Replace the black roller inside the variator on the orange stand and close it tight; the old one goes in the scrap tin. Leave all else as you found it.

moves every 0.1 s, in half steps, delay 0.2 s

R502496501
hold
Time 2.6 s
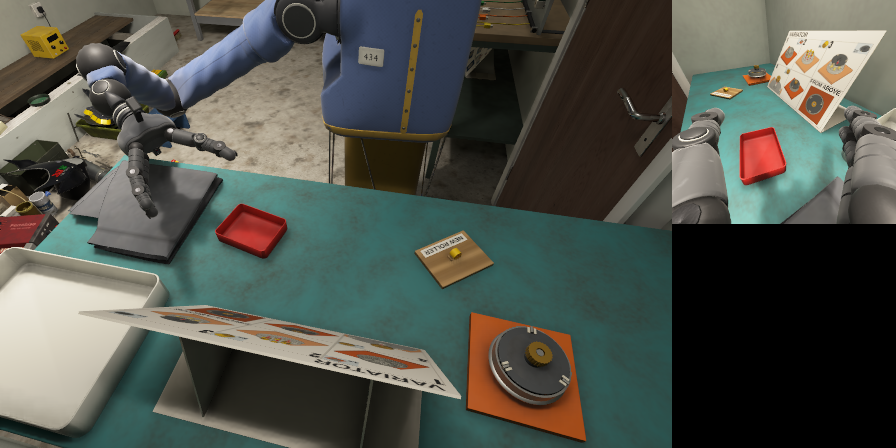C548 R425613381572526436432508427152t500408677i515590678m485590678e356652526

R503498503
R503498503
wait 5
Rt500501500i500499500m500499500
R502492501t500509500i500491500m500491500
R502486501t500512500i500488500m500488500
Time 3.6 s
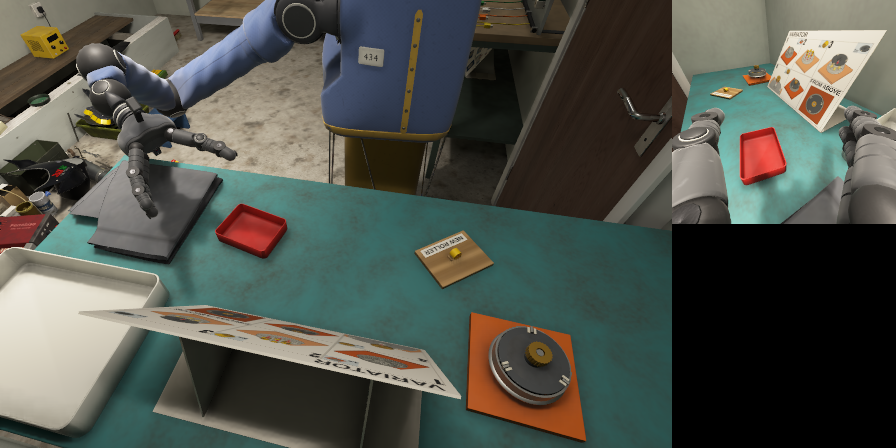C548 R426613381572526436432508427152t500408677i515590678m485590678e356652526

Rt500511499i500489499m500489499
R503494503t500508499i500490499m500490499
Rt500507500i500489500m500489500
Rt500506500i500488500m500488500
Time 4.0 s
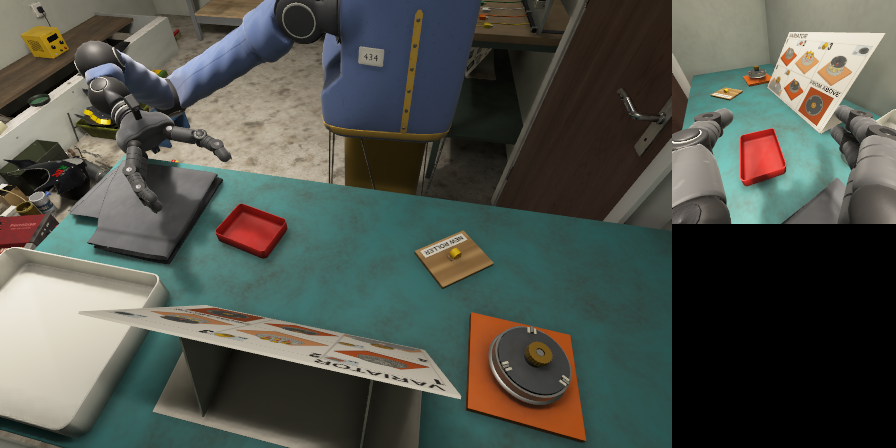C548 R426611381572526436432508427130t500422676i515575678m485575678e356651525

Rt500506500i500488500m500488500
Rt500507500i500488500m500488500
R504496501t500508500i500488500m500488500
R505494504t500508500i500488500m500488500
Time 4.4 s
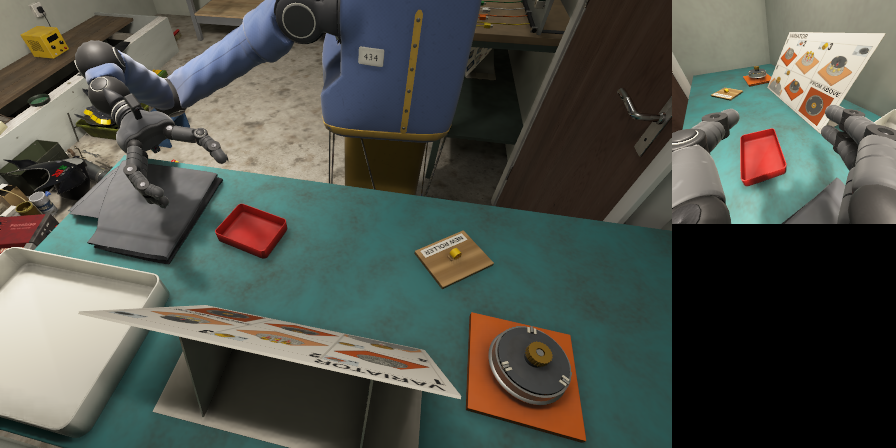C548 R426611381572526436432508427108t500430677i515561678m485561678e356651525

Rt500509500i500488498m500488498
Rt500509500i500488492m500488492
Rt500510500i500488487m500488487
Rt500510500i500488485m500488485
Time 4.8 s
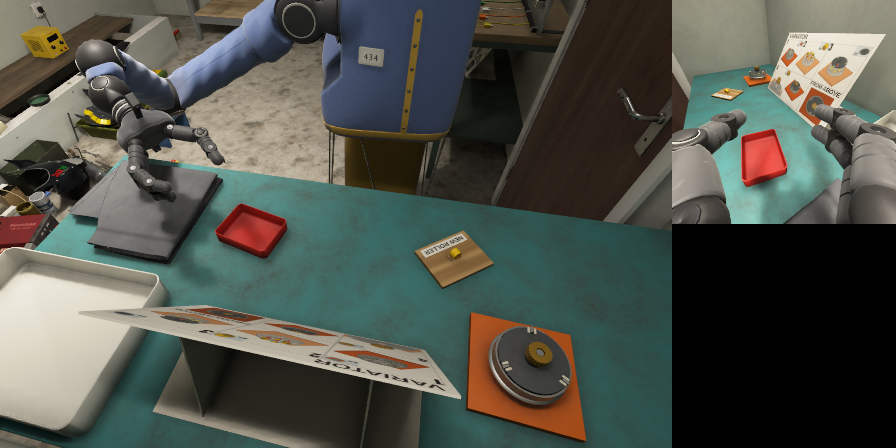C548 R426611382572526436432508427081t500441677i515545675m485545675e356651525

Rt500510497i500491490m500491490
Rt500512490i500497495m500497495
R502496499t500512485i500498498m500498498
Rt500512485
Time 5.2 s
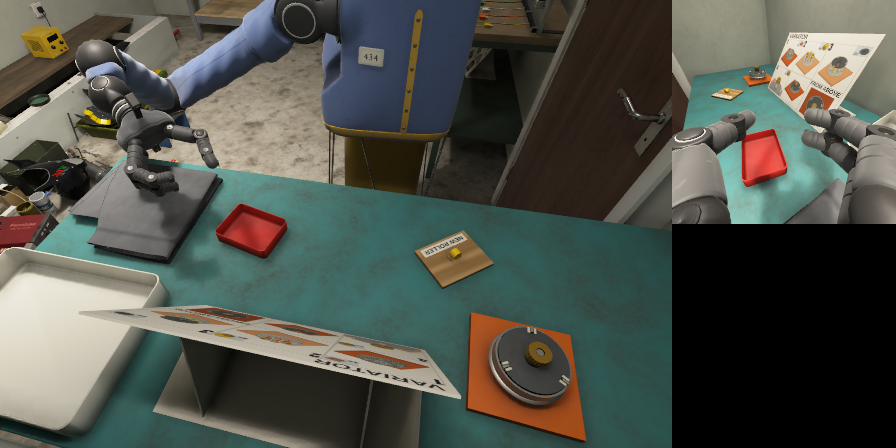C548 R426611381572526436432508427055t500455673i515532661m485532661e356651525

R503496497498500501500t500508495i500497499m500497499
R503494497t500504504i500493498m500493498
R504494495498500501500t500496504i500500501m500500501
R504494493498500501500t500500496i500502501m500502501e504510493
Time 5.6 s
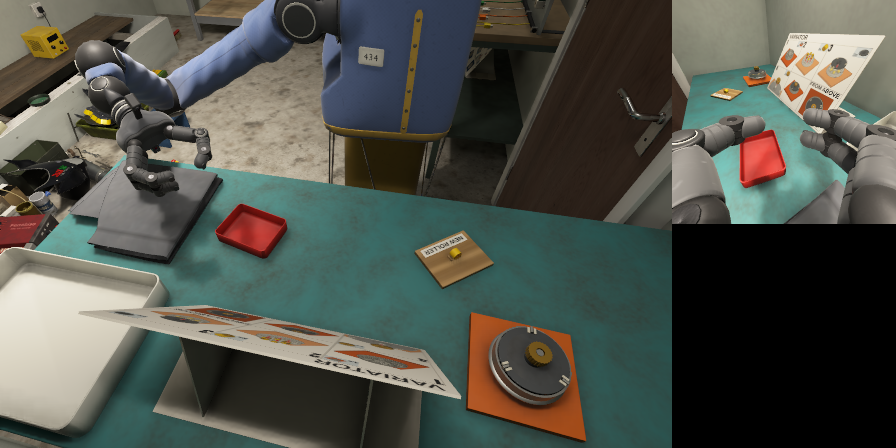C548 R426611381572526436432507427040t500467662i515529659m485529659e356651524

R504494493496500501500t500502494i500503501m500503501
R505494491496500501500t500503496i500498499m500498499
R505492491496500501500t500508497i500492497m500492497
R505492489496500501500t500501499i500501500m500501500e506510487
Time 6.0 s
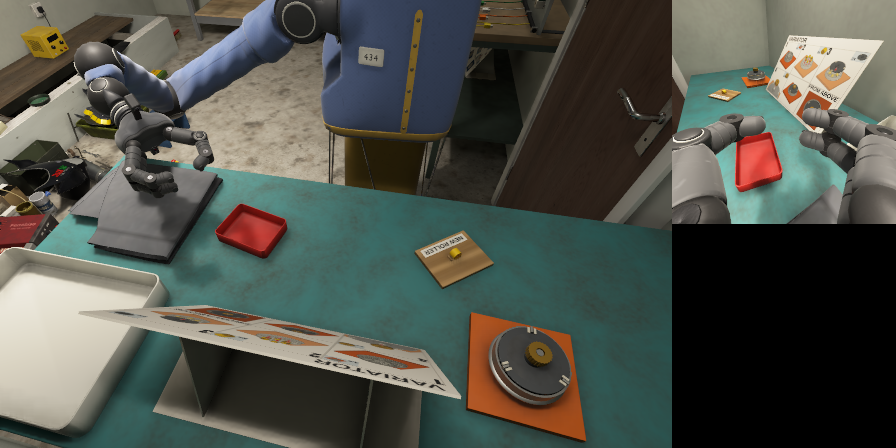C548 R426610378572525435432505427041t500467659i515530660m485530660e356652522

R506490487495500503500t500499500i500503501m500503501e504510485
R506490485493500502500e504510485
R506490485493500502500e504510485
R507490483493500502500e505510483
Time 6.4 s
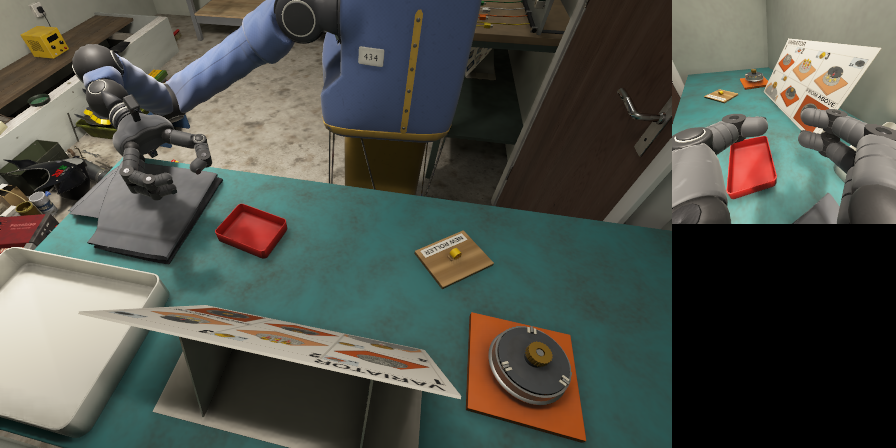C548 R427609375572523434432501426039t500468658i515530660m485530660e356653519

R507488481493500502500e505510483
R507488481493500502500e505510481
R507488481493500502500e505510481
R510486480491500504500e506508479
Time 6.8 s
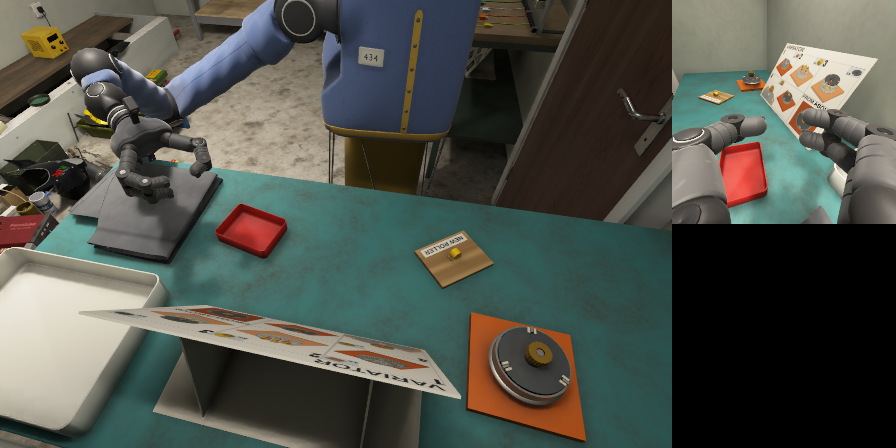C548 R428607371572521433433496426040t500468659i515530660m485530660e357654514

R510486478491500504500e504508476
R511486476491500504500e505508474
R511484474491498504500e504506472
R511484474491498504500e506508472
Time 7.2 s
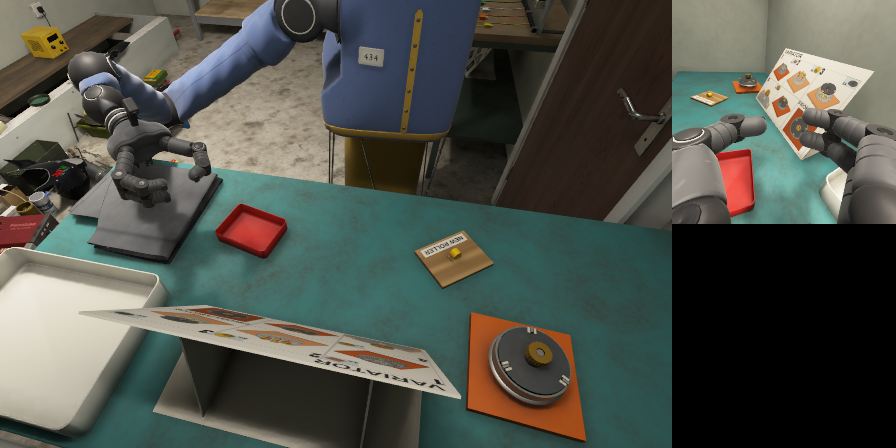C548 R430604365571519433433490426040t500468659i515530660m485530660e357655508

R513484475491500504500e506510471
R514480473491500504500e506508471
R516480471490500506500e505504468
R519480470490500506500
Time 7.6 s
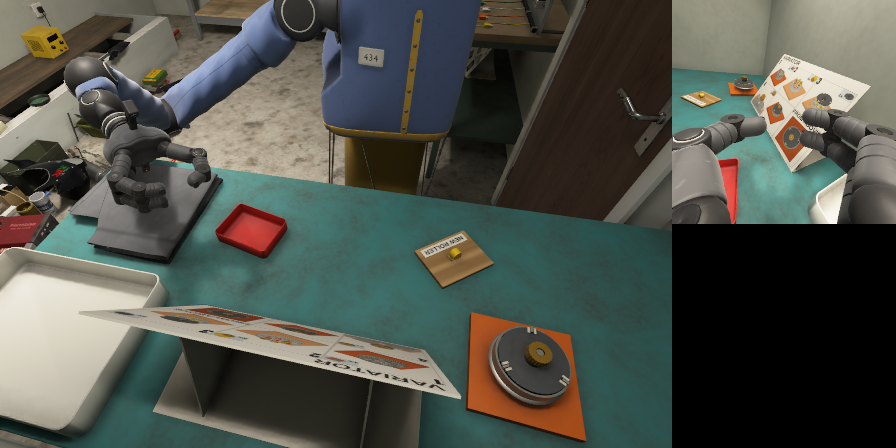C548 R432601359572516432434483427040t500468659i515531660m485531660e358656500

R521480470491500504500
R521480470489498503500
R526482472491498504500
R535484472493498502500
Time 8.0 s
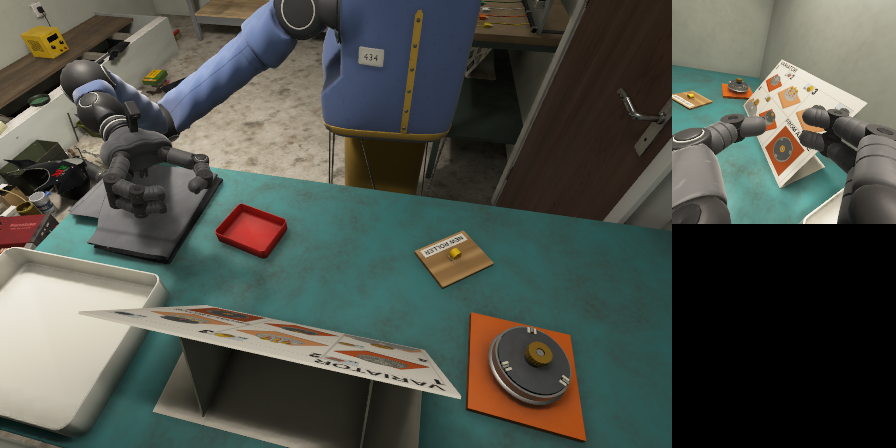C548 R436598352572513432436475427040t500468659i515531660m485531660e358656492

R545486473496496501500
R553488475498494501500
R558490479498494499500
R560490479500494500500
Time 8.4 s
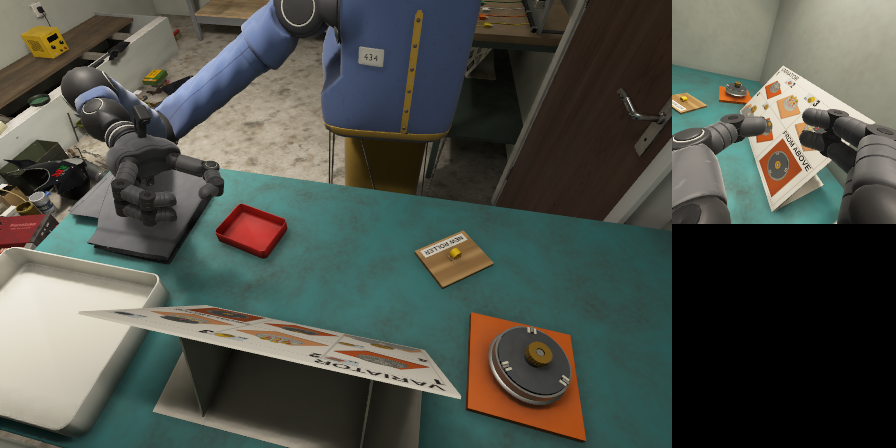C548 R445595345574512434439472426040t500468659i515531660m485531660e360655481

R562488480500492500500
R566488479499492502500e512496449
R567488481499492502500e511492451
R502500501500500500500 B500500501
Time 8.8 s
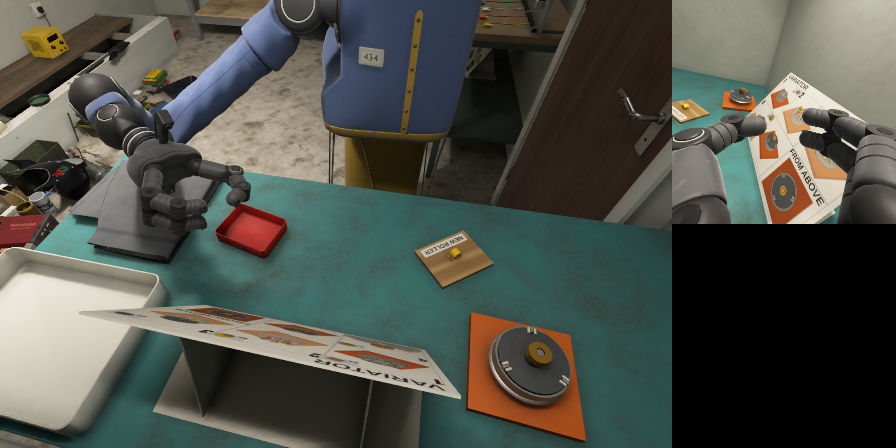C548 R457594342577512438442472423040t500468659i515531660m485531660e363656471

hold
hold
hold
hold
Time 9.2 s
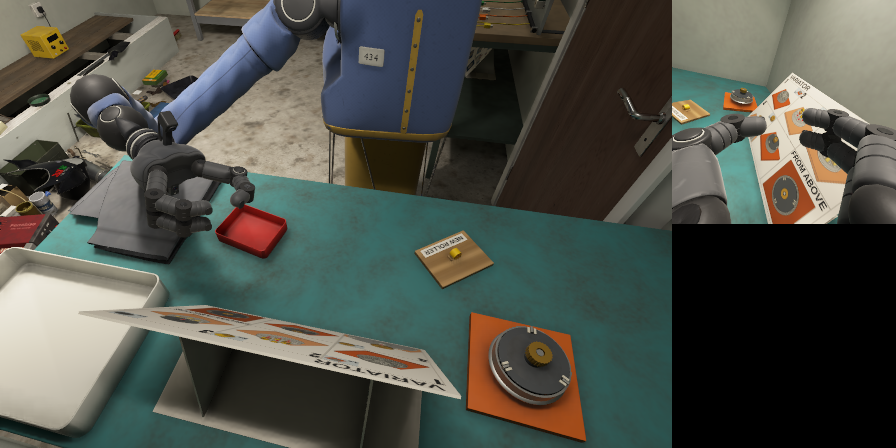C548 R457594341577512438442472423040t500468659i515531660m485531660e364656470

Re493496509
Re478476521
Re464458534
Re460450539
Re463448537
Re466448534
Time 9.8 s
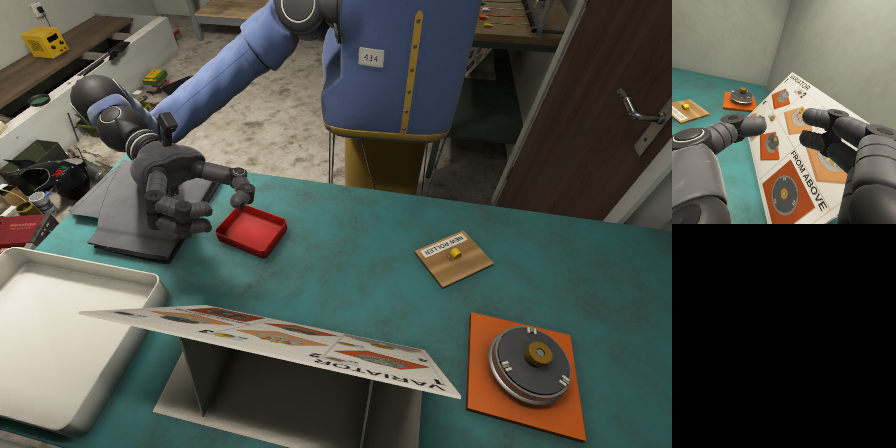C548 R457594341577512438443472423040t500468659i515531660m485531660e357648475

Re468450533
Re469446531
R503498503e471444529
Re474446528
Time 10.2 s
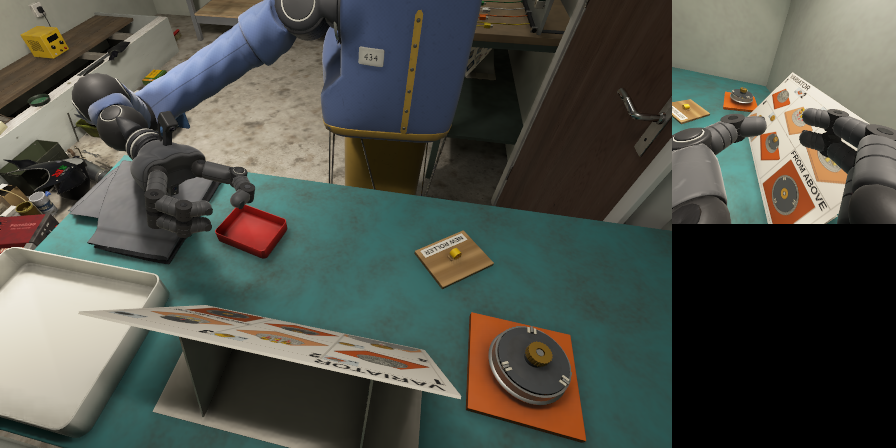C548 R457594341577512438443472423040t500468659i515531660m485531660e351639480

Re477448525
Re477446525
Re479448523
Re484456519
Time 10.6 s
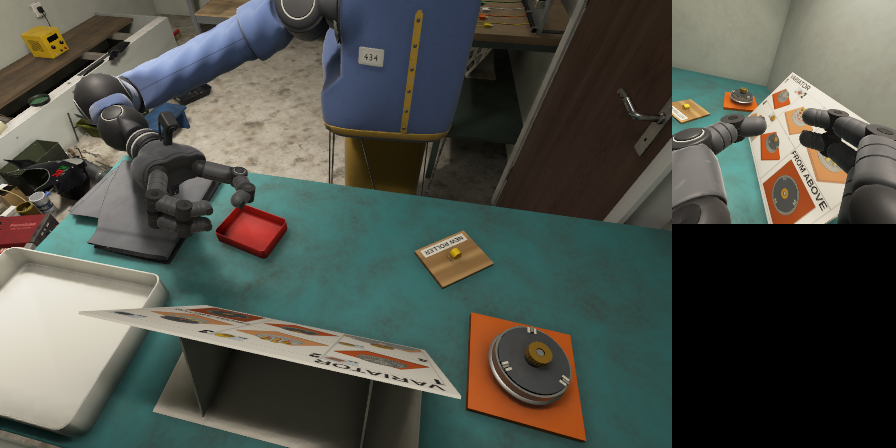C548 R457594341577512438442472423040t500468659i515531660m485531660e344623486

Re484454519
Re485452517
Re487458515
Re490462512
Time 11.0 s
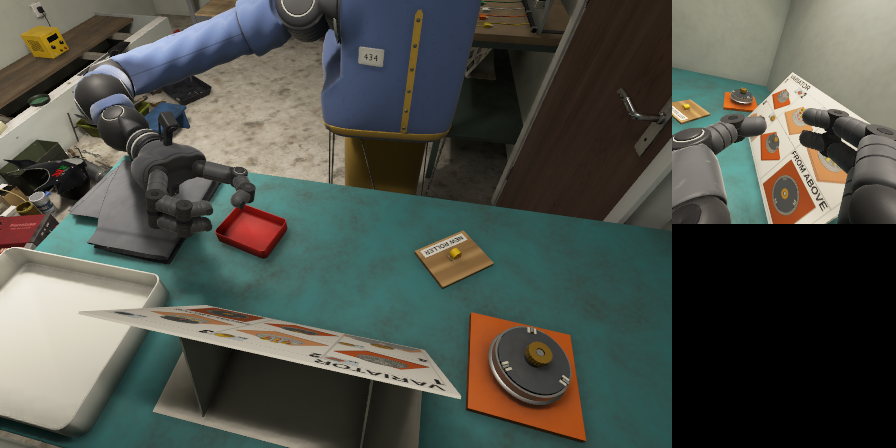C548 R457594341577512438442472423040t500468659i515531660m485531660e341613488

Re490460514
Re493464510
Re493468510
Re493468509
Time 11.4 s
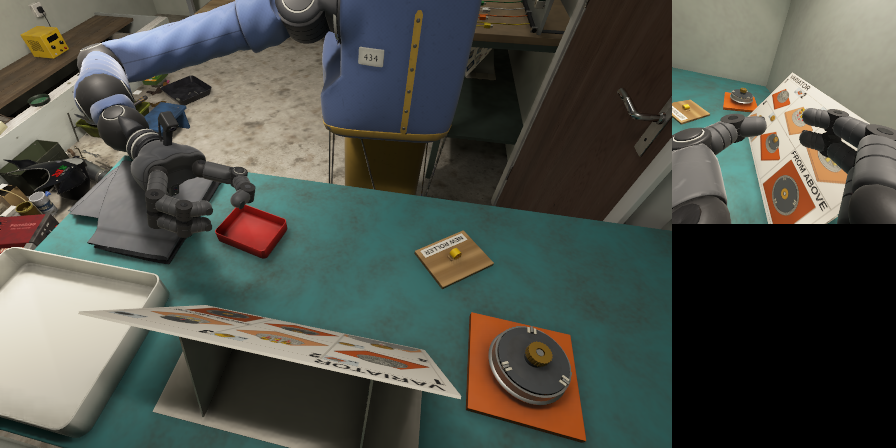C548 R457594341577512437442472423040t500468659i515531660m485531660e339605490

Re493468510
Re496472507
Re495476509
hold
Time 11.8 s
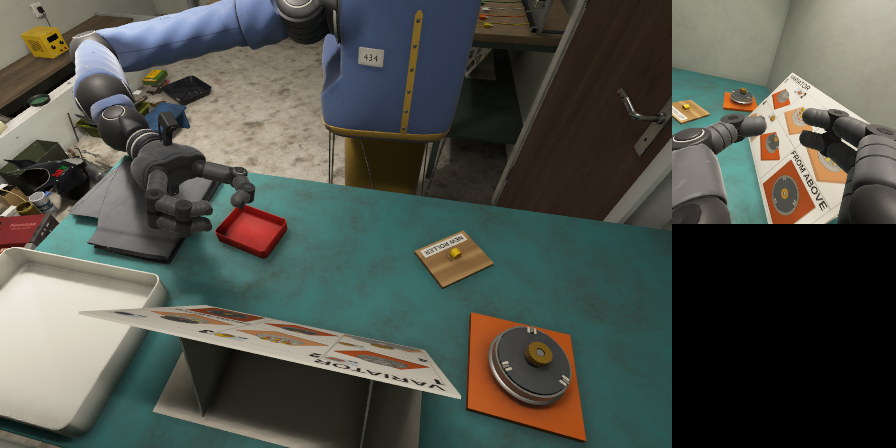C548 R457594341577512438442472423040t500468659i515531660m485531660e338599491

hold
hold
R512498501502500509500
R523498498503502519500
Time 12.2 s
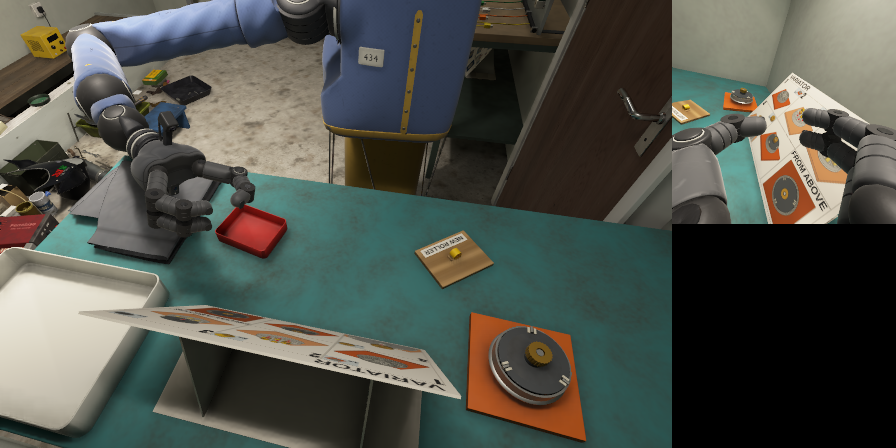C548 R457594341577512438442472423040t500468659i515531660m485531660e338597491

R541500495504506532500
R554504494503508542500
R560504494503508549500
R564504493504508551500
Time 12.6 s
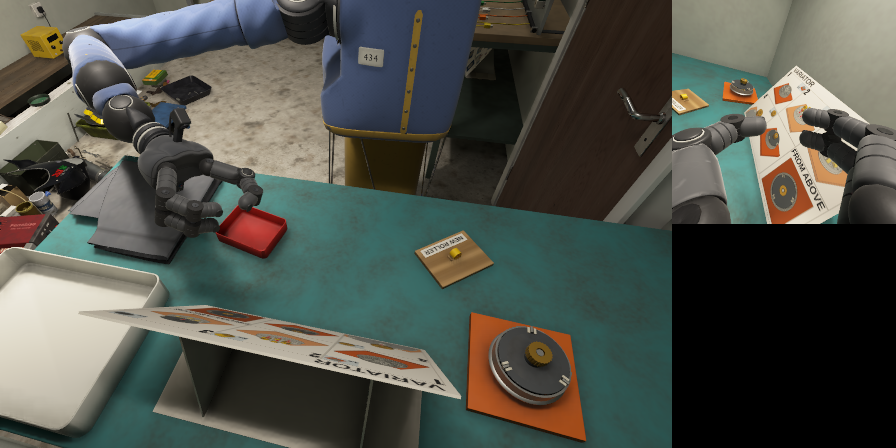C548 R463595340572526436446463424040t500468659i515531660m485531660e339596479

R567506492504506551500
R567506492503506551500
R569506490501504548500
R572506489499504548500
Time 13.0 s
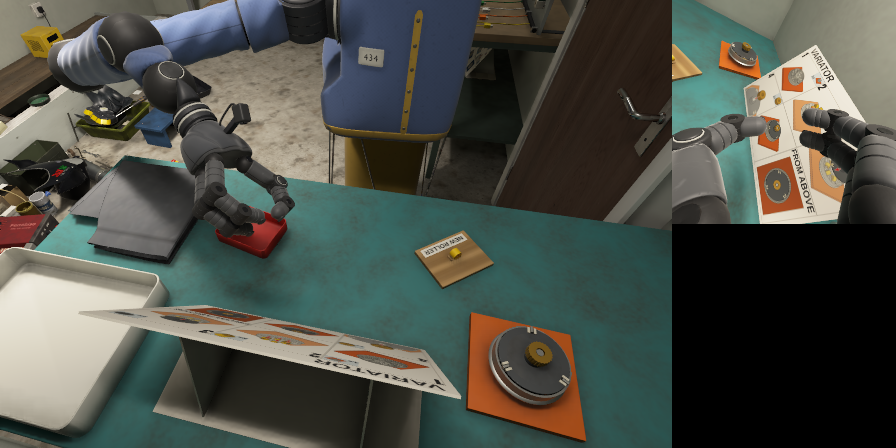C548 R474598338558547434457448426040t500468659i515531660m485531660e345593458

R574508487497502547500
R577510486496500545500
R581512485495500542500
R588512481493498540500e608422387
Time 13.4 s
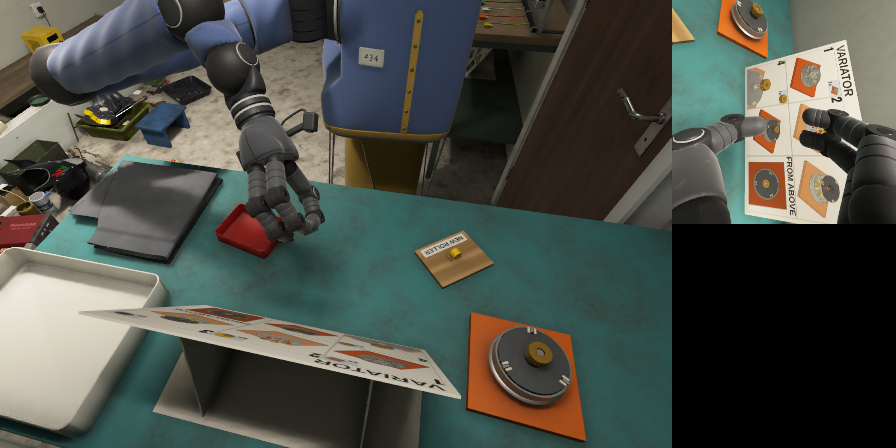C548 R490601335536564432479434428040t500468659i515531660m485531660e367579420

R600514478494492536500e610408404
R604514475494488528500e594404431
R605512473498488516500e581398454
R601508472503490505500e570400472
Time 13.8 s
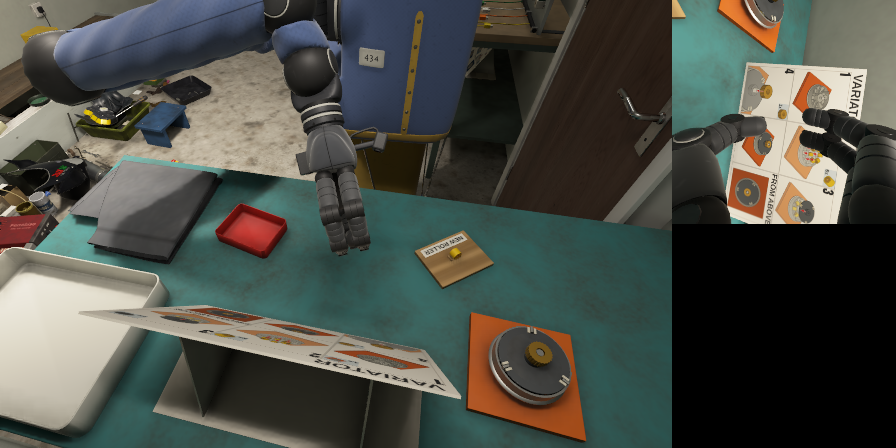C548 R510604330521567429502427431040t500468659i515531660m485531660e390560399

R600504470507490498500e567420477
R601502466516492496500e567458469
R599500463524492494500e576490459
R600504461532494496500e590500452
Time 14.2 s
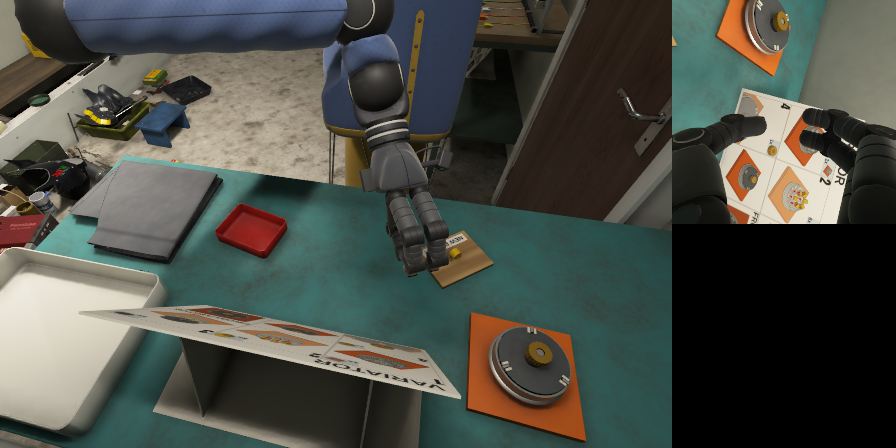C548 R531607323523570433510430430040t500468659i515531660m485531660e408541391

R598508461539494502500e610496449
R591516463539496509500e624472458
R578522468536498514500e632444474
R569522469535500516500e642436483
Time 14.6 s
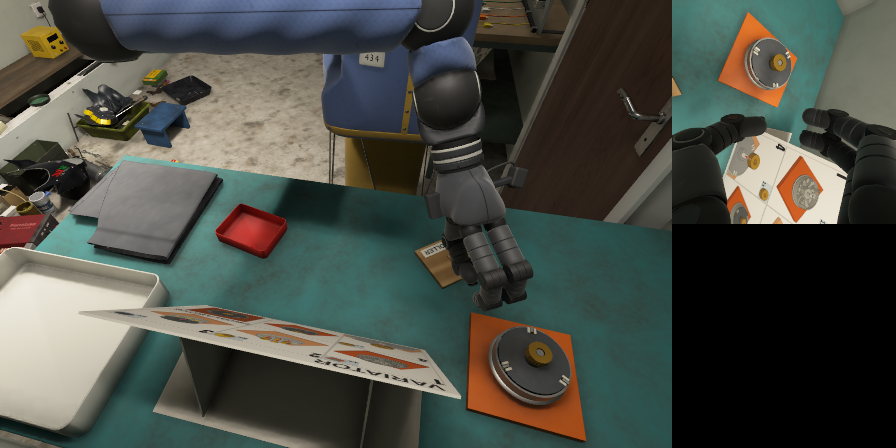C548 R553609315525586455514451414040t500468659i515531660m485531660e432537381

R557524472533500517500e642462483
R546526475529500516500e636492482
R541530478528500518500
R538532482526500518500e645506493
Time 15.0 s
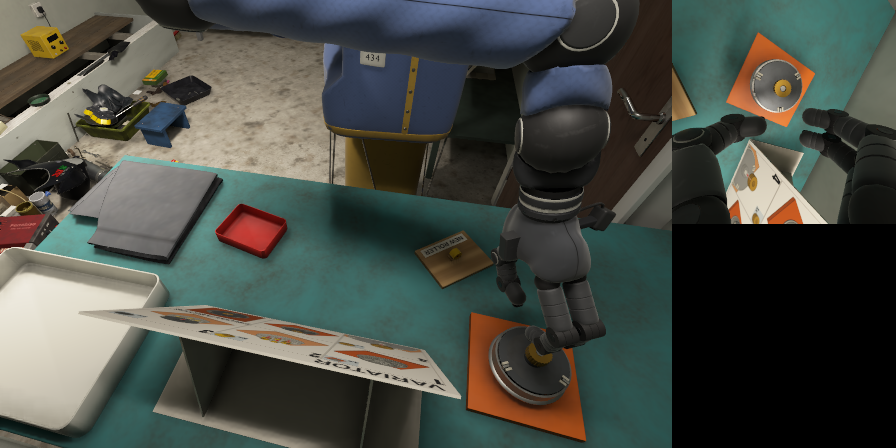C548 R566615309513597479519477404040t500468659i515531660m485531660e463528378

R535540487524500517500e647504501
R521532493515500513500e609502505
R509520498e551502502
R499510502499500502500e518502501
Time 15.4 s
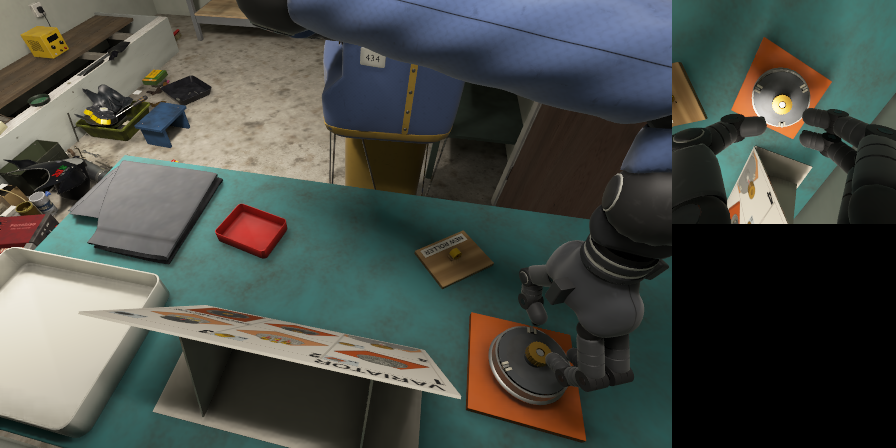C548 R574624305502600500520499402040t500468659i515531660m485531660e491529378

hold
hold
hold
hold
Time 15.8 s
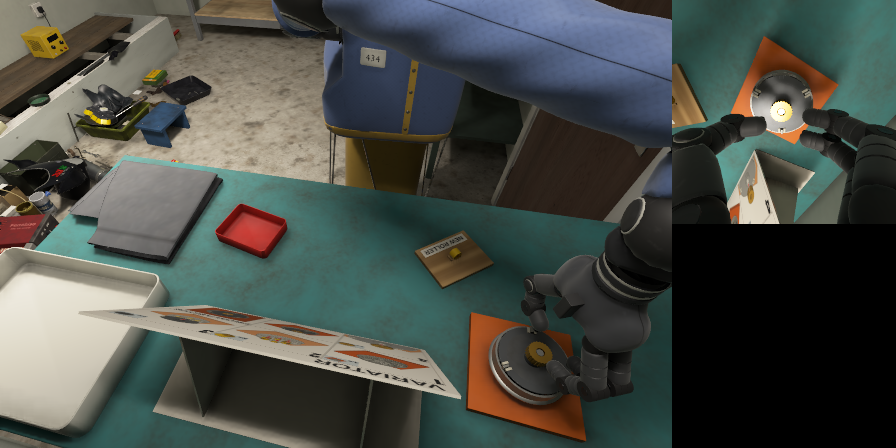C548 R574626305500600501520501402040t500468659i515531660m485531660e493528378

hold
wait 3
R498498501
R497498503
hold
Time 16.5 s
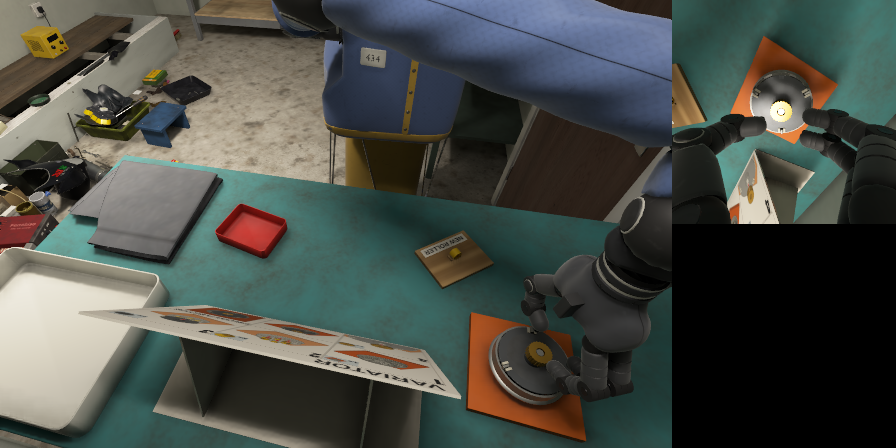C548 R574626305500600500520500402040t500468659i515531660m485531660e492528378

hold
R501502502
R501508504e508498500
R502516507e509490505
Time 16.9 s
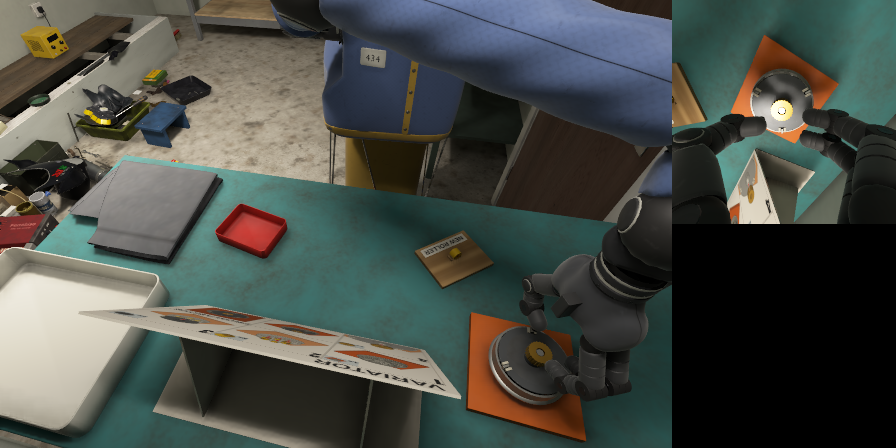C548 R573626305500600500520500402040t500468659i515531660m485531660e492528378

R504522507e509490505
R502526507e508496502
R503528505e505506497
R503524505
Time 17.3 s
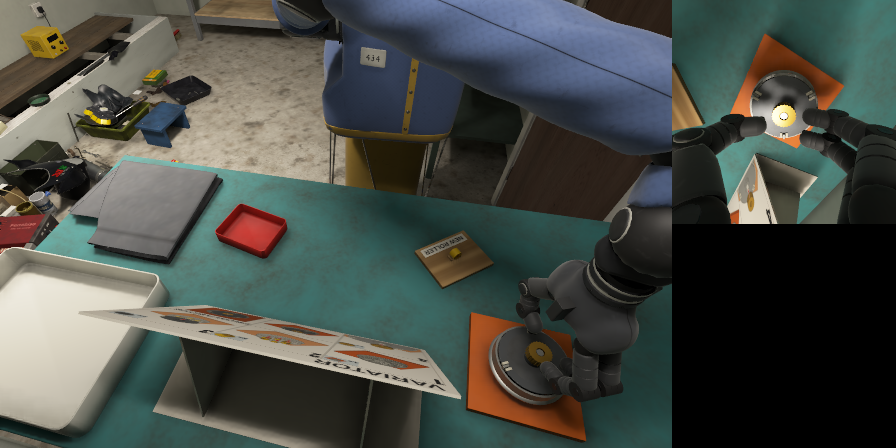C548 R574632306500600500520500402040t500468659i515531660m485531660e493525380

R501520504
R499512502
R501506502
R501500502
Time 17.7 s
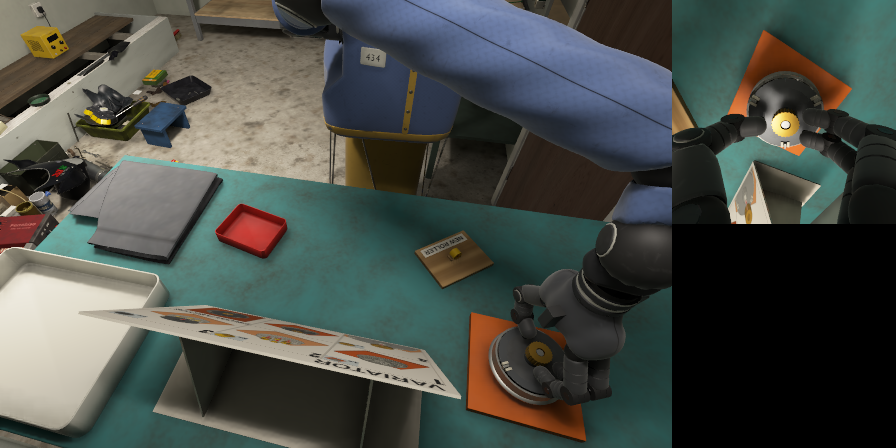C548 R574637307500600500520500402040t500468659i515531660m485531660e492527379

hold
hold
Rt500506500i500495500m500495500
hold
Ri500495500m500495500
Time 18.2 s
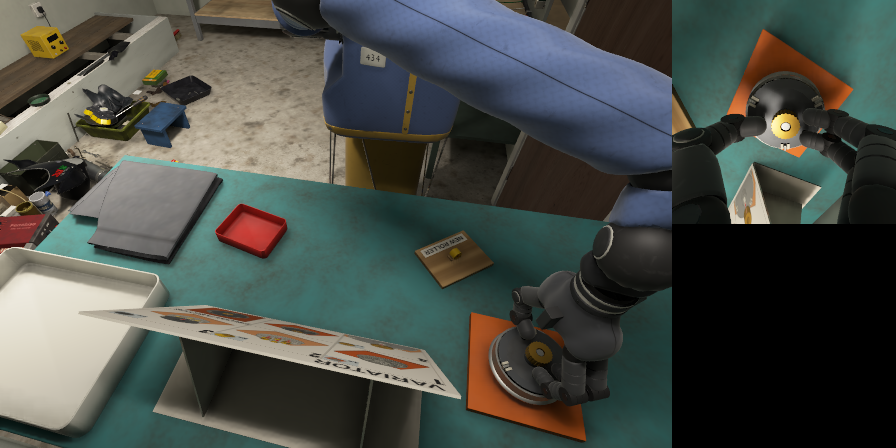C548 R574637307500600500520500402038t500469659i515530660m485530660e492528378

Rt500503500i500495500m500495500
Ri500495500m500495500
Rt500497500i500495500m500495500
Rt500497500i500501500m500495500
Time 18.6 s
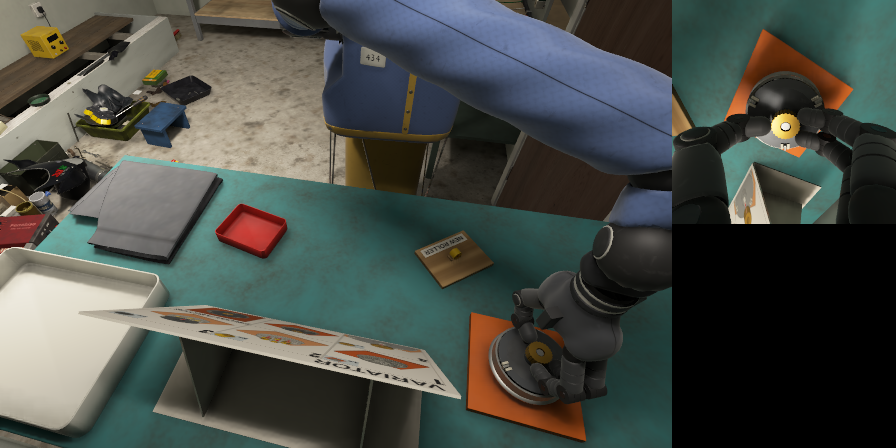C548 R574637307500600500520500402027t500474659i515524660m485523660e492527378

Rm500495500
Rt500504499i500497499m500498499
Rt500512495i500490496m500493496
Rt500517492i500485494m500488494
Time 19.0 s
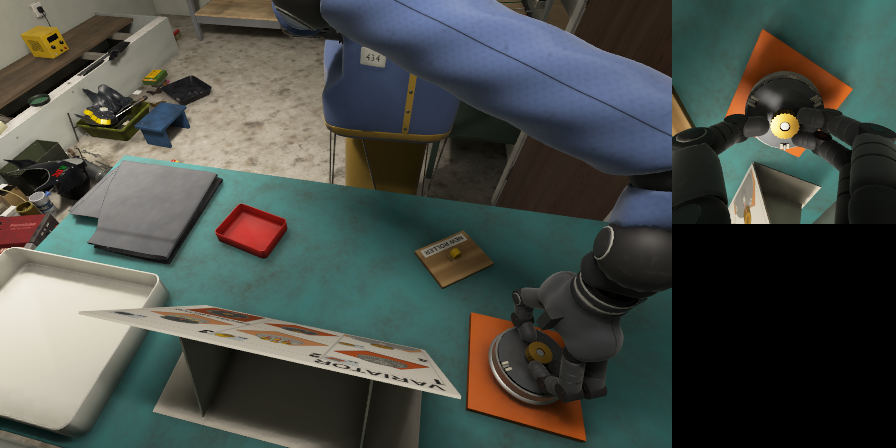C548 R574637306500600500520500402028t500472659i515524660m485520660e492527378

Rt500517492i500485493m500486493
R501498502500494500500t500517492i500484493m500485493
R501498502500484500500
R501498504500470500500t500515492i500485493m500486493
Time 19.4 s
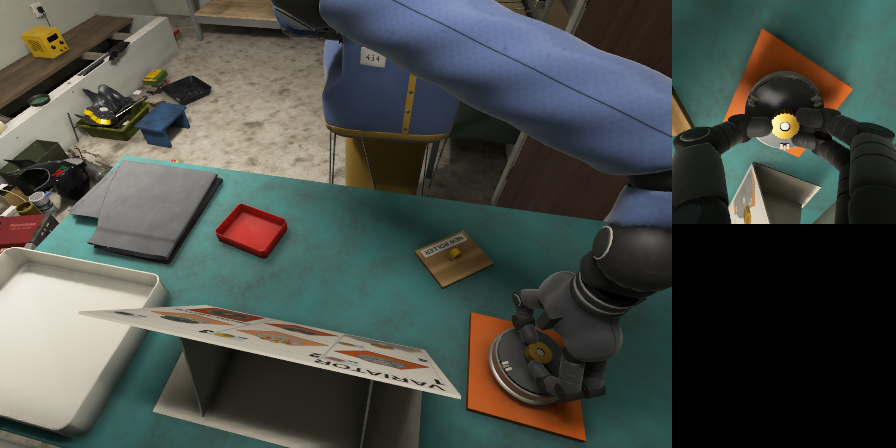C548 R574637306500600500522500402023t500476658i515523660m485520660e492527379

R501498504501456502500t500512494i500487494m500489494
R501498504501440502500t500514493i500485493m500487493e524482511
R503498505500426500500t500515492i500484493m500486493
R501498504500414500500t500516491i500483492m500485492e523474515
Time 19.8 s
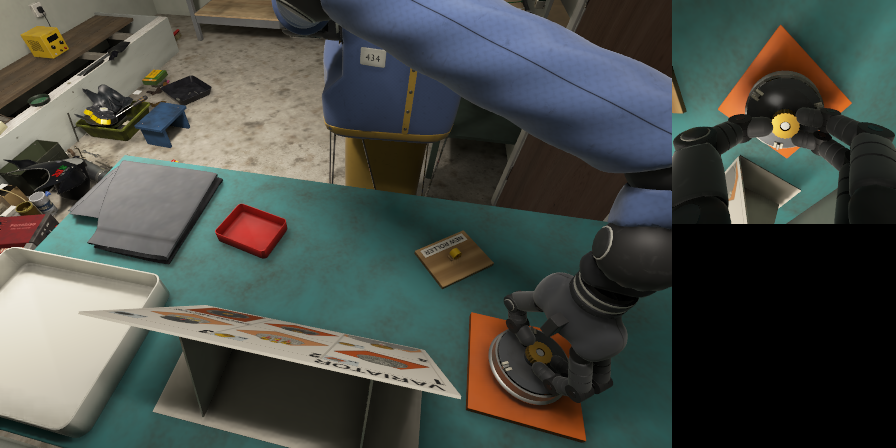C548 R574637306500600500552500415023t500476658i515523660m485520660e494524380

R501498504501400502500
R502498507501390502500t500516492
R502498507499388502500e533464524
R500498508499388502500
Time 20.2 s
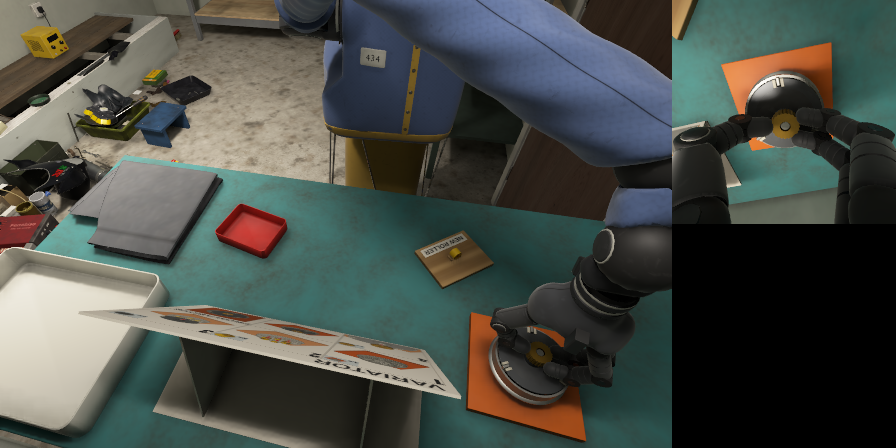C548 R574637306500600500596500472023t500476658i515523660m485520660e498516384

R500498508499388502500
R499498510499388502500e538470527
R497498510499388502500e541470530
R497498510499412502500e533480522
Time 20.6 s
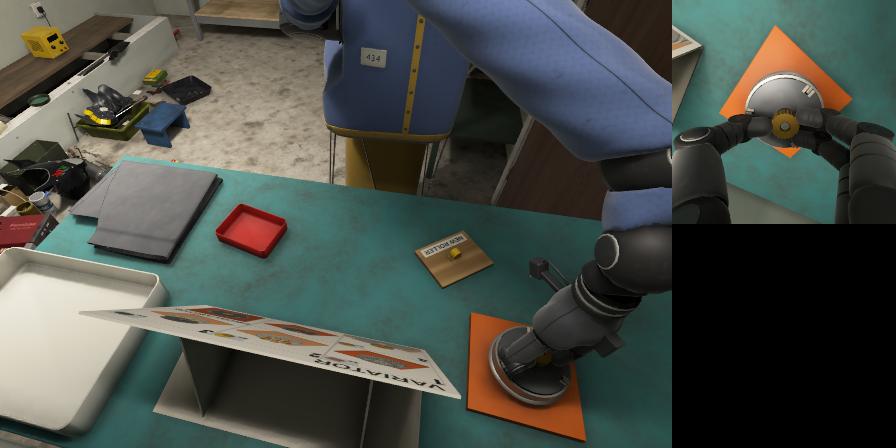C548 R574637306501600500584499554023t500476658i515522660m485520660e504508391

R495498509499458502500
hold
hold
R497496503500500500500
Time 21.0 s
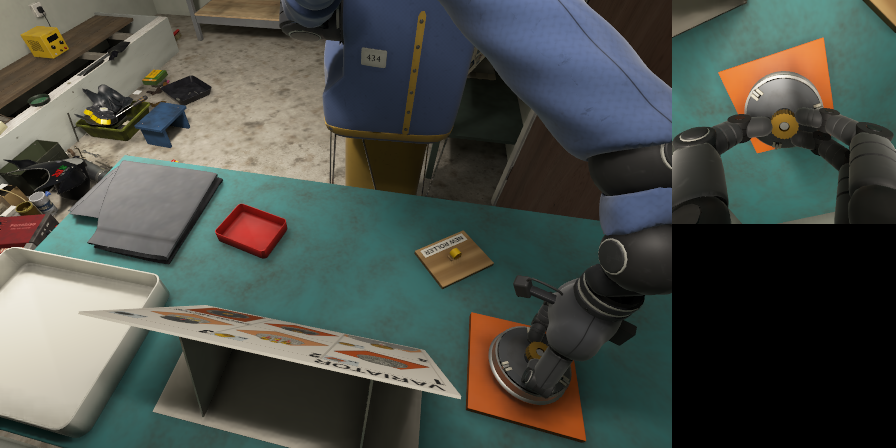C548 R575637306500600501556499583023t500475658i515522660m485520660e509505394

hold
hold
R497496503
R499498502500500500500
hold
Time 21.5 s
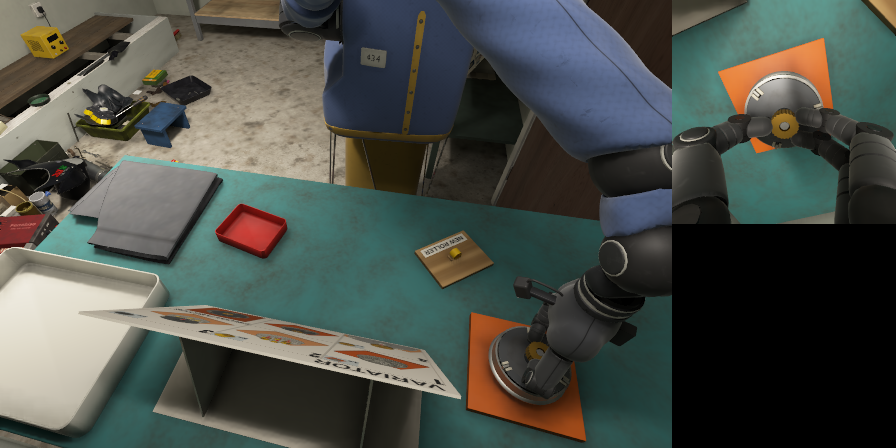C548 R575637306501600501556499583023t500475658i515522660m485520660e509505394

hold
hold
R499498502500500500500
hold
hold
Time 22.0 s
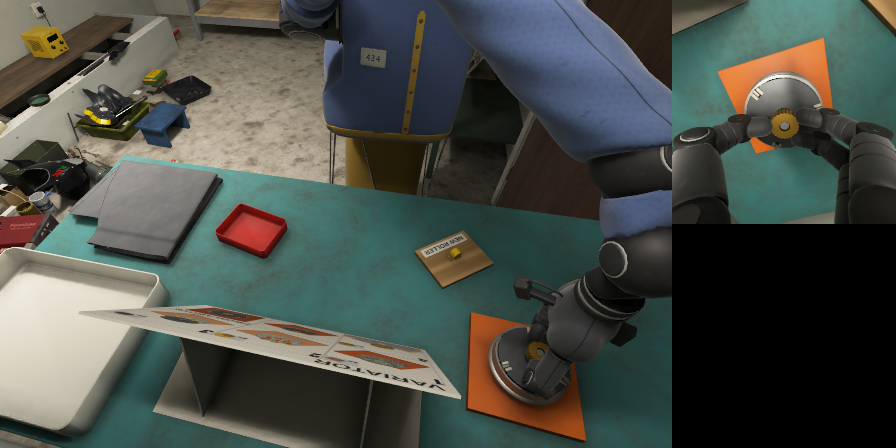C548 R575637306501600502556498583023t500475658i515522660m485519660e509506393

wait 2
R496498505496504501500t500510495i500491496m500492496
R493498509495506503500t500501500i500499500m500499500e489504495
R493498509498512501500t500499500i500501500m500501500e487512488
R496500507498520501500t500498500i500503500m500503500e481518484
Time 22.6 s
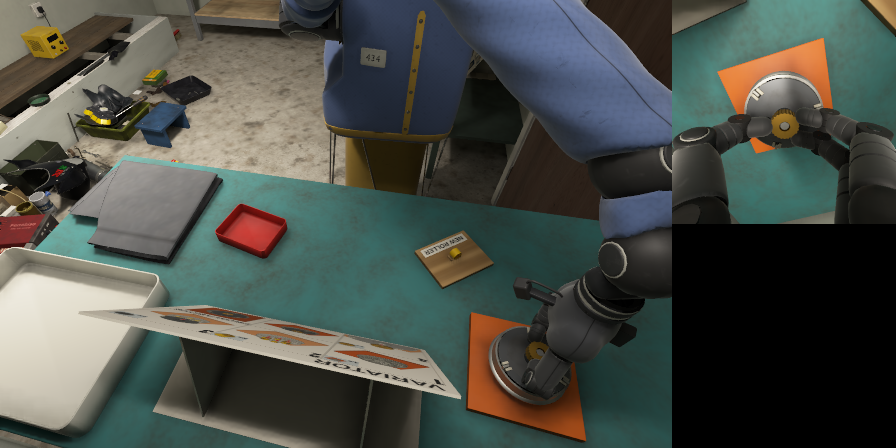C548 R575637306501600501557499582024t500475658i515522660m485520660e508506393

R496498505498538501500t500497500i500504500m500504500e477528477
R499498504500556500500t500495500i500506500m500508500
R499498502500576500500m500508499
R502498501500592500500t500499500
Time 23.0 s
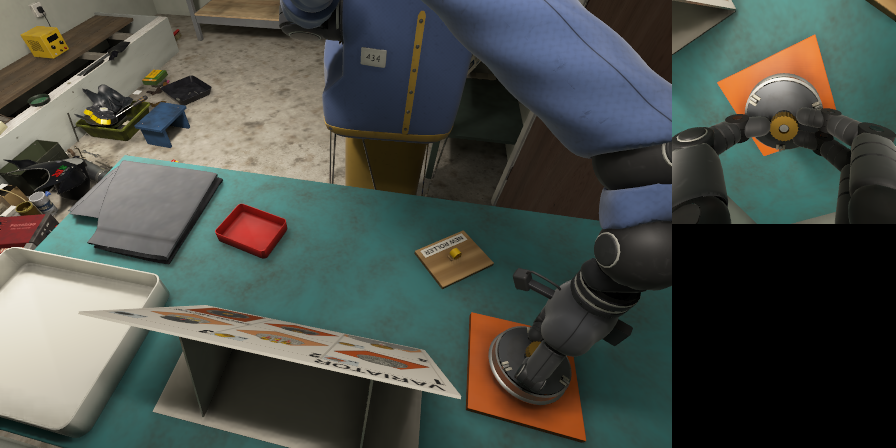C548 R574637307500600500574500567030t500471659i515525660m485524661e502510389

R502496501500596500500m500501500e486540475
R499496502500596500500
R501496502500598500500e487540478
R501498502500598500500
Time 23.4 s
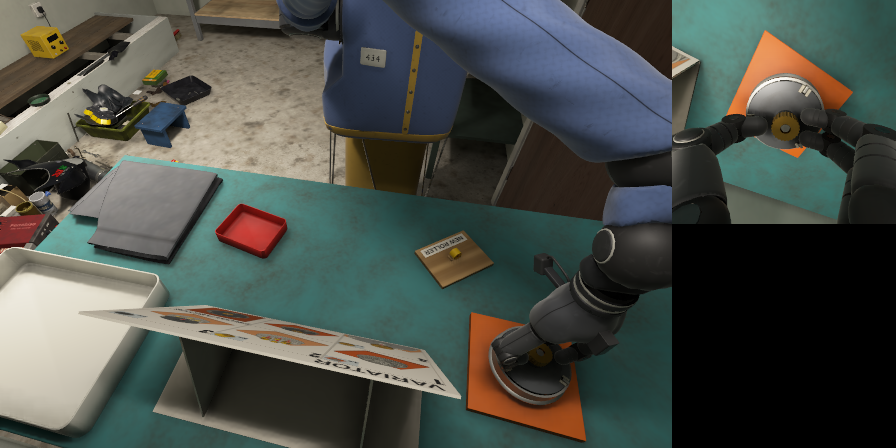C548 R574636306500600499600500504037t500469659i515529661m485530660e497517384

R501498502500596500500
R499498502502596501500e493542481
R501498502502598501500
R503496503500598500500e494538484
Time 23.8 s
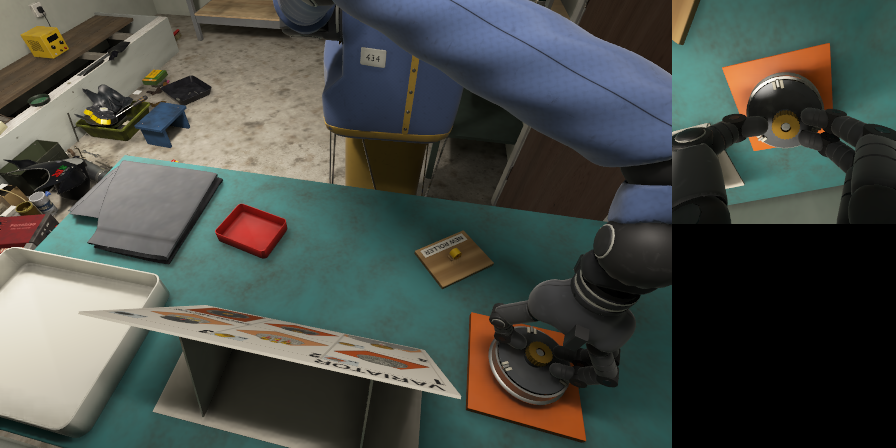C548 R574636306500600500576500435037t500470659i515529661m485529660e493525380

R501498502500596500500
R499496502500590500500
R499498502500556500500
hold
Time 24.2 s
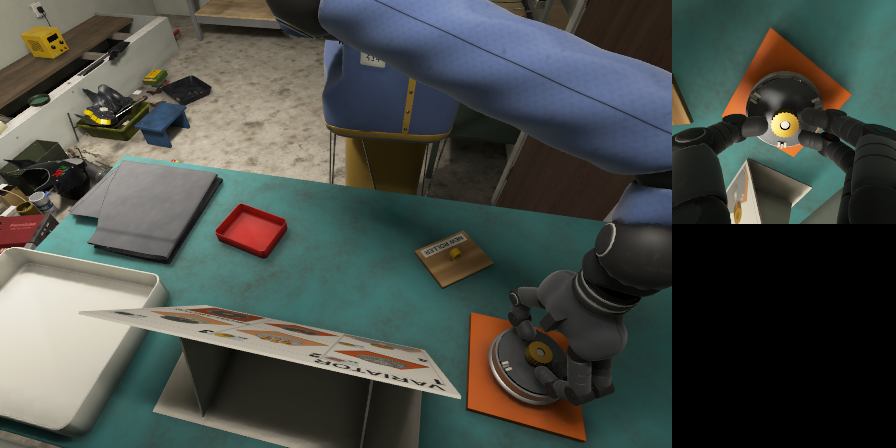C548 R574636307500600500512500401037t500470659i515529661m485529660e491533376

R501498502500502500500
hold
Rt500505500i500495500m500495500
hold
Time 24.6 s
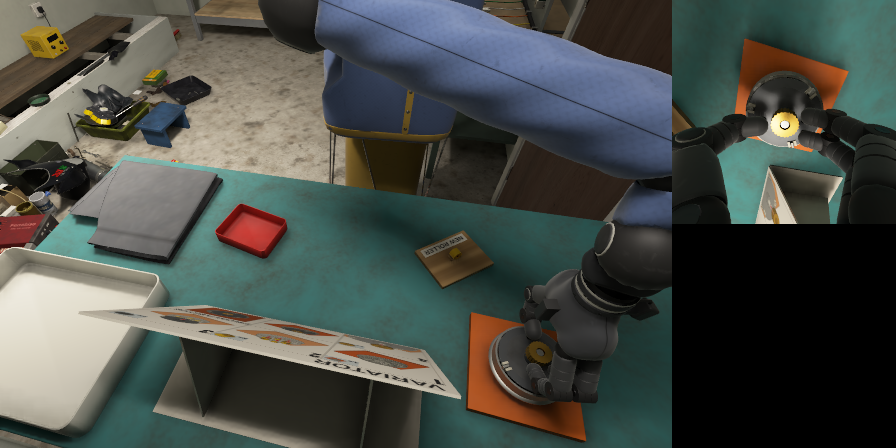C548 R574636307500600500495500400037t500470659i515529661m485529660e490534376

Rt500505500i500494500m500495500
Rt500498500i500494500m500495500
Ri500499500m500495500
Ri500500499m500495500
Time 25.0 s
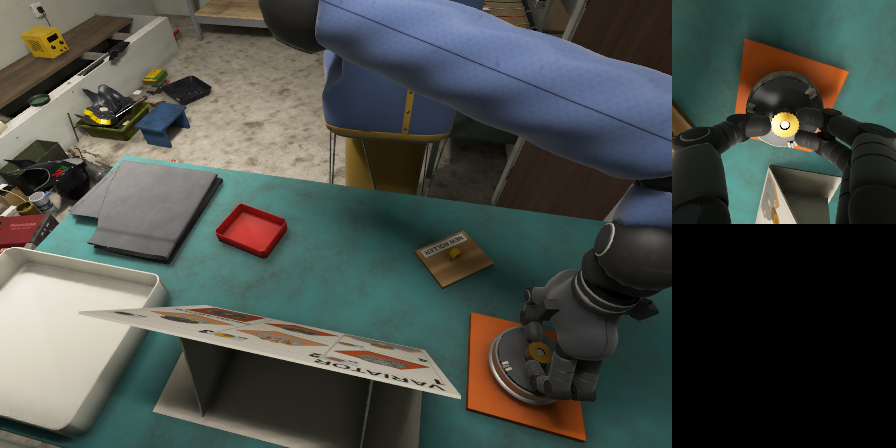C548 R574636307500600500496500400028t500473659i515524661m485523660e490534376

Rm500495500
Rm500495500
Rt500504499i500497499m500498499
Rt500507498i500495498m500497497
Rt500509497i500493497m500495496
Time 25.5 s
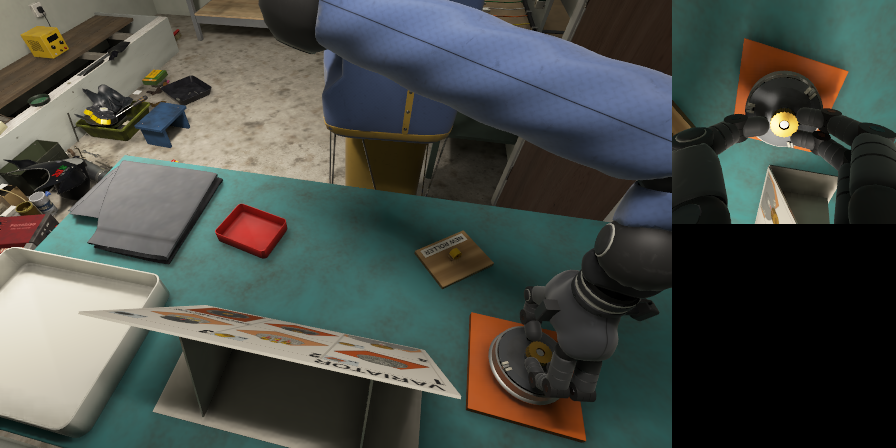C548 R574636306500600500496500400028t500471659i515524660m485519661e490534376

Rt500505498i500495498m500496497
R501496502500496500500m500495498e510494503
R501496502499476502500e517472513
R501496502499452502500e520464518
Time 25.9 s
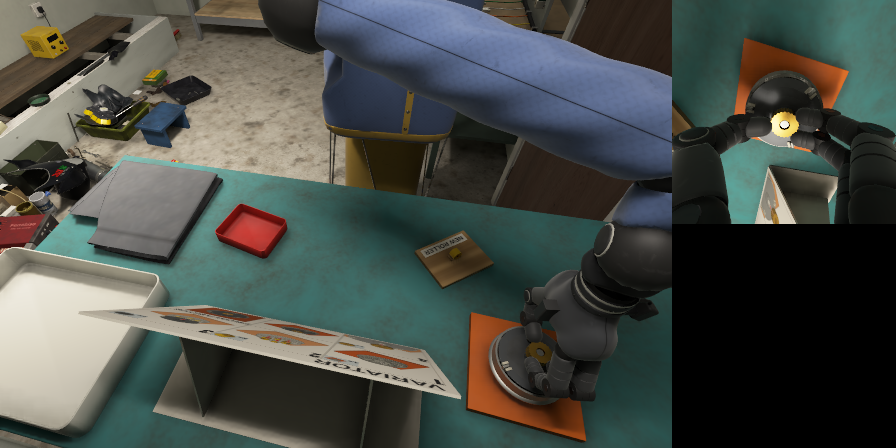C548 R574636306500600501496501400024t500474658i515523660m485519660e491533376

R503496503500426500500t500505498i500494498
R503498503500406500500t500506498i500493498m500494497e517472515
R503498505500406500500t500507497m500493497
R502498507500414500500
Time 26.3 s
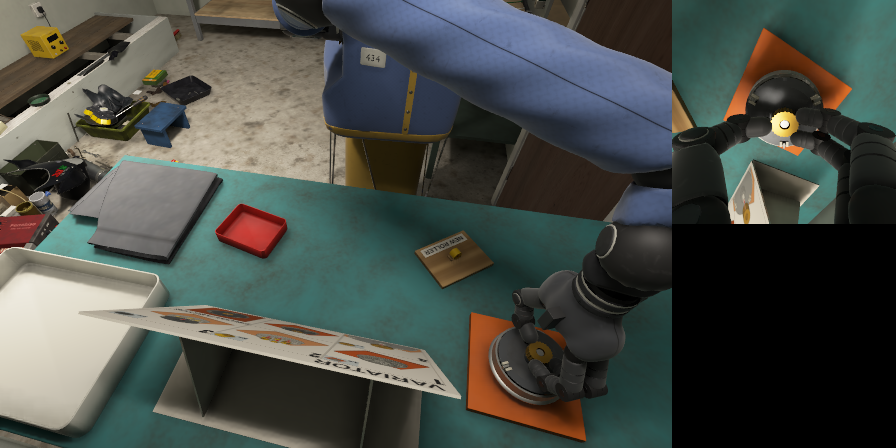C548 R574636306500600500539500408024t500474658i515523660m485519660e494524380

R502498507500418500500i500492497
R502498507500408500500
R502498507500396500500
R500498508500388500500e527466522
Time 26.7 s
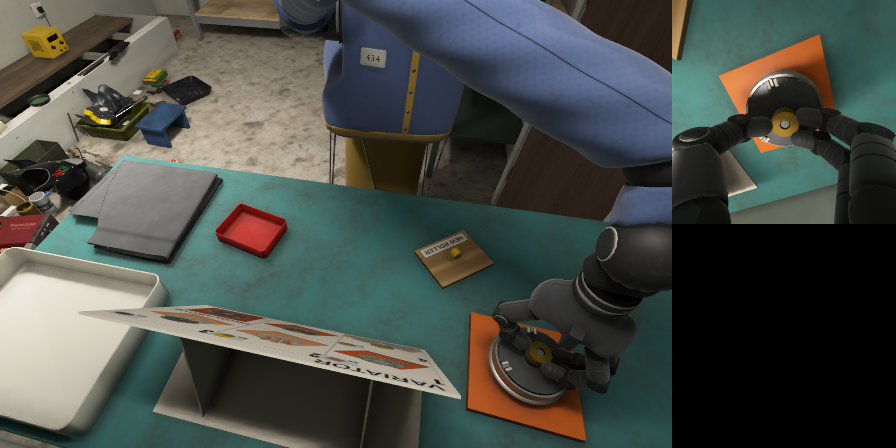C548 R574636306500600500588500452024t500475658i515523660m485519661e497518383

R500498508499386502500e530462527
R499498510499384502500e532468526
R497498510500384500500e530470525
R495500509500384500500e530470527
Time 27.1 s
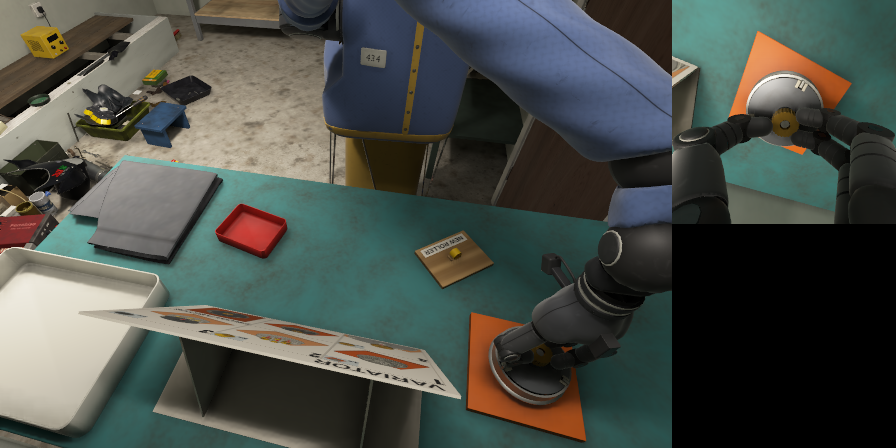C548 R574636306500600500594500535024t500475658i515523660m485519661e503510389

R495498509498388499500e530474525
R493498509500426500500
R492498506500472500500
hold
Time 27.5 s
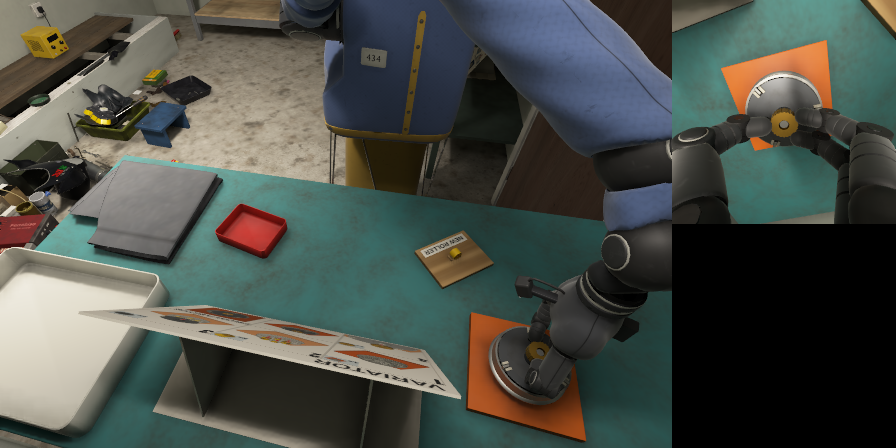C548 R575636306500600500537500593024t500474658i515521660m485518660e510504395

hold
R498496501500500500500
hold
hold
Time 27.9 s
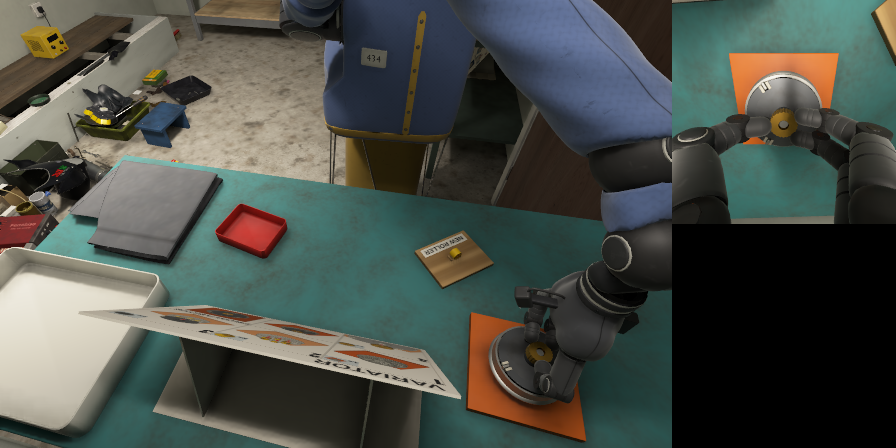C548 R575636306500600500531500595024t500474658i515521660m485518661e511504395

hold
R499498502500500500500
hold
hold
hold
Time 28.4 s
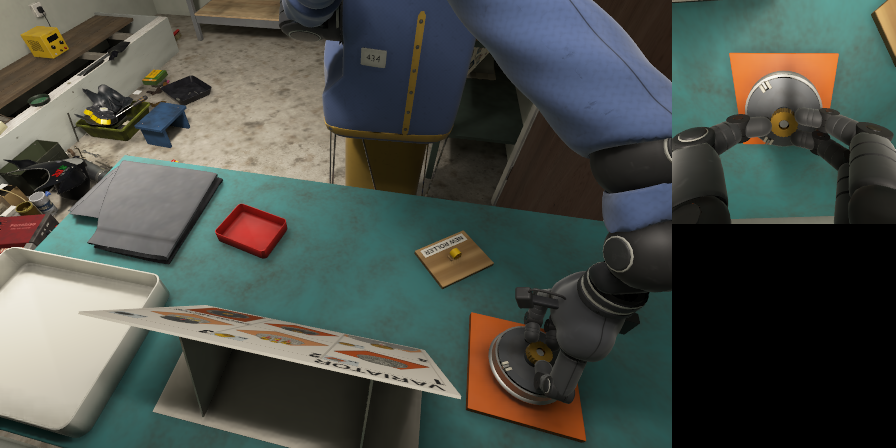C548 R575636306500600501531499595024t500474658i515522660m485518661e511504395

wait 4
R496498505498502499500i500495497m500495497
R492498506498506499500t500503499i500498499m500498499e480508488
R492500506500512500500t500499500i500501500m500501500e478516483
R492500506500520500500t500498500i500502500m500502500e478520481
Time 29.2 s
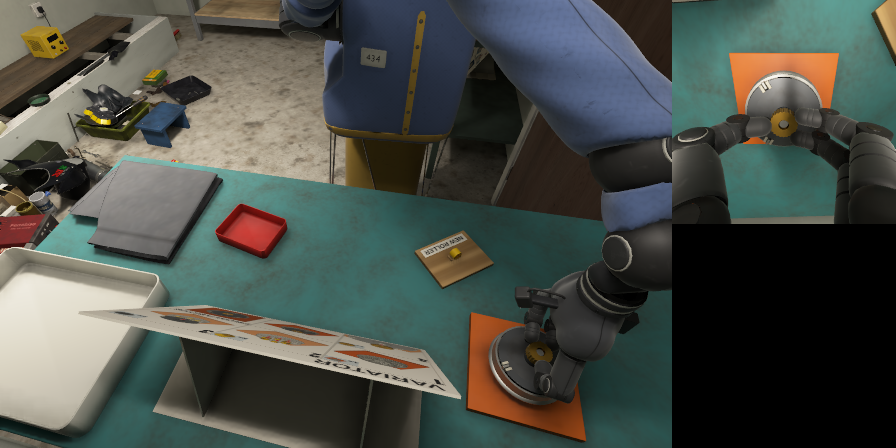C548 R575636306500600500533500595024t500473658i515522660m485518661e509504395

R495498505500538500500t500497500i500503500m500503500e473528476
R497498503500558500500t500497500i500505500m500504500
R499498502500582500500t500495500i500506500m500509499
R502498501500600500500t500499500i500504500m500508499
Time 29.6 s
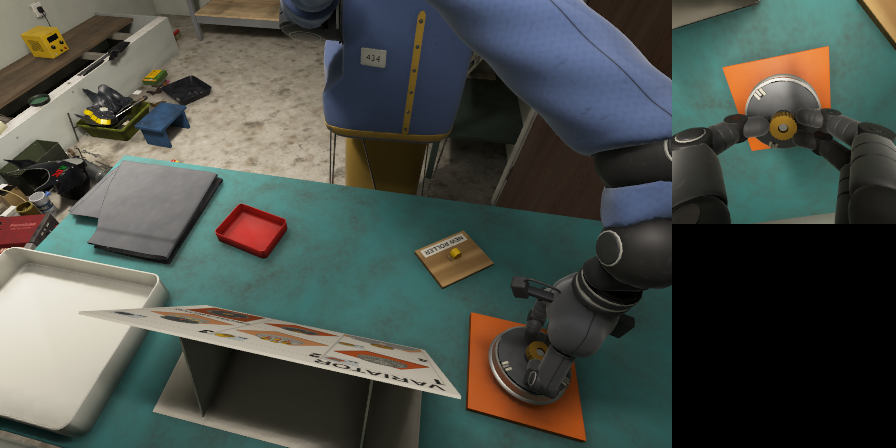C548 R574636307500600500558500581031t500470658i515525660m485523661e504508390

R502498501500606500500e480542474
R501498502500606500500t500502500m500501500
R501498502500606500500
R501498502500606500500e488544476
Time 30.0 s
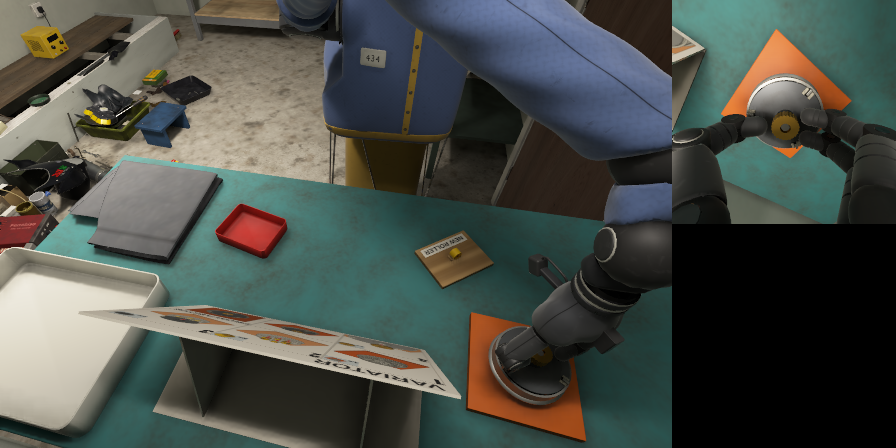C548 R574636306500600500599500515038t500469658i515528660m485530660e497516385

R501498502500608500500m500499500
R501498502500608500500
R499498502502606501500e495544480
R501498502502598501500
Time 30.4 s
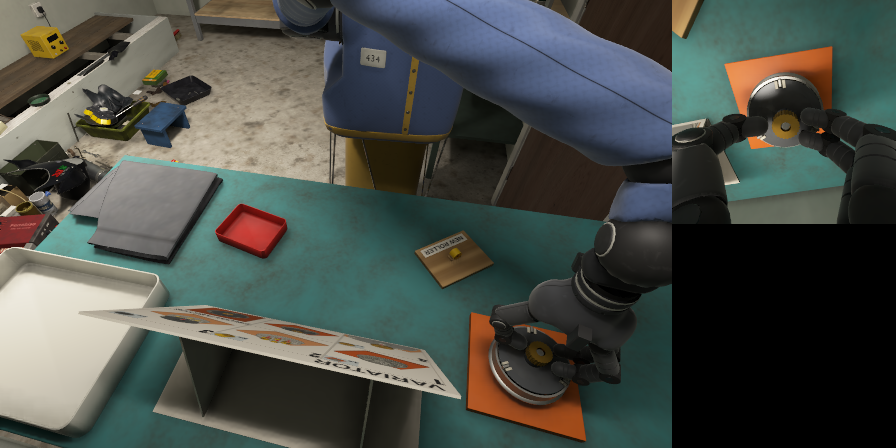C548 R574636306500600499578500438037t500470658i515529660m485529660e493525380

R502498501500562500500
R501500502
R501498502500502500500
hold
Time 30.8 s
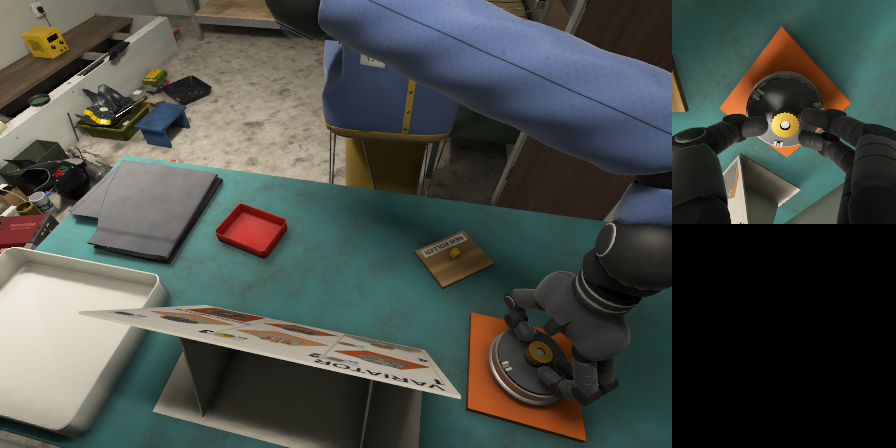C548 R574636306500600500540500409037t500470658i515529660m485529660e491530377

Rt500503500i500497500m500497500
Rt500505500i500495500m500495500
Ri500495500m500495500
Rt500503500i500495500m500495500
Rt500498500i500495500m500495500
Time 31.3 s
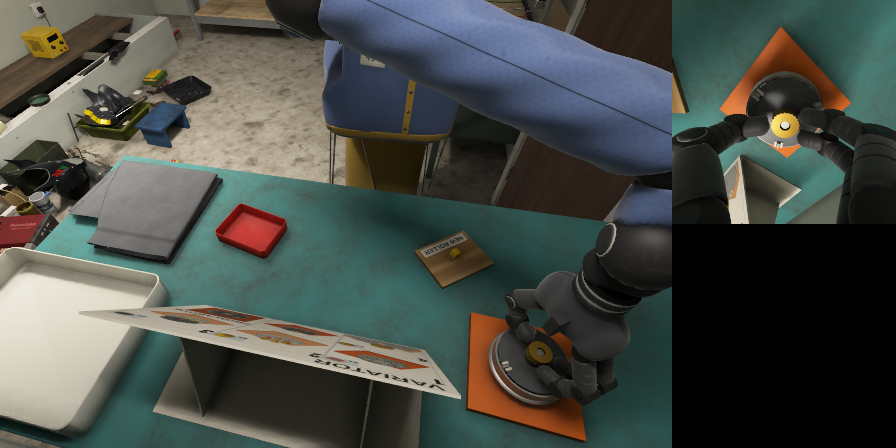C548 R574636306500600500541500409030t500473658i515525660m485526660e492530377

Ri500499500m500495500
Rt500499500m500499500
Rt500503499i500498499m500499499
Rt500506498i500495498m500497498
hold
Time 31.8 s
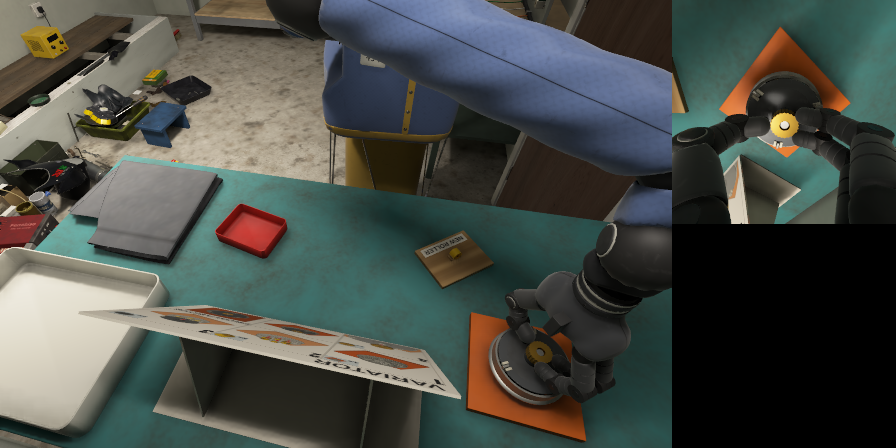C548 R574636306500600500541500409025t500474658i515522660m485521660e492530377

R499496504500498500500t500505498i500494498m500495498
R499496504500480500500e512484508
R501498502499456502500t500505498
R501496504498428501500t500506498i500493497m500494498
R501496504500406500500i500492497e517470515
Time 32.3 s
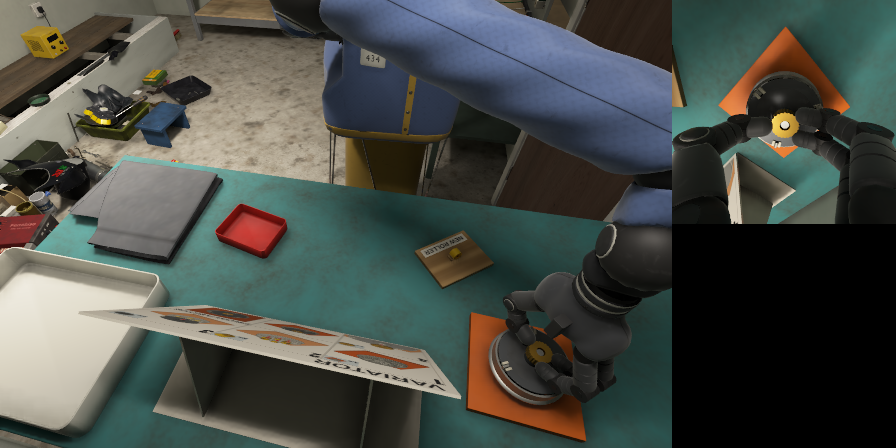C548 R574636306500600500555501416024t500475658i515522660m485521660e493527379

R499498504500396500500m500493497
R501498504500392500500e523464521
R500498506500390500500
R500498506499390502500
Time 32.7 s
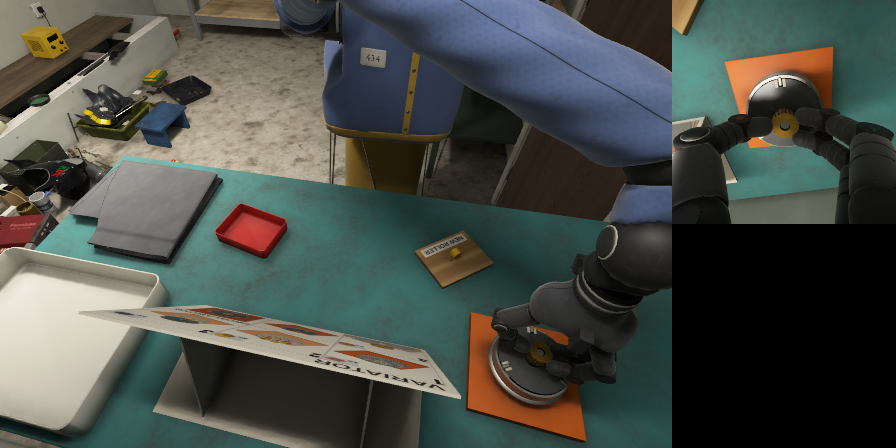C548 R574636306500600500597500476024t500475658i515522661m485521660e496519383

R498498506499390502500e530466525
R498498506500392500500
R498498506498392499500
R498498506498390499500e530470525
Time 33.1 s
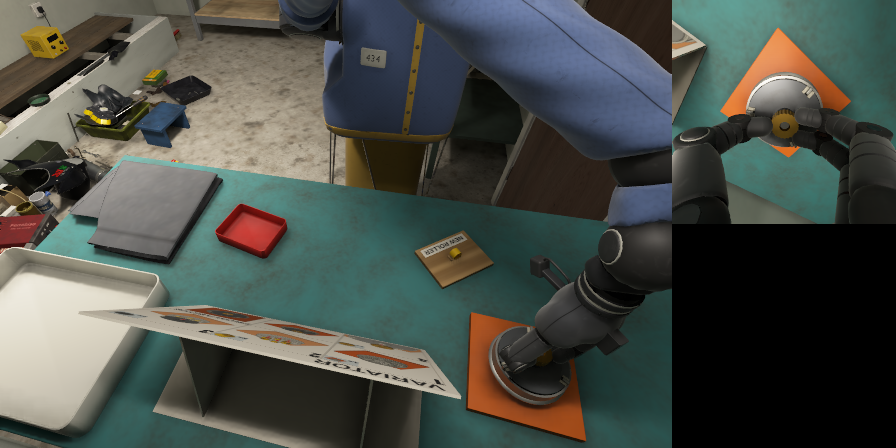C548 R574636306500600500583500555024t500475658i515521660m485521660e502510389

R496498507500400500500
R496498505500410500500
R496498505498426499500
R496498505498458499500
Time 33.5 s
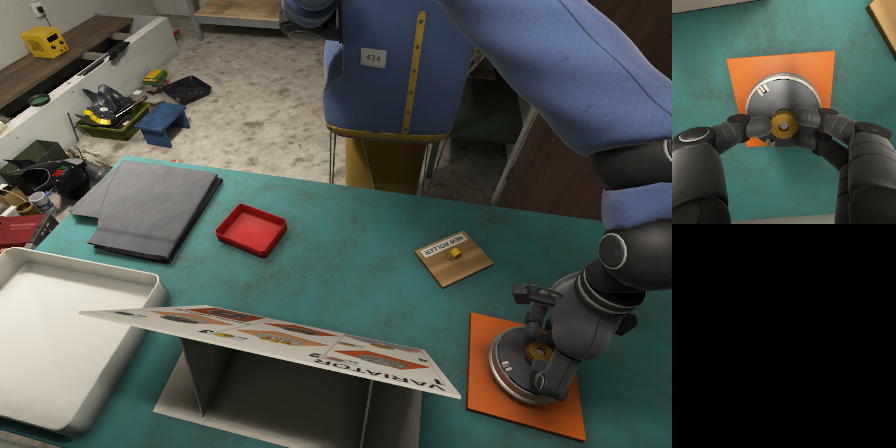C548 R574636306500600501522499597024t500474659i515520660m485520660e509504394

hold
R497498503500498500500
hold
hold
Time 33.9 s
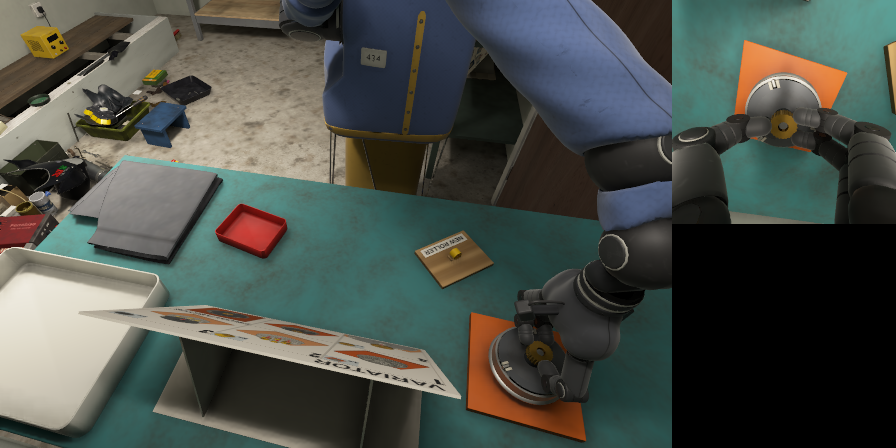C548 R574636306500600500504500600024t500474659i515520660m485520660e510503396

R499496502
Rt500508497i500496498m500495498
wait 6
R499498504500502500500t500507497i500496498m500495498
R496500505498504499500t500503499i500498499m500498499e491512489
R496500505498510499500t500499500i500501500m500501500e487512488
R497500503500518500500t500498500i500502500m500502500
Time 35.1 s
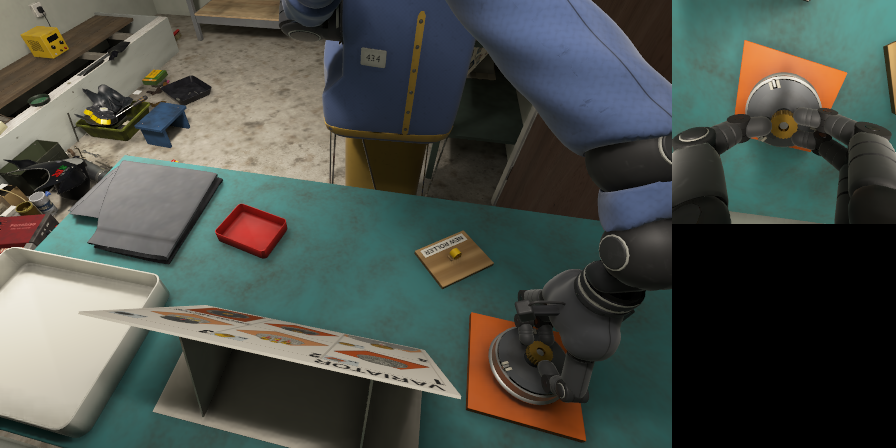C548 R574635306500600500505500600024t500474659i515520660m485520660e509503395

R497498503500538500500t500497500i500504500m500504500
R499498504500558500500t500497500i500505500m500505500
R499498502500578500500t500496500i500507500m500507500
R502498501500594500500t500498500
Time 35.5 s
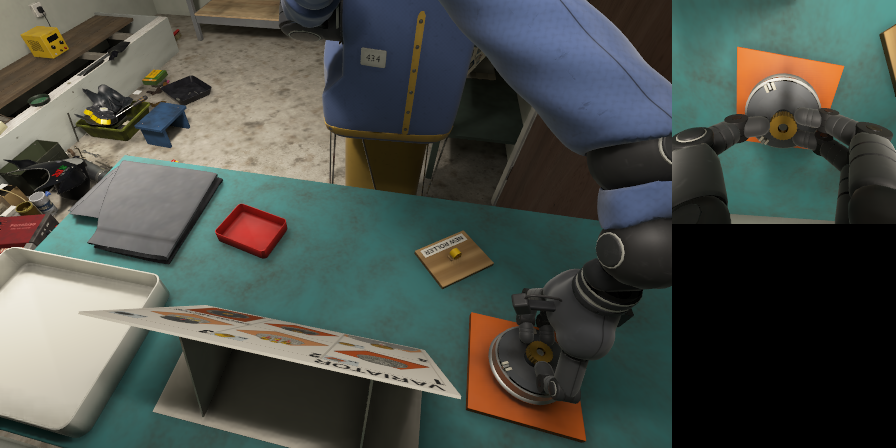C548 R574636307500600500527500596030t500471659i515522660m485523660e506506393

R501498502500600500500t500501500m500503500e479538471
R499498502500600500500
R501498502500600500500t500501500
R501498502502600501500e488544476
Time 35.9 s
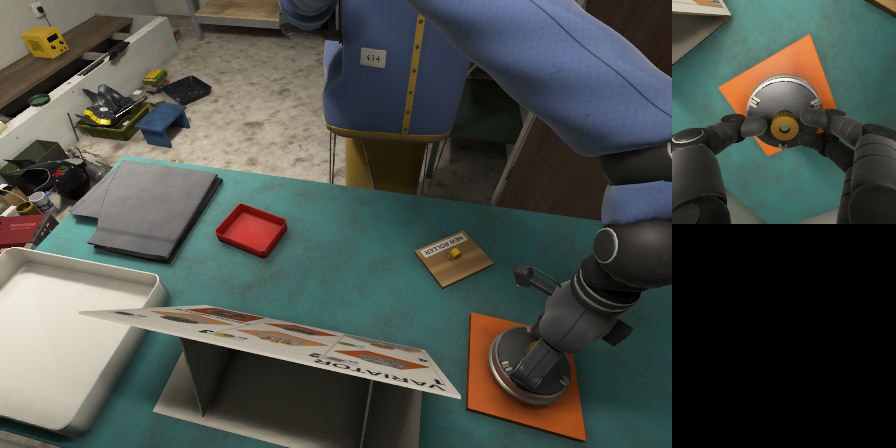C548 R574636307500600500584500555037t500469659i515528660m485529660e499513387

R501498502502600501500
R502498501500602500500
R499498502500600500500e491540479
R499498502500600500500
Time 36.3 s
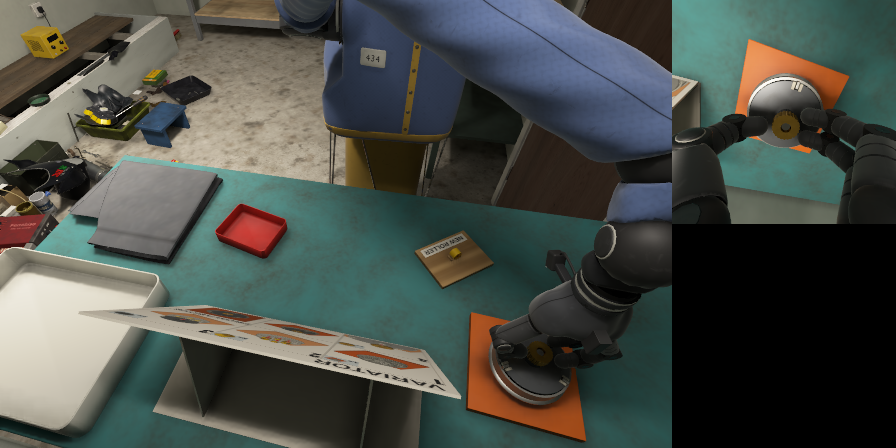C548 R574636307500600500598500480037t500469659i515529660m485529660e494522382

R503498503500600500500
R501498502500594500500e499540483
R499498502500558500500
R501498502
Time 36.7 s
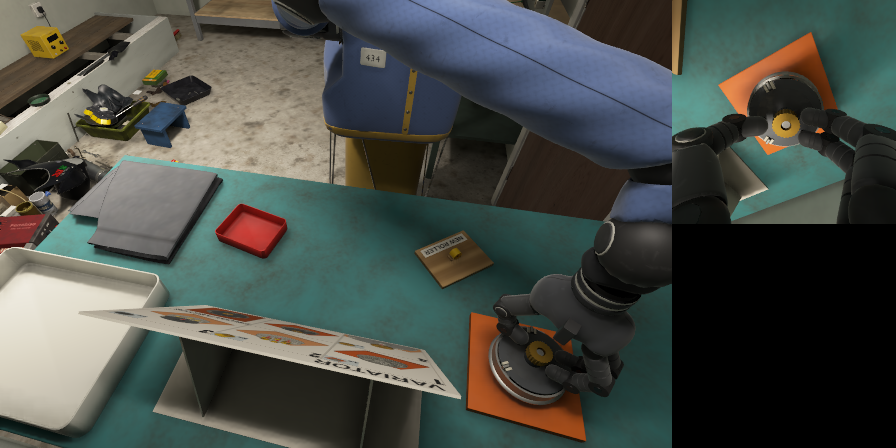C548 R574636307500600500557500418037t500469659i515529660m485529660e491529378

R501498502
hold
hold
hold
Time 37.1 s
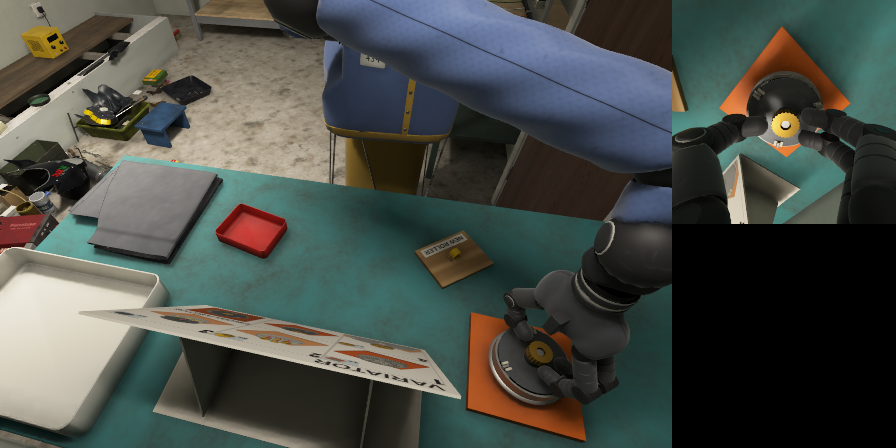C548 R574636306500600500542500409037t500469659i515529660m485529660e491530378

Rt500505500i500495500m500494500
hold
Ri500495500
Rt500503500i500495500m500494500
Ri500495500m500495500
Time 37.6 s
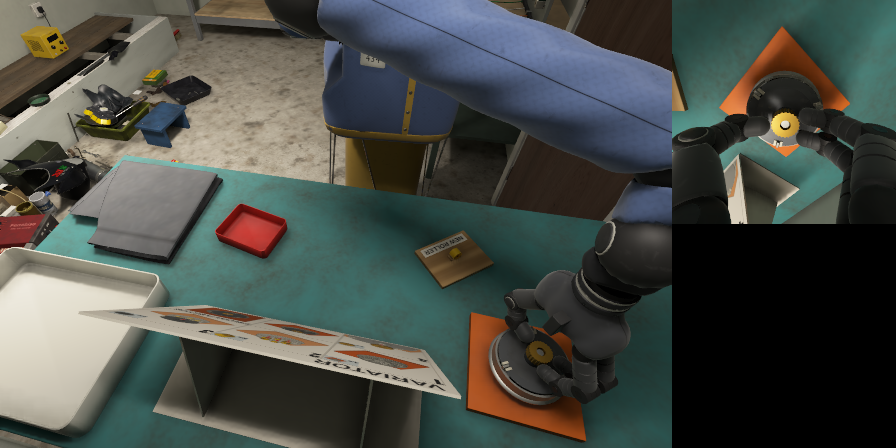C548 R574636306500600500542500409030t500473659i515525660m485525660e491530378

Rt500498500i500500499m500494500
Rt500501498i500498498m500498498
Rt500504497i500496497m500497497
Rt500507497i500494498m500496497
Rt500505498i500495499
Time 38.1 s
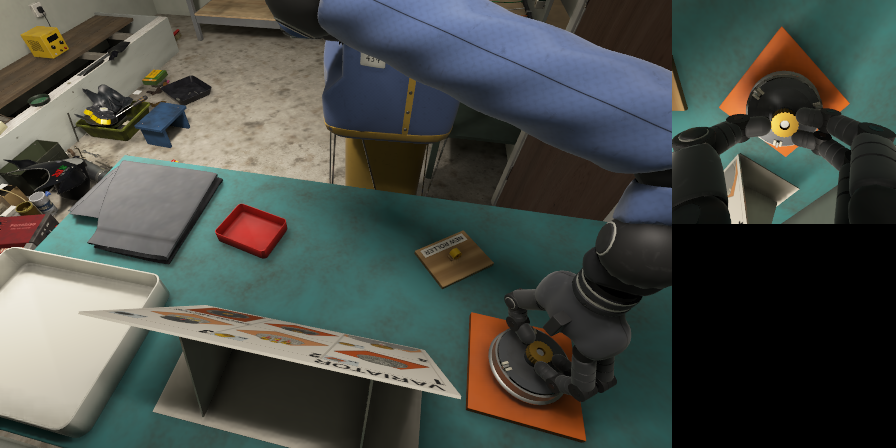C548 R574636306500600500542500409025t500474658i515523660m485521660e491530378

R501496504500488500500t500505498i500495498e512492503
R501498504500466500500t500503499i500496499m500497498
R501498502500440500500i500495498m500496498e518478511
R501496504499416502500t500504498m500495498
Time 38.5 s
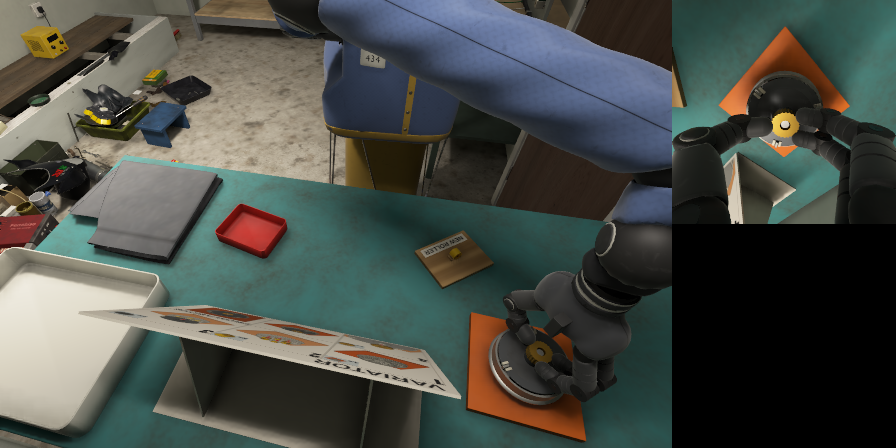C548 R574636306500600500553500415024t500475658i515523660m485521660e492527379

R501496504499400502500t500505498i500494498
R501498504500394500500m500494497e524466519
R501498504500392500500
R500496506499390502500
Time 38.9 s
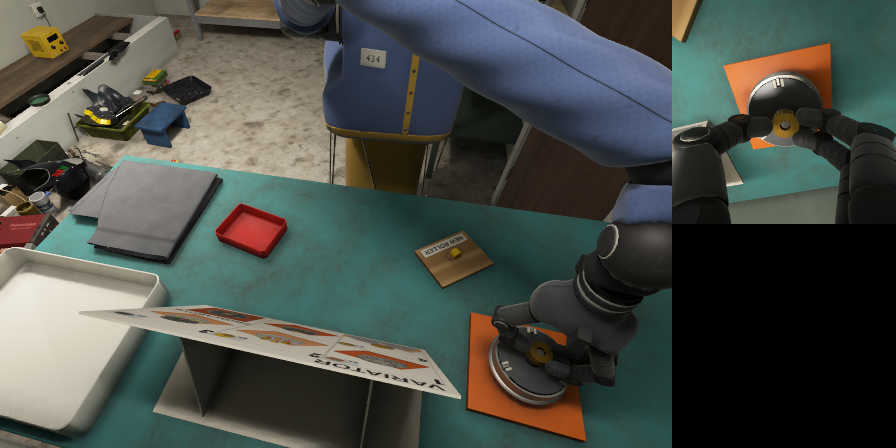C548 R574636306500600500595500470024t500476658i515523660m485521660e496519383

R500498506500390500500
R498498506500392500500e525466523
R498498506498392499500
R498498508498392499500
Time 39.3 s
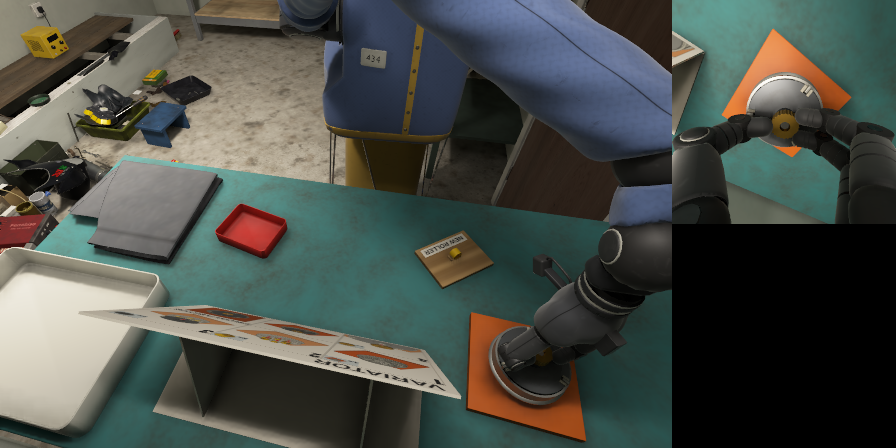C548 R574636306500600501586500550024t500475658i515522660m485521660e502511388

R496498507498396499500e530472525
R496498505500406500500
R496498505500416500500
R496498505498444499500e507496504
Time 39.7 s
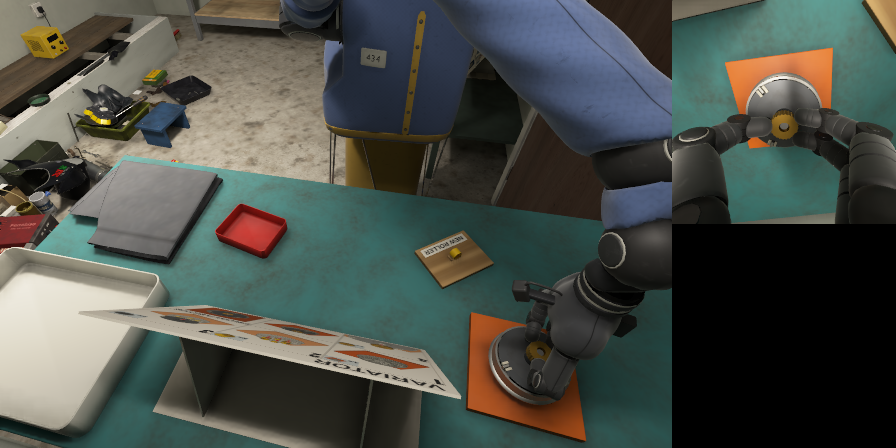C548 R574636306500600500527500596024t500474658i515520659m485521660e509504394

R496498505498478499500
hold
hold
R499496502
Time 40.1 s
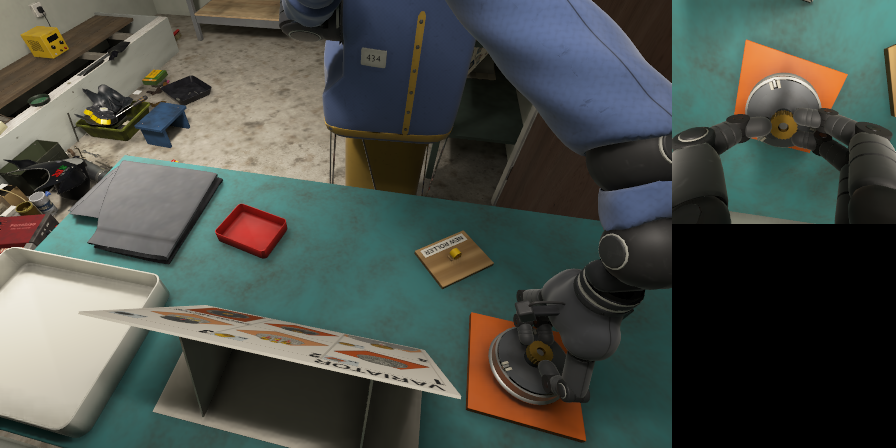C548 R574635306500600500502500600024t500474658i515520659m485521660e510503395

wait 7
R499498504500502500500t500505498i500498499m500496498
R497498503500504500500t500502499i500499499m500498499e491512489
R497498503500510500500t500499500i500501500m500501500e487516486
R497498503498520499500t500498500i500502500m500502500e489514489
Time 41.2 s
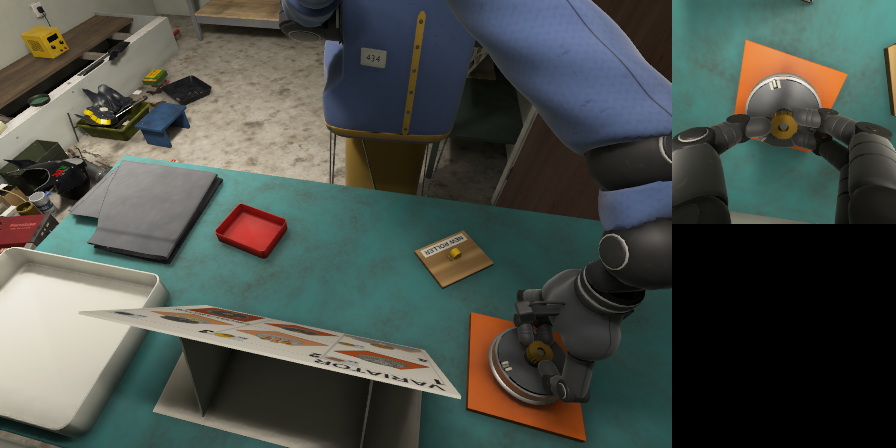C548 R574635306500600500503500600024t500473658i515520659m485521660e509504395

R499498504498538499500t500497500i500504500m500504500
R499496504500558500500t500496500i500505500m500505500
R499498502500578500500t500496500i500506500m500506500
R502498501500594500500t500499500
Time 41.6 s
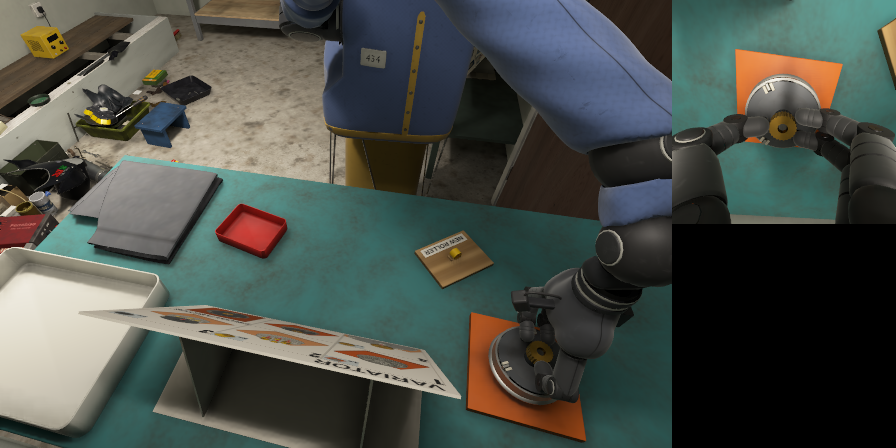C548 R574635307500600500532500595032t500470658i515524659m485524660e505506392

R502498501500602500500t500501500e479540471
R502498501500602500500
R501498502500602500500i500501500e484540475
R499498502500602500500
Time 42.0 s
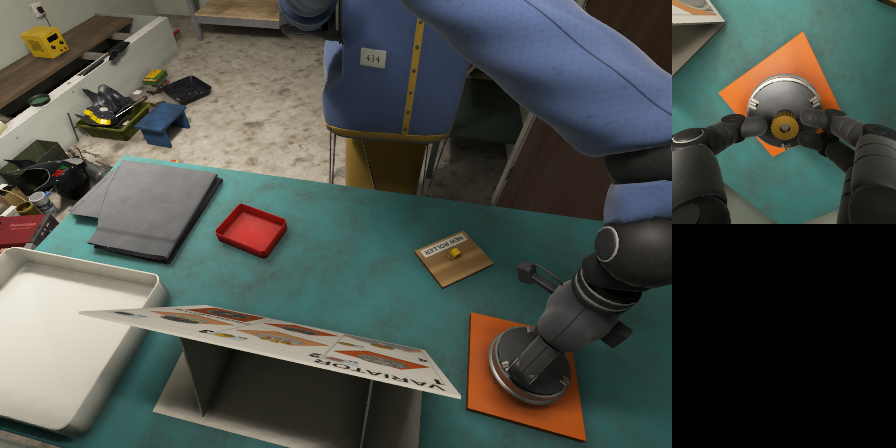C548 R574635306500600499588500548036t500469658i515528659m485528660e499513387

R501496502500602500500
R501500502502602501500e490546476
R499500502500600500500
R501498502500602500500
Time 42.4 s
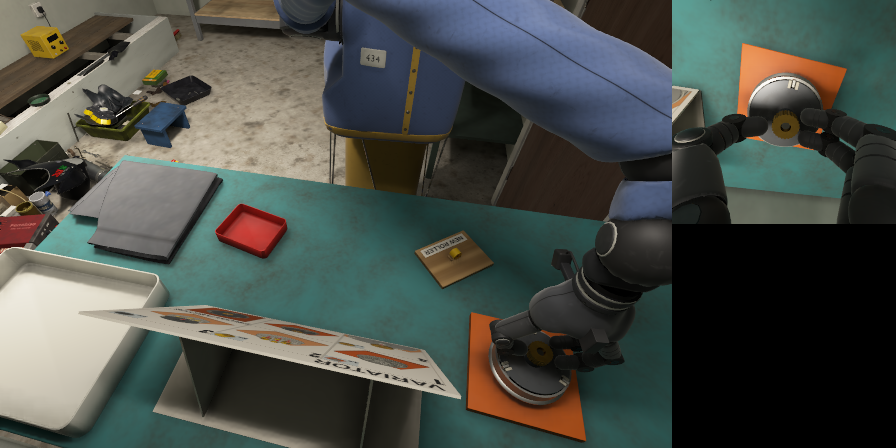C548 R574636307500600500596500471036t500469658i515528659m485529660e495522381

R501498502500602500500e495544482
R501498502500594500500
R501496502500558500500
R499498502500520500500
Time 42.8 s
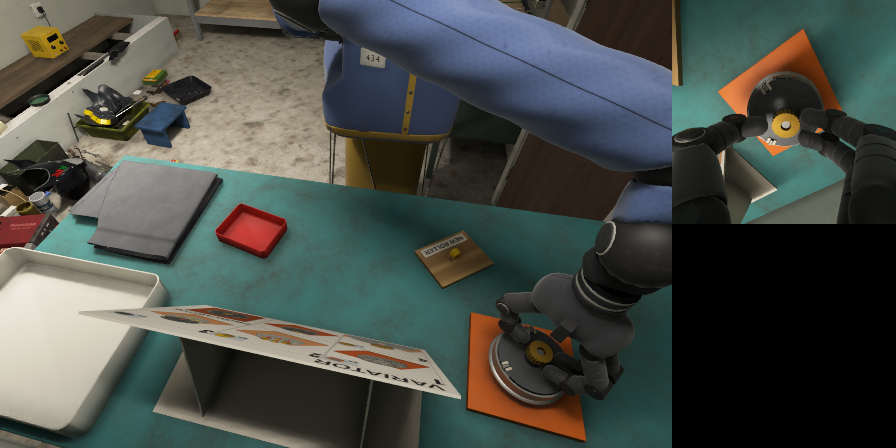C548 R574635306500600500549500413036t500470658i515528659m485529660e491530378

hold
hold
Rt500504500i500497500m500496500
Rt500505500i500496500m500495500
hold
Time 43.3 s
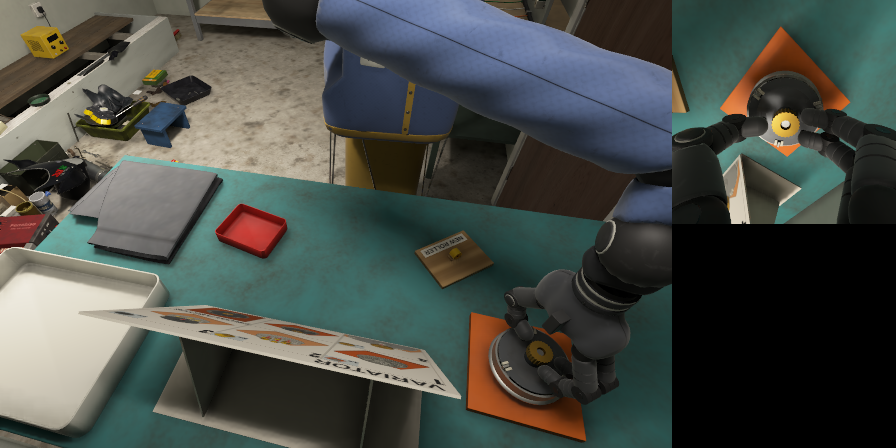C548 R574635306500600500541500409036t500470658i515528659m485528660e491531377

R501498502t500503500i500496500m500495500
Rt500502500i500496500m500495500
Rt500497500i500496500m500495500
Rt500499500i500499500m500499500
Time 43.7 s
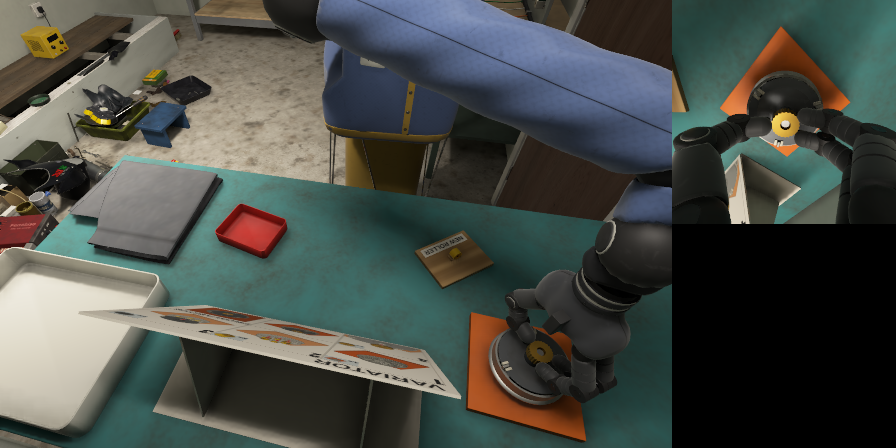C548 R574635306500600500541500409026t500474658i515524660m485523660e491531377

Rt500503499i500498499m500498499
Rt500506497i500496498m500496497
Rt500507497i500495498m500495497
R501498502500496500500t500507498i500494498m500493498e510496503
R501498502500476500500e516480509
R501496504500452500500t500506498m500494498
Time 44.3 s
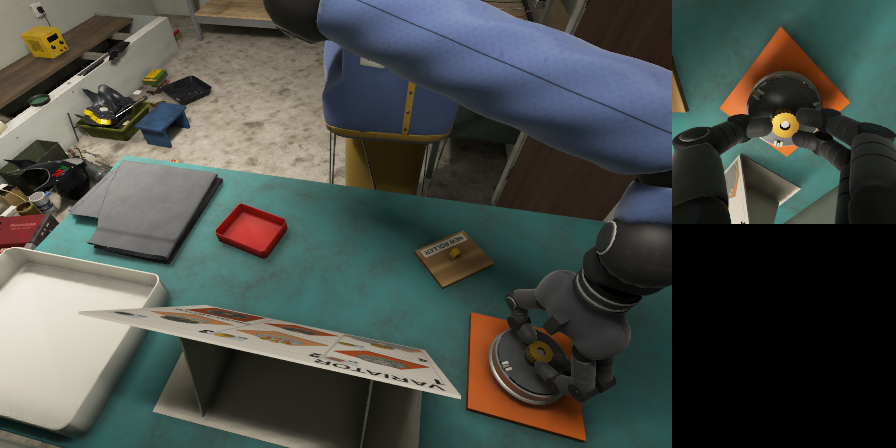C548 R574636306500600500541500409024t500475658i515523659m485521659e491530378

R501498504500426500500
R501498502500406500500i500493497m500493497e520470516
R501498504499398502500
R501498504499392502500
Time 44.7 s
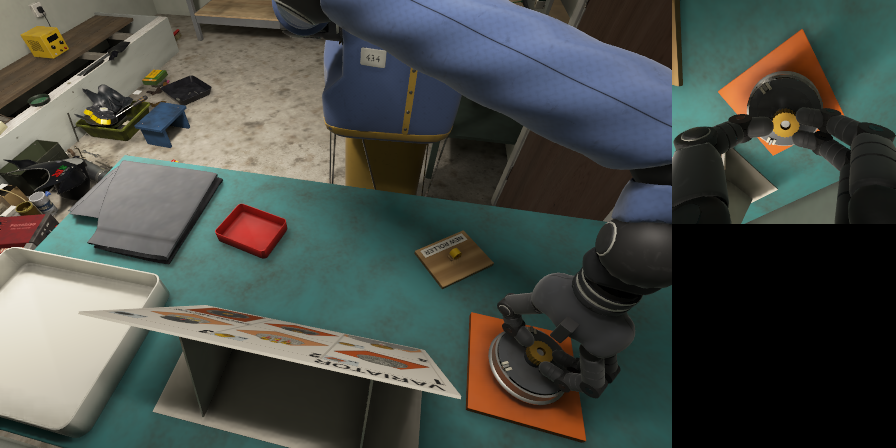C548 R574635306500600500576500435024t500476658i515523660m485521660e494523381

R500498506500392500500e524468519
R500500506500392500500
R500500508499392502500
R498498508499390502500e529468523
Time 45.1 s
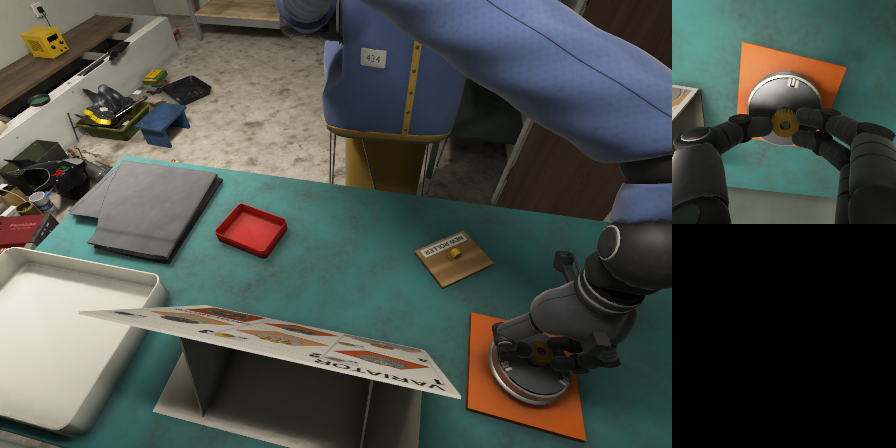C548 R574635306500600500600500510024t500476658i515523660m485521660e499515386

R498500508500392500500e528468525
R498500508500392500500e530470525
R496498507500392500500e530474525
R496500505498398499500e529478523
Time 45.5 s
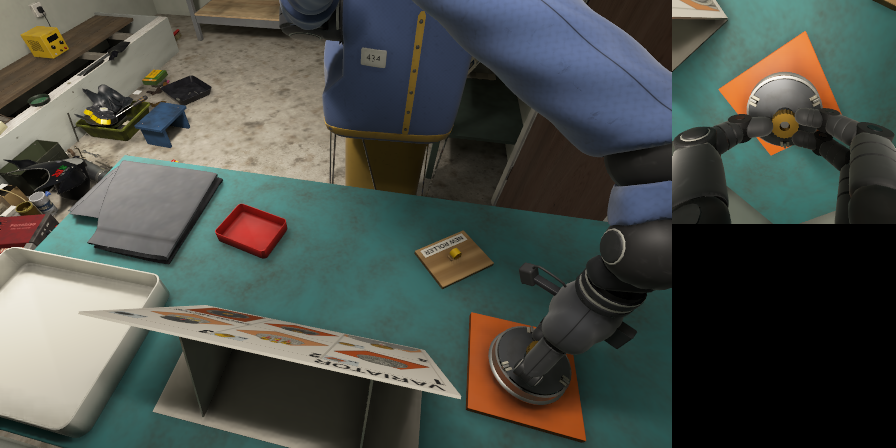C548 R574635306500600500560500580024t500475658i515521659m485521660e506507392

R496500505498432499500
R495498505500474500500i500496499
hold
hold
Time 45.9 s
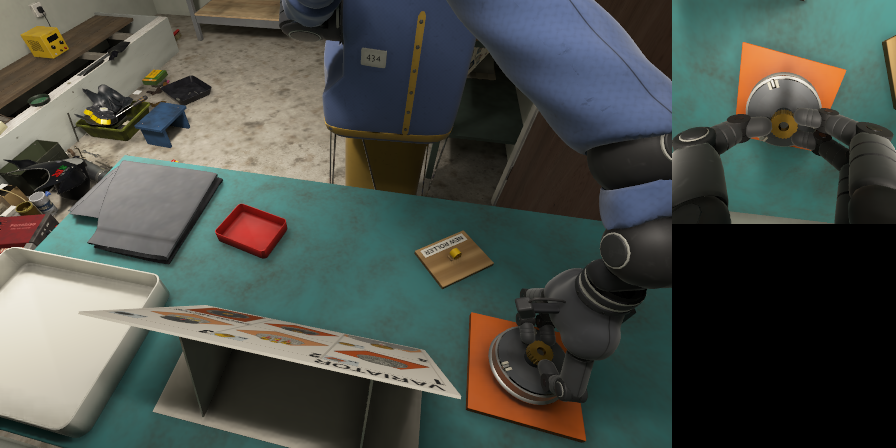C548 R574635306500600500503500600024t500474658i515520659m485520660e510503396

R499496502500500500500
hold
hold
R497498503
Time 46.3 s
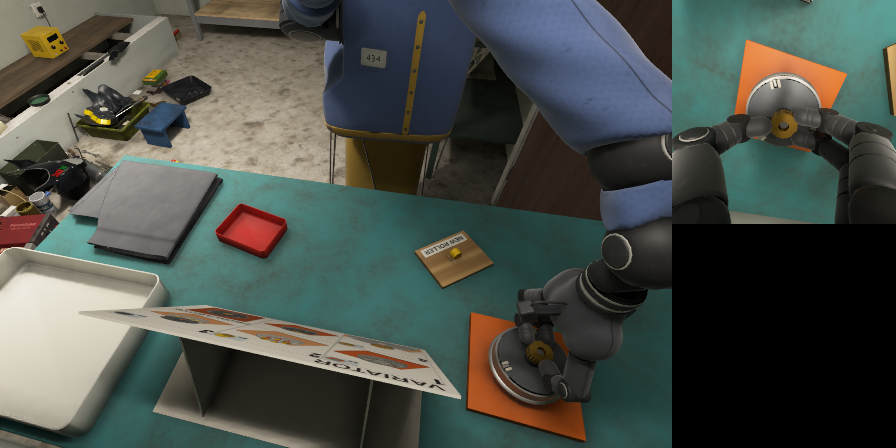C548 R574635306500600501502499600024t500474659i515521660m485520660e511503396

R499498502
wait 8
R497498503498502499500t500505498i500498499m500496498
R496500505498506499500t500501500i500499500m500499500e484510489
R496500505500512500500t500499500i500501500m500501500
R496500505500520500500t500498500i500503500m500503500
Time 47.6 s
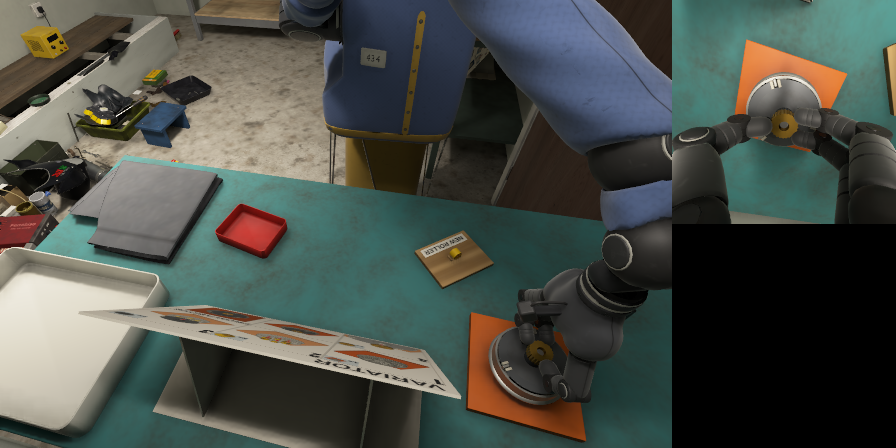C548 R574635306500600500503500600024t500474659i515521660m485520660e510503395

R497500503500538500500t500497500i500505500m500505500
R499498504500558500500t500495500i500507500m500508500
R499498502500580500500
R501498502498594499500t500499500m500504500
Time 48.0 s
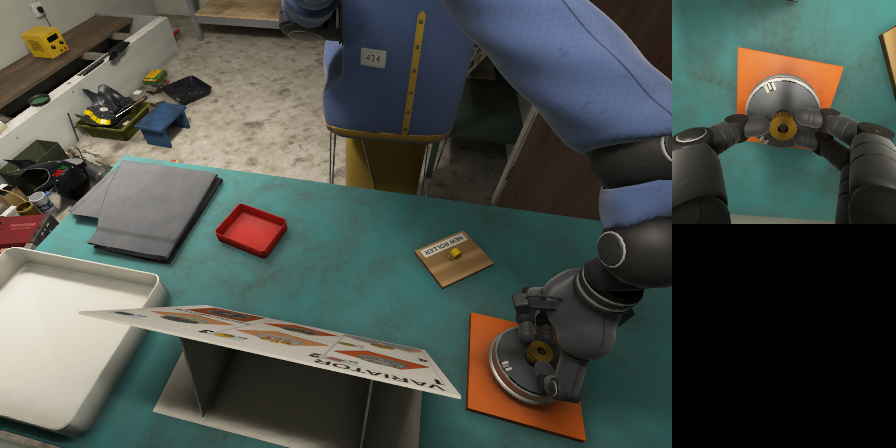C548 R574635306500600500526500597031t500471659i515524660m485524660e506506393

R501498502500600500500t500501500e476536473
R502496501500602500500
R502498501500602500500t500501500
R499498502500602500500e484544475
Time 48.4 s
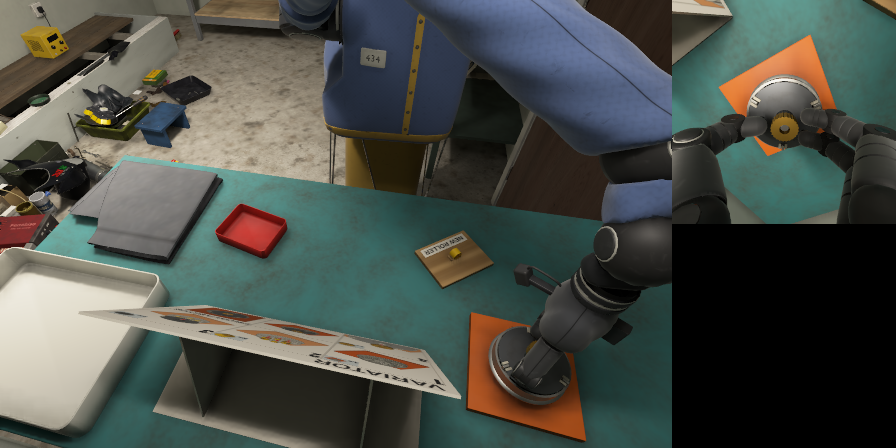C548 R574635307500600500583500556037t500469659i515528660m485529661e499513387

R499498502500602500500
R503498503500602500500e490544476
R501498502500602500500
R501498502500602500500e493544479
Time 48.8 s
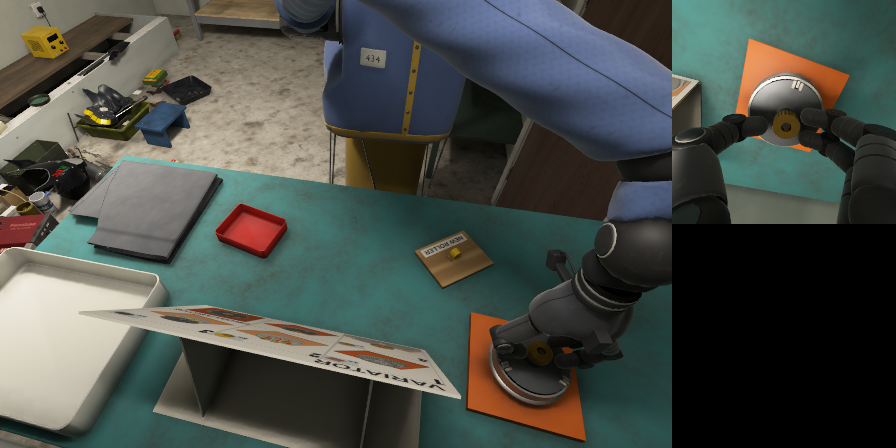C548 R574635306500600499598500480037t500469659i515528660m485529661e494521382

R501498502502600501500
R501498502500592500500e498538485
R501498502500558500500
R501498502500520500500
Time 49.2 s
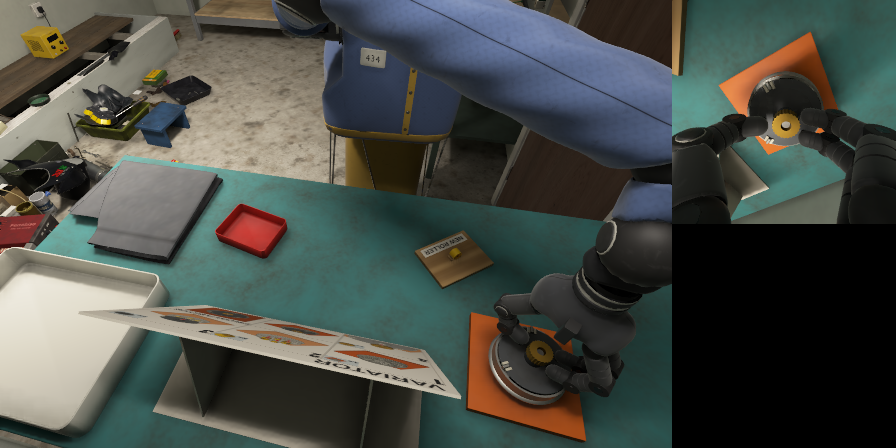C548 R574635306500600500556500417037t500469659i515528660m485529661e492529378

hold
hold
hold
hold
hold
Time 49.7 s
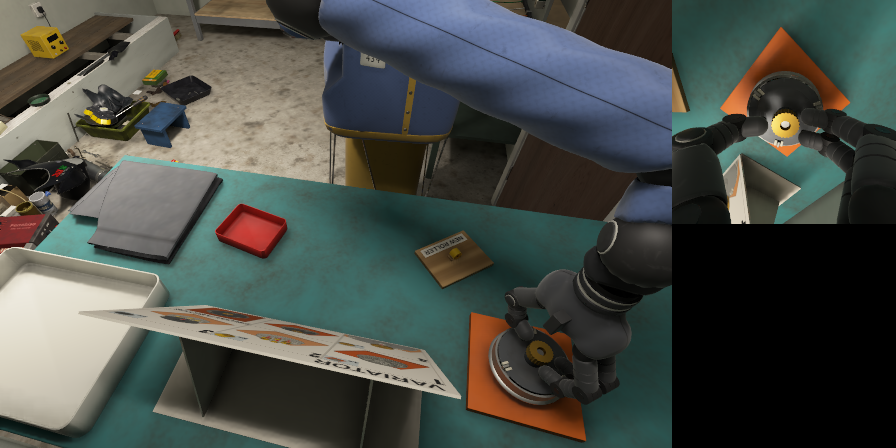C548 R574635306500600500541500409037t500469659i515528660m485529661e492530378

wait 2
Rt500505500i500495500m500494500
hold
Ri500495500
Rt500503500i500495500m500494500
Rt500498500i500495500m500494500
Ri500501500m500494500
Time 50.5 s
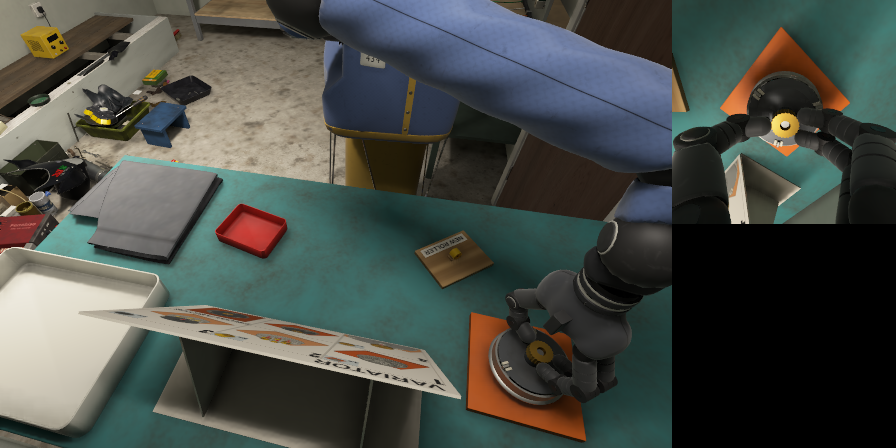C548 R574635306500600500541500409027t500474659i515524660m485523660e492530378

Rt500501499i500499499m500499499
Rt500505498i500497498m500497497
R501498504t500508497i500494498m500495497
Rt500505497i500495498m500495497
R501496502500488500500t500503499m500496498e509490505
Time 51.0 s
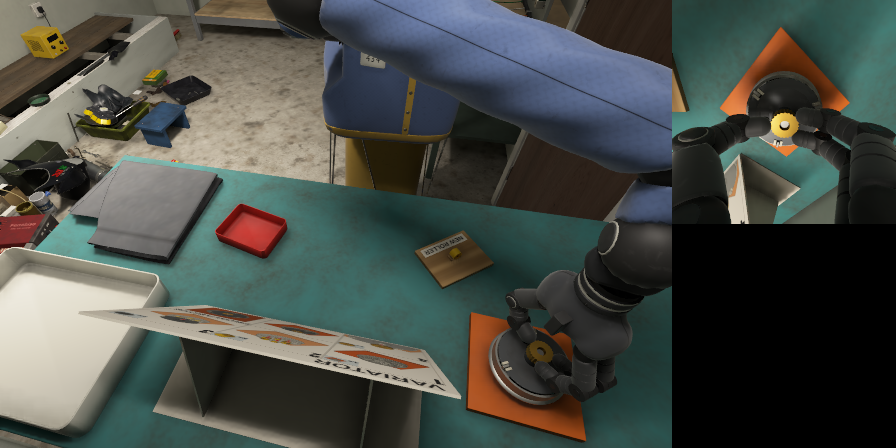C548 R574635306500600500541500409024t500475658i515522660m485521660e492530378

R501496502500466500500t500504498m500495497
R501496504500438500500i500495498e516478511
R501496504500414500500t500505498
R501496504499400502500i500494498m500494498e522468519
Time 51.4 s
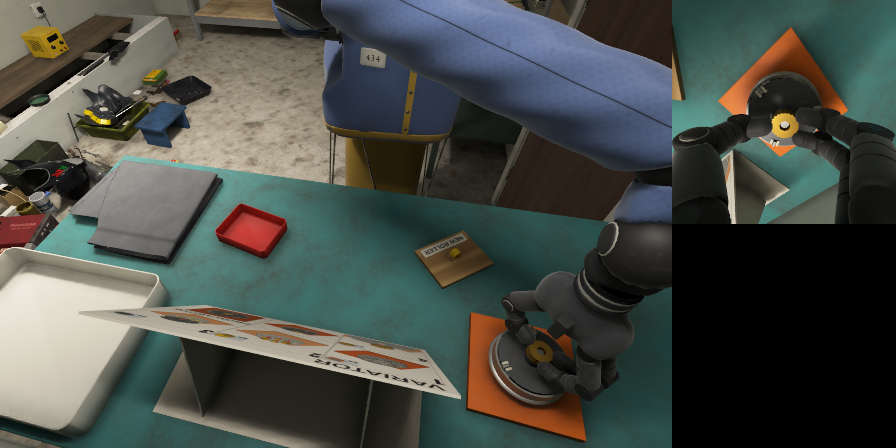C548 R574635306500600500563500423024t500475658i515522660m485521660e493526380

R501496504499394502500
R501496504500392500500e523464521
R500498506500392500500m500494497
R500498506498392499500
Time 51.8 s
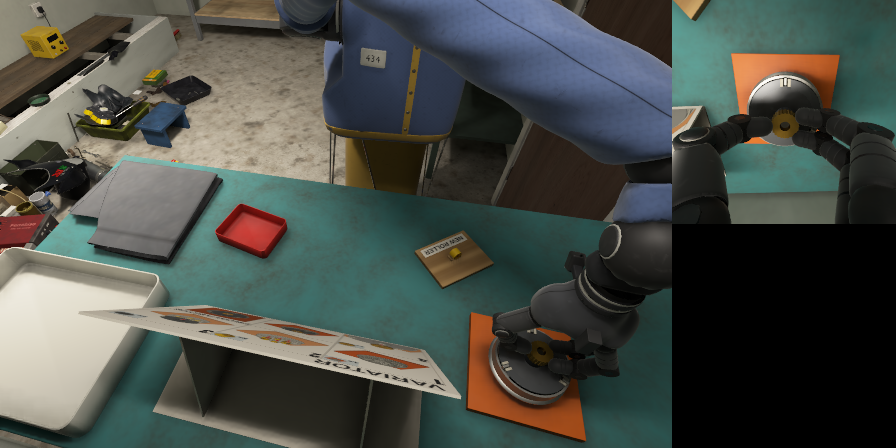C548 R574635306500600500600500490024t500475658i515522660m485521660e498517384

R500498506500392500500e527468524
R498498506500392500500
R498498506498390501500
R498498506498398499500
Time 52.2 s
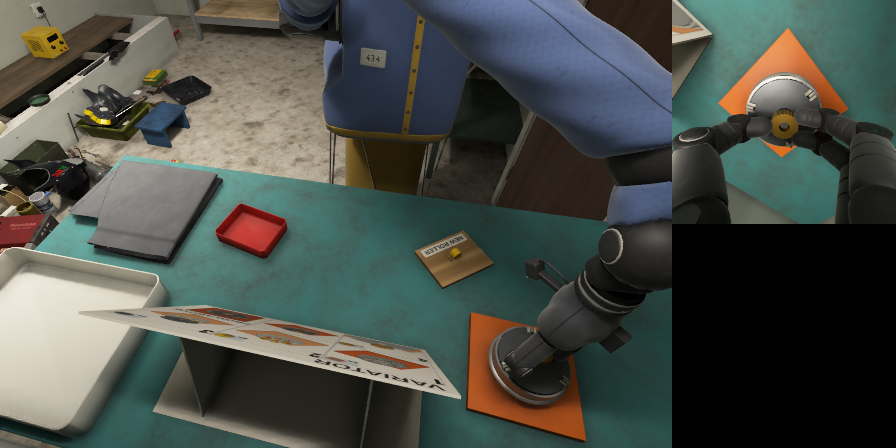C548 R574635306500600501575500567024t500474658i515521660m485521660e503509390

R498498506500406500500e529478523
R496498505500416500500
R496498505498444499500e511496505
R497498503498478499500
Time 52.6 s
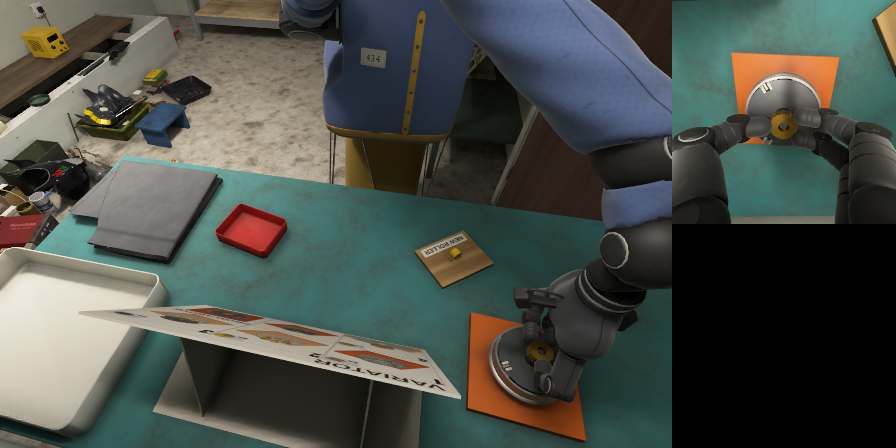C548 R574635306500600501512499599024t500474658i515520659m485520660e510503395

hold
hold
R499498502500500500500
hold
hold
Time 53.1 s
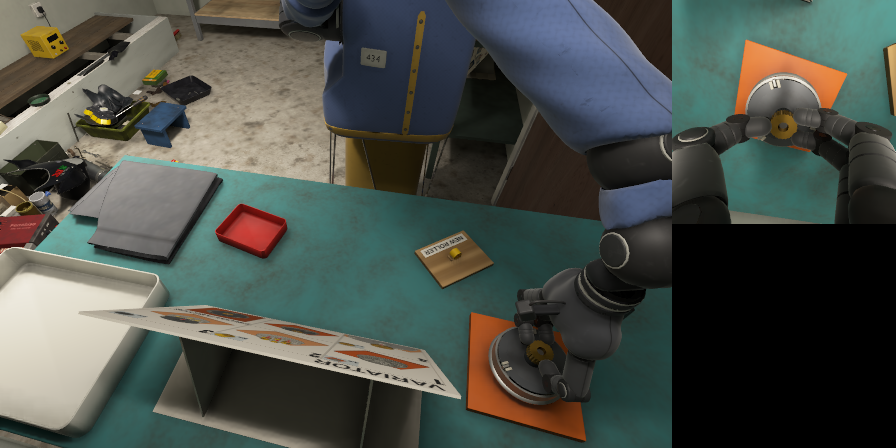C548 R574635306500600500503500600024t500474658i515520659m485520660e510503395

hold
R499498502t500507497i500497498m500496499
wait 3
R499498504500502500500t500505498m500496499
R496498505498506499500t500502499i500499499m500499499e489510489
R496498505498512499500t500499500i500501500m500501500
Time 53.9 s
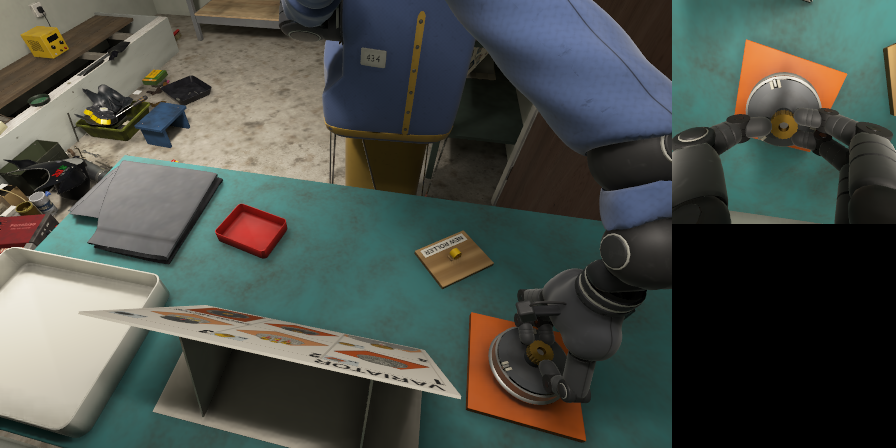C548 R574635306500600501503499600024t500474658i515520659m485520660e510503395

R497498503500520500500t500498500i500503500m500502500
R499498504500538500500t500497500i500504500m500504500
R499498502500558500500t500496500i500505500m500505500
R499498502500578500500t500496501i500506501m500507500
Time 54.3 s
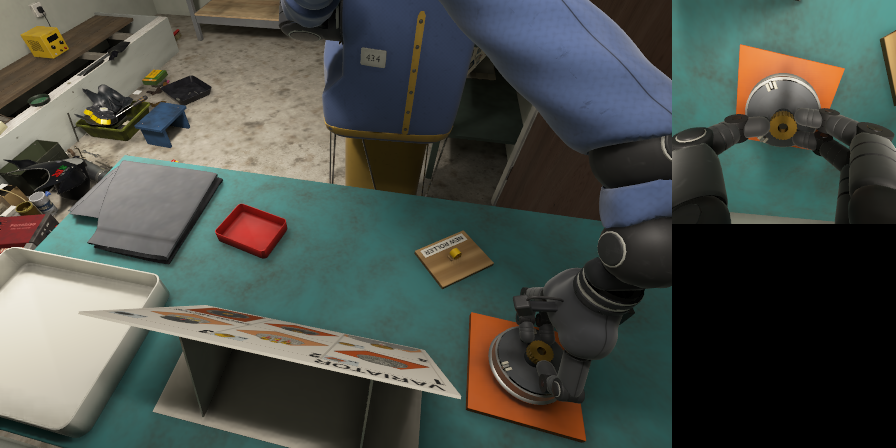C548 R574635306500600500515500599028t500471658i515522659m485522660e508504394

R502498501500594500500t500499500m500505500
R501498502500602500500t500501500e480538474
R501496502500602500500
R501496502500602500500
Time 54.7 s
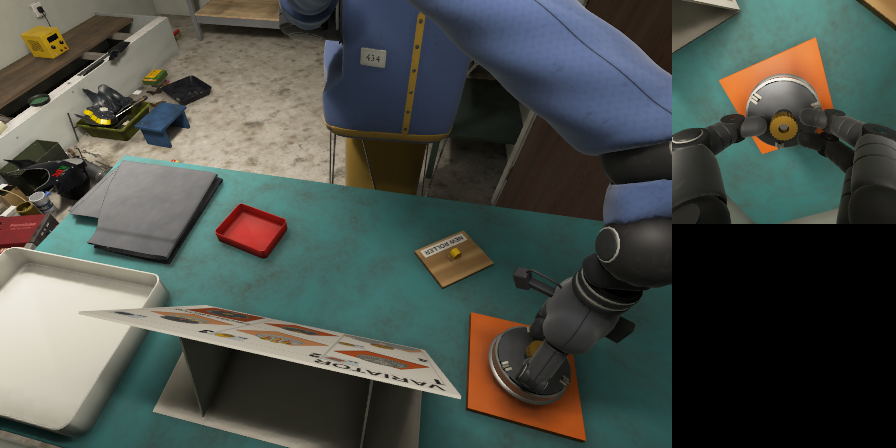C548 R574635306501600500578500563037t500468658i515528660m485528660e500511388

R499498502500602500500
R502500501502602501500e492544477
R501498502502602501500
R501498502500602500500
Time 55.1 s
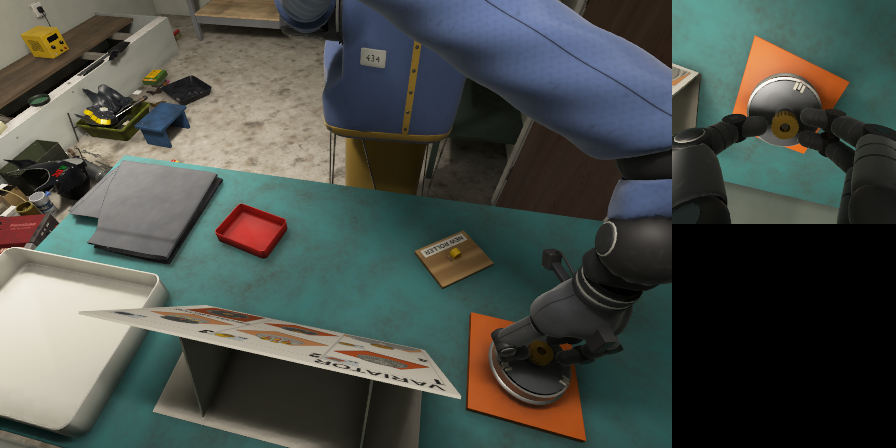C548 R574635307501600500600499499037t500469658i515528660m485529660e496518384

R499498502500602500500e493542479
R499500502500602500500
R501498502500594500500
R501498502502558501500
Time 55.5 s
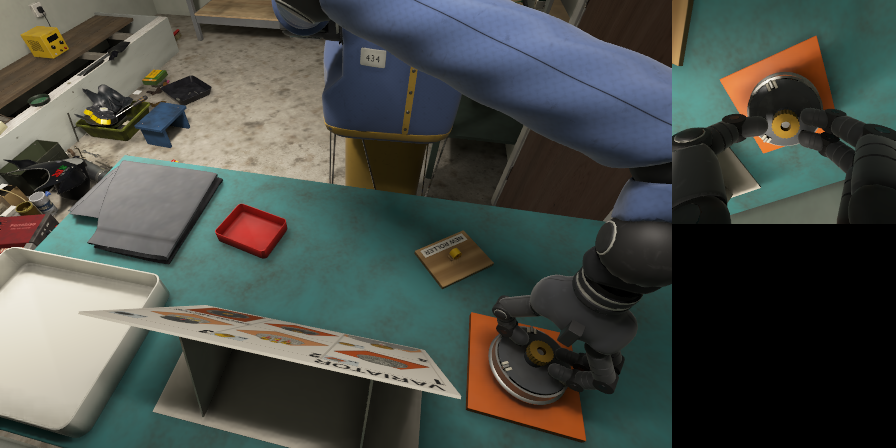C548 R574635307500600500563500422037t500469658i515528660m485529660e492528378

R501498502502520501500
hold
hold
Rt500505500i500496500m500496500
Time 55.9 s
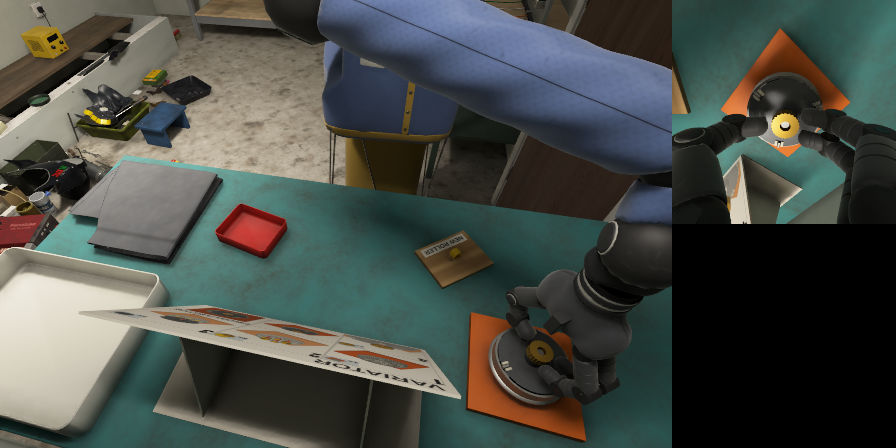C548 R574635307500600501540501408037t500469658i515528660m485529660e491531377

Rt500506500i500495500m500495500
Ri500495500m500495500
Rt500503500i500495500m500495500
Rt500497500i500495500m500495500
Rt500497500i500501500m500495500
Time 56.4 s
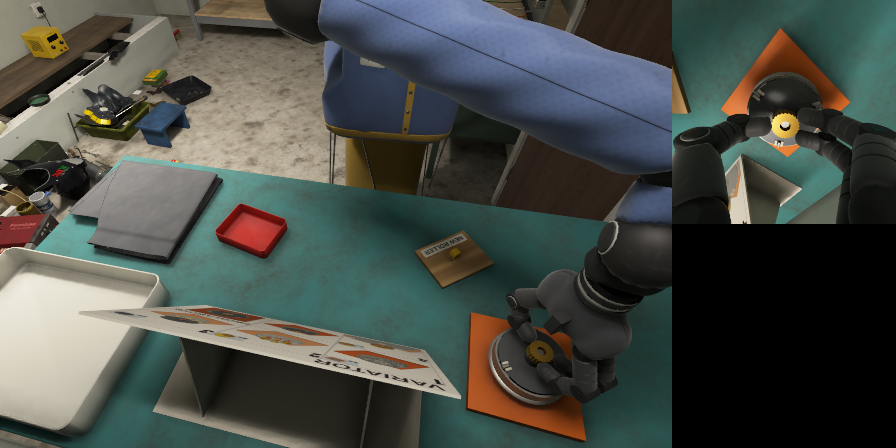C548 R574635307500600501540501408027t500474659i515524660m485524660e491531377

Rt500500499i500499499m500500499
Rt500505498i500497498m500498498
Rt500508497i500494497m500496497
Rt500504499i500496499m500497499
R499496502498496499500t500504499i500495499m500496499e506494502
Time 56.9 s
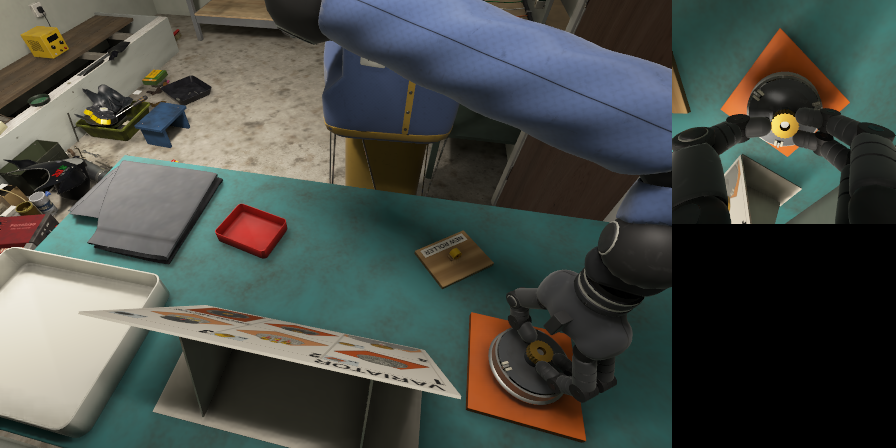C548 R574635306500600501540501408025t500475658i515522660m485522659e491531377

R499496502498476499500e514478508
R501498502499452502500i500494498
R501498502499426502500t500505498m500495498
R501498504500406500500t500506497i500493497m500494497e517472515
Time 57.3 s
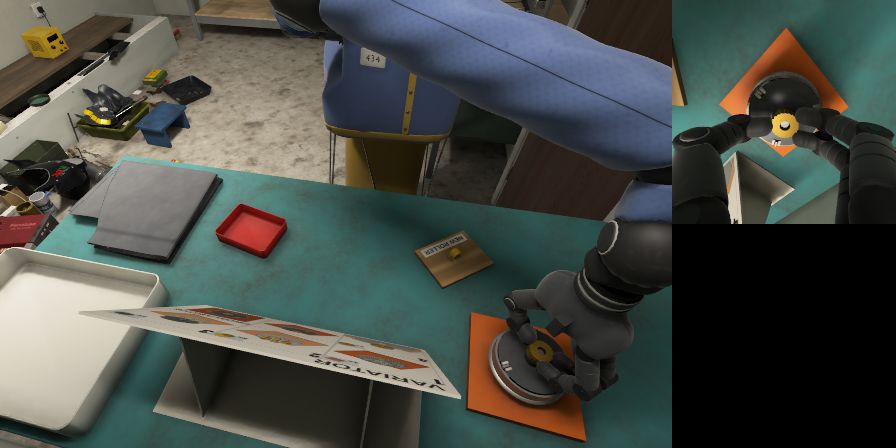C548 R574635306500600500556500417024t500475658i515522660m485521660e493527379

R501498504500398500500
R501498504500394500500e522466519
R501498504500392500500m500494498
R500498506500392500500
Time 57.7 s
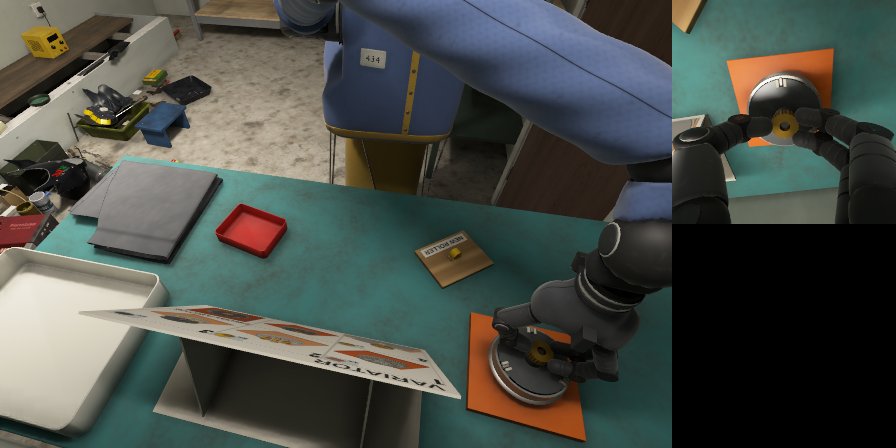C548 R574635306500600500598500479024t500475658i515522660m485521660e496519383

R500498506500392500500e528466525
R498498506498392501500
R498498506498392501500
R498498506500392500500
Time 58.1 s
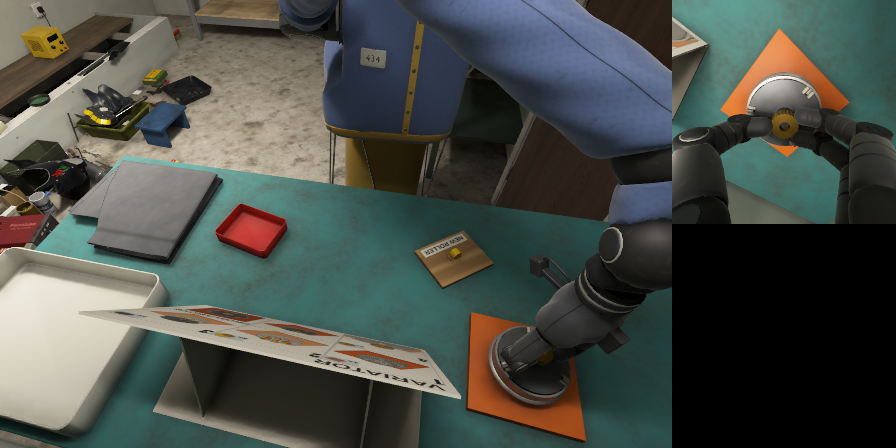C548 R574635306500600500582500558024t500475658i515521660m485521660e502510389

R498498506500392500500e533474524
R498498506500398500500
R498498506498434499500
R499498504498476499500
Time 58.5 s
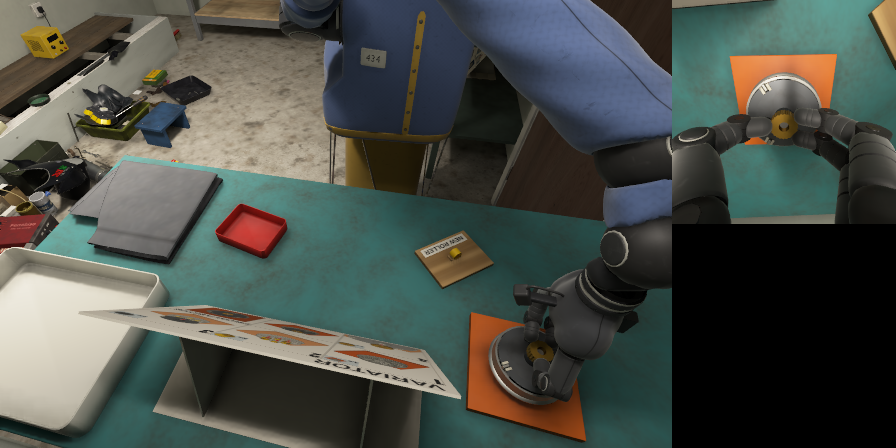C548 R574635306500600501514500599024t500474658i515520660m485520660e509504395

hold
hold
R499498502500500500500
hold
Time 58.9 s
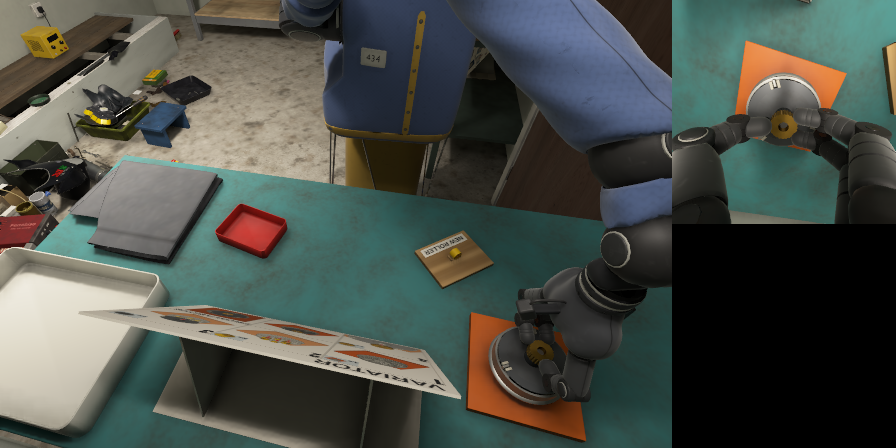C548 R574635306500600500503500600024t500474658i515520660m485520660e510503396

hold
hold
R499498504498504499500t500505499i500497499m500497499
R499498504498506499500t500501500i500499500m500499500e487512488
R499500504500512500500t500499500i500501500m500501500e481518484
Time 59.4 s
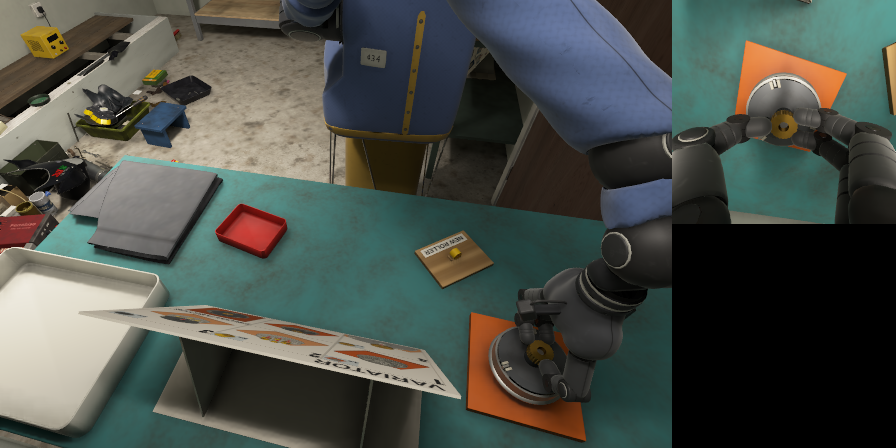C548 R574635306500600500504500600024t500474658i515520660m485520660e510503396

R497500503500520500500t500498500i500503500m500503500e481522480
R499500504500538500500t500497500i500504500m500504500e469538469
R501498504500558500500t500495499i500507500m500507500e465548463
R499498502500576500500t500496500i500506500
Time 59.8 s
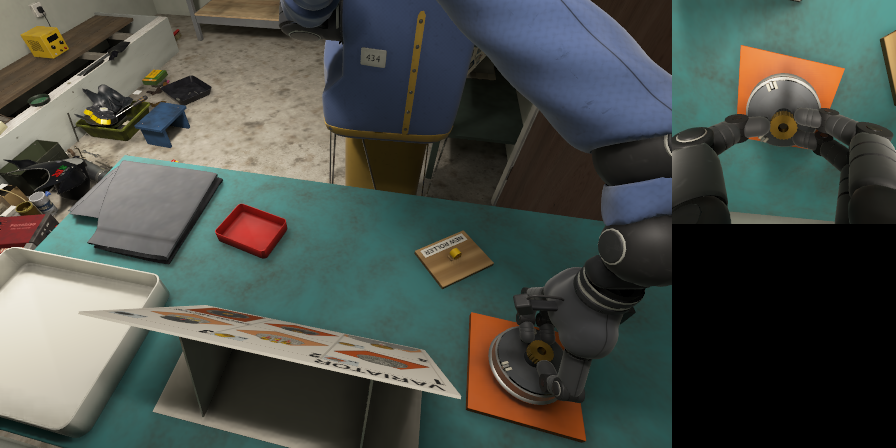C548 R574635306500600500521500598029t500471659i515522660m485523660e504507391

R500498500500590500500t500498500
R501498502500594500500t500501500
R501498502500592500500t500502500i500501500e489538478
R501498502500592500500
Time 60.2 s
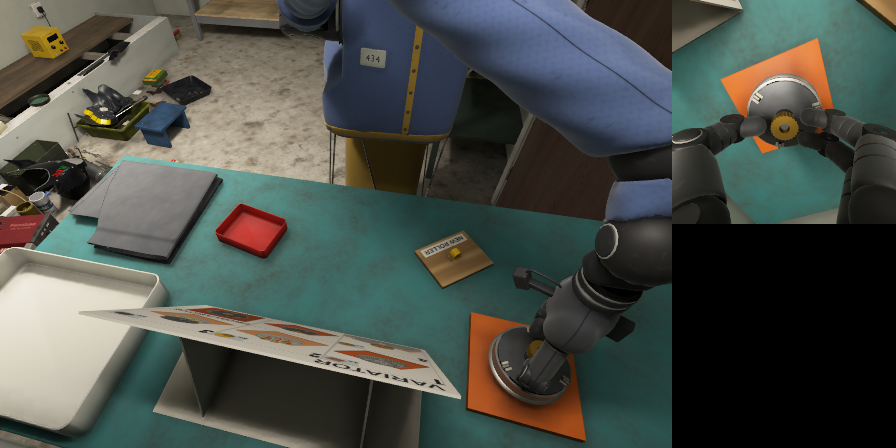C548 R574635306500600499576500565038t500468658i515528660m485528660e497516385

R501498502502594501500
R502498501502594501500
R502498501500586500500e497536482
R501500502500554500500
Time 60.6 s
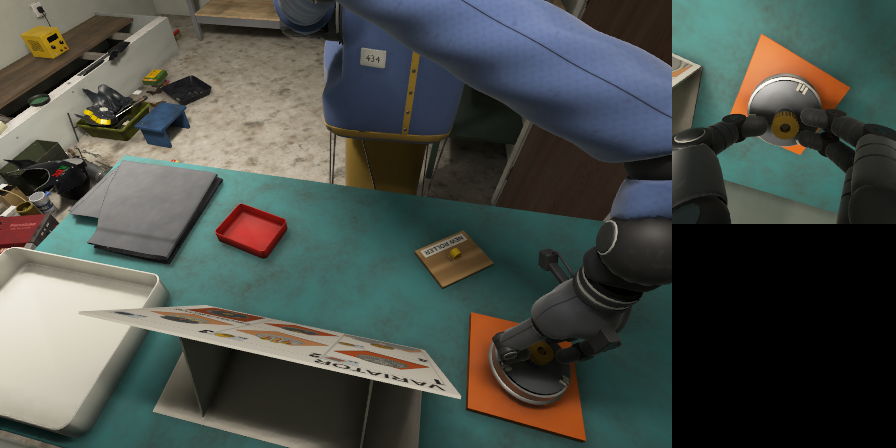C548 R574635306500600500600500499037t500469658i515528660m485529660e494524381

hold
R501498504
hold
Rt500504500i500496500m500496500
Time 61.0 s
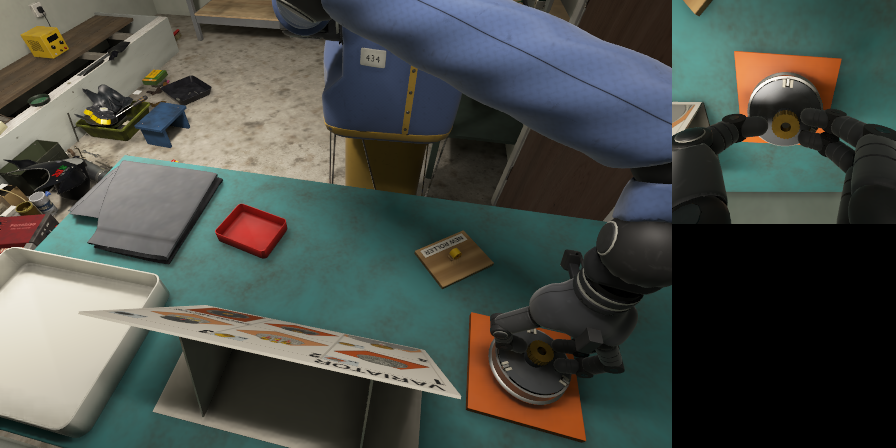C548 R574635307500600500597500475037t500469658i515528660m485529660e493526380

Rt500505500i500495500m500495500
Ri500495500m500495500
Rt500503500i500495500m500495500
Rt500502500i500495500m500499500
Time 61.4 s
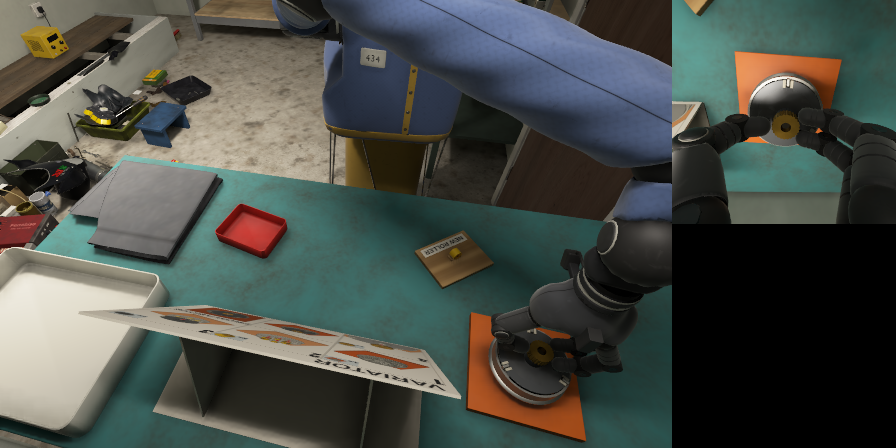C548 R574635307500600500597500475028t500474658i515524660m485525660e493526380

Rt500497500i500495500
Rt500500499i500499499m500497498
Rt500503498i500498498m500495498
R499498502500496500500t500506498i500497498m500494498
R499496502500478500500t500504499m500496499
R499496502500454500500
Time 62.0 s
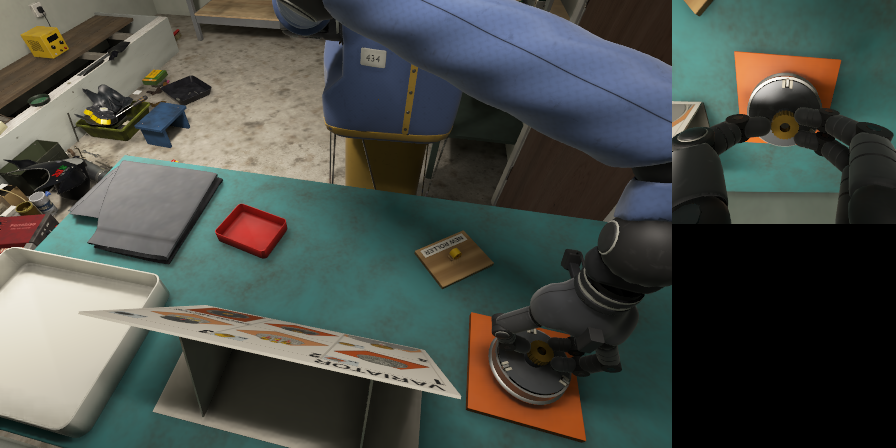C548 R574635307500600500597500476026t500474658i515522660m485523660e493526380

R499496502500428500500m500496498e515476513
R501496502498408499500i500496498m500495498
R501498502498400499500t500504498
R499496504500400500500t500505497i500496498m500495497e525468522
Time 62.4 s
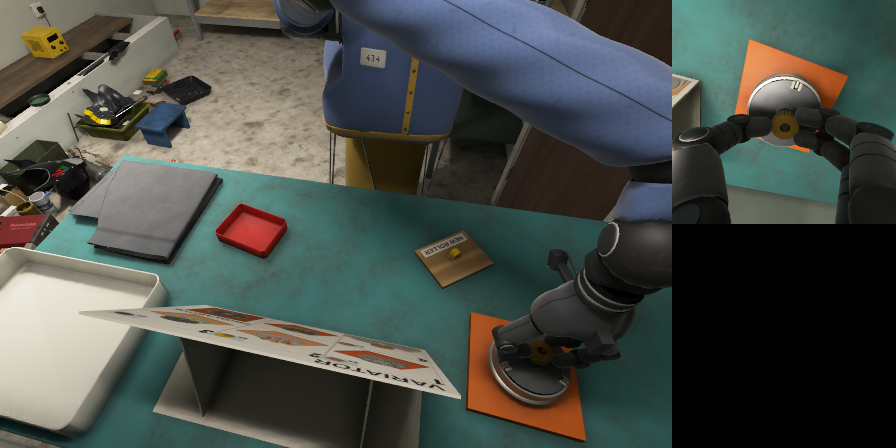C548 R574635306500600500598500518025t500475658i515521660m485523660e495520382

R499498502499402502500
R501496504498408499500t500507498i500495499m500493498
R501494504498442499500m500493498
R499494504e501504496
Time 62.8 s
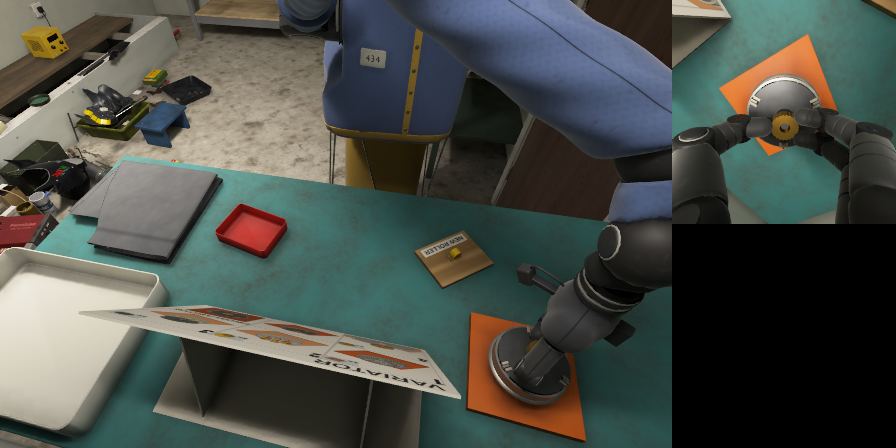C548 R574635306500600500558500581024t500475657i515520659m485522659e500512388

R501494504500498500500
hold
hold
R501492502
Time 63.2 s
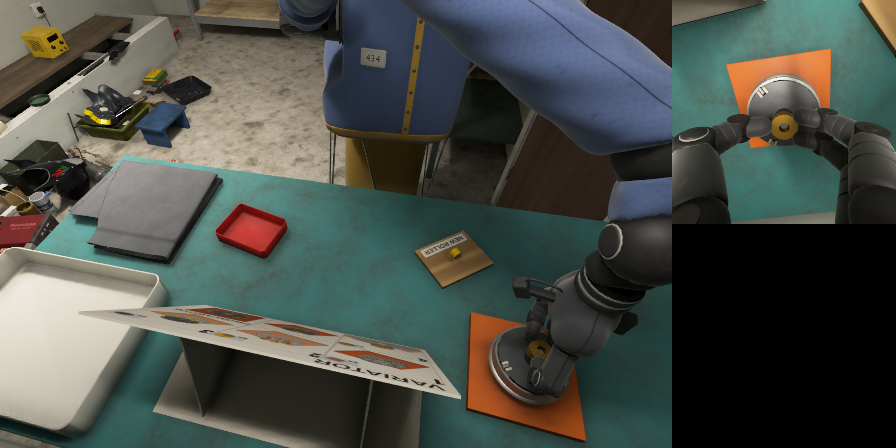C548 R574634306500600500543500590024t500474658i515520660m485522660e500512388

R499488502e494514492
R499482502e490514491
R499480504t500505498i500497498m500495497e494510492
R498484508500504500500
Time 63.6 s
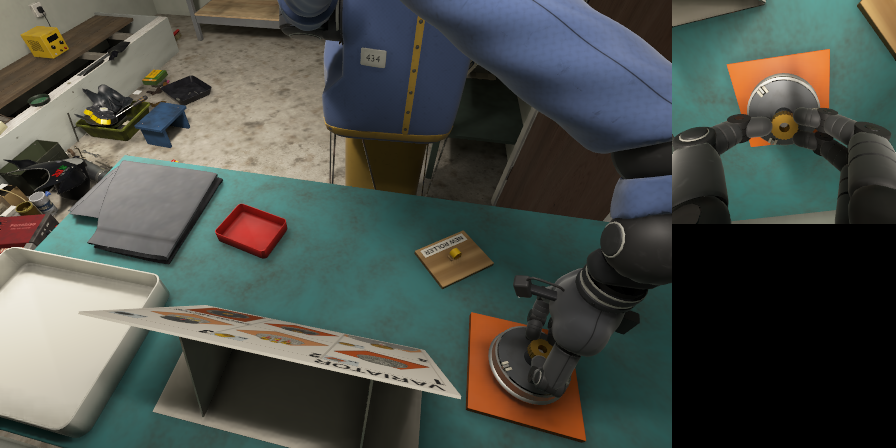C548 R574633306500600500544500590024t500475658i515520660m485522660e499512387

R496488515500510500500
R483488533500522500500
R471490552500534500500t500506497i500496498m500493497
R462500568500546500500i500495498
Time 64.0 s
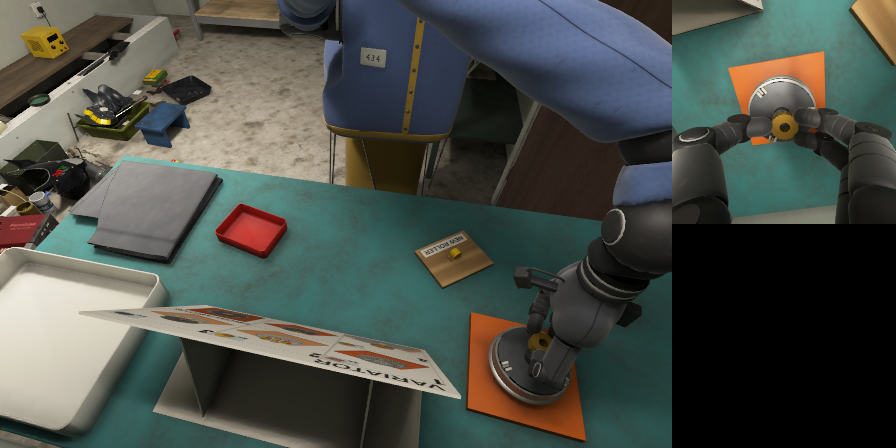C548 R573630309500600500549500587024t500475658i515520660m485522660e493511387

R459516574502552501500t500507497
R467534559502546501500e438526485
R481546538502532501500e463532484
R495554519502518501500e484538481
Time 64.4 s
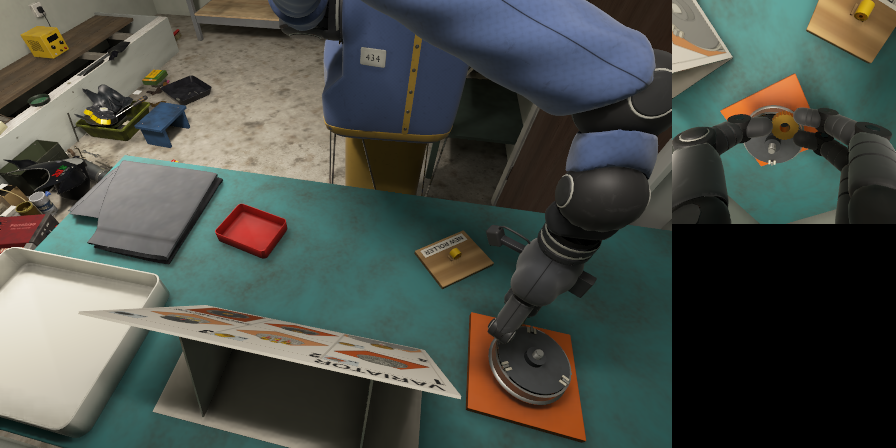C548 R564632323500600499576501565024t500475658i515520660m485522660e476512385

R500556506e497538481
R501550502502502501500e503536482
R501540502e502530486
R501528502
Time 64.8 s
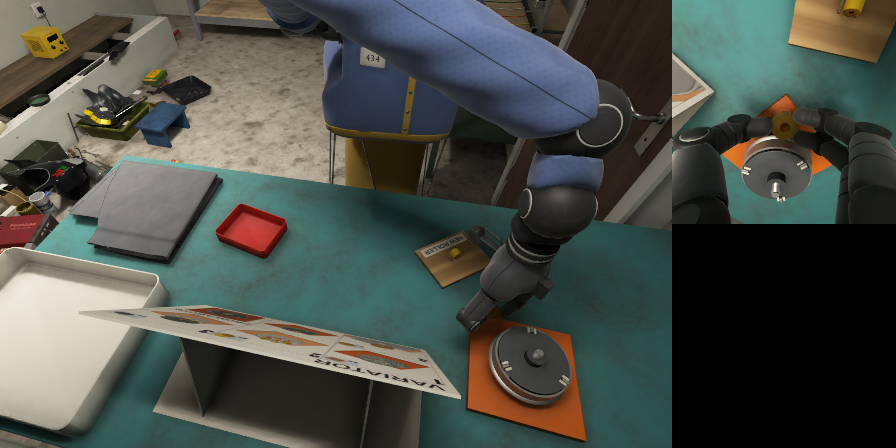C548 R562643326500600500583500556024t500475658i515520660m485522660e474518382

R501516502
R502508501
R502502501
hold
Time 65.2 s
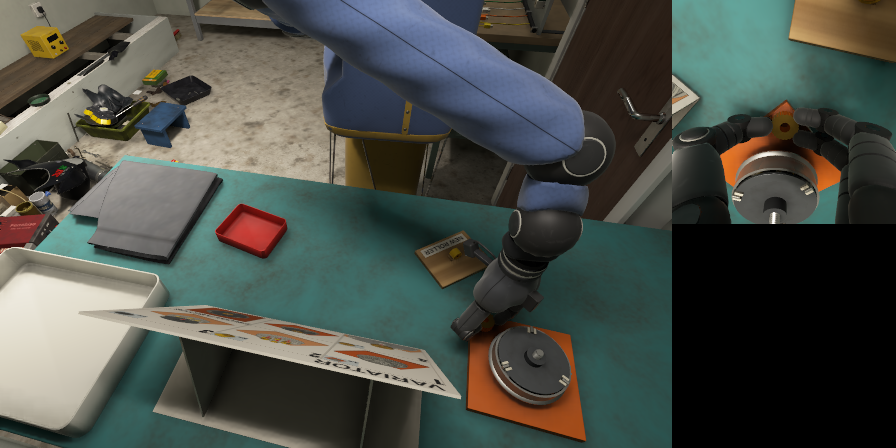C548 R562651326500600500583500555024t500475658i515520660m485522660e475523380

R501500502498500499500
hold
hold
Rt500505498i500496498m500494497
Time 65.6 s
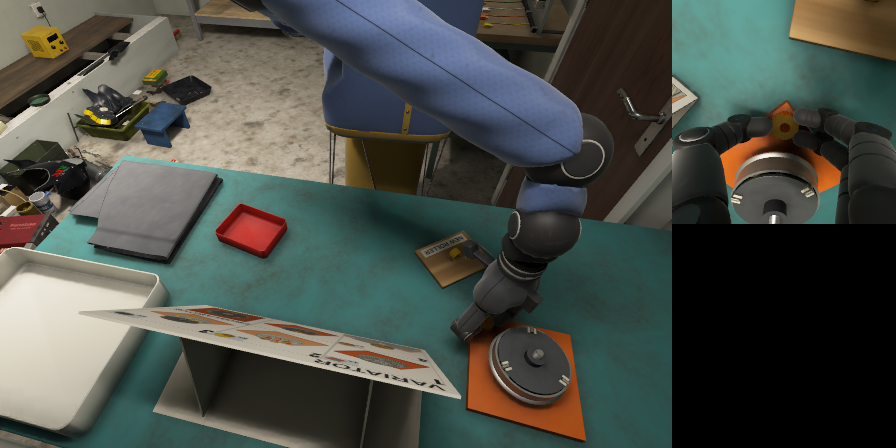C548 R562651326500600500583500555024t500475658i515520660m485522660e474523380

R502498501t500502499i500499499m500498499
R502496501t500499500i500501500m500501500
R501494502t500498500i500502500m500502500
R501490502t500497500i500503500m500503500
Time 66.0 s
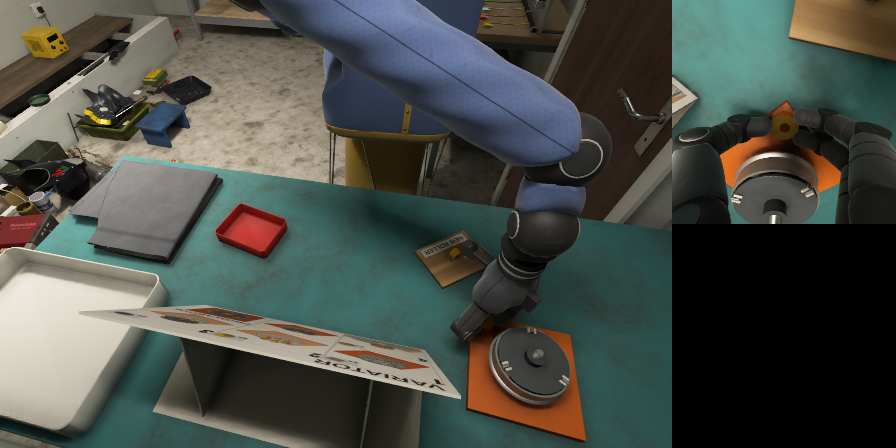C548 R562651326500600500583500555025t500474658i515521660m485523660e474523380

R501484502t500496500i500504500m500504500
R501478502t500497500i500506500m500504500
R501476502t500499500
R502478501
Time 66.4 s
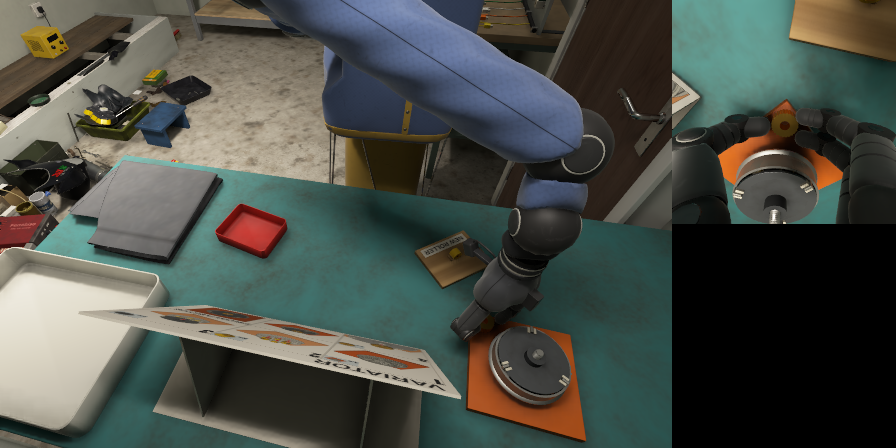C548 R562649326500600500583500555032t500471658i515524660m485526660e474521381

R502478501
R504468501500494500500
R505456497500488500500
R510444486500472500500t500500501e528462518
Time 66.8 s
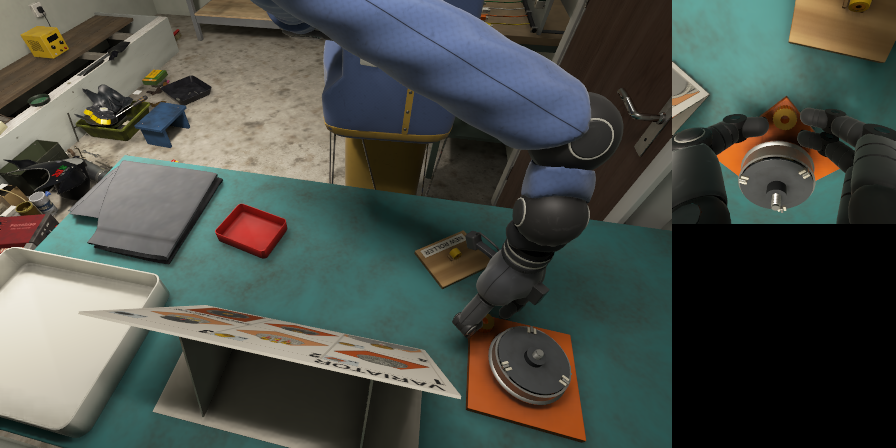C548 R562644326500600500583500556035t500470658i515528660m485528660e474518382

R518440472499452502500
R531448455499434502500
R537466440500426500500
R538486438500434500500
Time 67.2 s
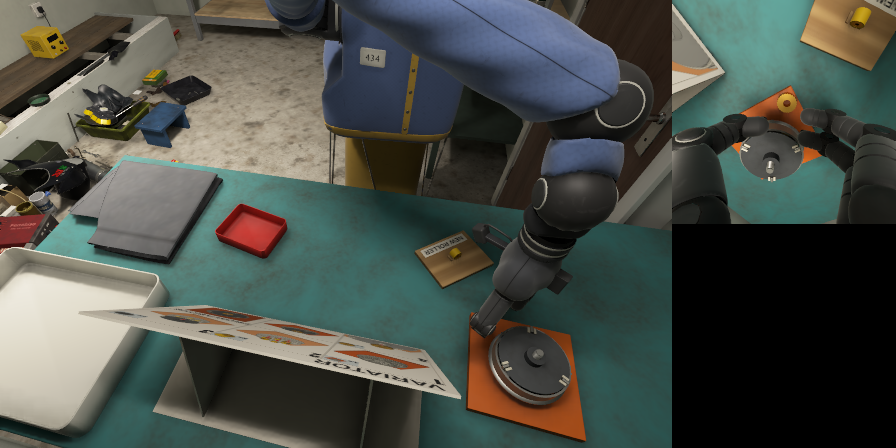C548 R565632321500600500564500577036t500470659i515528660m485528660e483509387

R534498445498450501500
R525502461498470501500
R514502479498486499500
R504500493498494499500
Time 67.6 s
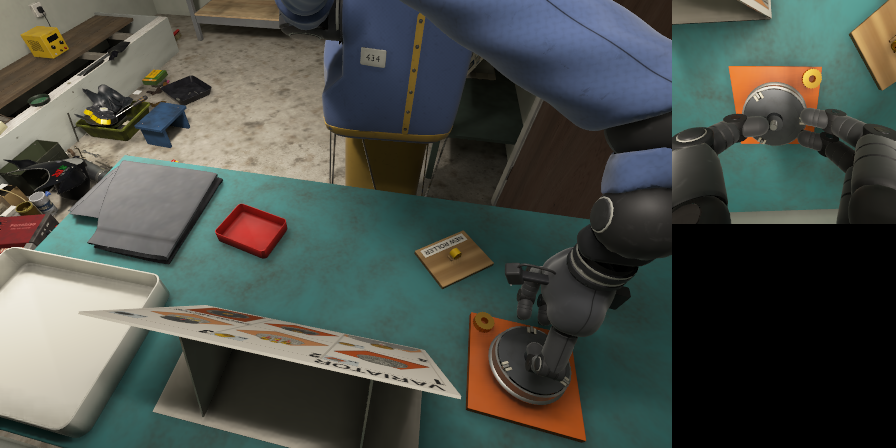C548 R573630308500600501524499597036t500470659i515528660m485528660e498510388

hold
hold
hold
hold
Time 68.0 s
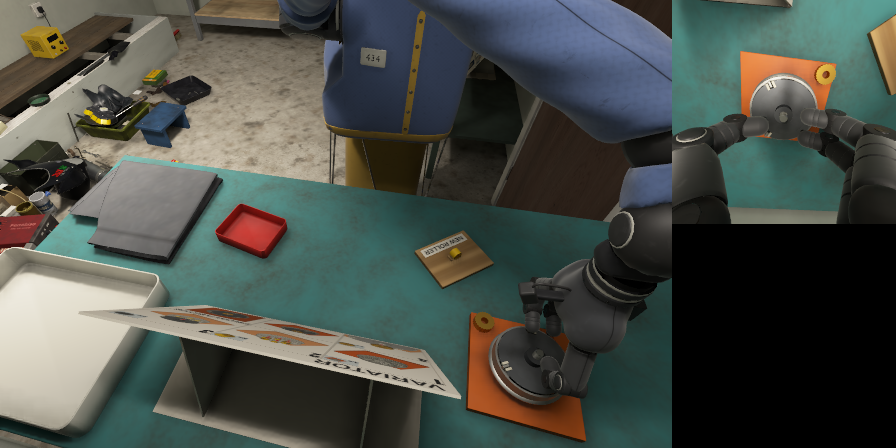C548 R574630306500600500520500598036t500470659i515528660m485528660e500511388

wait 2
R501504502
R502510501
R502518501
R502522501e495536480
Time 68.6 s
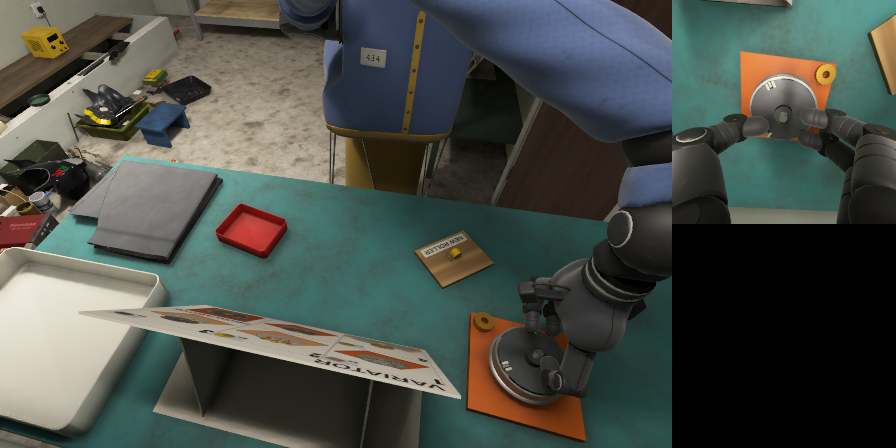C548 R574631307500600500520500598036t500470659i515528660m485528660e500512387

R504526501e492542477
R502524501e495536482
R501516504
R501508504
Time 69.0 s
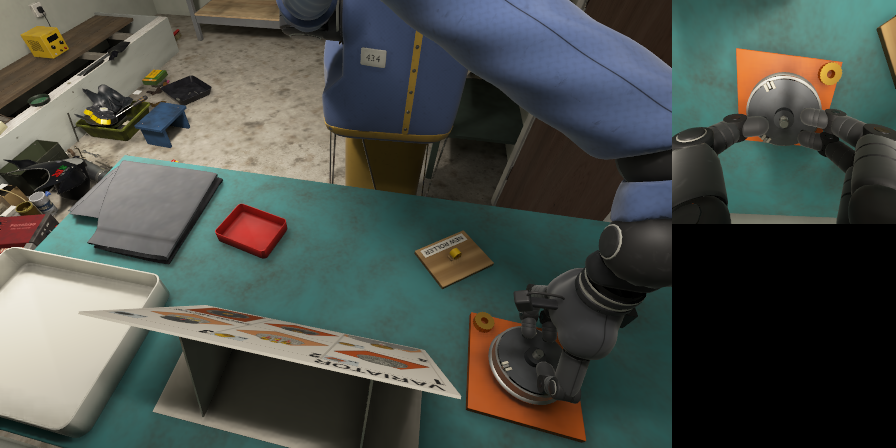C548 R574636306500600500520500598036t500470659i515528660m485528660e498518384

R501502502
hold
hold
hold
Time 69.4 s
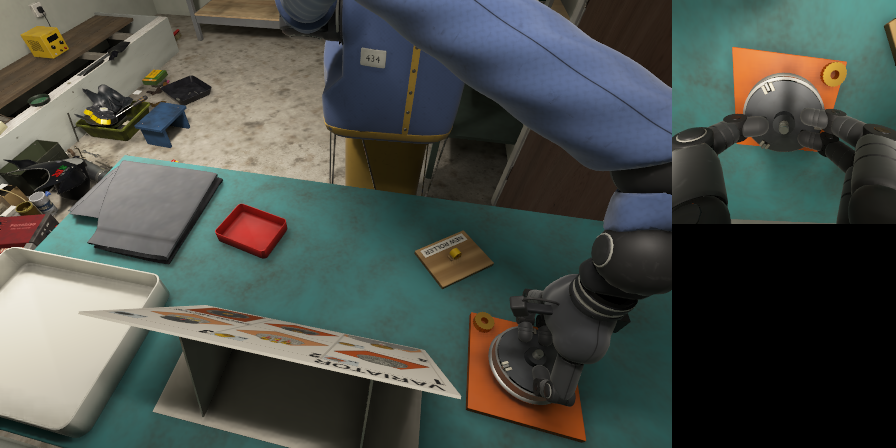C548 R574639306500600500520500598036t500470659i515528660m485528660e498519383

R501498502
R501500502
hold
R499502502
hold
R501502502
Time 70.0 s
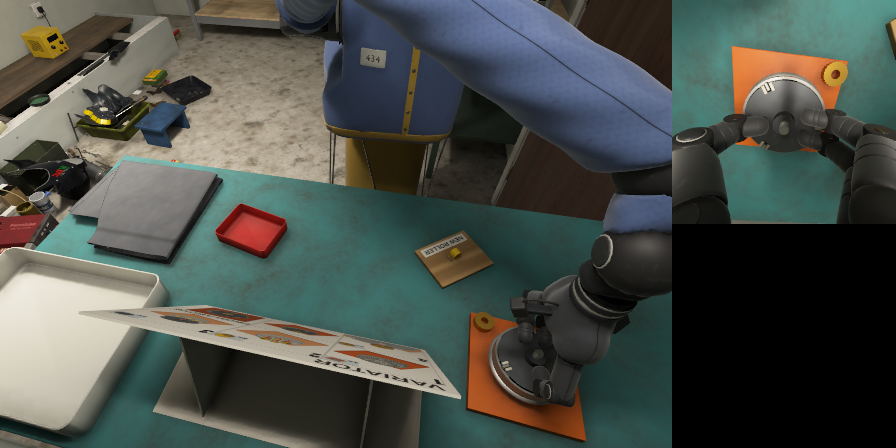C548 R574639306500600500520500598036t500470659i515528660m485528660e498519383

R501502502
hold
R501502502
hold
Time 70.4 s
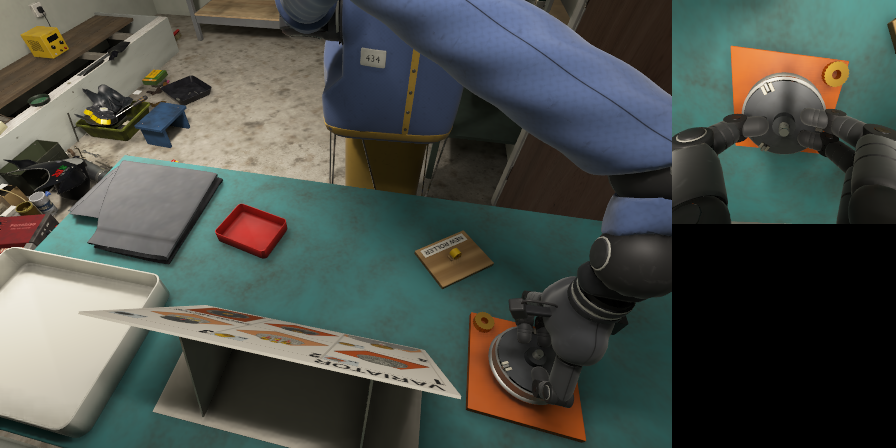C548 R574640306500600500520500598035t500470659i515528660m485528660e498520383

R499498502
hold
R501498502
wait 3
Rt500505500i500495500m500495500
hold
Ri500495500m500495500
Rt500503500i500495500m500495500
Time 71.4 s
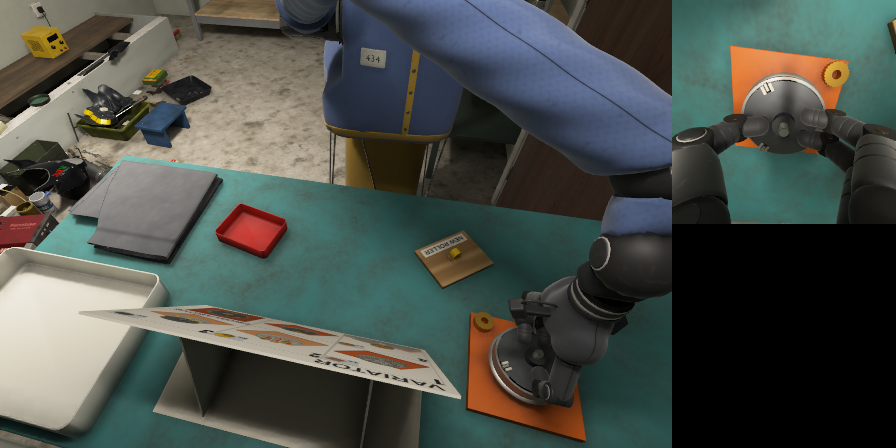C548 R574640306500600500520500598031t500473659i515526660m485526660e498520383

Rt500498500i500495500m500495500
Ri500495500m500495500
Ri500495500m500495500
Ri500495500m500495500
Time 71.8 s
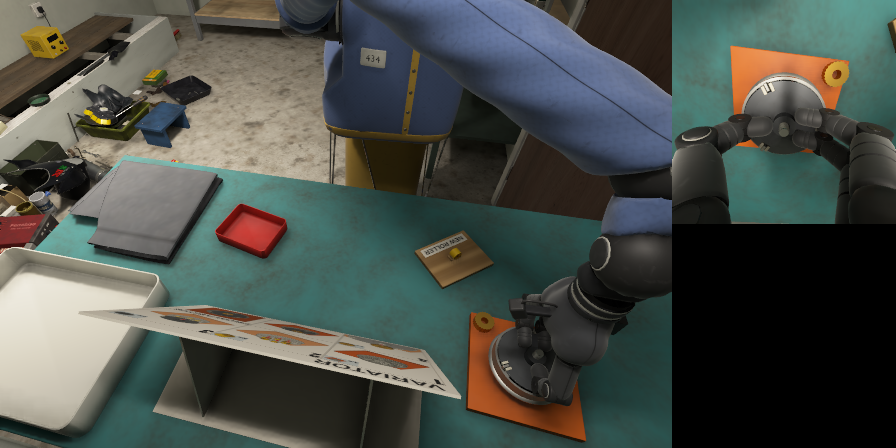C548 R574640306500600500520500598023t500475659i515521660m485521660e498520383

Ri500501500m500495500
Ri500502500m500495500
Rt500506499i500498499m500498499
Rt500510496i500493497m500495497
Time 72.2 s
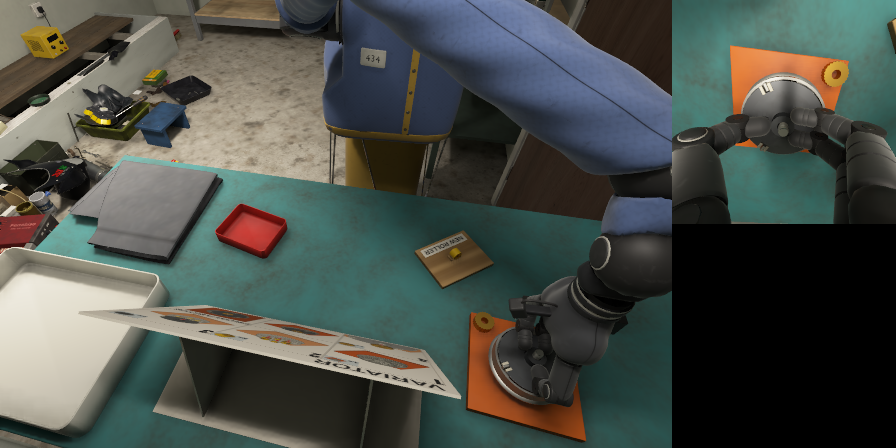C548 R575640306500600500520500598021t500473659i515517660m485515660e498520383

Rt500514494i500489496m500492495
Rt500509496i500493497m500493496
Rm500492496
Ri500492496m500492495
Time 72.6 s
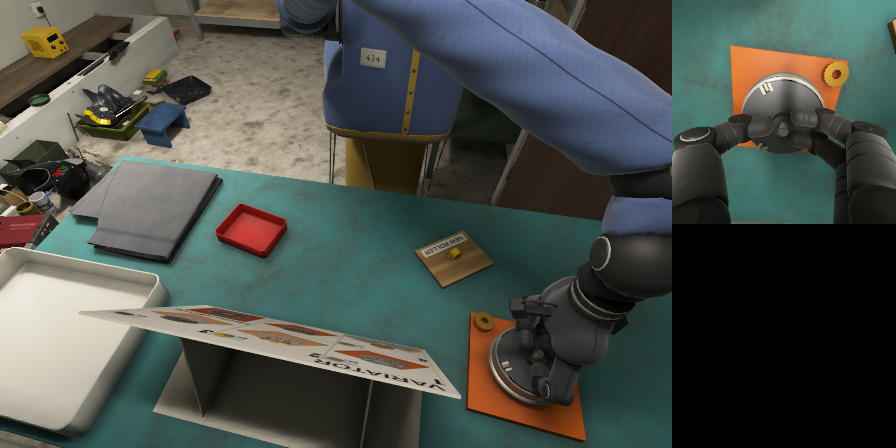C548 R575640306500600500520500598017t500476658i515517660m485516660e498520383

Rt500509496
Ri500491496m500491495
Rt500510495i500490495
R499496502t500511495m500490494
R499492502
R499488502
R499482502
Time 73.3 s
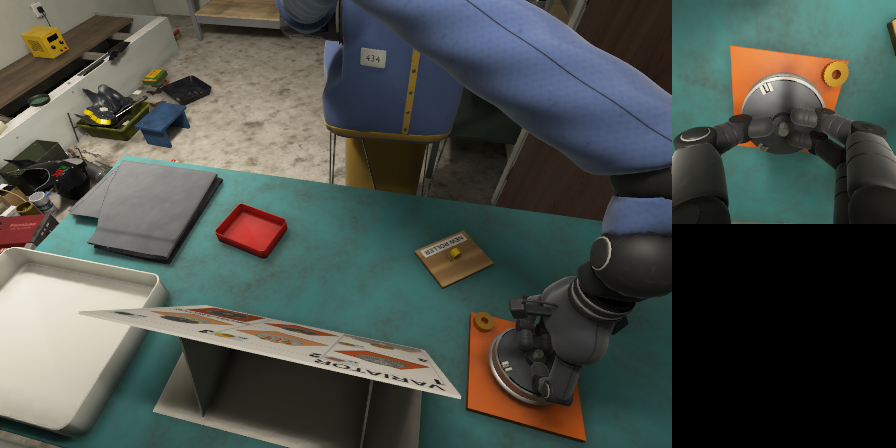C548 R574640306500600500520500598017t500477658i515517660m485516660e498519383

R501476502
R502474501
R500476500
R499476502
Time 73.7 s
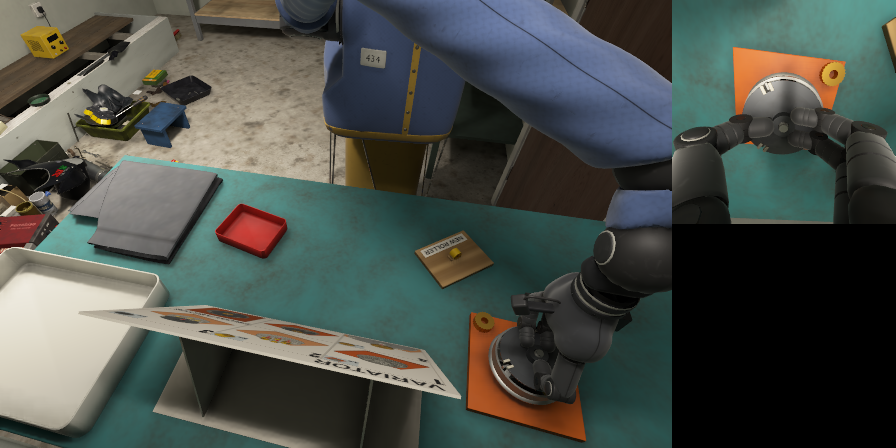C548 R574636306500600500520500598017t500477658i515517660m485516660e498517384

R499476502
R501478502
R506484508
R512488518500498500500
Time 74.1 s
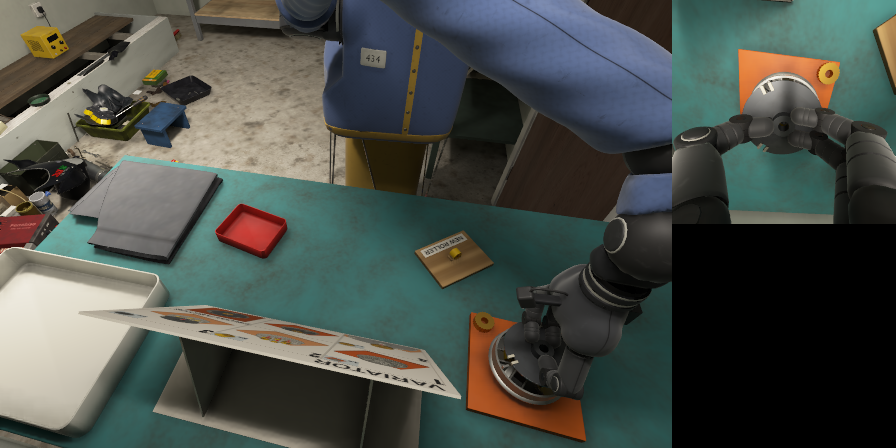C548 R574632306500600500520500598017t500477658i515517660m485516660e498515385

R522490539500494500500
R535492562500490500500
R549498584500484500500
R558510597500482500500e512488510
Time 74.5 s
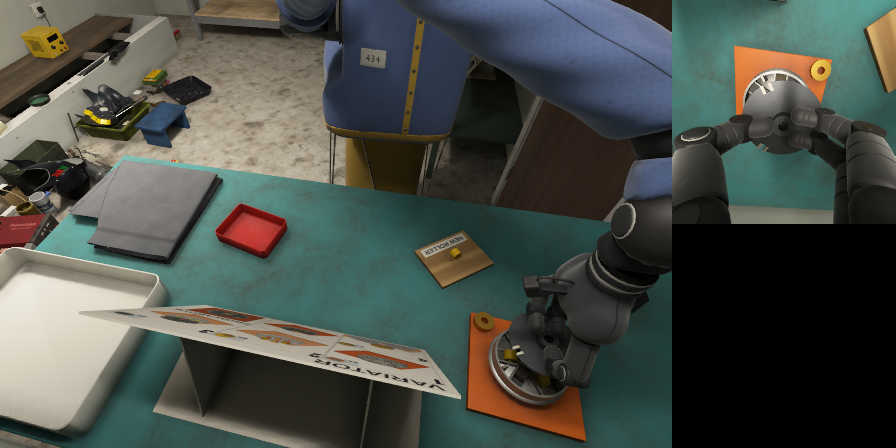C548 R578630312500600500517500599017t500477658i515517660m485516660e497512387

R560530600500480500500t500510496i500489494e519496505
R556548590500480500500
R544564572502484501500
R534574557502486501500
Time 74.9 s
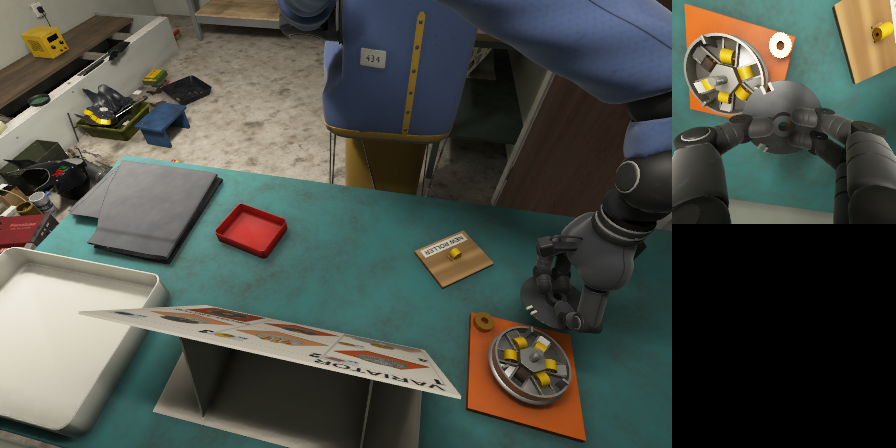C548 R590635333500600499503501600017t500477658i515517660m485516660e500510388

R523568537501490498500
R513554522501494498500
R503536511
R501520504500498500500
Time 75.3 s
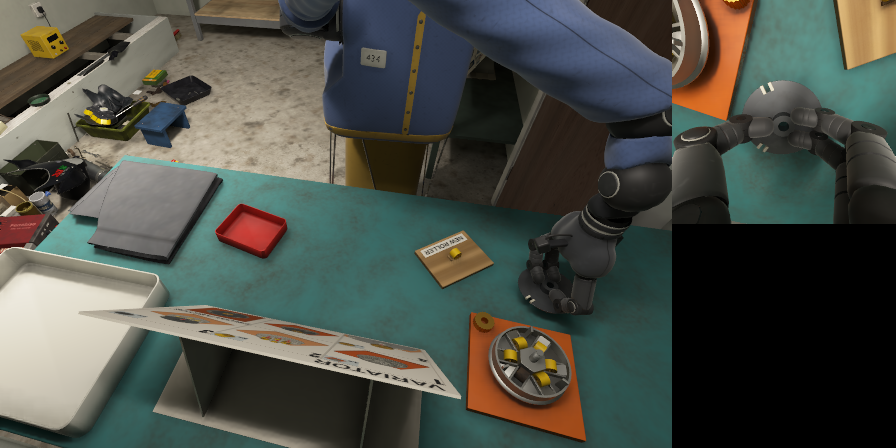C548 R597649343500600499494501600017t500477658i515517660m485516660e504517386

R499508502
R499502502
hold
hold
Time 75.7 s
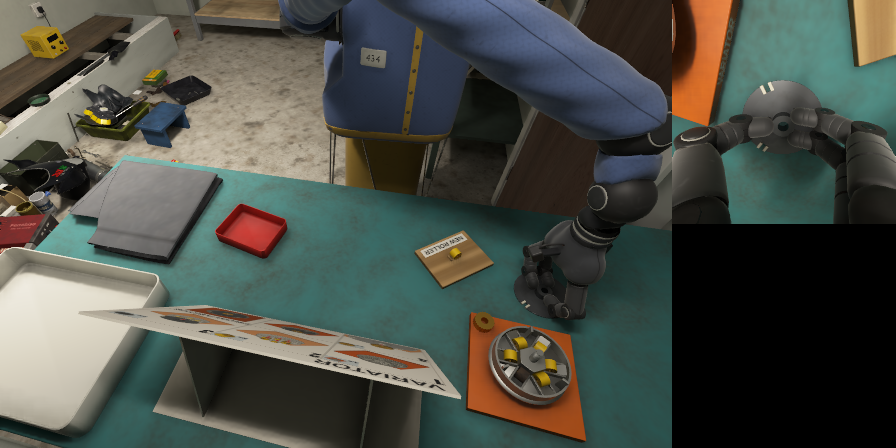C548 R597655344500600500492500600017t500476659i515517660m485515660e505520384

Rt500510495m500491495
Rt500505498i500495498m500495498
R499498502t500499500i500500501m500501500
R499496502t500498500i500502500m500502500
R499494502t500497500i500503500m500503500
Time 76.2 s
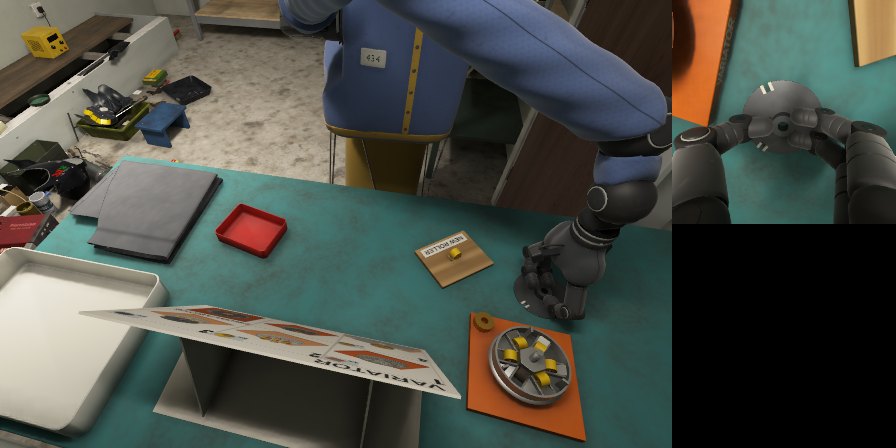C548 R597655344500600500492500600018t500476659i515517660m485515660e505521384

R499490502t500497500i500504500m500504500
R499484502t500493500i500510500m500511500
R499478502t500496500
R500474500500502500500t500499500
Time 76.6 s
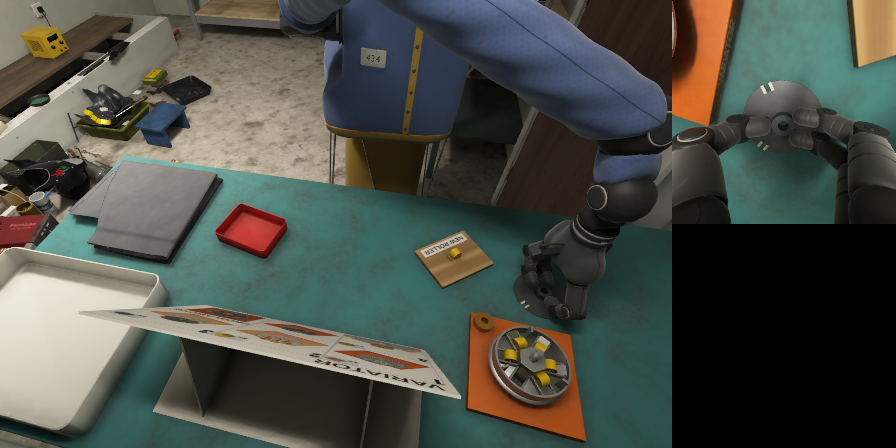C548 R597654344500600500492500600025t500472659i515520660m485519660e504519384

R499476498500508500500e497492503
R496480493500516500500e494496500
R488472482502536499500t500501500e485504496
R481462472504554499500
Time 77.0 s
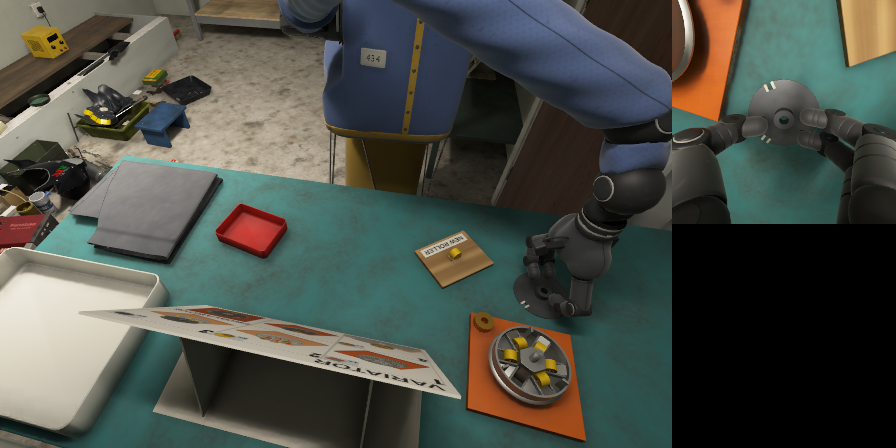C548 R597649343500600500497500600036t500470659i515528660m485528660e503517385

R472452459504570499500
R468448452504582499500
R464452449506588502500
R465454447505588504500e487520488
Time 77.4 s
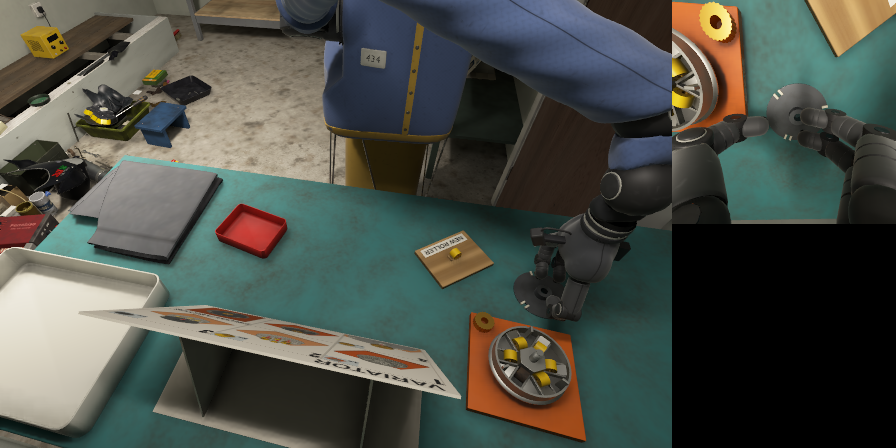C548 R592640335501600502541497591035t500470659i515528660m485528660e496519383

R464456442505588504500e497508495
R464460442505588504500e506498502
R462462442507586504500e515490506
R460464441507586506500e519494505
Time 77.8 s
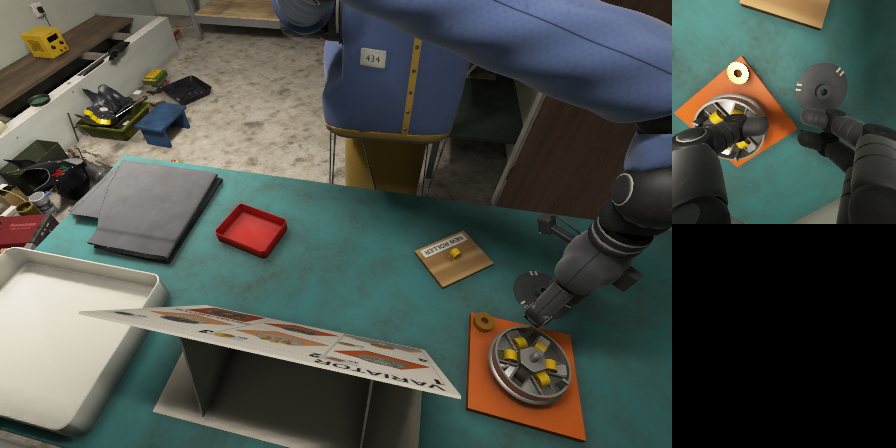C548 R584631323502600506589495545035t500470659i515528660m485528660e493521382

R460472441507586506500e522502502
R462482442507582506500e525508501
R466490445505566505500e528516497
R469498454503550505500e524522494
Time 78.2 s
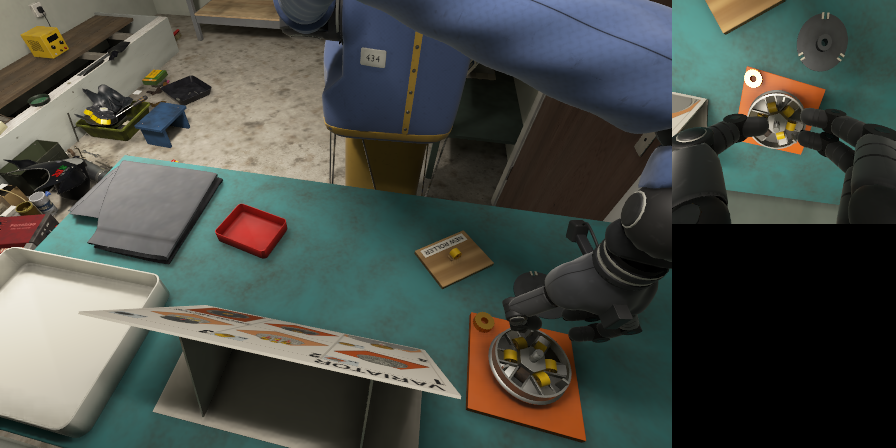C548 R575625309504599510598498480035t500470659i515528660m485528660e497520383

R479502469501530504500e519526493
R488498482499514502500e514518494
R495498495
hold
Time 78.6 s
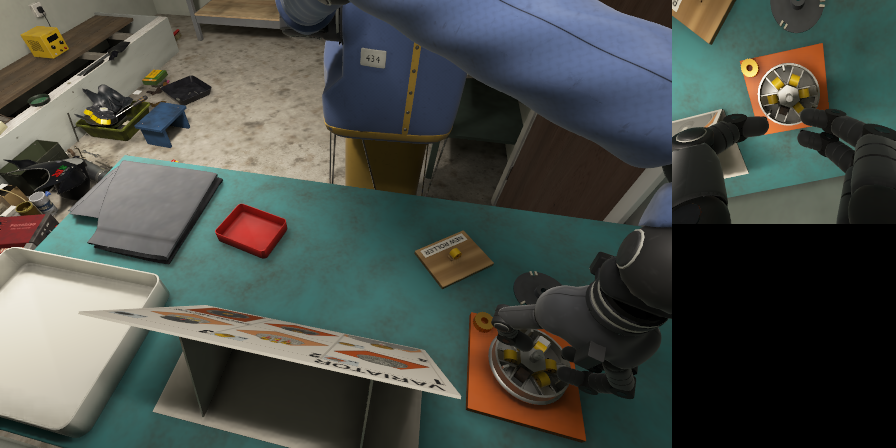C548 R569624300504599511586502449035t500470659i515528660m485528660e500523382

hold
hold
hold
hold
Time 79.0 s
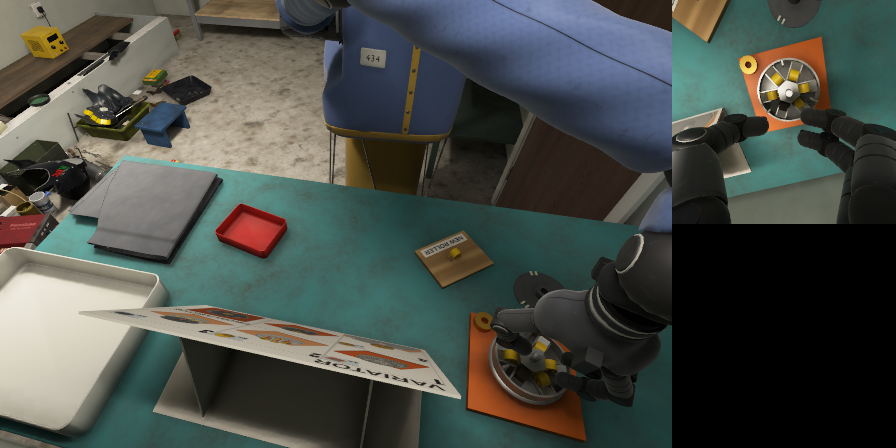C548 R569624300504599511586502448035t500470659i515528660m485528660e500523382

hold
Rt500513504m500492503
Rt500510506
R499498502t500511505m500492503
Rt500514501m500492503
Rt500516499m500492502
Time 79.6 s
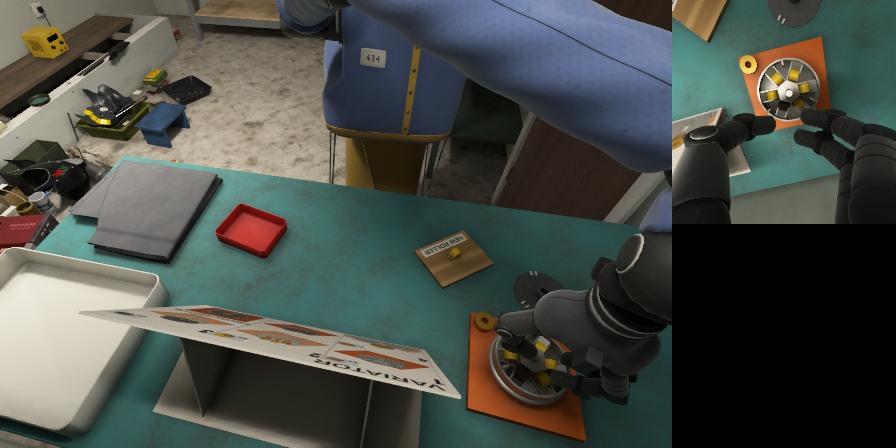C548 R569624300504599511586502448022t500481664i515528660m485521663e500523382

Rt500516498m500491502
Rt500509500m500491502
Rt500504501m500491502
Rt500501502m500492502
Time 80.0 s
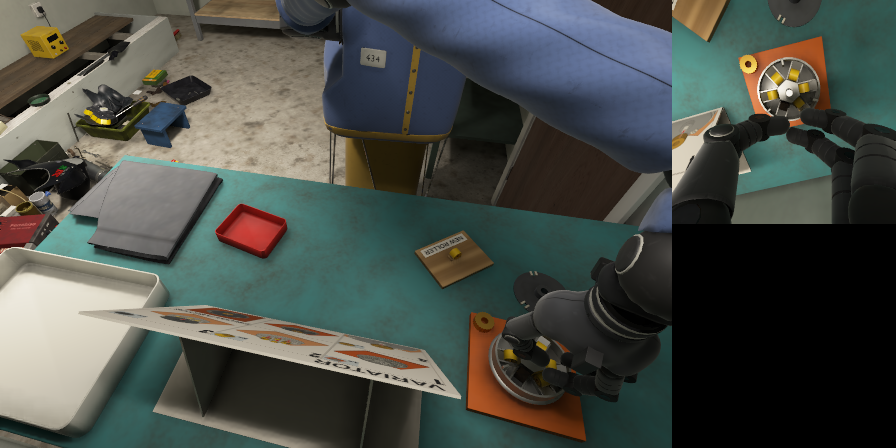C548 R569624300504599511586502448000t500498664i515528660m485512667e500523382

Rm500496503
Rt500501501m500499503
Rm500501504
Rm500502504
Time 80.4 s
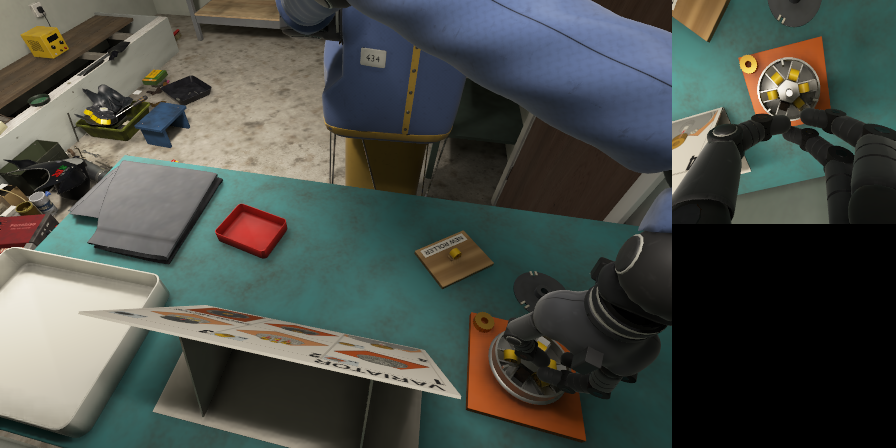C548 R569624300504599511586502448000t500497667i515528660m485509672e500523382

R501502504504500499500t500501500m500503504
R502508507509500496500m500504504e521514498
R504516507512500495500e523516498
R504518507512500495500e522522496
R502520507507500496500
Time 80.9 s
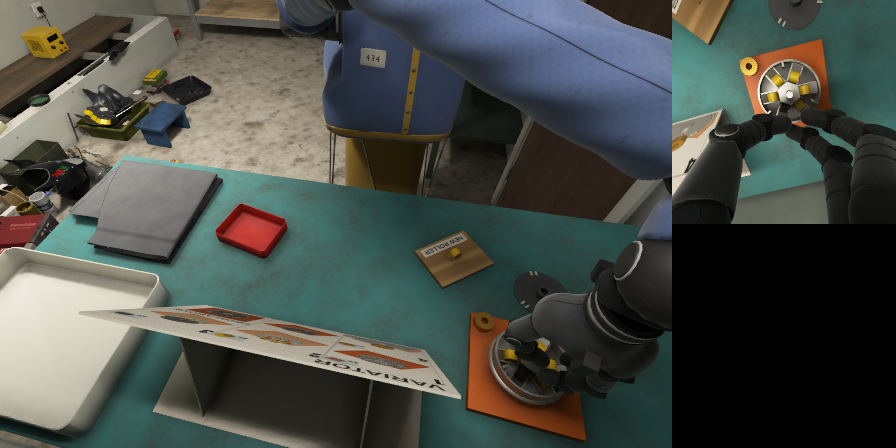C548 R569626300506599515586503449001t500498667i515528660m485514678e502524382

R501520504505500497500t500499502
R499514504t500496504
R499508504t500494506
Rt500494506
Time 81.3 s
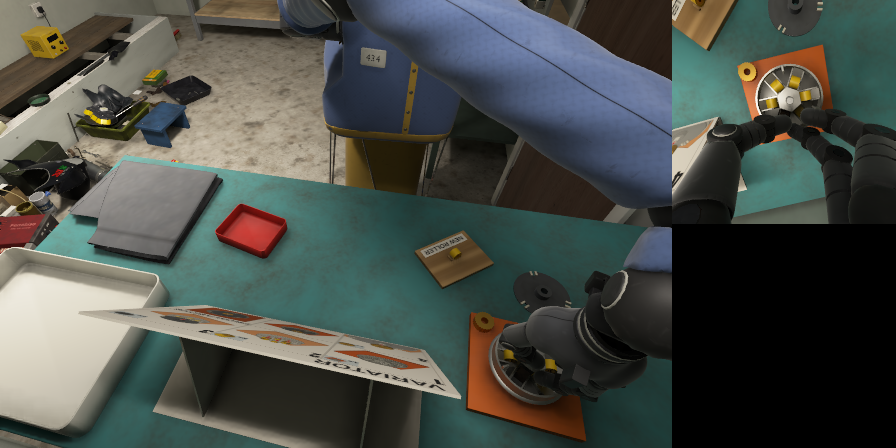C548 R570631301509597521586503449002t500497669i515528660m485515678e503528380

hold
R501498502
hold
hold
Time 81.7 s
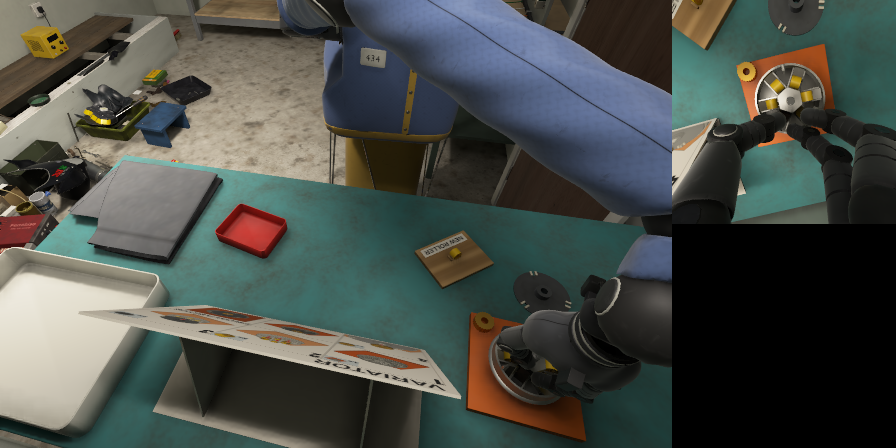C548 R569631301509597521586503449008t500491675i515528660m485515678e502528380

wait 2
R501500502
R501504502
R501508502
R499510502
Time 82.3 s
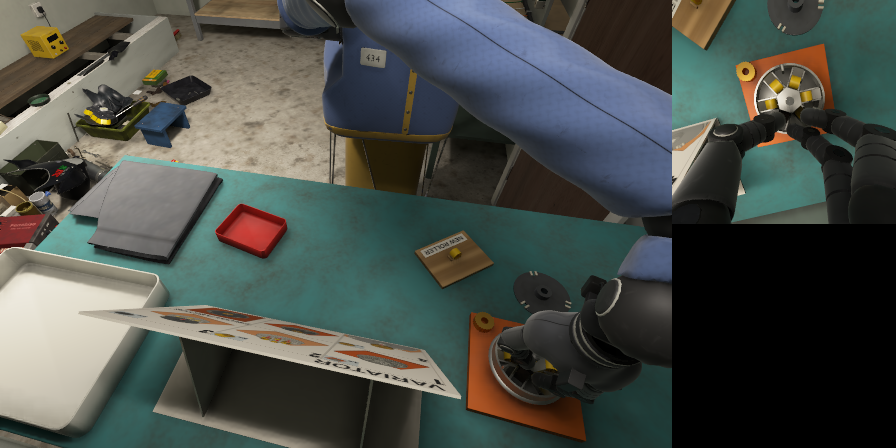C548 R570632301509597521586503449008t500490676i515528660m485515678e503528380

R499508504
R501508504
R501508502
R501508502
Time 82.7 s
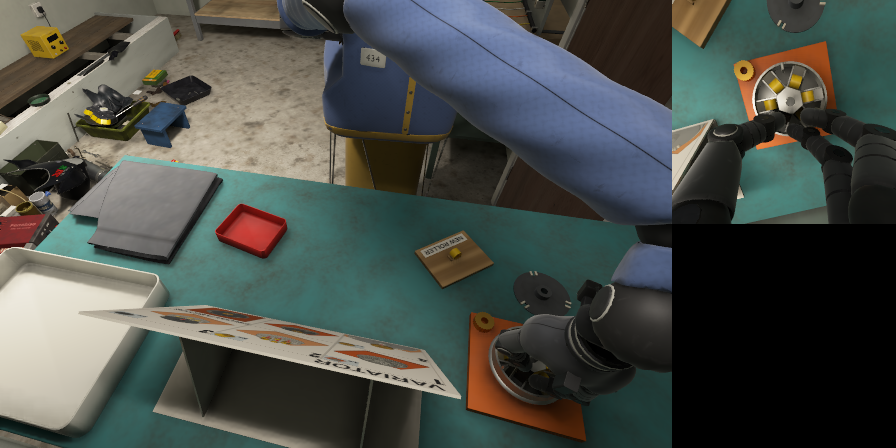C548 R570634301509597521586503449008t500490676i515528660m485515678e502530379

R501506502
R501504502
hold
R501500504
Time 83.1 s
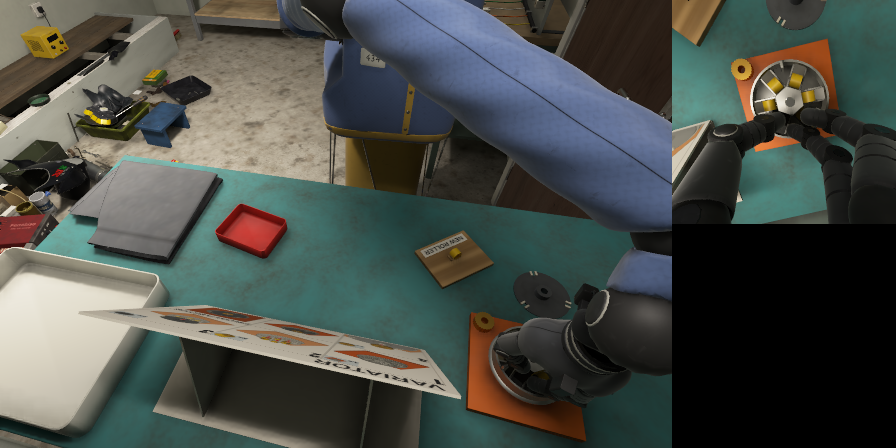C548 R570636301509597521586503449008t500490676i515528660m485515678e502531379

hold
R499500502
R499500502t500499500
R501502502
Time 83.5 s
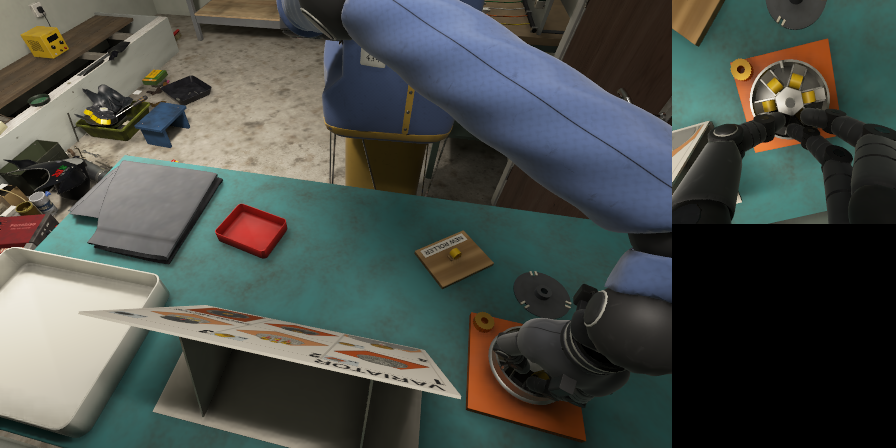C548 R570637301509597521586503449008t500491676i515528660m485515678e501531379

R501498502t500498500
Rt500497501
hold
Rt500499501
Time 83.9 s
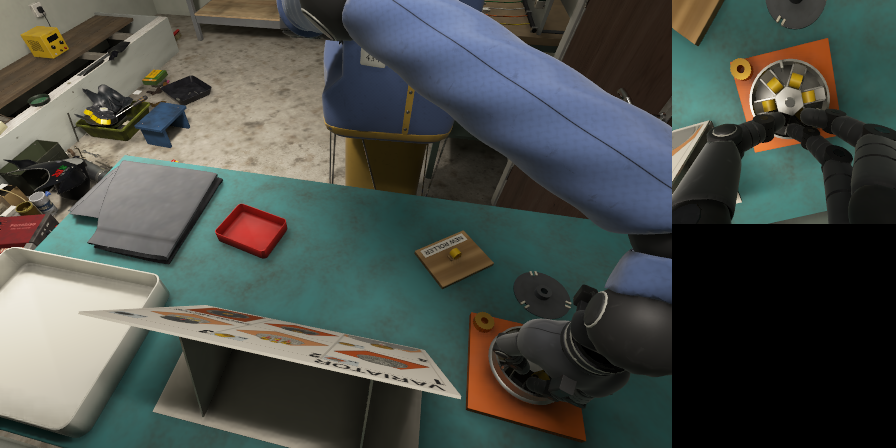C548 R570637301509597521586503449010t500489676i515528660m485515678e502531379

Rt500501501
Rt500502501
Rt500505498m500494498
Rt500509496
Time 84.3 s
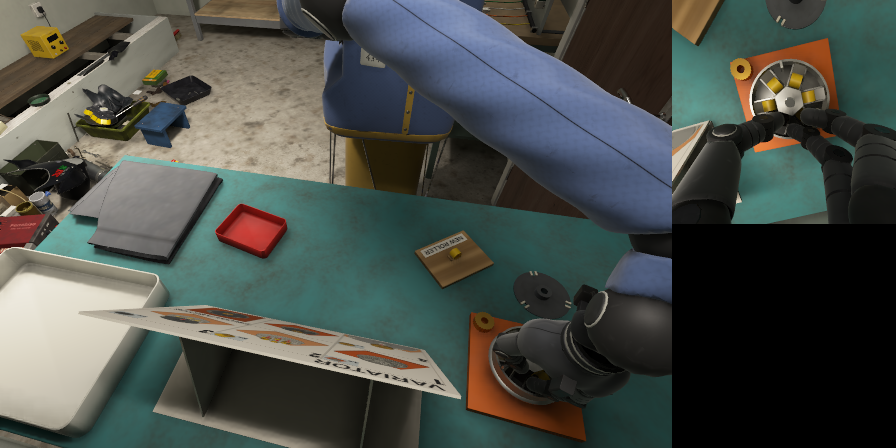C548 R570637301509597521586503449009t500490676i515528660m485515678e502531379

Rt500508496m500494498
Rt500507497m500494498
Rt500506497m500494497
R501498502
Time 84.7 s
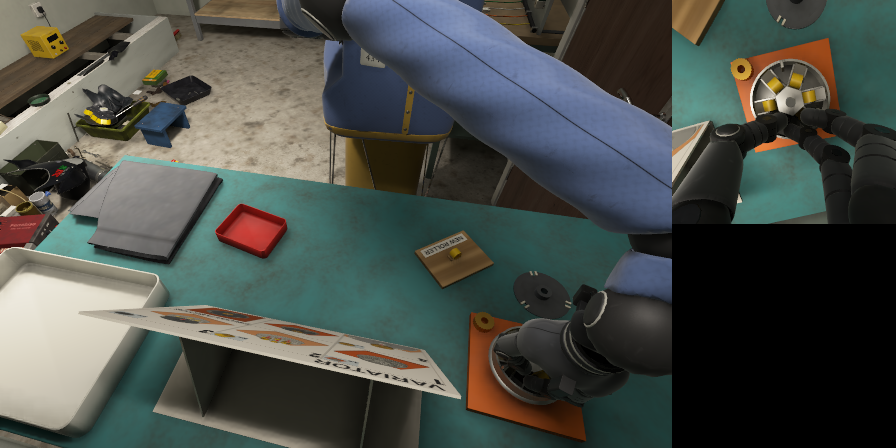C548 R570637301509597521586503449003t500494675i515528660m485510677e502531379

hold
hold
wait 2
R501494502
R501490502
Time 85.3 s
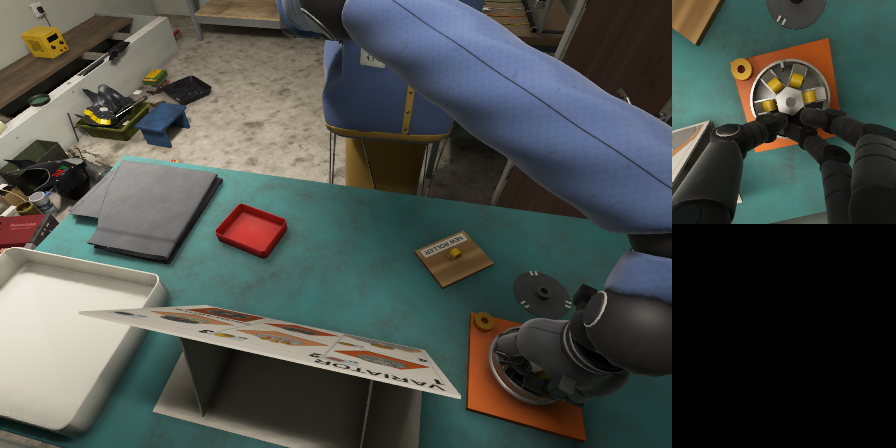C548 R570637301509597521586504449003t500494675i515528660m485511677e502531379

R501486502
R501482502
R501480502
R499478504498498501500
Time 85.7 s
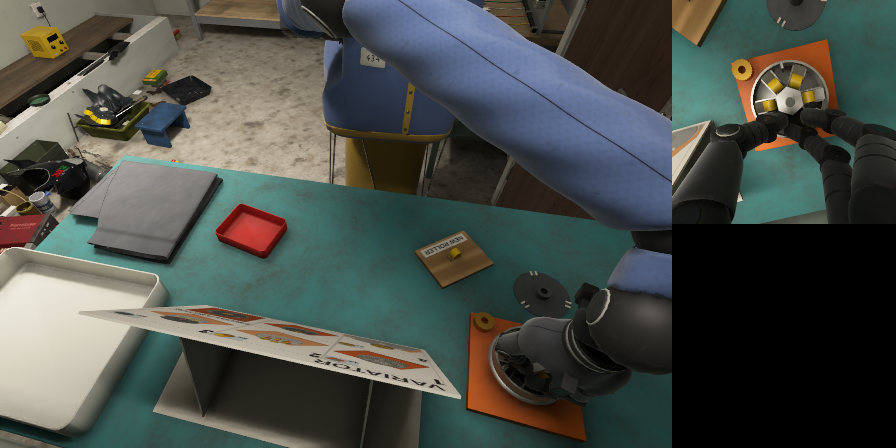C548 R570635301509597521586503449003t500494674i515528660m485511677e502530379

R496464507490500499500
R491448510480502497500
R479448517474500495500e390446513
R472458525471500494500e375448517
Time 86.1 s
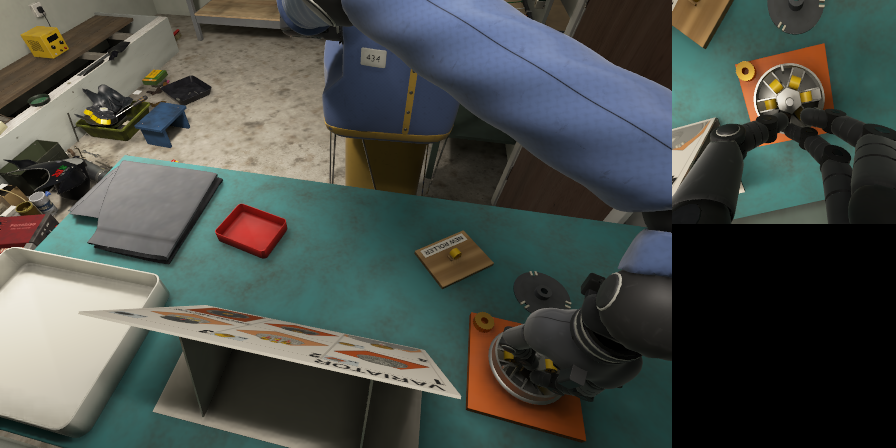C548 R569629301509598516586500449003t500494674i515528660m485511677e493523380

R471464529469502493500e372462519
R461472535467502493500e369470522
R451484542463502492500e363476528
R443488548461502491500e364482533
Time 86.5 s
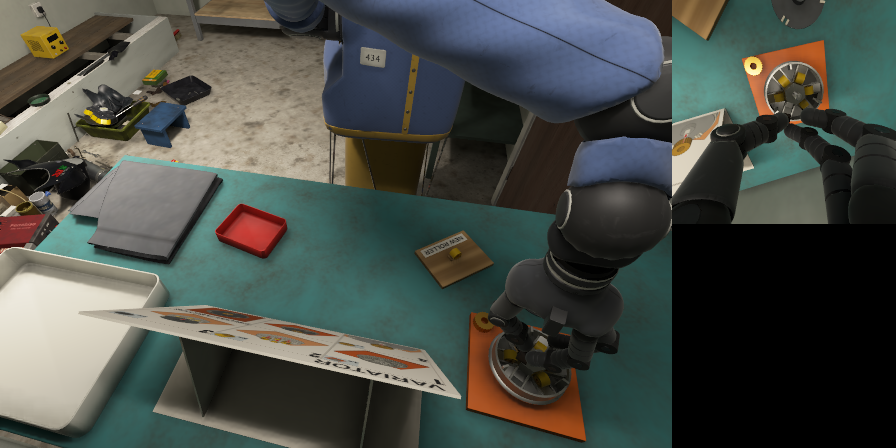C548 R563620306513599492585485450003t500495674i515528660m485511677e466512385

R435492555458502493500e371484539
R423494562454502493500e373484548
R414498572452502493500e375490553
R406500578454502495500e386496553
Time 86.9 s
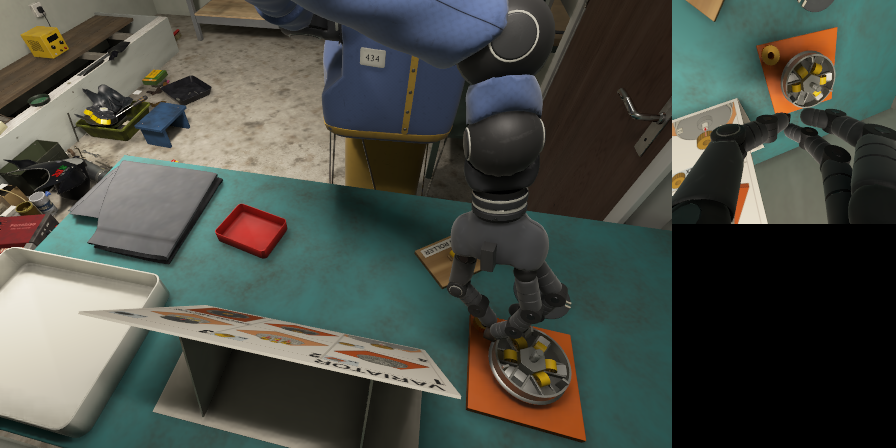C548 R549618316517591462583465456003t500495674i515528660m485511677e436507395

R403502579457502498500e401500551
R402502577466502503500e416500549
R401502574478504506500e428496551
R403500573493504510500e435488555
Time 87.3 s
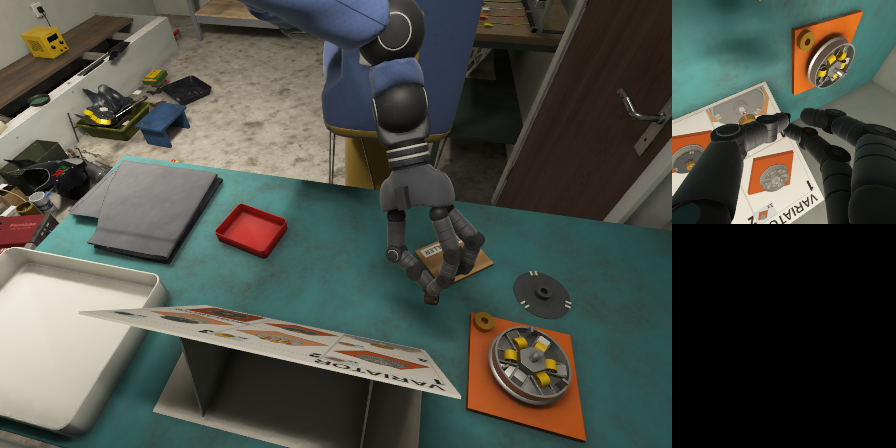C548 R527618332519572433581450470003t500495674i515528660m485511677e414505407

R401498572508504515500e437482563
R402496570526504518500e438478572
R403496566540504519500e440480575
R401494566548504520500e444484574
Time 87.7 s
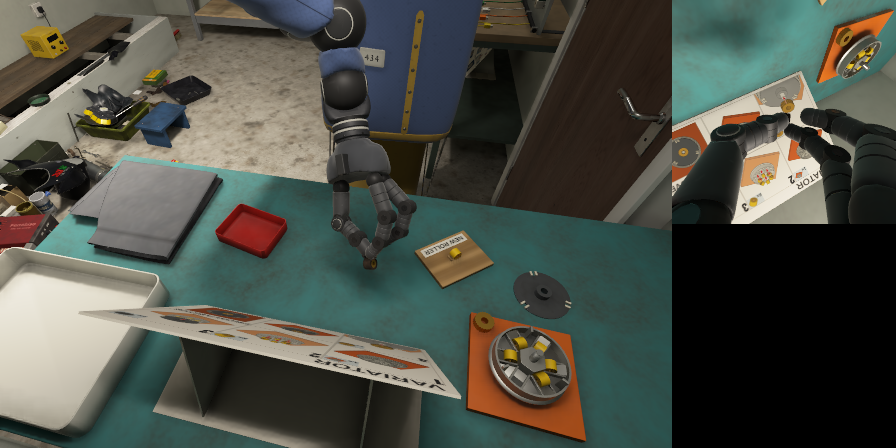C548 R505618348513571431584455469003t500495674i515528660m485511677e399501421

R401496566553502519500e451490565
R401500566548502515500e450498559
R401506566538502513500e447510556
R402514568528502510500e440522558
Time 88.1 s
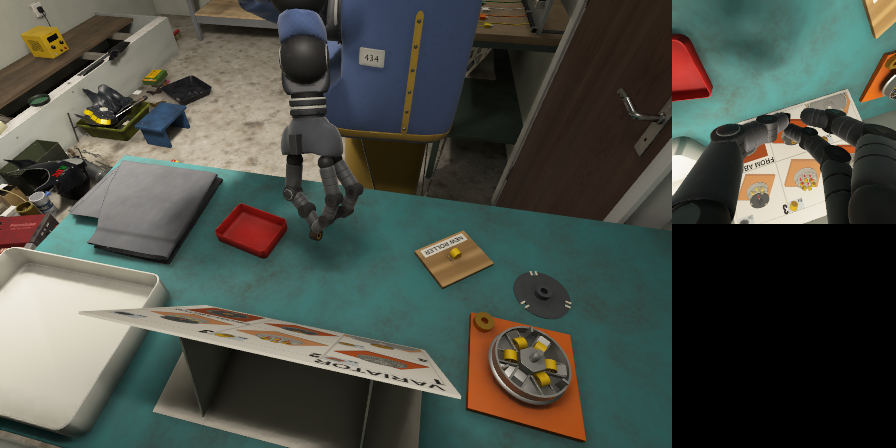C548 R482619363502591458588479458003t500495674i515528660m485511677e386499437

R404520569521502508500e438530560
R414520561510500507500e438534560
R429522553e445536555
R452514537501502504500
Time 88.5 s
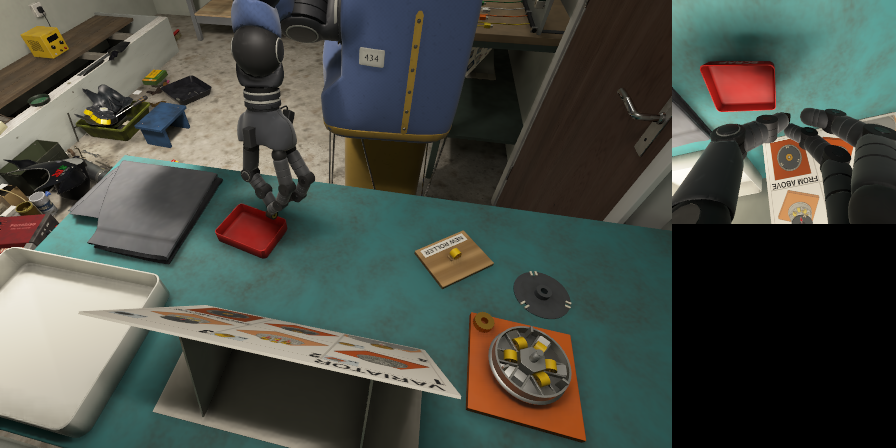C548 R460623379496597474589491455003t500495674i515528660m485511677e372505451

R471506521
R489502509
R499500504501500502500
hold
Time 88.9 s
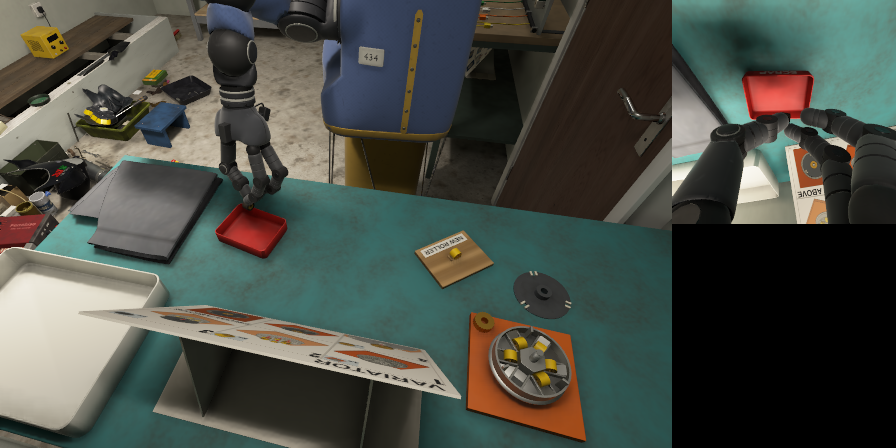C548 R450626385495597474589493454003t500495674i515528660m485511677e366509457

R502496501
hold
hold
hold
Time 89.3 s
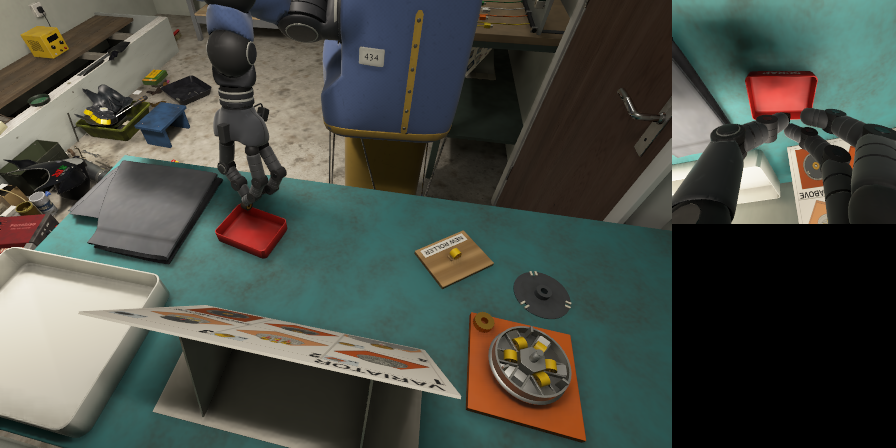C548 R450626385494597475589494454003t500495674i515528660m485511677e366509457

hold
hold
R504498501
hold
R504496501
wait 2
R501500502
R501506502
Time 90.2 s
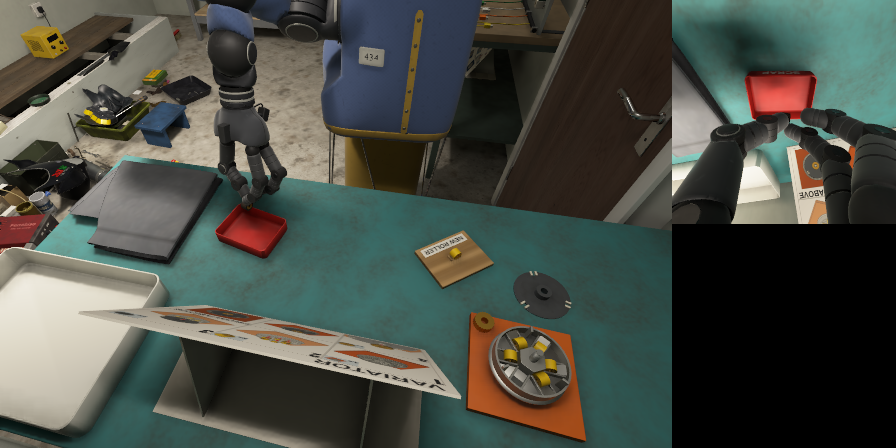C548 R450626385494597475589494454003t500495674i515528660m485511677e366509457

R501514502
R501530502
R501544502
R500552500e491530481
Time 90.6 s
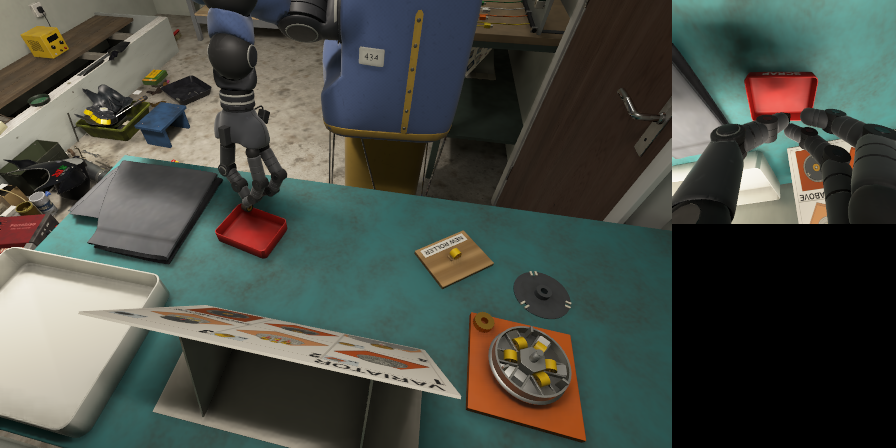C548 R450629385494597475589494454003t500495674i515528660m485511677e366511455

R500552500e493530481
R502544501
R502536499e482544483
R502524499e481546486
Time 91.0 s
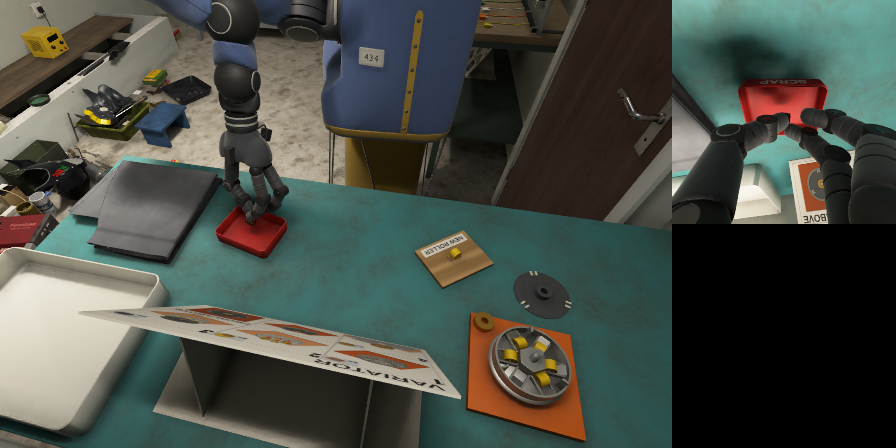C548 R450641385494597475589494454003t500495674i515528660m485511677e366516449

R500514500e483538495
R502504501498500499500e487524503
R503498503e490514506
hold
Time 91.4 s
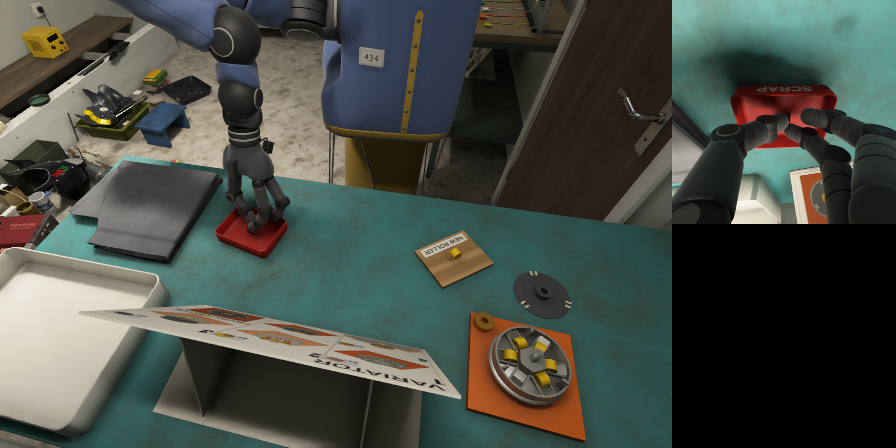C548 R449646385494597475589494454003t500495674i515528660m485511677e364523446

hold
Rt500497501m500503500
Rt500496502
Rt500494503
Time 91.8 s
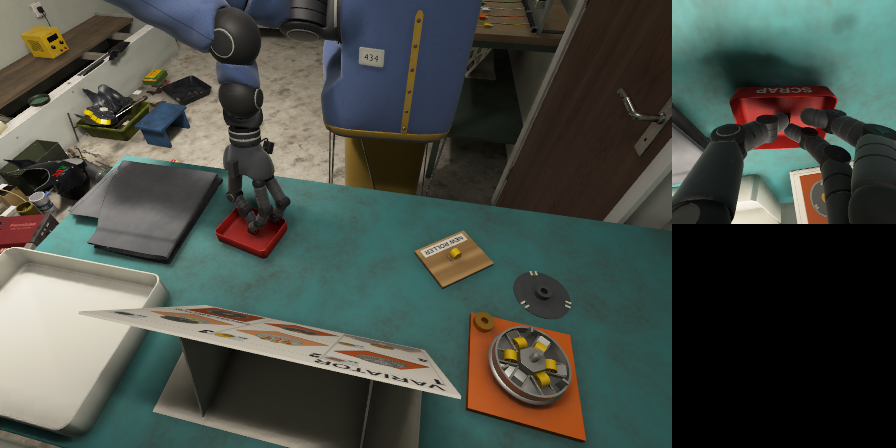C548 R450646385494597474589493454003t500495674i515528660m485511677e363523446

Rt500497501m500503500
Rm500502501
Rm500501501
Rm500500501
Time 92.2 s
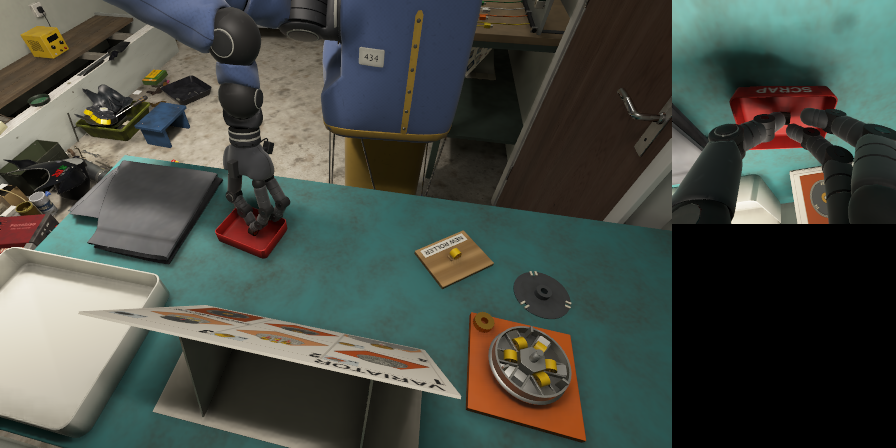C548 R450646385494597474589493454009t500490676i515528660m485515678e363523446

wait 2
R502492501
R503482503
R503464505
R502446507502500501500
R504426507e498468537
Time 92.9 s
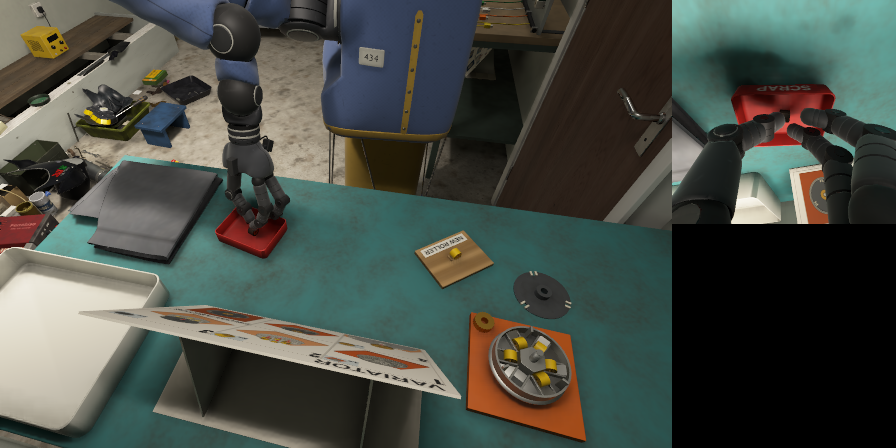C548 R450642385494596474589493454009t500490676i515528660m485515678e363522449

R505412505502500499500e502462544
R503408505504500499500e500466544
R501416504e502472538
R503438503504500501500
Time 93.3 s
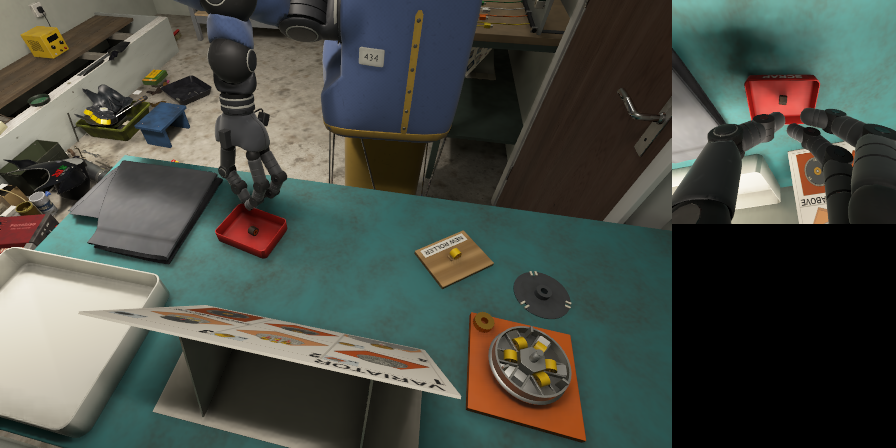C548 R450625386495597476589493454009t500490676i515528660m485515678e364513457

R502462501
R502484499
R504494501
R503496503500500500500
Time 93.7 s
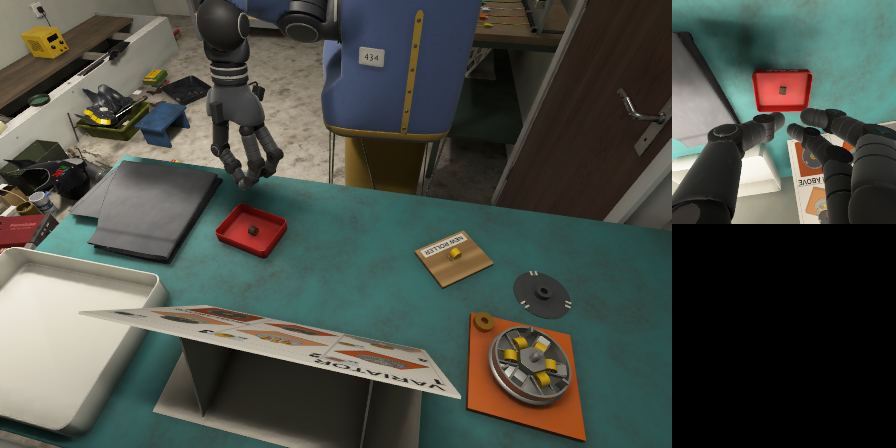C548 R450615386495597478589494454009t500490676i515528660m485515678e365509460

hold
B500500501
R502498501 B500500510
B500500527
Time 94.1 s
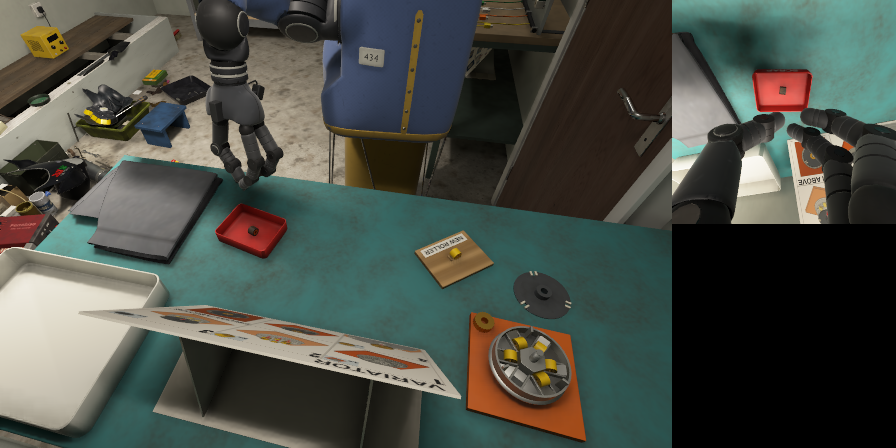C548 R450615387495597478589494454009t500490676i515528660m485515678e365509460

B500500543
B500500554
B500500558
B500500556
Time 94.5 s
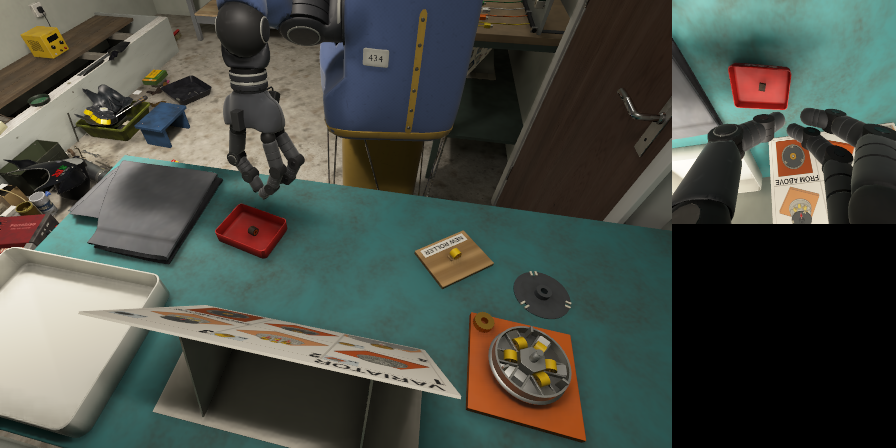C548 R466615377498597477594494465009t500490676i515528660m485515678e373509440

B500500546
B500500531
hold
hold
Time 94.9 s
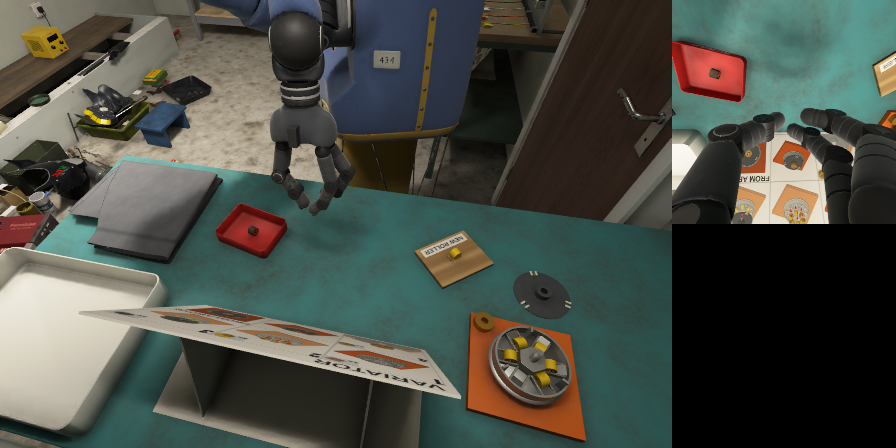C548 R486615369500597477597495478009t500490676i515528660m485515678e385509418

R503498503
R516500500502504499500
R532502498503508497500
R557506495504514493500
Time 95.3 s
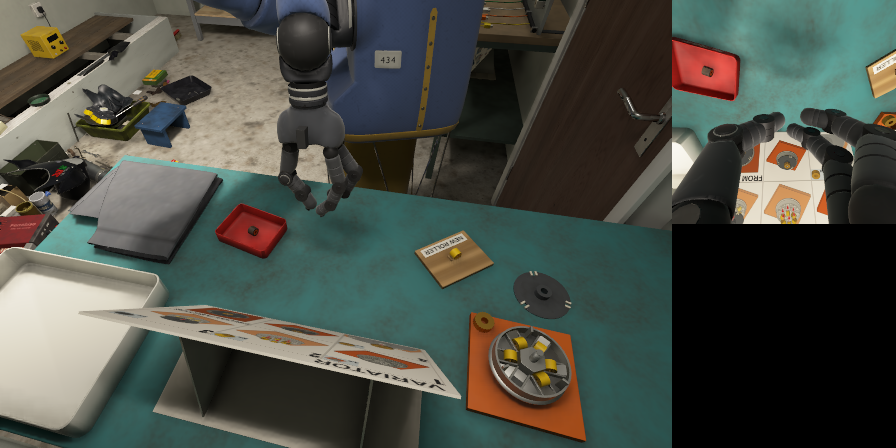C548 R488616368501598478597494478009t500490676i515528660m485515678e386509417

R581510493505520491500e551490450
R600514492501526488500e568486442
R612516494500530484500e570492441
R618516493501532482500e573498439
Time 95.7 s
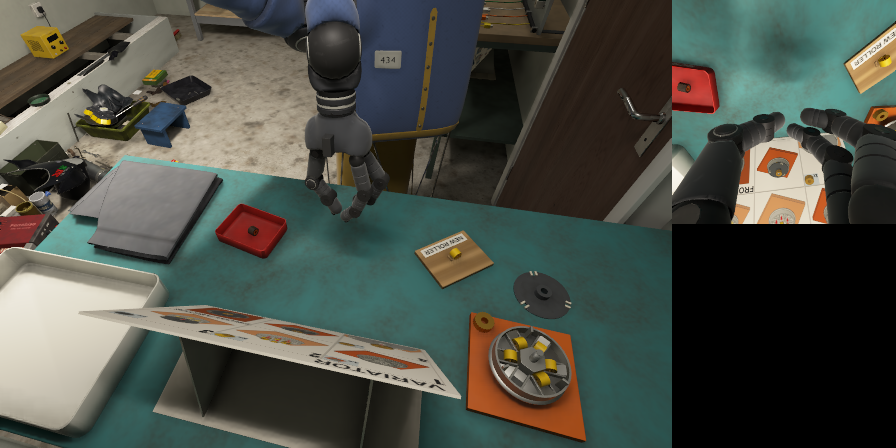C548 R504618367504598480592489463009t500490676i515528660m485515678e400505406

R619514491501530482500e573504439
R619514491509530482500e571514439
R617514489519530483500e569522440
R609522489531528486500e563538437
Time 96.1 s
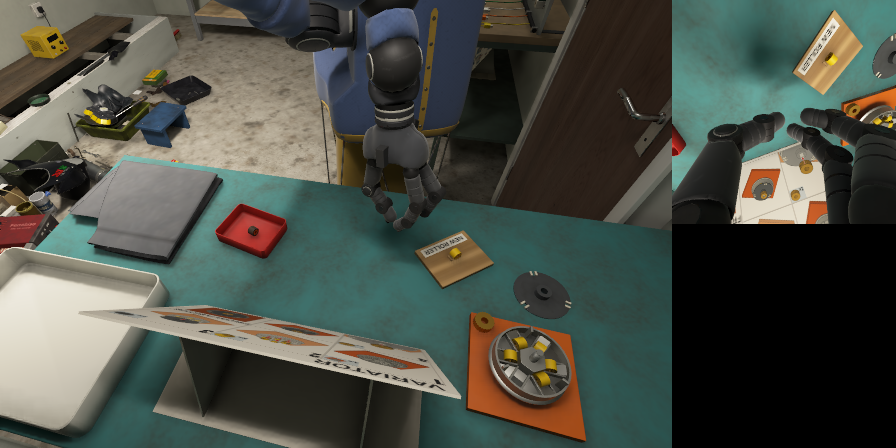C548 R530622365510598482579481442009t500490676i515528660m485515678e419504392

R596532489540526490500e559550436
R573538491539522494500
R549538495530516496500
R525530499518508497500
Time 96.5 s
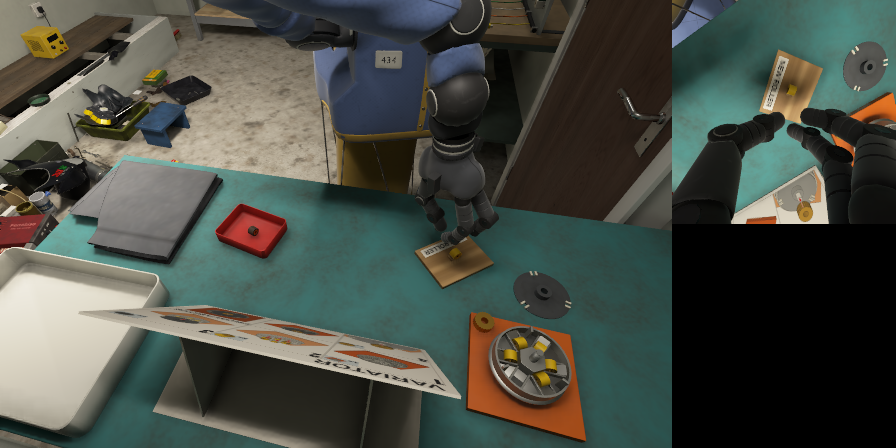C548 R551629363515599505564495424009t500490676i515528660m485515678e435512379

R508518500507502498500
R503506503502502499500
hold
hold
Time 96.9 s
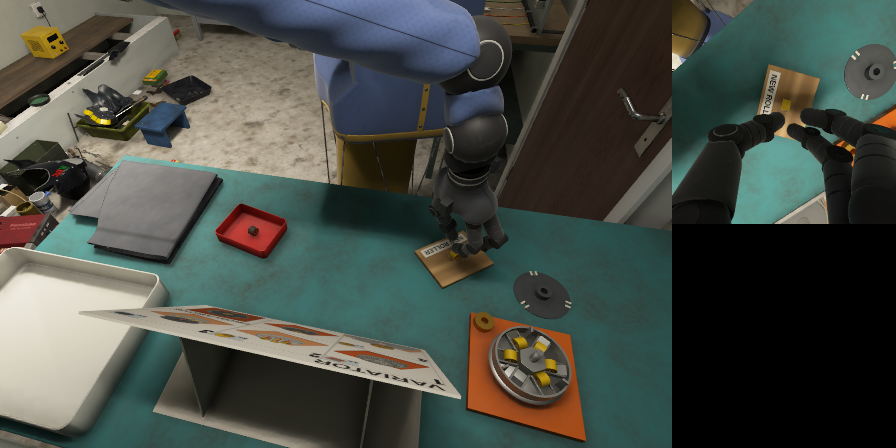C548 R554634363516598514561501421009t500490676i515528660m485515678e437518374

hold
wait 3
R503502503
R507508506
R512516508
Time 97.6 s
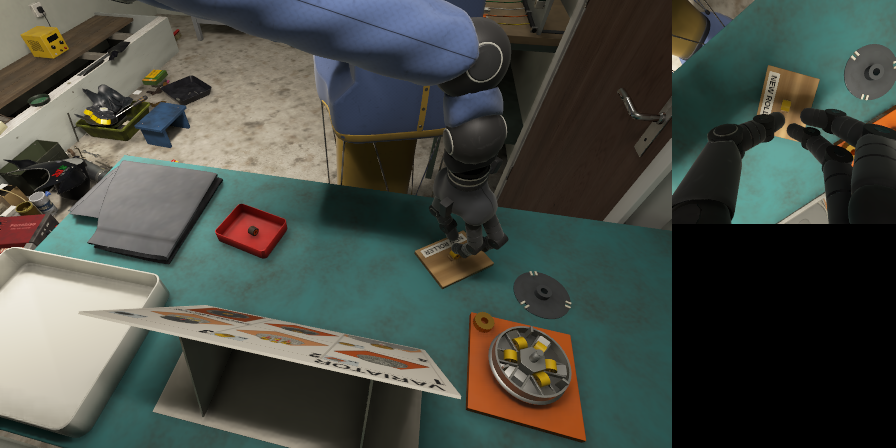C548 R555635363516598514561501421009t500490676i515528660m485515678e437518374

R516522509500502500500
R516526509e511514489
R512524510
R507516506
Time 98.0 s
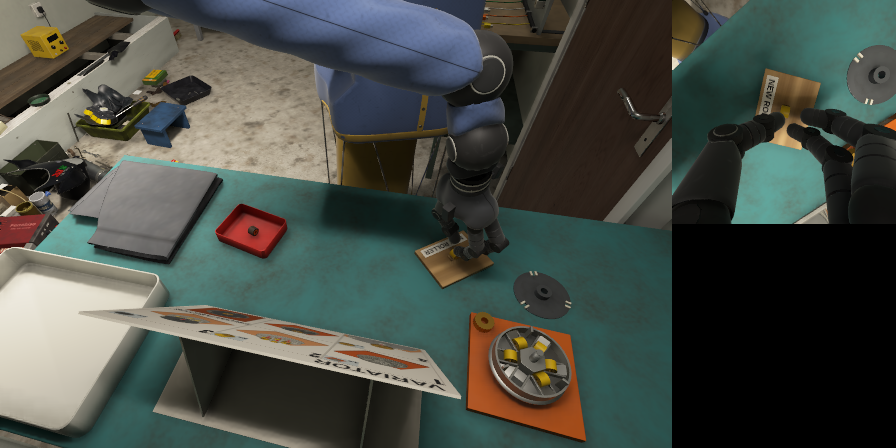C548 R557640364517598514560501420009t500490676i515528660m485515678e440521372

R503508503
R501502502
hold
hold
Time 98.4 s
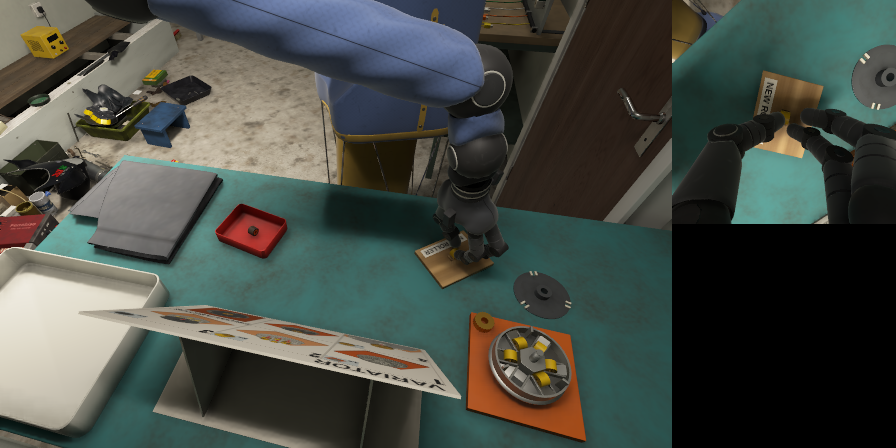C548 R558643365517598514560501420009t500490676i515528660m485515678e441522371

R503498503
R504500501
R504504501
hold
R501502502
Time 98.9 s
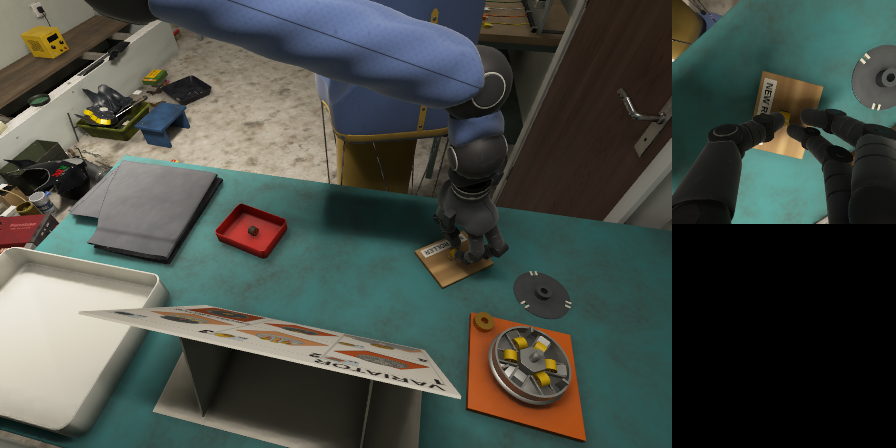C548 R558643365517598514560501420009t500490676i515528660m485515678e442523370

hold
R503500503
hold
R501500502
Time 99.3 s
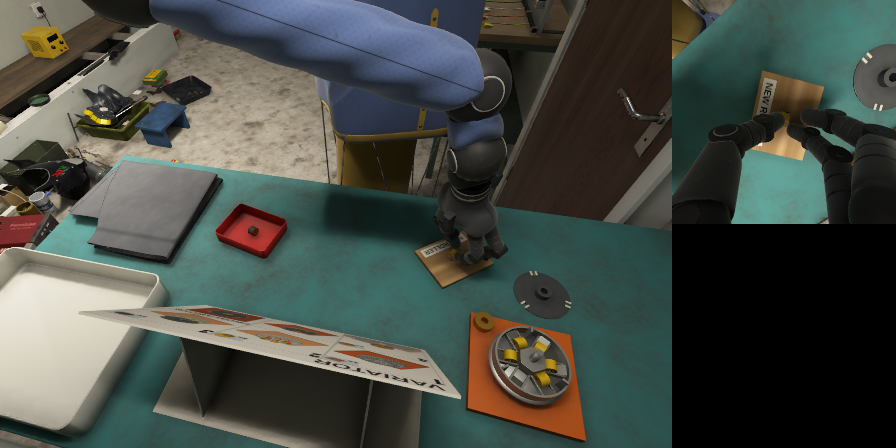C548 R558644365517598514560501420009t500490676i515528660m485515678e442523370

R501500502
R501500502
R504500501t500500499
R501498502
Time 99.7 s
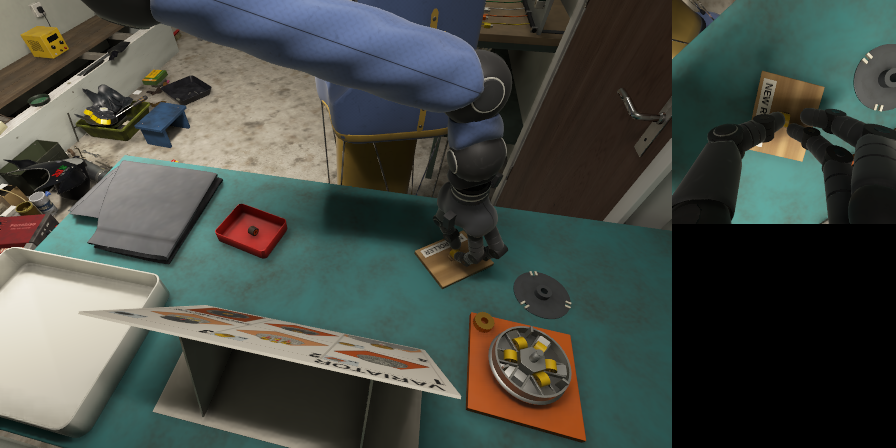C548 R558644365517598514560501420009t500490676i515528660m485515678e442523370

R501496502
hold
Rt500500501
hold
hold
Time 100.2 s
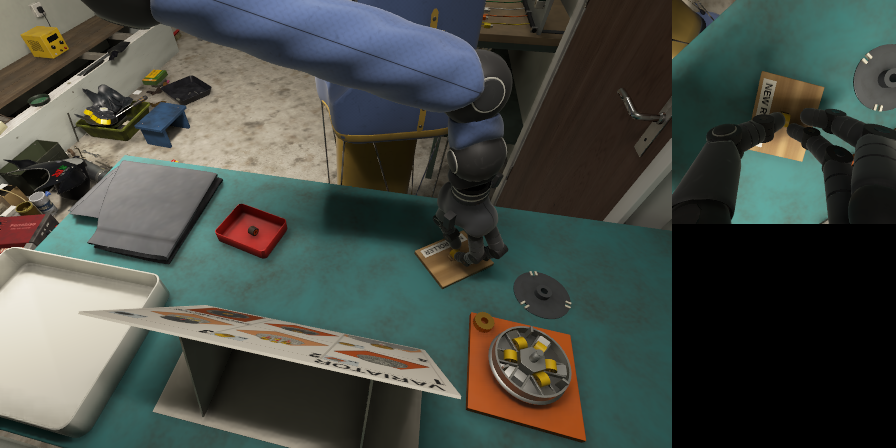C548 R559644365517598514560501420009t500490676i515528660m485515678e442523370

hold
R502500501498500499500
hold
R503500503
R501498502t500500499
hold
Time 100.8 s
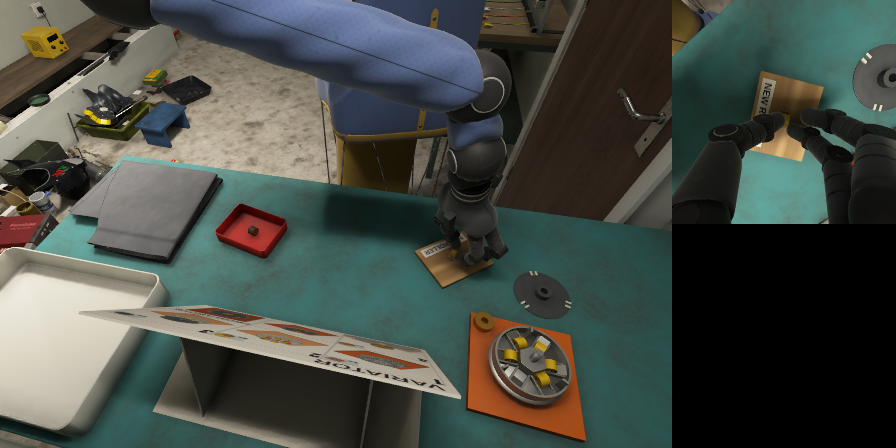C548 R559644365517598513560500420009t500490676i515528660m485515678e442524370

Rt500499500
hold
Rt500500501
hold
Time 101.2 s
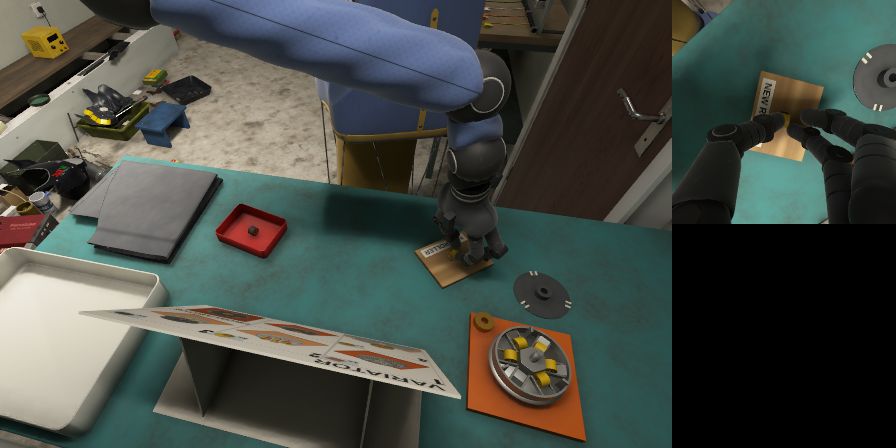C548 R559644365517598513560500420009t500490675i515528660m485515678e442524370

hold
R504498501499502502500
R504500501
R503502503
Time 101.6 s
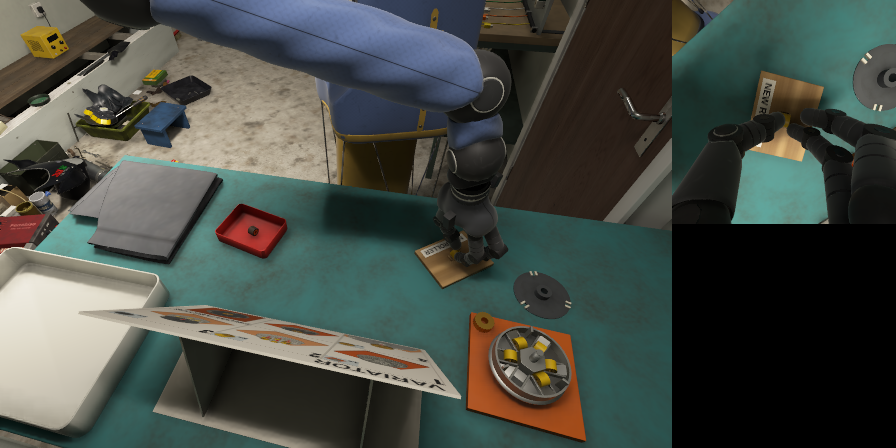C548 R559644365517598513560500420009t500490676i515528660m485515678e442523370

R501498502t500499500
hold
hold
Rt500499500
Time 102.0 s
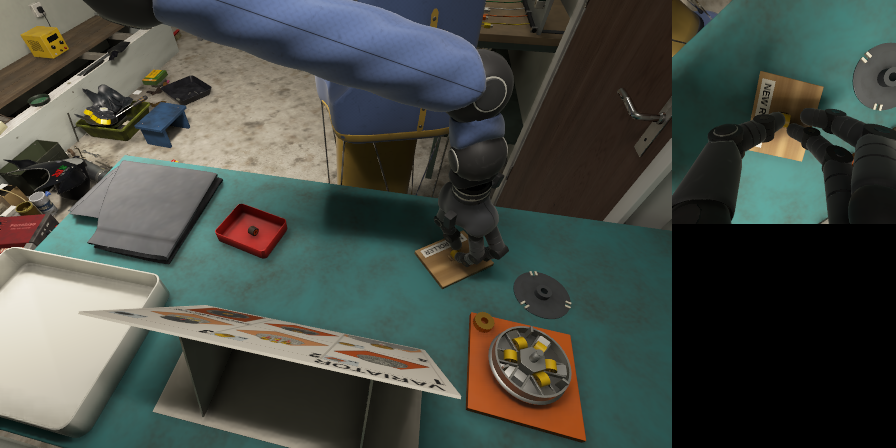C548 R559644365516598513560500420009t500490676i515528660m485515678e442523370

hold
hold
hold
Rt500506497m500494498
Rt500509496
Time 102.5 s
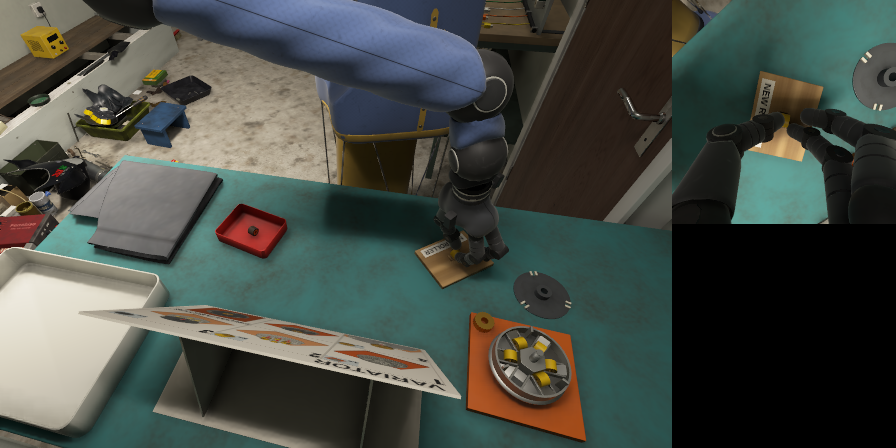C548 R559644365516598513560500420010t500489676i515528660m485515678e442523370

Rt500509496m500494498
Rm500494497
hold
R501498502
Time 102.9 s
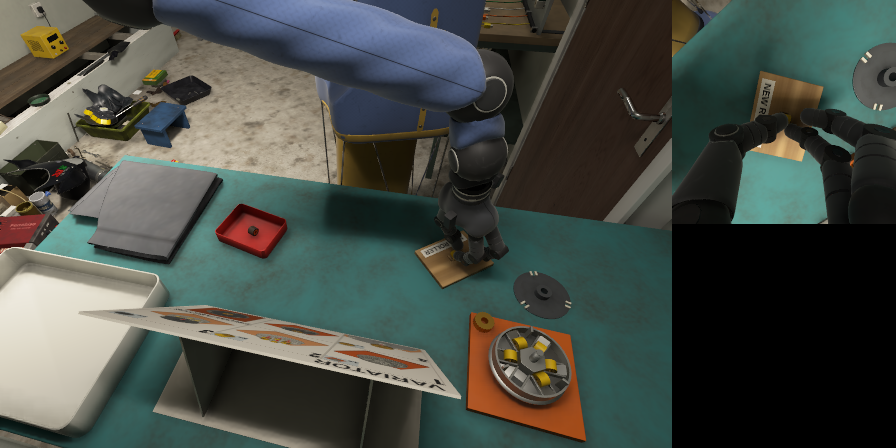C548 R559644365516598513560500420003t500494673i515528660m485512677e442523370

hold
hold
hold
R501492502
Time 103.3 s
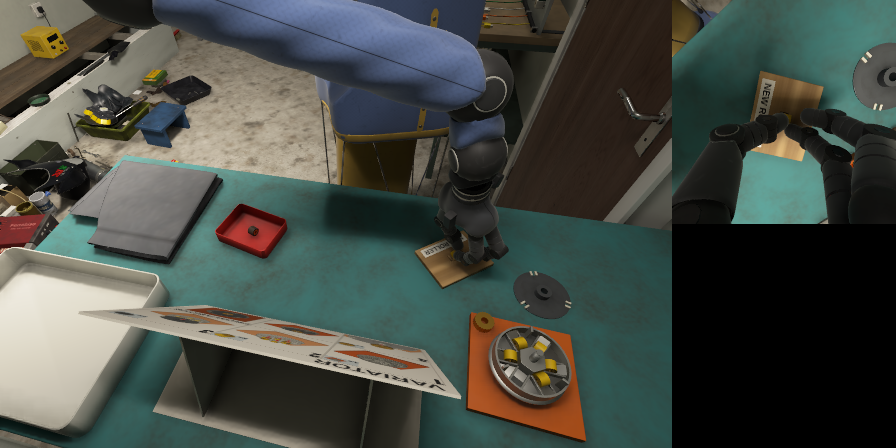C548 R559644365516598513560500420003t500495673i515528660m485512677e442523370

R500486500
R499470496494498498500
R499452489488498497500
R500432477476496496500e481456530
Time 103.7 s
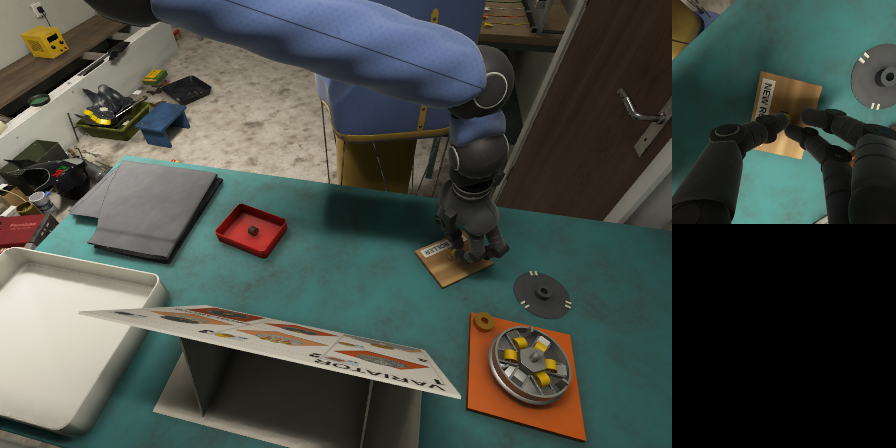C548 R559641364517598511560499420003t500495673i515528660m485512677e441522371

R504422464466494495500e482444536
R511420445457492492500e482450534
R516434428453492491500e486466527
R519456410460492495500e499484510
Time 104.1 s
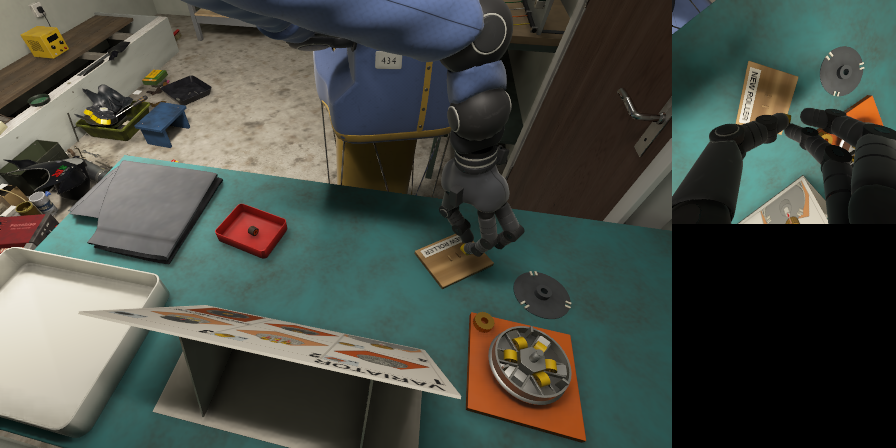C548 R559626355522597489563477426003t500495673i515528660m485512677e437511378

R522474398471490500500e514500494
R525488389494488507500e536508481
R524496384515486513500e564512472
R523498396527486516500e586512468
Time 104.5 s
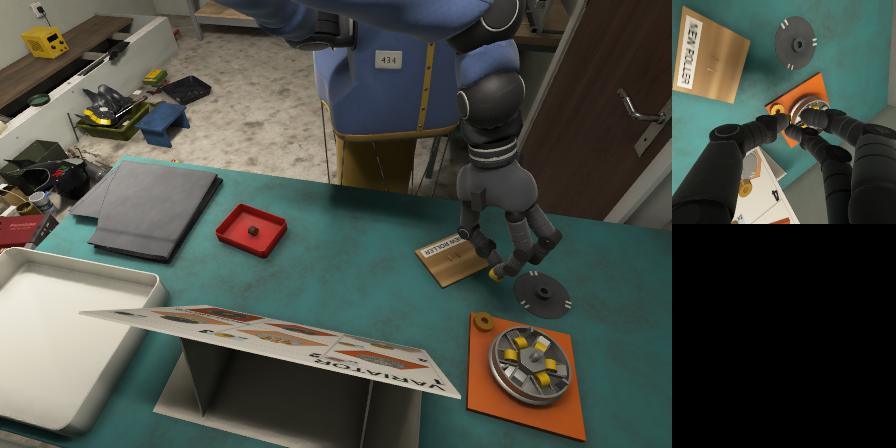C548 R564619332524593473569464437003t500495673i515528660m485512677e442509378

R520502414533488517500e605512467
R518504422535490516500e623516468
R514510433536490514500e633520470
R514518444534492513500e642530473
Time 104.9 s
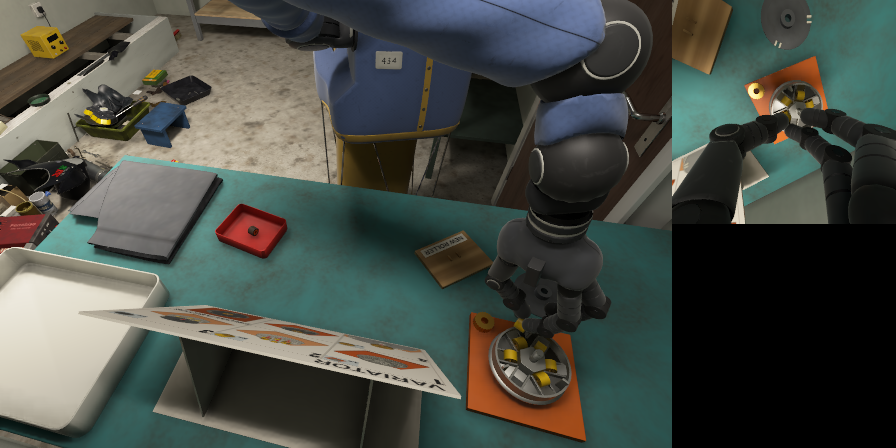C548 R567620314515599496577486438003t500495673i515528660m485512677e457510373

R513524454528492512500e642544475
R510530472520494510500
R506532485513496506500
R501524496505498504500
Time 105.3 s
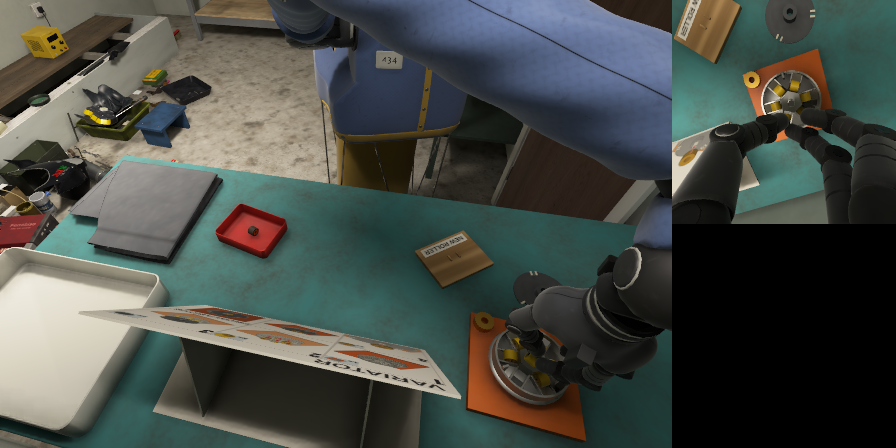C548 R570625302506597523581509443003t500495673i515528660m485512677e492518367

R499514502
hold
hold
hold
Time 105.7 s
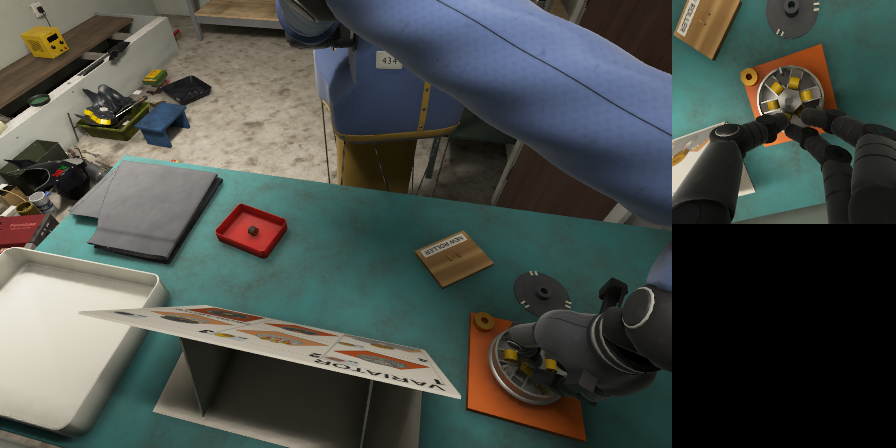C548 R570629301504597525582511444003t500495673i515528660m485512677e496521366

hold
hold
hold
hold
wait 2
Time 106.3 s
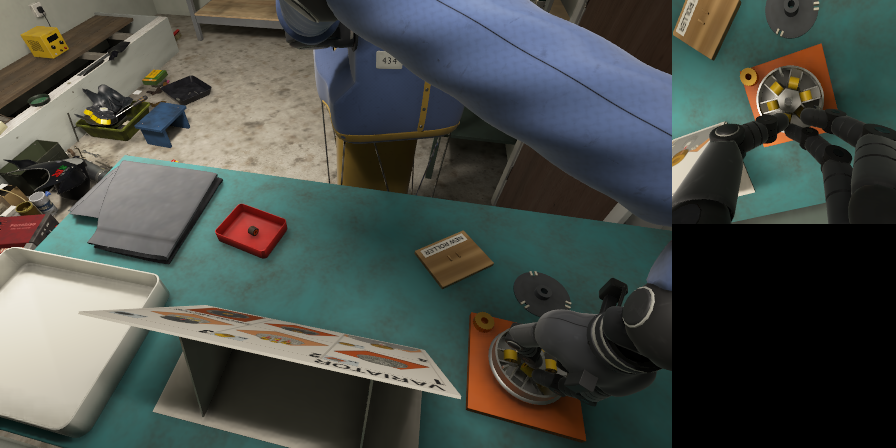C548 R570629301504597525582511444003t500495673i515528660m485512677e496521366

R501500502
R501504502
R499508502
R499508504498500499500
R501508504499502498500
R501506504499502498500
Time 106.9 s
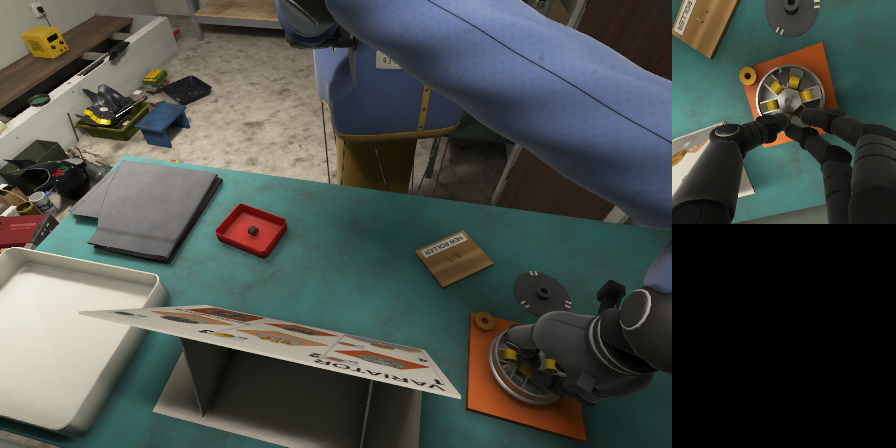C548 R570631301504597525582511444003t500495673i515528660m485512677e495522366

R501506502
R501506502498500499500
R501506502
R499502502
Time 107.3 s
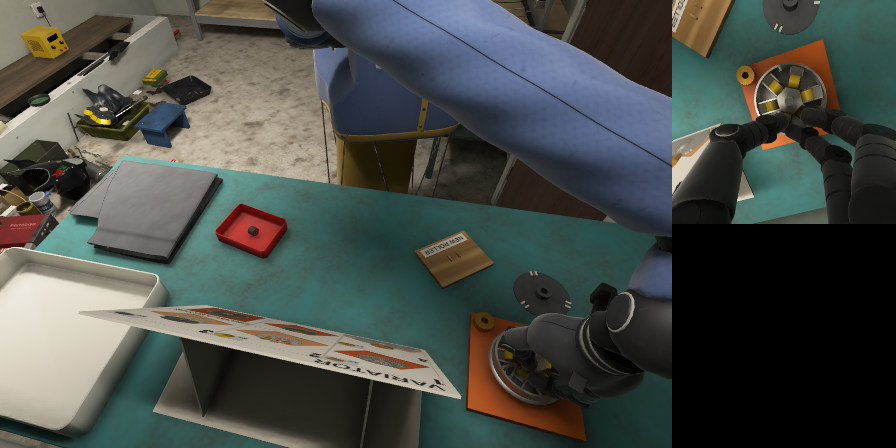C548 R570633301505597524581510443003t500495673i515528660m485512677e492523365

R501500502
hold
R501500502
R501500502
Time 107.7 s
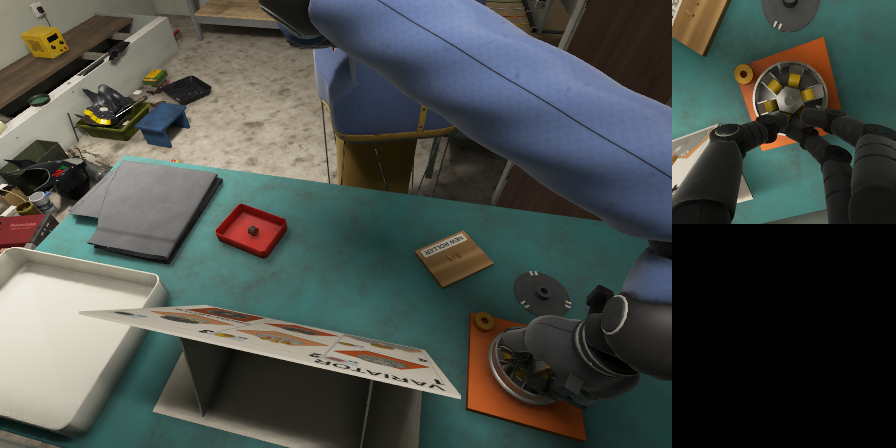C548 R570634301505597524581509443003t500495673i515528660m485512677e492524364

R504500501
R504500501
R501500502499500498500
R499500504495500495500
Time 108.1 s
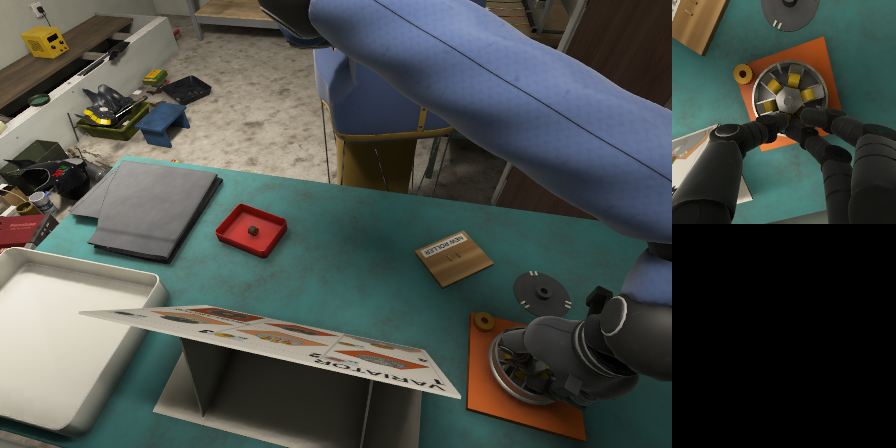C548 R570635301505597524582509443003t500495673i515528660m485512677e492524364

R496500505493500494500
R498500506493500494500
R500498506495500495500
R501500504495500495500
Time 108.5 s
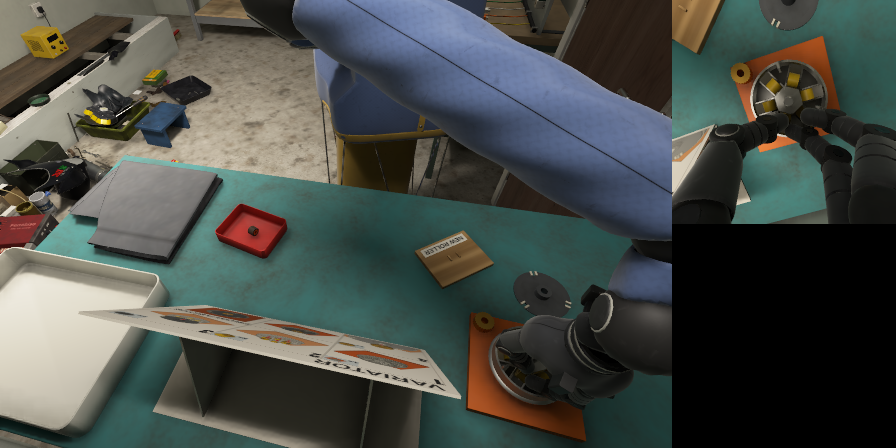C548 R569635301509598520582505443003t500495673i515528660m485512677e484525364

R501502504495500495500
hold
R499500504497500497500
R501502504497500497500
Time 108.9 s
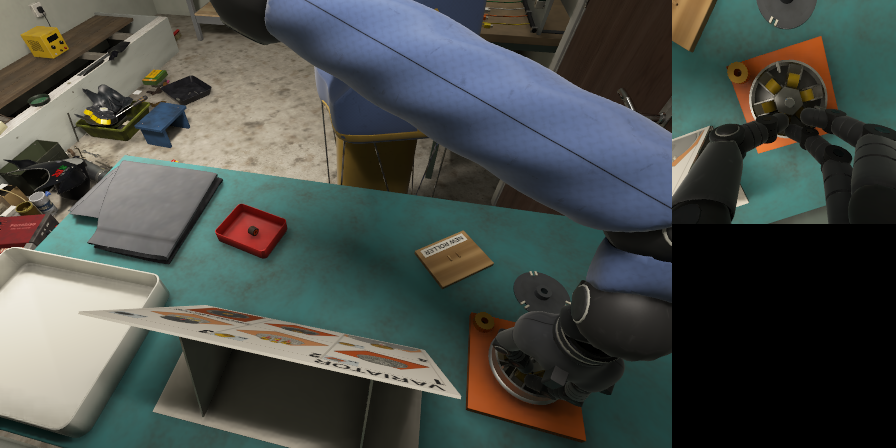C548 R569636302512598517582500443003t500495673i515528660m485512677e479525363

R499500504499500498500
R501498502
hold
hold
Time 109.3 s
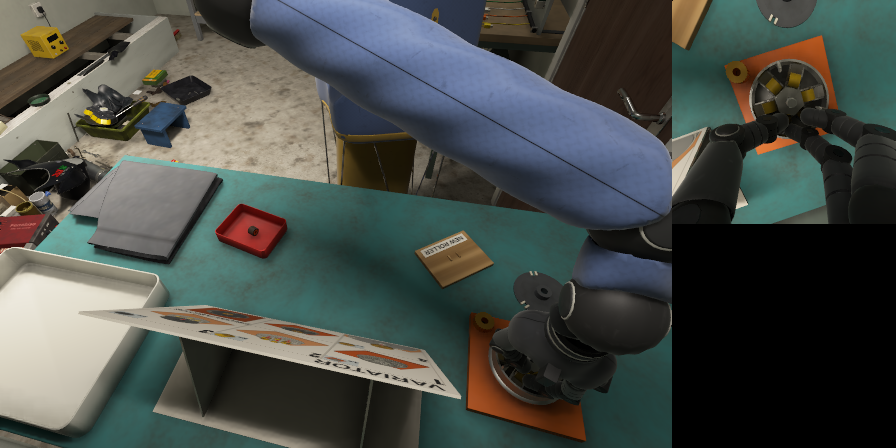C548 R569637302514598516582497443003t500495673i515528660m485512677e476526363

Rt500494503m500502500
Rt500491504m500503500
hold
Rt500493503
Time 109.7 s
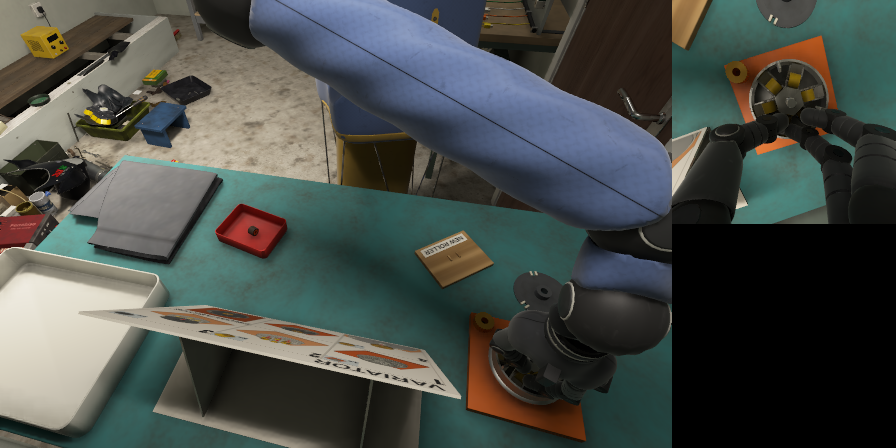C548 R569637302514598516582497443004t500494674i515528660m485512676e476526363

Rt500499500m500501501
Rt500501500m500500501
Rt500503499
Rt500504498
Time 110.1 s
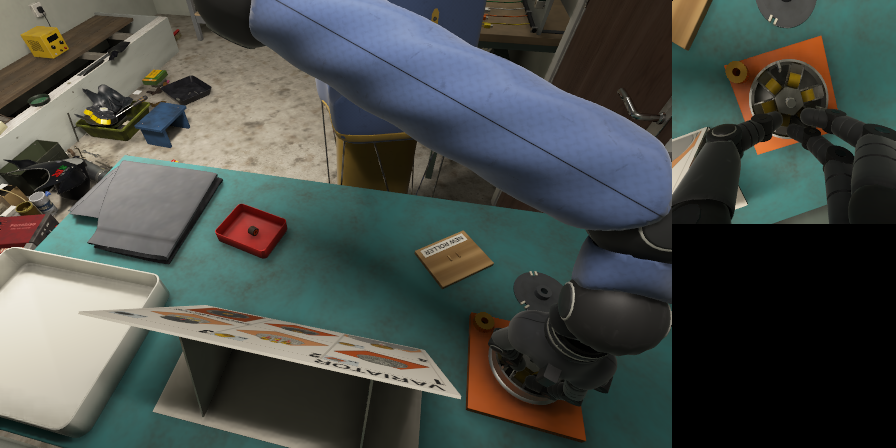C548 R569637302514598516582497443012t500487677i515528660m485515677e476526363

Rt500501499
Rt500499500
Rt500498501
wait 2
R501494502
R501490502
R500478500498500501500
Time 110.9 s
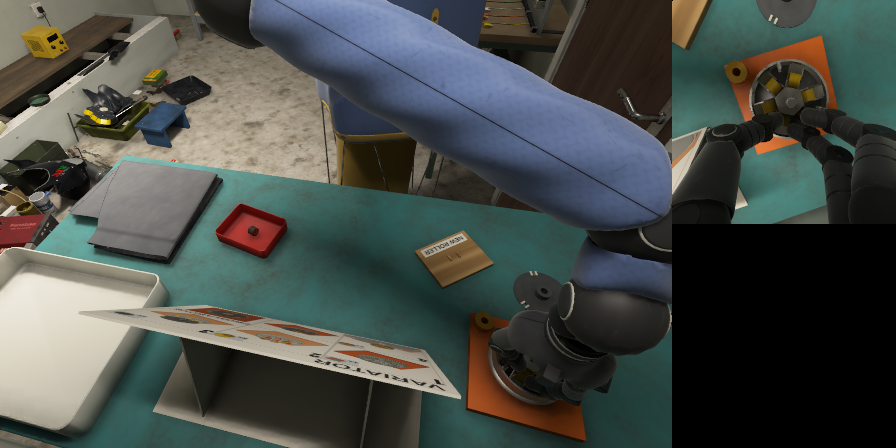C548 R569637302514598516582497443011t500488676i515528660m485515678e476526363

R498466499495500505500
R499456498492500508500
R499454498492500508500e527464516
R499462498492500508500
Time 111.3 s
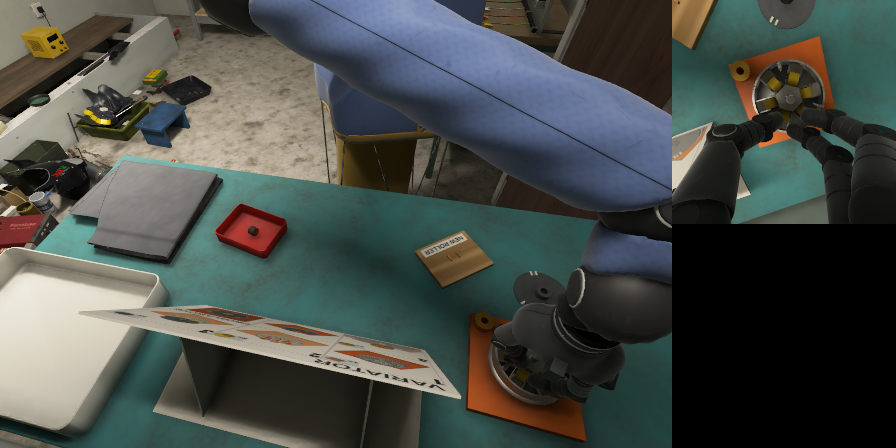C548 R568630301511599512582498443011t500488676i515528660m485515678e477521365

R499476498494500507500
R498488499
hold
hold
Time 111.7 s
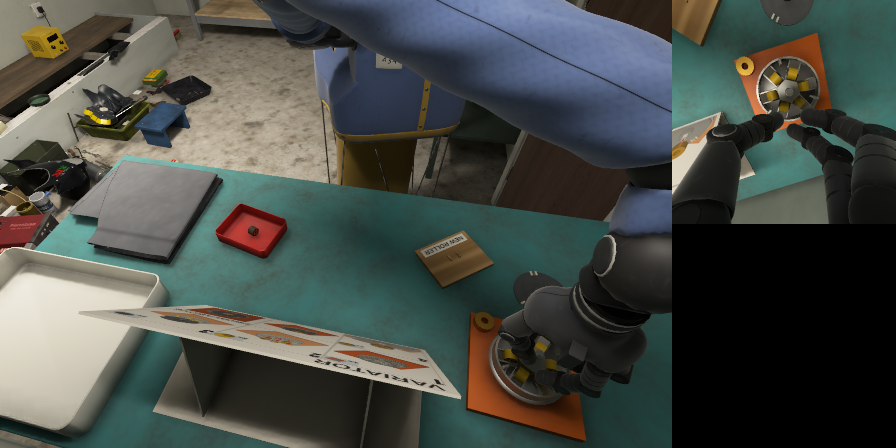C548 R568625300507599508582499443011t500488676i515528660m485515678e480516368

hold
hold
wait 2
R506494508498492499500t500478496m500524489
R512490516498482499500t500477489m500520482
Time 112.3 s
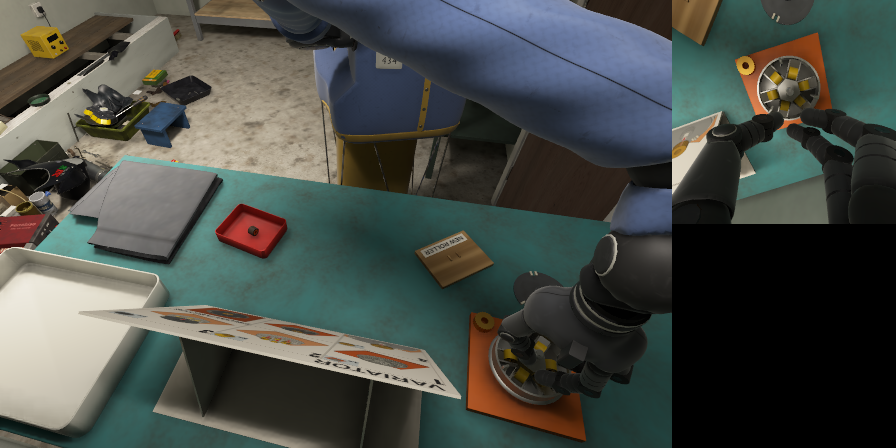C548 R567625300507599508582499443011t500488676i515528660m485515678e480516368

R522488533496464499500t500480483
R532492548494444498500t500493486m500501492
R543502564492426500500t500500492m500499498e524470519
R549514572490414499500t500503498m500496500e532468519
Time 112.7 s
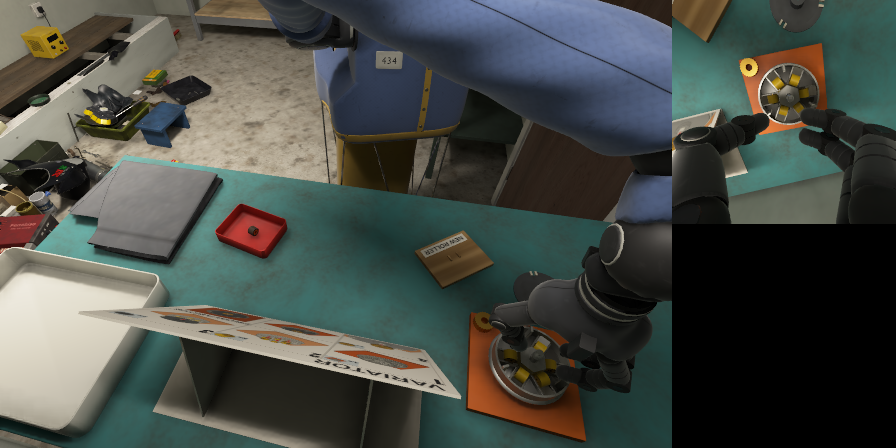C548 R571623305507600507592497461041t500467663i515528660m485533661e481512370

R551528572492412498500t500496504i500498499m500497499e535474516
R549538572494410498500t500504500i500494497m500491497
R547544571494410500500t500503499i500500501m500499500
R545544569494410500500i500502501e548488513
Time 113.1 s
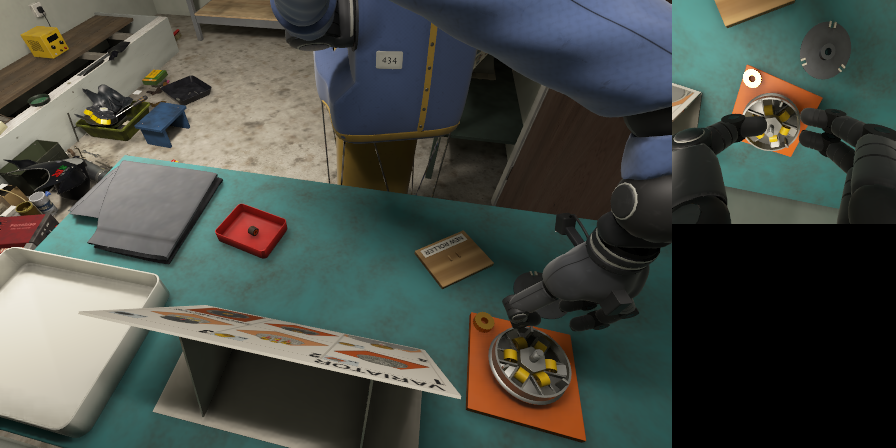C548 R581628320504600504596495526039t500466661i515527660m485529660e489504375

R547546569496412501500e556486516
R546546567496416501500e556490514
R540542559496430501500e549496511
R530534548498448501500e542502507
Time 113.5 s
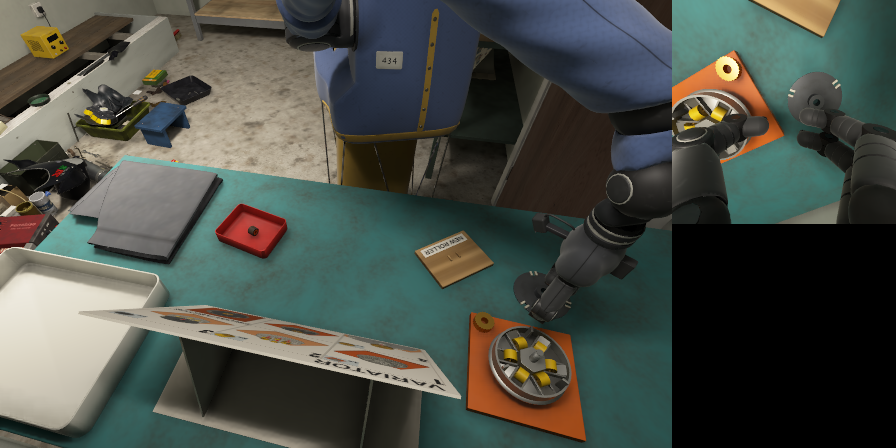C548 R591639334501600502558498581035t500471659i515528660m485528660e501501379

R520522533498468499500e526506503
R513512520500486500500
R507504510500496500500
hold
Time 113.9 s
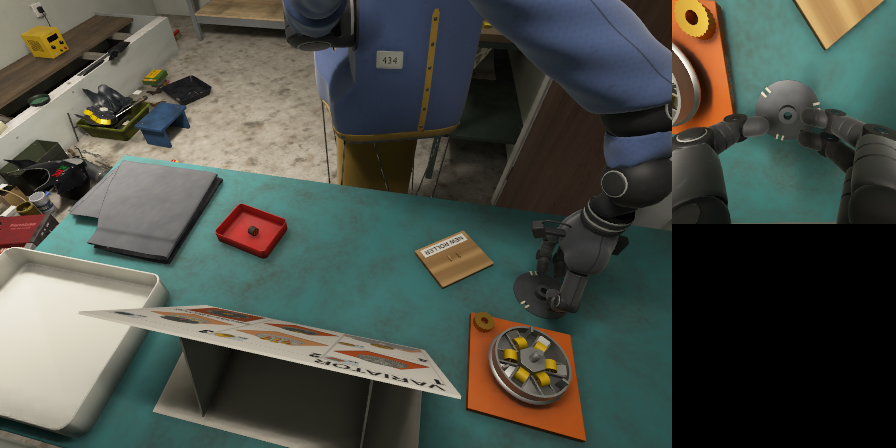C548 R596646343500600500527500596035t500471659i515528660m485528660e508500380

hold
hold
hold
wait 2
R501502502
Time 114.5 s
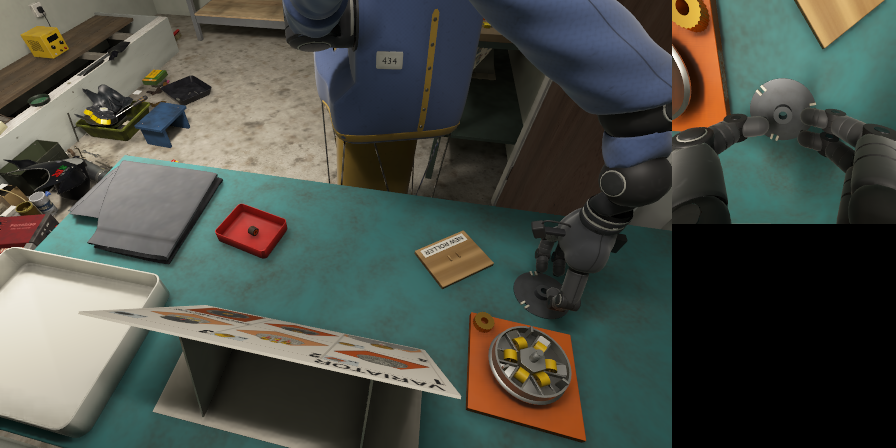C548 R597646344500600500526500597035t500471659i515528660m485528660e508500380

R500508500
R500516500
R502522501
R501522502
R501520502
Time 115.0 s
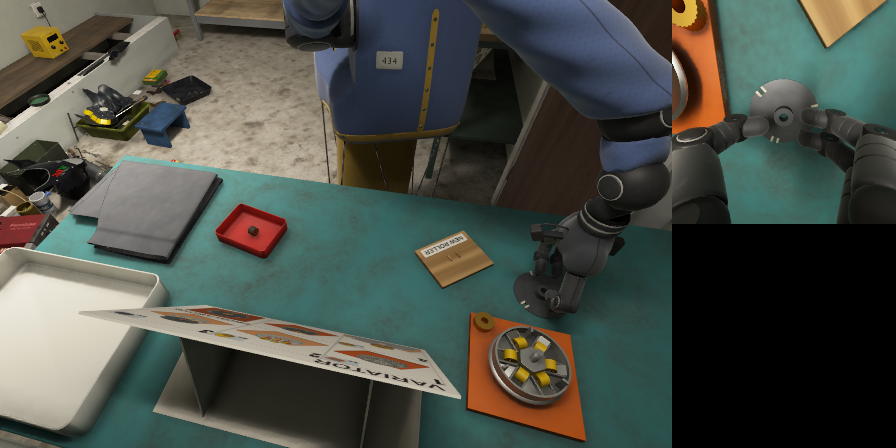C548 R597649343500600500526500597035t500471659i515528660m485528660e508503379

R501514502
R502508501
hold
R501500502
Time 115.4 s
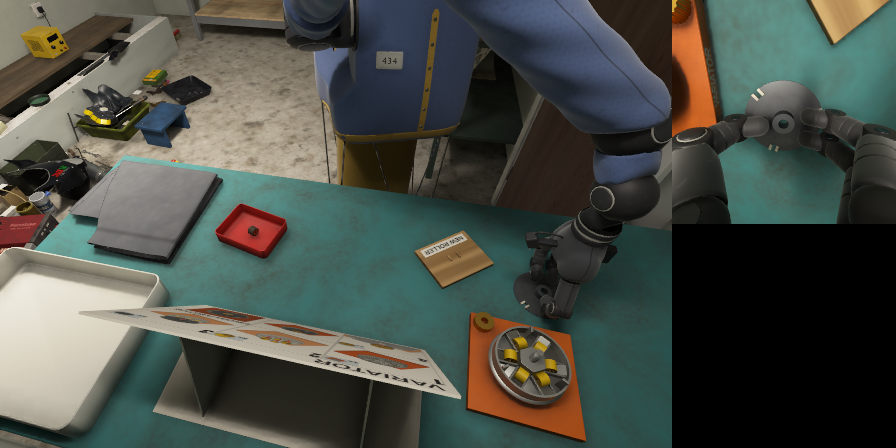C548 R597654343500600500526500597035t500471659i515528660m485528660e509505377

hold
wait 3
R499500502
R499502502
R501502502
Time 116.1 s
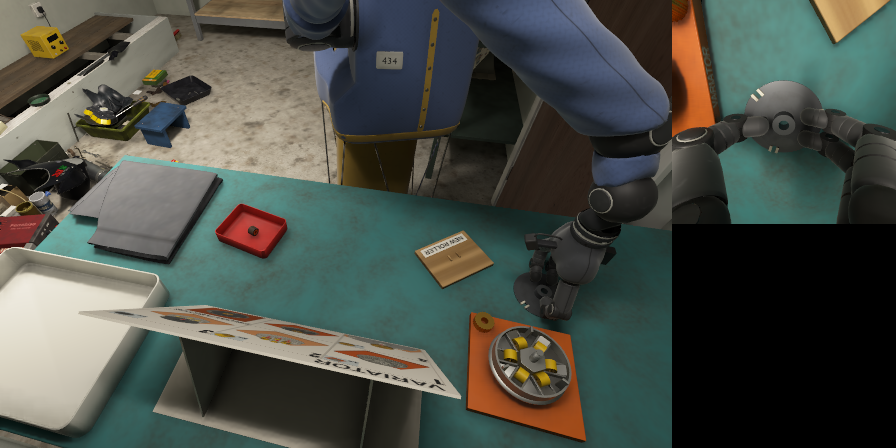C548 R597654343500600500526500597035t500471659i515528660m485528660e509506377

R501502502
R501502502
hold
R501498502
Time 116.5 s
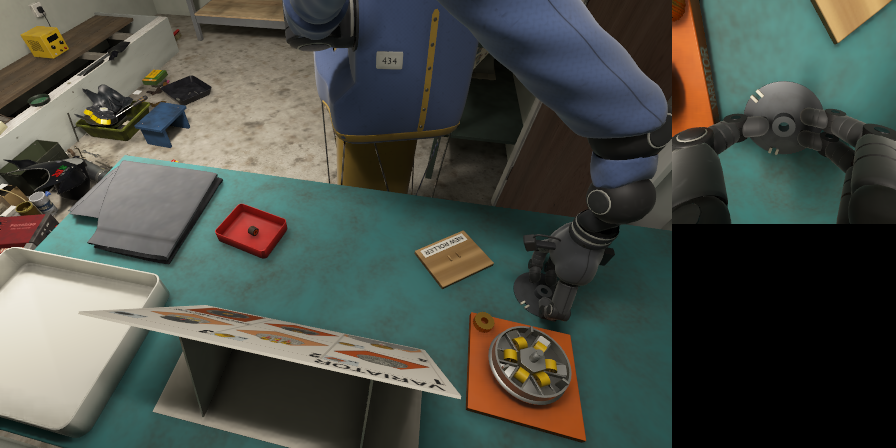C548 R597655343500600500526500597035t500471659i515528660m485528660e509506377

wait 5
R502498501t500505500i500495500m500495500
hold
Ri500495500m500495500
Rt500503500i500495500m500495500
Ri500495500m500495500
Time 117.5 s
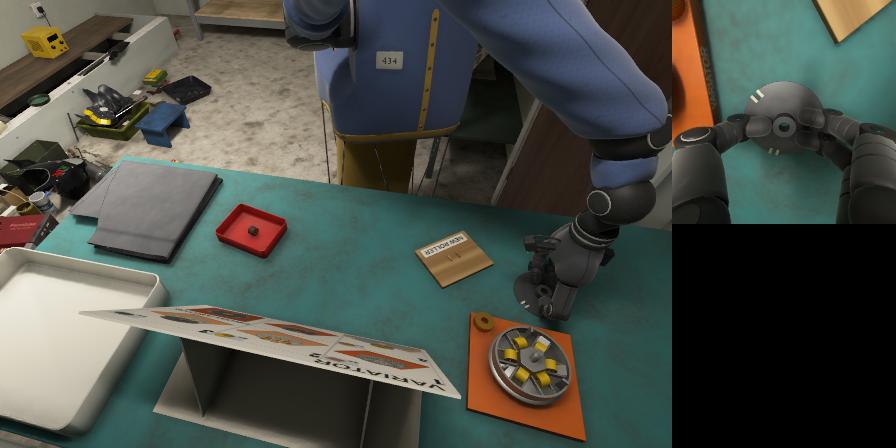C548 R597655343500600500526500597026t500475659i515523660m485524660e509506377

Rt500503500i500495500m500495500
Rt500498500i500495500m500495500
Ri500495500m500495500
Ri500499500m500501500
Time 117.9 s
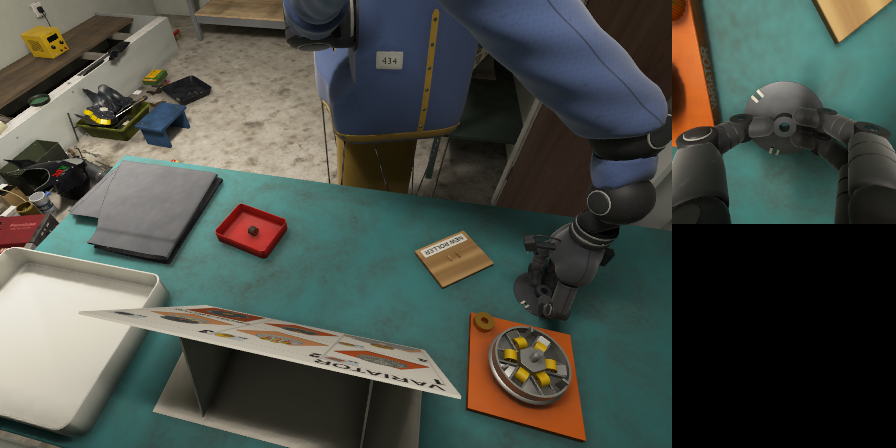C548 R597655343500600500526500597019t500477659i515518660m485518660e509506377

Rt500505498i500499499m500498499
Rt500510496i500496497m500495497
Rt500514494i500492496m500491496
Ri500491495m500491495
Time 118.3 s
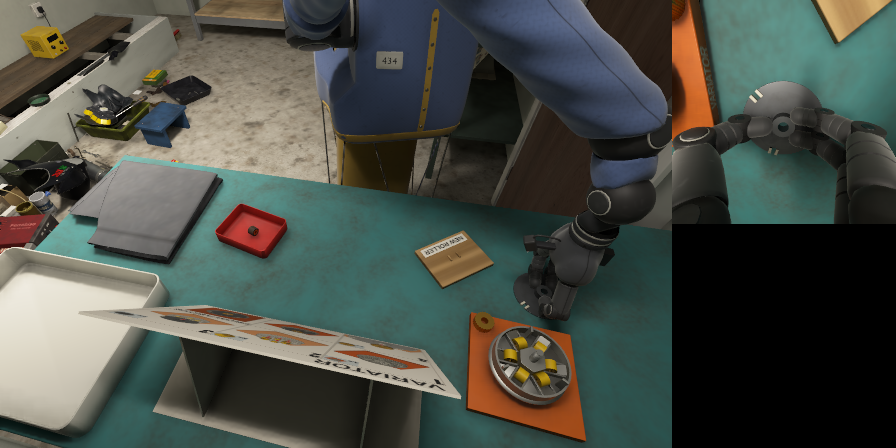C548 R597655343500600500526500597017t500477658i515516660m485517660e509506377

Rt500512494i500490495m500490495
hold
hold
R501496502t500511495
R501492502
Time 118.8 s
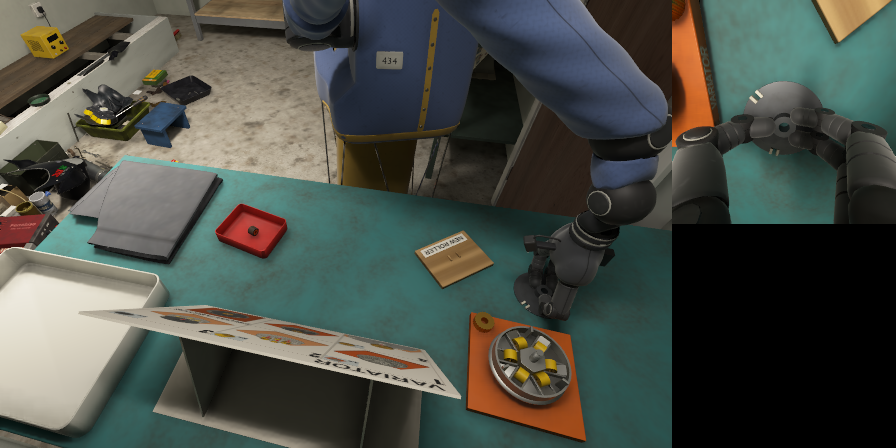C548 R597655343500600500526500597016t500478658i515517660m485517660e509506377

R500482500
R497464495500502500500
R493444488500506500500
R483426472500510500500
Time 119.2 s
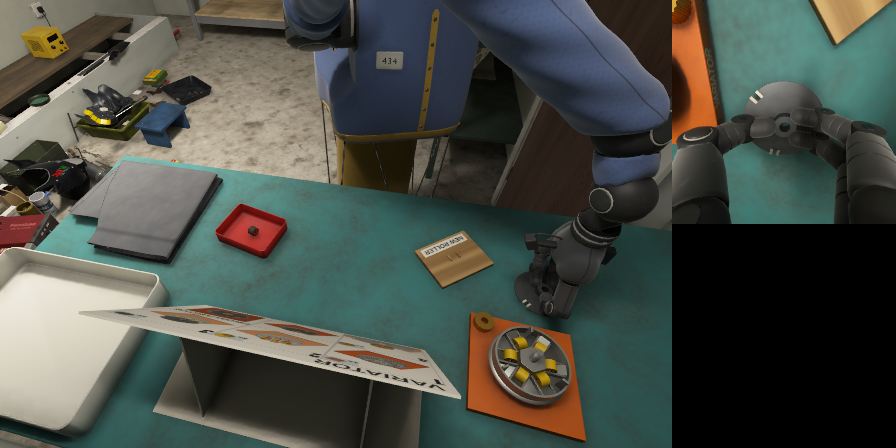C548 R596651343500600500527500596016t500479658i515517660m485517660e507504378

R472420453500512500500e473470515
R459424431500516500500e467480507
R451438416500518500500e456510486
R443460405500518500500e463526477
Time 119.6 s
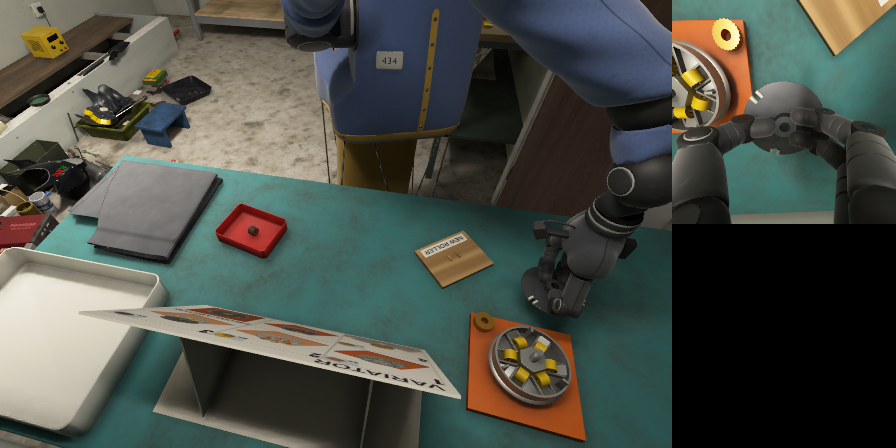C548 R590635332501600500536500593015t500479658i515517660m485517660e500498381

R443480405499518502500e469538471
R452492418499514502500e476542468
R465500440498510501500e487534478
R479502465498506501500e496524484
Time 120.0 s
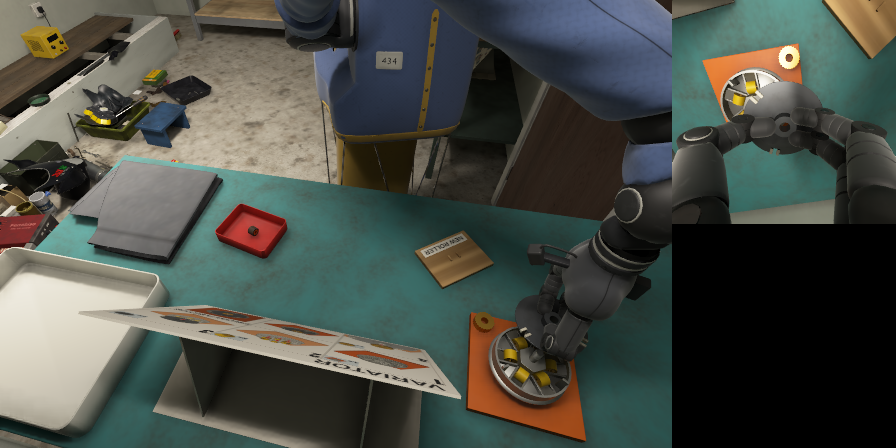C548 R579630314501600501547499588015t500479658i515517660m485517660e493502377

R490498485e499520487
hold
hold
hold
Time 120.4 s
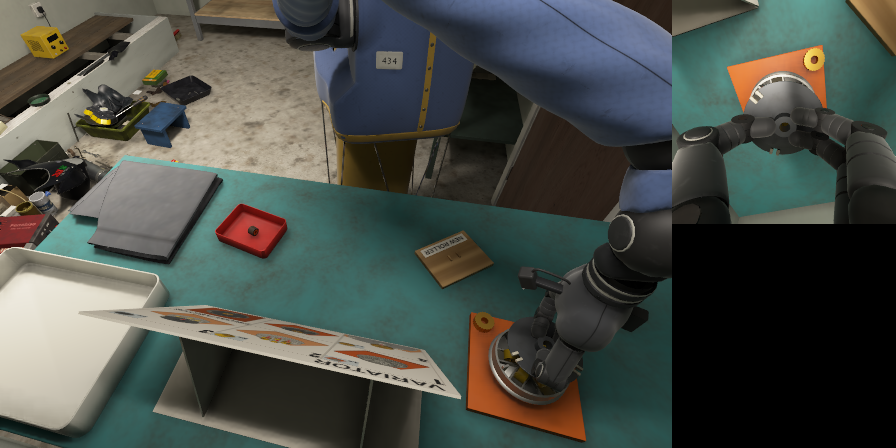C548 R574631306501600500550499587015t500479658i515517660m485517660e490507373

R501498502i500488494m500489494
hold
hold
hold
hold
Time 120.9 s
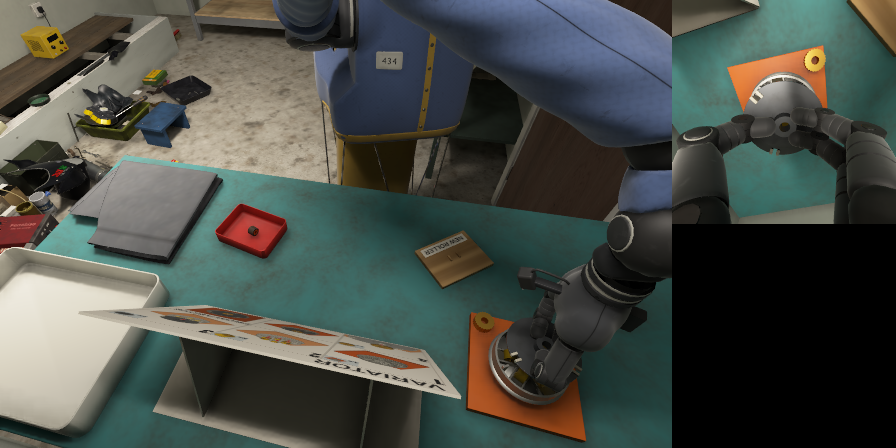C548 R574631306501600500550500587015t500479658i515517660m485517660e490507373

R502502501505504497500
R501506498507506496500
R501506498
R502502501502500499500
R503502505
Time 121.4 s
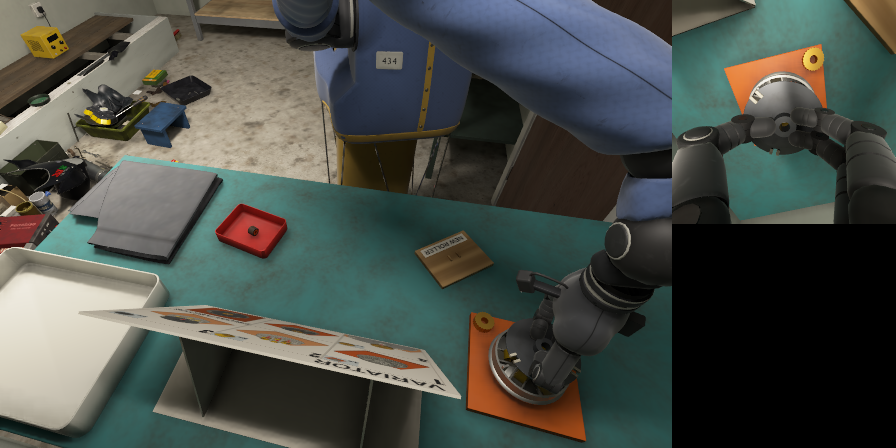C548 R574632306502600503552496585015t500479658i515517660m485517660e489510371

R501502504
R501502502
R502502501
R501504502
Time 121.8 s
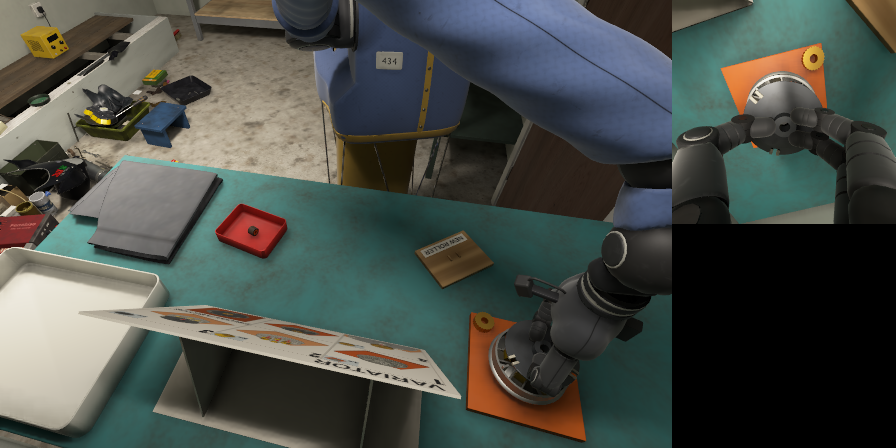C548 R574633306503600504552495585015t500479658i515517660m485517660e489511371

R501506502
R501506502
R501506502t500510496i500488493
R501506502
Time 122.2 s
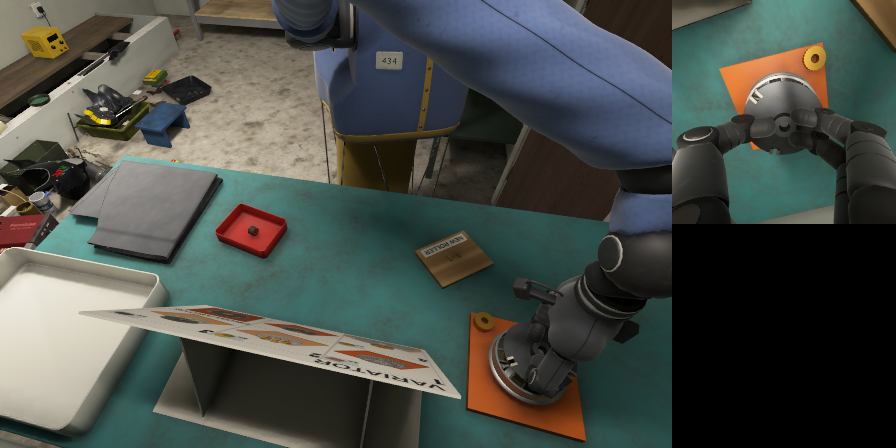C548 R574635306503600504552495585015t500479658i515517660m485517660e489512370

R501506502
R501506502
R501504502
R501502502
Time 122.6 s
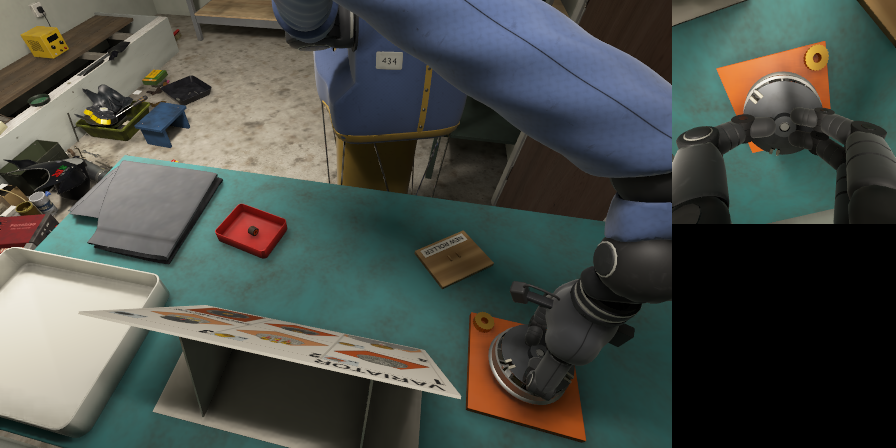C548 R574637306503600504552495585015t500479658i515517660m485517660e489513370

R501502502
R501502502
R501504502
R501502502
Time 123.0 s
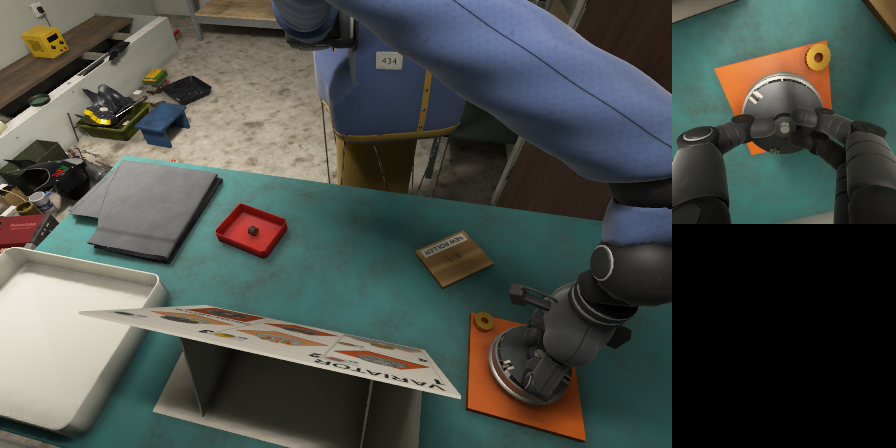C548 R574639306503600504552495585015t500479658i515517660m485517660e489514369

R501500502
R501500502
R502502501
R502502501
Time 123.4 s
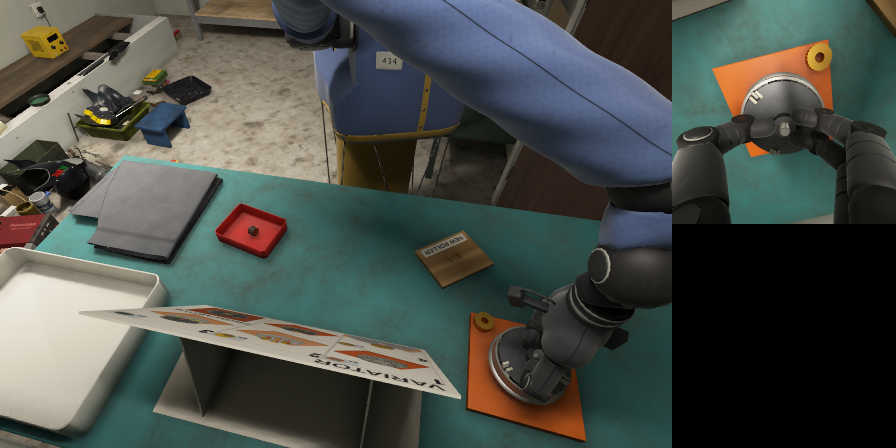C548 R574640306503600504552495585015t500479658i515517660m485517660e489514369

hold
R501496502
hold
hold
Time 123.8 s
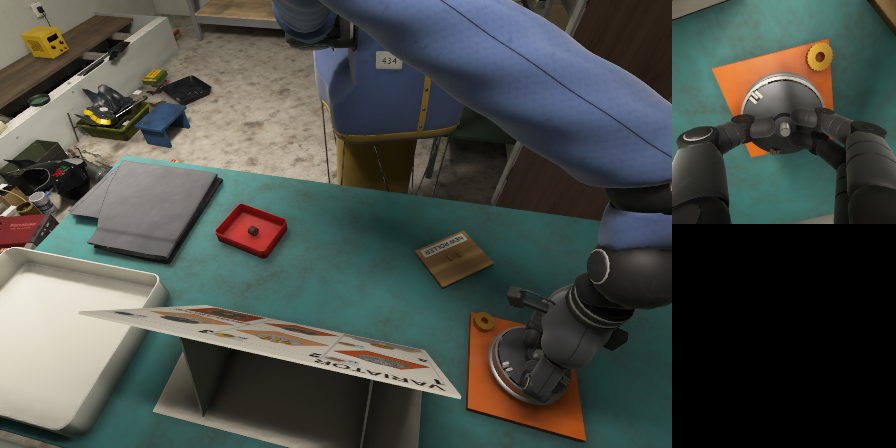C548 R574640306503600504552495585015t500479658i515516660m485517660e489515369

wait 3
Rt500505499i500494497m500494497
Rt500500499i500499500m500499500
R501494502t500498500i500502500m500502500
R501494502t500497500i500503500m500503500
R501488502t500497500i500504500m500504500
R501484502t500493500i500509500m500509500
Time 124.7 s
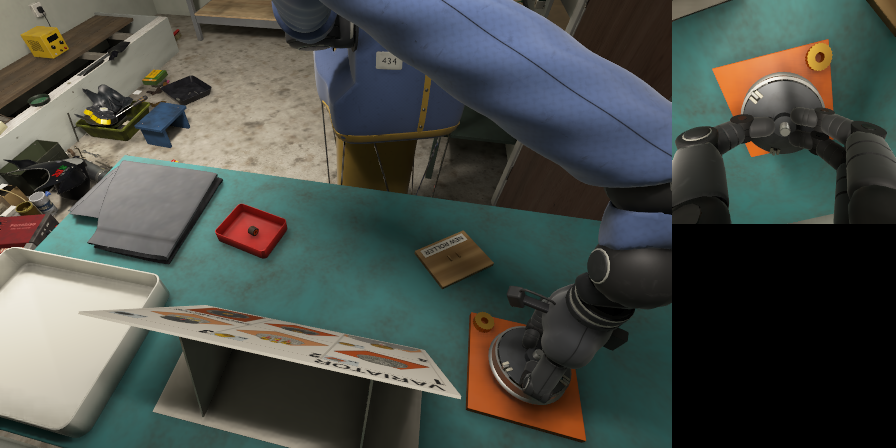C548 R574640306503600504552495585019t500477658i515518661m485518661e488514369

R501478502t500491501i500512500m500512500
R501476502t500494501
R501480502498492499500t500497500
R500484506498482499500
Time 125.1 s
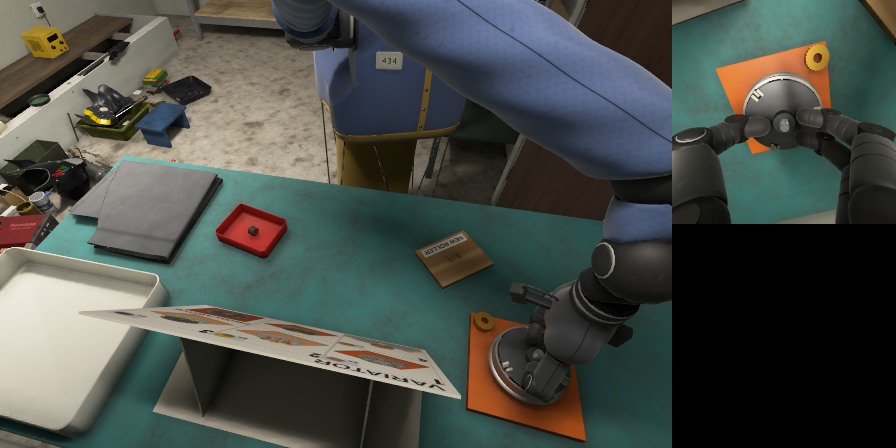C548 R574636306503600504552495585036t500469659i515528661m485528661e488512370

R497482512498464499500
R494480515498444499500e496488507
R490478522496426499500e491482510
R487478525496414499500
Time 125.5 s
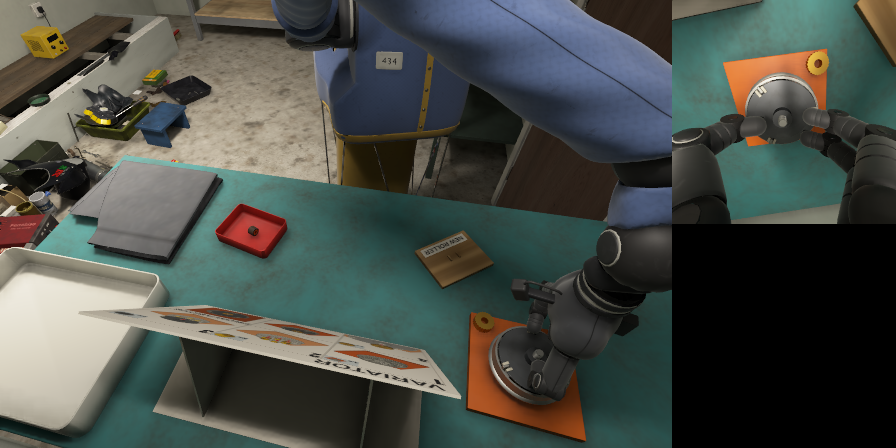C548 R574633307503600503533496594041t500467659i515531661m485531661e487508372

R486482529496410499500
R487488534496408499500
R485494533496410499500e504458530
R483496533498410499500
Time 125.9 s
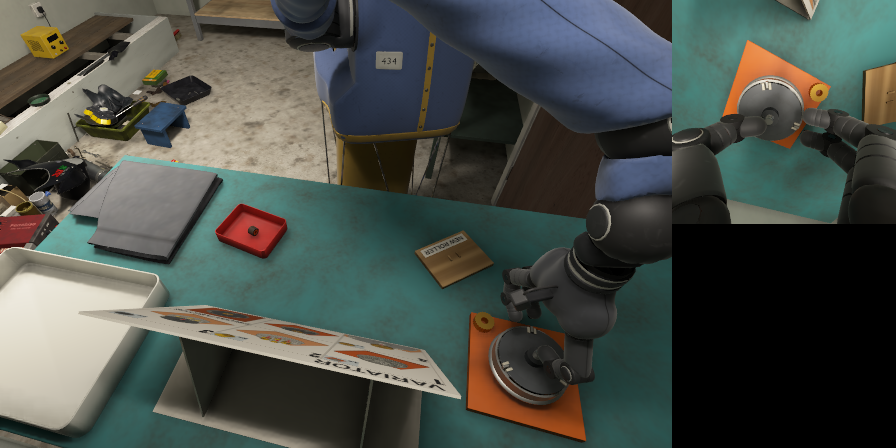C548 R570629313502600502468499595041t500467659i515531661m485531661e485499378

R485500533498410501500
R485504531498410501500
R488512530498412499500e485500500
R488518528498416499500e459530474
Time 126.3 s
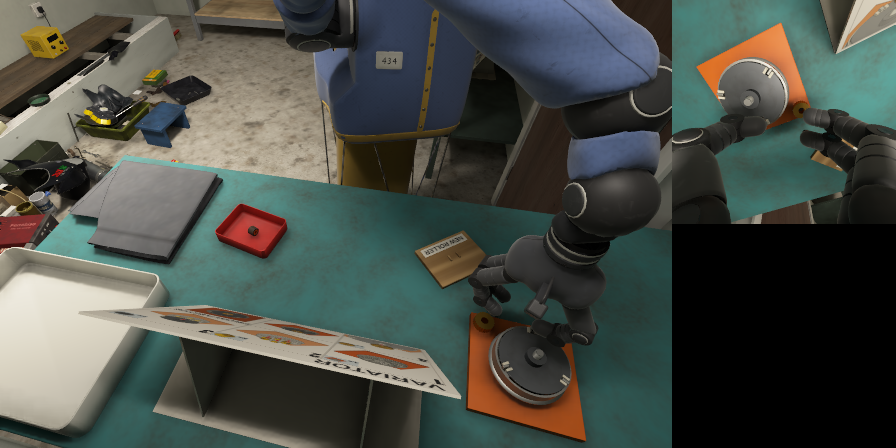C548 R567629319501600501419500559041t500467659i515531661m485531661e487492384

R488524522498430501500e456544465
R491522518499446502500e465542468
R496516515500468500500e478532475
R499508512500486500500e486522484
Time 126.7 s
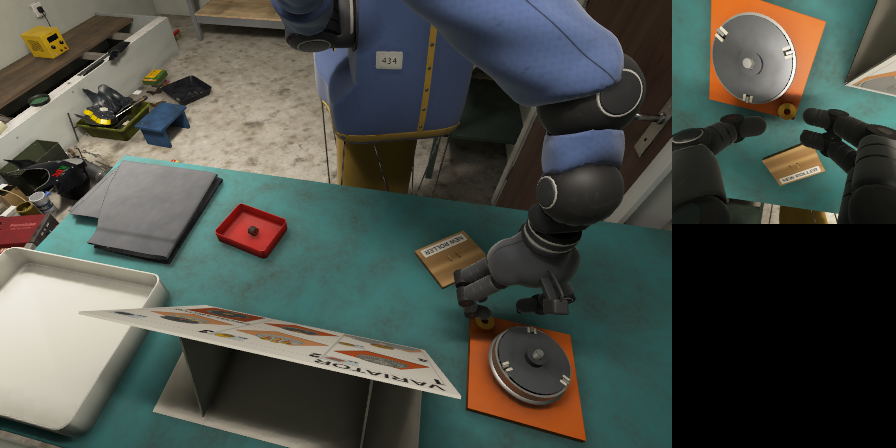C548 R563634324501600500400501495041t500467659i515531661m485531661e478496380

R500504508e494516490
R501500504e500510494
Re502506494
hold
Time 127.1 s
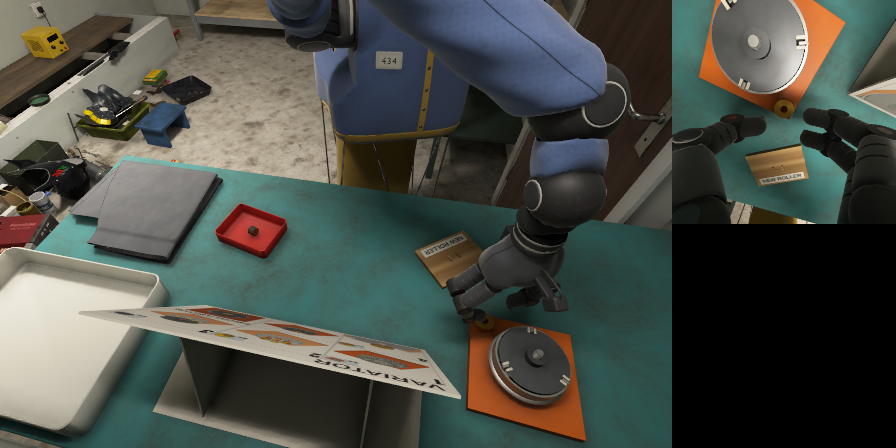C548 R563636326501600500401501485041t500467659i515531661m485531661e476499379

hold
hold
hold
R501502502e498514491
R502510501e495526482
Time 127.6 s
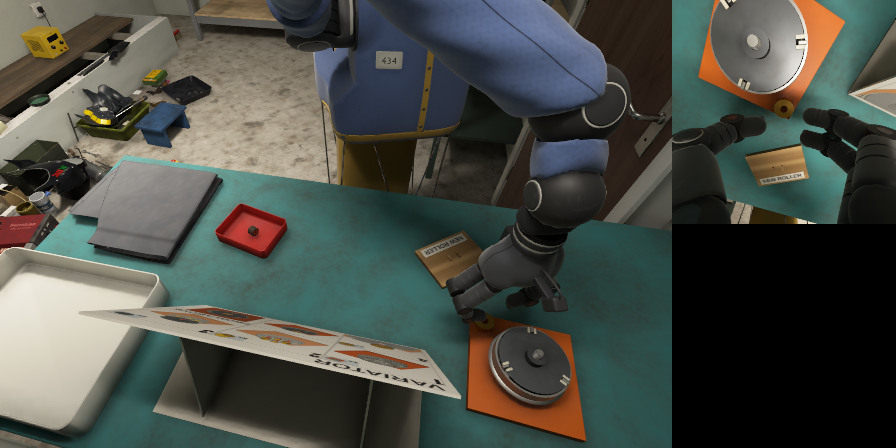C548 R563636326501600500401501485041t500467659i515531661m485531661e476499378

R502522501e491540473
R502532501499500502500e497540474
R503540503
R503542503
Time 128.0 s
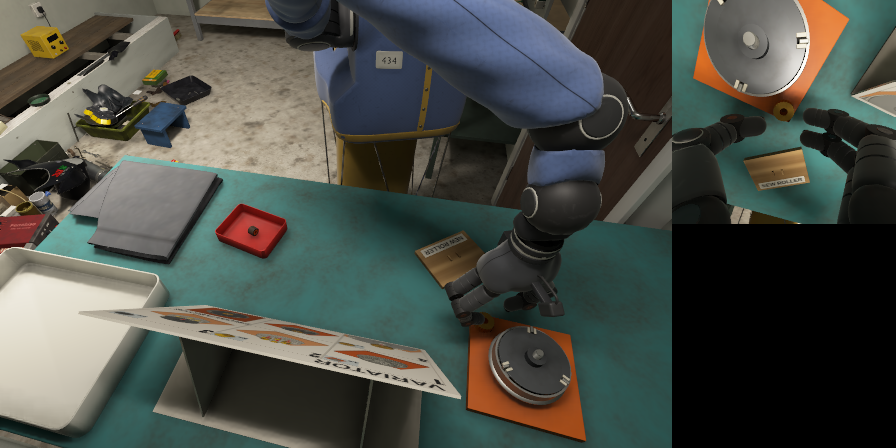C548 R563641326500600501401500485041t500467659i515531661m485531661e474505374

R501536502
R501528502
R501518502
R501510502
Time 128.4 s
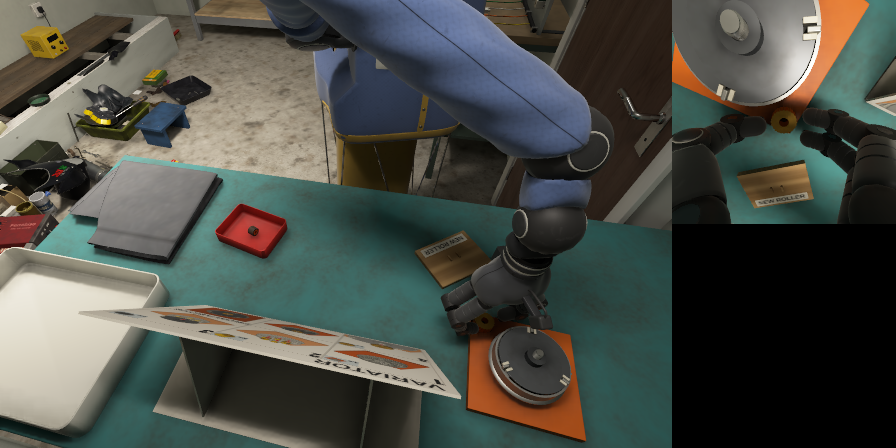C548 R563650326500600501401500485041t500467659i515531661m485531661e476510371

hold
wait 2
Rt500508500i500494499m500494499
hold
hold
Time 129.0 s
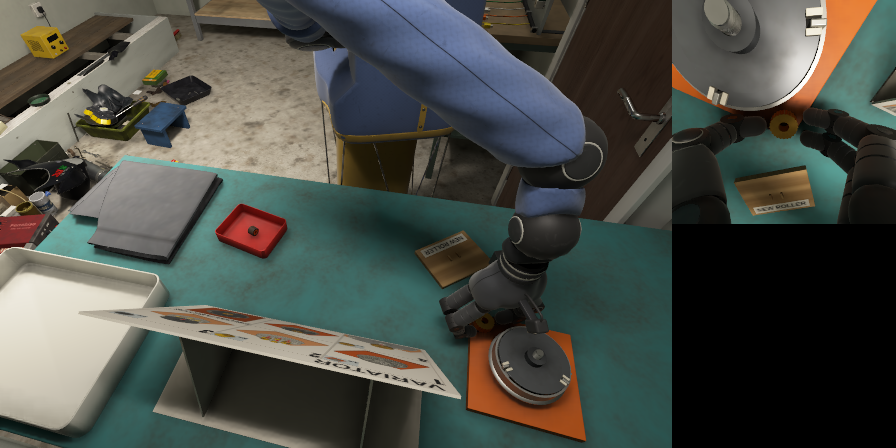C548 R563651326500600500401500485041t500468659i515531661m485531661e476511371

Rt500498500i500495500m500495500
Ri500495500m500495500
Ri500495500m500495500
Ri500495500m500495500
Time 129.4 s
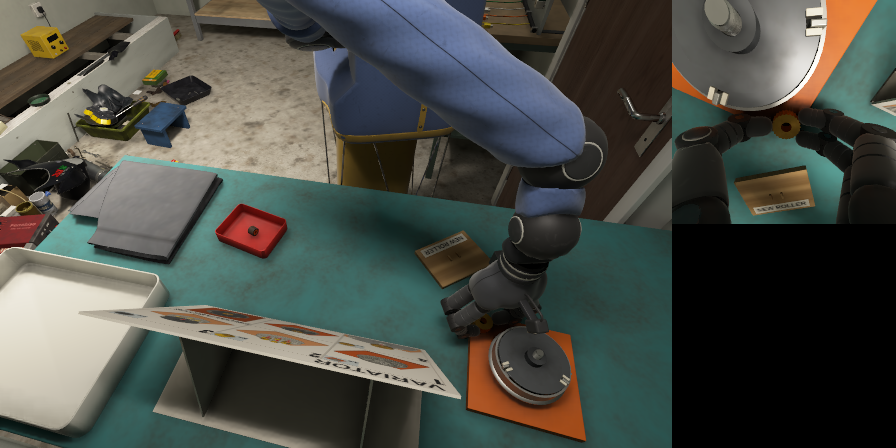C548 R563651326500600500401500485029t500473659i515524660m485524660e476511371

Ri500495500m500495500
Ri500495500m500495500
Rt500504499i500500499m500500499
Rt500507498i500499499m500499499
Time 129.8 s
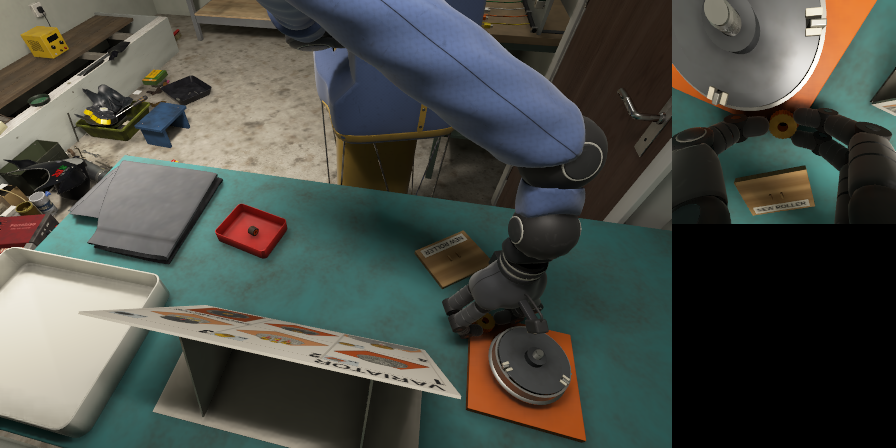C548 R563651326500600500401500485026t500470659i515519660m485519660e476511371

Rt500510497i500497498m500497498
R501494502i500494497m500495497
R501488502t500508497i500493497m500493497
R501476502t500508497i500492497
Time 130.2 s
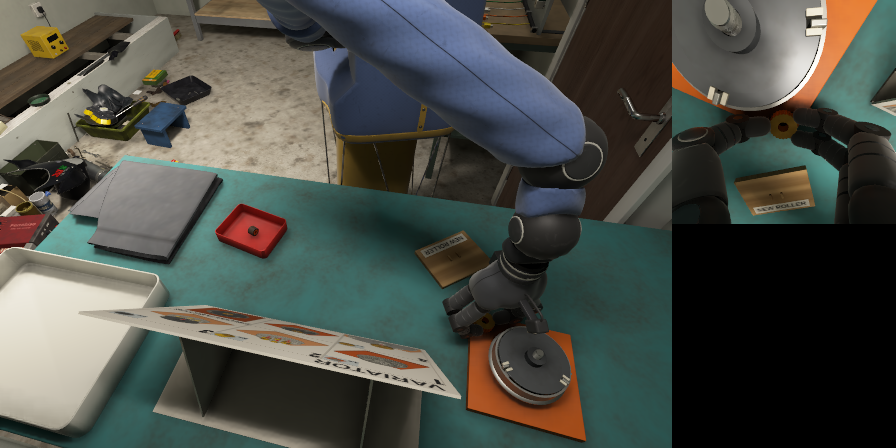C548 R563651326500600500401500485024t500474658i515520660m485520660e476511371

R501460502
R502446499500494500500
R505438495500484500500
R511438484500466500500
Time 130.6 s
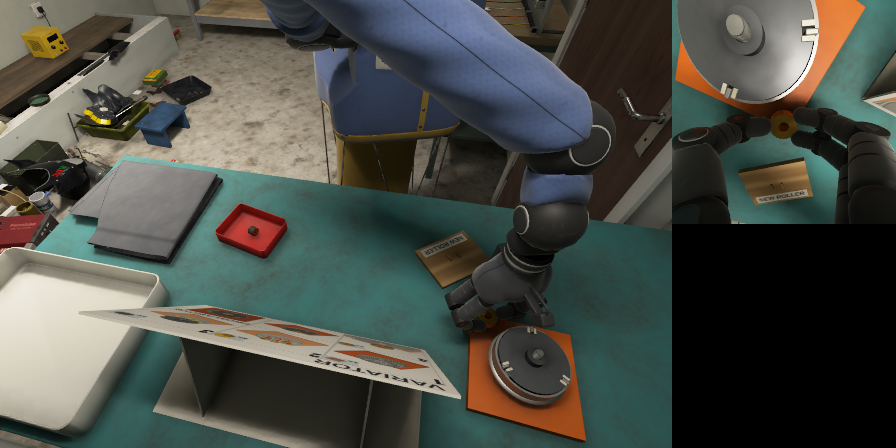C548 R563643326500600500401500483023t500474658i515520661m485520660e475507373

R519442468499448502500e525484509
R529454454499432502500e543494502
R537470442500422500500e567492506
R537482440500426500500e575494506
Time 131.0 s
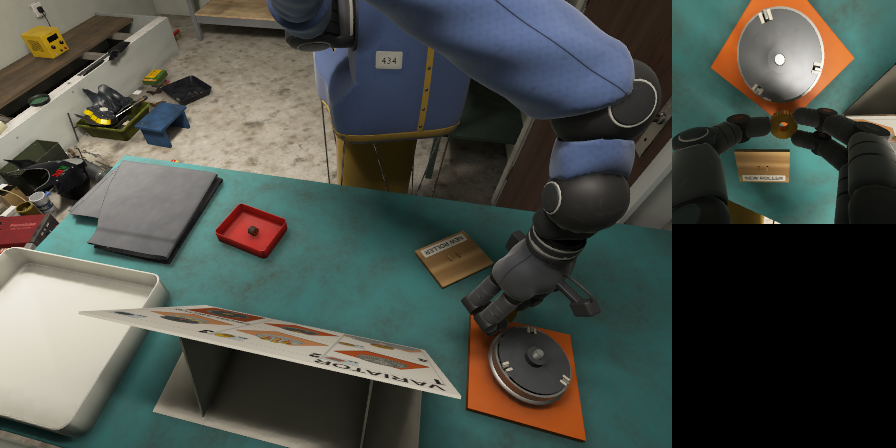C548 R567632319500600500415500448023t500474658i515520661m485520660e480501376

R533492449498440501500
R522500465498460501500
R512504480498480499500
R507502491
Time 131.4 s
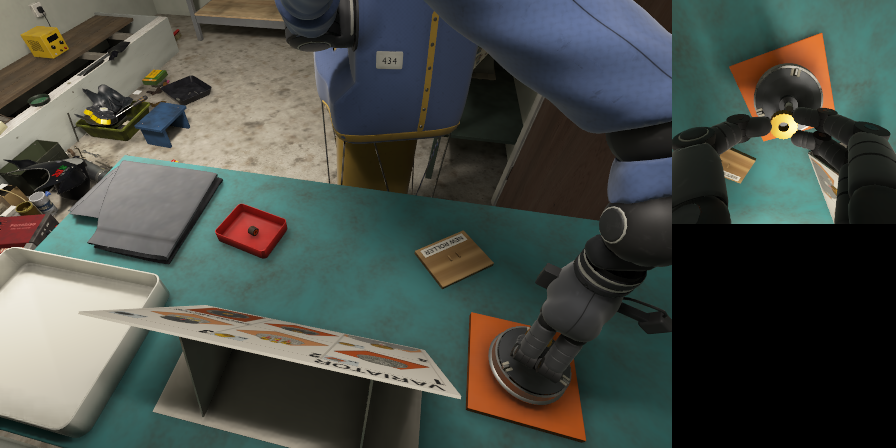C548 R574630308499600501447500415023t500474658i515520661m485520660e494500378

hold
R501498502498500499500
hold
hold
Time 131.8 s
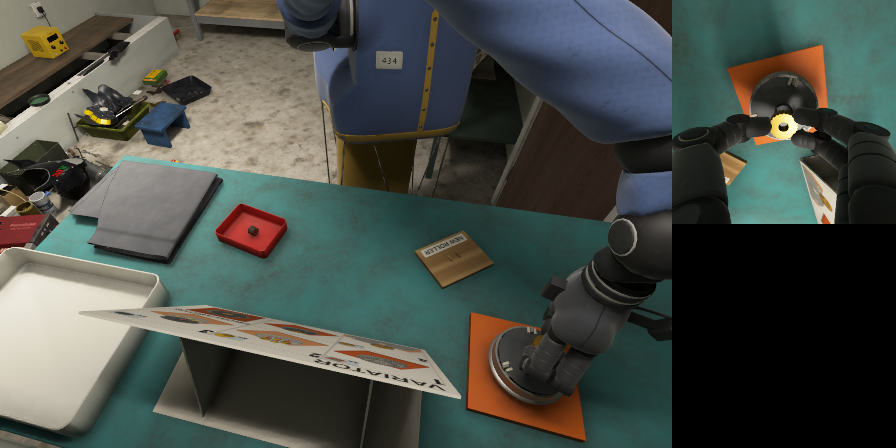C548 R574631306500600500449500414023t500474658i515520661m485520660e495501378

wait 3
R504498501
R504502501
R504506501
R502506501
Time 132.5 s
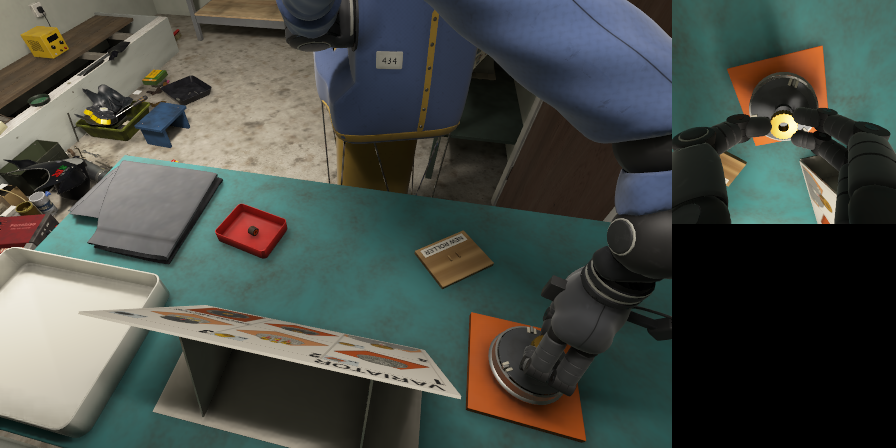C548 R574632306500600500449500414023t500474658i515520661m485520660e495501377

R502504501
R501502502
R501502502
R501502502t500507498i500492496m500492497
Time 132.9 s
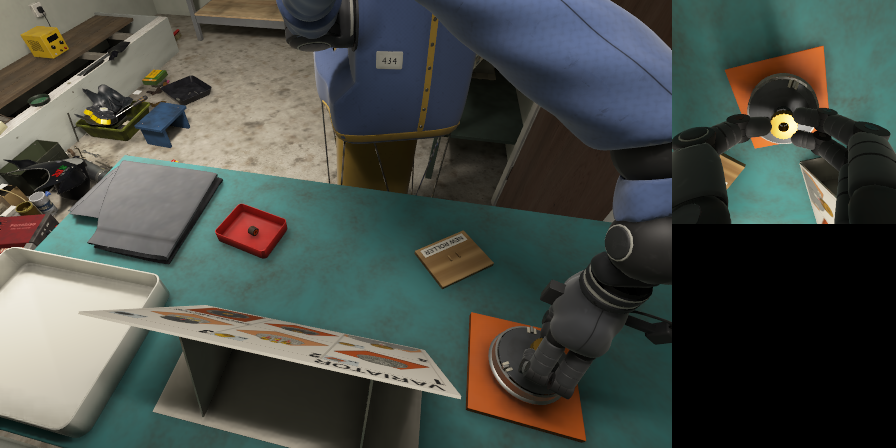C548 R575633306500600500449500414023t500474658i515520661m485520660e495502377

R501502502
R501504502
R501496502
hold
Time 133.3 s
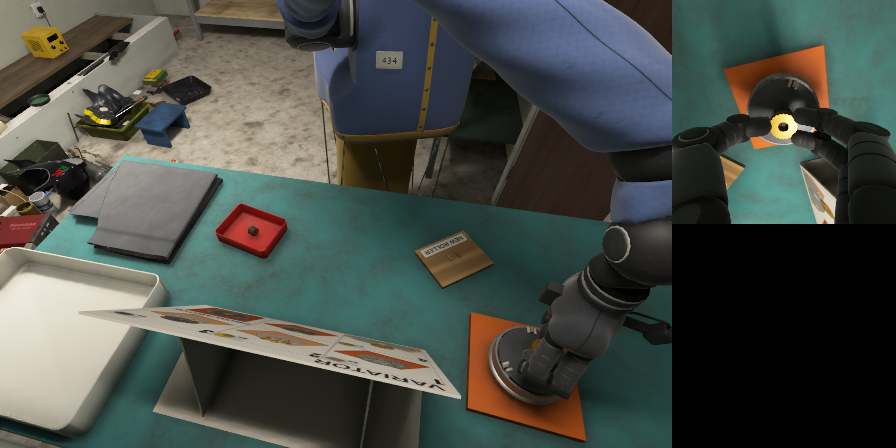C548 R574634306500600500449500414023t500474659i515519661m485519661e495503376

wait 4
R503498503
hold
R503500503
hold
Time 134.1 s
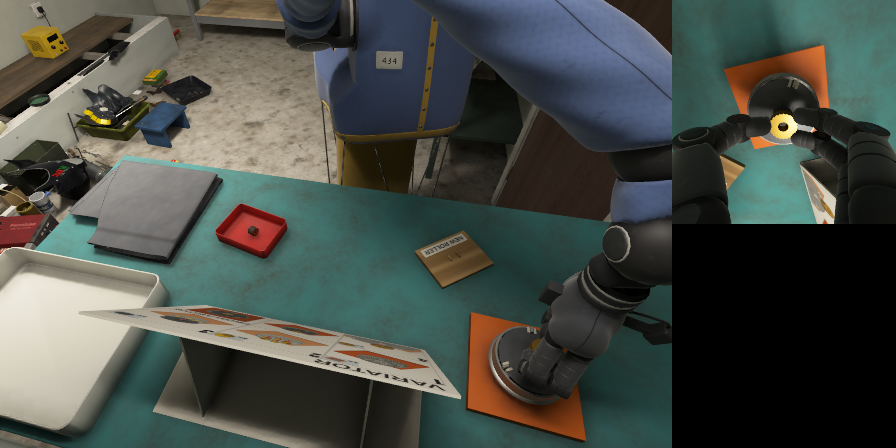C548 R574634306500600500449500414023t500474659i515519661m485519661e495502377

hold
R503500503
hold
hold
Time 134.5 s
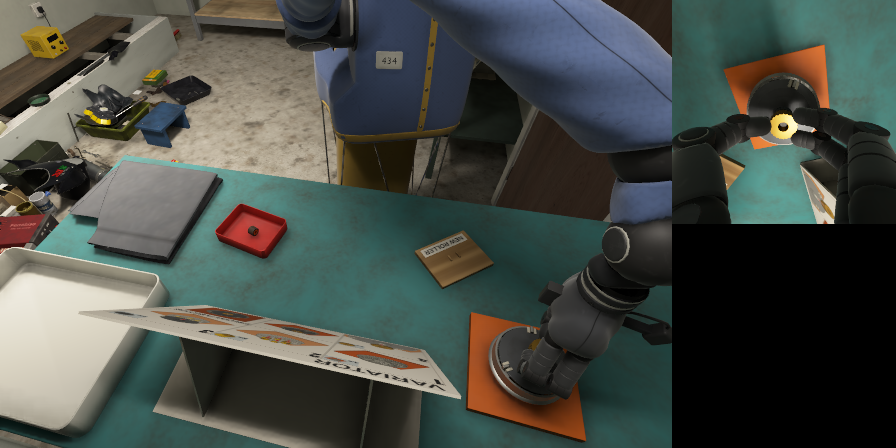C548 R574634306500600500449500414023t500474659i515519661m485520661e495503376

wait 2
R503500503
R503502503
R503502503
R503502503
R503502503
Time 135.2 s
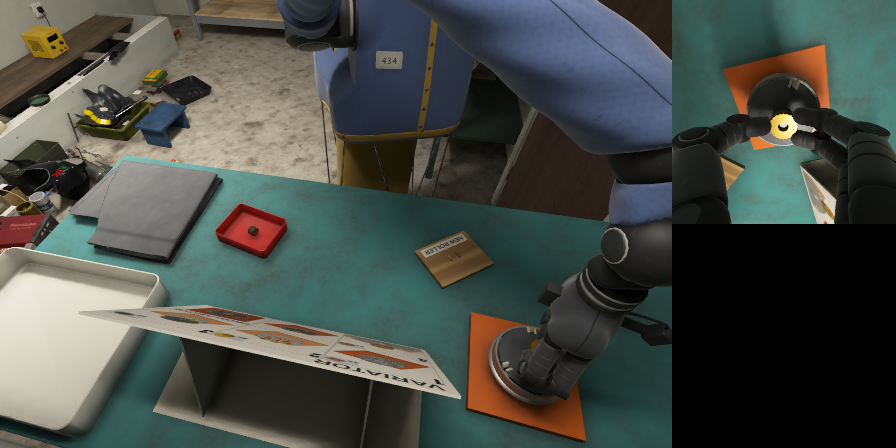C548 R574634306500600500449500414023t500474659i515519661m485520661e495503376

R503502503
R503496503
hold
hold
hold
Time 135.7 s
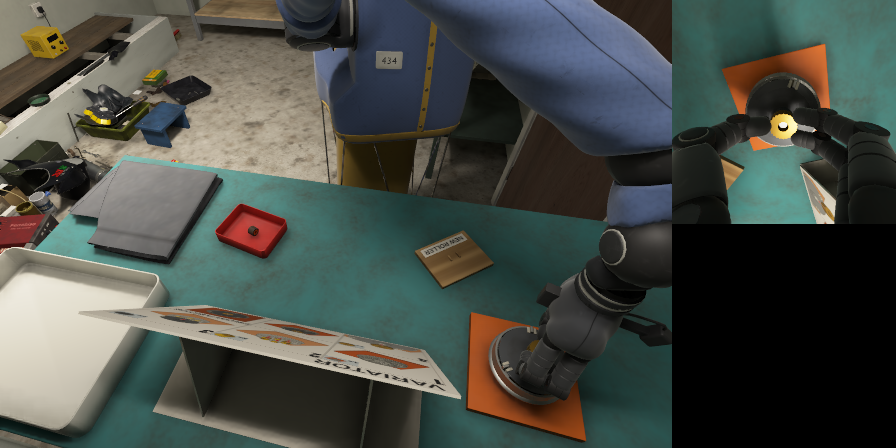C548 R574635306500600500449500414024t500473659i515519661m485520661e495503376

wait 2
R503498503502522501500
R503498503502550501500
R506498502501576498500e469556462
R504498501501594498500
R504498501501602498500
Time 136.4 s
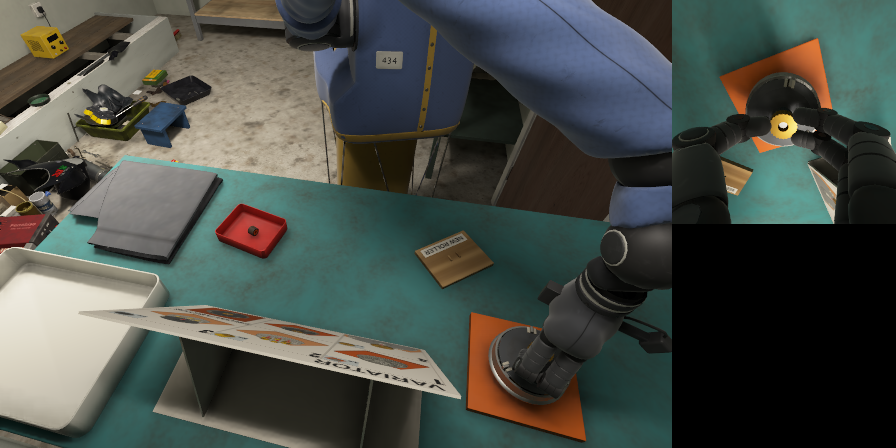C548 R574635306500600500429500430024t500473659i515519661m485520661e491508372

R506498502500606500500
R506498502502600501500
R506498502502588501500e496530484
R506498502500584500500
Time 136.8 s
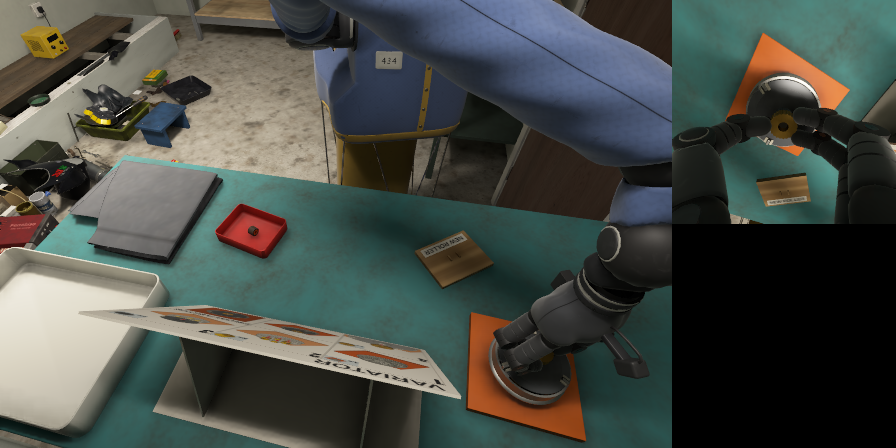C548 R574635306500600500400500499024t500473660i515520661m485520661e486518367

R504498501500588500500e494530486
R504498501501596498500
R504498501501600498500
R504498501500600500500
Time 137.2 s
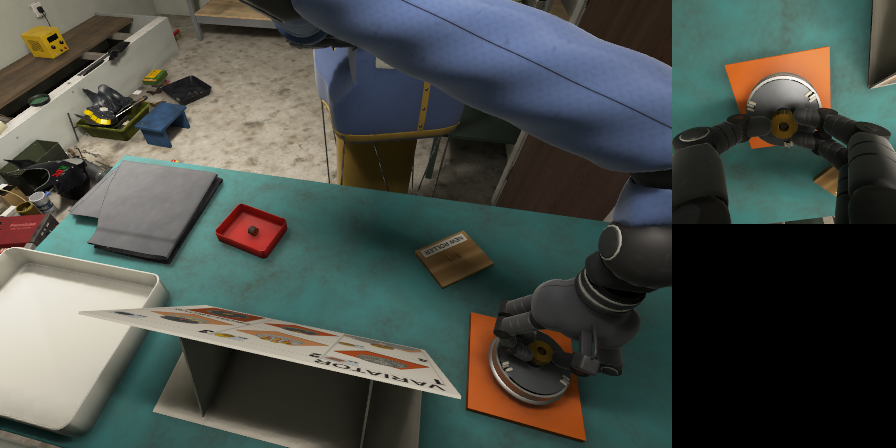C548 R574635306500600500421500561024t500474660i515520661m485520661e484523364

R504498501500600500500e499532487
R504498501498600499500
R504496501498598499500
R504496499500598500500
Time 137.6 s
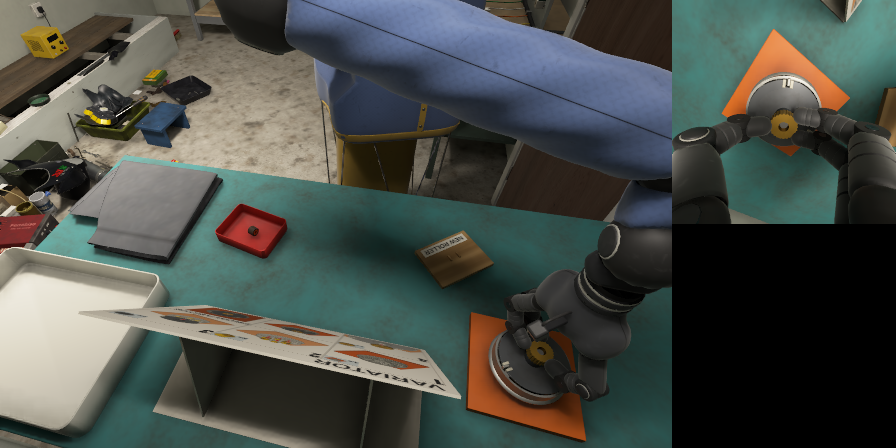C548 R574635306500600500485500599024t500474660i515520661m485520661e481530362

R504498501500598500500
R504498501500598500500e501528490
R504498501500594500500
R504496501500594500500e506520493
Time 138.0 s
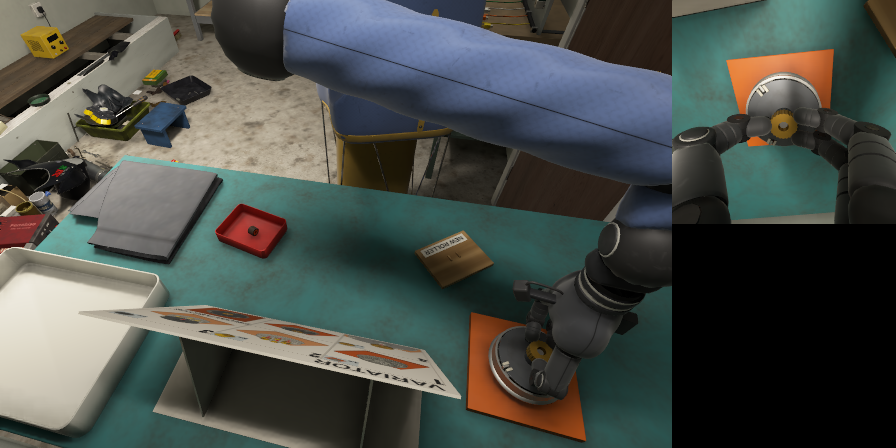C548 R574635306500600500548500588024t500474660i515520661m485520661e480535360

R504496501500596500500e505512497
R502496501500596500500e507506498
R502496501500596500500e504504499
R504496501500596500500e506502500
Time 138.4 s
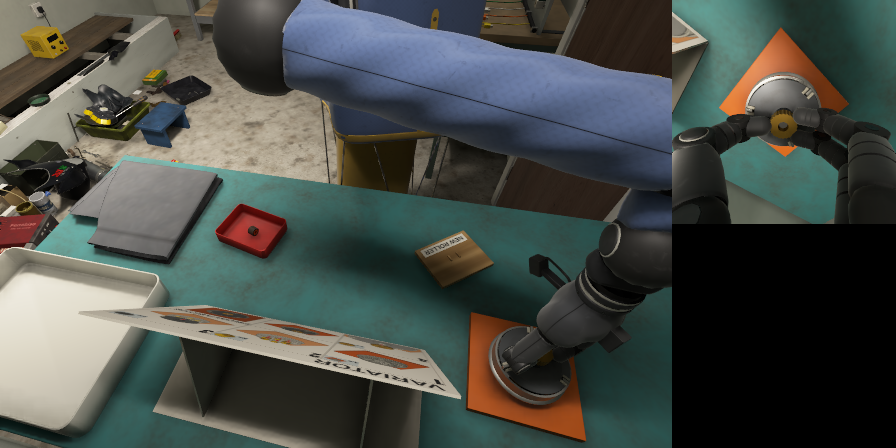C548 R575635306500600500597500525024t500473660i515520660m485519661e480538359

R503496503500596500500e506502500
R503496503500596500500e504504499
R501496502500596500500e504504499
R503496503500594500500e504504499
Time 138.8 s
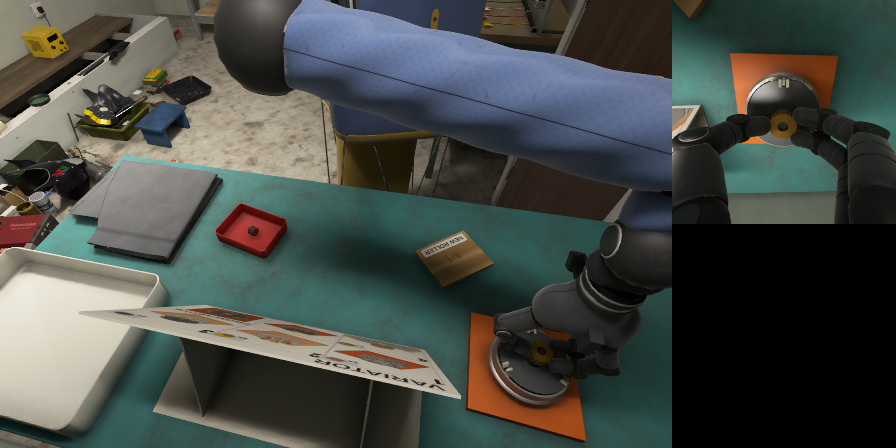C548 R575635306500600500589500454024t500473660i515519660m485519661e480538359

R503496503500594500500e507506498
R503496503500574500500e507506498
R503496503500534500500
hold
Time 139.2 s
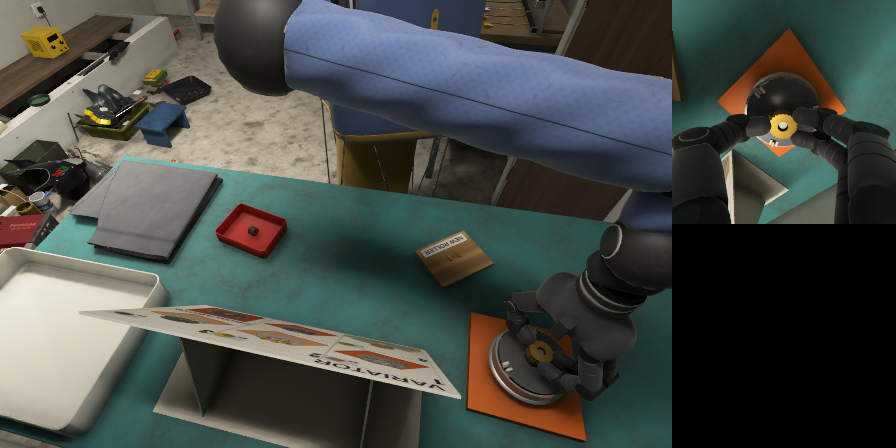C548 R574635306500600500537500407024t500473660i515519660m485519661e480538359

hold
R503498505500496500500t500506497i500494497m500494496e506494502
R503498505500494500500t500502499i500498499m500498499e509486505
R503498503500488500500t500499500i500501500m500501500e511484505
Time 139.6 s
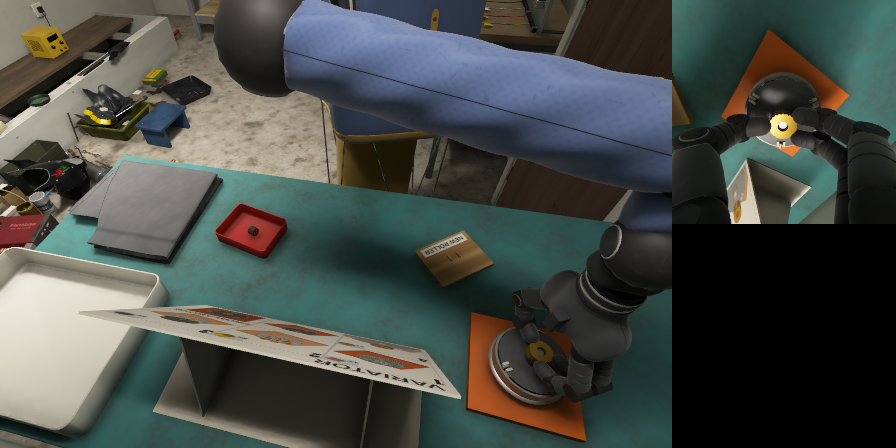C548 R574636306500600500529500404024t500473660i515519660m485519661e480537359

R503496503500480500500t500498500i500502500m500502500
R503498503500460500500t500496500i500504500m500503500
R501498502500442500500t500495500i500504500m500504500
R501496502499424502500t500495500i500508500m500509500
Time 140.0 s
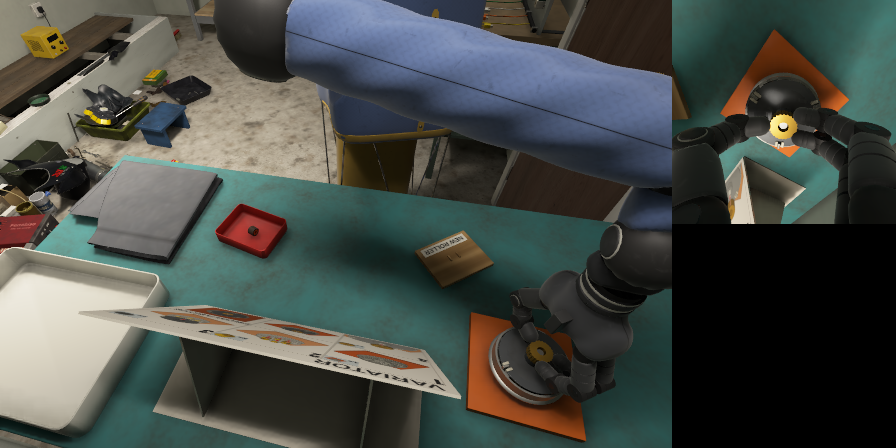C548 R575635306500600500541500409027t500471660i515521661m485521661e481534360

R501496502499410502500t500500499m500507499
R501498502500404500500i500504499m500504499
R499500502500400500500e508478508
R501498502498400499500
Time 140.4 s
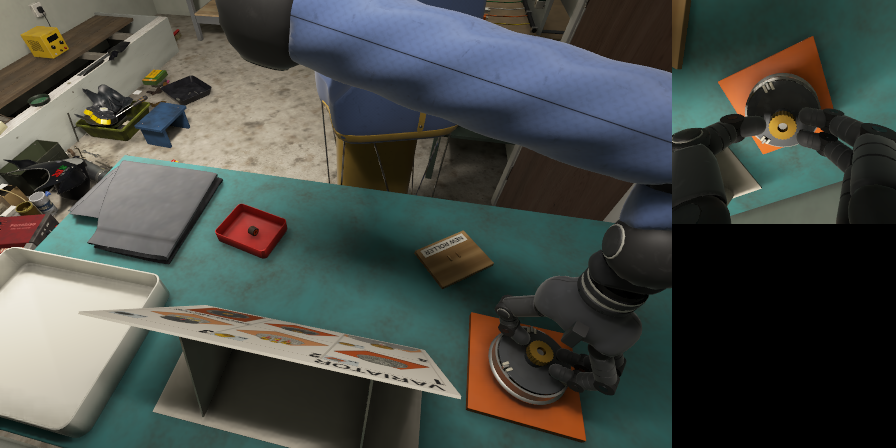C548 R575635306499600500586501449038t500468659i515528661m485529660e482530361

R503496503498400501500t500501500e515470513
R501498502499400502500
R501496502500402500500e517472513
R499498502500400500500
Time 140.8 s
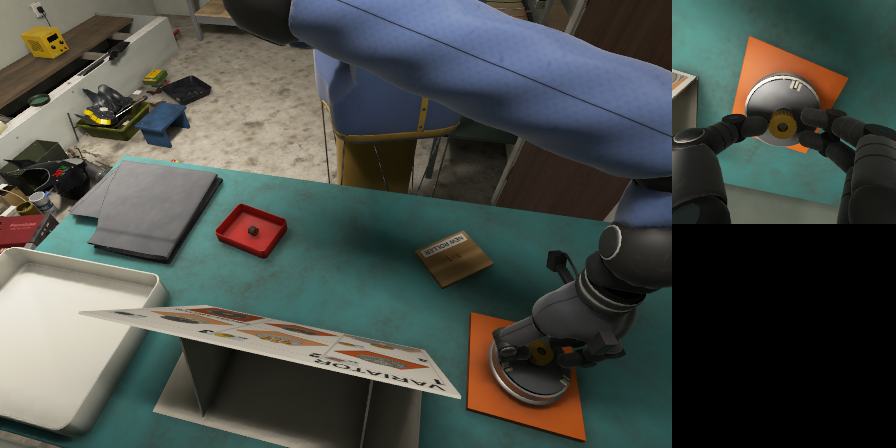C548 R575636306499600500597501523037t500469658i515529660m485529660e485522365

R501496502500400500500
R503498503500400500500e520470516
R501498502498398499500
R501496502498396499500
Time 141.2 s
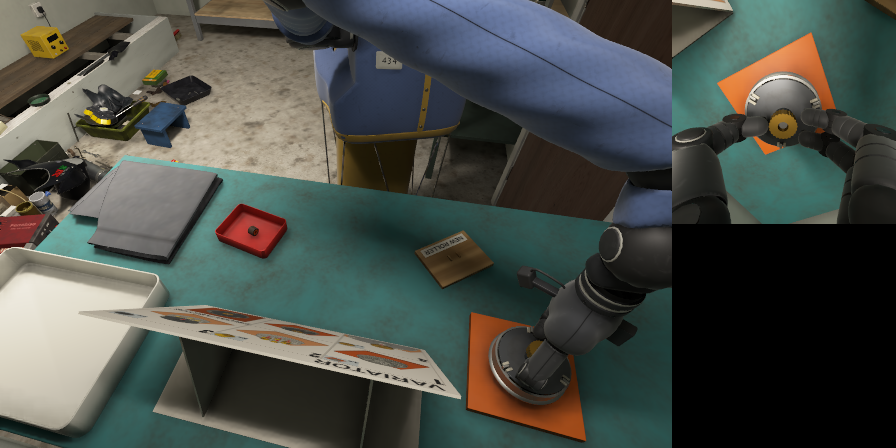C548 R575636306500600500554500584037t500470658i515529660m485529660e488515368

R501496504500396500500e526468520
R501498502500396500500
R501498502498396499500
R501498502498396499500
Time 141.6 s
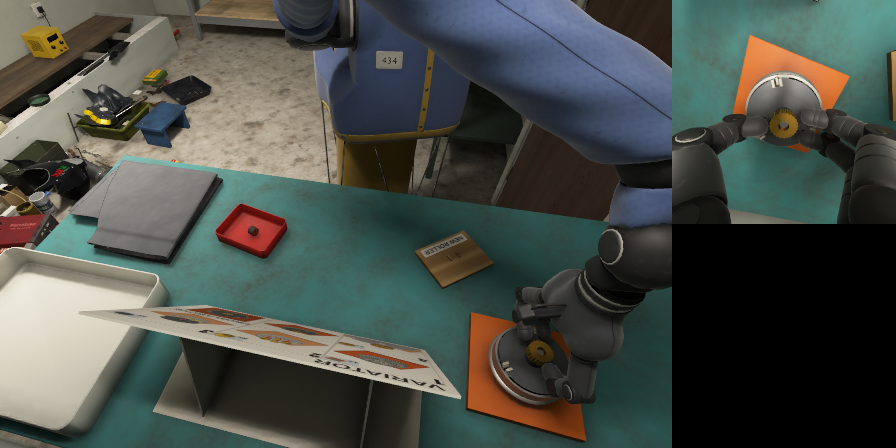C548 R575636306500600500477500597037t500470658i515529660m485529660e493507373

R501496502498394499500e536470527
R501496502500392500500
R501496502500390500500
R499498502498390499500
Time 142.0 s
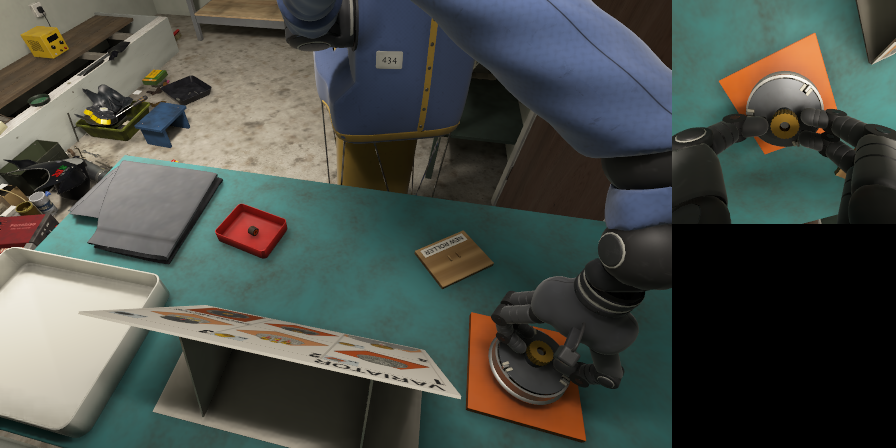C548 R575636306500600500413500550037t500470658i515529660m485529660e500499380

R499498502498396499500
R501498502500404500500e517498505
R501496502500420500500e502508492
R502498501500456500500
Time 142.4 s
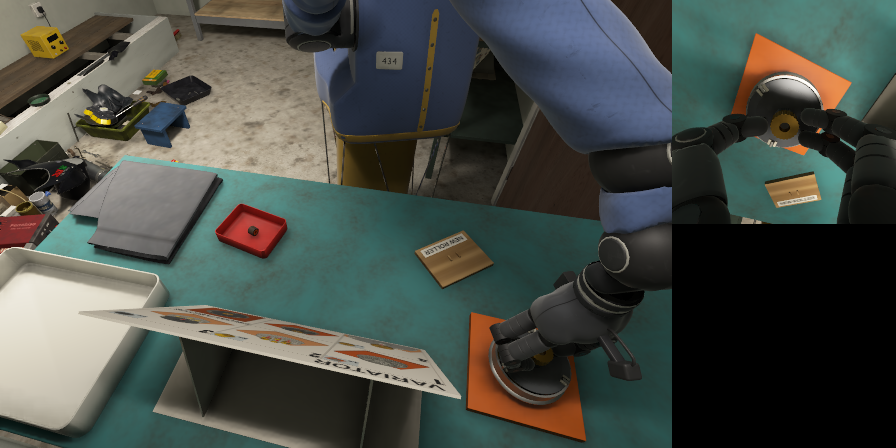C548 R575636306500600500404500471037t500470658i515529660m485529660e506494385

R502498501500486500500
hold
hold
Rt500505500i500495500m500495500
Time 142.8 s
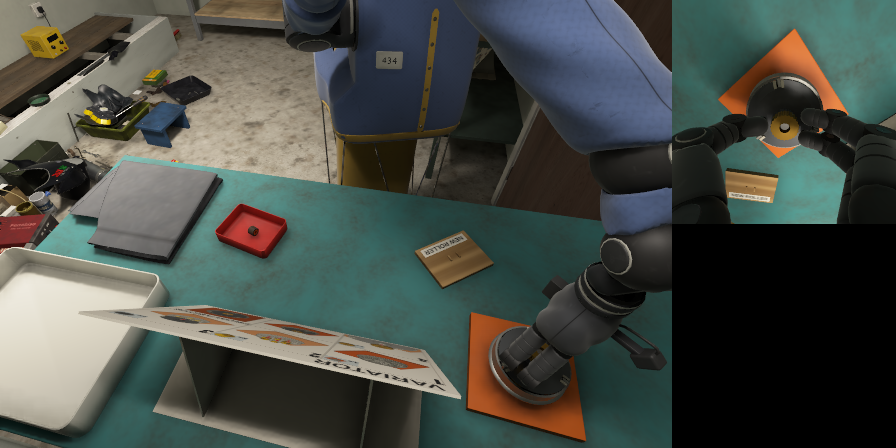C548 R575636306500600501417501444037t500470658i515529660m485529660e506494384

hold
Rm500495500
Rt500498500i500495500m500495500
Ri500495500m500495500
Rm500499500
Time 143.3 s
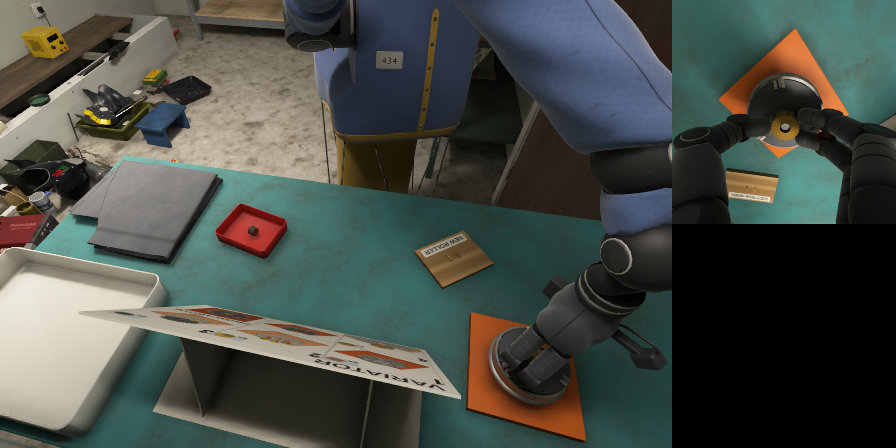C548 R575636306500600501417501445028t500474659i515524660m485524660e506494384

Rt500502499i500500499m500499499
Rt500505498i500498498m500497498
Rt500507498i500496498m500495498
Rt500504499i500497499m500497499
R501496502498508499500e493512490
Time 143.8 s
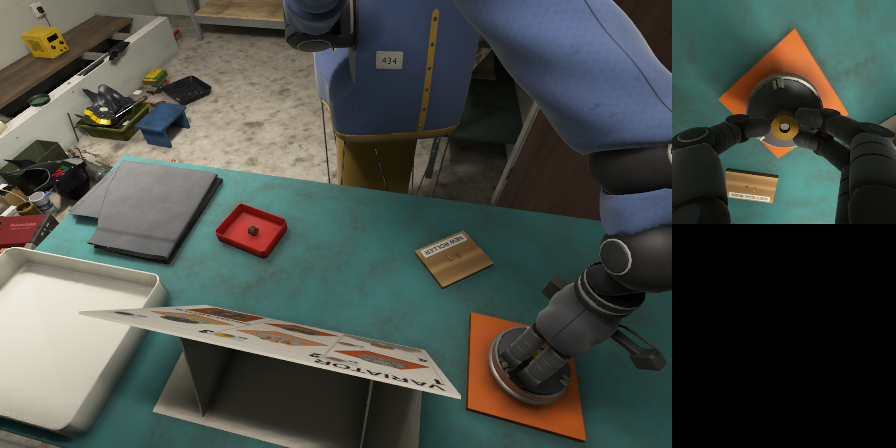C548 R575636306500600501417501445026t500474658i515522659m485522660e506494384

R501496502498528499500m500496498e479522480
R501498502500552500500t500506498i500494498m500493498
R501498502500582500500t500505498m500494498
R501498502500602500500t500506498m500494498
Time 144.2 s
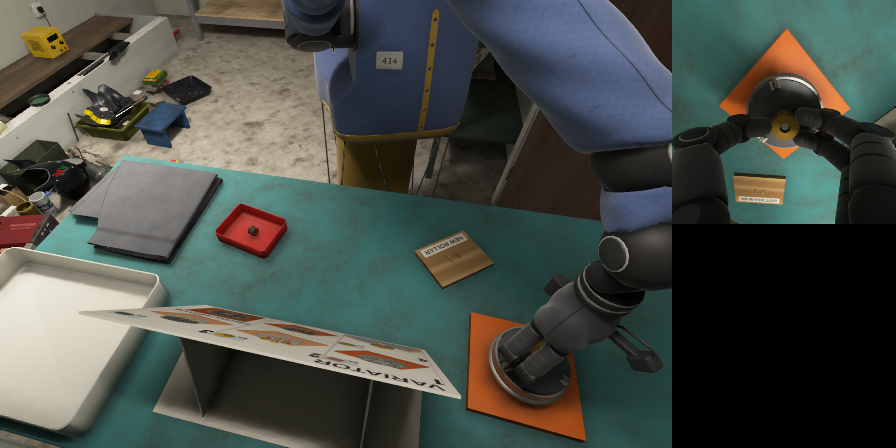C548 R575636306500600500407500464025t500474658i515522660m485522660e502497382

R503498505500608500500i500494497m500493497
R503498505500608500500
R503498505500606500500t500507497
R503498505501606498500e479542471
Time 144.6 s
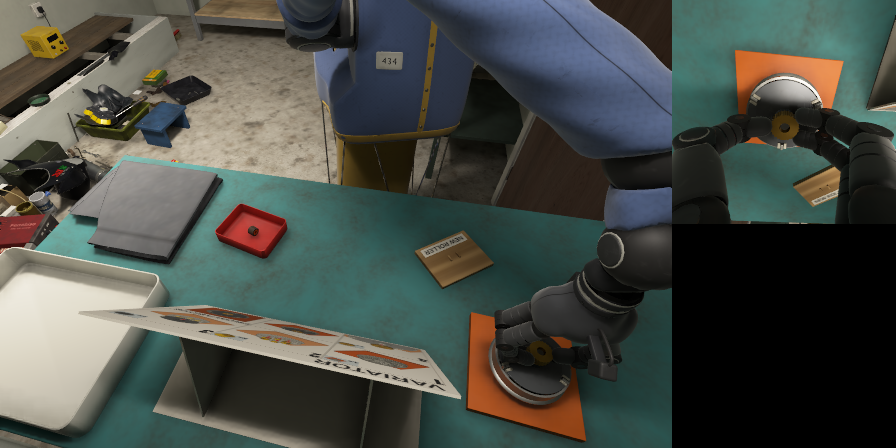C548 R574636306500600500409500542025t500474658i515522660m485522660e494505375

R503498503501604498500
R503496503500602500500
R505496504500604500500
R505496504500602500500e490540476
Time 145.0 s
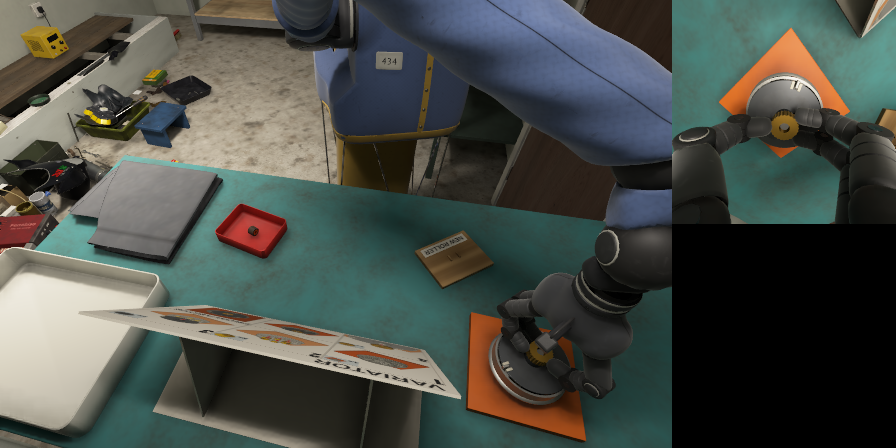C548 R574636306501600500467501594025t500474658i515522660m485522660e488513370

R505496504500600500500
R505498504500600500500
R505496504500598500500e494538484
R505496504500598500500
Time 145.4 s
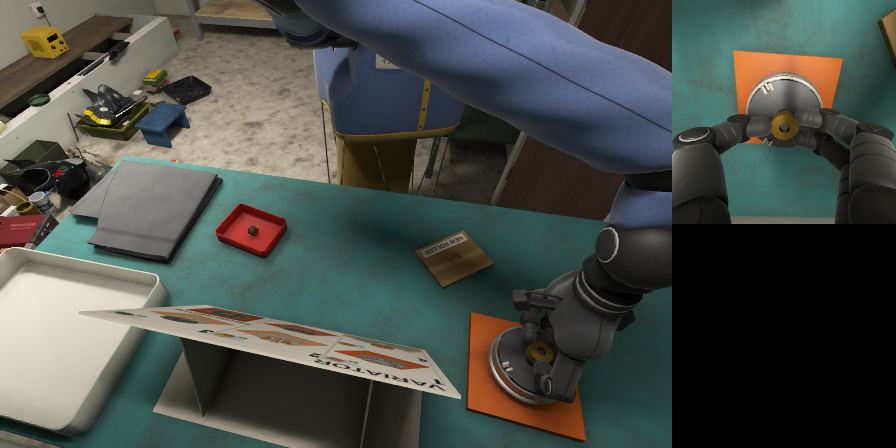C548 R574636306500600499543500590025t500474658i515522660m485521660e484521365

R505496504500600500500
R506496502500600500500e498536485
R506496502500600500500
R506496502500598500500e501532488
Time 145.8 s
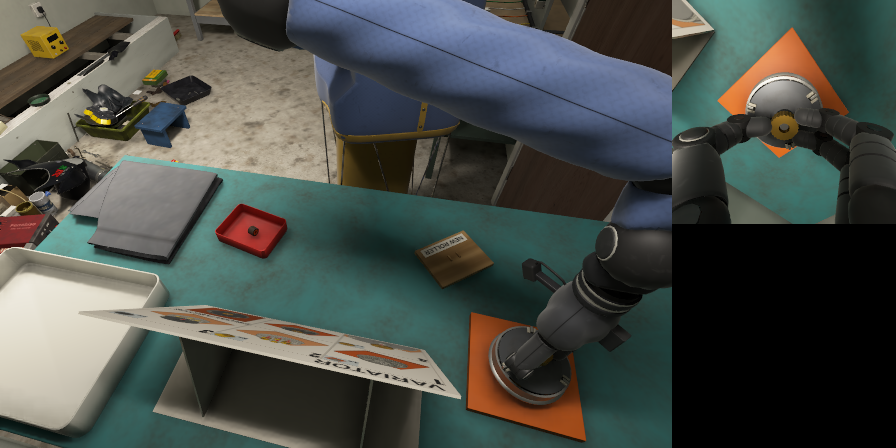C548 R574636306500600500593500536025t500474658i515521660m485521660e482528362

R506496502500598500500
R503496503500596500500
R504498501500594500500e503528490
R506498502500596500500
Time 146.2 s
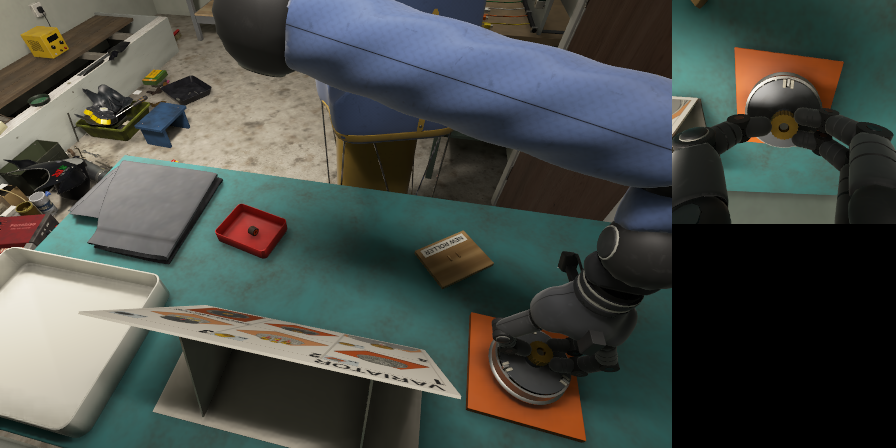C548 R574636306500600500593500463024t500474658i515521660m485521660e481535360

R506496502500596500500e504524493
R504496501500594500500e505516495
R504496501500582500500e507508498
R506496502500546500500
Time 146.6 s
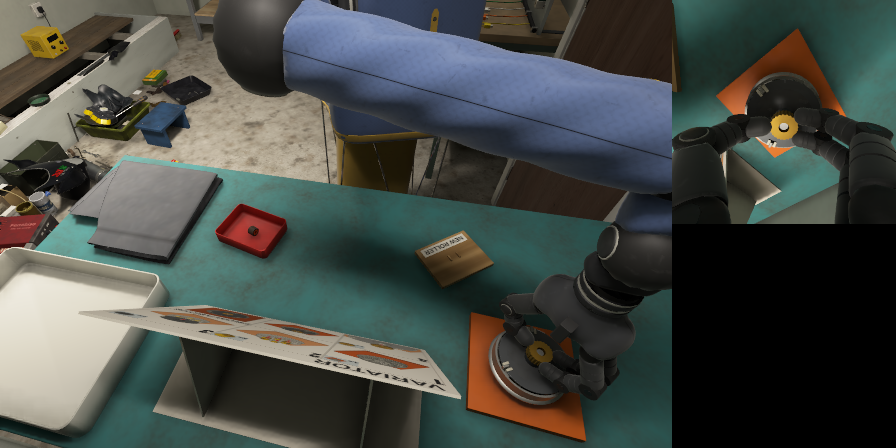C548 R574636306500600500544500410024t500474658i515521660m485521660e480539358

hold
hold
R501498502500500500500
hold
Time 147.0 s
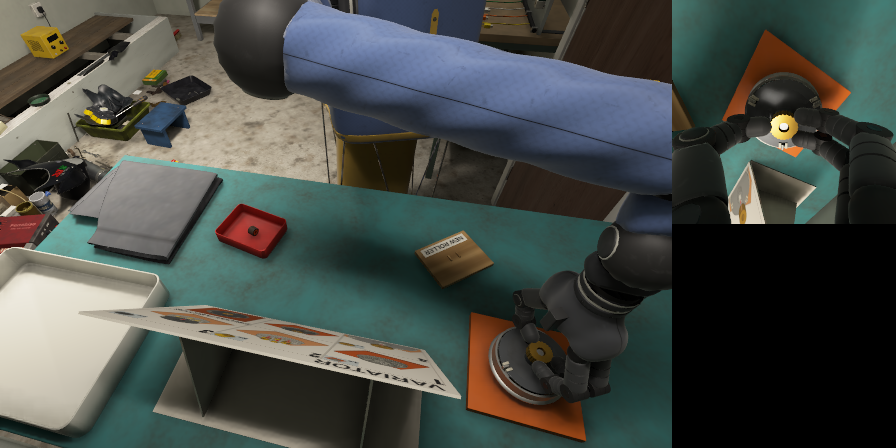C548 R574636306500600500525500403024t500474659i515521659m485521660e480539358

hold
hold
hold
R504496501500498500500t500504498i500497499m500497499e510496501
R506496502500494500500t500500501i500499500m500499500e512488503
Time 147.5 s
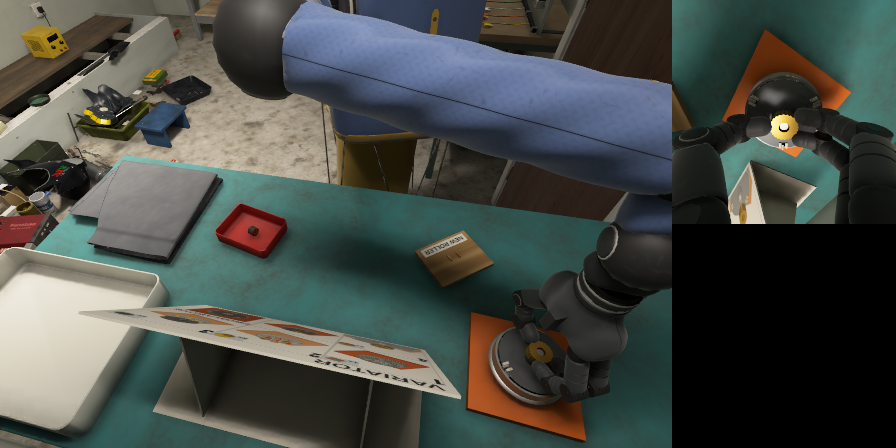C548 R574636306500600500524500403024t500474658i515521660m485521660e480539358

R506496502500488500500t500499500i500502500m500502500e511484505
R504496501500480500500t500497500i500503500m500503500
R503498503500462500500t500496500i500505500m500504500
R501498502500444500500t500496500i500506500m500507500
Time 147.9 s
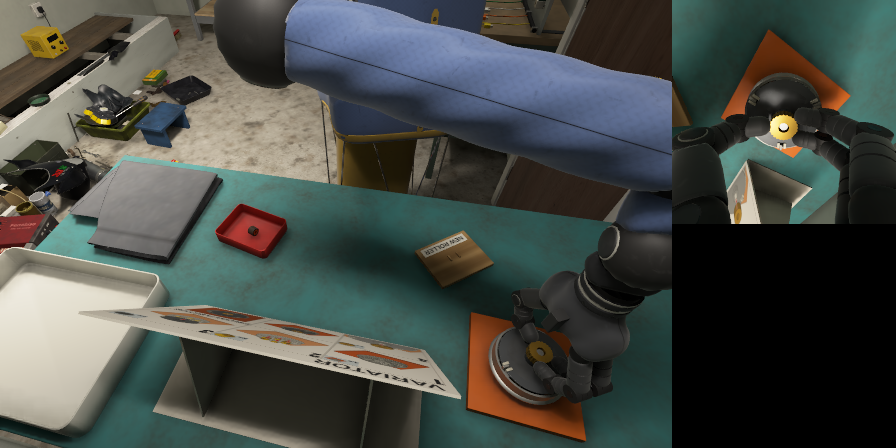C548 R575636306500600500533500406028t500472659i515522660m485522660e481535359

R499498502500424500500t500498499
R499496502499410502500t500500499
R501496502499406502500t500501500m500501500
R503496503500404500500e512474510
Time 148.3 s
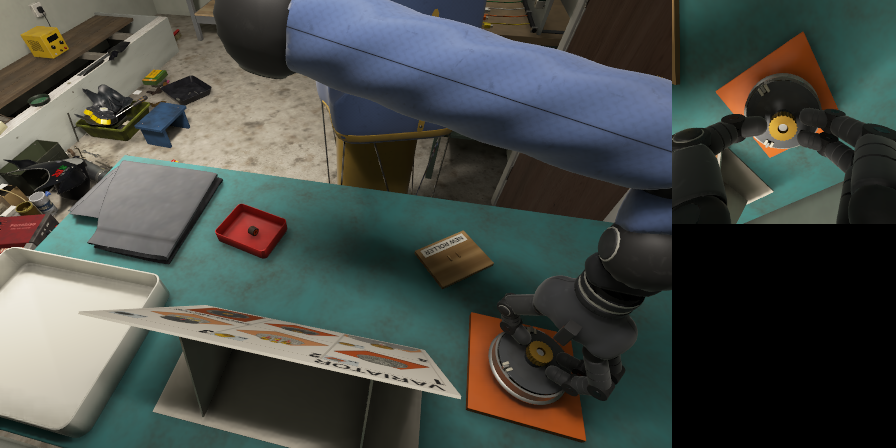C548 R575636306500600500572500430037t500468659i515528660m485528660e481533360

R501498502500404500500
R501496502500402500500
R501498502500400500500e515474513
R501498502498400499500
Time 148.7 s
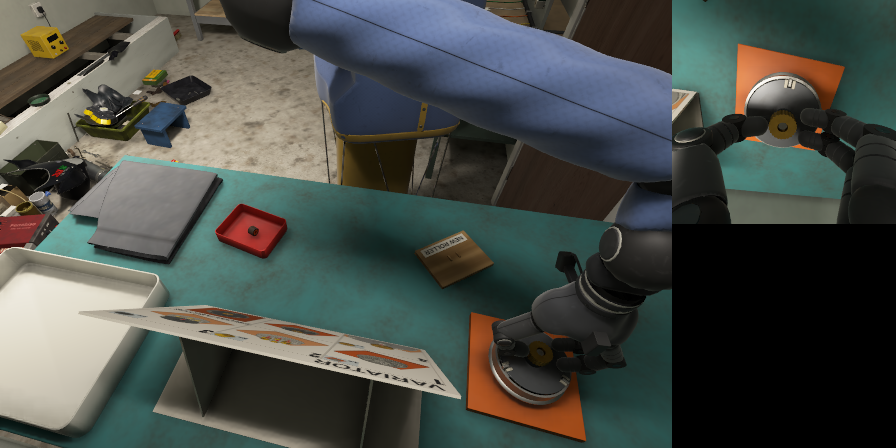C548 R575636306500600500600500506037t500469659i515528660m485529660e484526363

R501496502498400501500
R501496502499400502500e519468516
R501498502500400500500
R501498502500400500500e518470517
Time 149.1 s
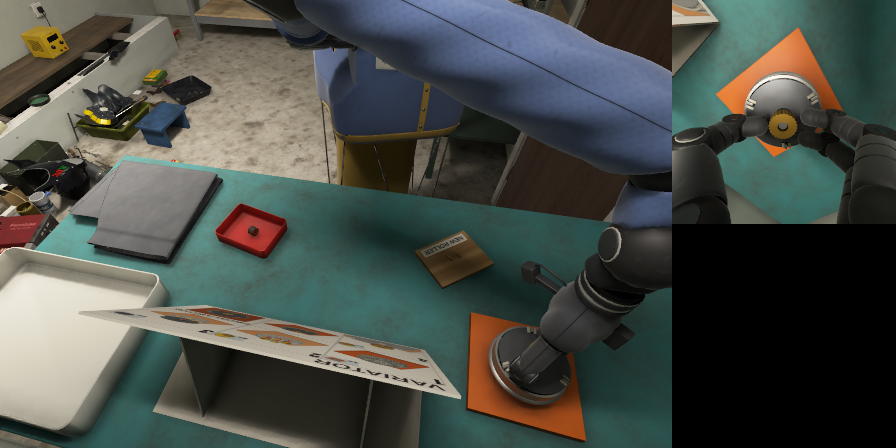C548 R575636306500600500567500575037t500469659i515528660m485529660e487518367

R499498502500396500500
R501494502498396499500
R501496502498396499500e526468520
R501498502500396500500
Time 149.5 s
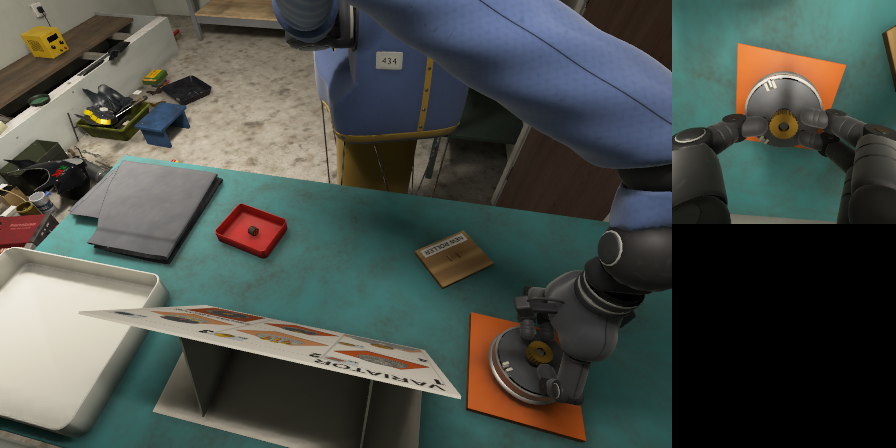C548 R575636306500600500494500600037t500469659i515528660m485529660e490510371

R501498502500396500500
R501498502498394499500e533470524
R501496502498392499500
R501496504498392499500
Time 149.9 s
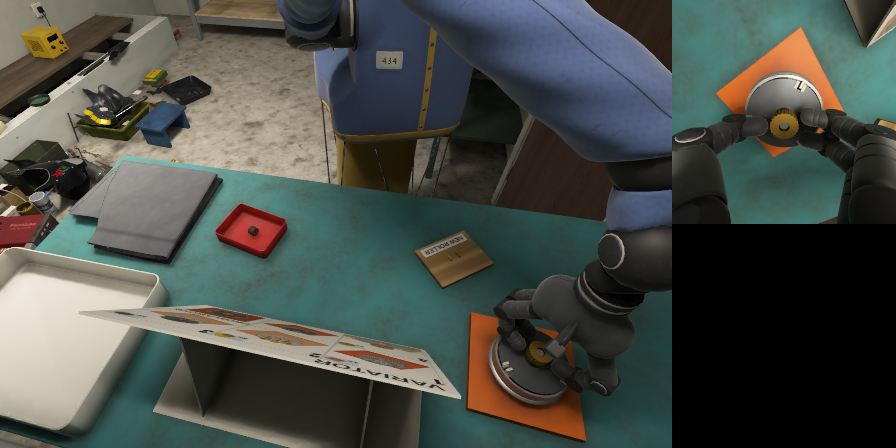C548 R575636306500600500423500564037t500469659i515528660m485529660e497502377

R499496502500390500500
R500496500500394500500
R501498502500402500500e524492511
R501498502498416499500e508502500
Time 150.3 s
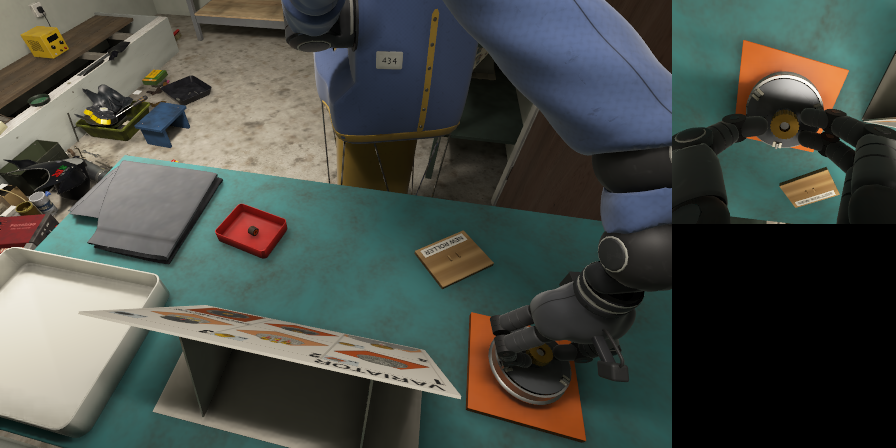C548 R575636306500600501400500496037t500469659i515528660m485529660e503497382

R500498500498452499500
R501496502500486500500
hold
hold
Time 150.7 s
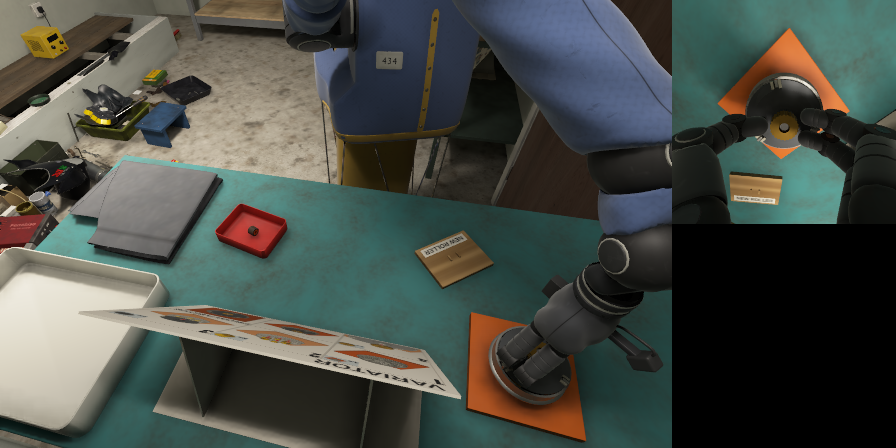C548 R574636306500600500414500449037t500469659i515528660m485529660e506494385

Rt500506500i500495500m500495500
hold
Rm500495500
Rt500503500i500495500m500495500
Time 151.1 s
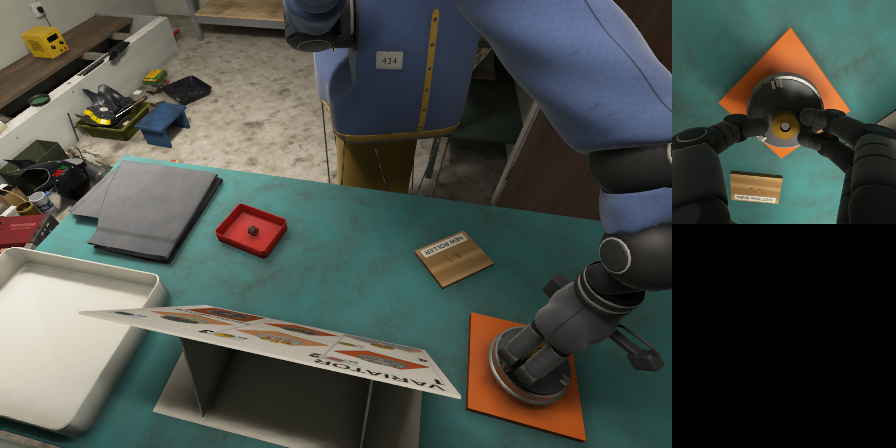C548 R575636306500600500414500449032t500472659i515526660m485527660e506494385

Rt500497500m500495500
Rt500498499i500501500m500500499
Rt500502498i500499499m500498499
Rt500506497i500497498m500496498
R501498502500504500500t500507497i500495498m500494498e495512488
R501498502500524500500i500495498e481522478
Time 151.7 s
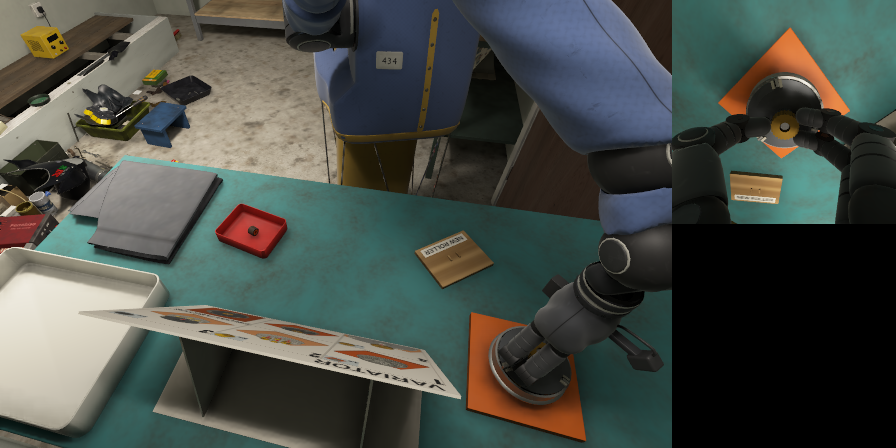C548 R575636306500600501414500450025t500475658i515523659m485522660e506495384

R501498502500550500500t500506498i500494498m500493497
R501498502500580500500i500494498
R501498502500600500500
R501498502500608500500
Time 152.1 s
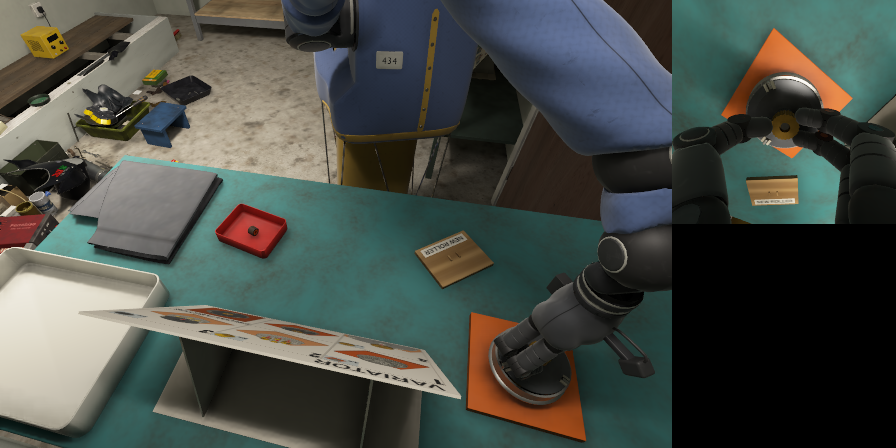C548 R575636306500600500401500484024t500475658i515522659m485522660e500499380

R501498502500608500500
R503498503500608500500
R503498503500606500500e478542473
R503498503500604500500
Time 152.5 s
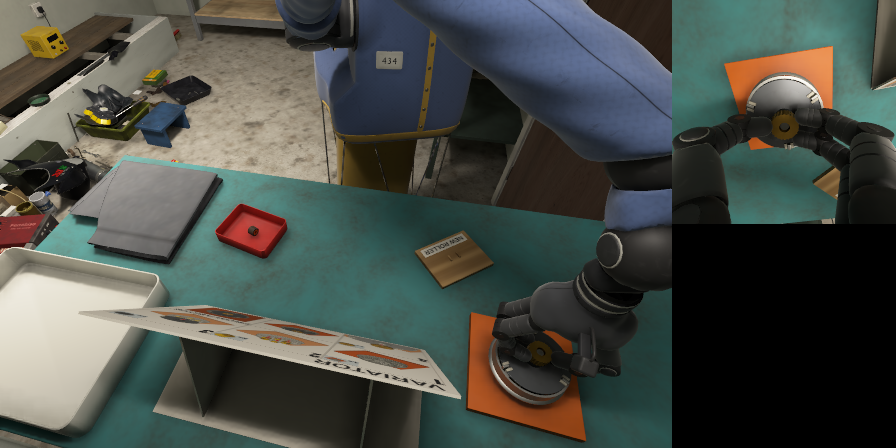C548 R575636306500600500416500554024t500475658i515522660m485521660e494505375

R503496503500602500500
R503498503501604498500e484542475
R503498503500602500500
R503498503500598500500
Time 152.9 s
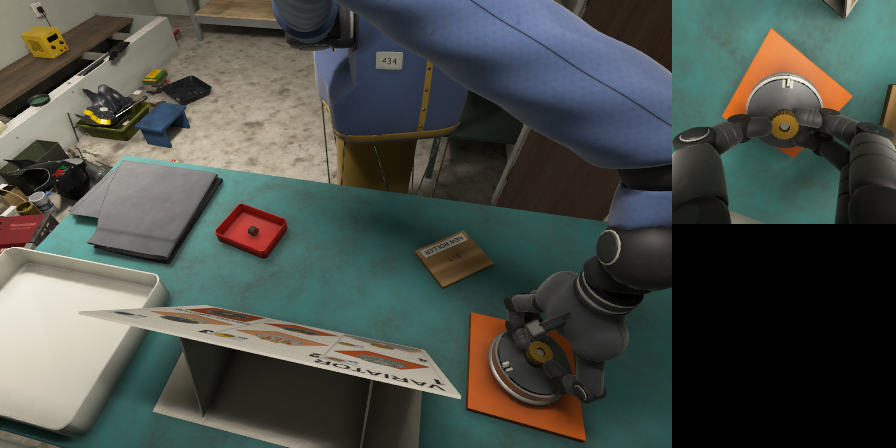C548 R574636306501600500490500599024t500475658i515522660m485521660e487515369

R503498503500598500500
R503498503500600500500e492538483
R503498503500598500500
R503496503500598500500
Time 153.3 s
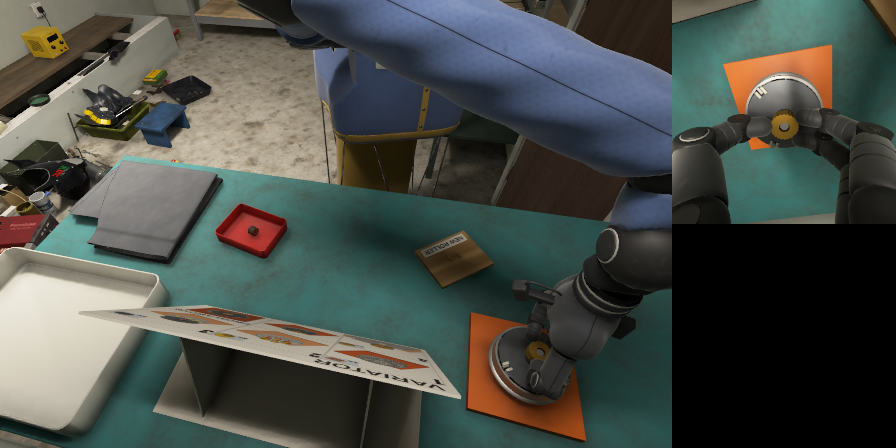C548 R574637306500600500562500579024t500475658i515521660m485521660e484523365

R505496504500600500500e498534485
R505496504500600500500
R505496504500598500500
R503498503500596500500e499532489
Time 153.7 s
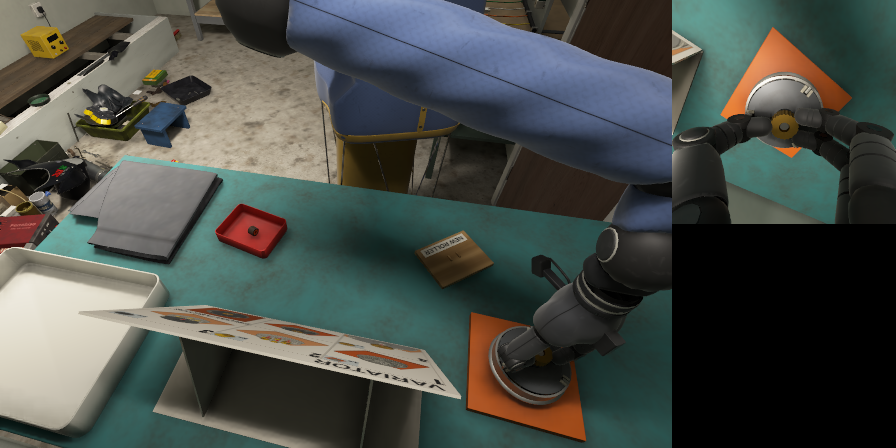C548 R574637306500600500599500514024t500474658i515521660m485521660e482530361

R503498503500596500500
R505498504500594500500
R505498504500594500500e503528490
R506498502500594500500
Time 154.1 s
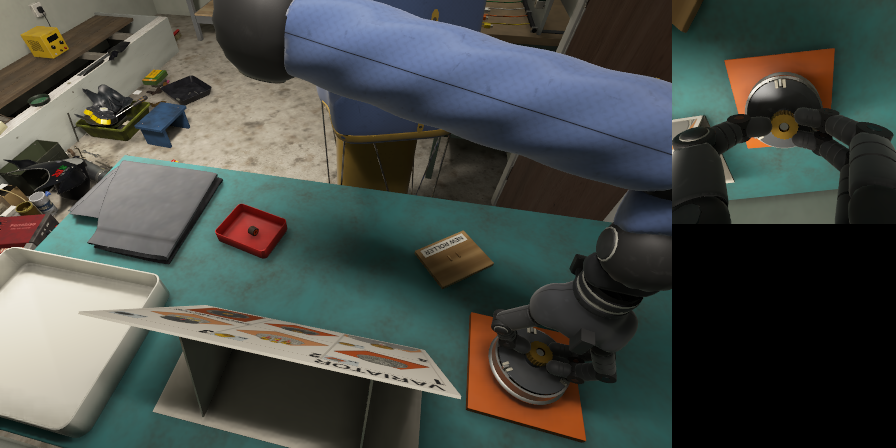C548 R574637306500600500583500444024t500474658i515521660m485521660e480536359

R506498502500596500500e505516495
R506496502500586500500e509506498
R506496502500550500500
R506496502500516500500
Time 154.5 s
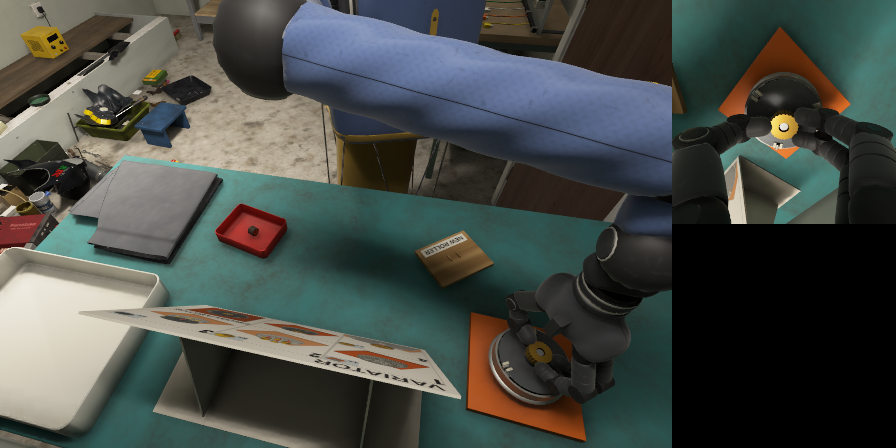C548 R574637306500600500526500404024t500474658i515521660m485521660e480539358

hold
hold
R501498502500500500500
hold
hold
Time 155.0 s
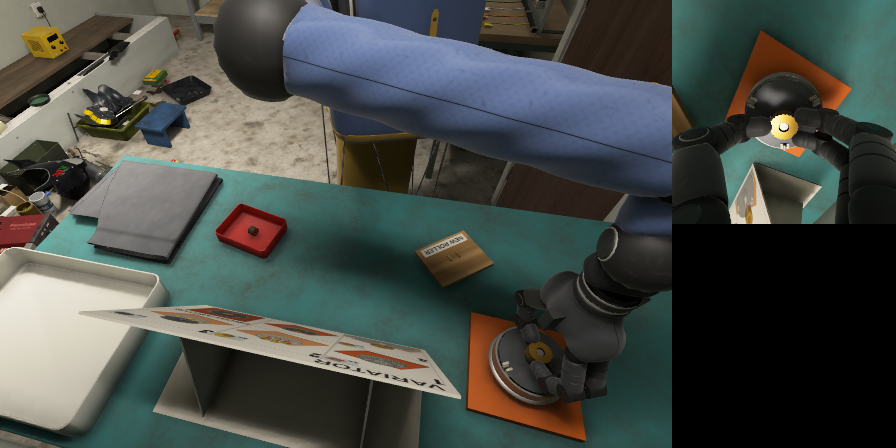C548 R574637306500600500519500402024t500474658i515521660m485521660e480540358

hold
R501498502500500500500
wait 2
Rt500508496m500495498
Rt500507497
R503498503500498500500t500503499i500498499m500498499
R504496501500494500500t500499500i500501500m500501500e512488503
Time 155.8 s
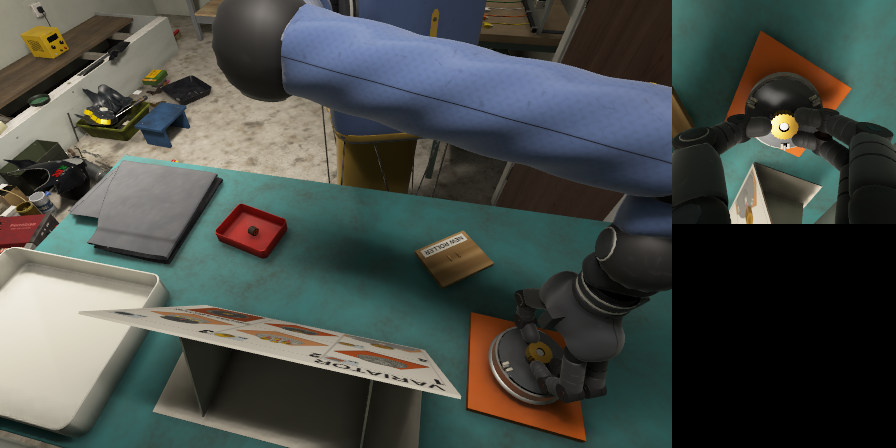C548 R574637306500600500519500402024t500475658i515521660m485521660e480539358

R506496502500490500500t500498500i500502500m500502500e515480506
R506496502500484500500t500497500i500503500m500503500e513482506
R502498501500468500500t500496500i500504500m500504500e506498500
R499498502500448500500t500496501i500506500m500506500
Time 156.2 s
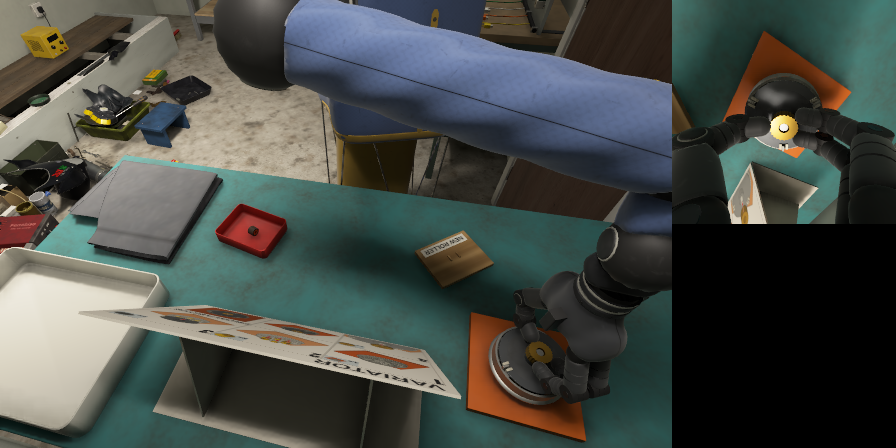C548 R575637306500600500524500403027t500472658i515522660m485522660e481537359

R499498502499428502500t500498500
R501496502499412502500
R503496503500404500500t500501500e510478509
R501496502500402500500
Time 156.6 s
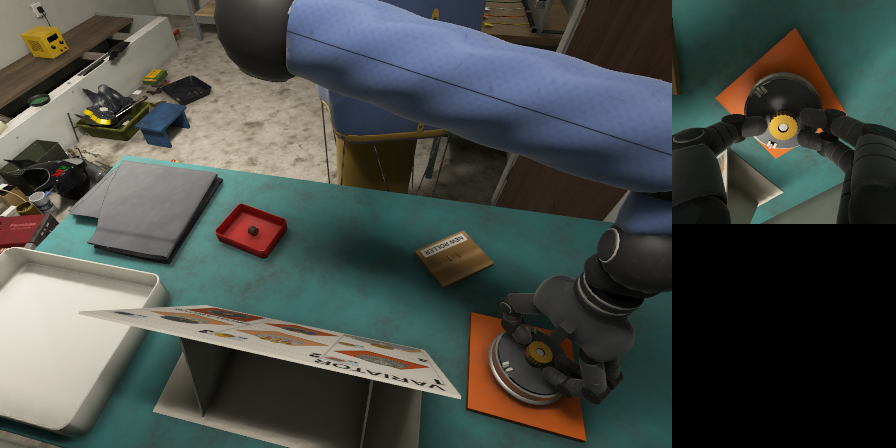C548 R575637306499600500571501430037t500469658i515528660m485528660e482533360

R499496502498402501500
R501498502498404499500e512474510
R503498505500402500500
R501496502500402500500
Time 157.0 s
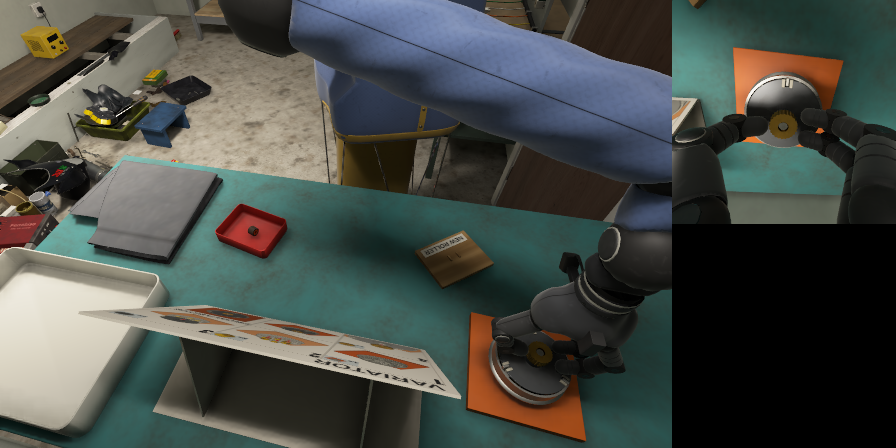C548 R575637306500600500600500497037t500470659i515529660m485529660e483526363

R501498502499402502500e517472513
R501498502499400502500
R501496502500398500500e518468517
R501498502500398500500
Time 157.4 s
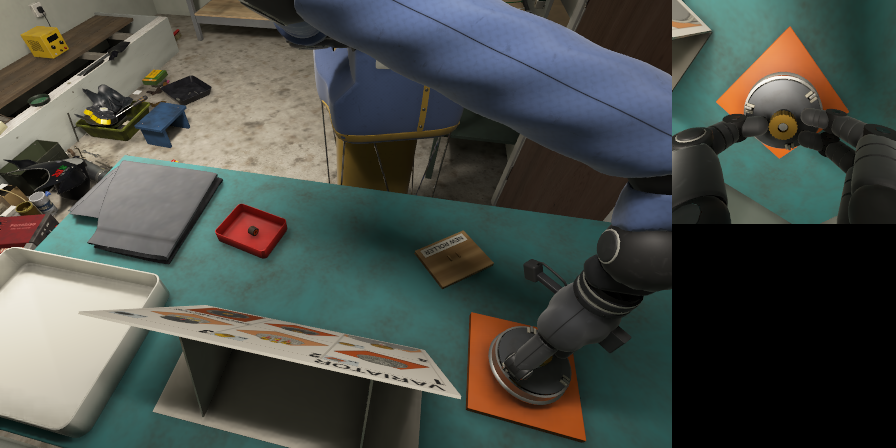C548 R575637306499600500580501560037t500470659i515529660m485529660e485521365

R501496502498398499500
R501496502498398499500e520468518
R501496502500398500500
R501496502500396500500
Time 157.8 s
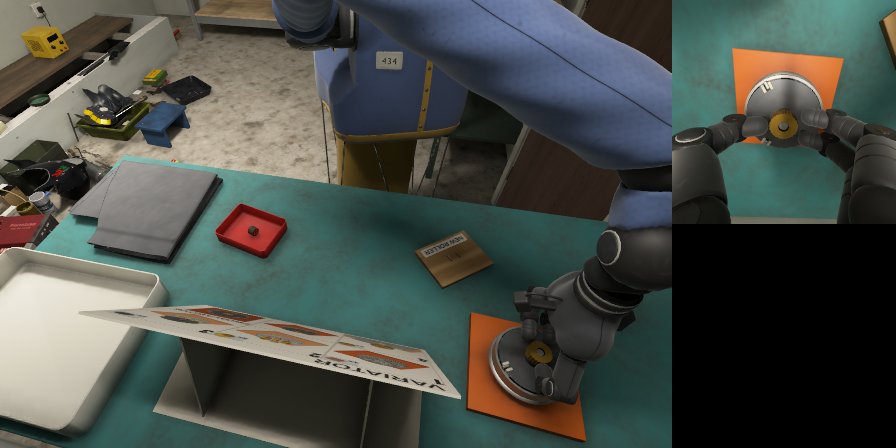C548 R575637306500600500504500600037t500470659i515529660m485529660e490511371

R499498502500394500500
R501496502498394499500e532468526
R501498502498392499500
R501496502500392500500
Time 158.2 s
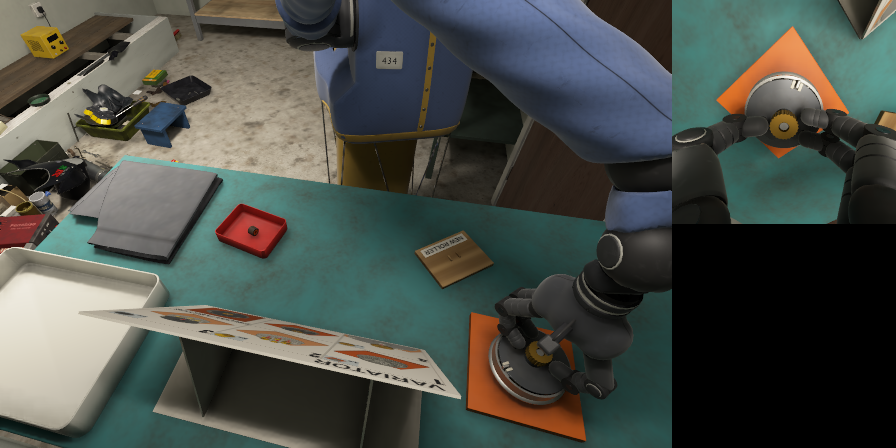C548 R575637306500600500438500578037t500470659i515529660m485529660e494505375

R501496502500392500500
R501498502498396499500
R501496502498402499500
R499496502500406500500e515498504
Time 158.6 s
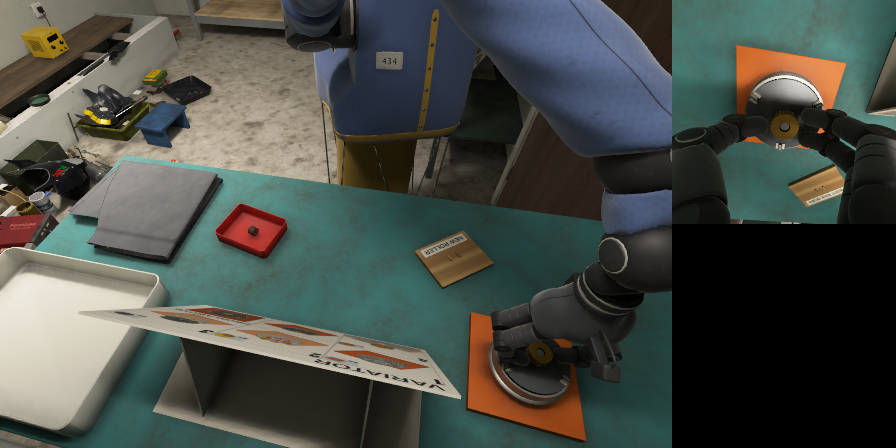C548 R575637306500600500400500497037t500470659i515529660m485529660e504496383

R501496502500408500500e502508492
R502500501500414500500e500510492
R502498501500446500500
R501498502
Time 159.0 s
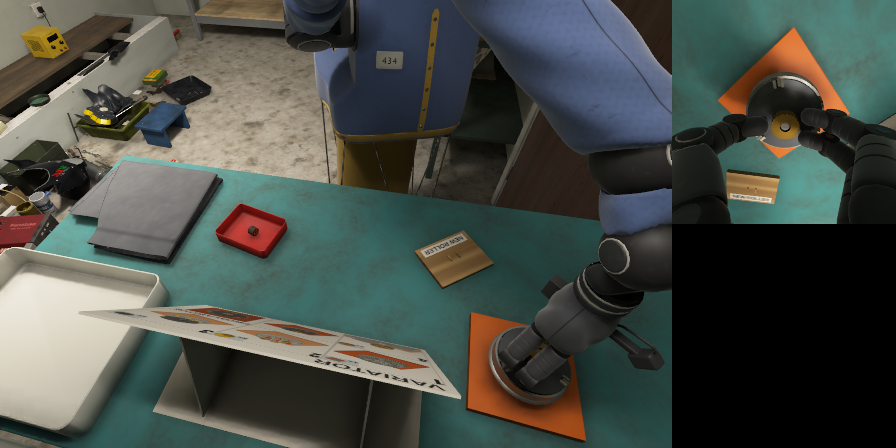C548 R575637306500600501426500433037t500470659i515529660m485529660e506495384

hold
hold
Rt500505500i500496500m500496500
Ri500495500m500495500
R501496502t500505500
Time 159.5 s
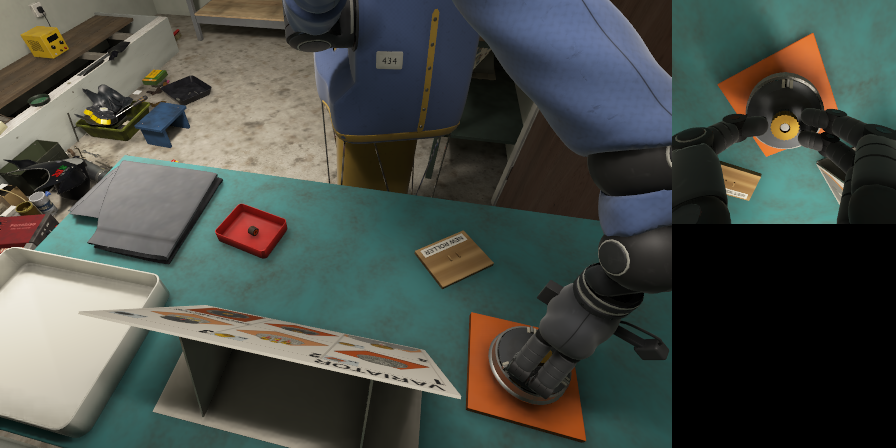C548 R575637306500600501431501428036t500470659i515529660m485529660e506495384

Rt500499500i500495500m500495500
Ri500495500m500495500
Rt500498499i500495500m500495500
Rt500503498i500498499m500498499
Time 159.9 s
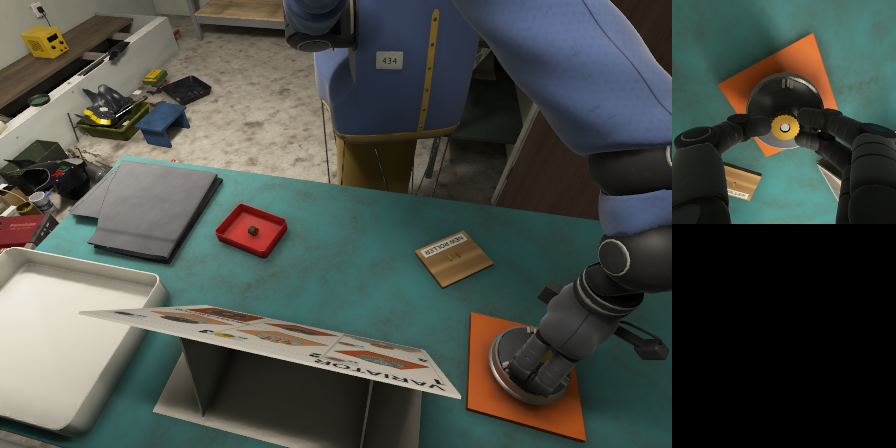C548 R575637306500600501431501428027t500473659i515523660m485523660e506495384

Rt500510496i500494497m500494497
Rt500516492i500489494m500489494
Rt500517491i500487493m500487493
R503498503500502500500t500517492i500485493m500485493
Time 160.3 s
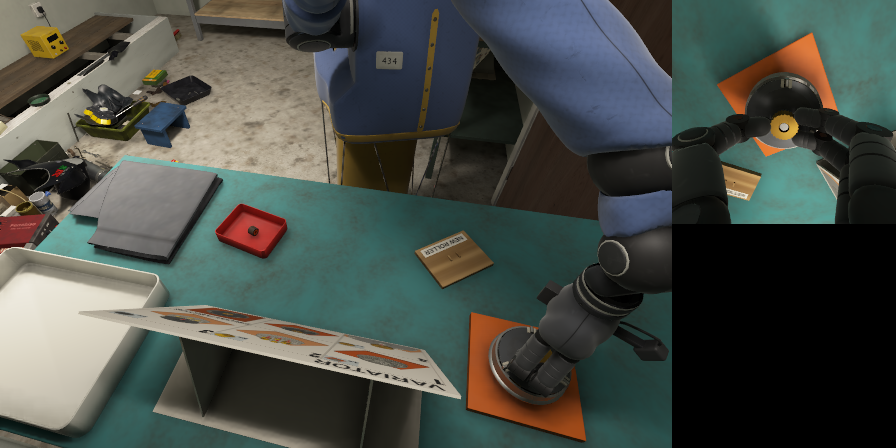C548 R574637306500600501431501428024t500475658i515521660m485521660e506495384

R503496503500522500500e474526474
R503498503501548498500e446548454
R502498501501576498500i500484492m500484492e437566443
R501498502501598498500
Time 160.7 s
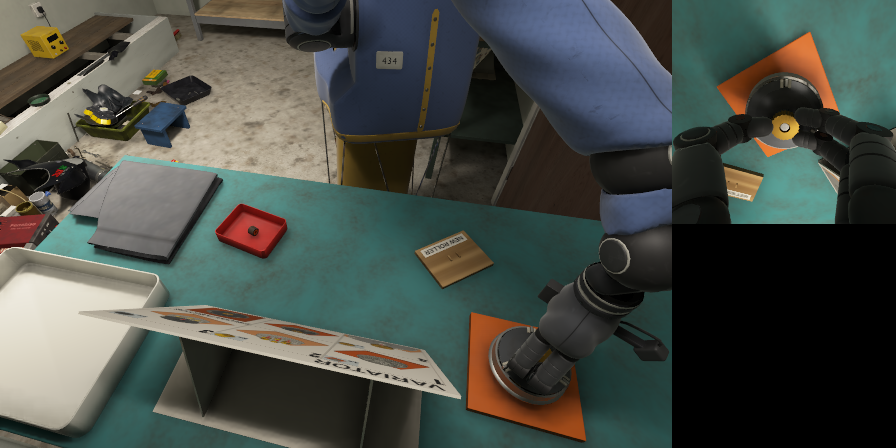C548 R575637306500600500423500437023t500476658i515522660m485521660e501499380

R501498502501606498500
R503498503502606499500
R503498503502604499500
R501498502501602498500
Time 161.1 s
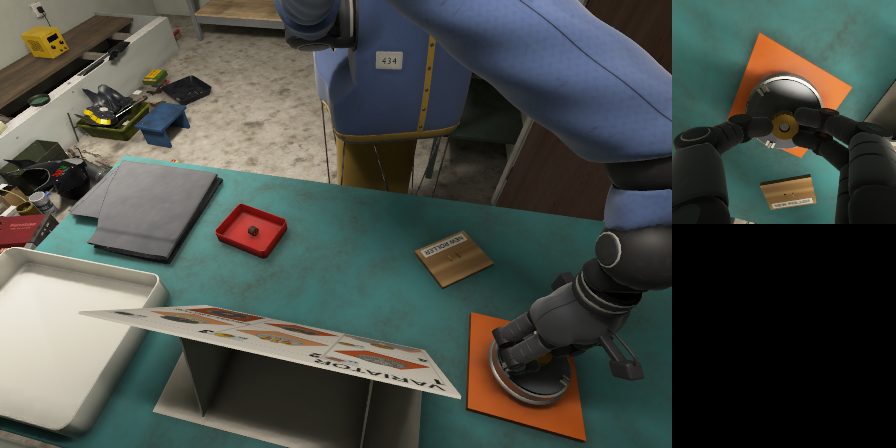C548 R575637306500600499400500494023t500476658i515521660m485521660e493507373

R501498502501602498500
R501498502501604498500e483540479
R503498503500602500500
R503498503498600499500
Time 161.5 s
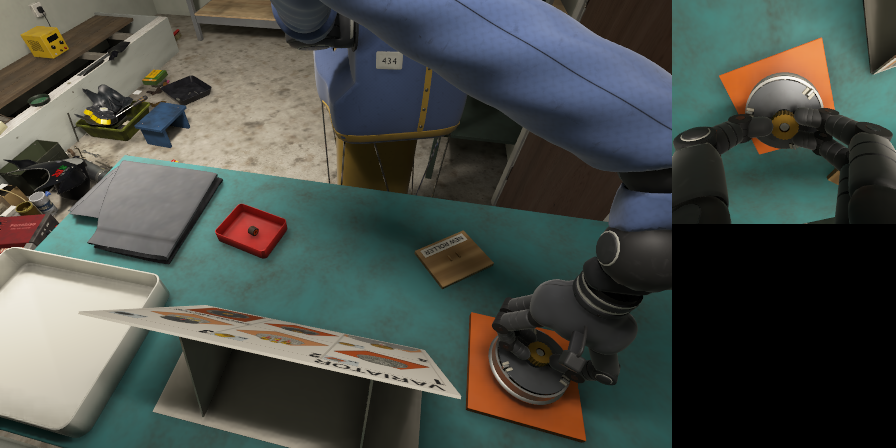C548 R574637306500600500433500574023t500476658i515521660m485521660e487518367

R503496503498598499500
R503498503499596498500
R503498503499594498500e493524490
R503498503498584499500e509490505
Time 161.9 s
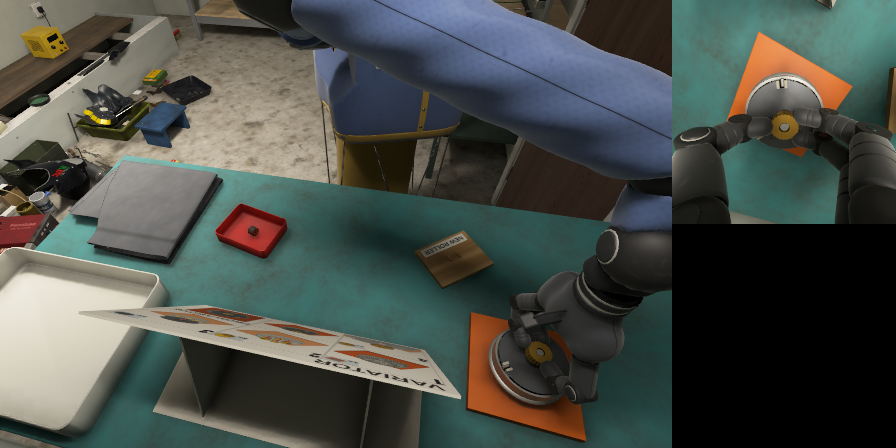C548 R574637306500600500503500600023t500476658i515521660m485521660e483526363

R503496503499570502500e516478511
R503496503500556500500
R503496503498548499500e502510494
R503496503498544501500
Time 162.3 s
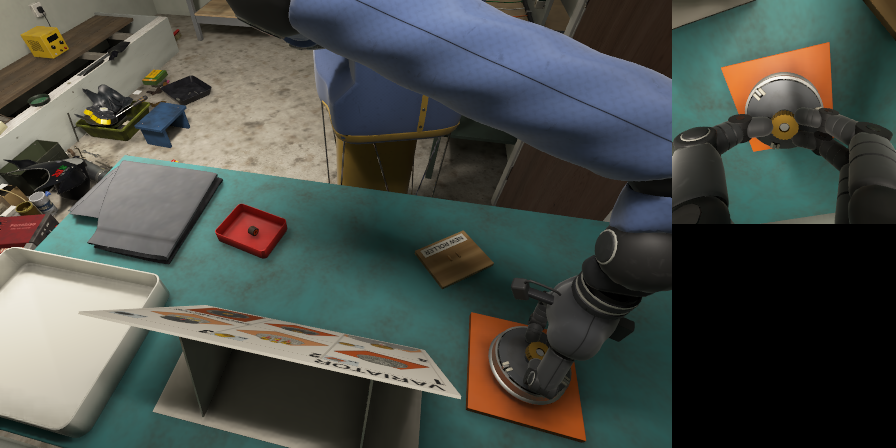C548 R574637306500600500559500580023t500475658i515521660m485521660e484524364

R503496503498544501500e509504498
R503498503500544500500
R503498503500542500500e512494503
R503496503499542502500e515488506
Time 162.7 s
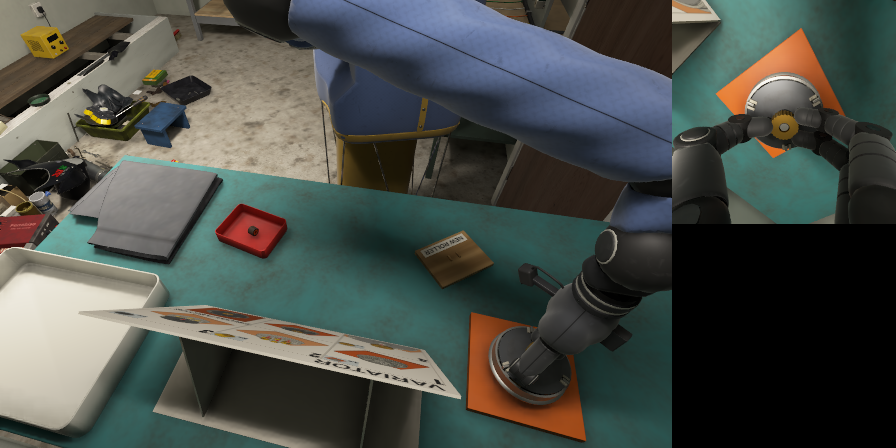C548 R574637306500600500584500555023t500475658i515521660m485521660e483525364

R505496504498544501500
R503496503499546502500
R503496503499544502500e509508496
R503498503499544502500e513492504
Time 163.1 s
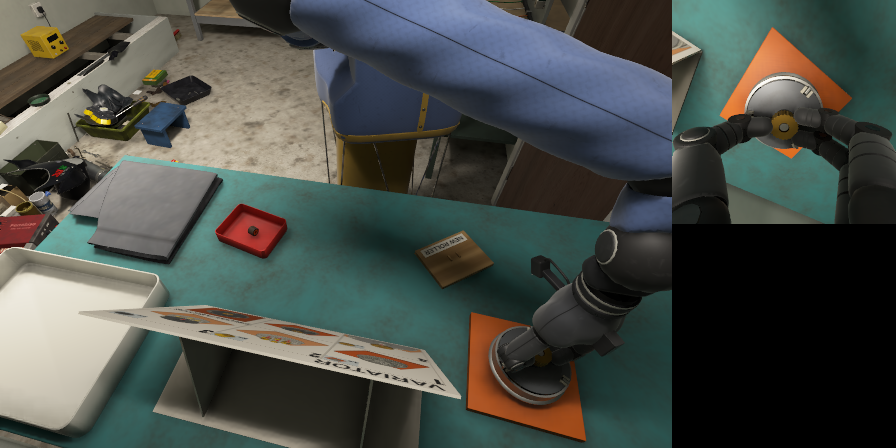C548 R574637306500600500597500524023t500475658i515521660m485521660e483525364

R503498503500544500500e512494503
R503496503500544500500
R503496503499544502500e507510496
R503498503499544502500e516494502
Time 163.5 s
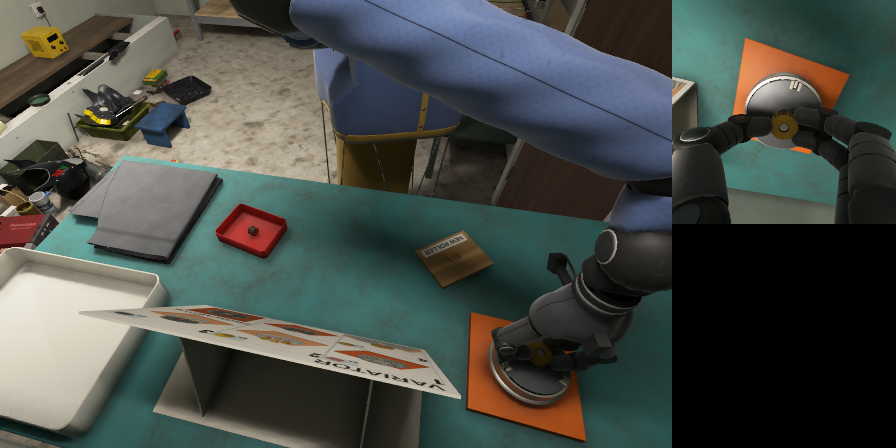C548 R574637306500600500600500490023t500475658i515520660m485521660e483524364

R504498501499540502500
R504496501499530502500
R501498502500496500500
hold
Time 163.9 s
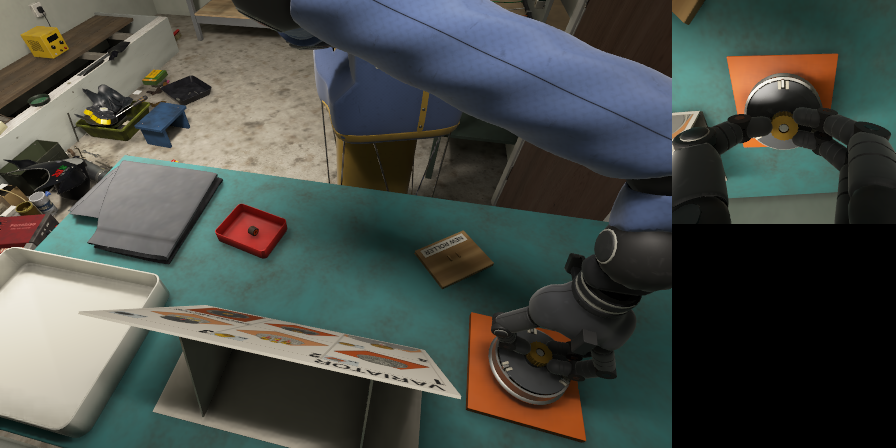C548 R574637306500600500592500461023t500475659i515519660m485521660e484523364

R501498502
hold
hold
Rt500515492i500488493m500487493
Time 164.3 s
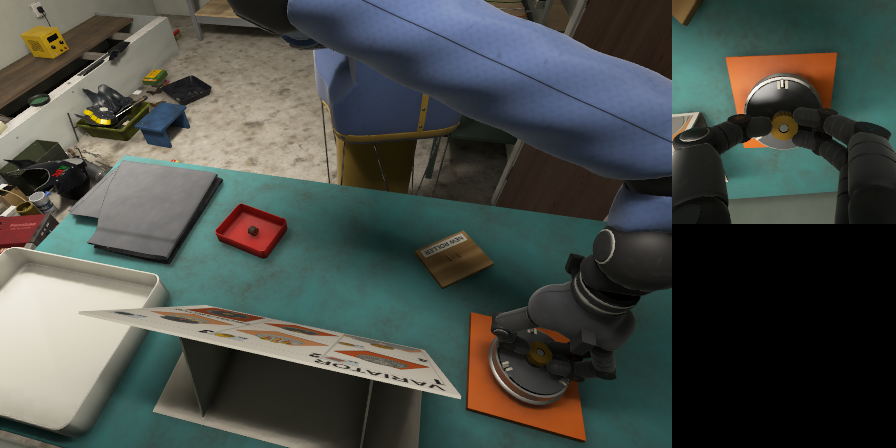C548 R574637306501600500594499465023t500475658i515520660m485521660e483523364

R501496502t500506497i500495497m500494497
R501494502t500499500i500501500m500501500
R501492502t500498500i500502500m500502500
R501488502t500497500i500503500m500503500
R501482502t500496500i500504500m500504500
R501478502t500490501i500512500m500511500
R501476502t500489507i500519510m500518510
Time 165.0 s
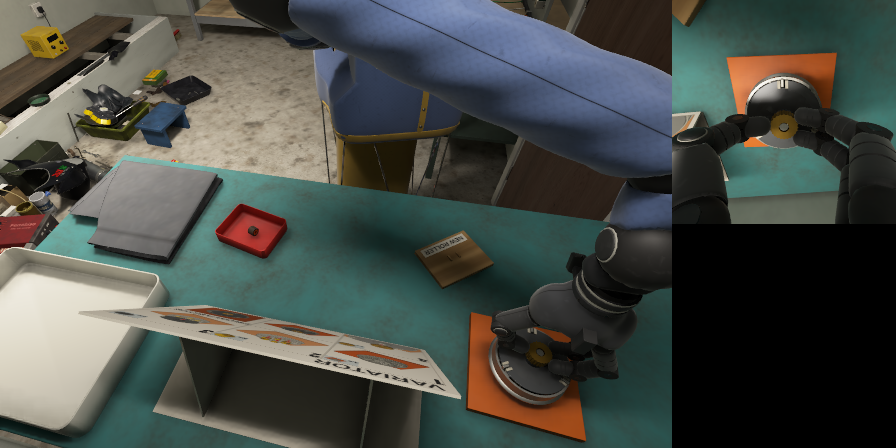C548 R574635306500600500594500465029t500472659i515522660m485523661e484522365

R501478502t500481517i500523517m500523517
R501478504498496499500t500477515i500520513m500520513
R497470512492488498500t500477509i500520507m500520507e480478511
R492458521485476496500t500486503i500515503m500514503e457464519
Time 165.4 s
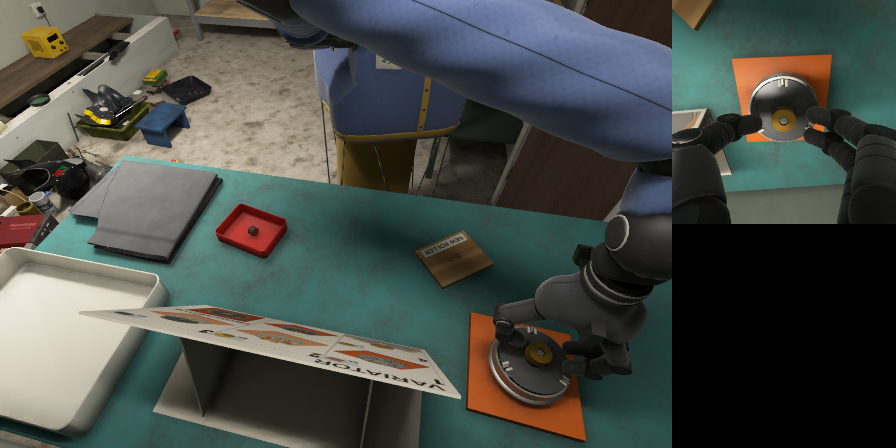C548 R574631307500600500594500466068t500454671i515545674m485546674e483520366

R487448532477464494500e433456525
R482446543473454493500e414454532
R478448550468448495500i500501500m500501500e409454537
R477450552466446497500e410458541
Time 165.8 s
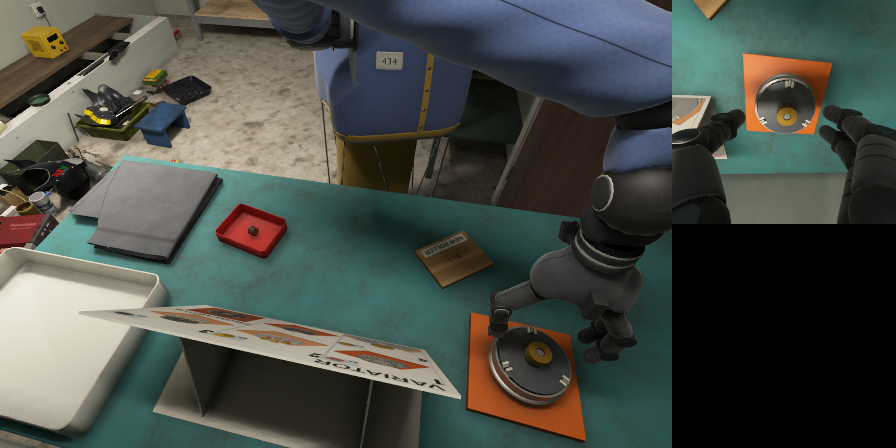C548 R572622311506599487599493487103t500436677i515562678m485562678e469509372

R476454556465448501500
R474458557462448504500
R473460559459450507500
R473462561460452510500e431470545
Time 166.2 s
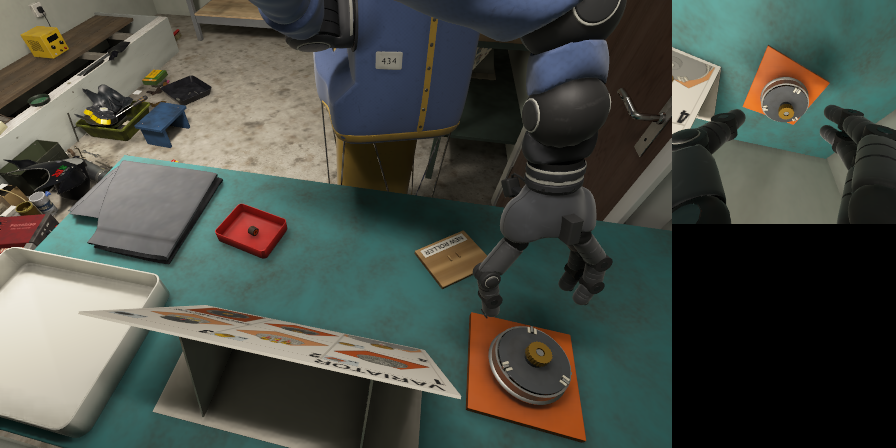C548 R567612322517592465595495530104t500436677i515563678m485562678e450499382

R475464561459454512500e440470546
R475464560456456515500
R477466554460462516500
R479472544465468515500
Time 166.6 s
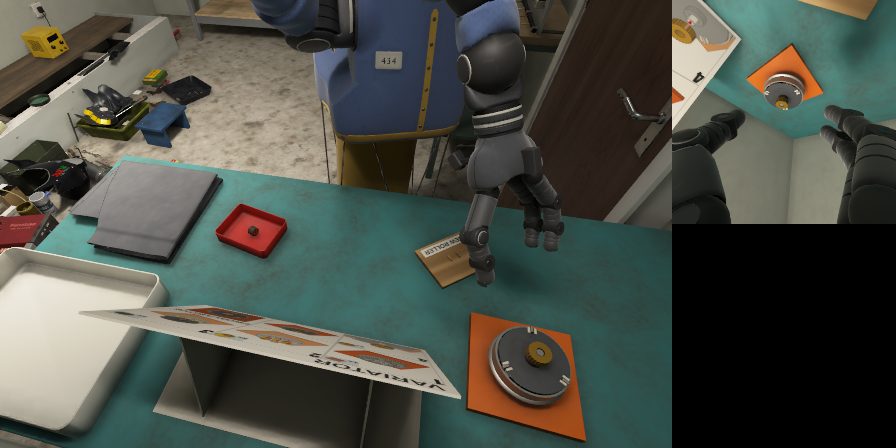C548 R560603334527579445577517561104t500436677i515563678m485562678e438492393

R487480532475478510500
R494488521486488506500
R499494510493494504500
Re497498503
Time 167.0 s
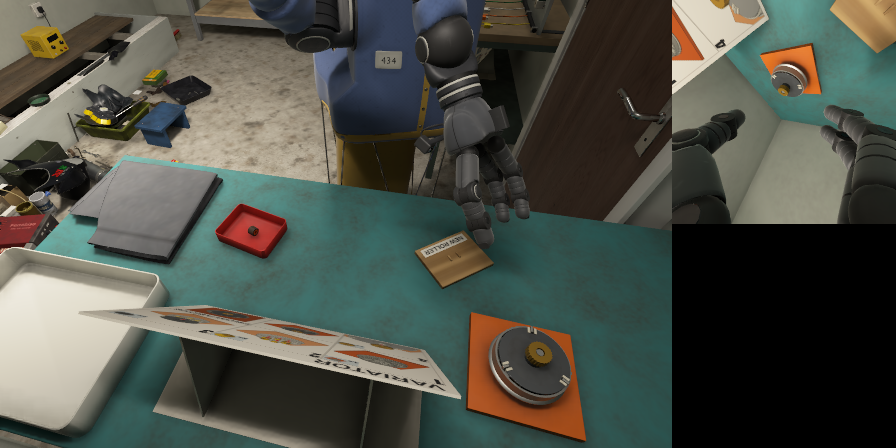C548 R556598342533567434561539570104t500436677i515563678m485562678e432490397

hold
hold
hold
hold
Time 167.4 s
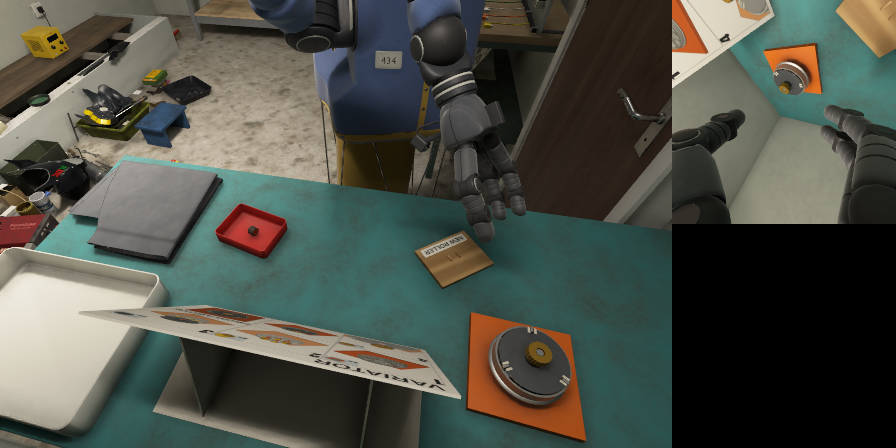C548 R556597343533566433559541570104t500436677i515563678m485562678e432488398

hold
hold
hold
hold
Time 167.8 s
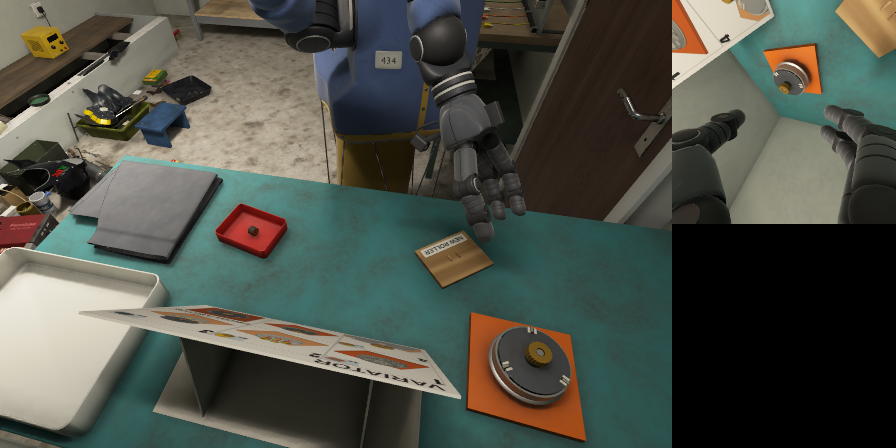C548 R556597343533566433559541570104t500436677i515563678m485562678e432488398

hold
hold
hold
hold
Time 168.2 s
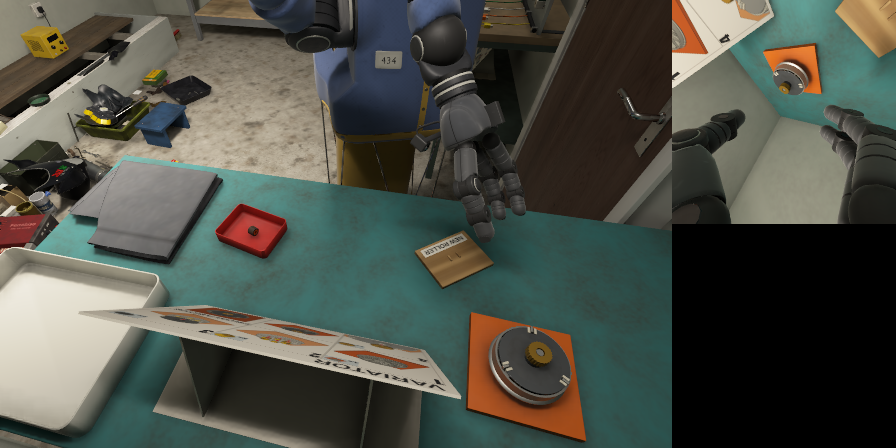C548 R556597343533566433559541570104t500436677i515563678m485562678e432488398

done
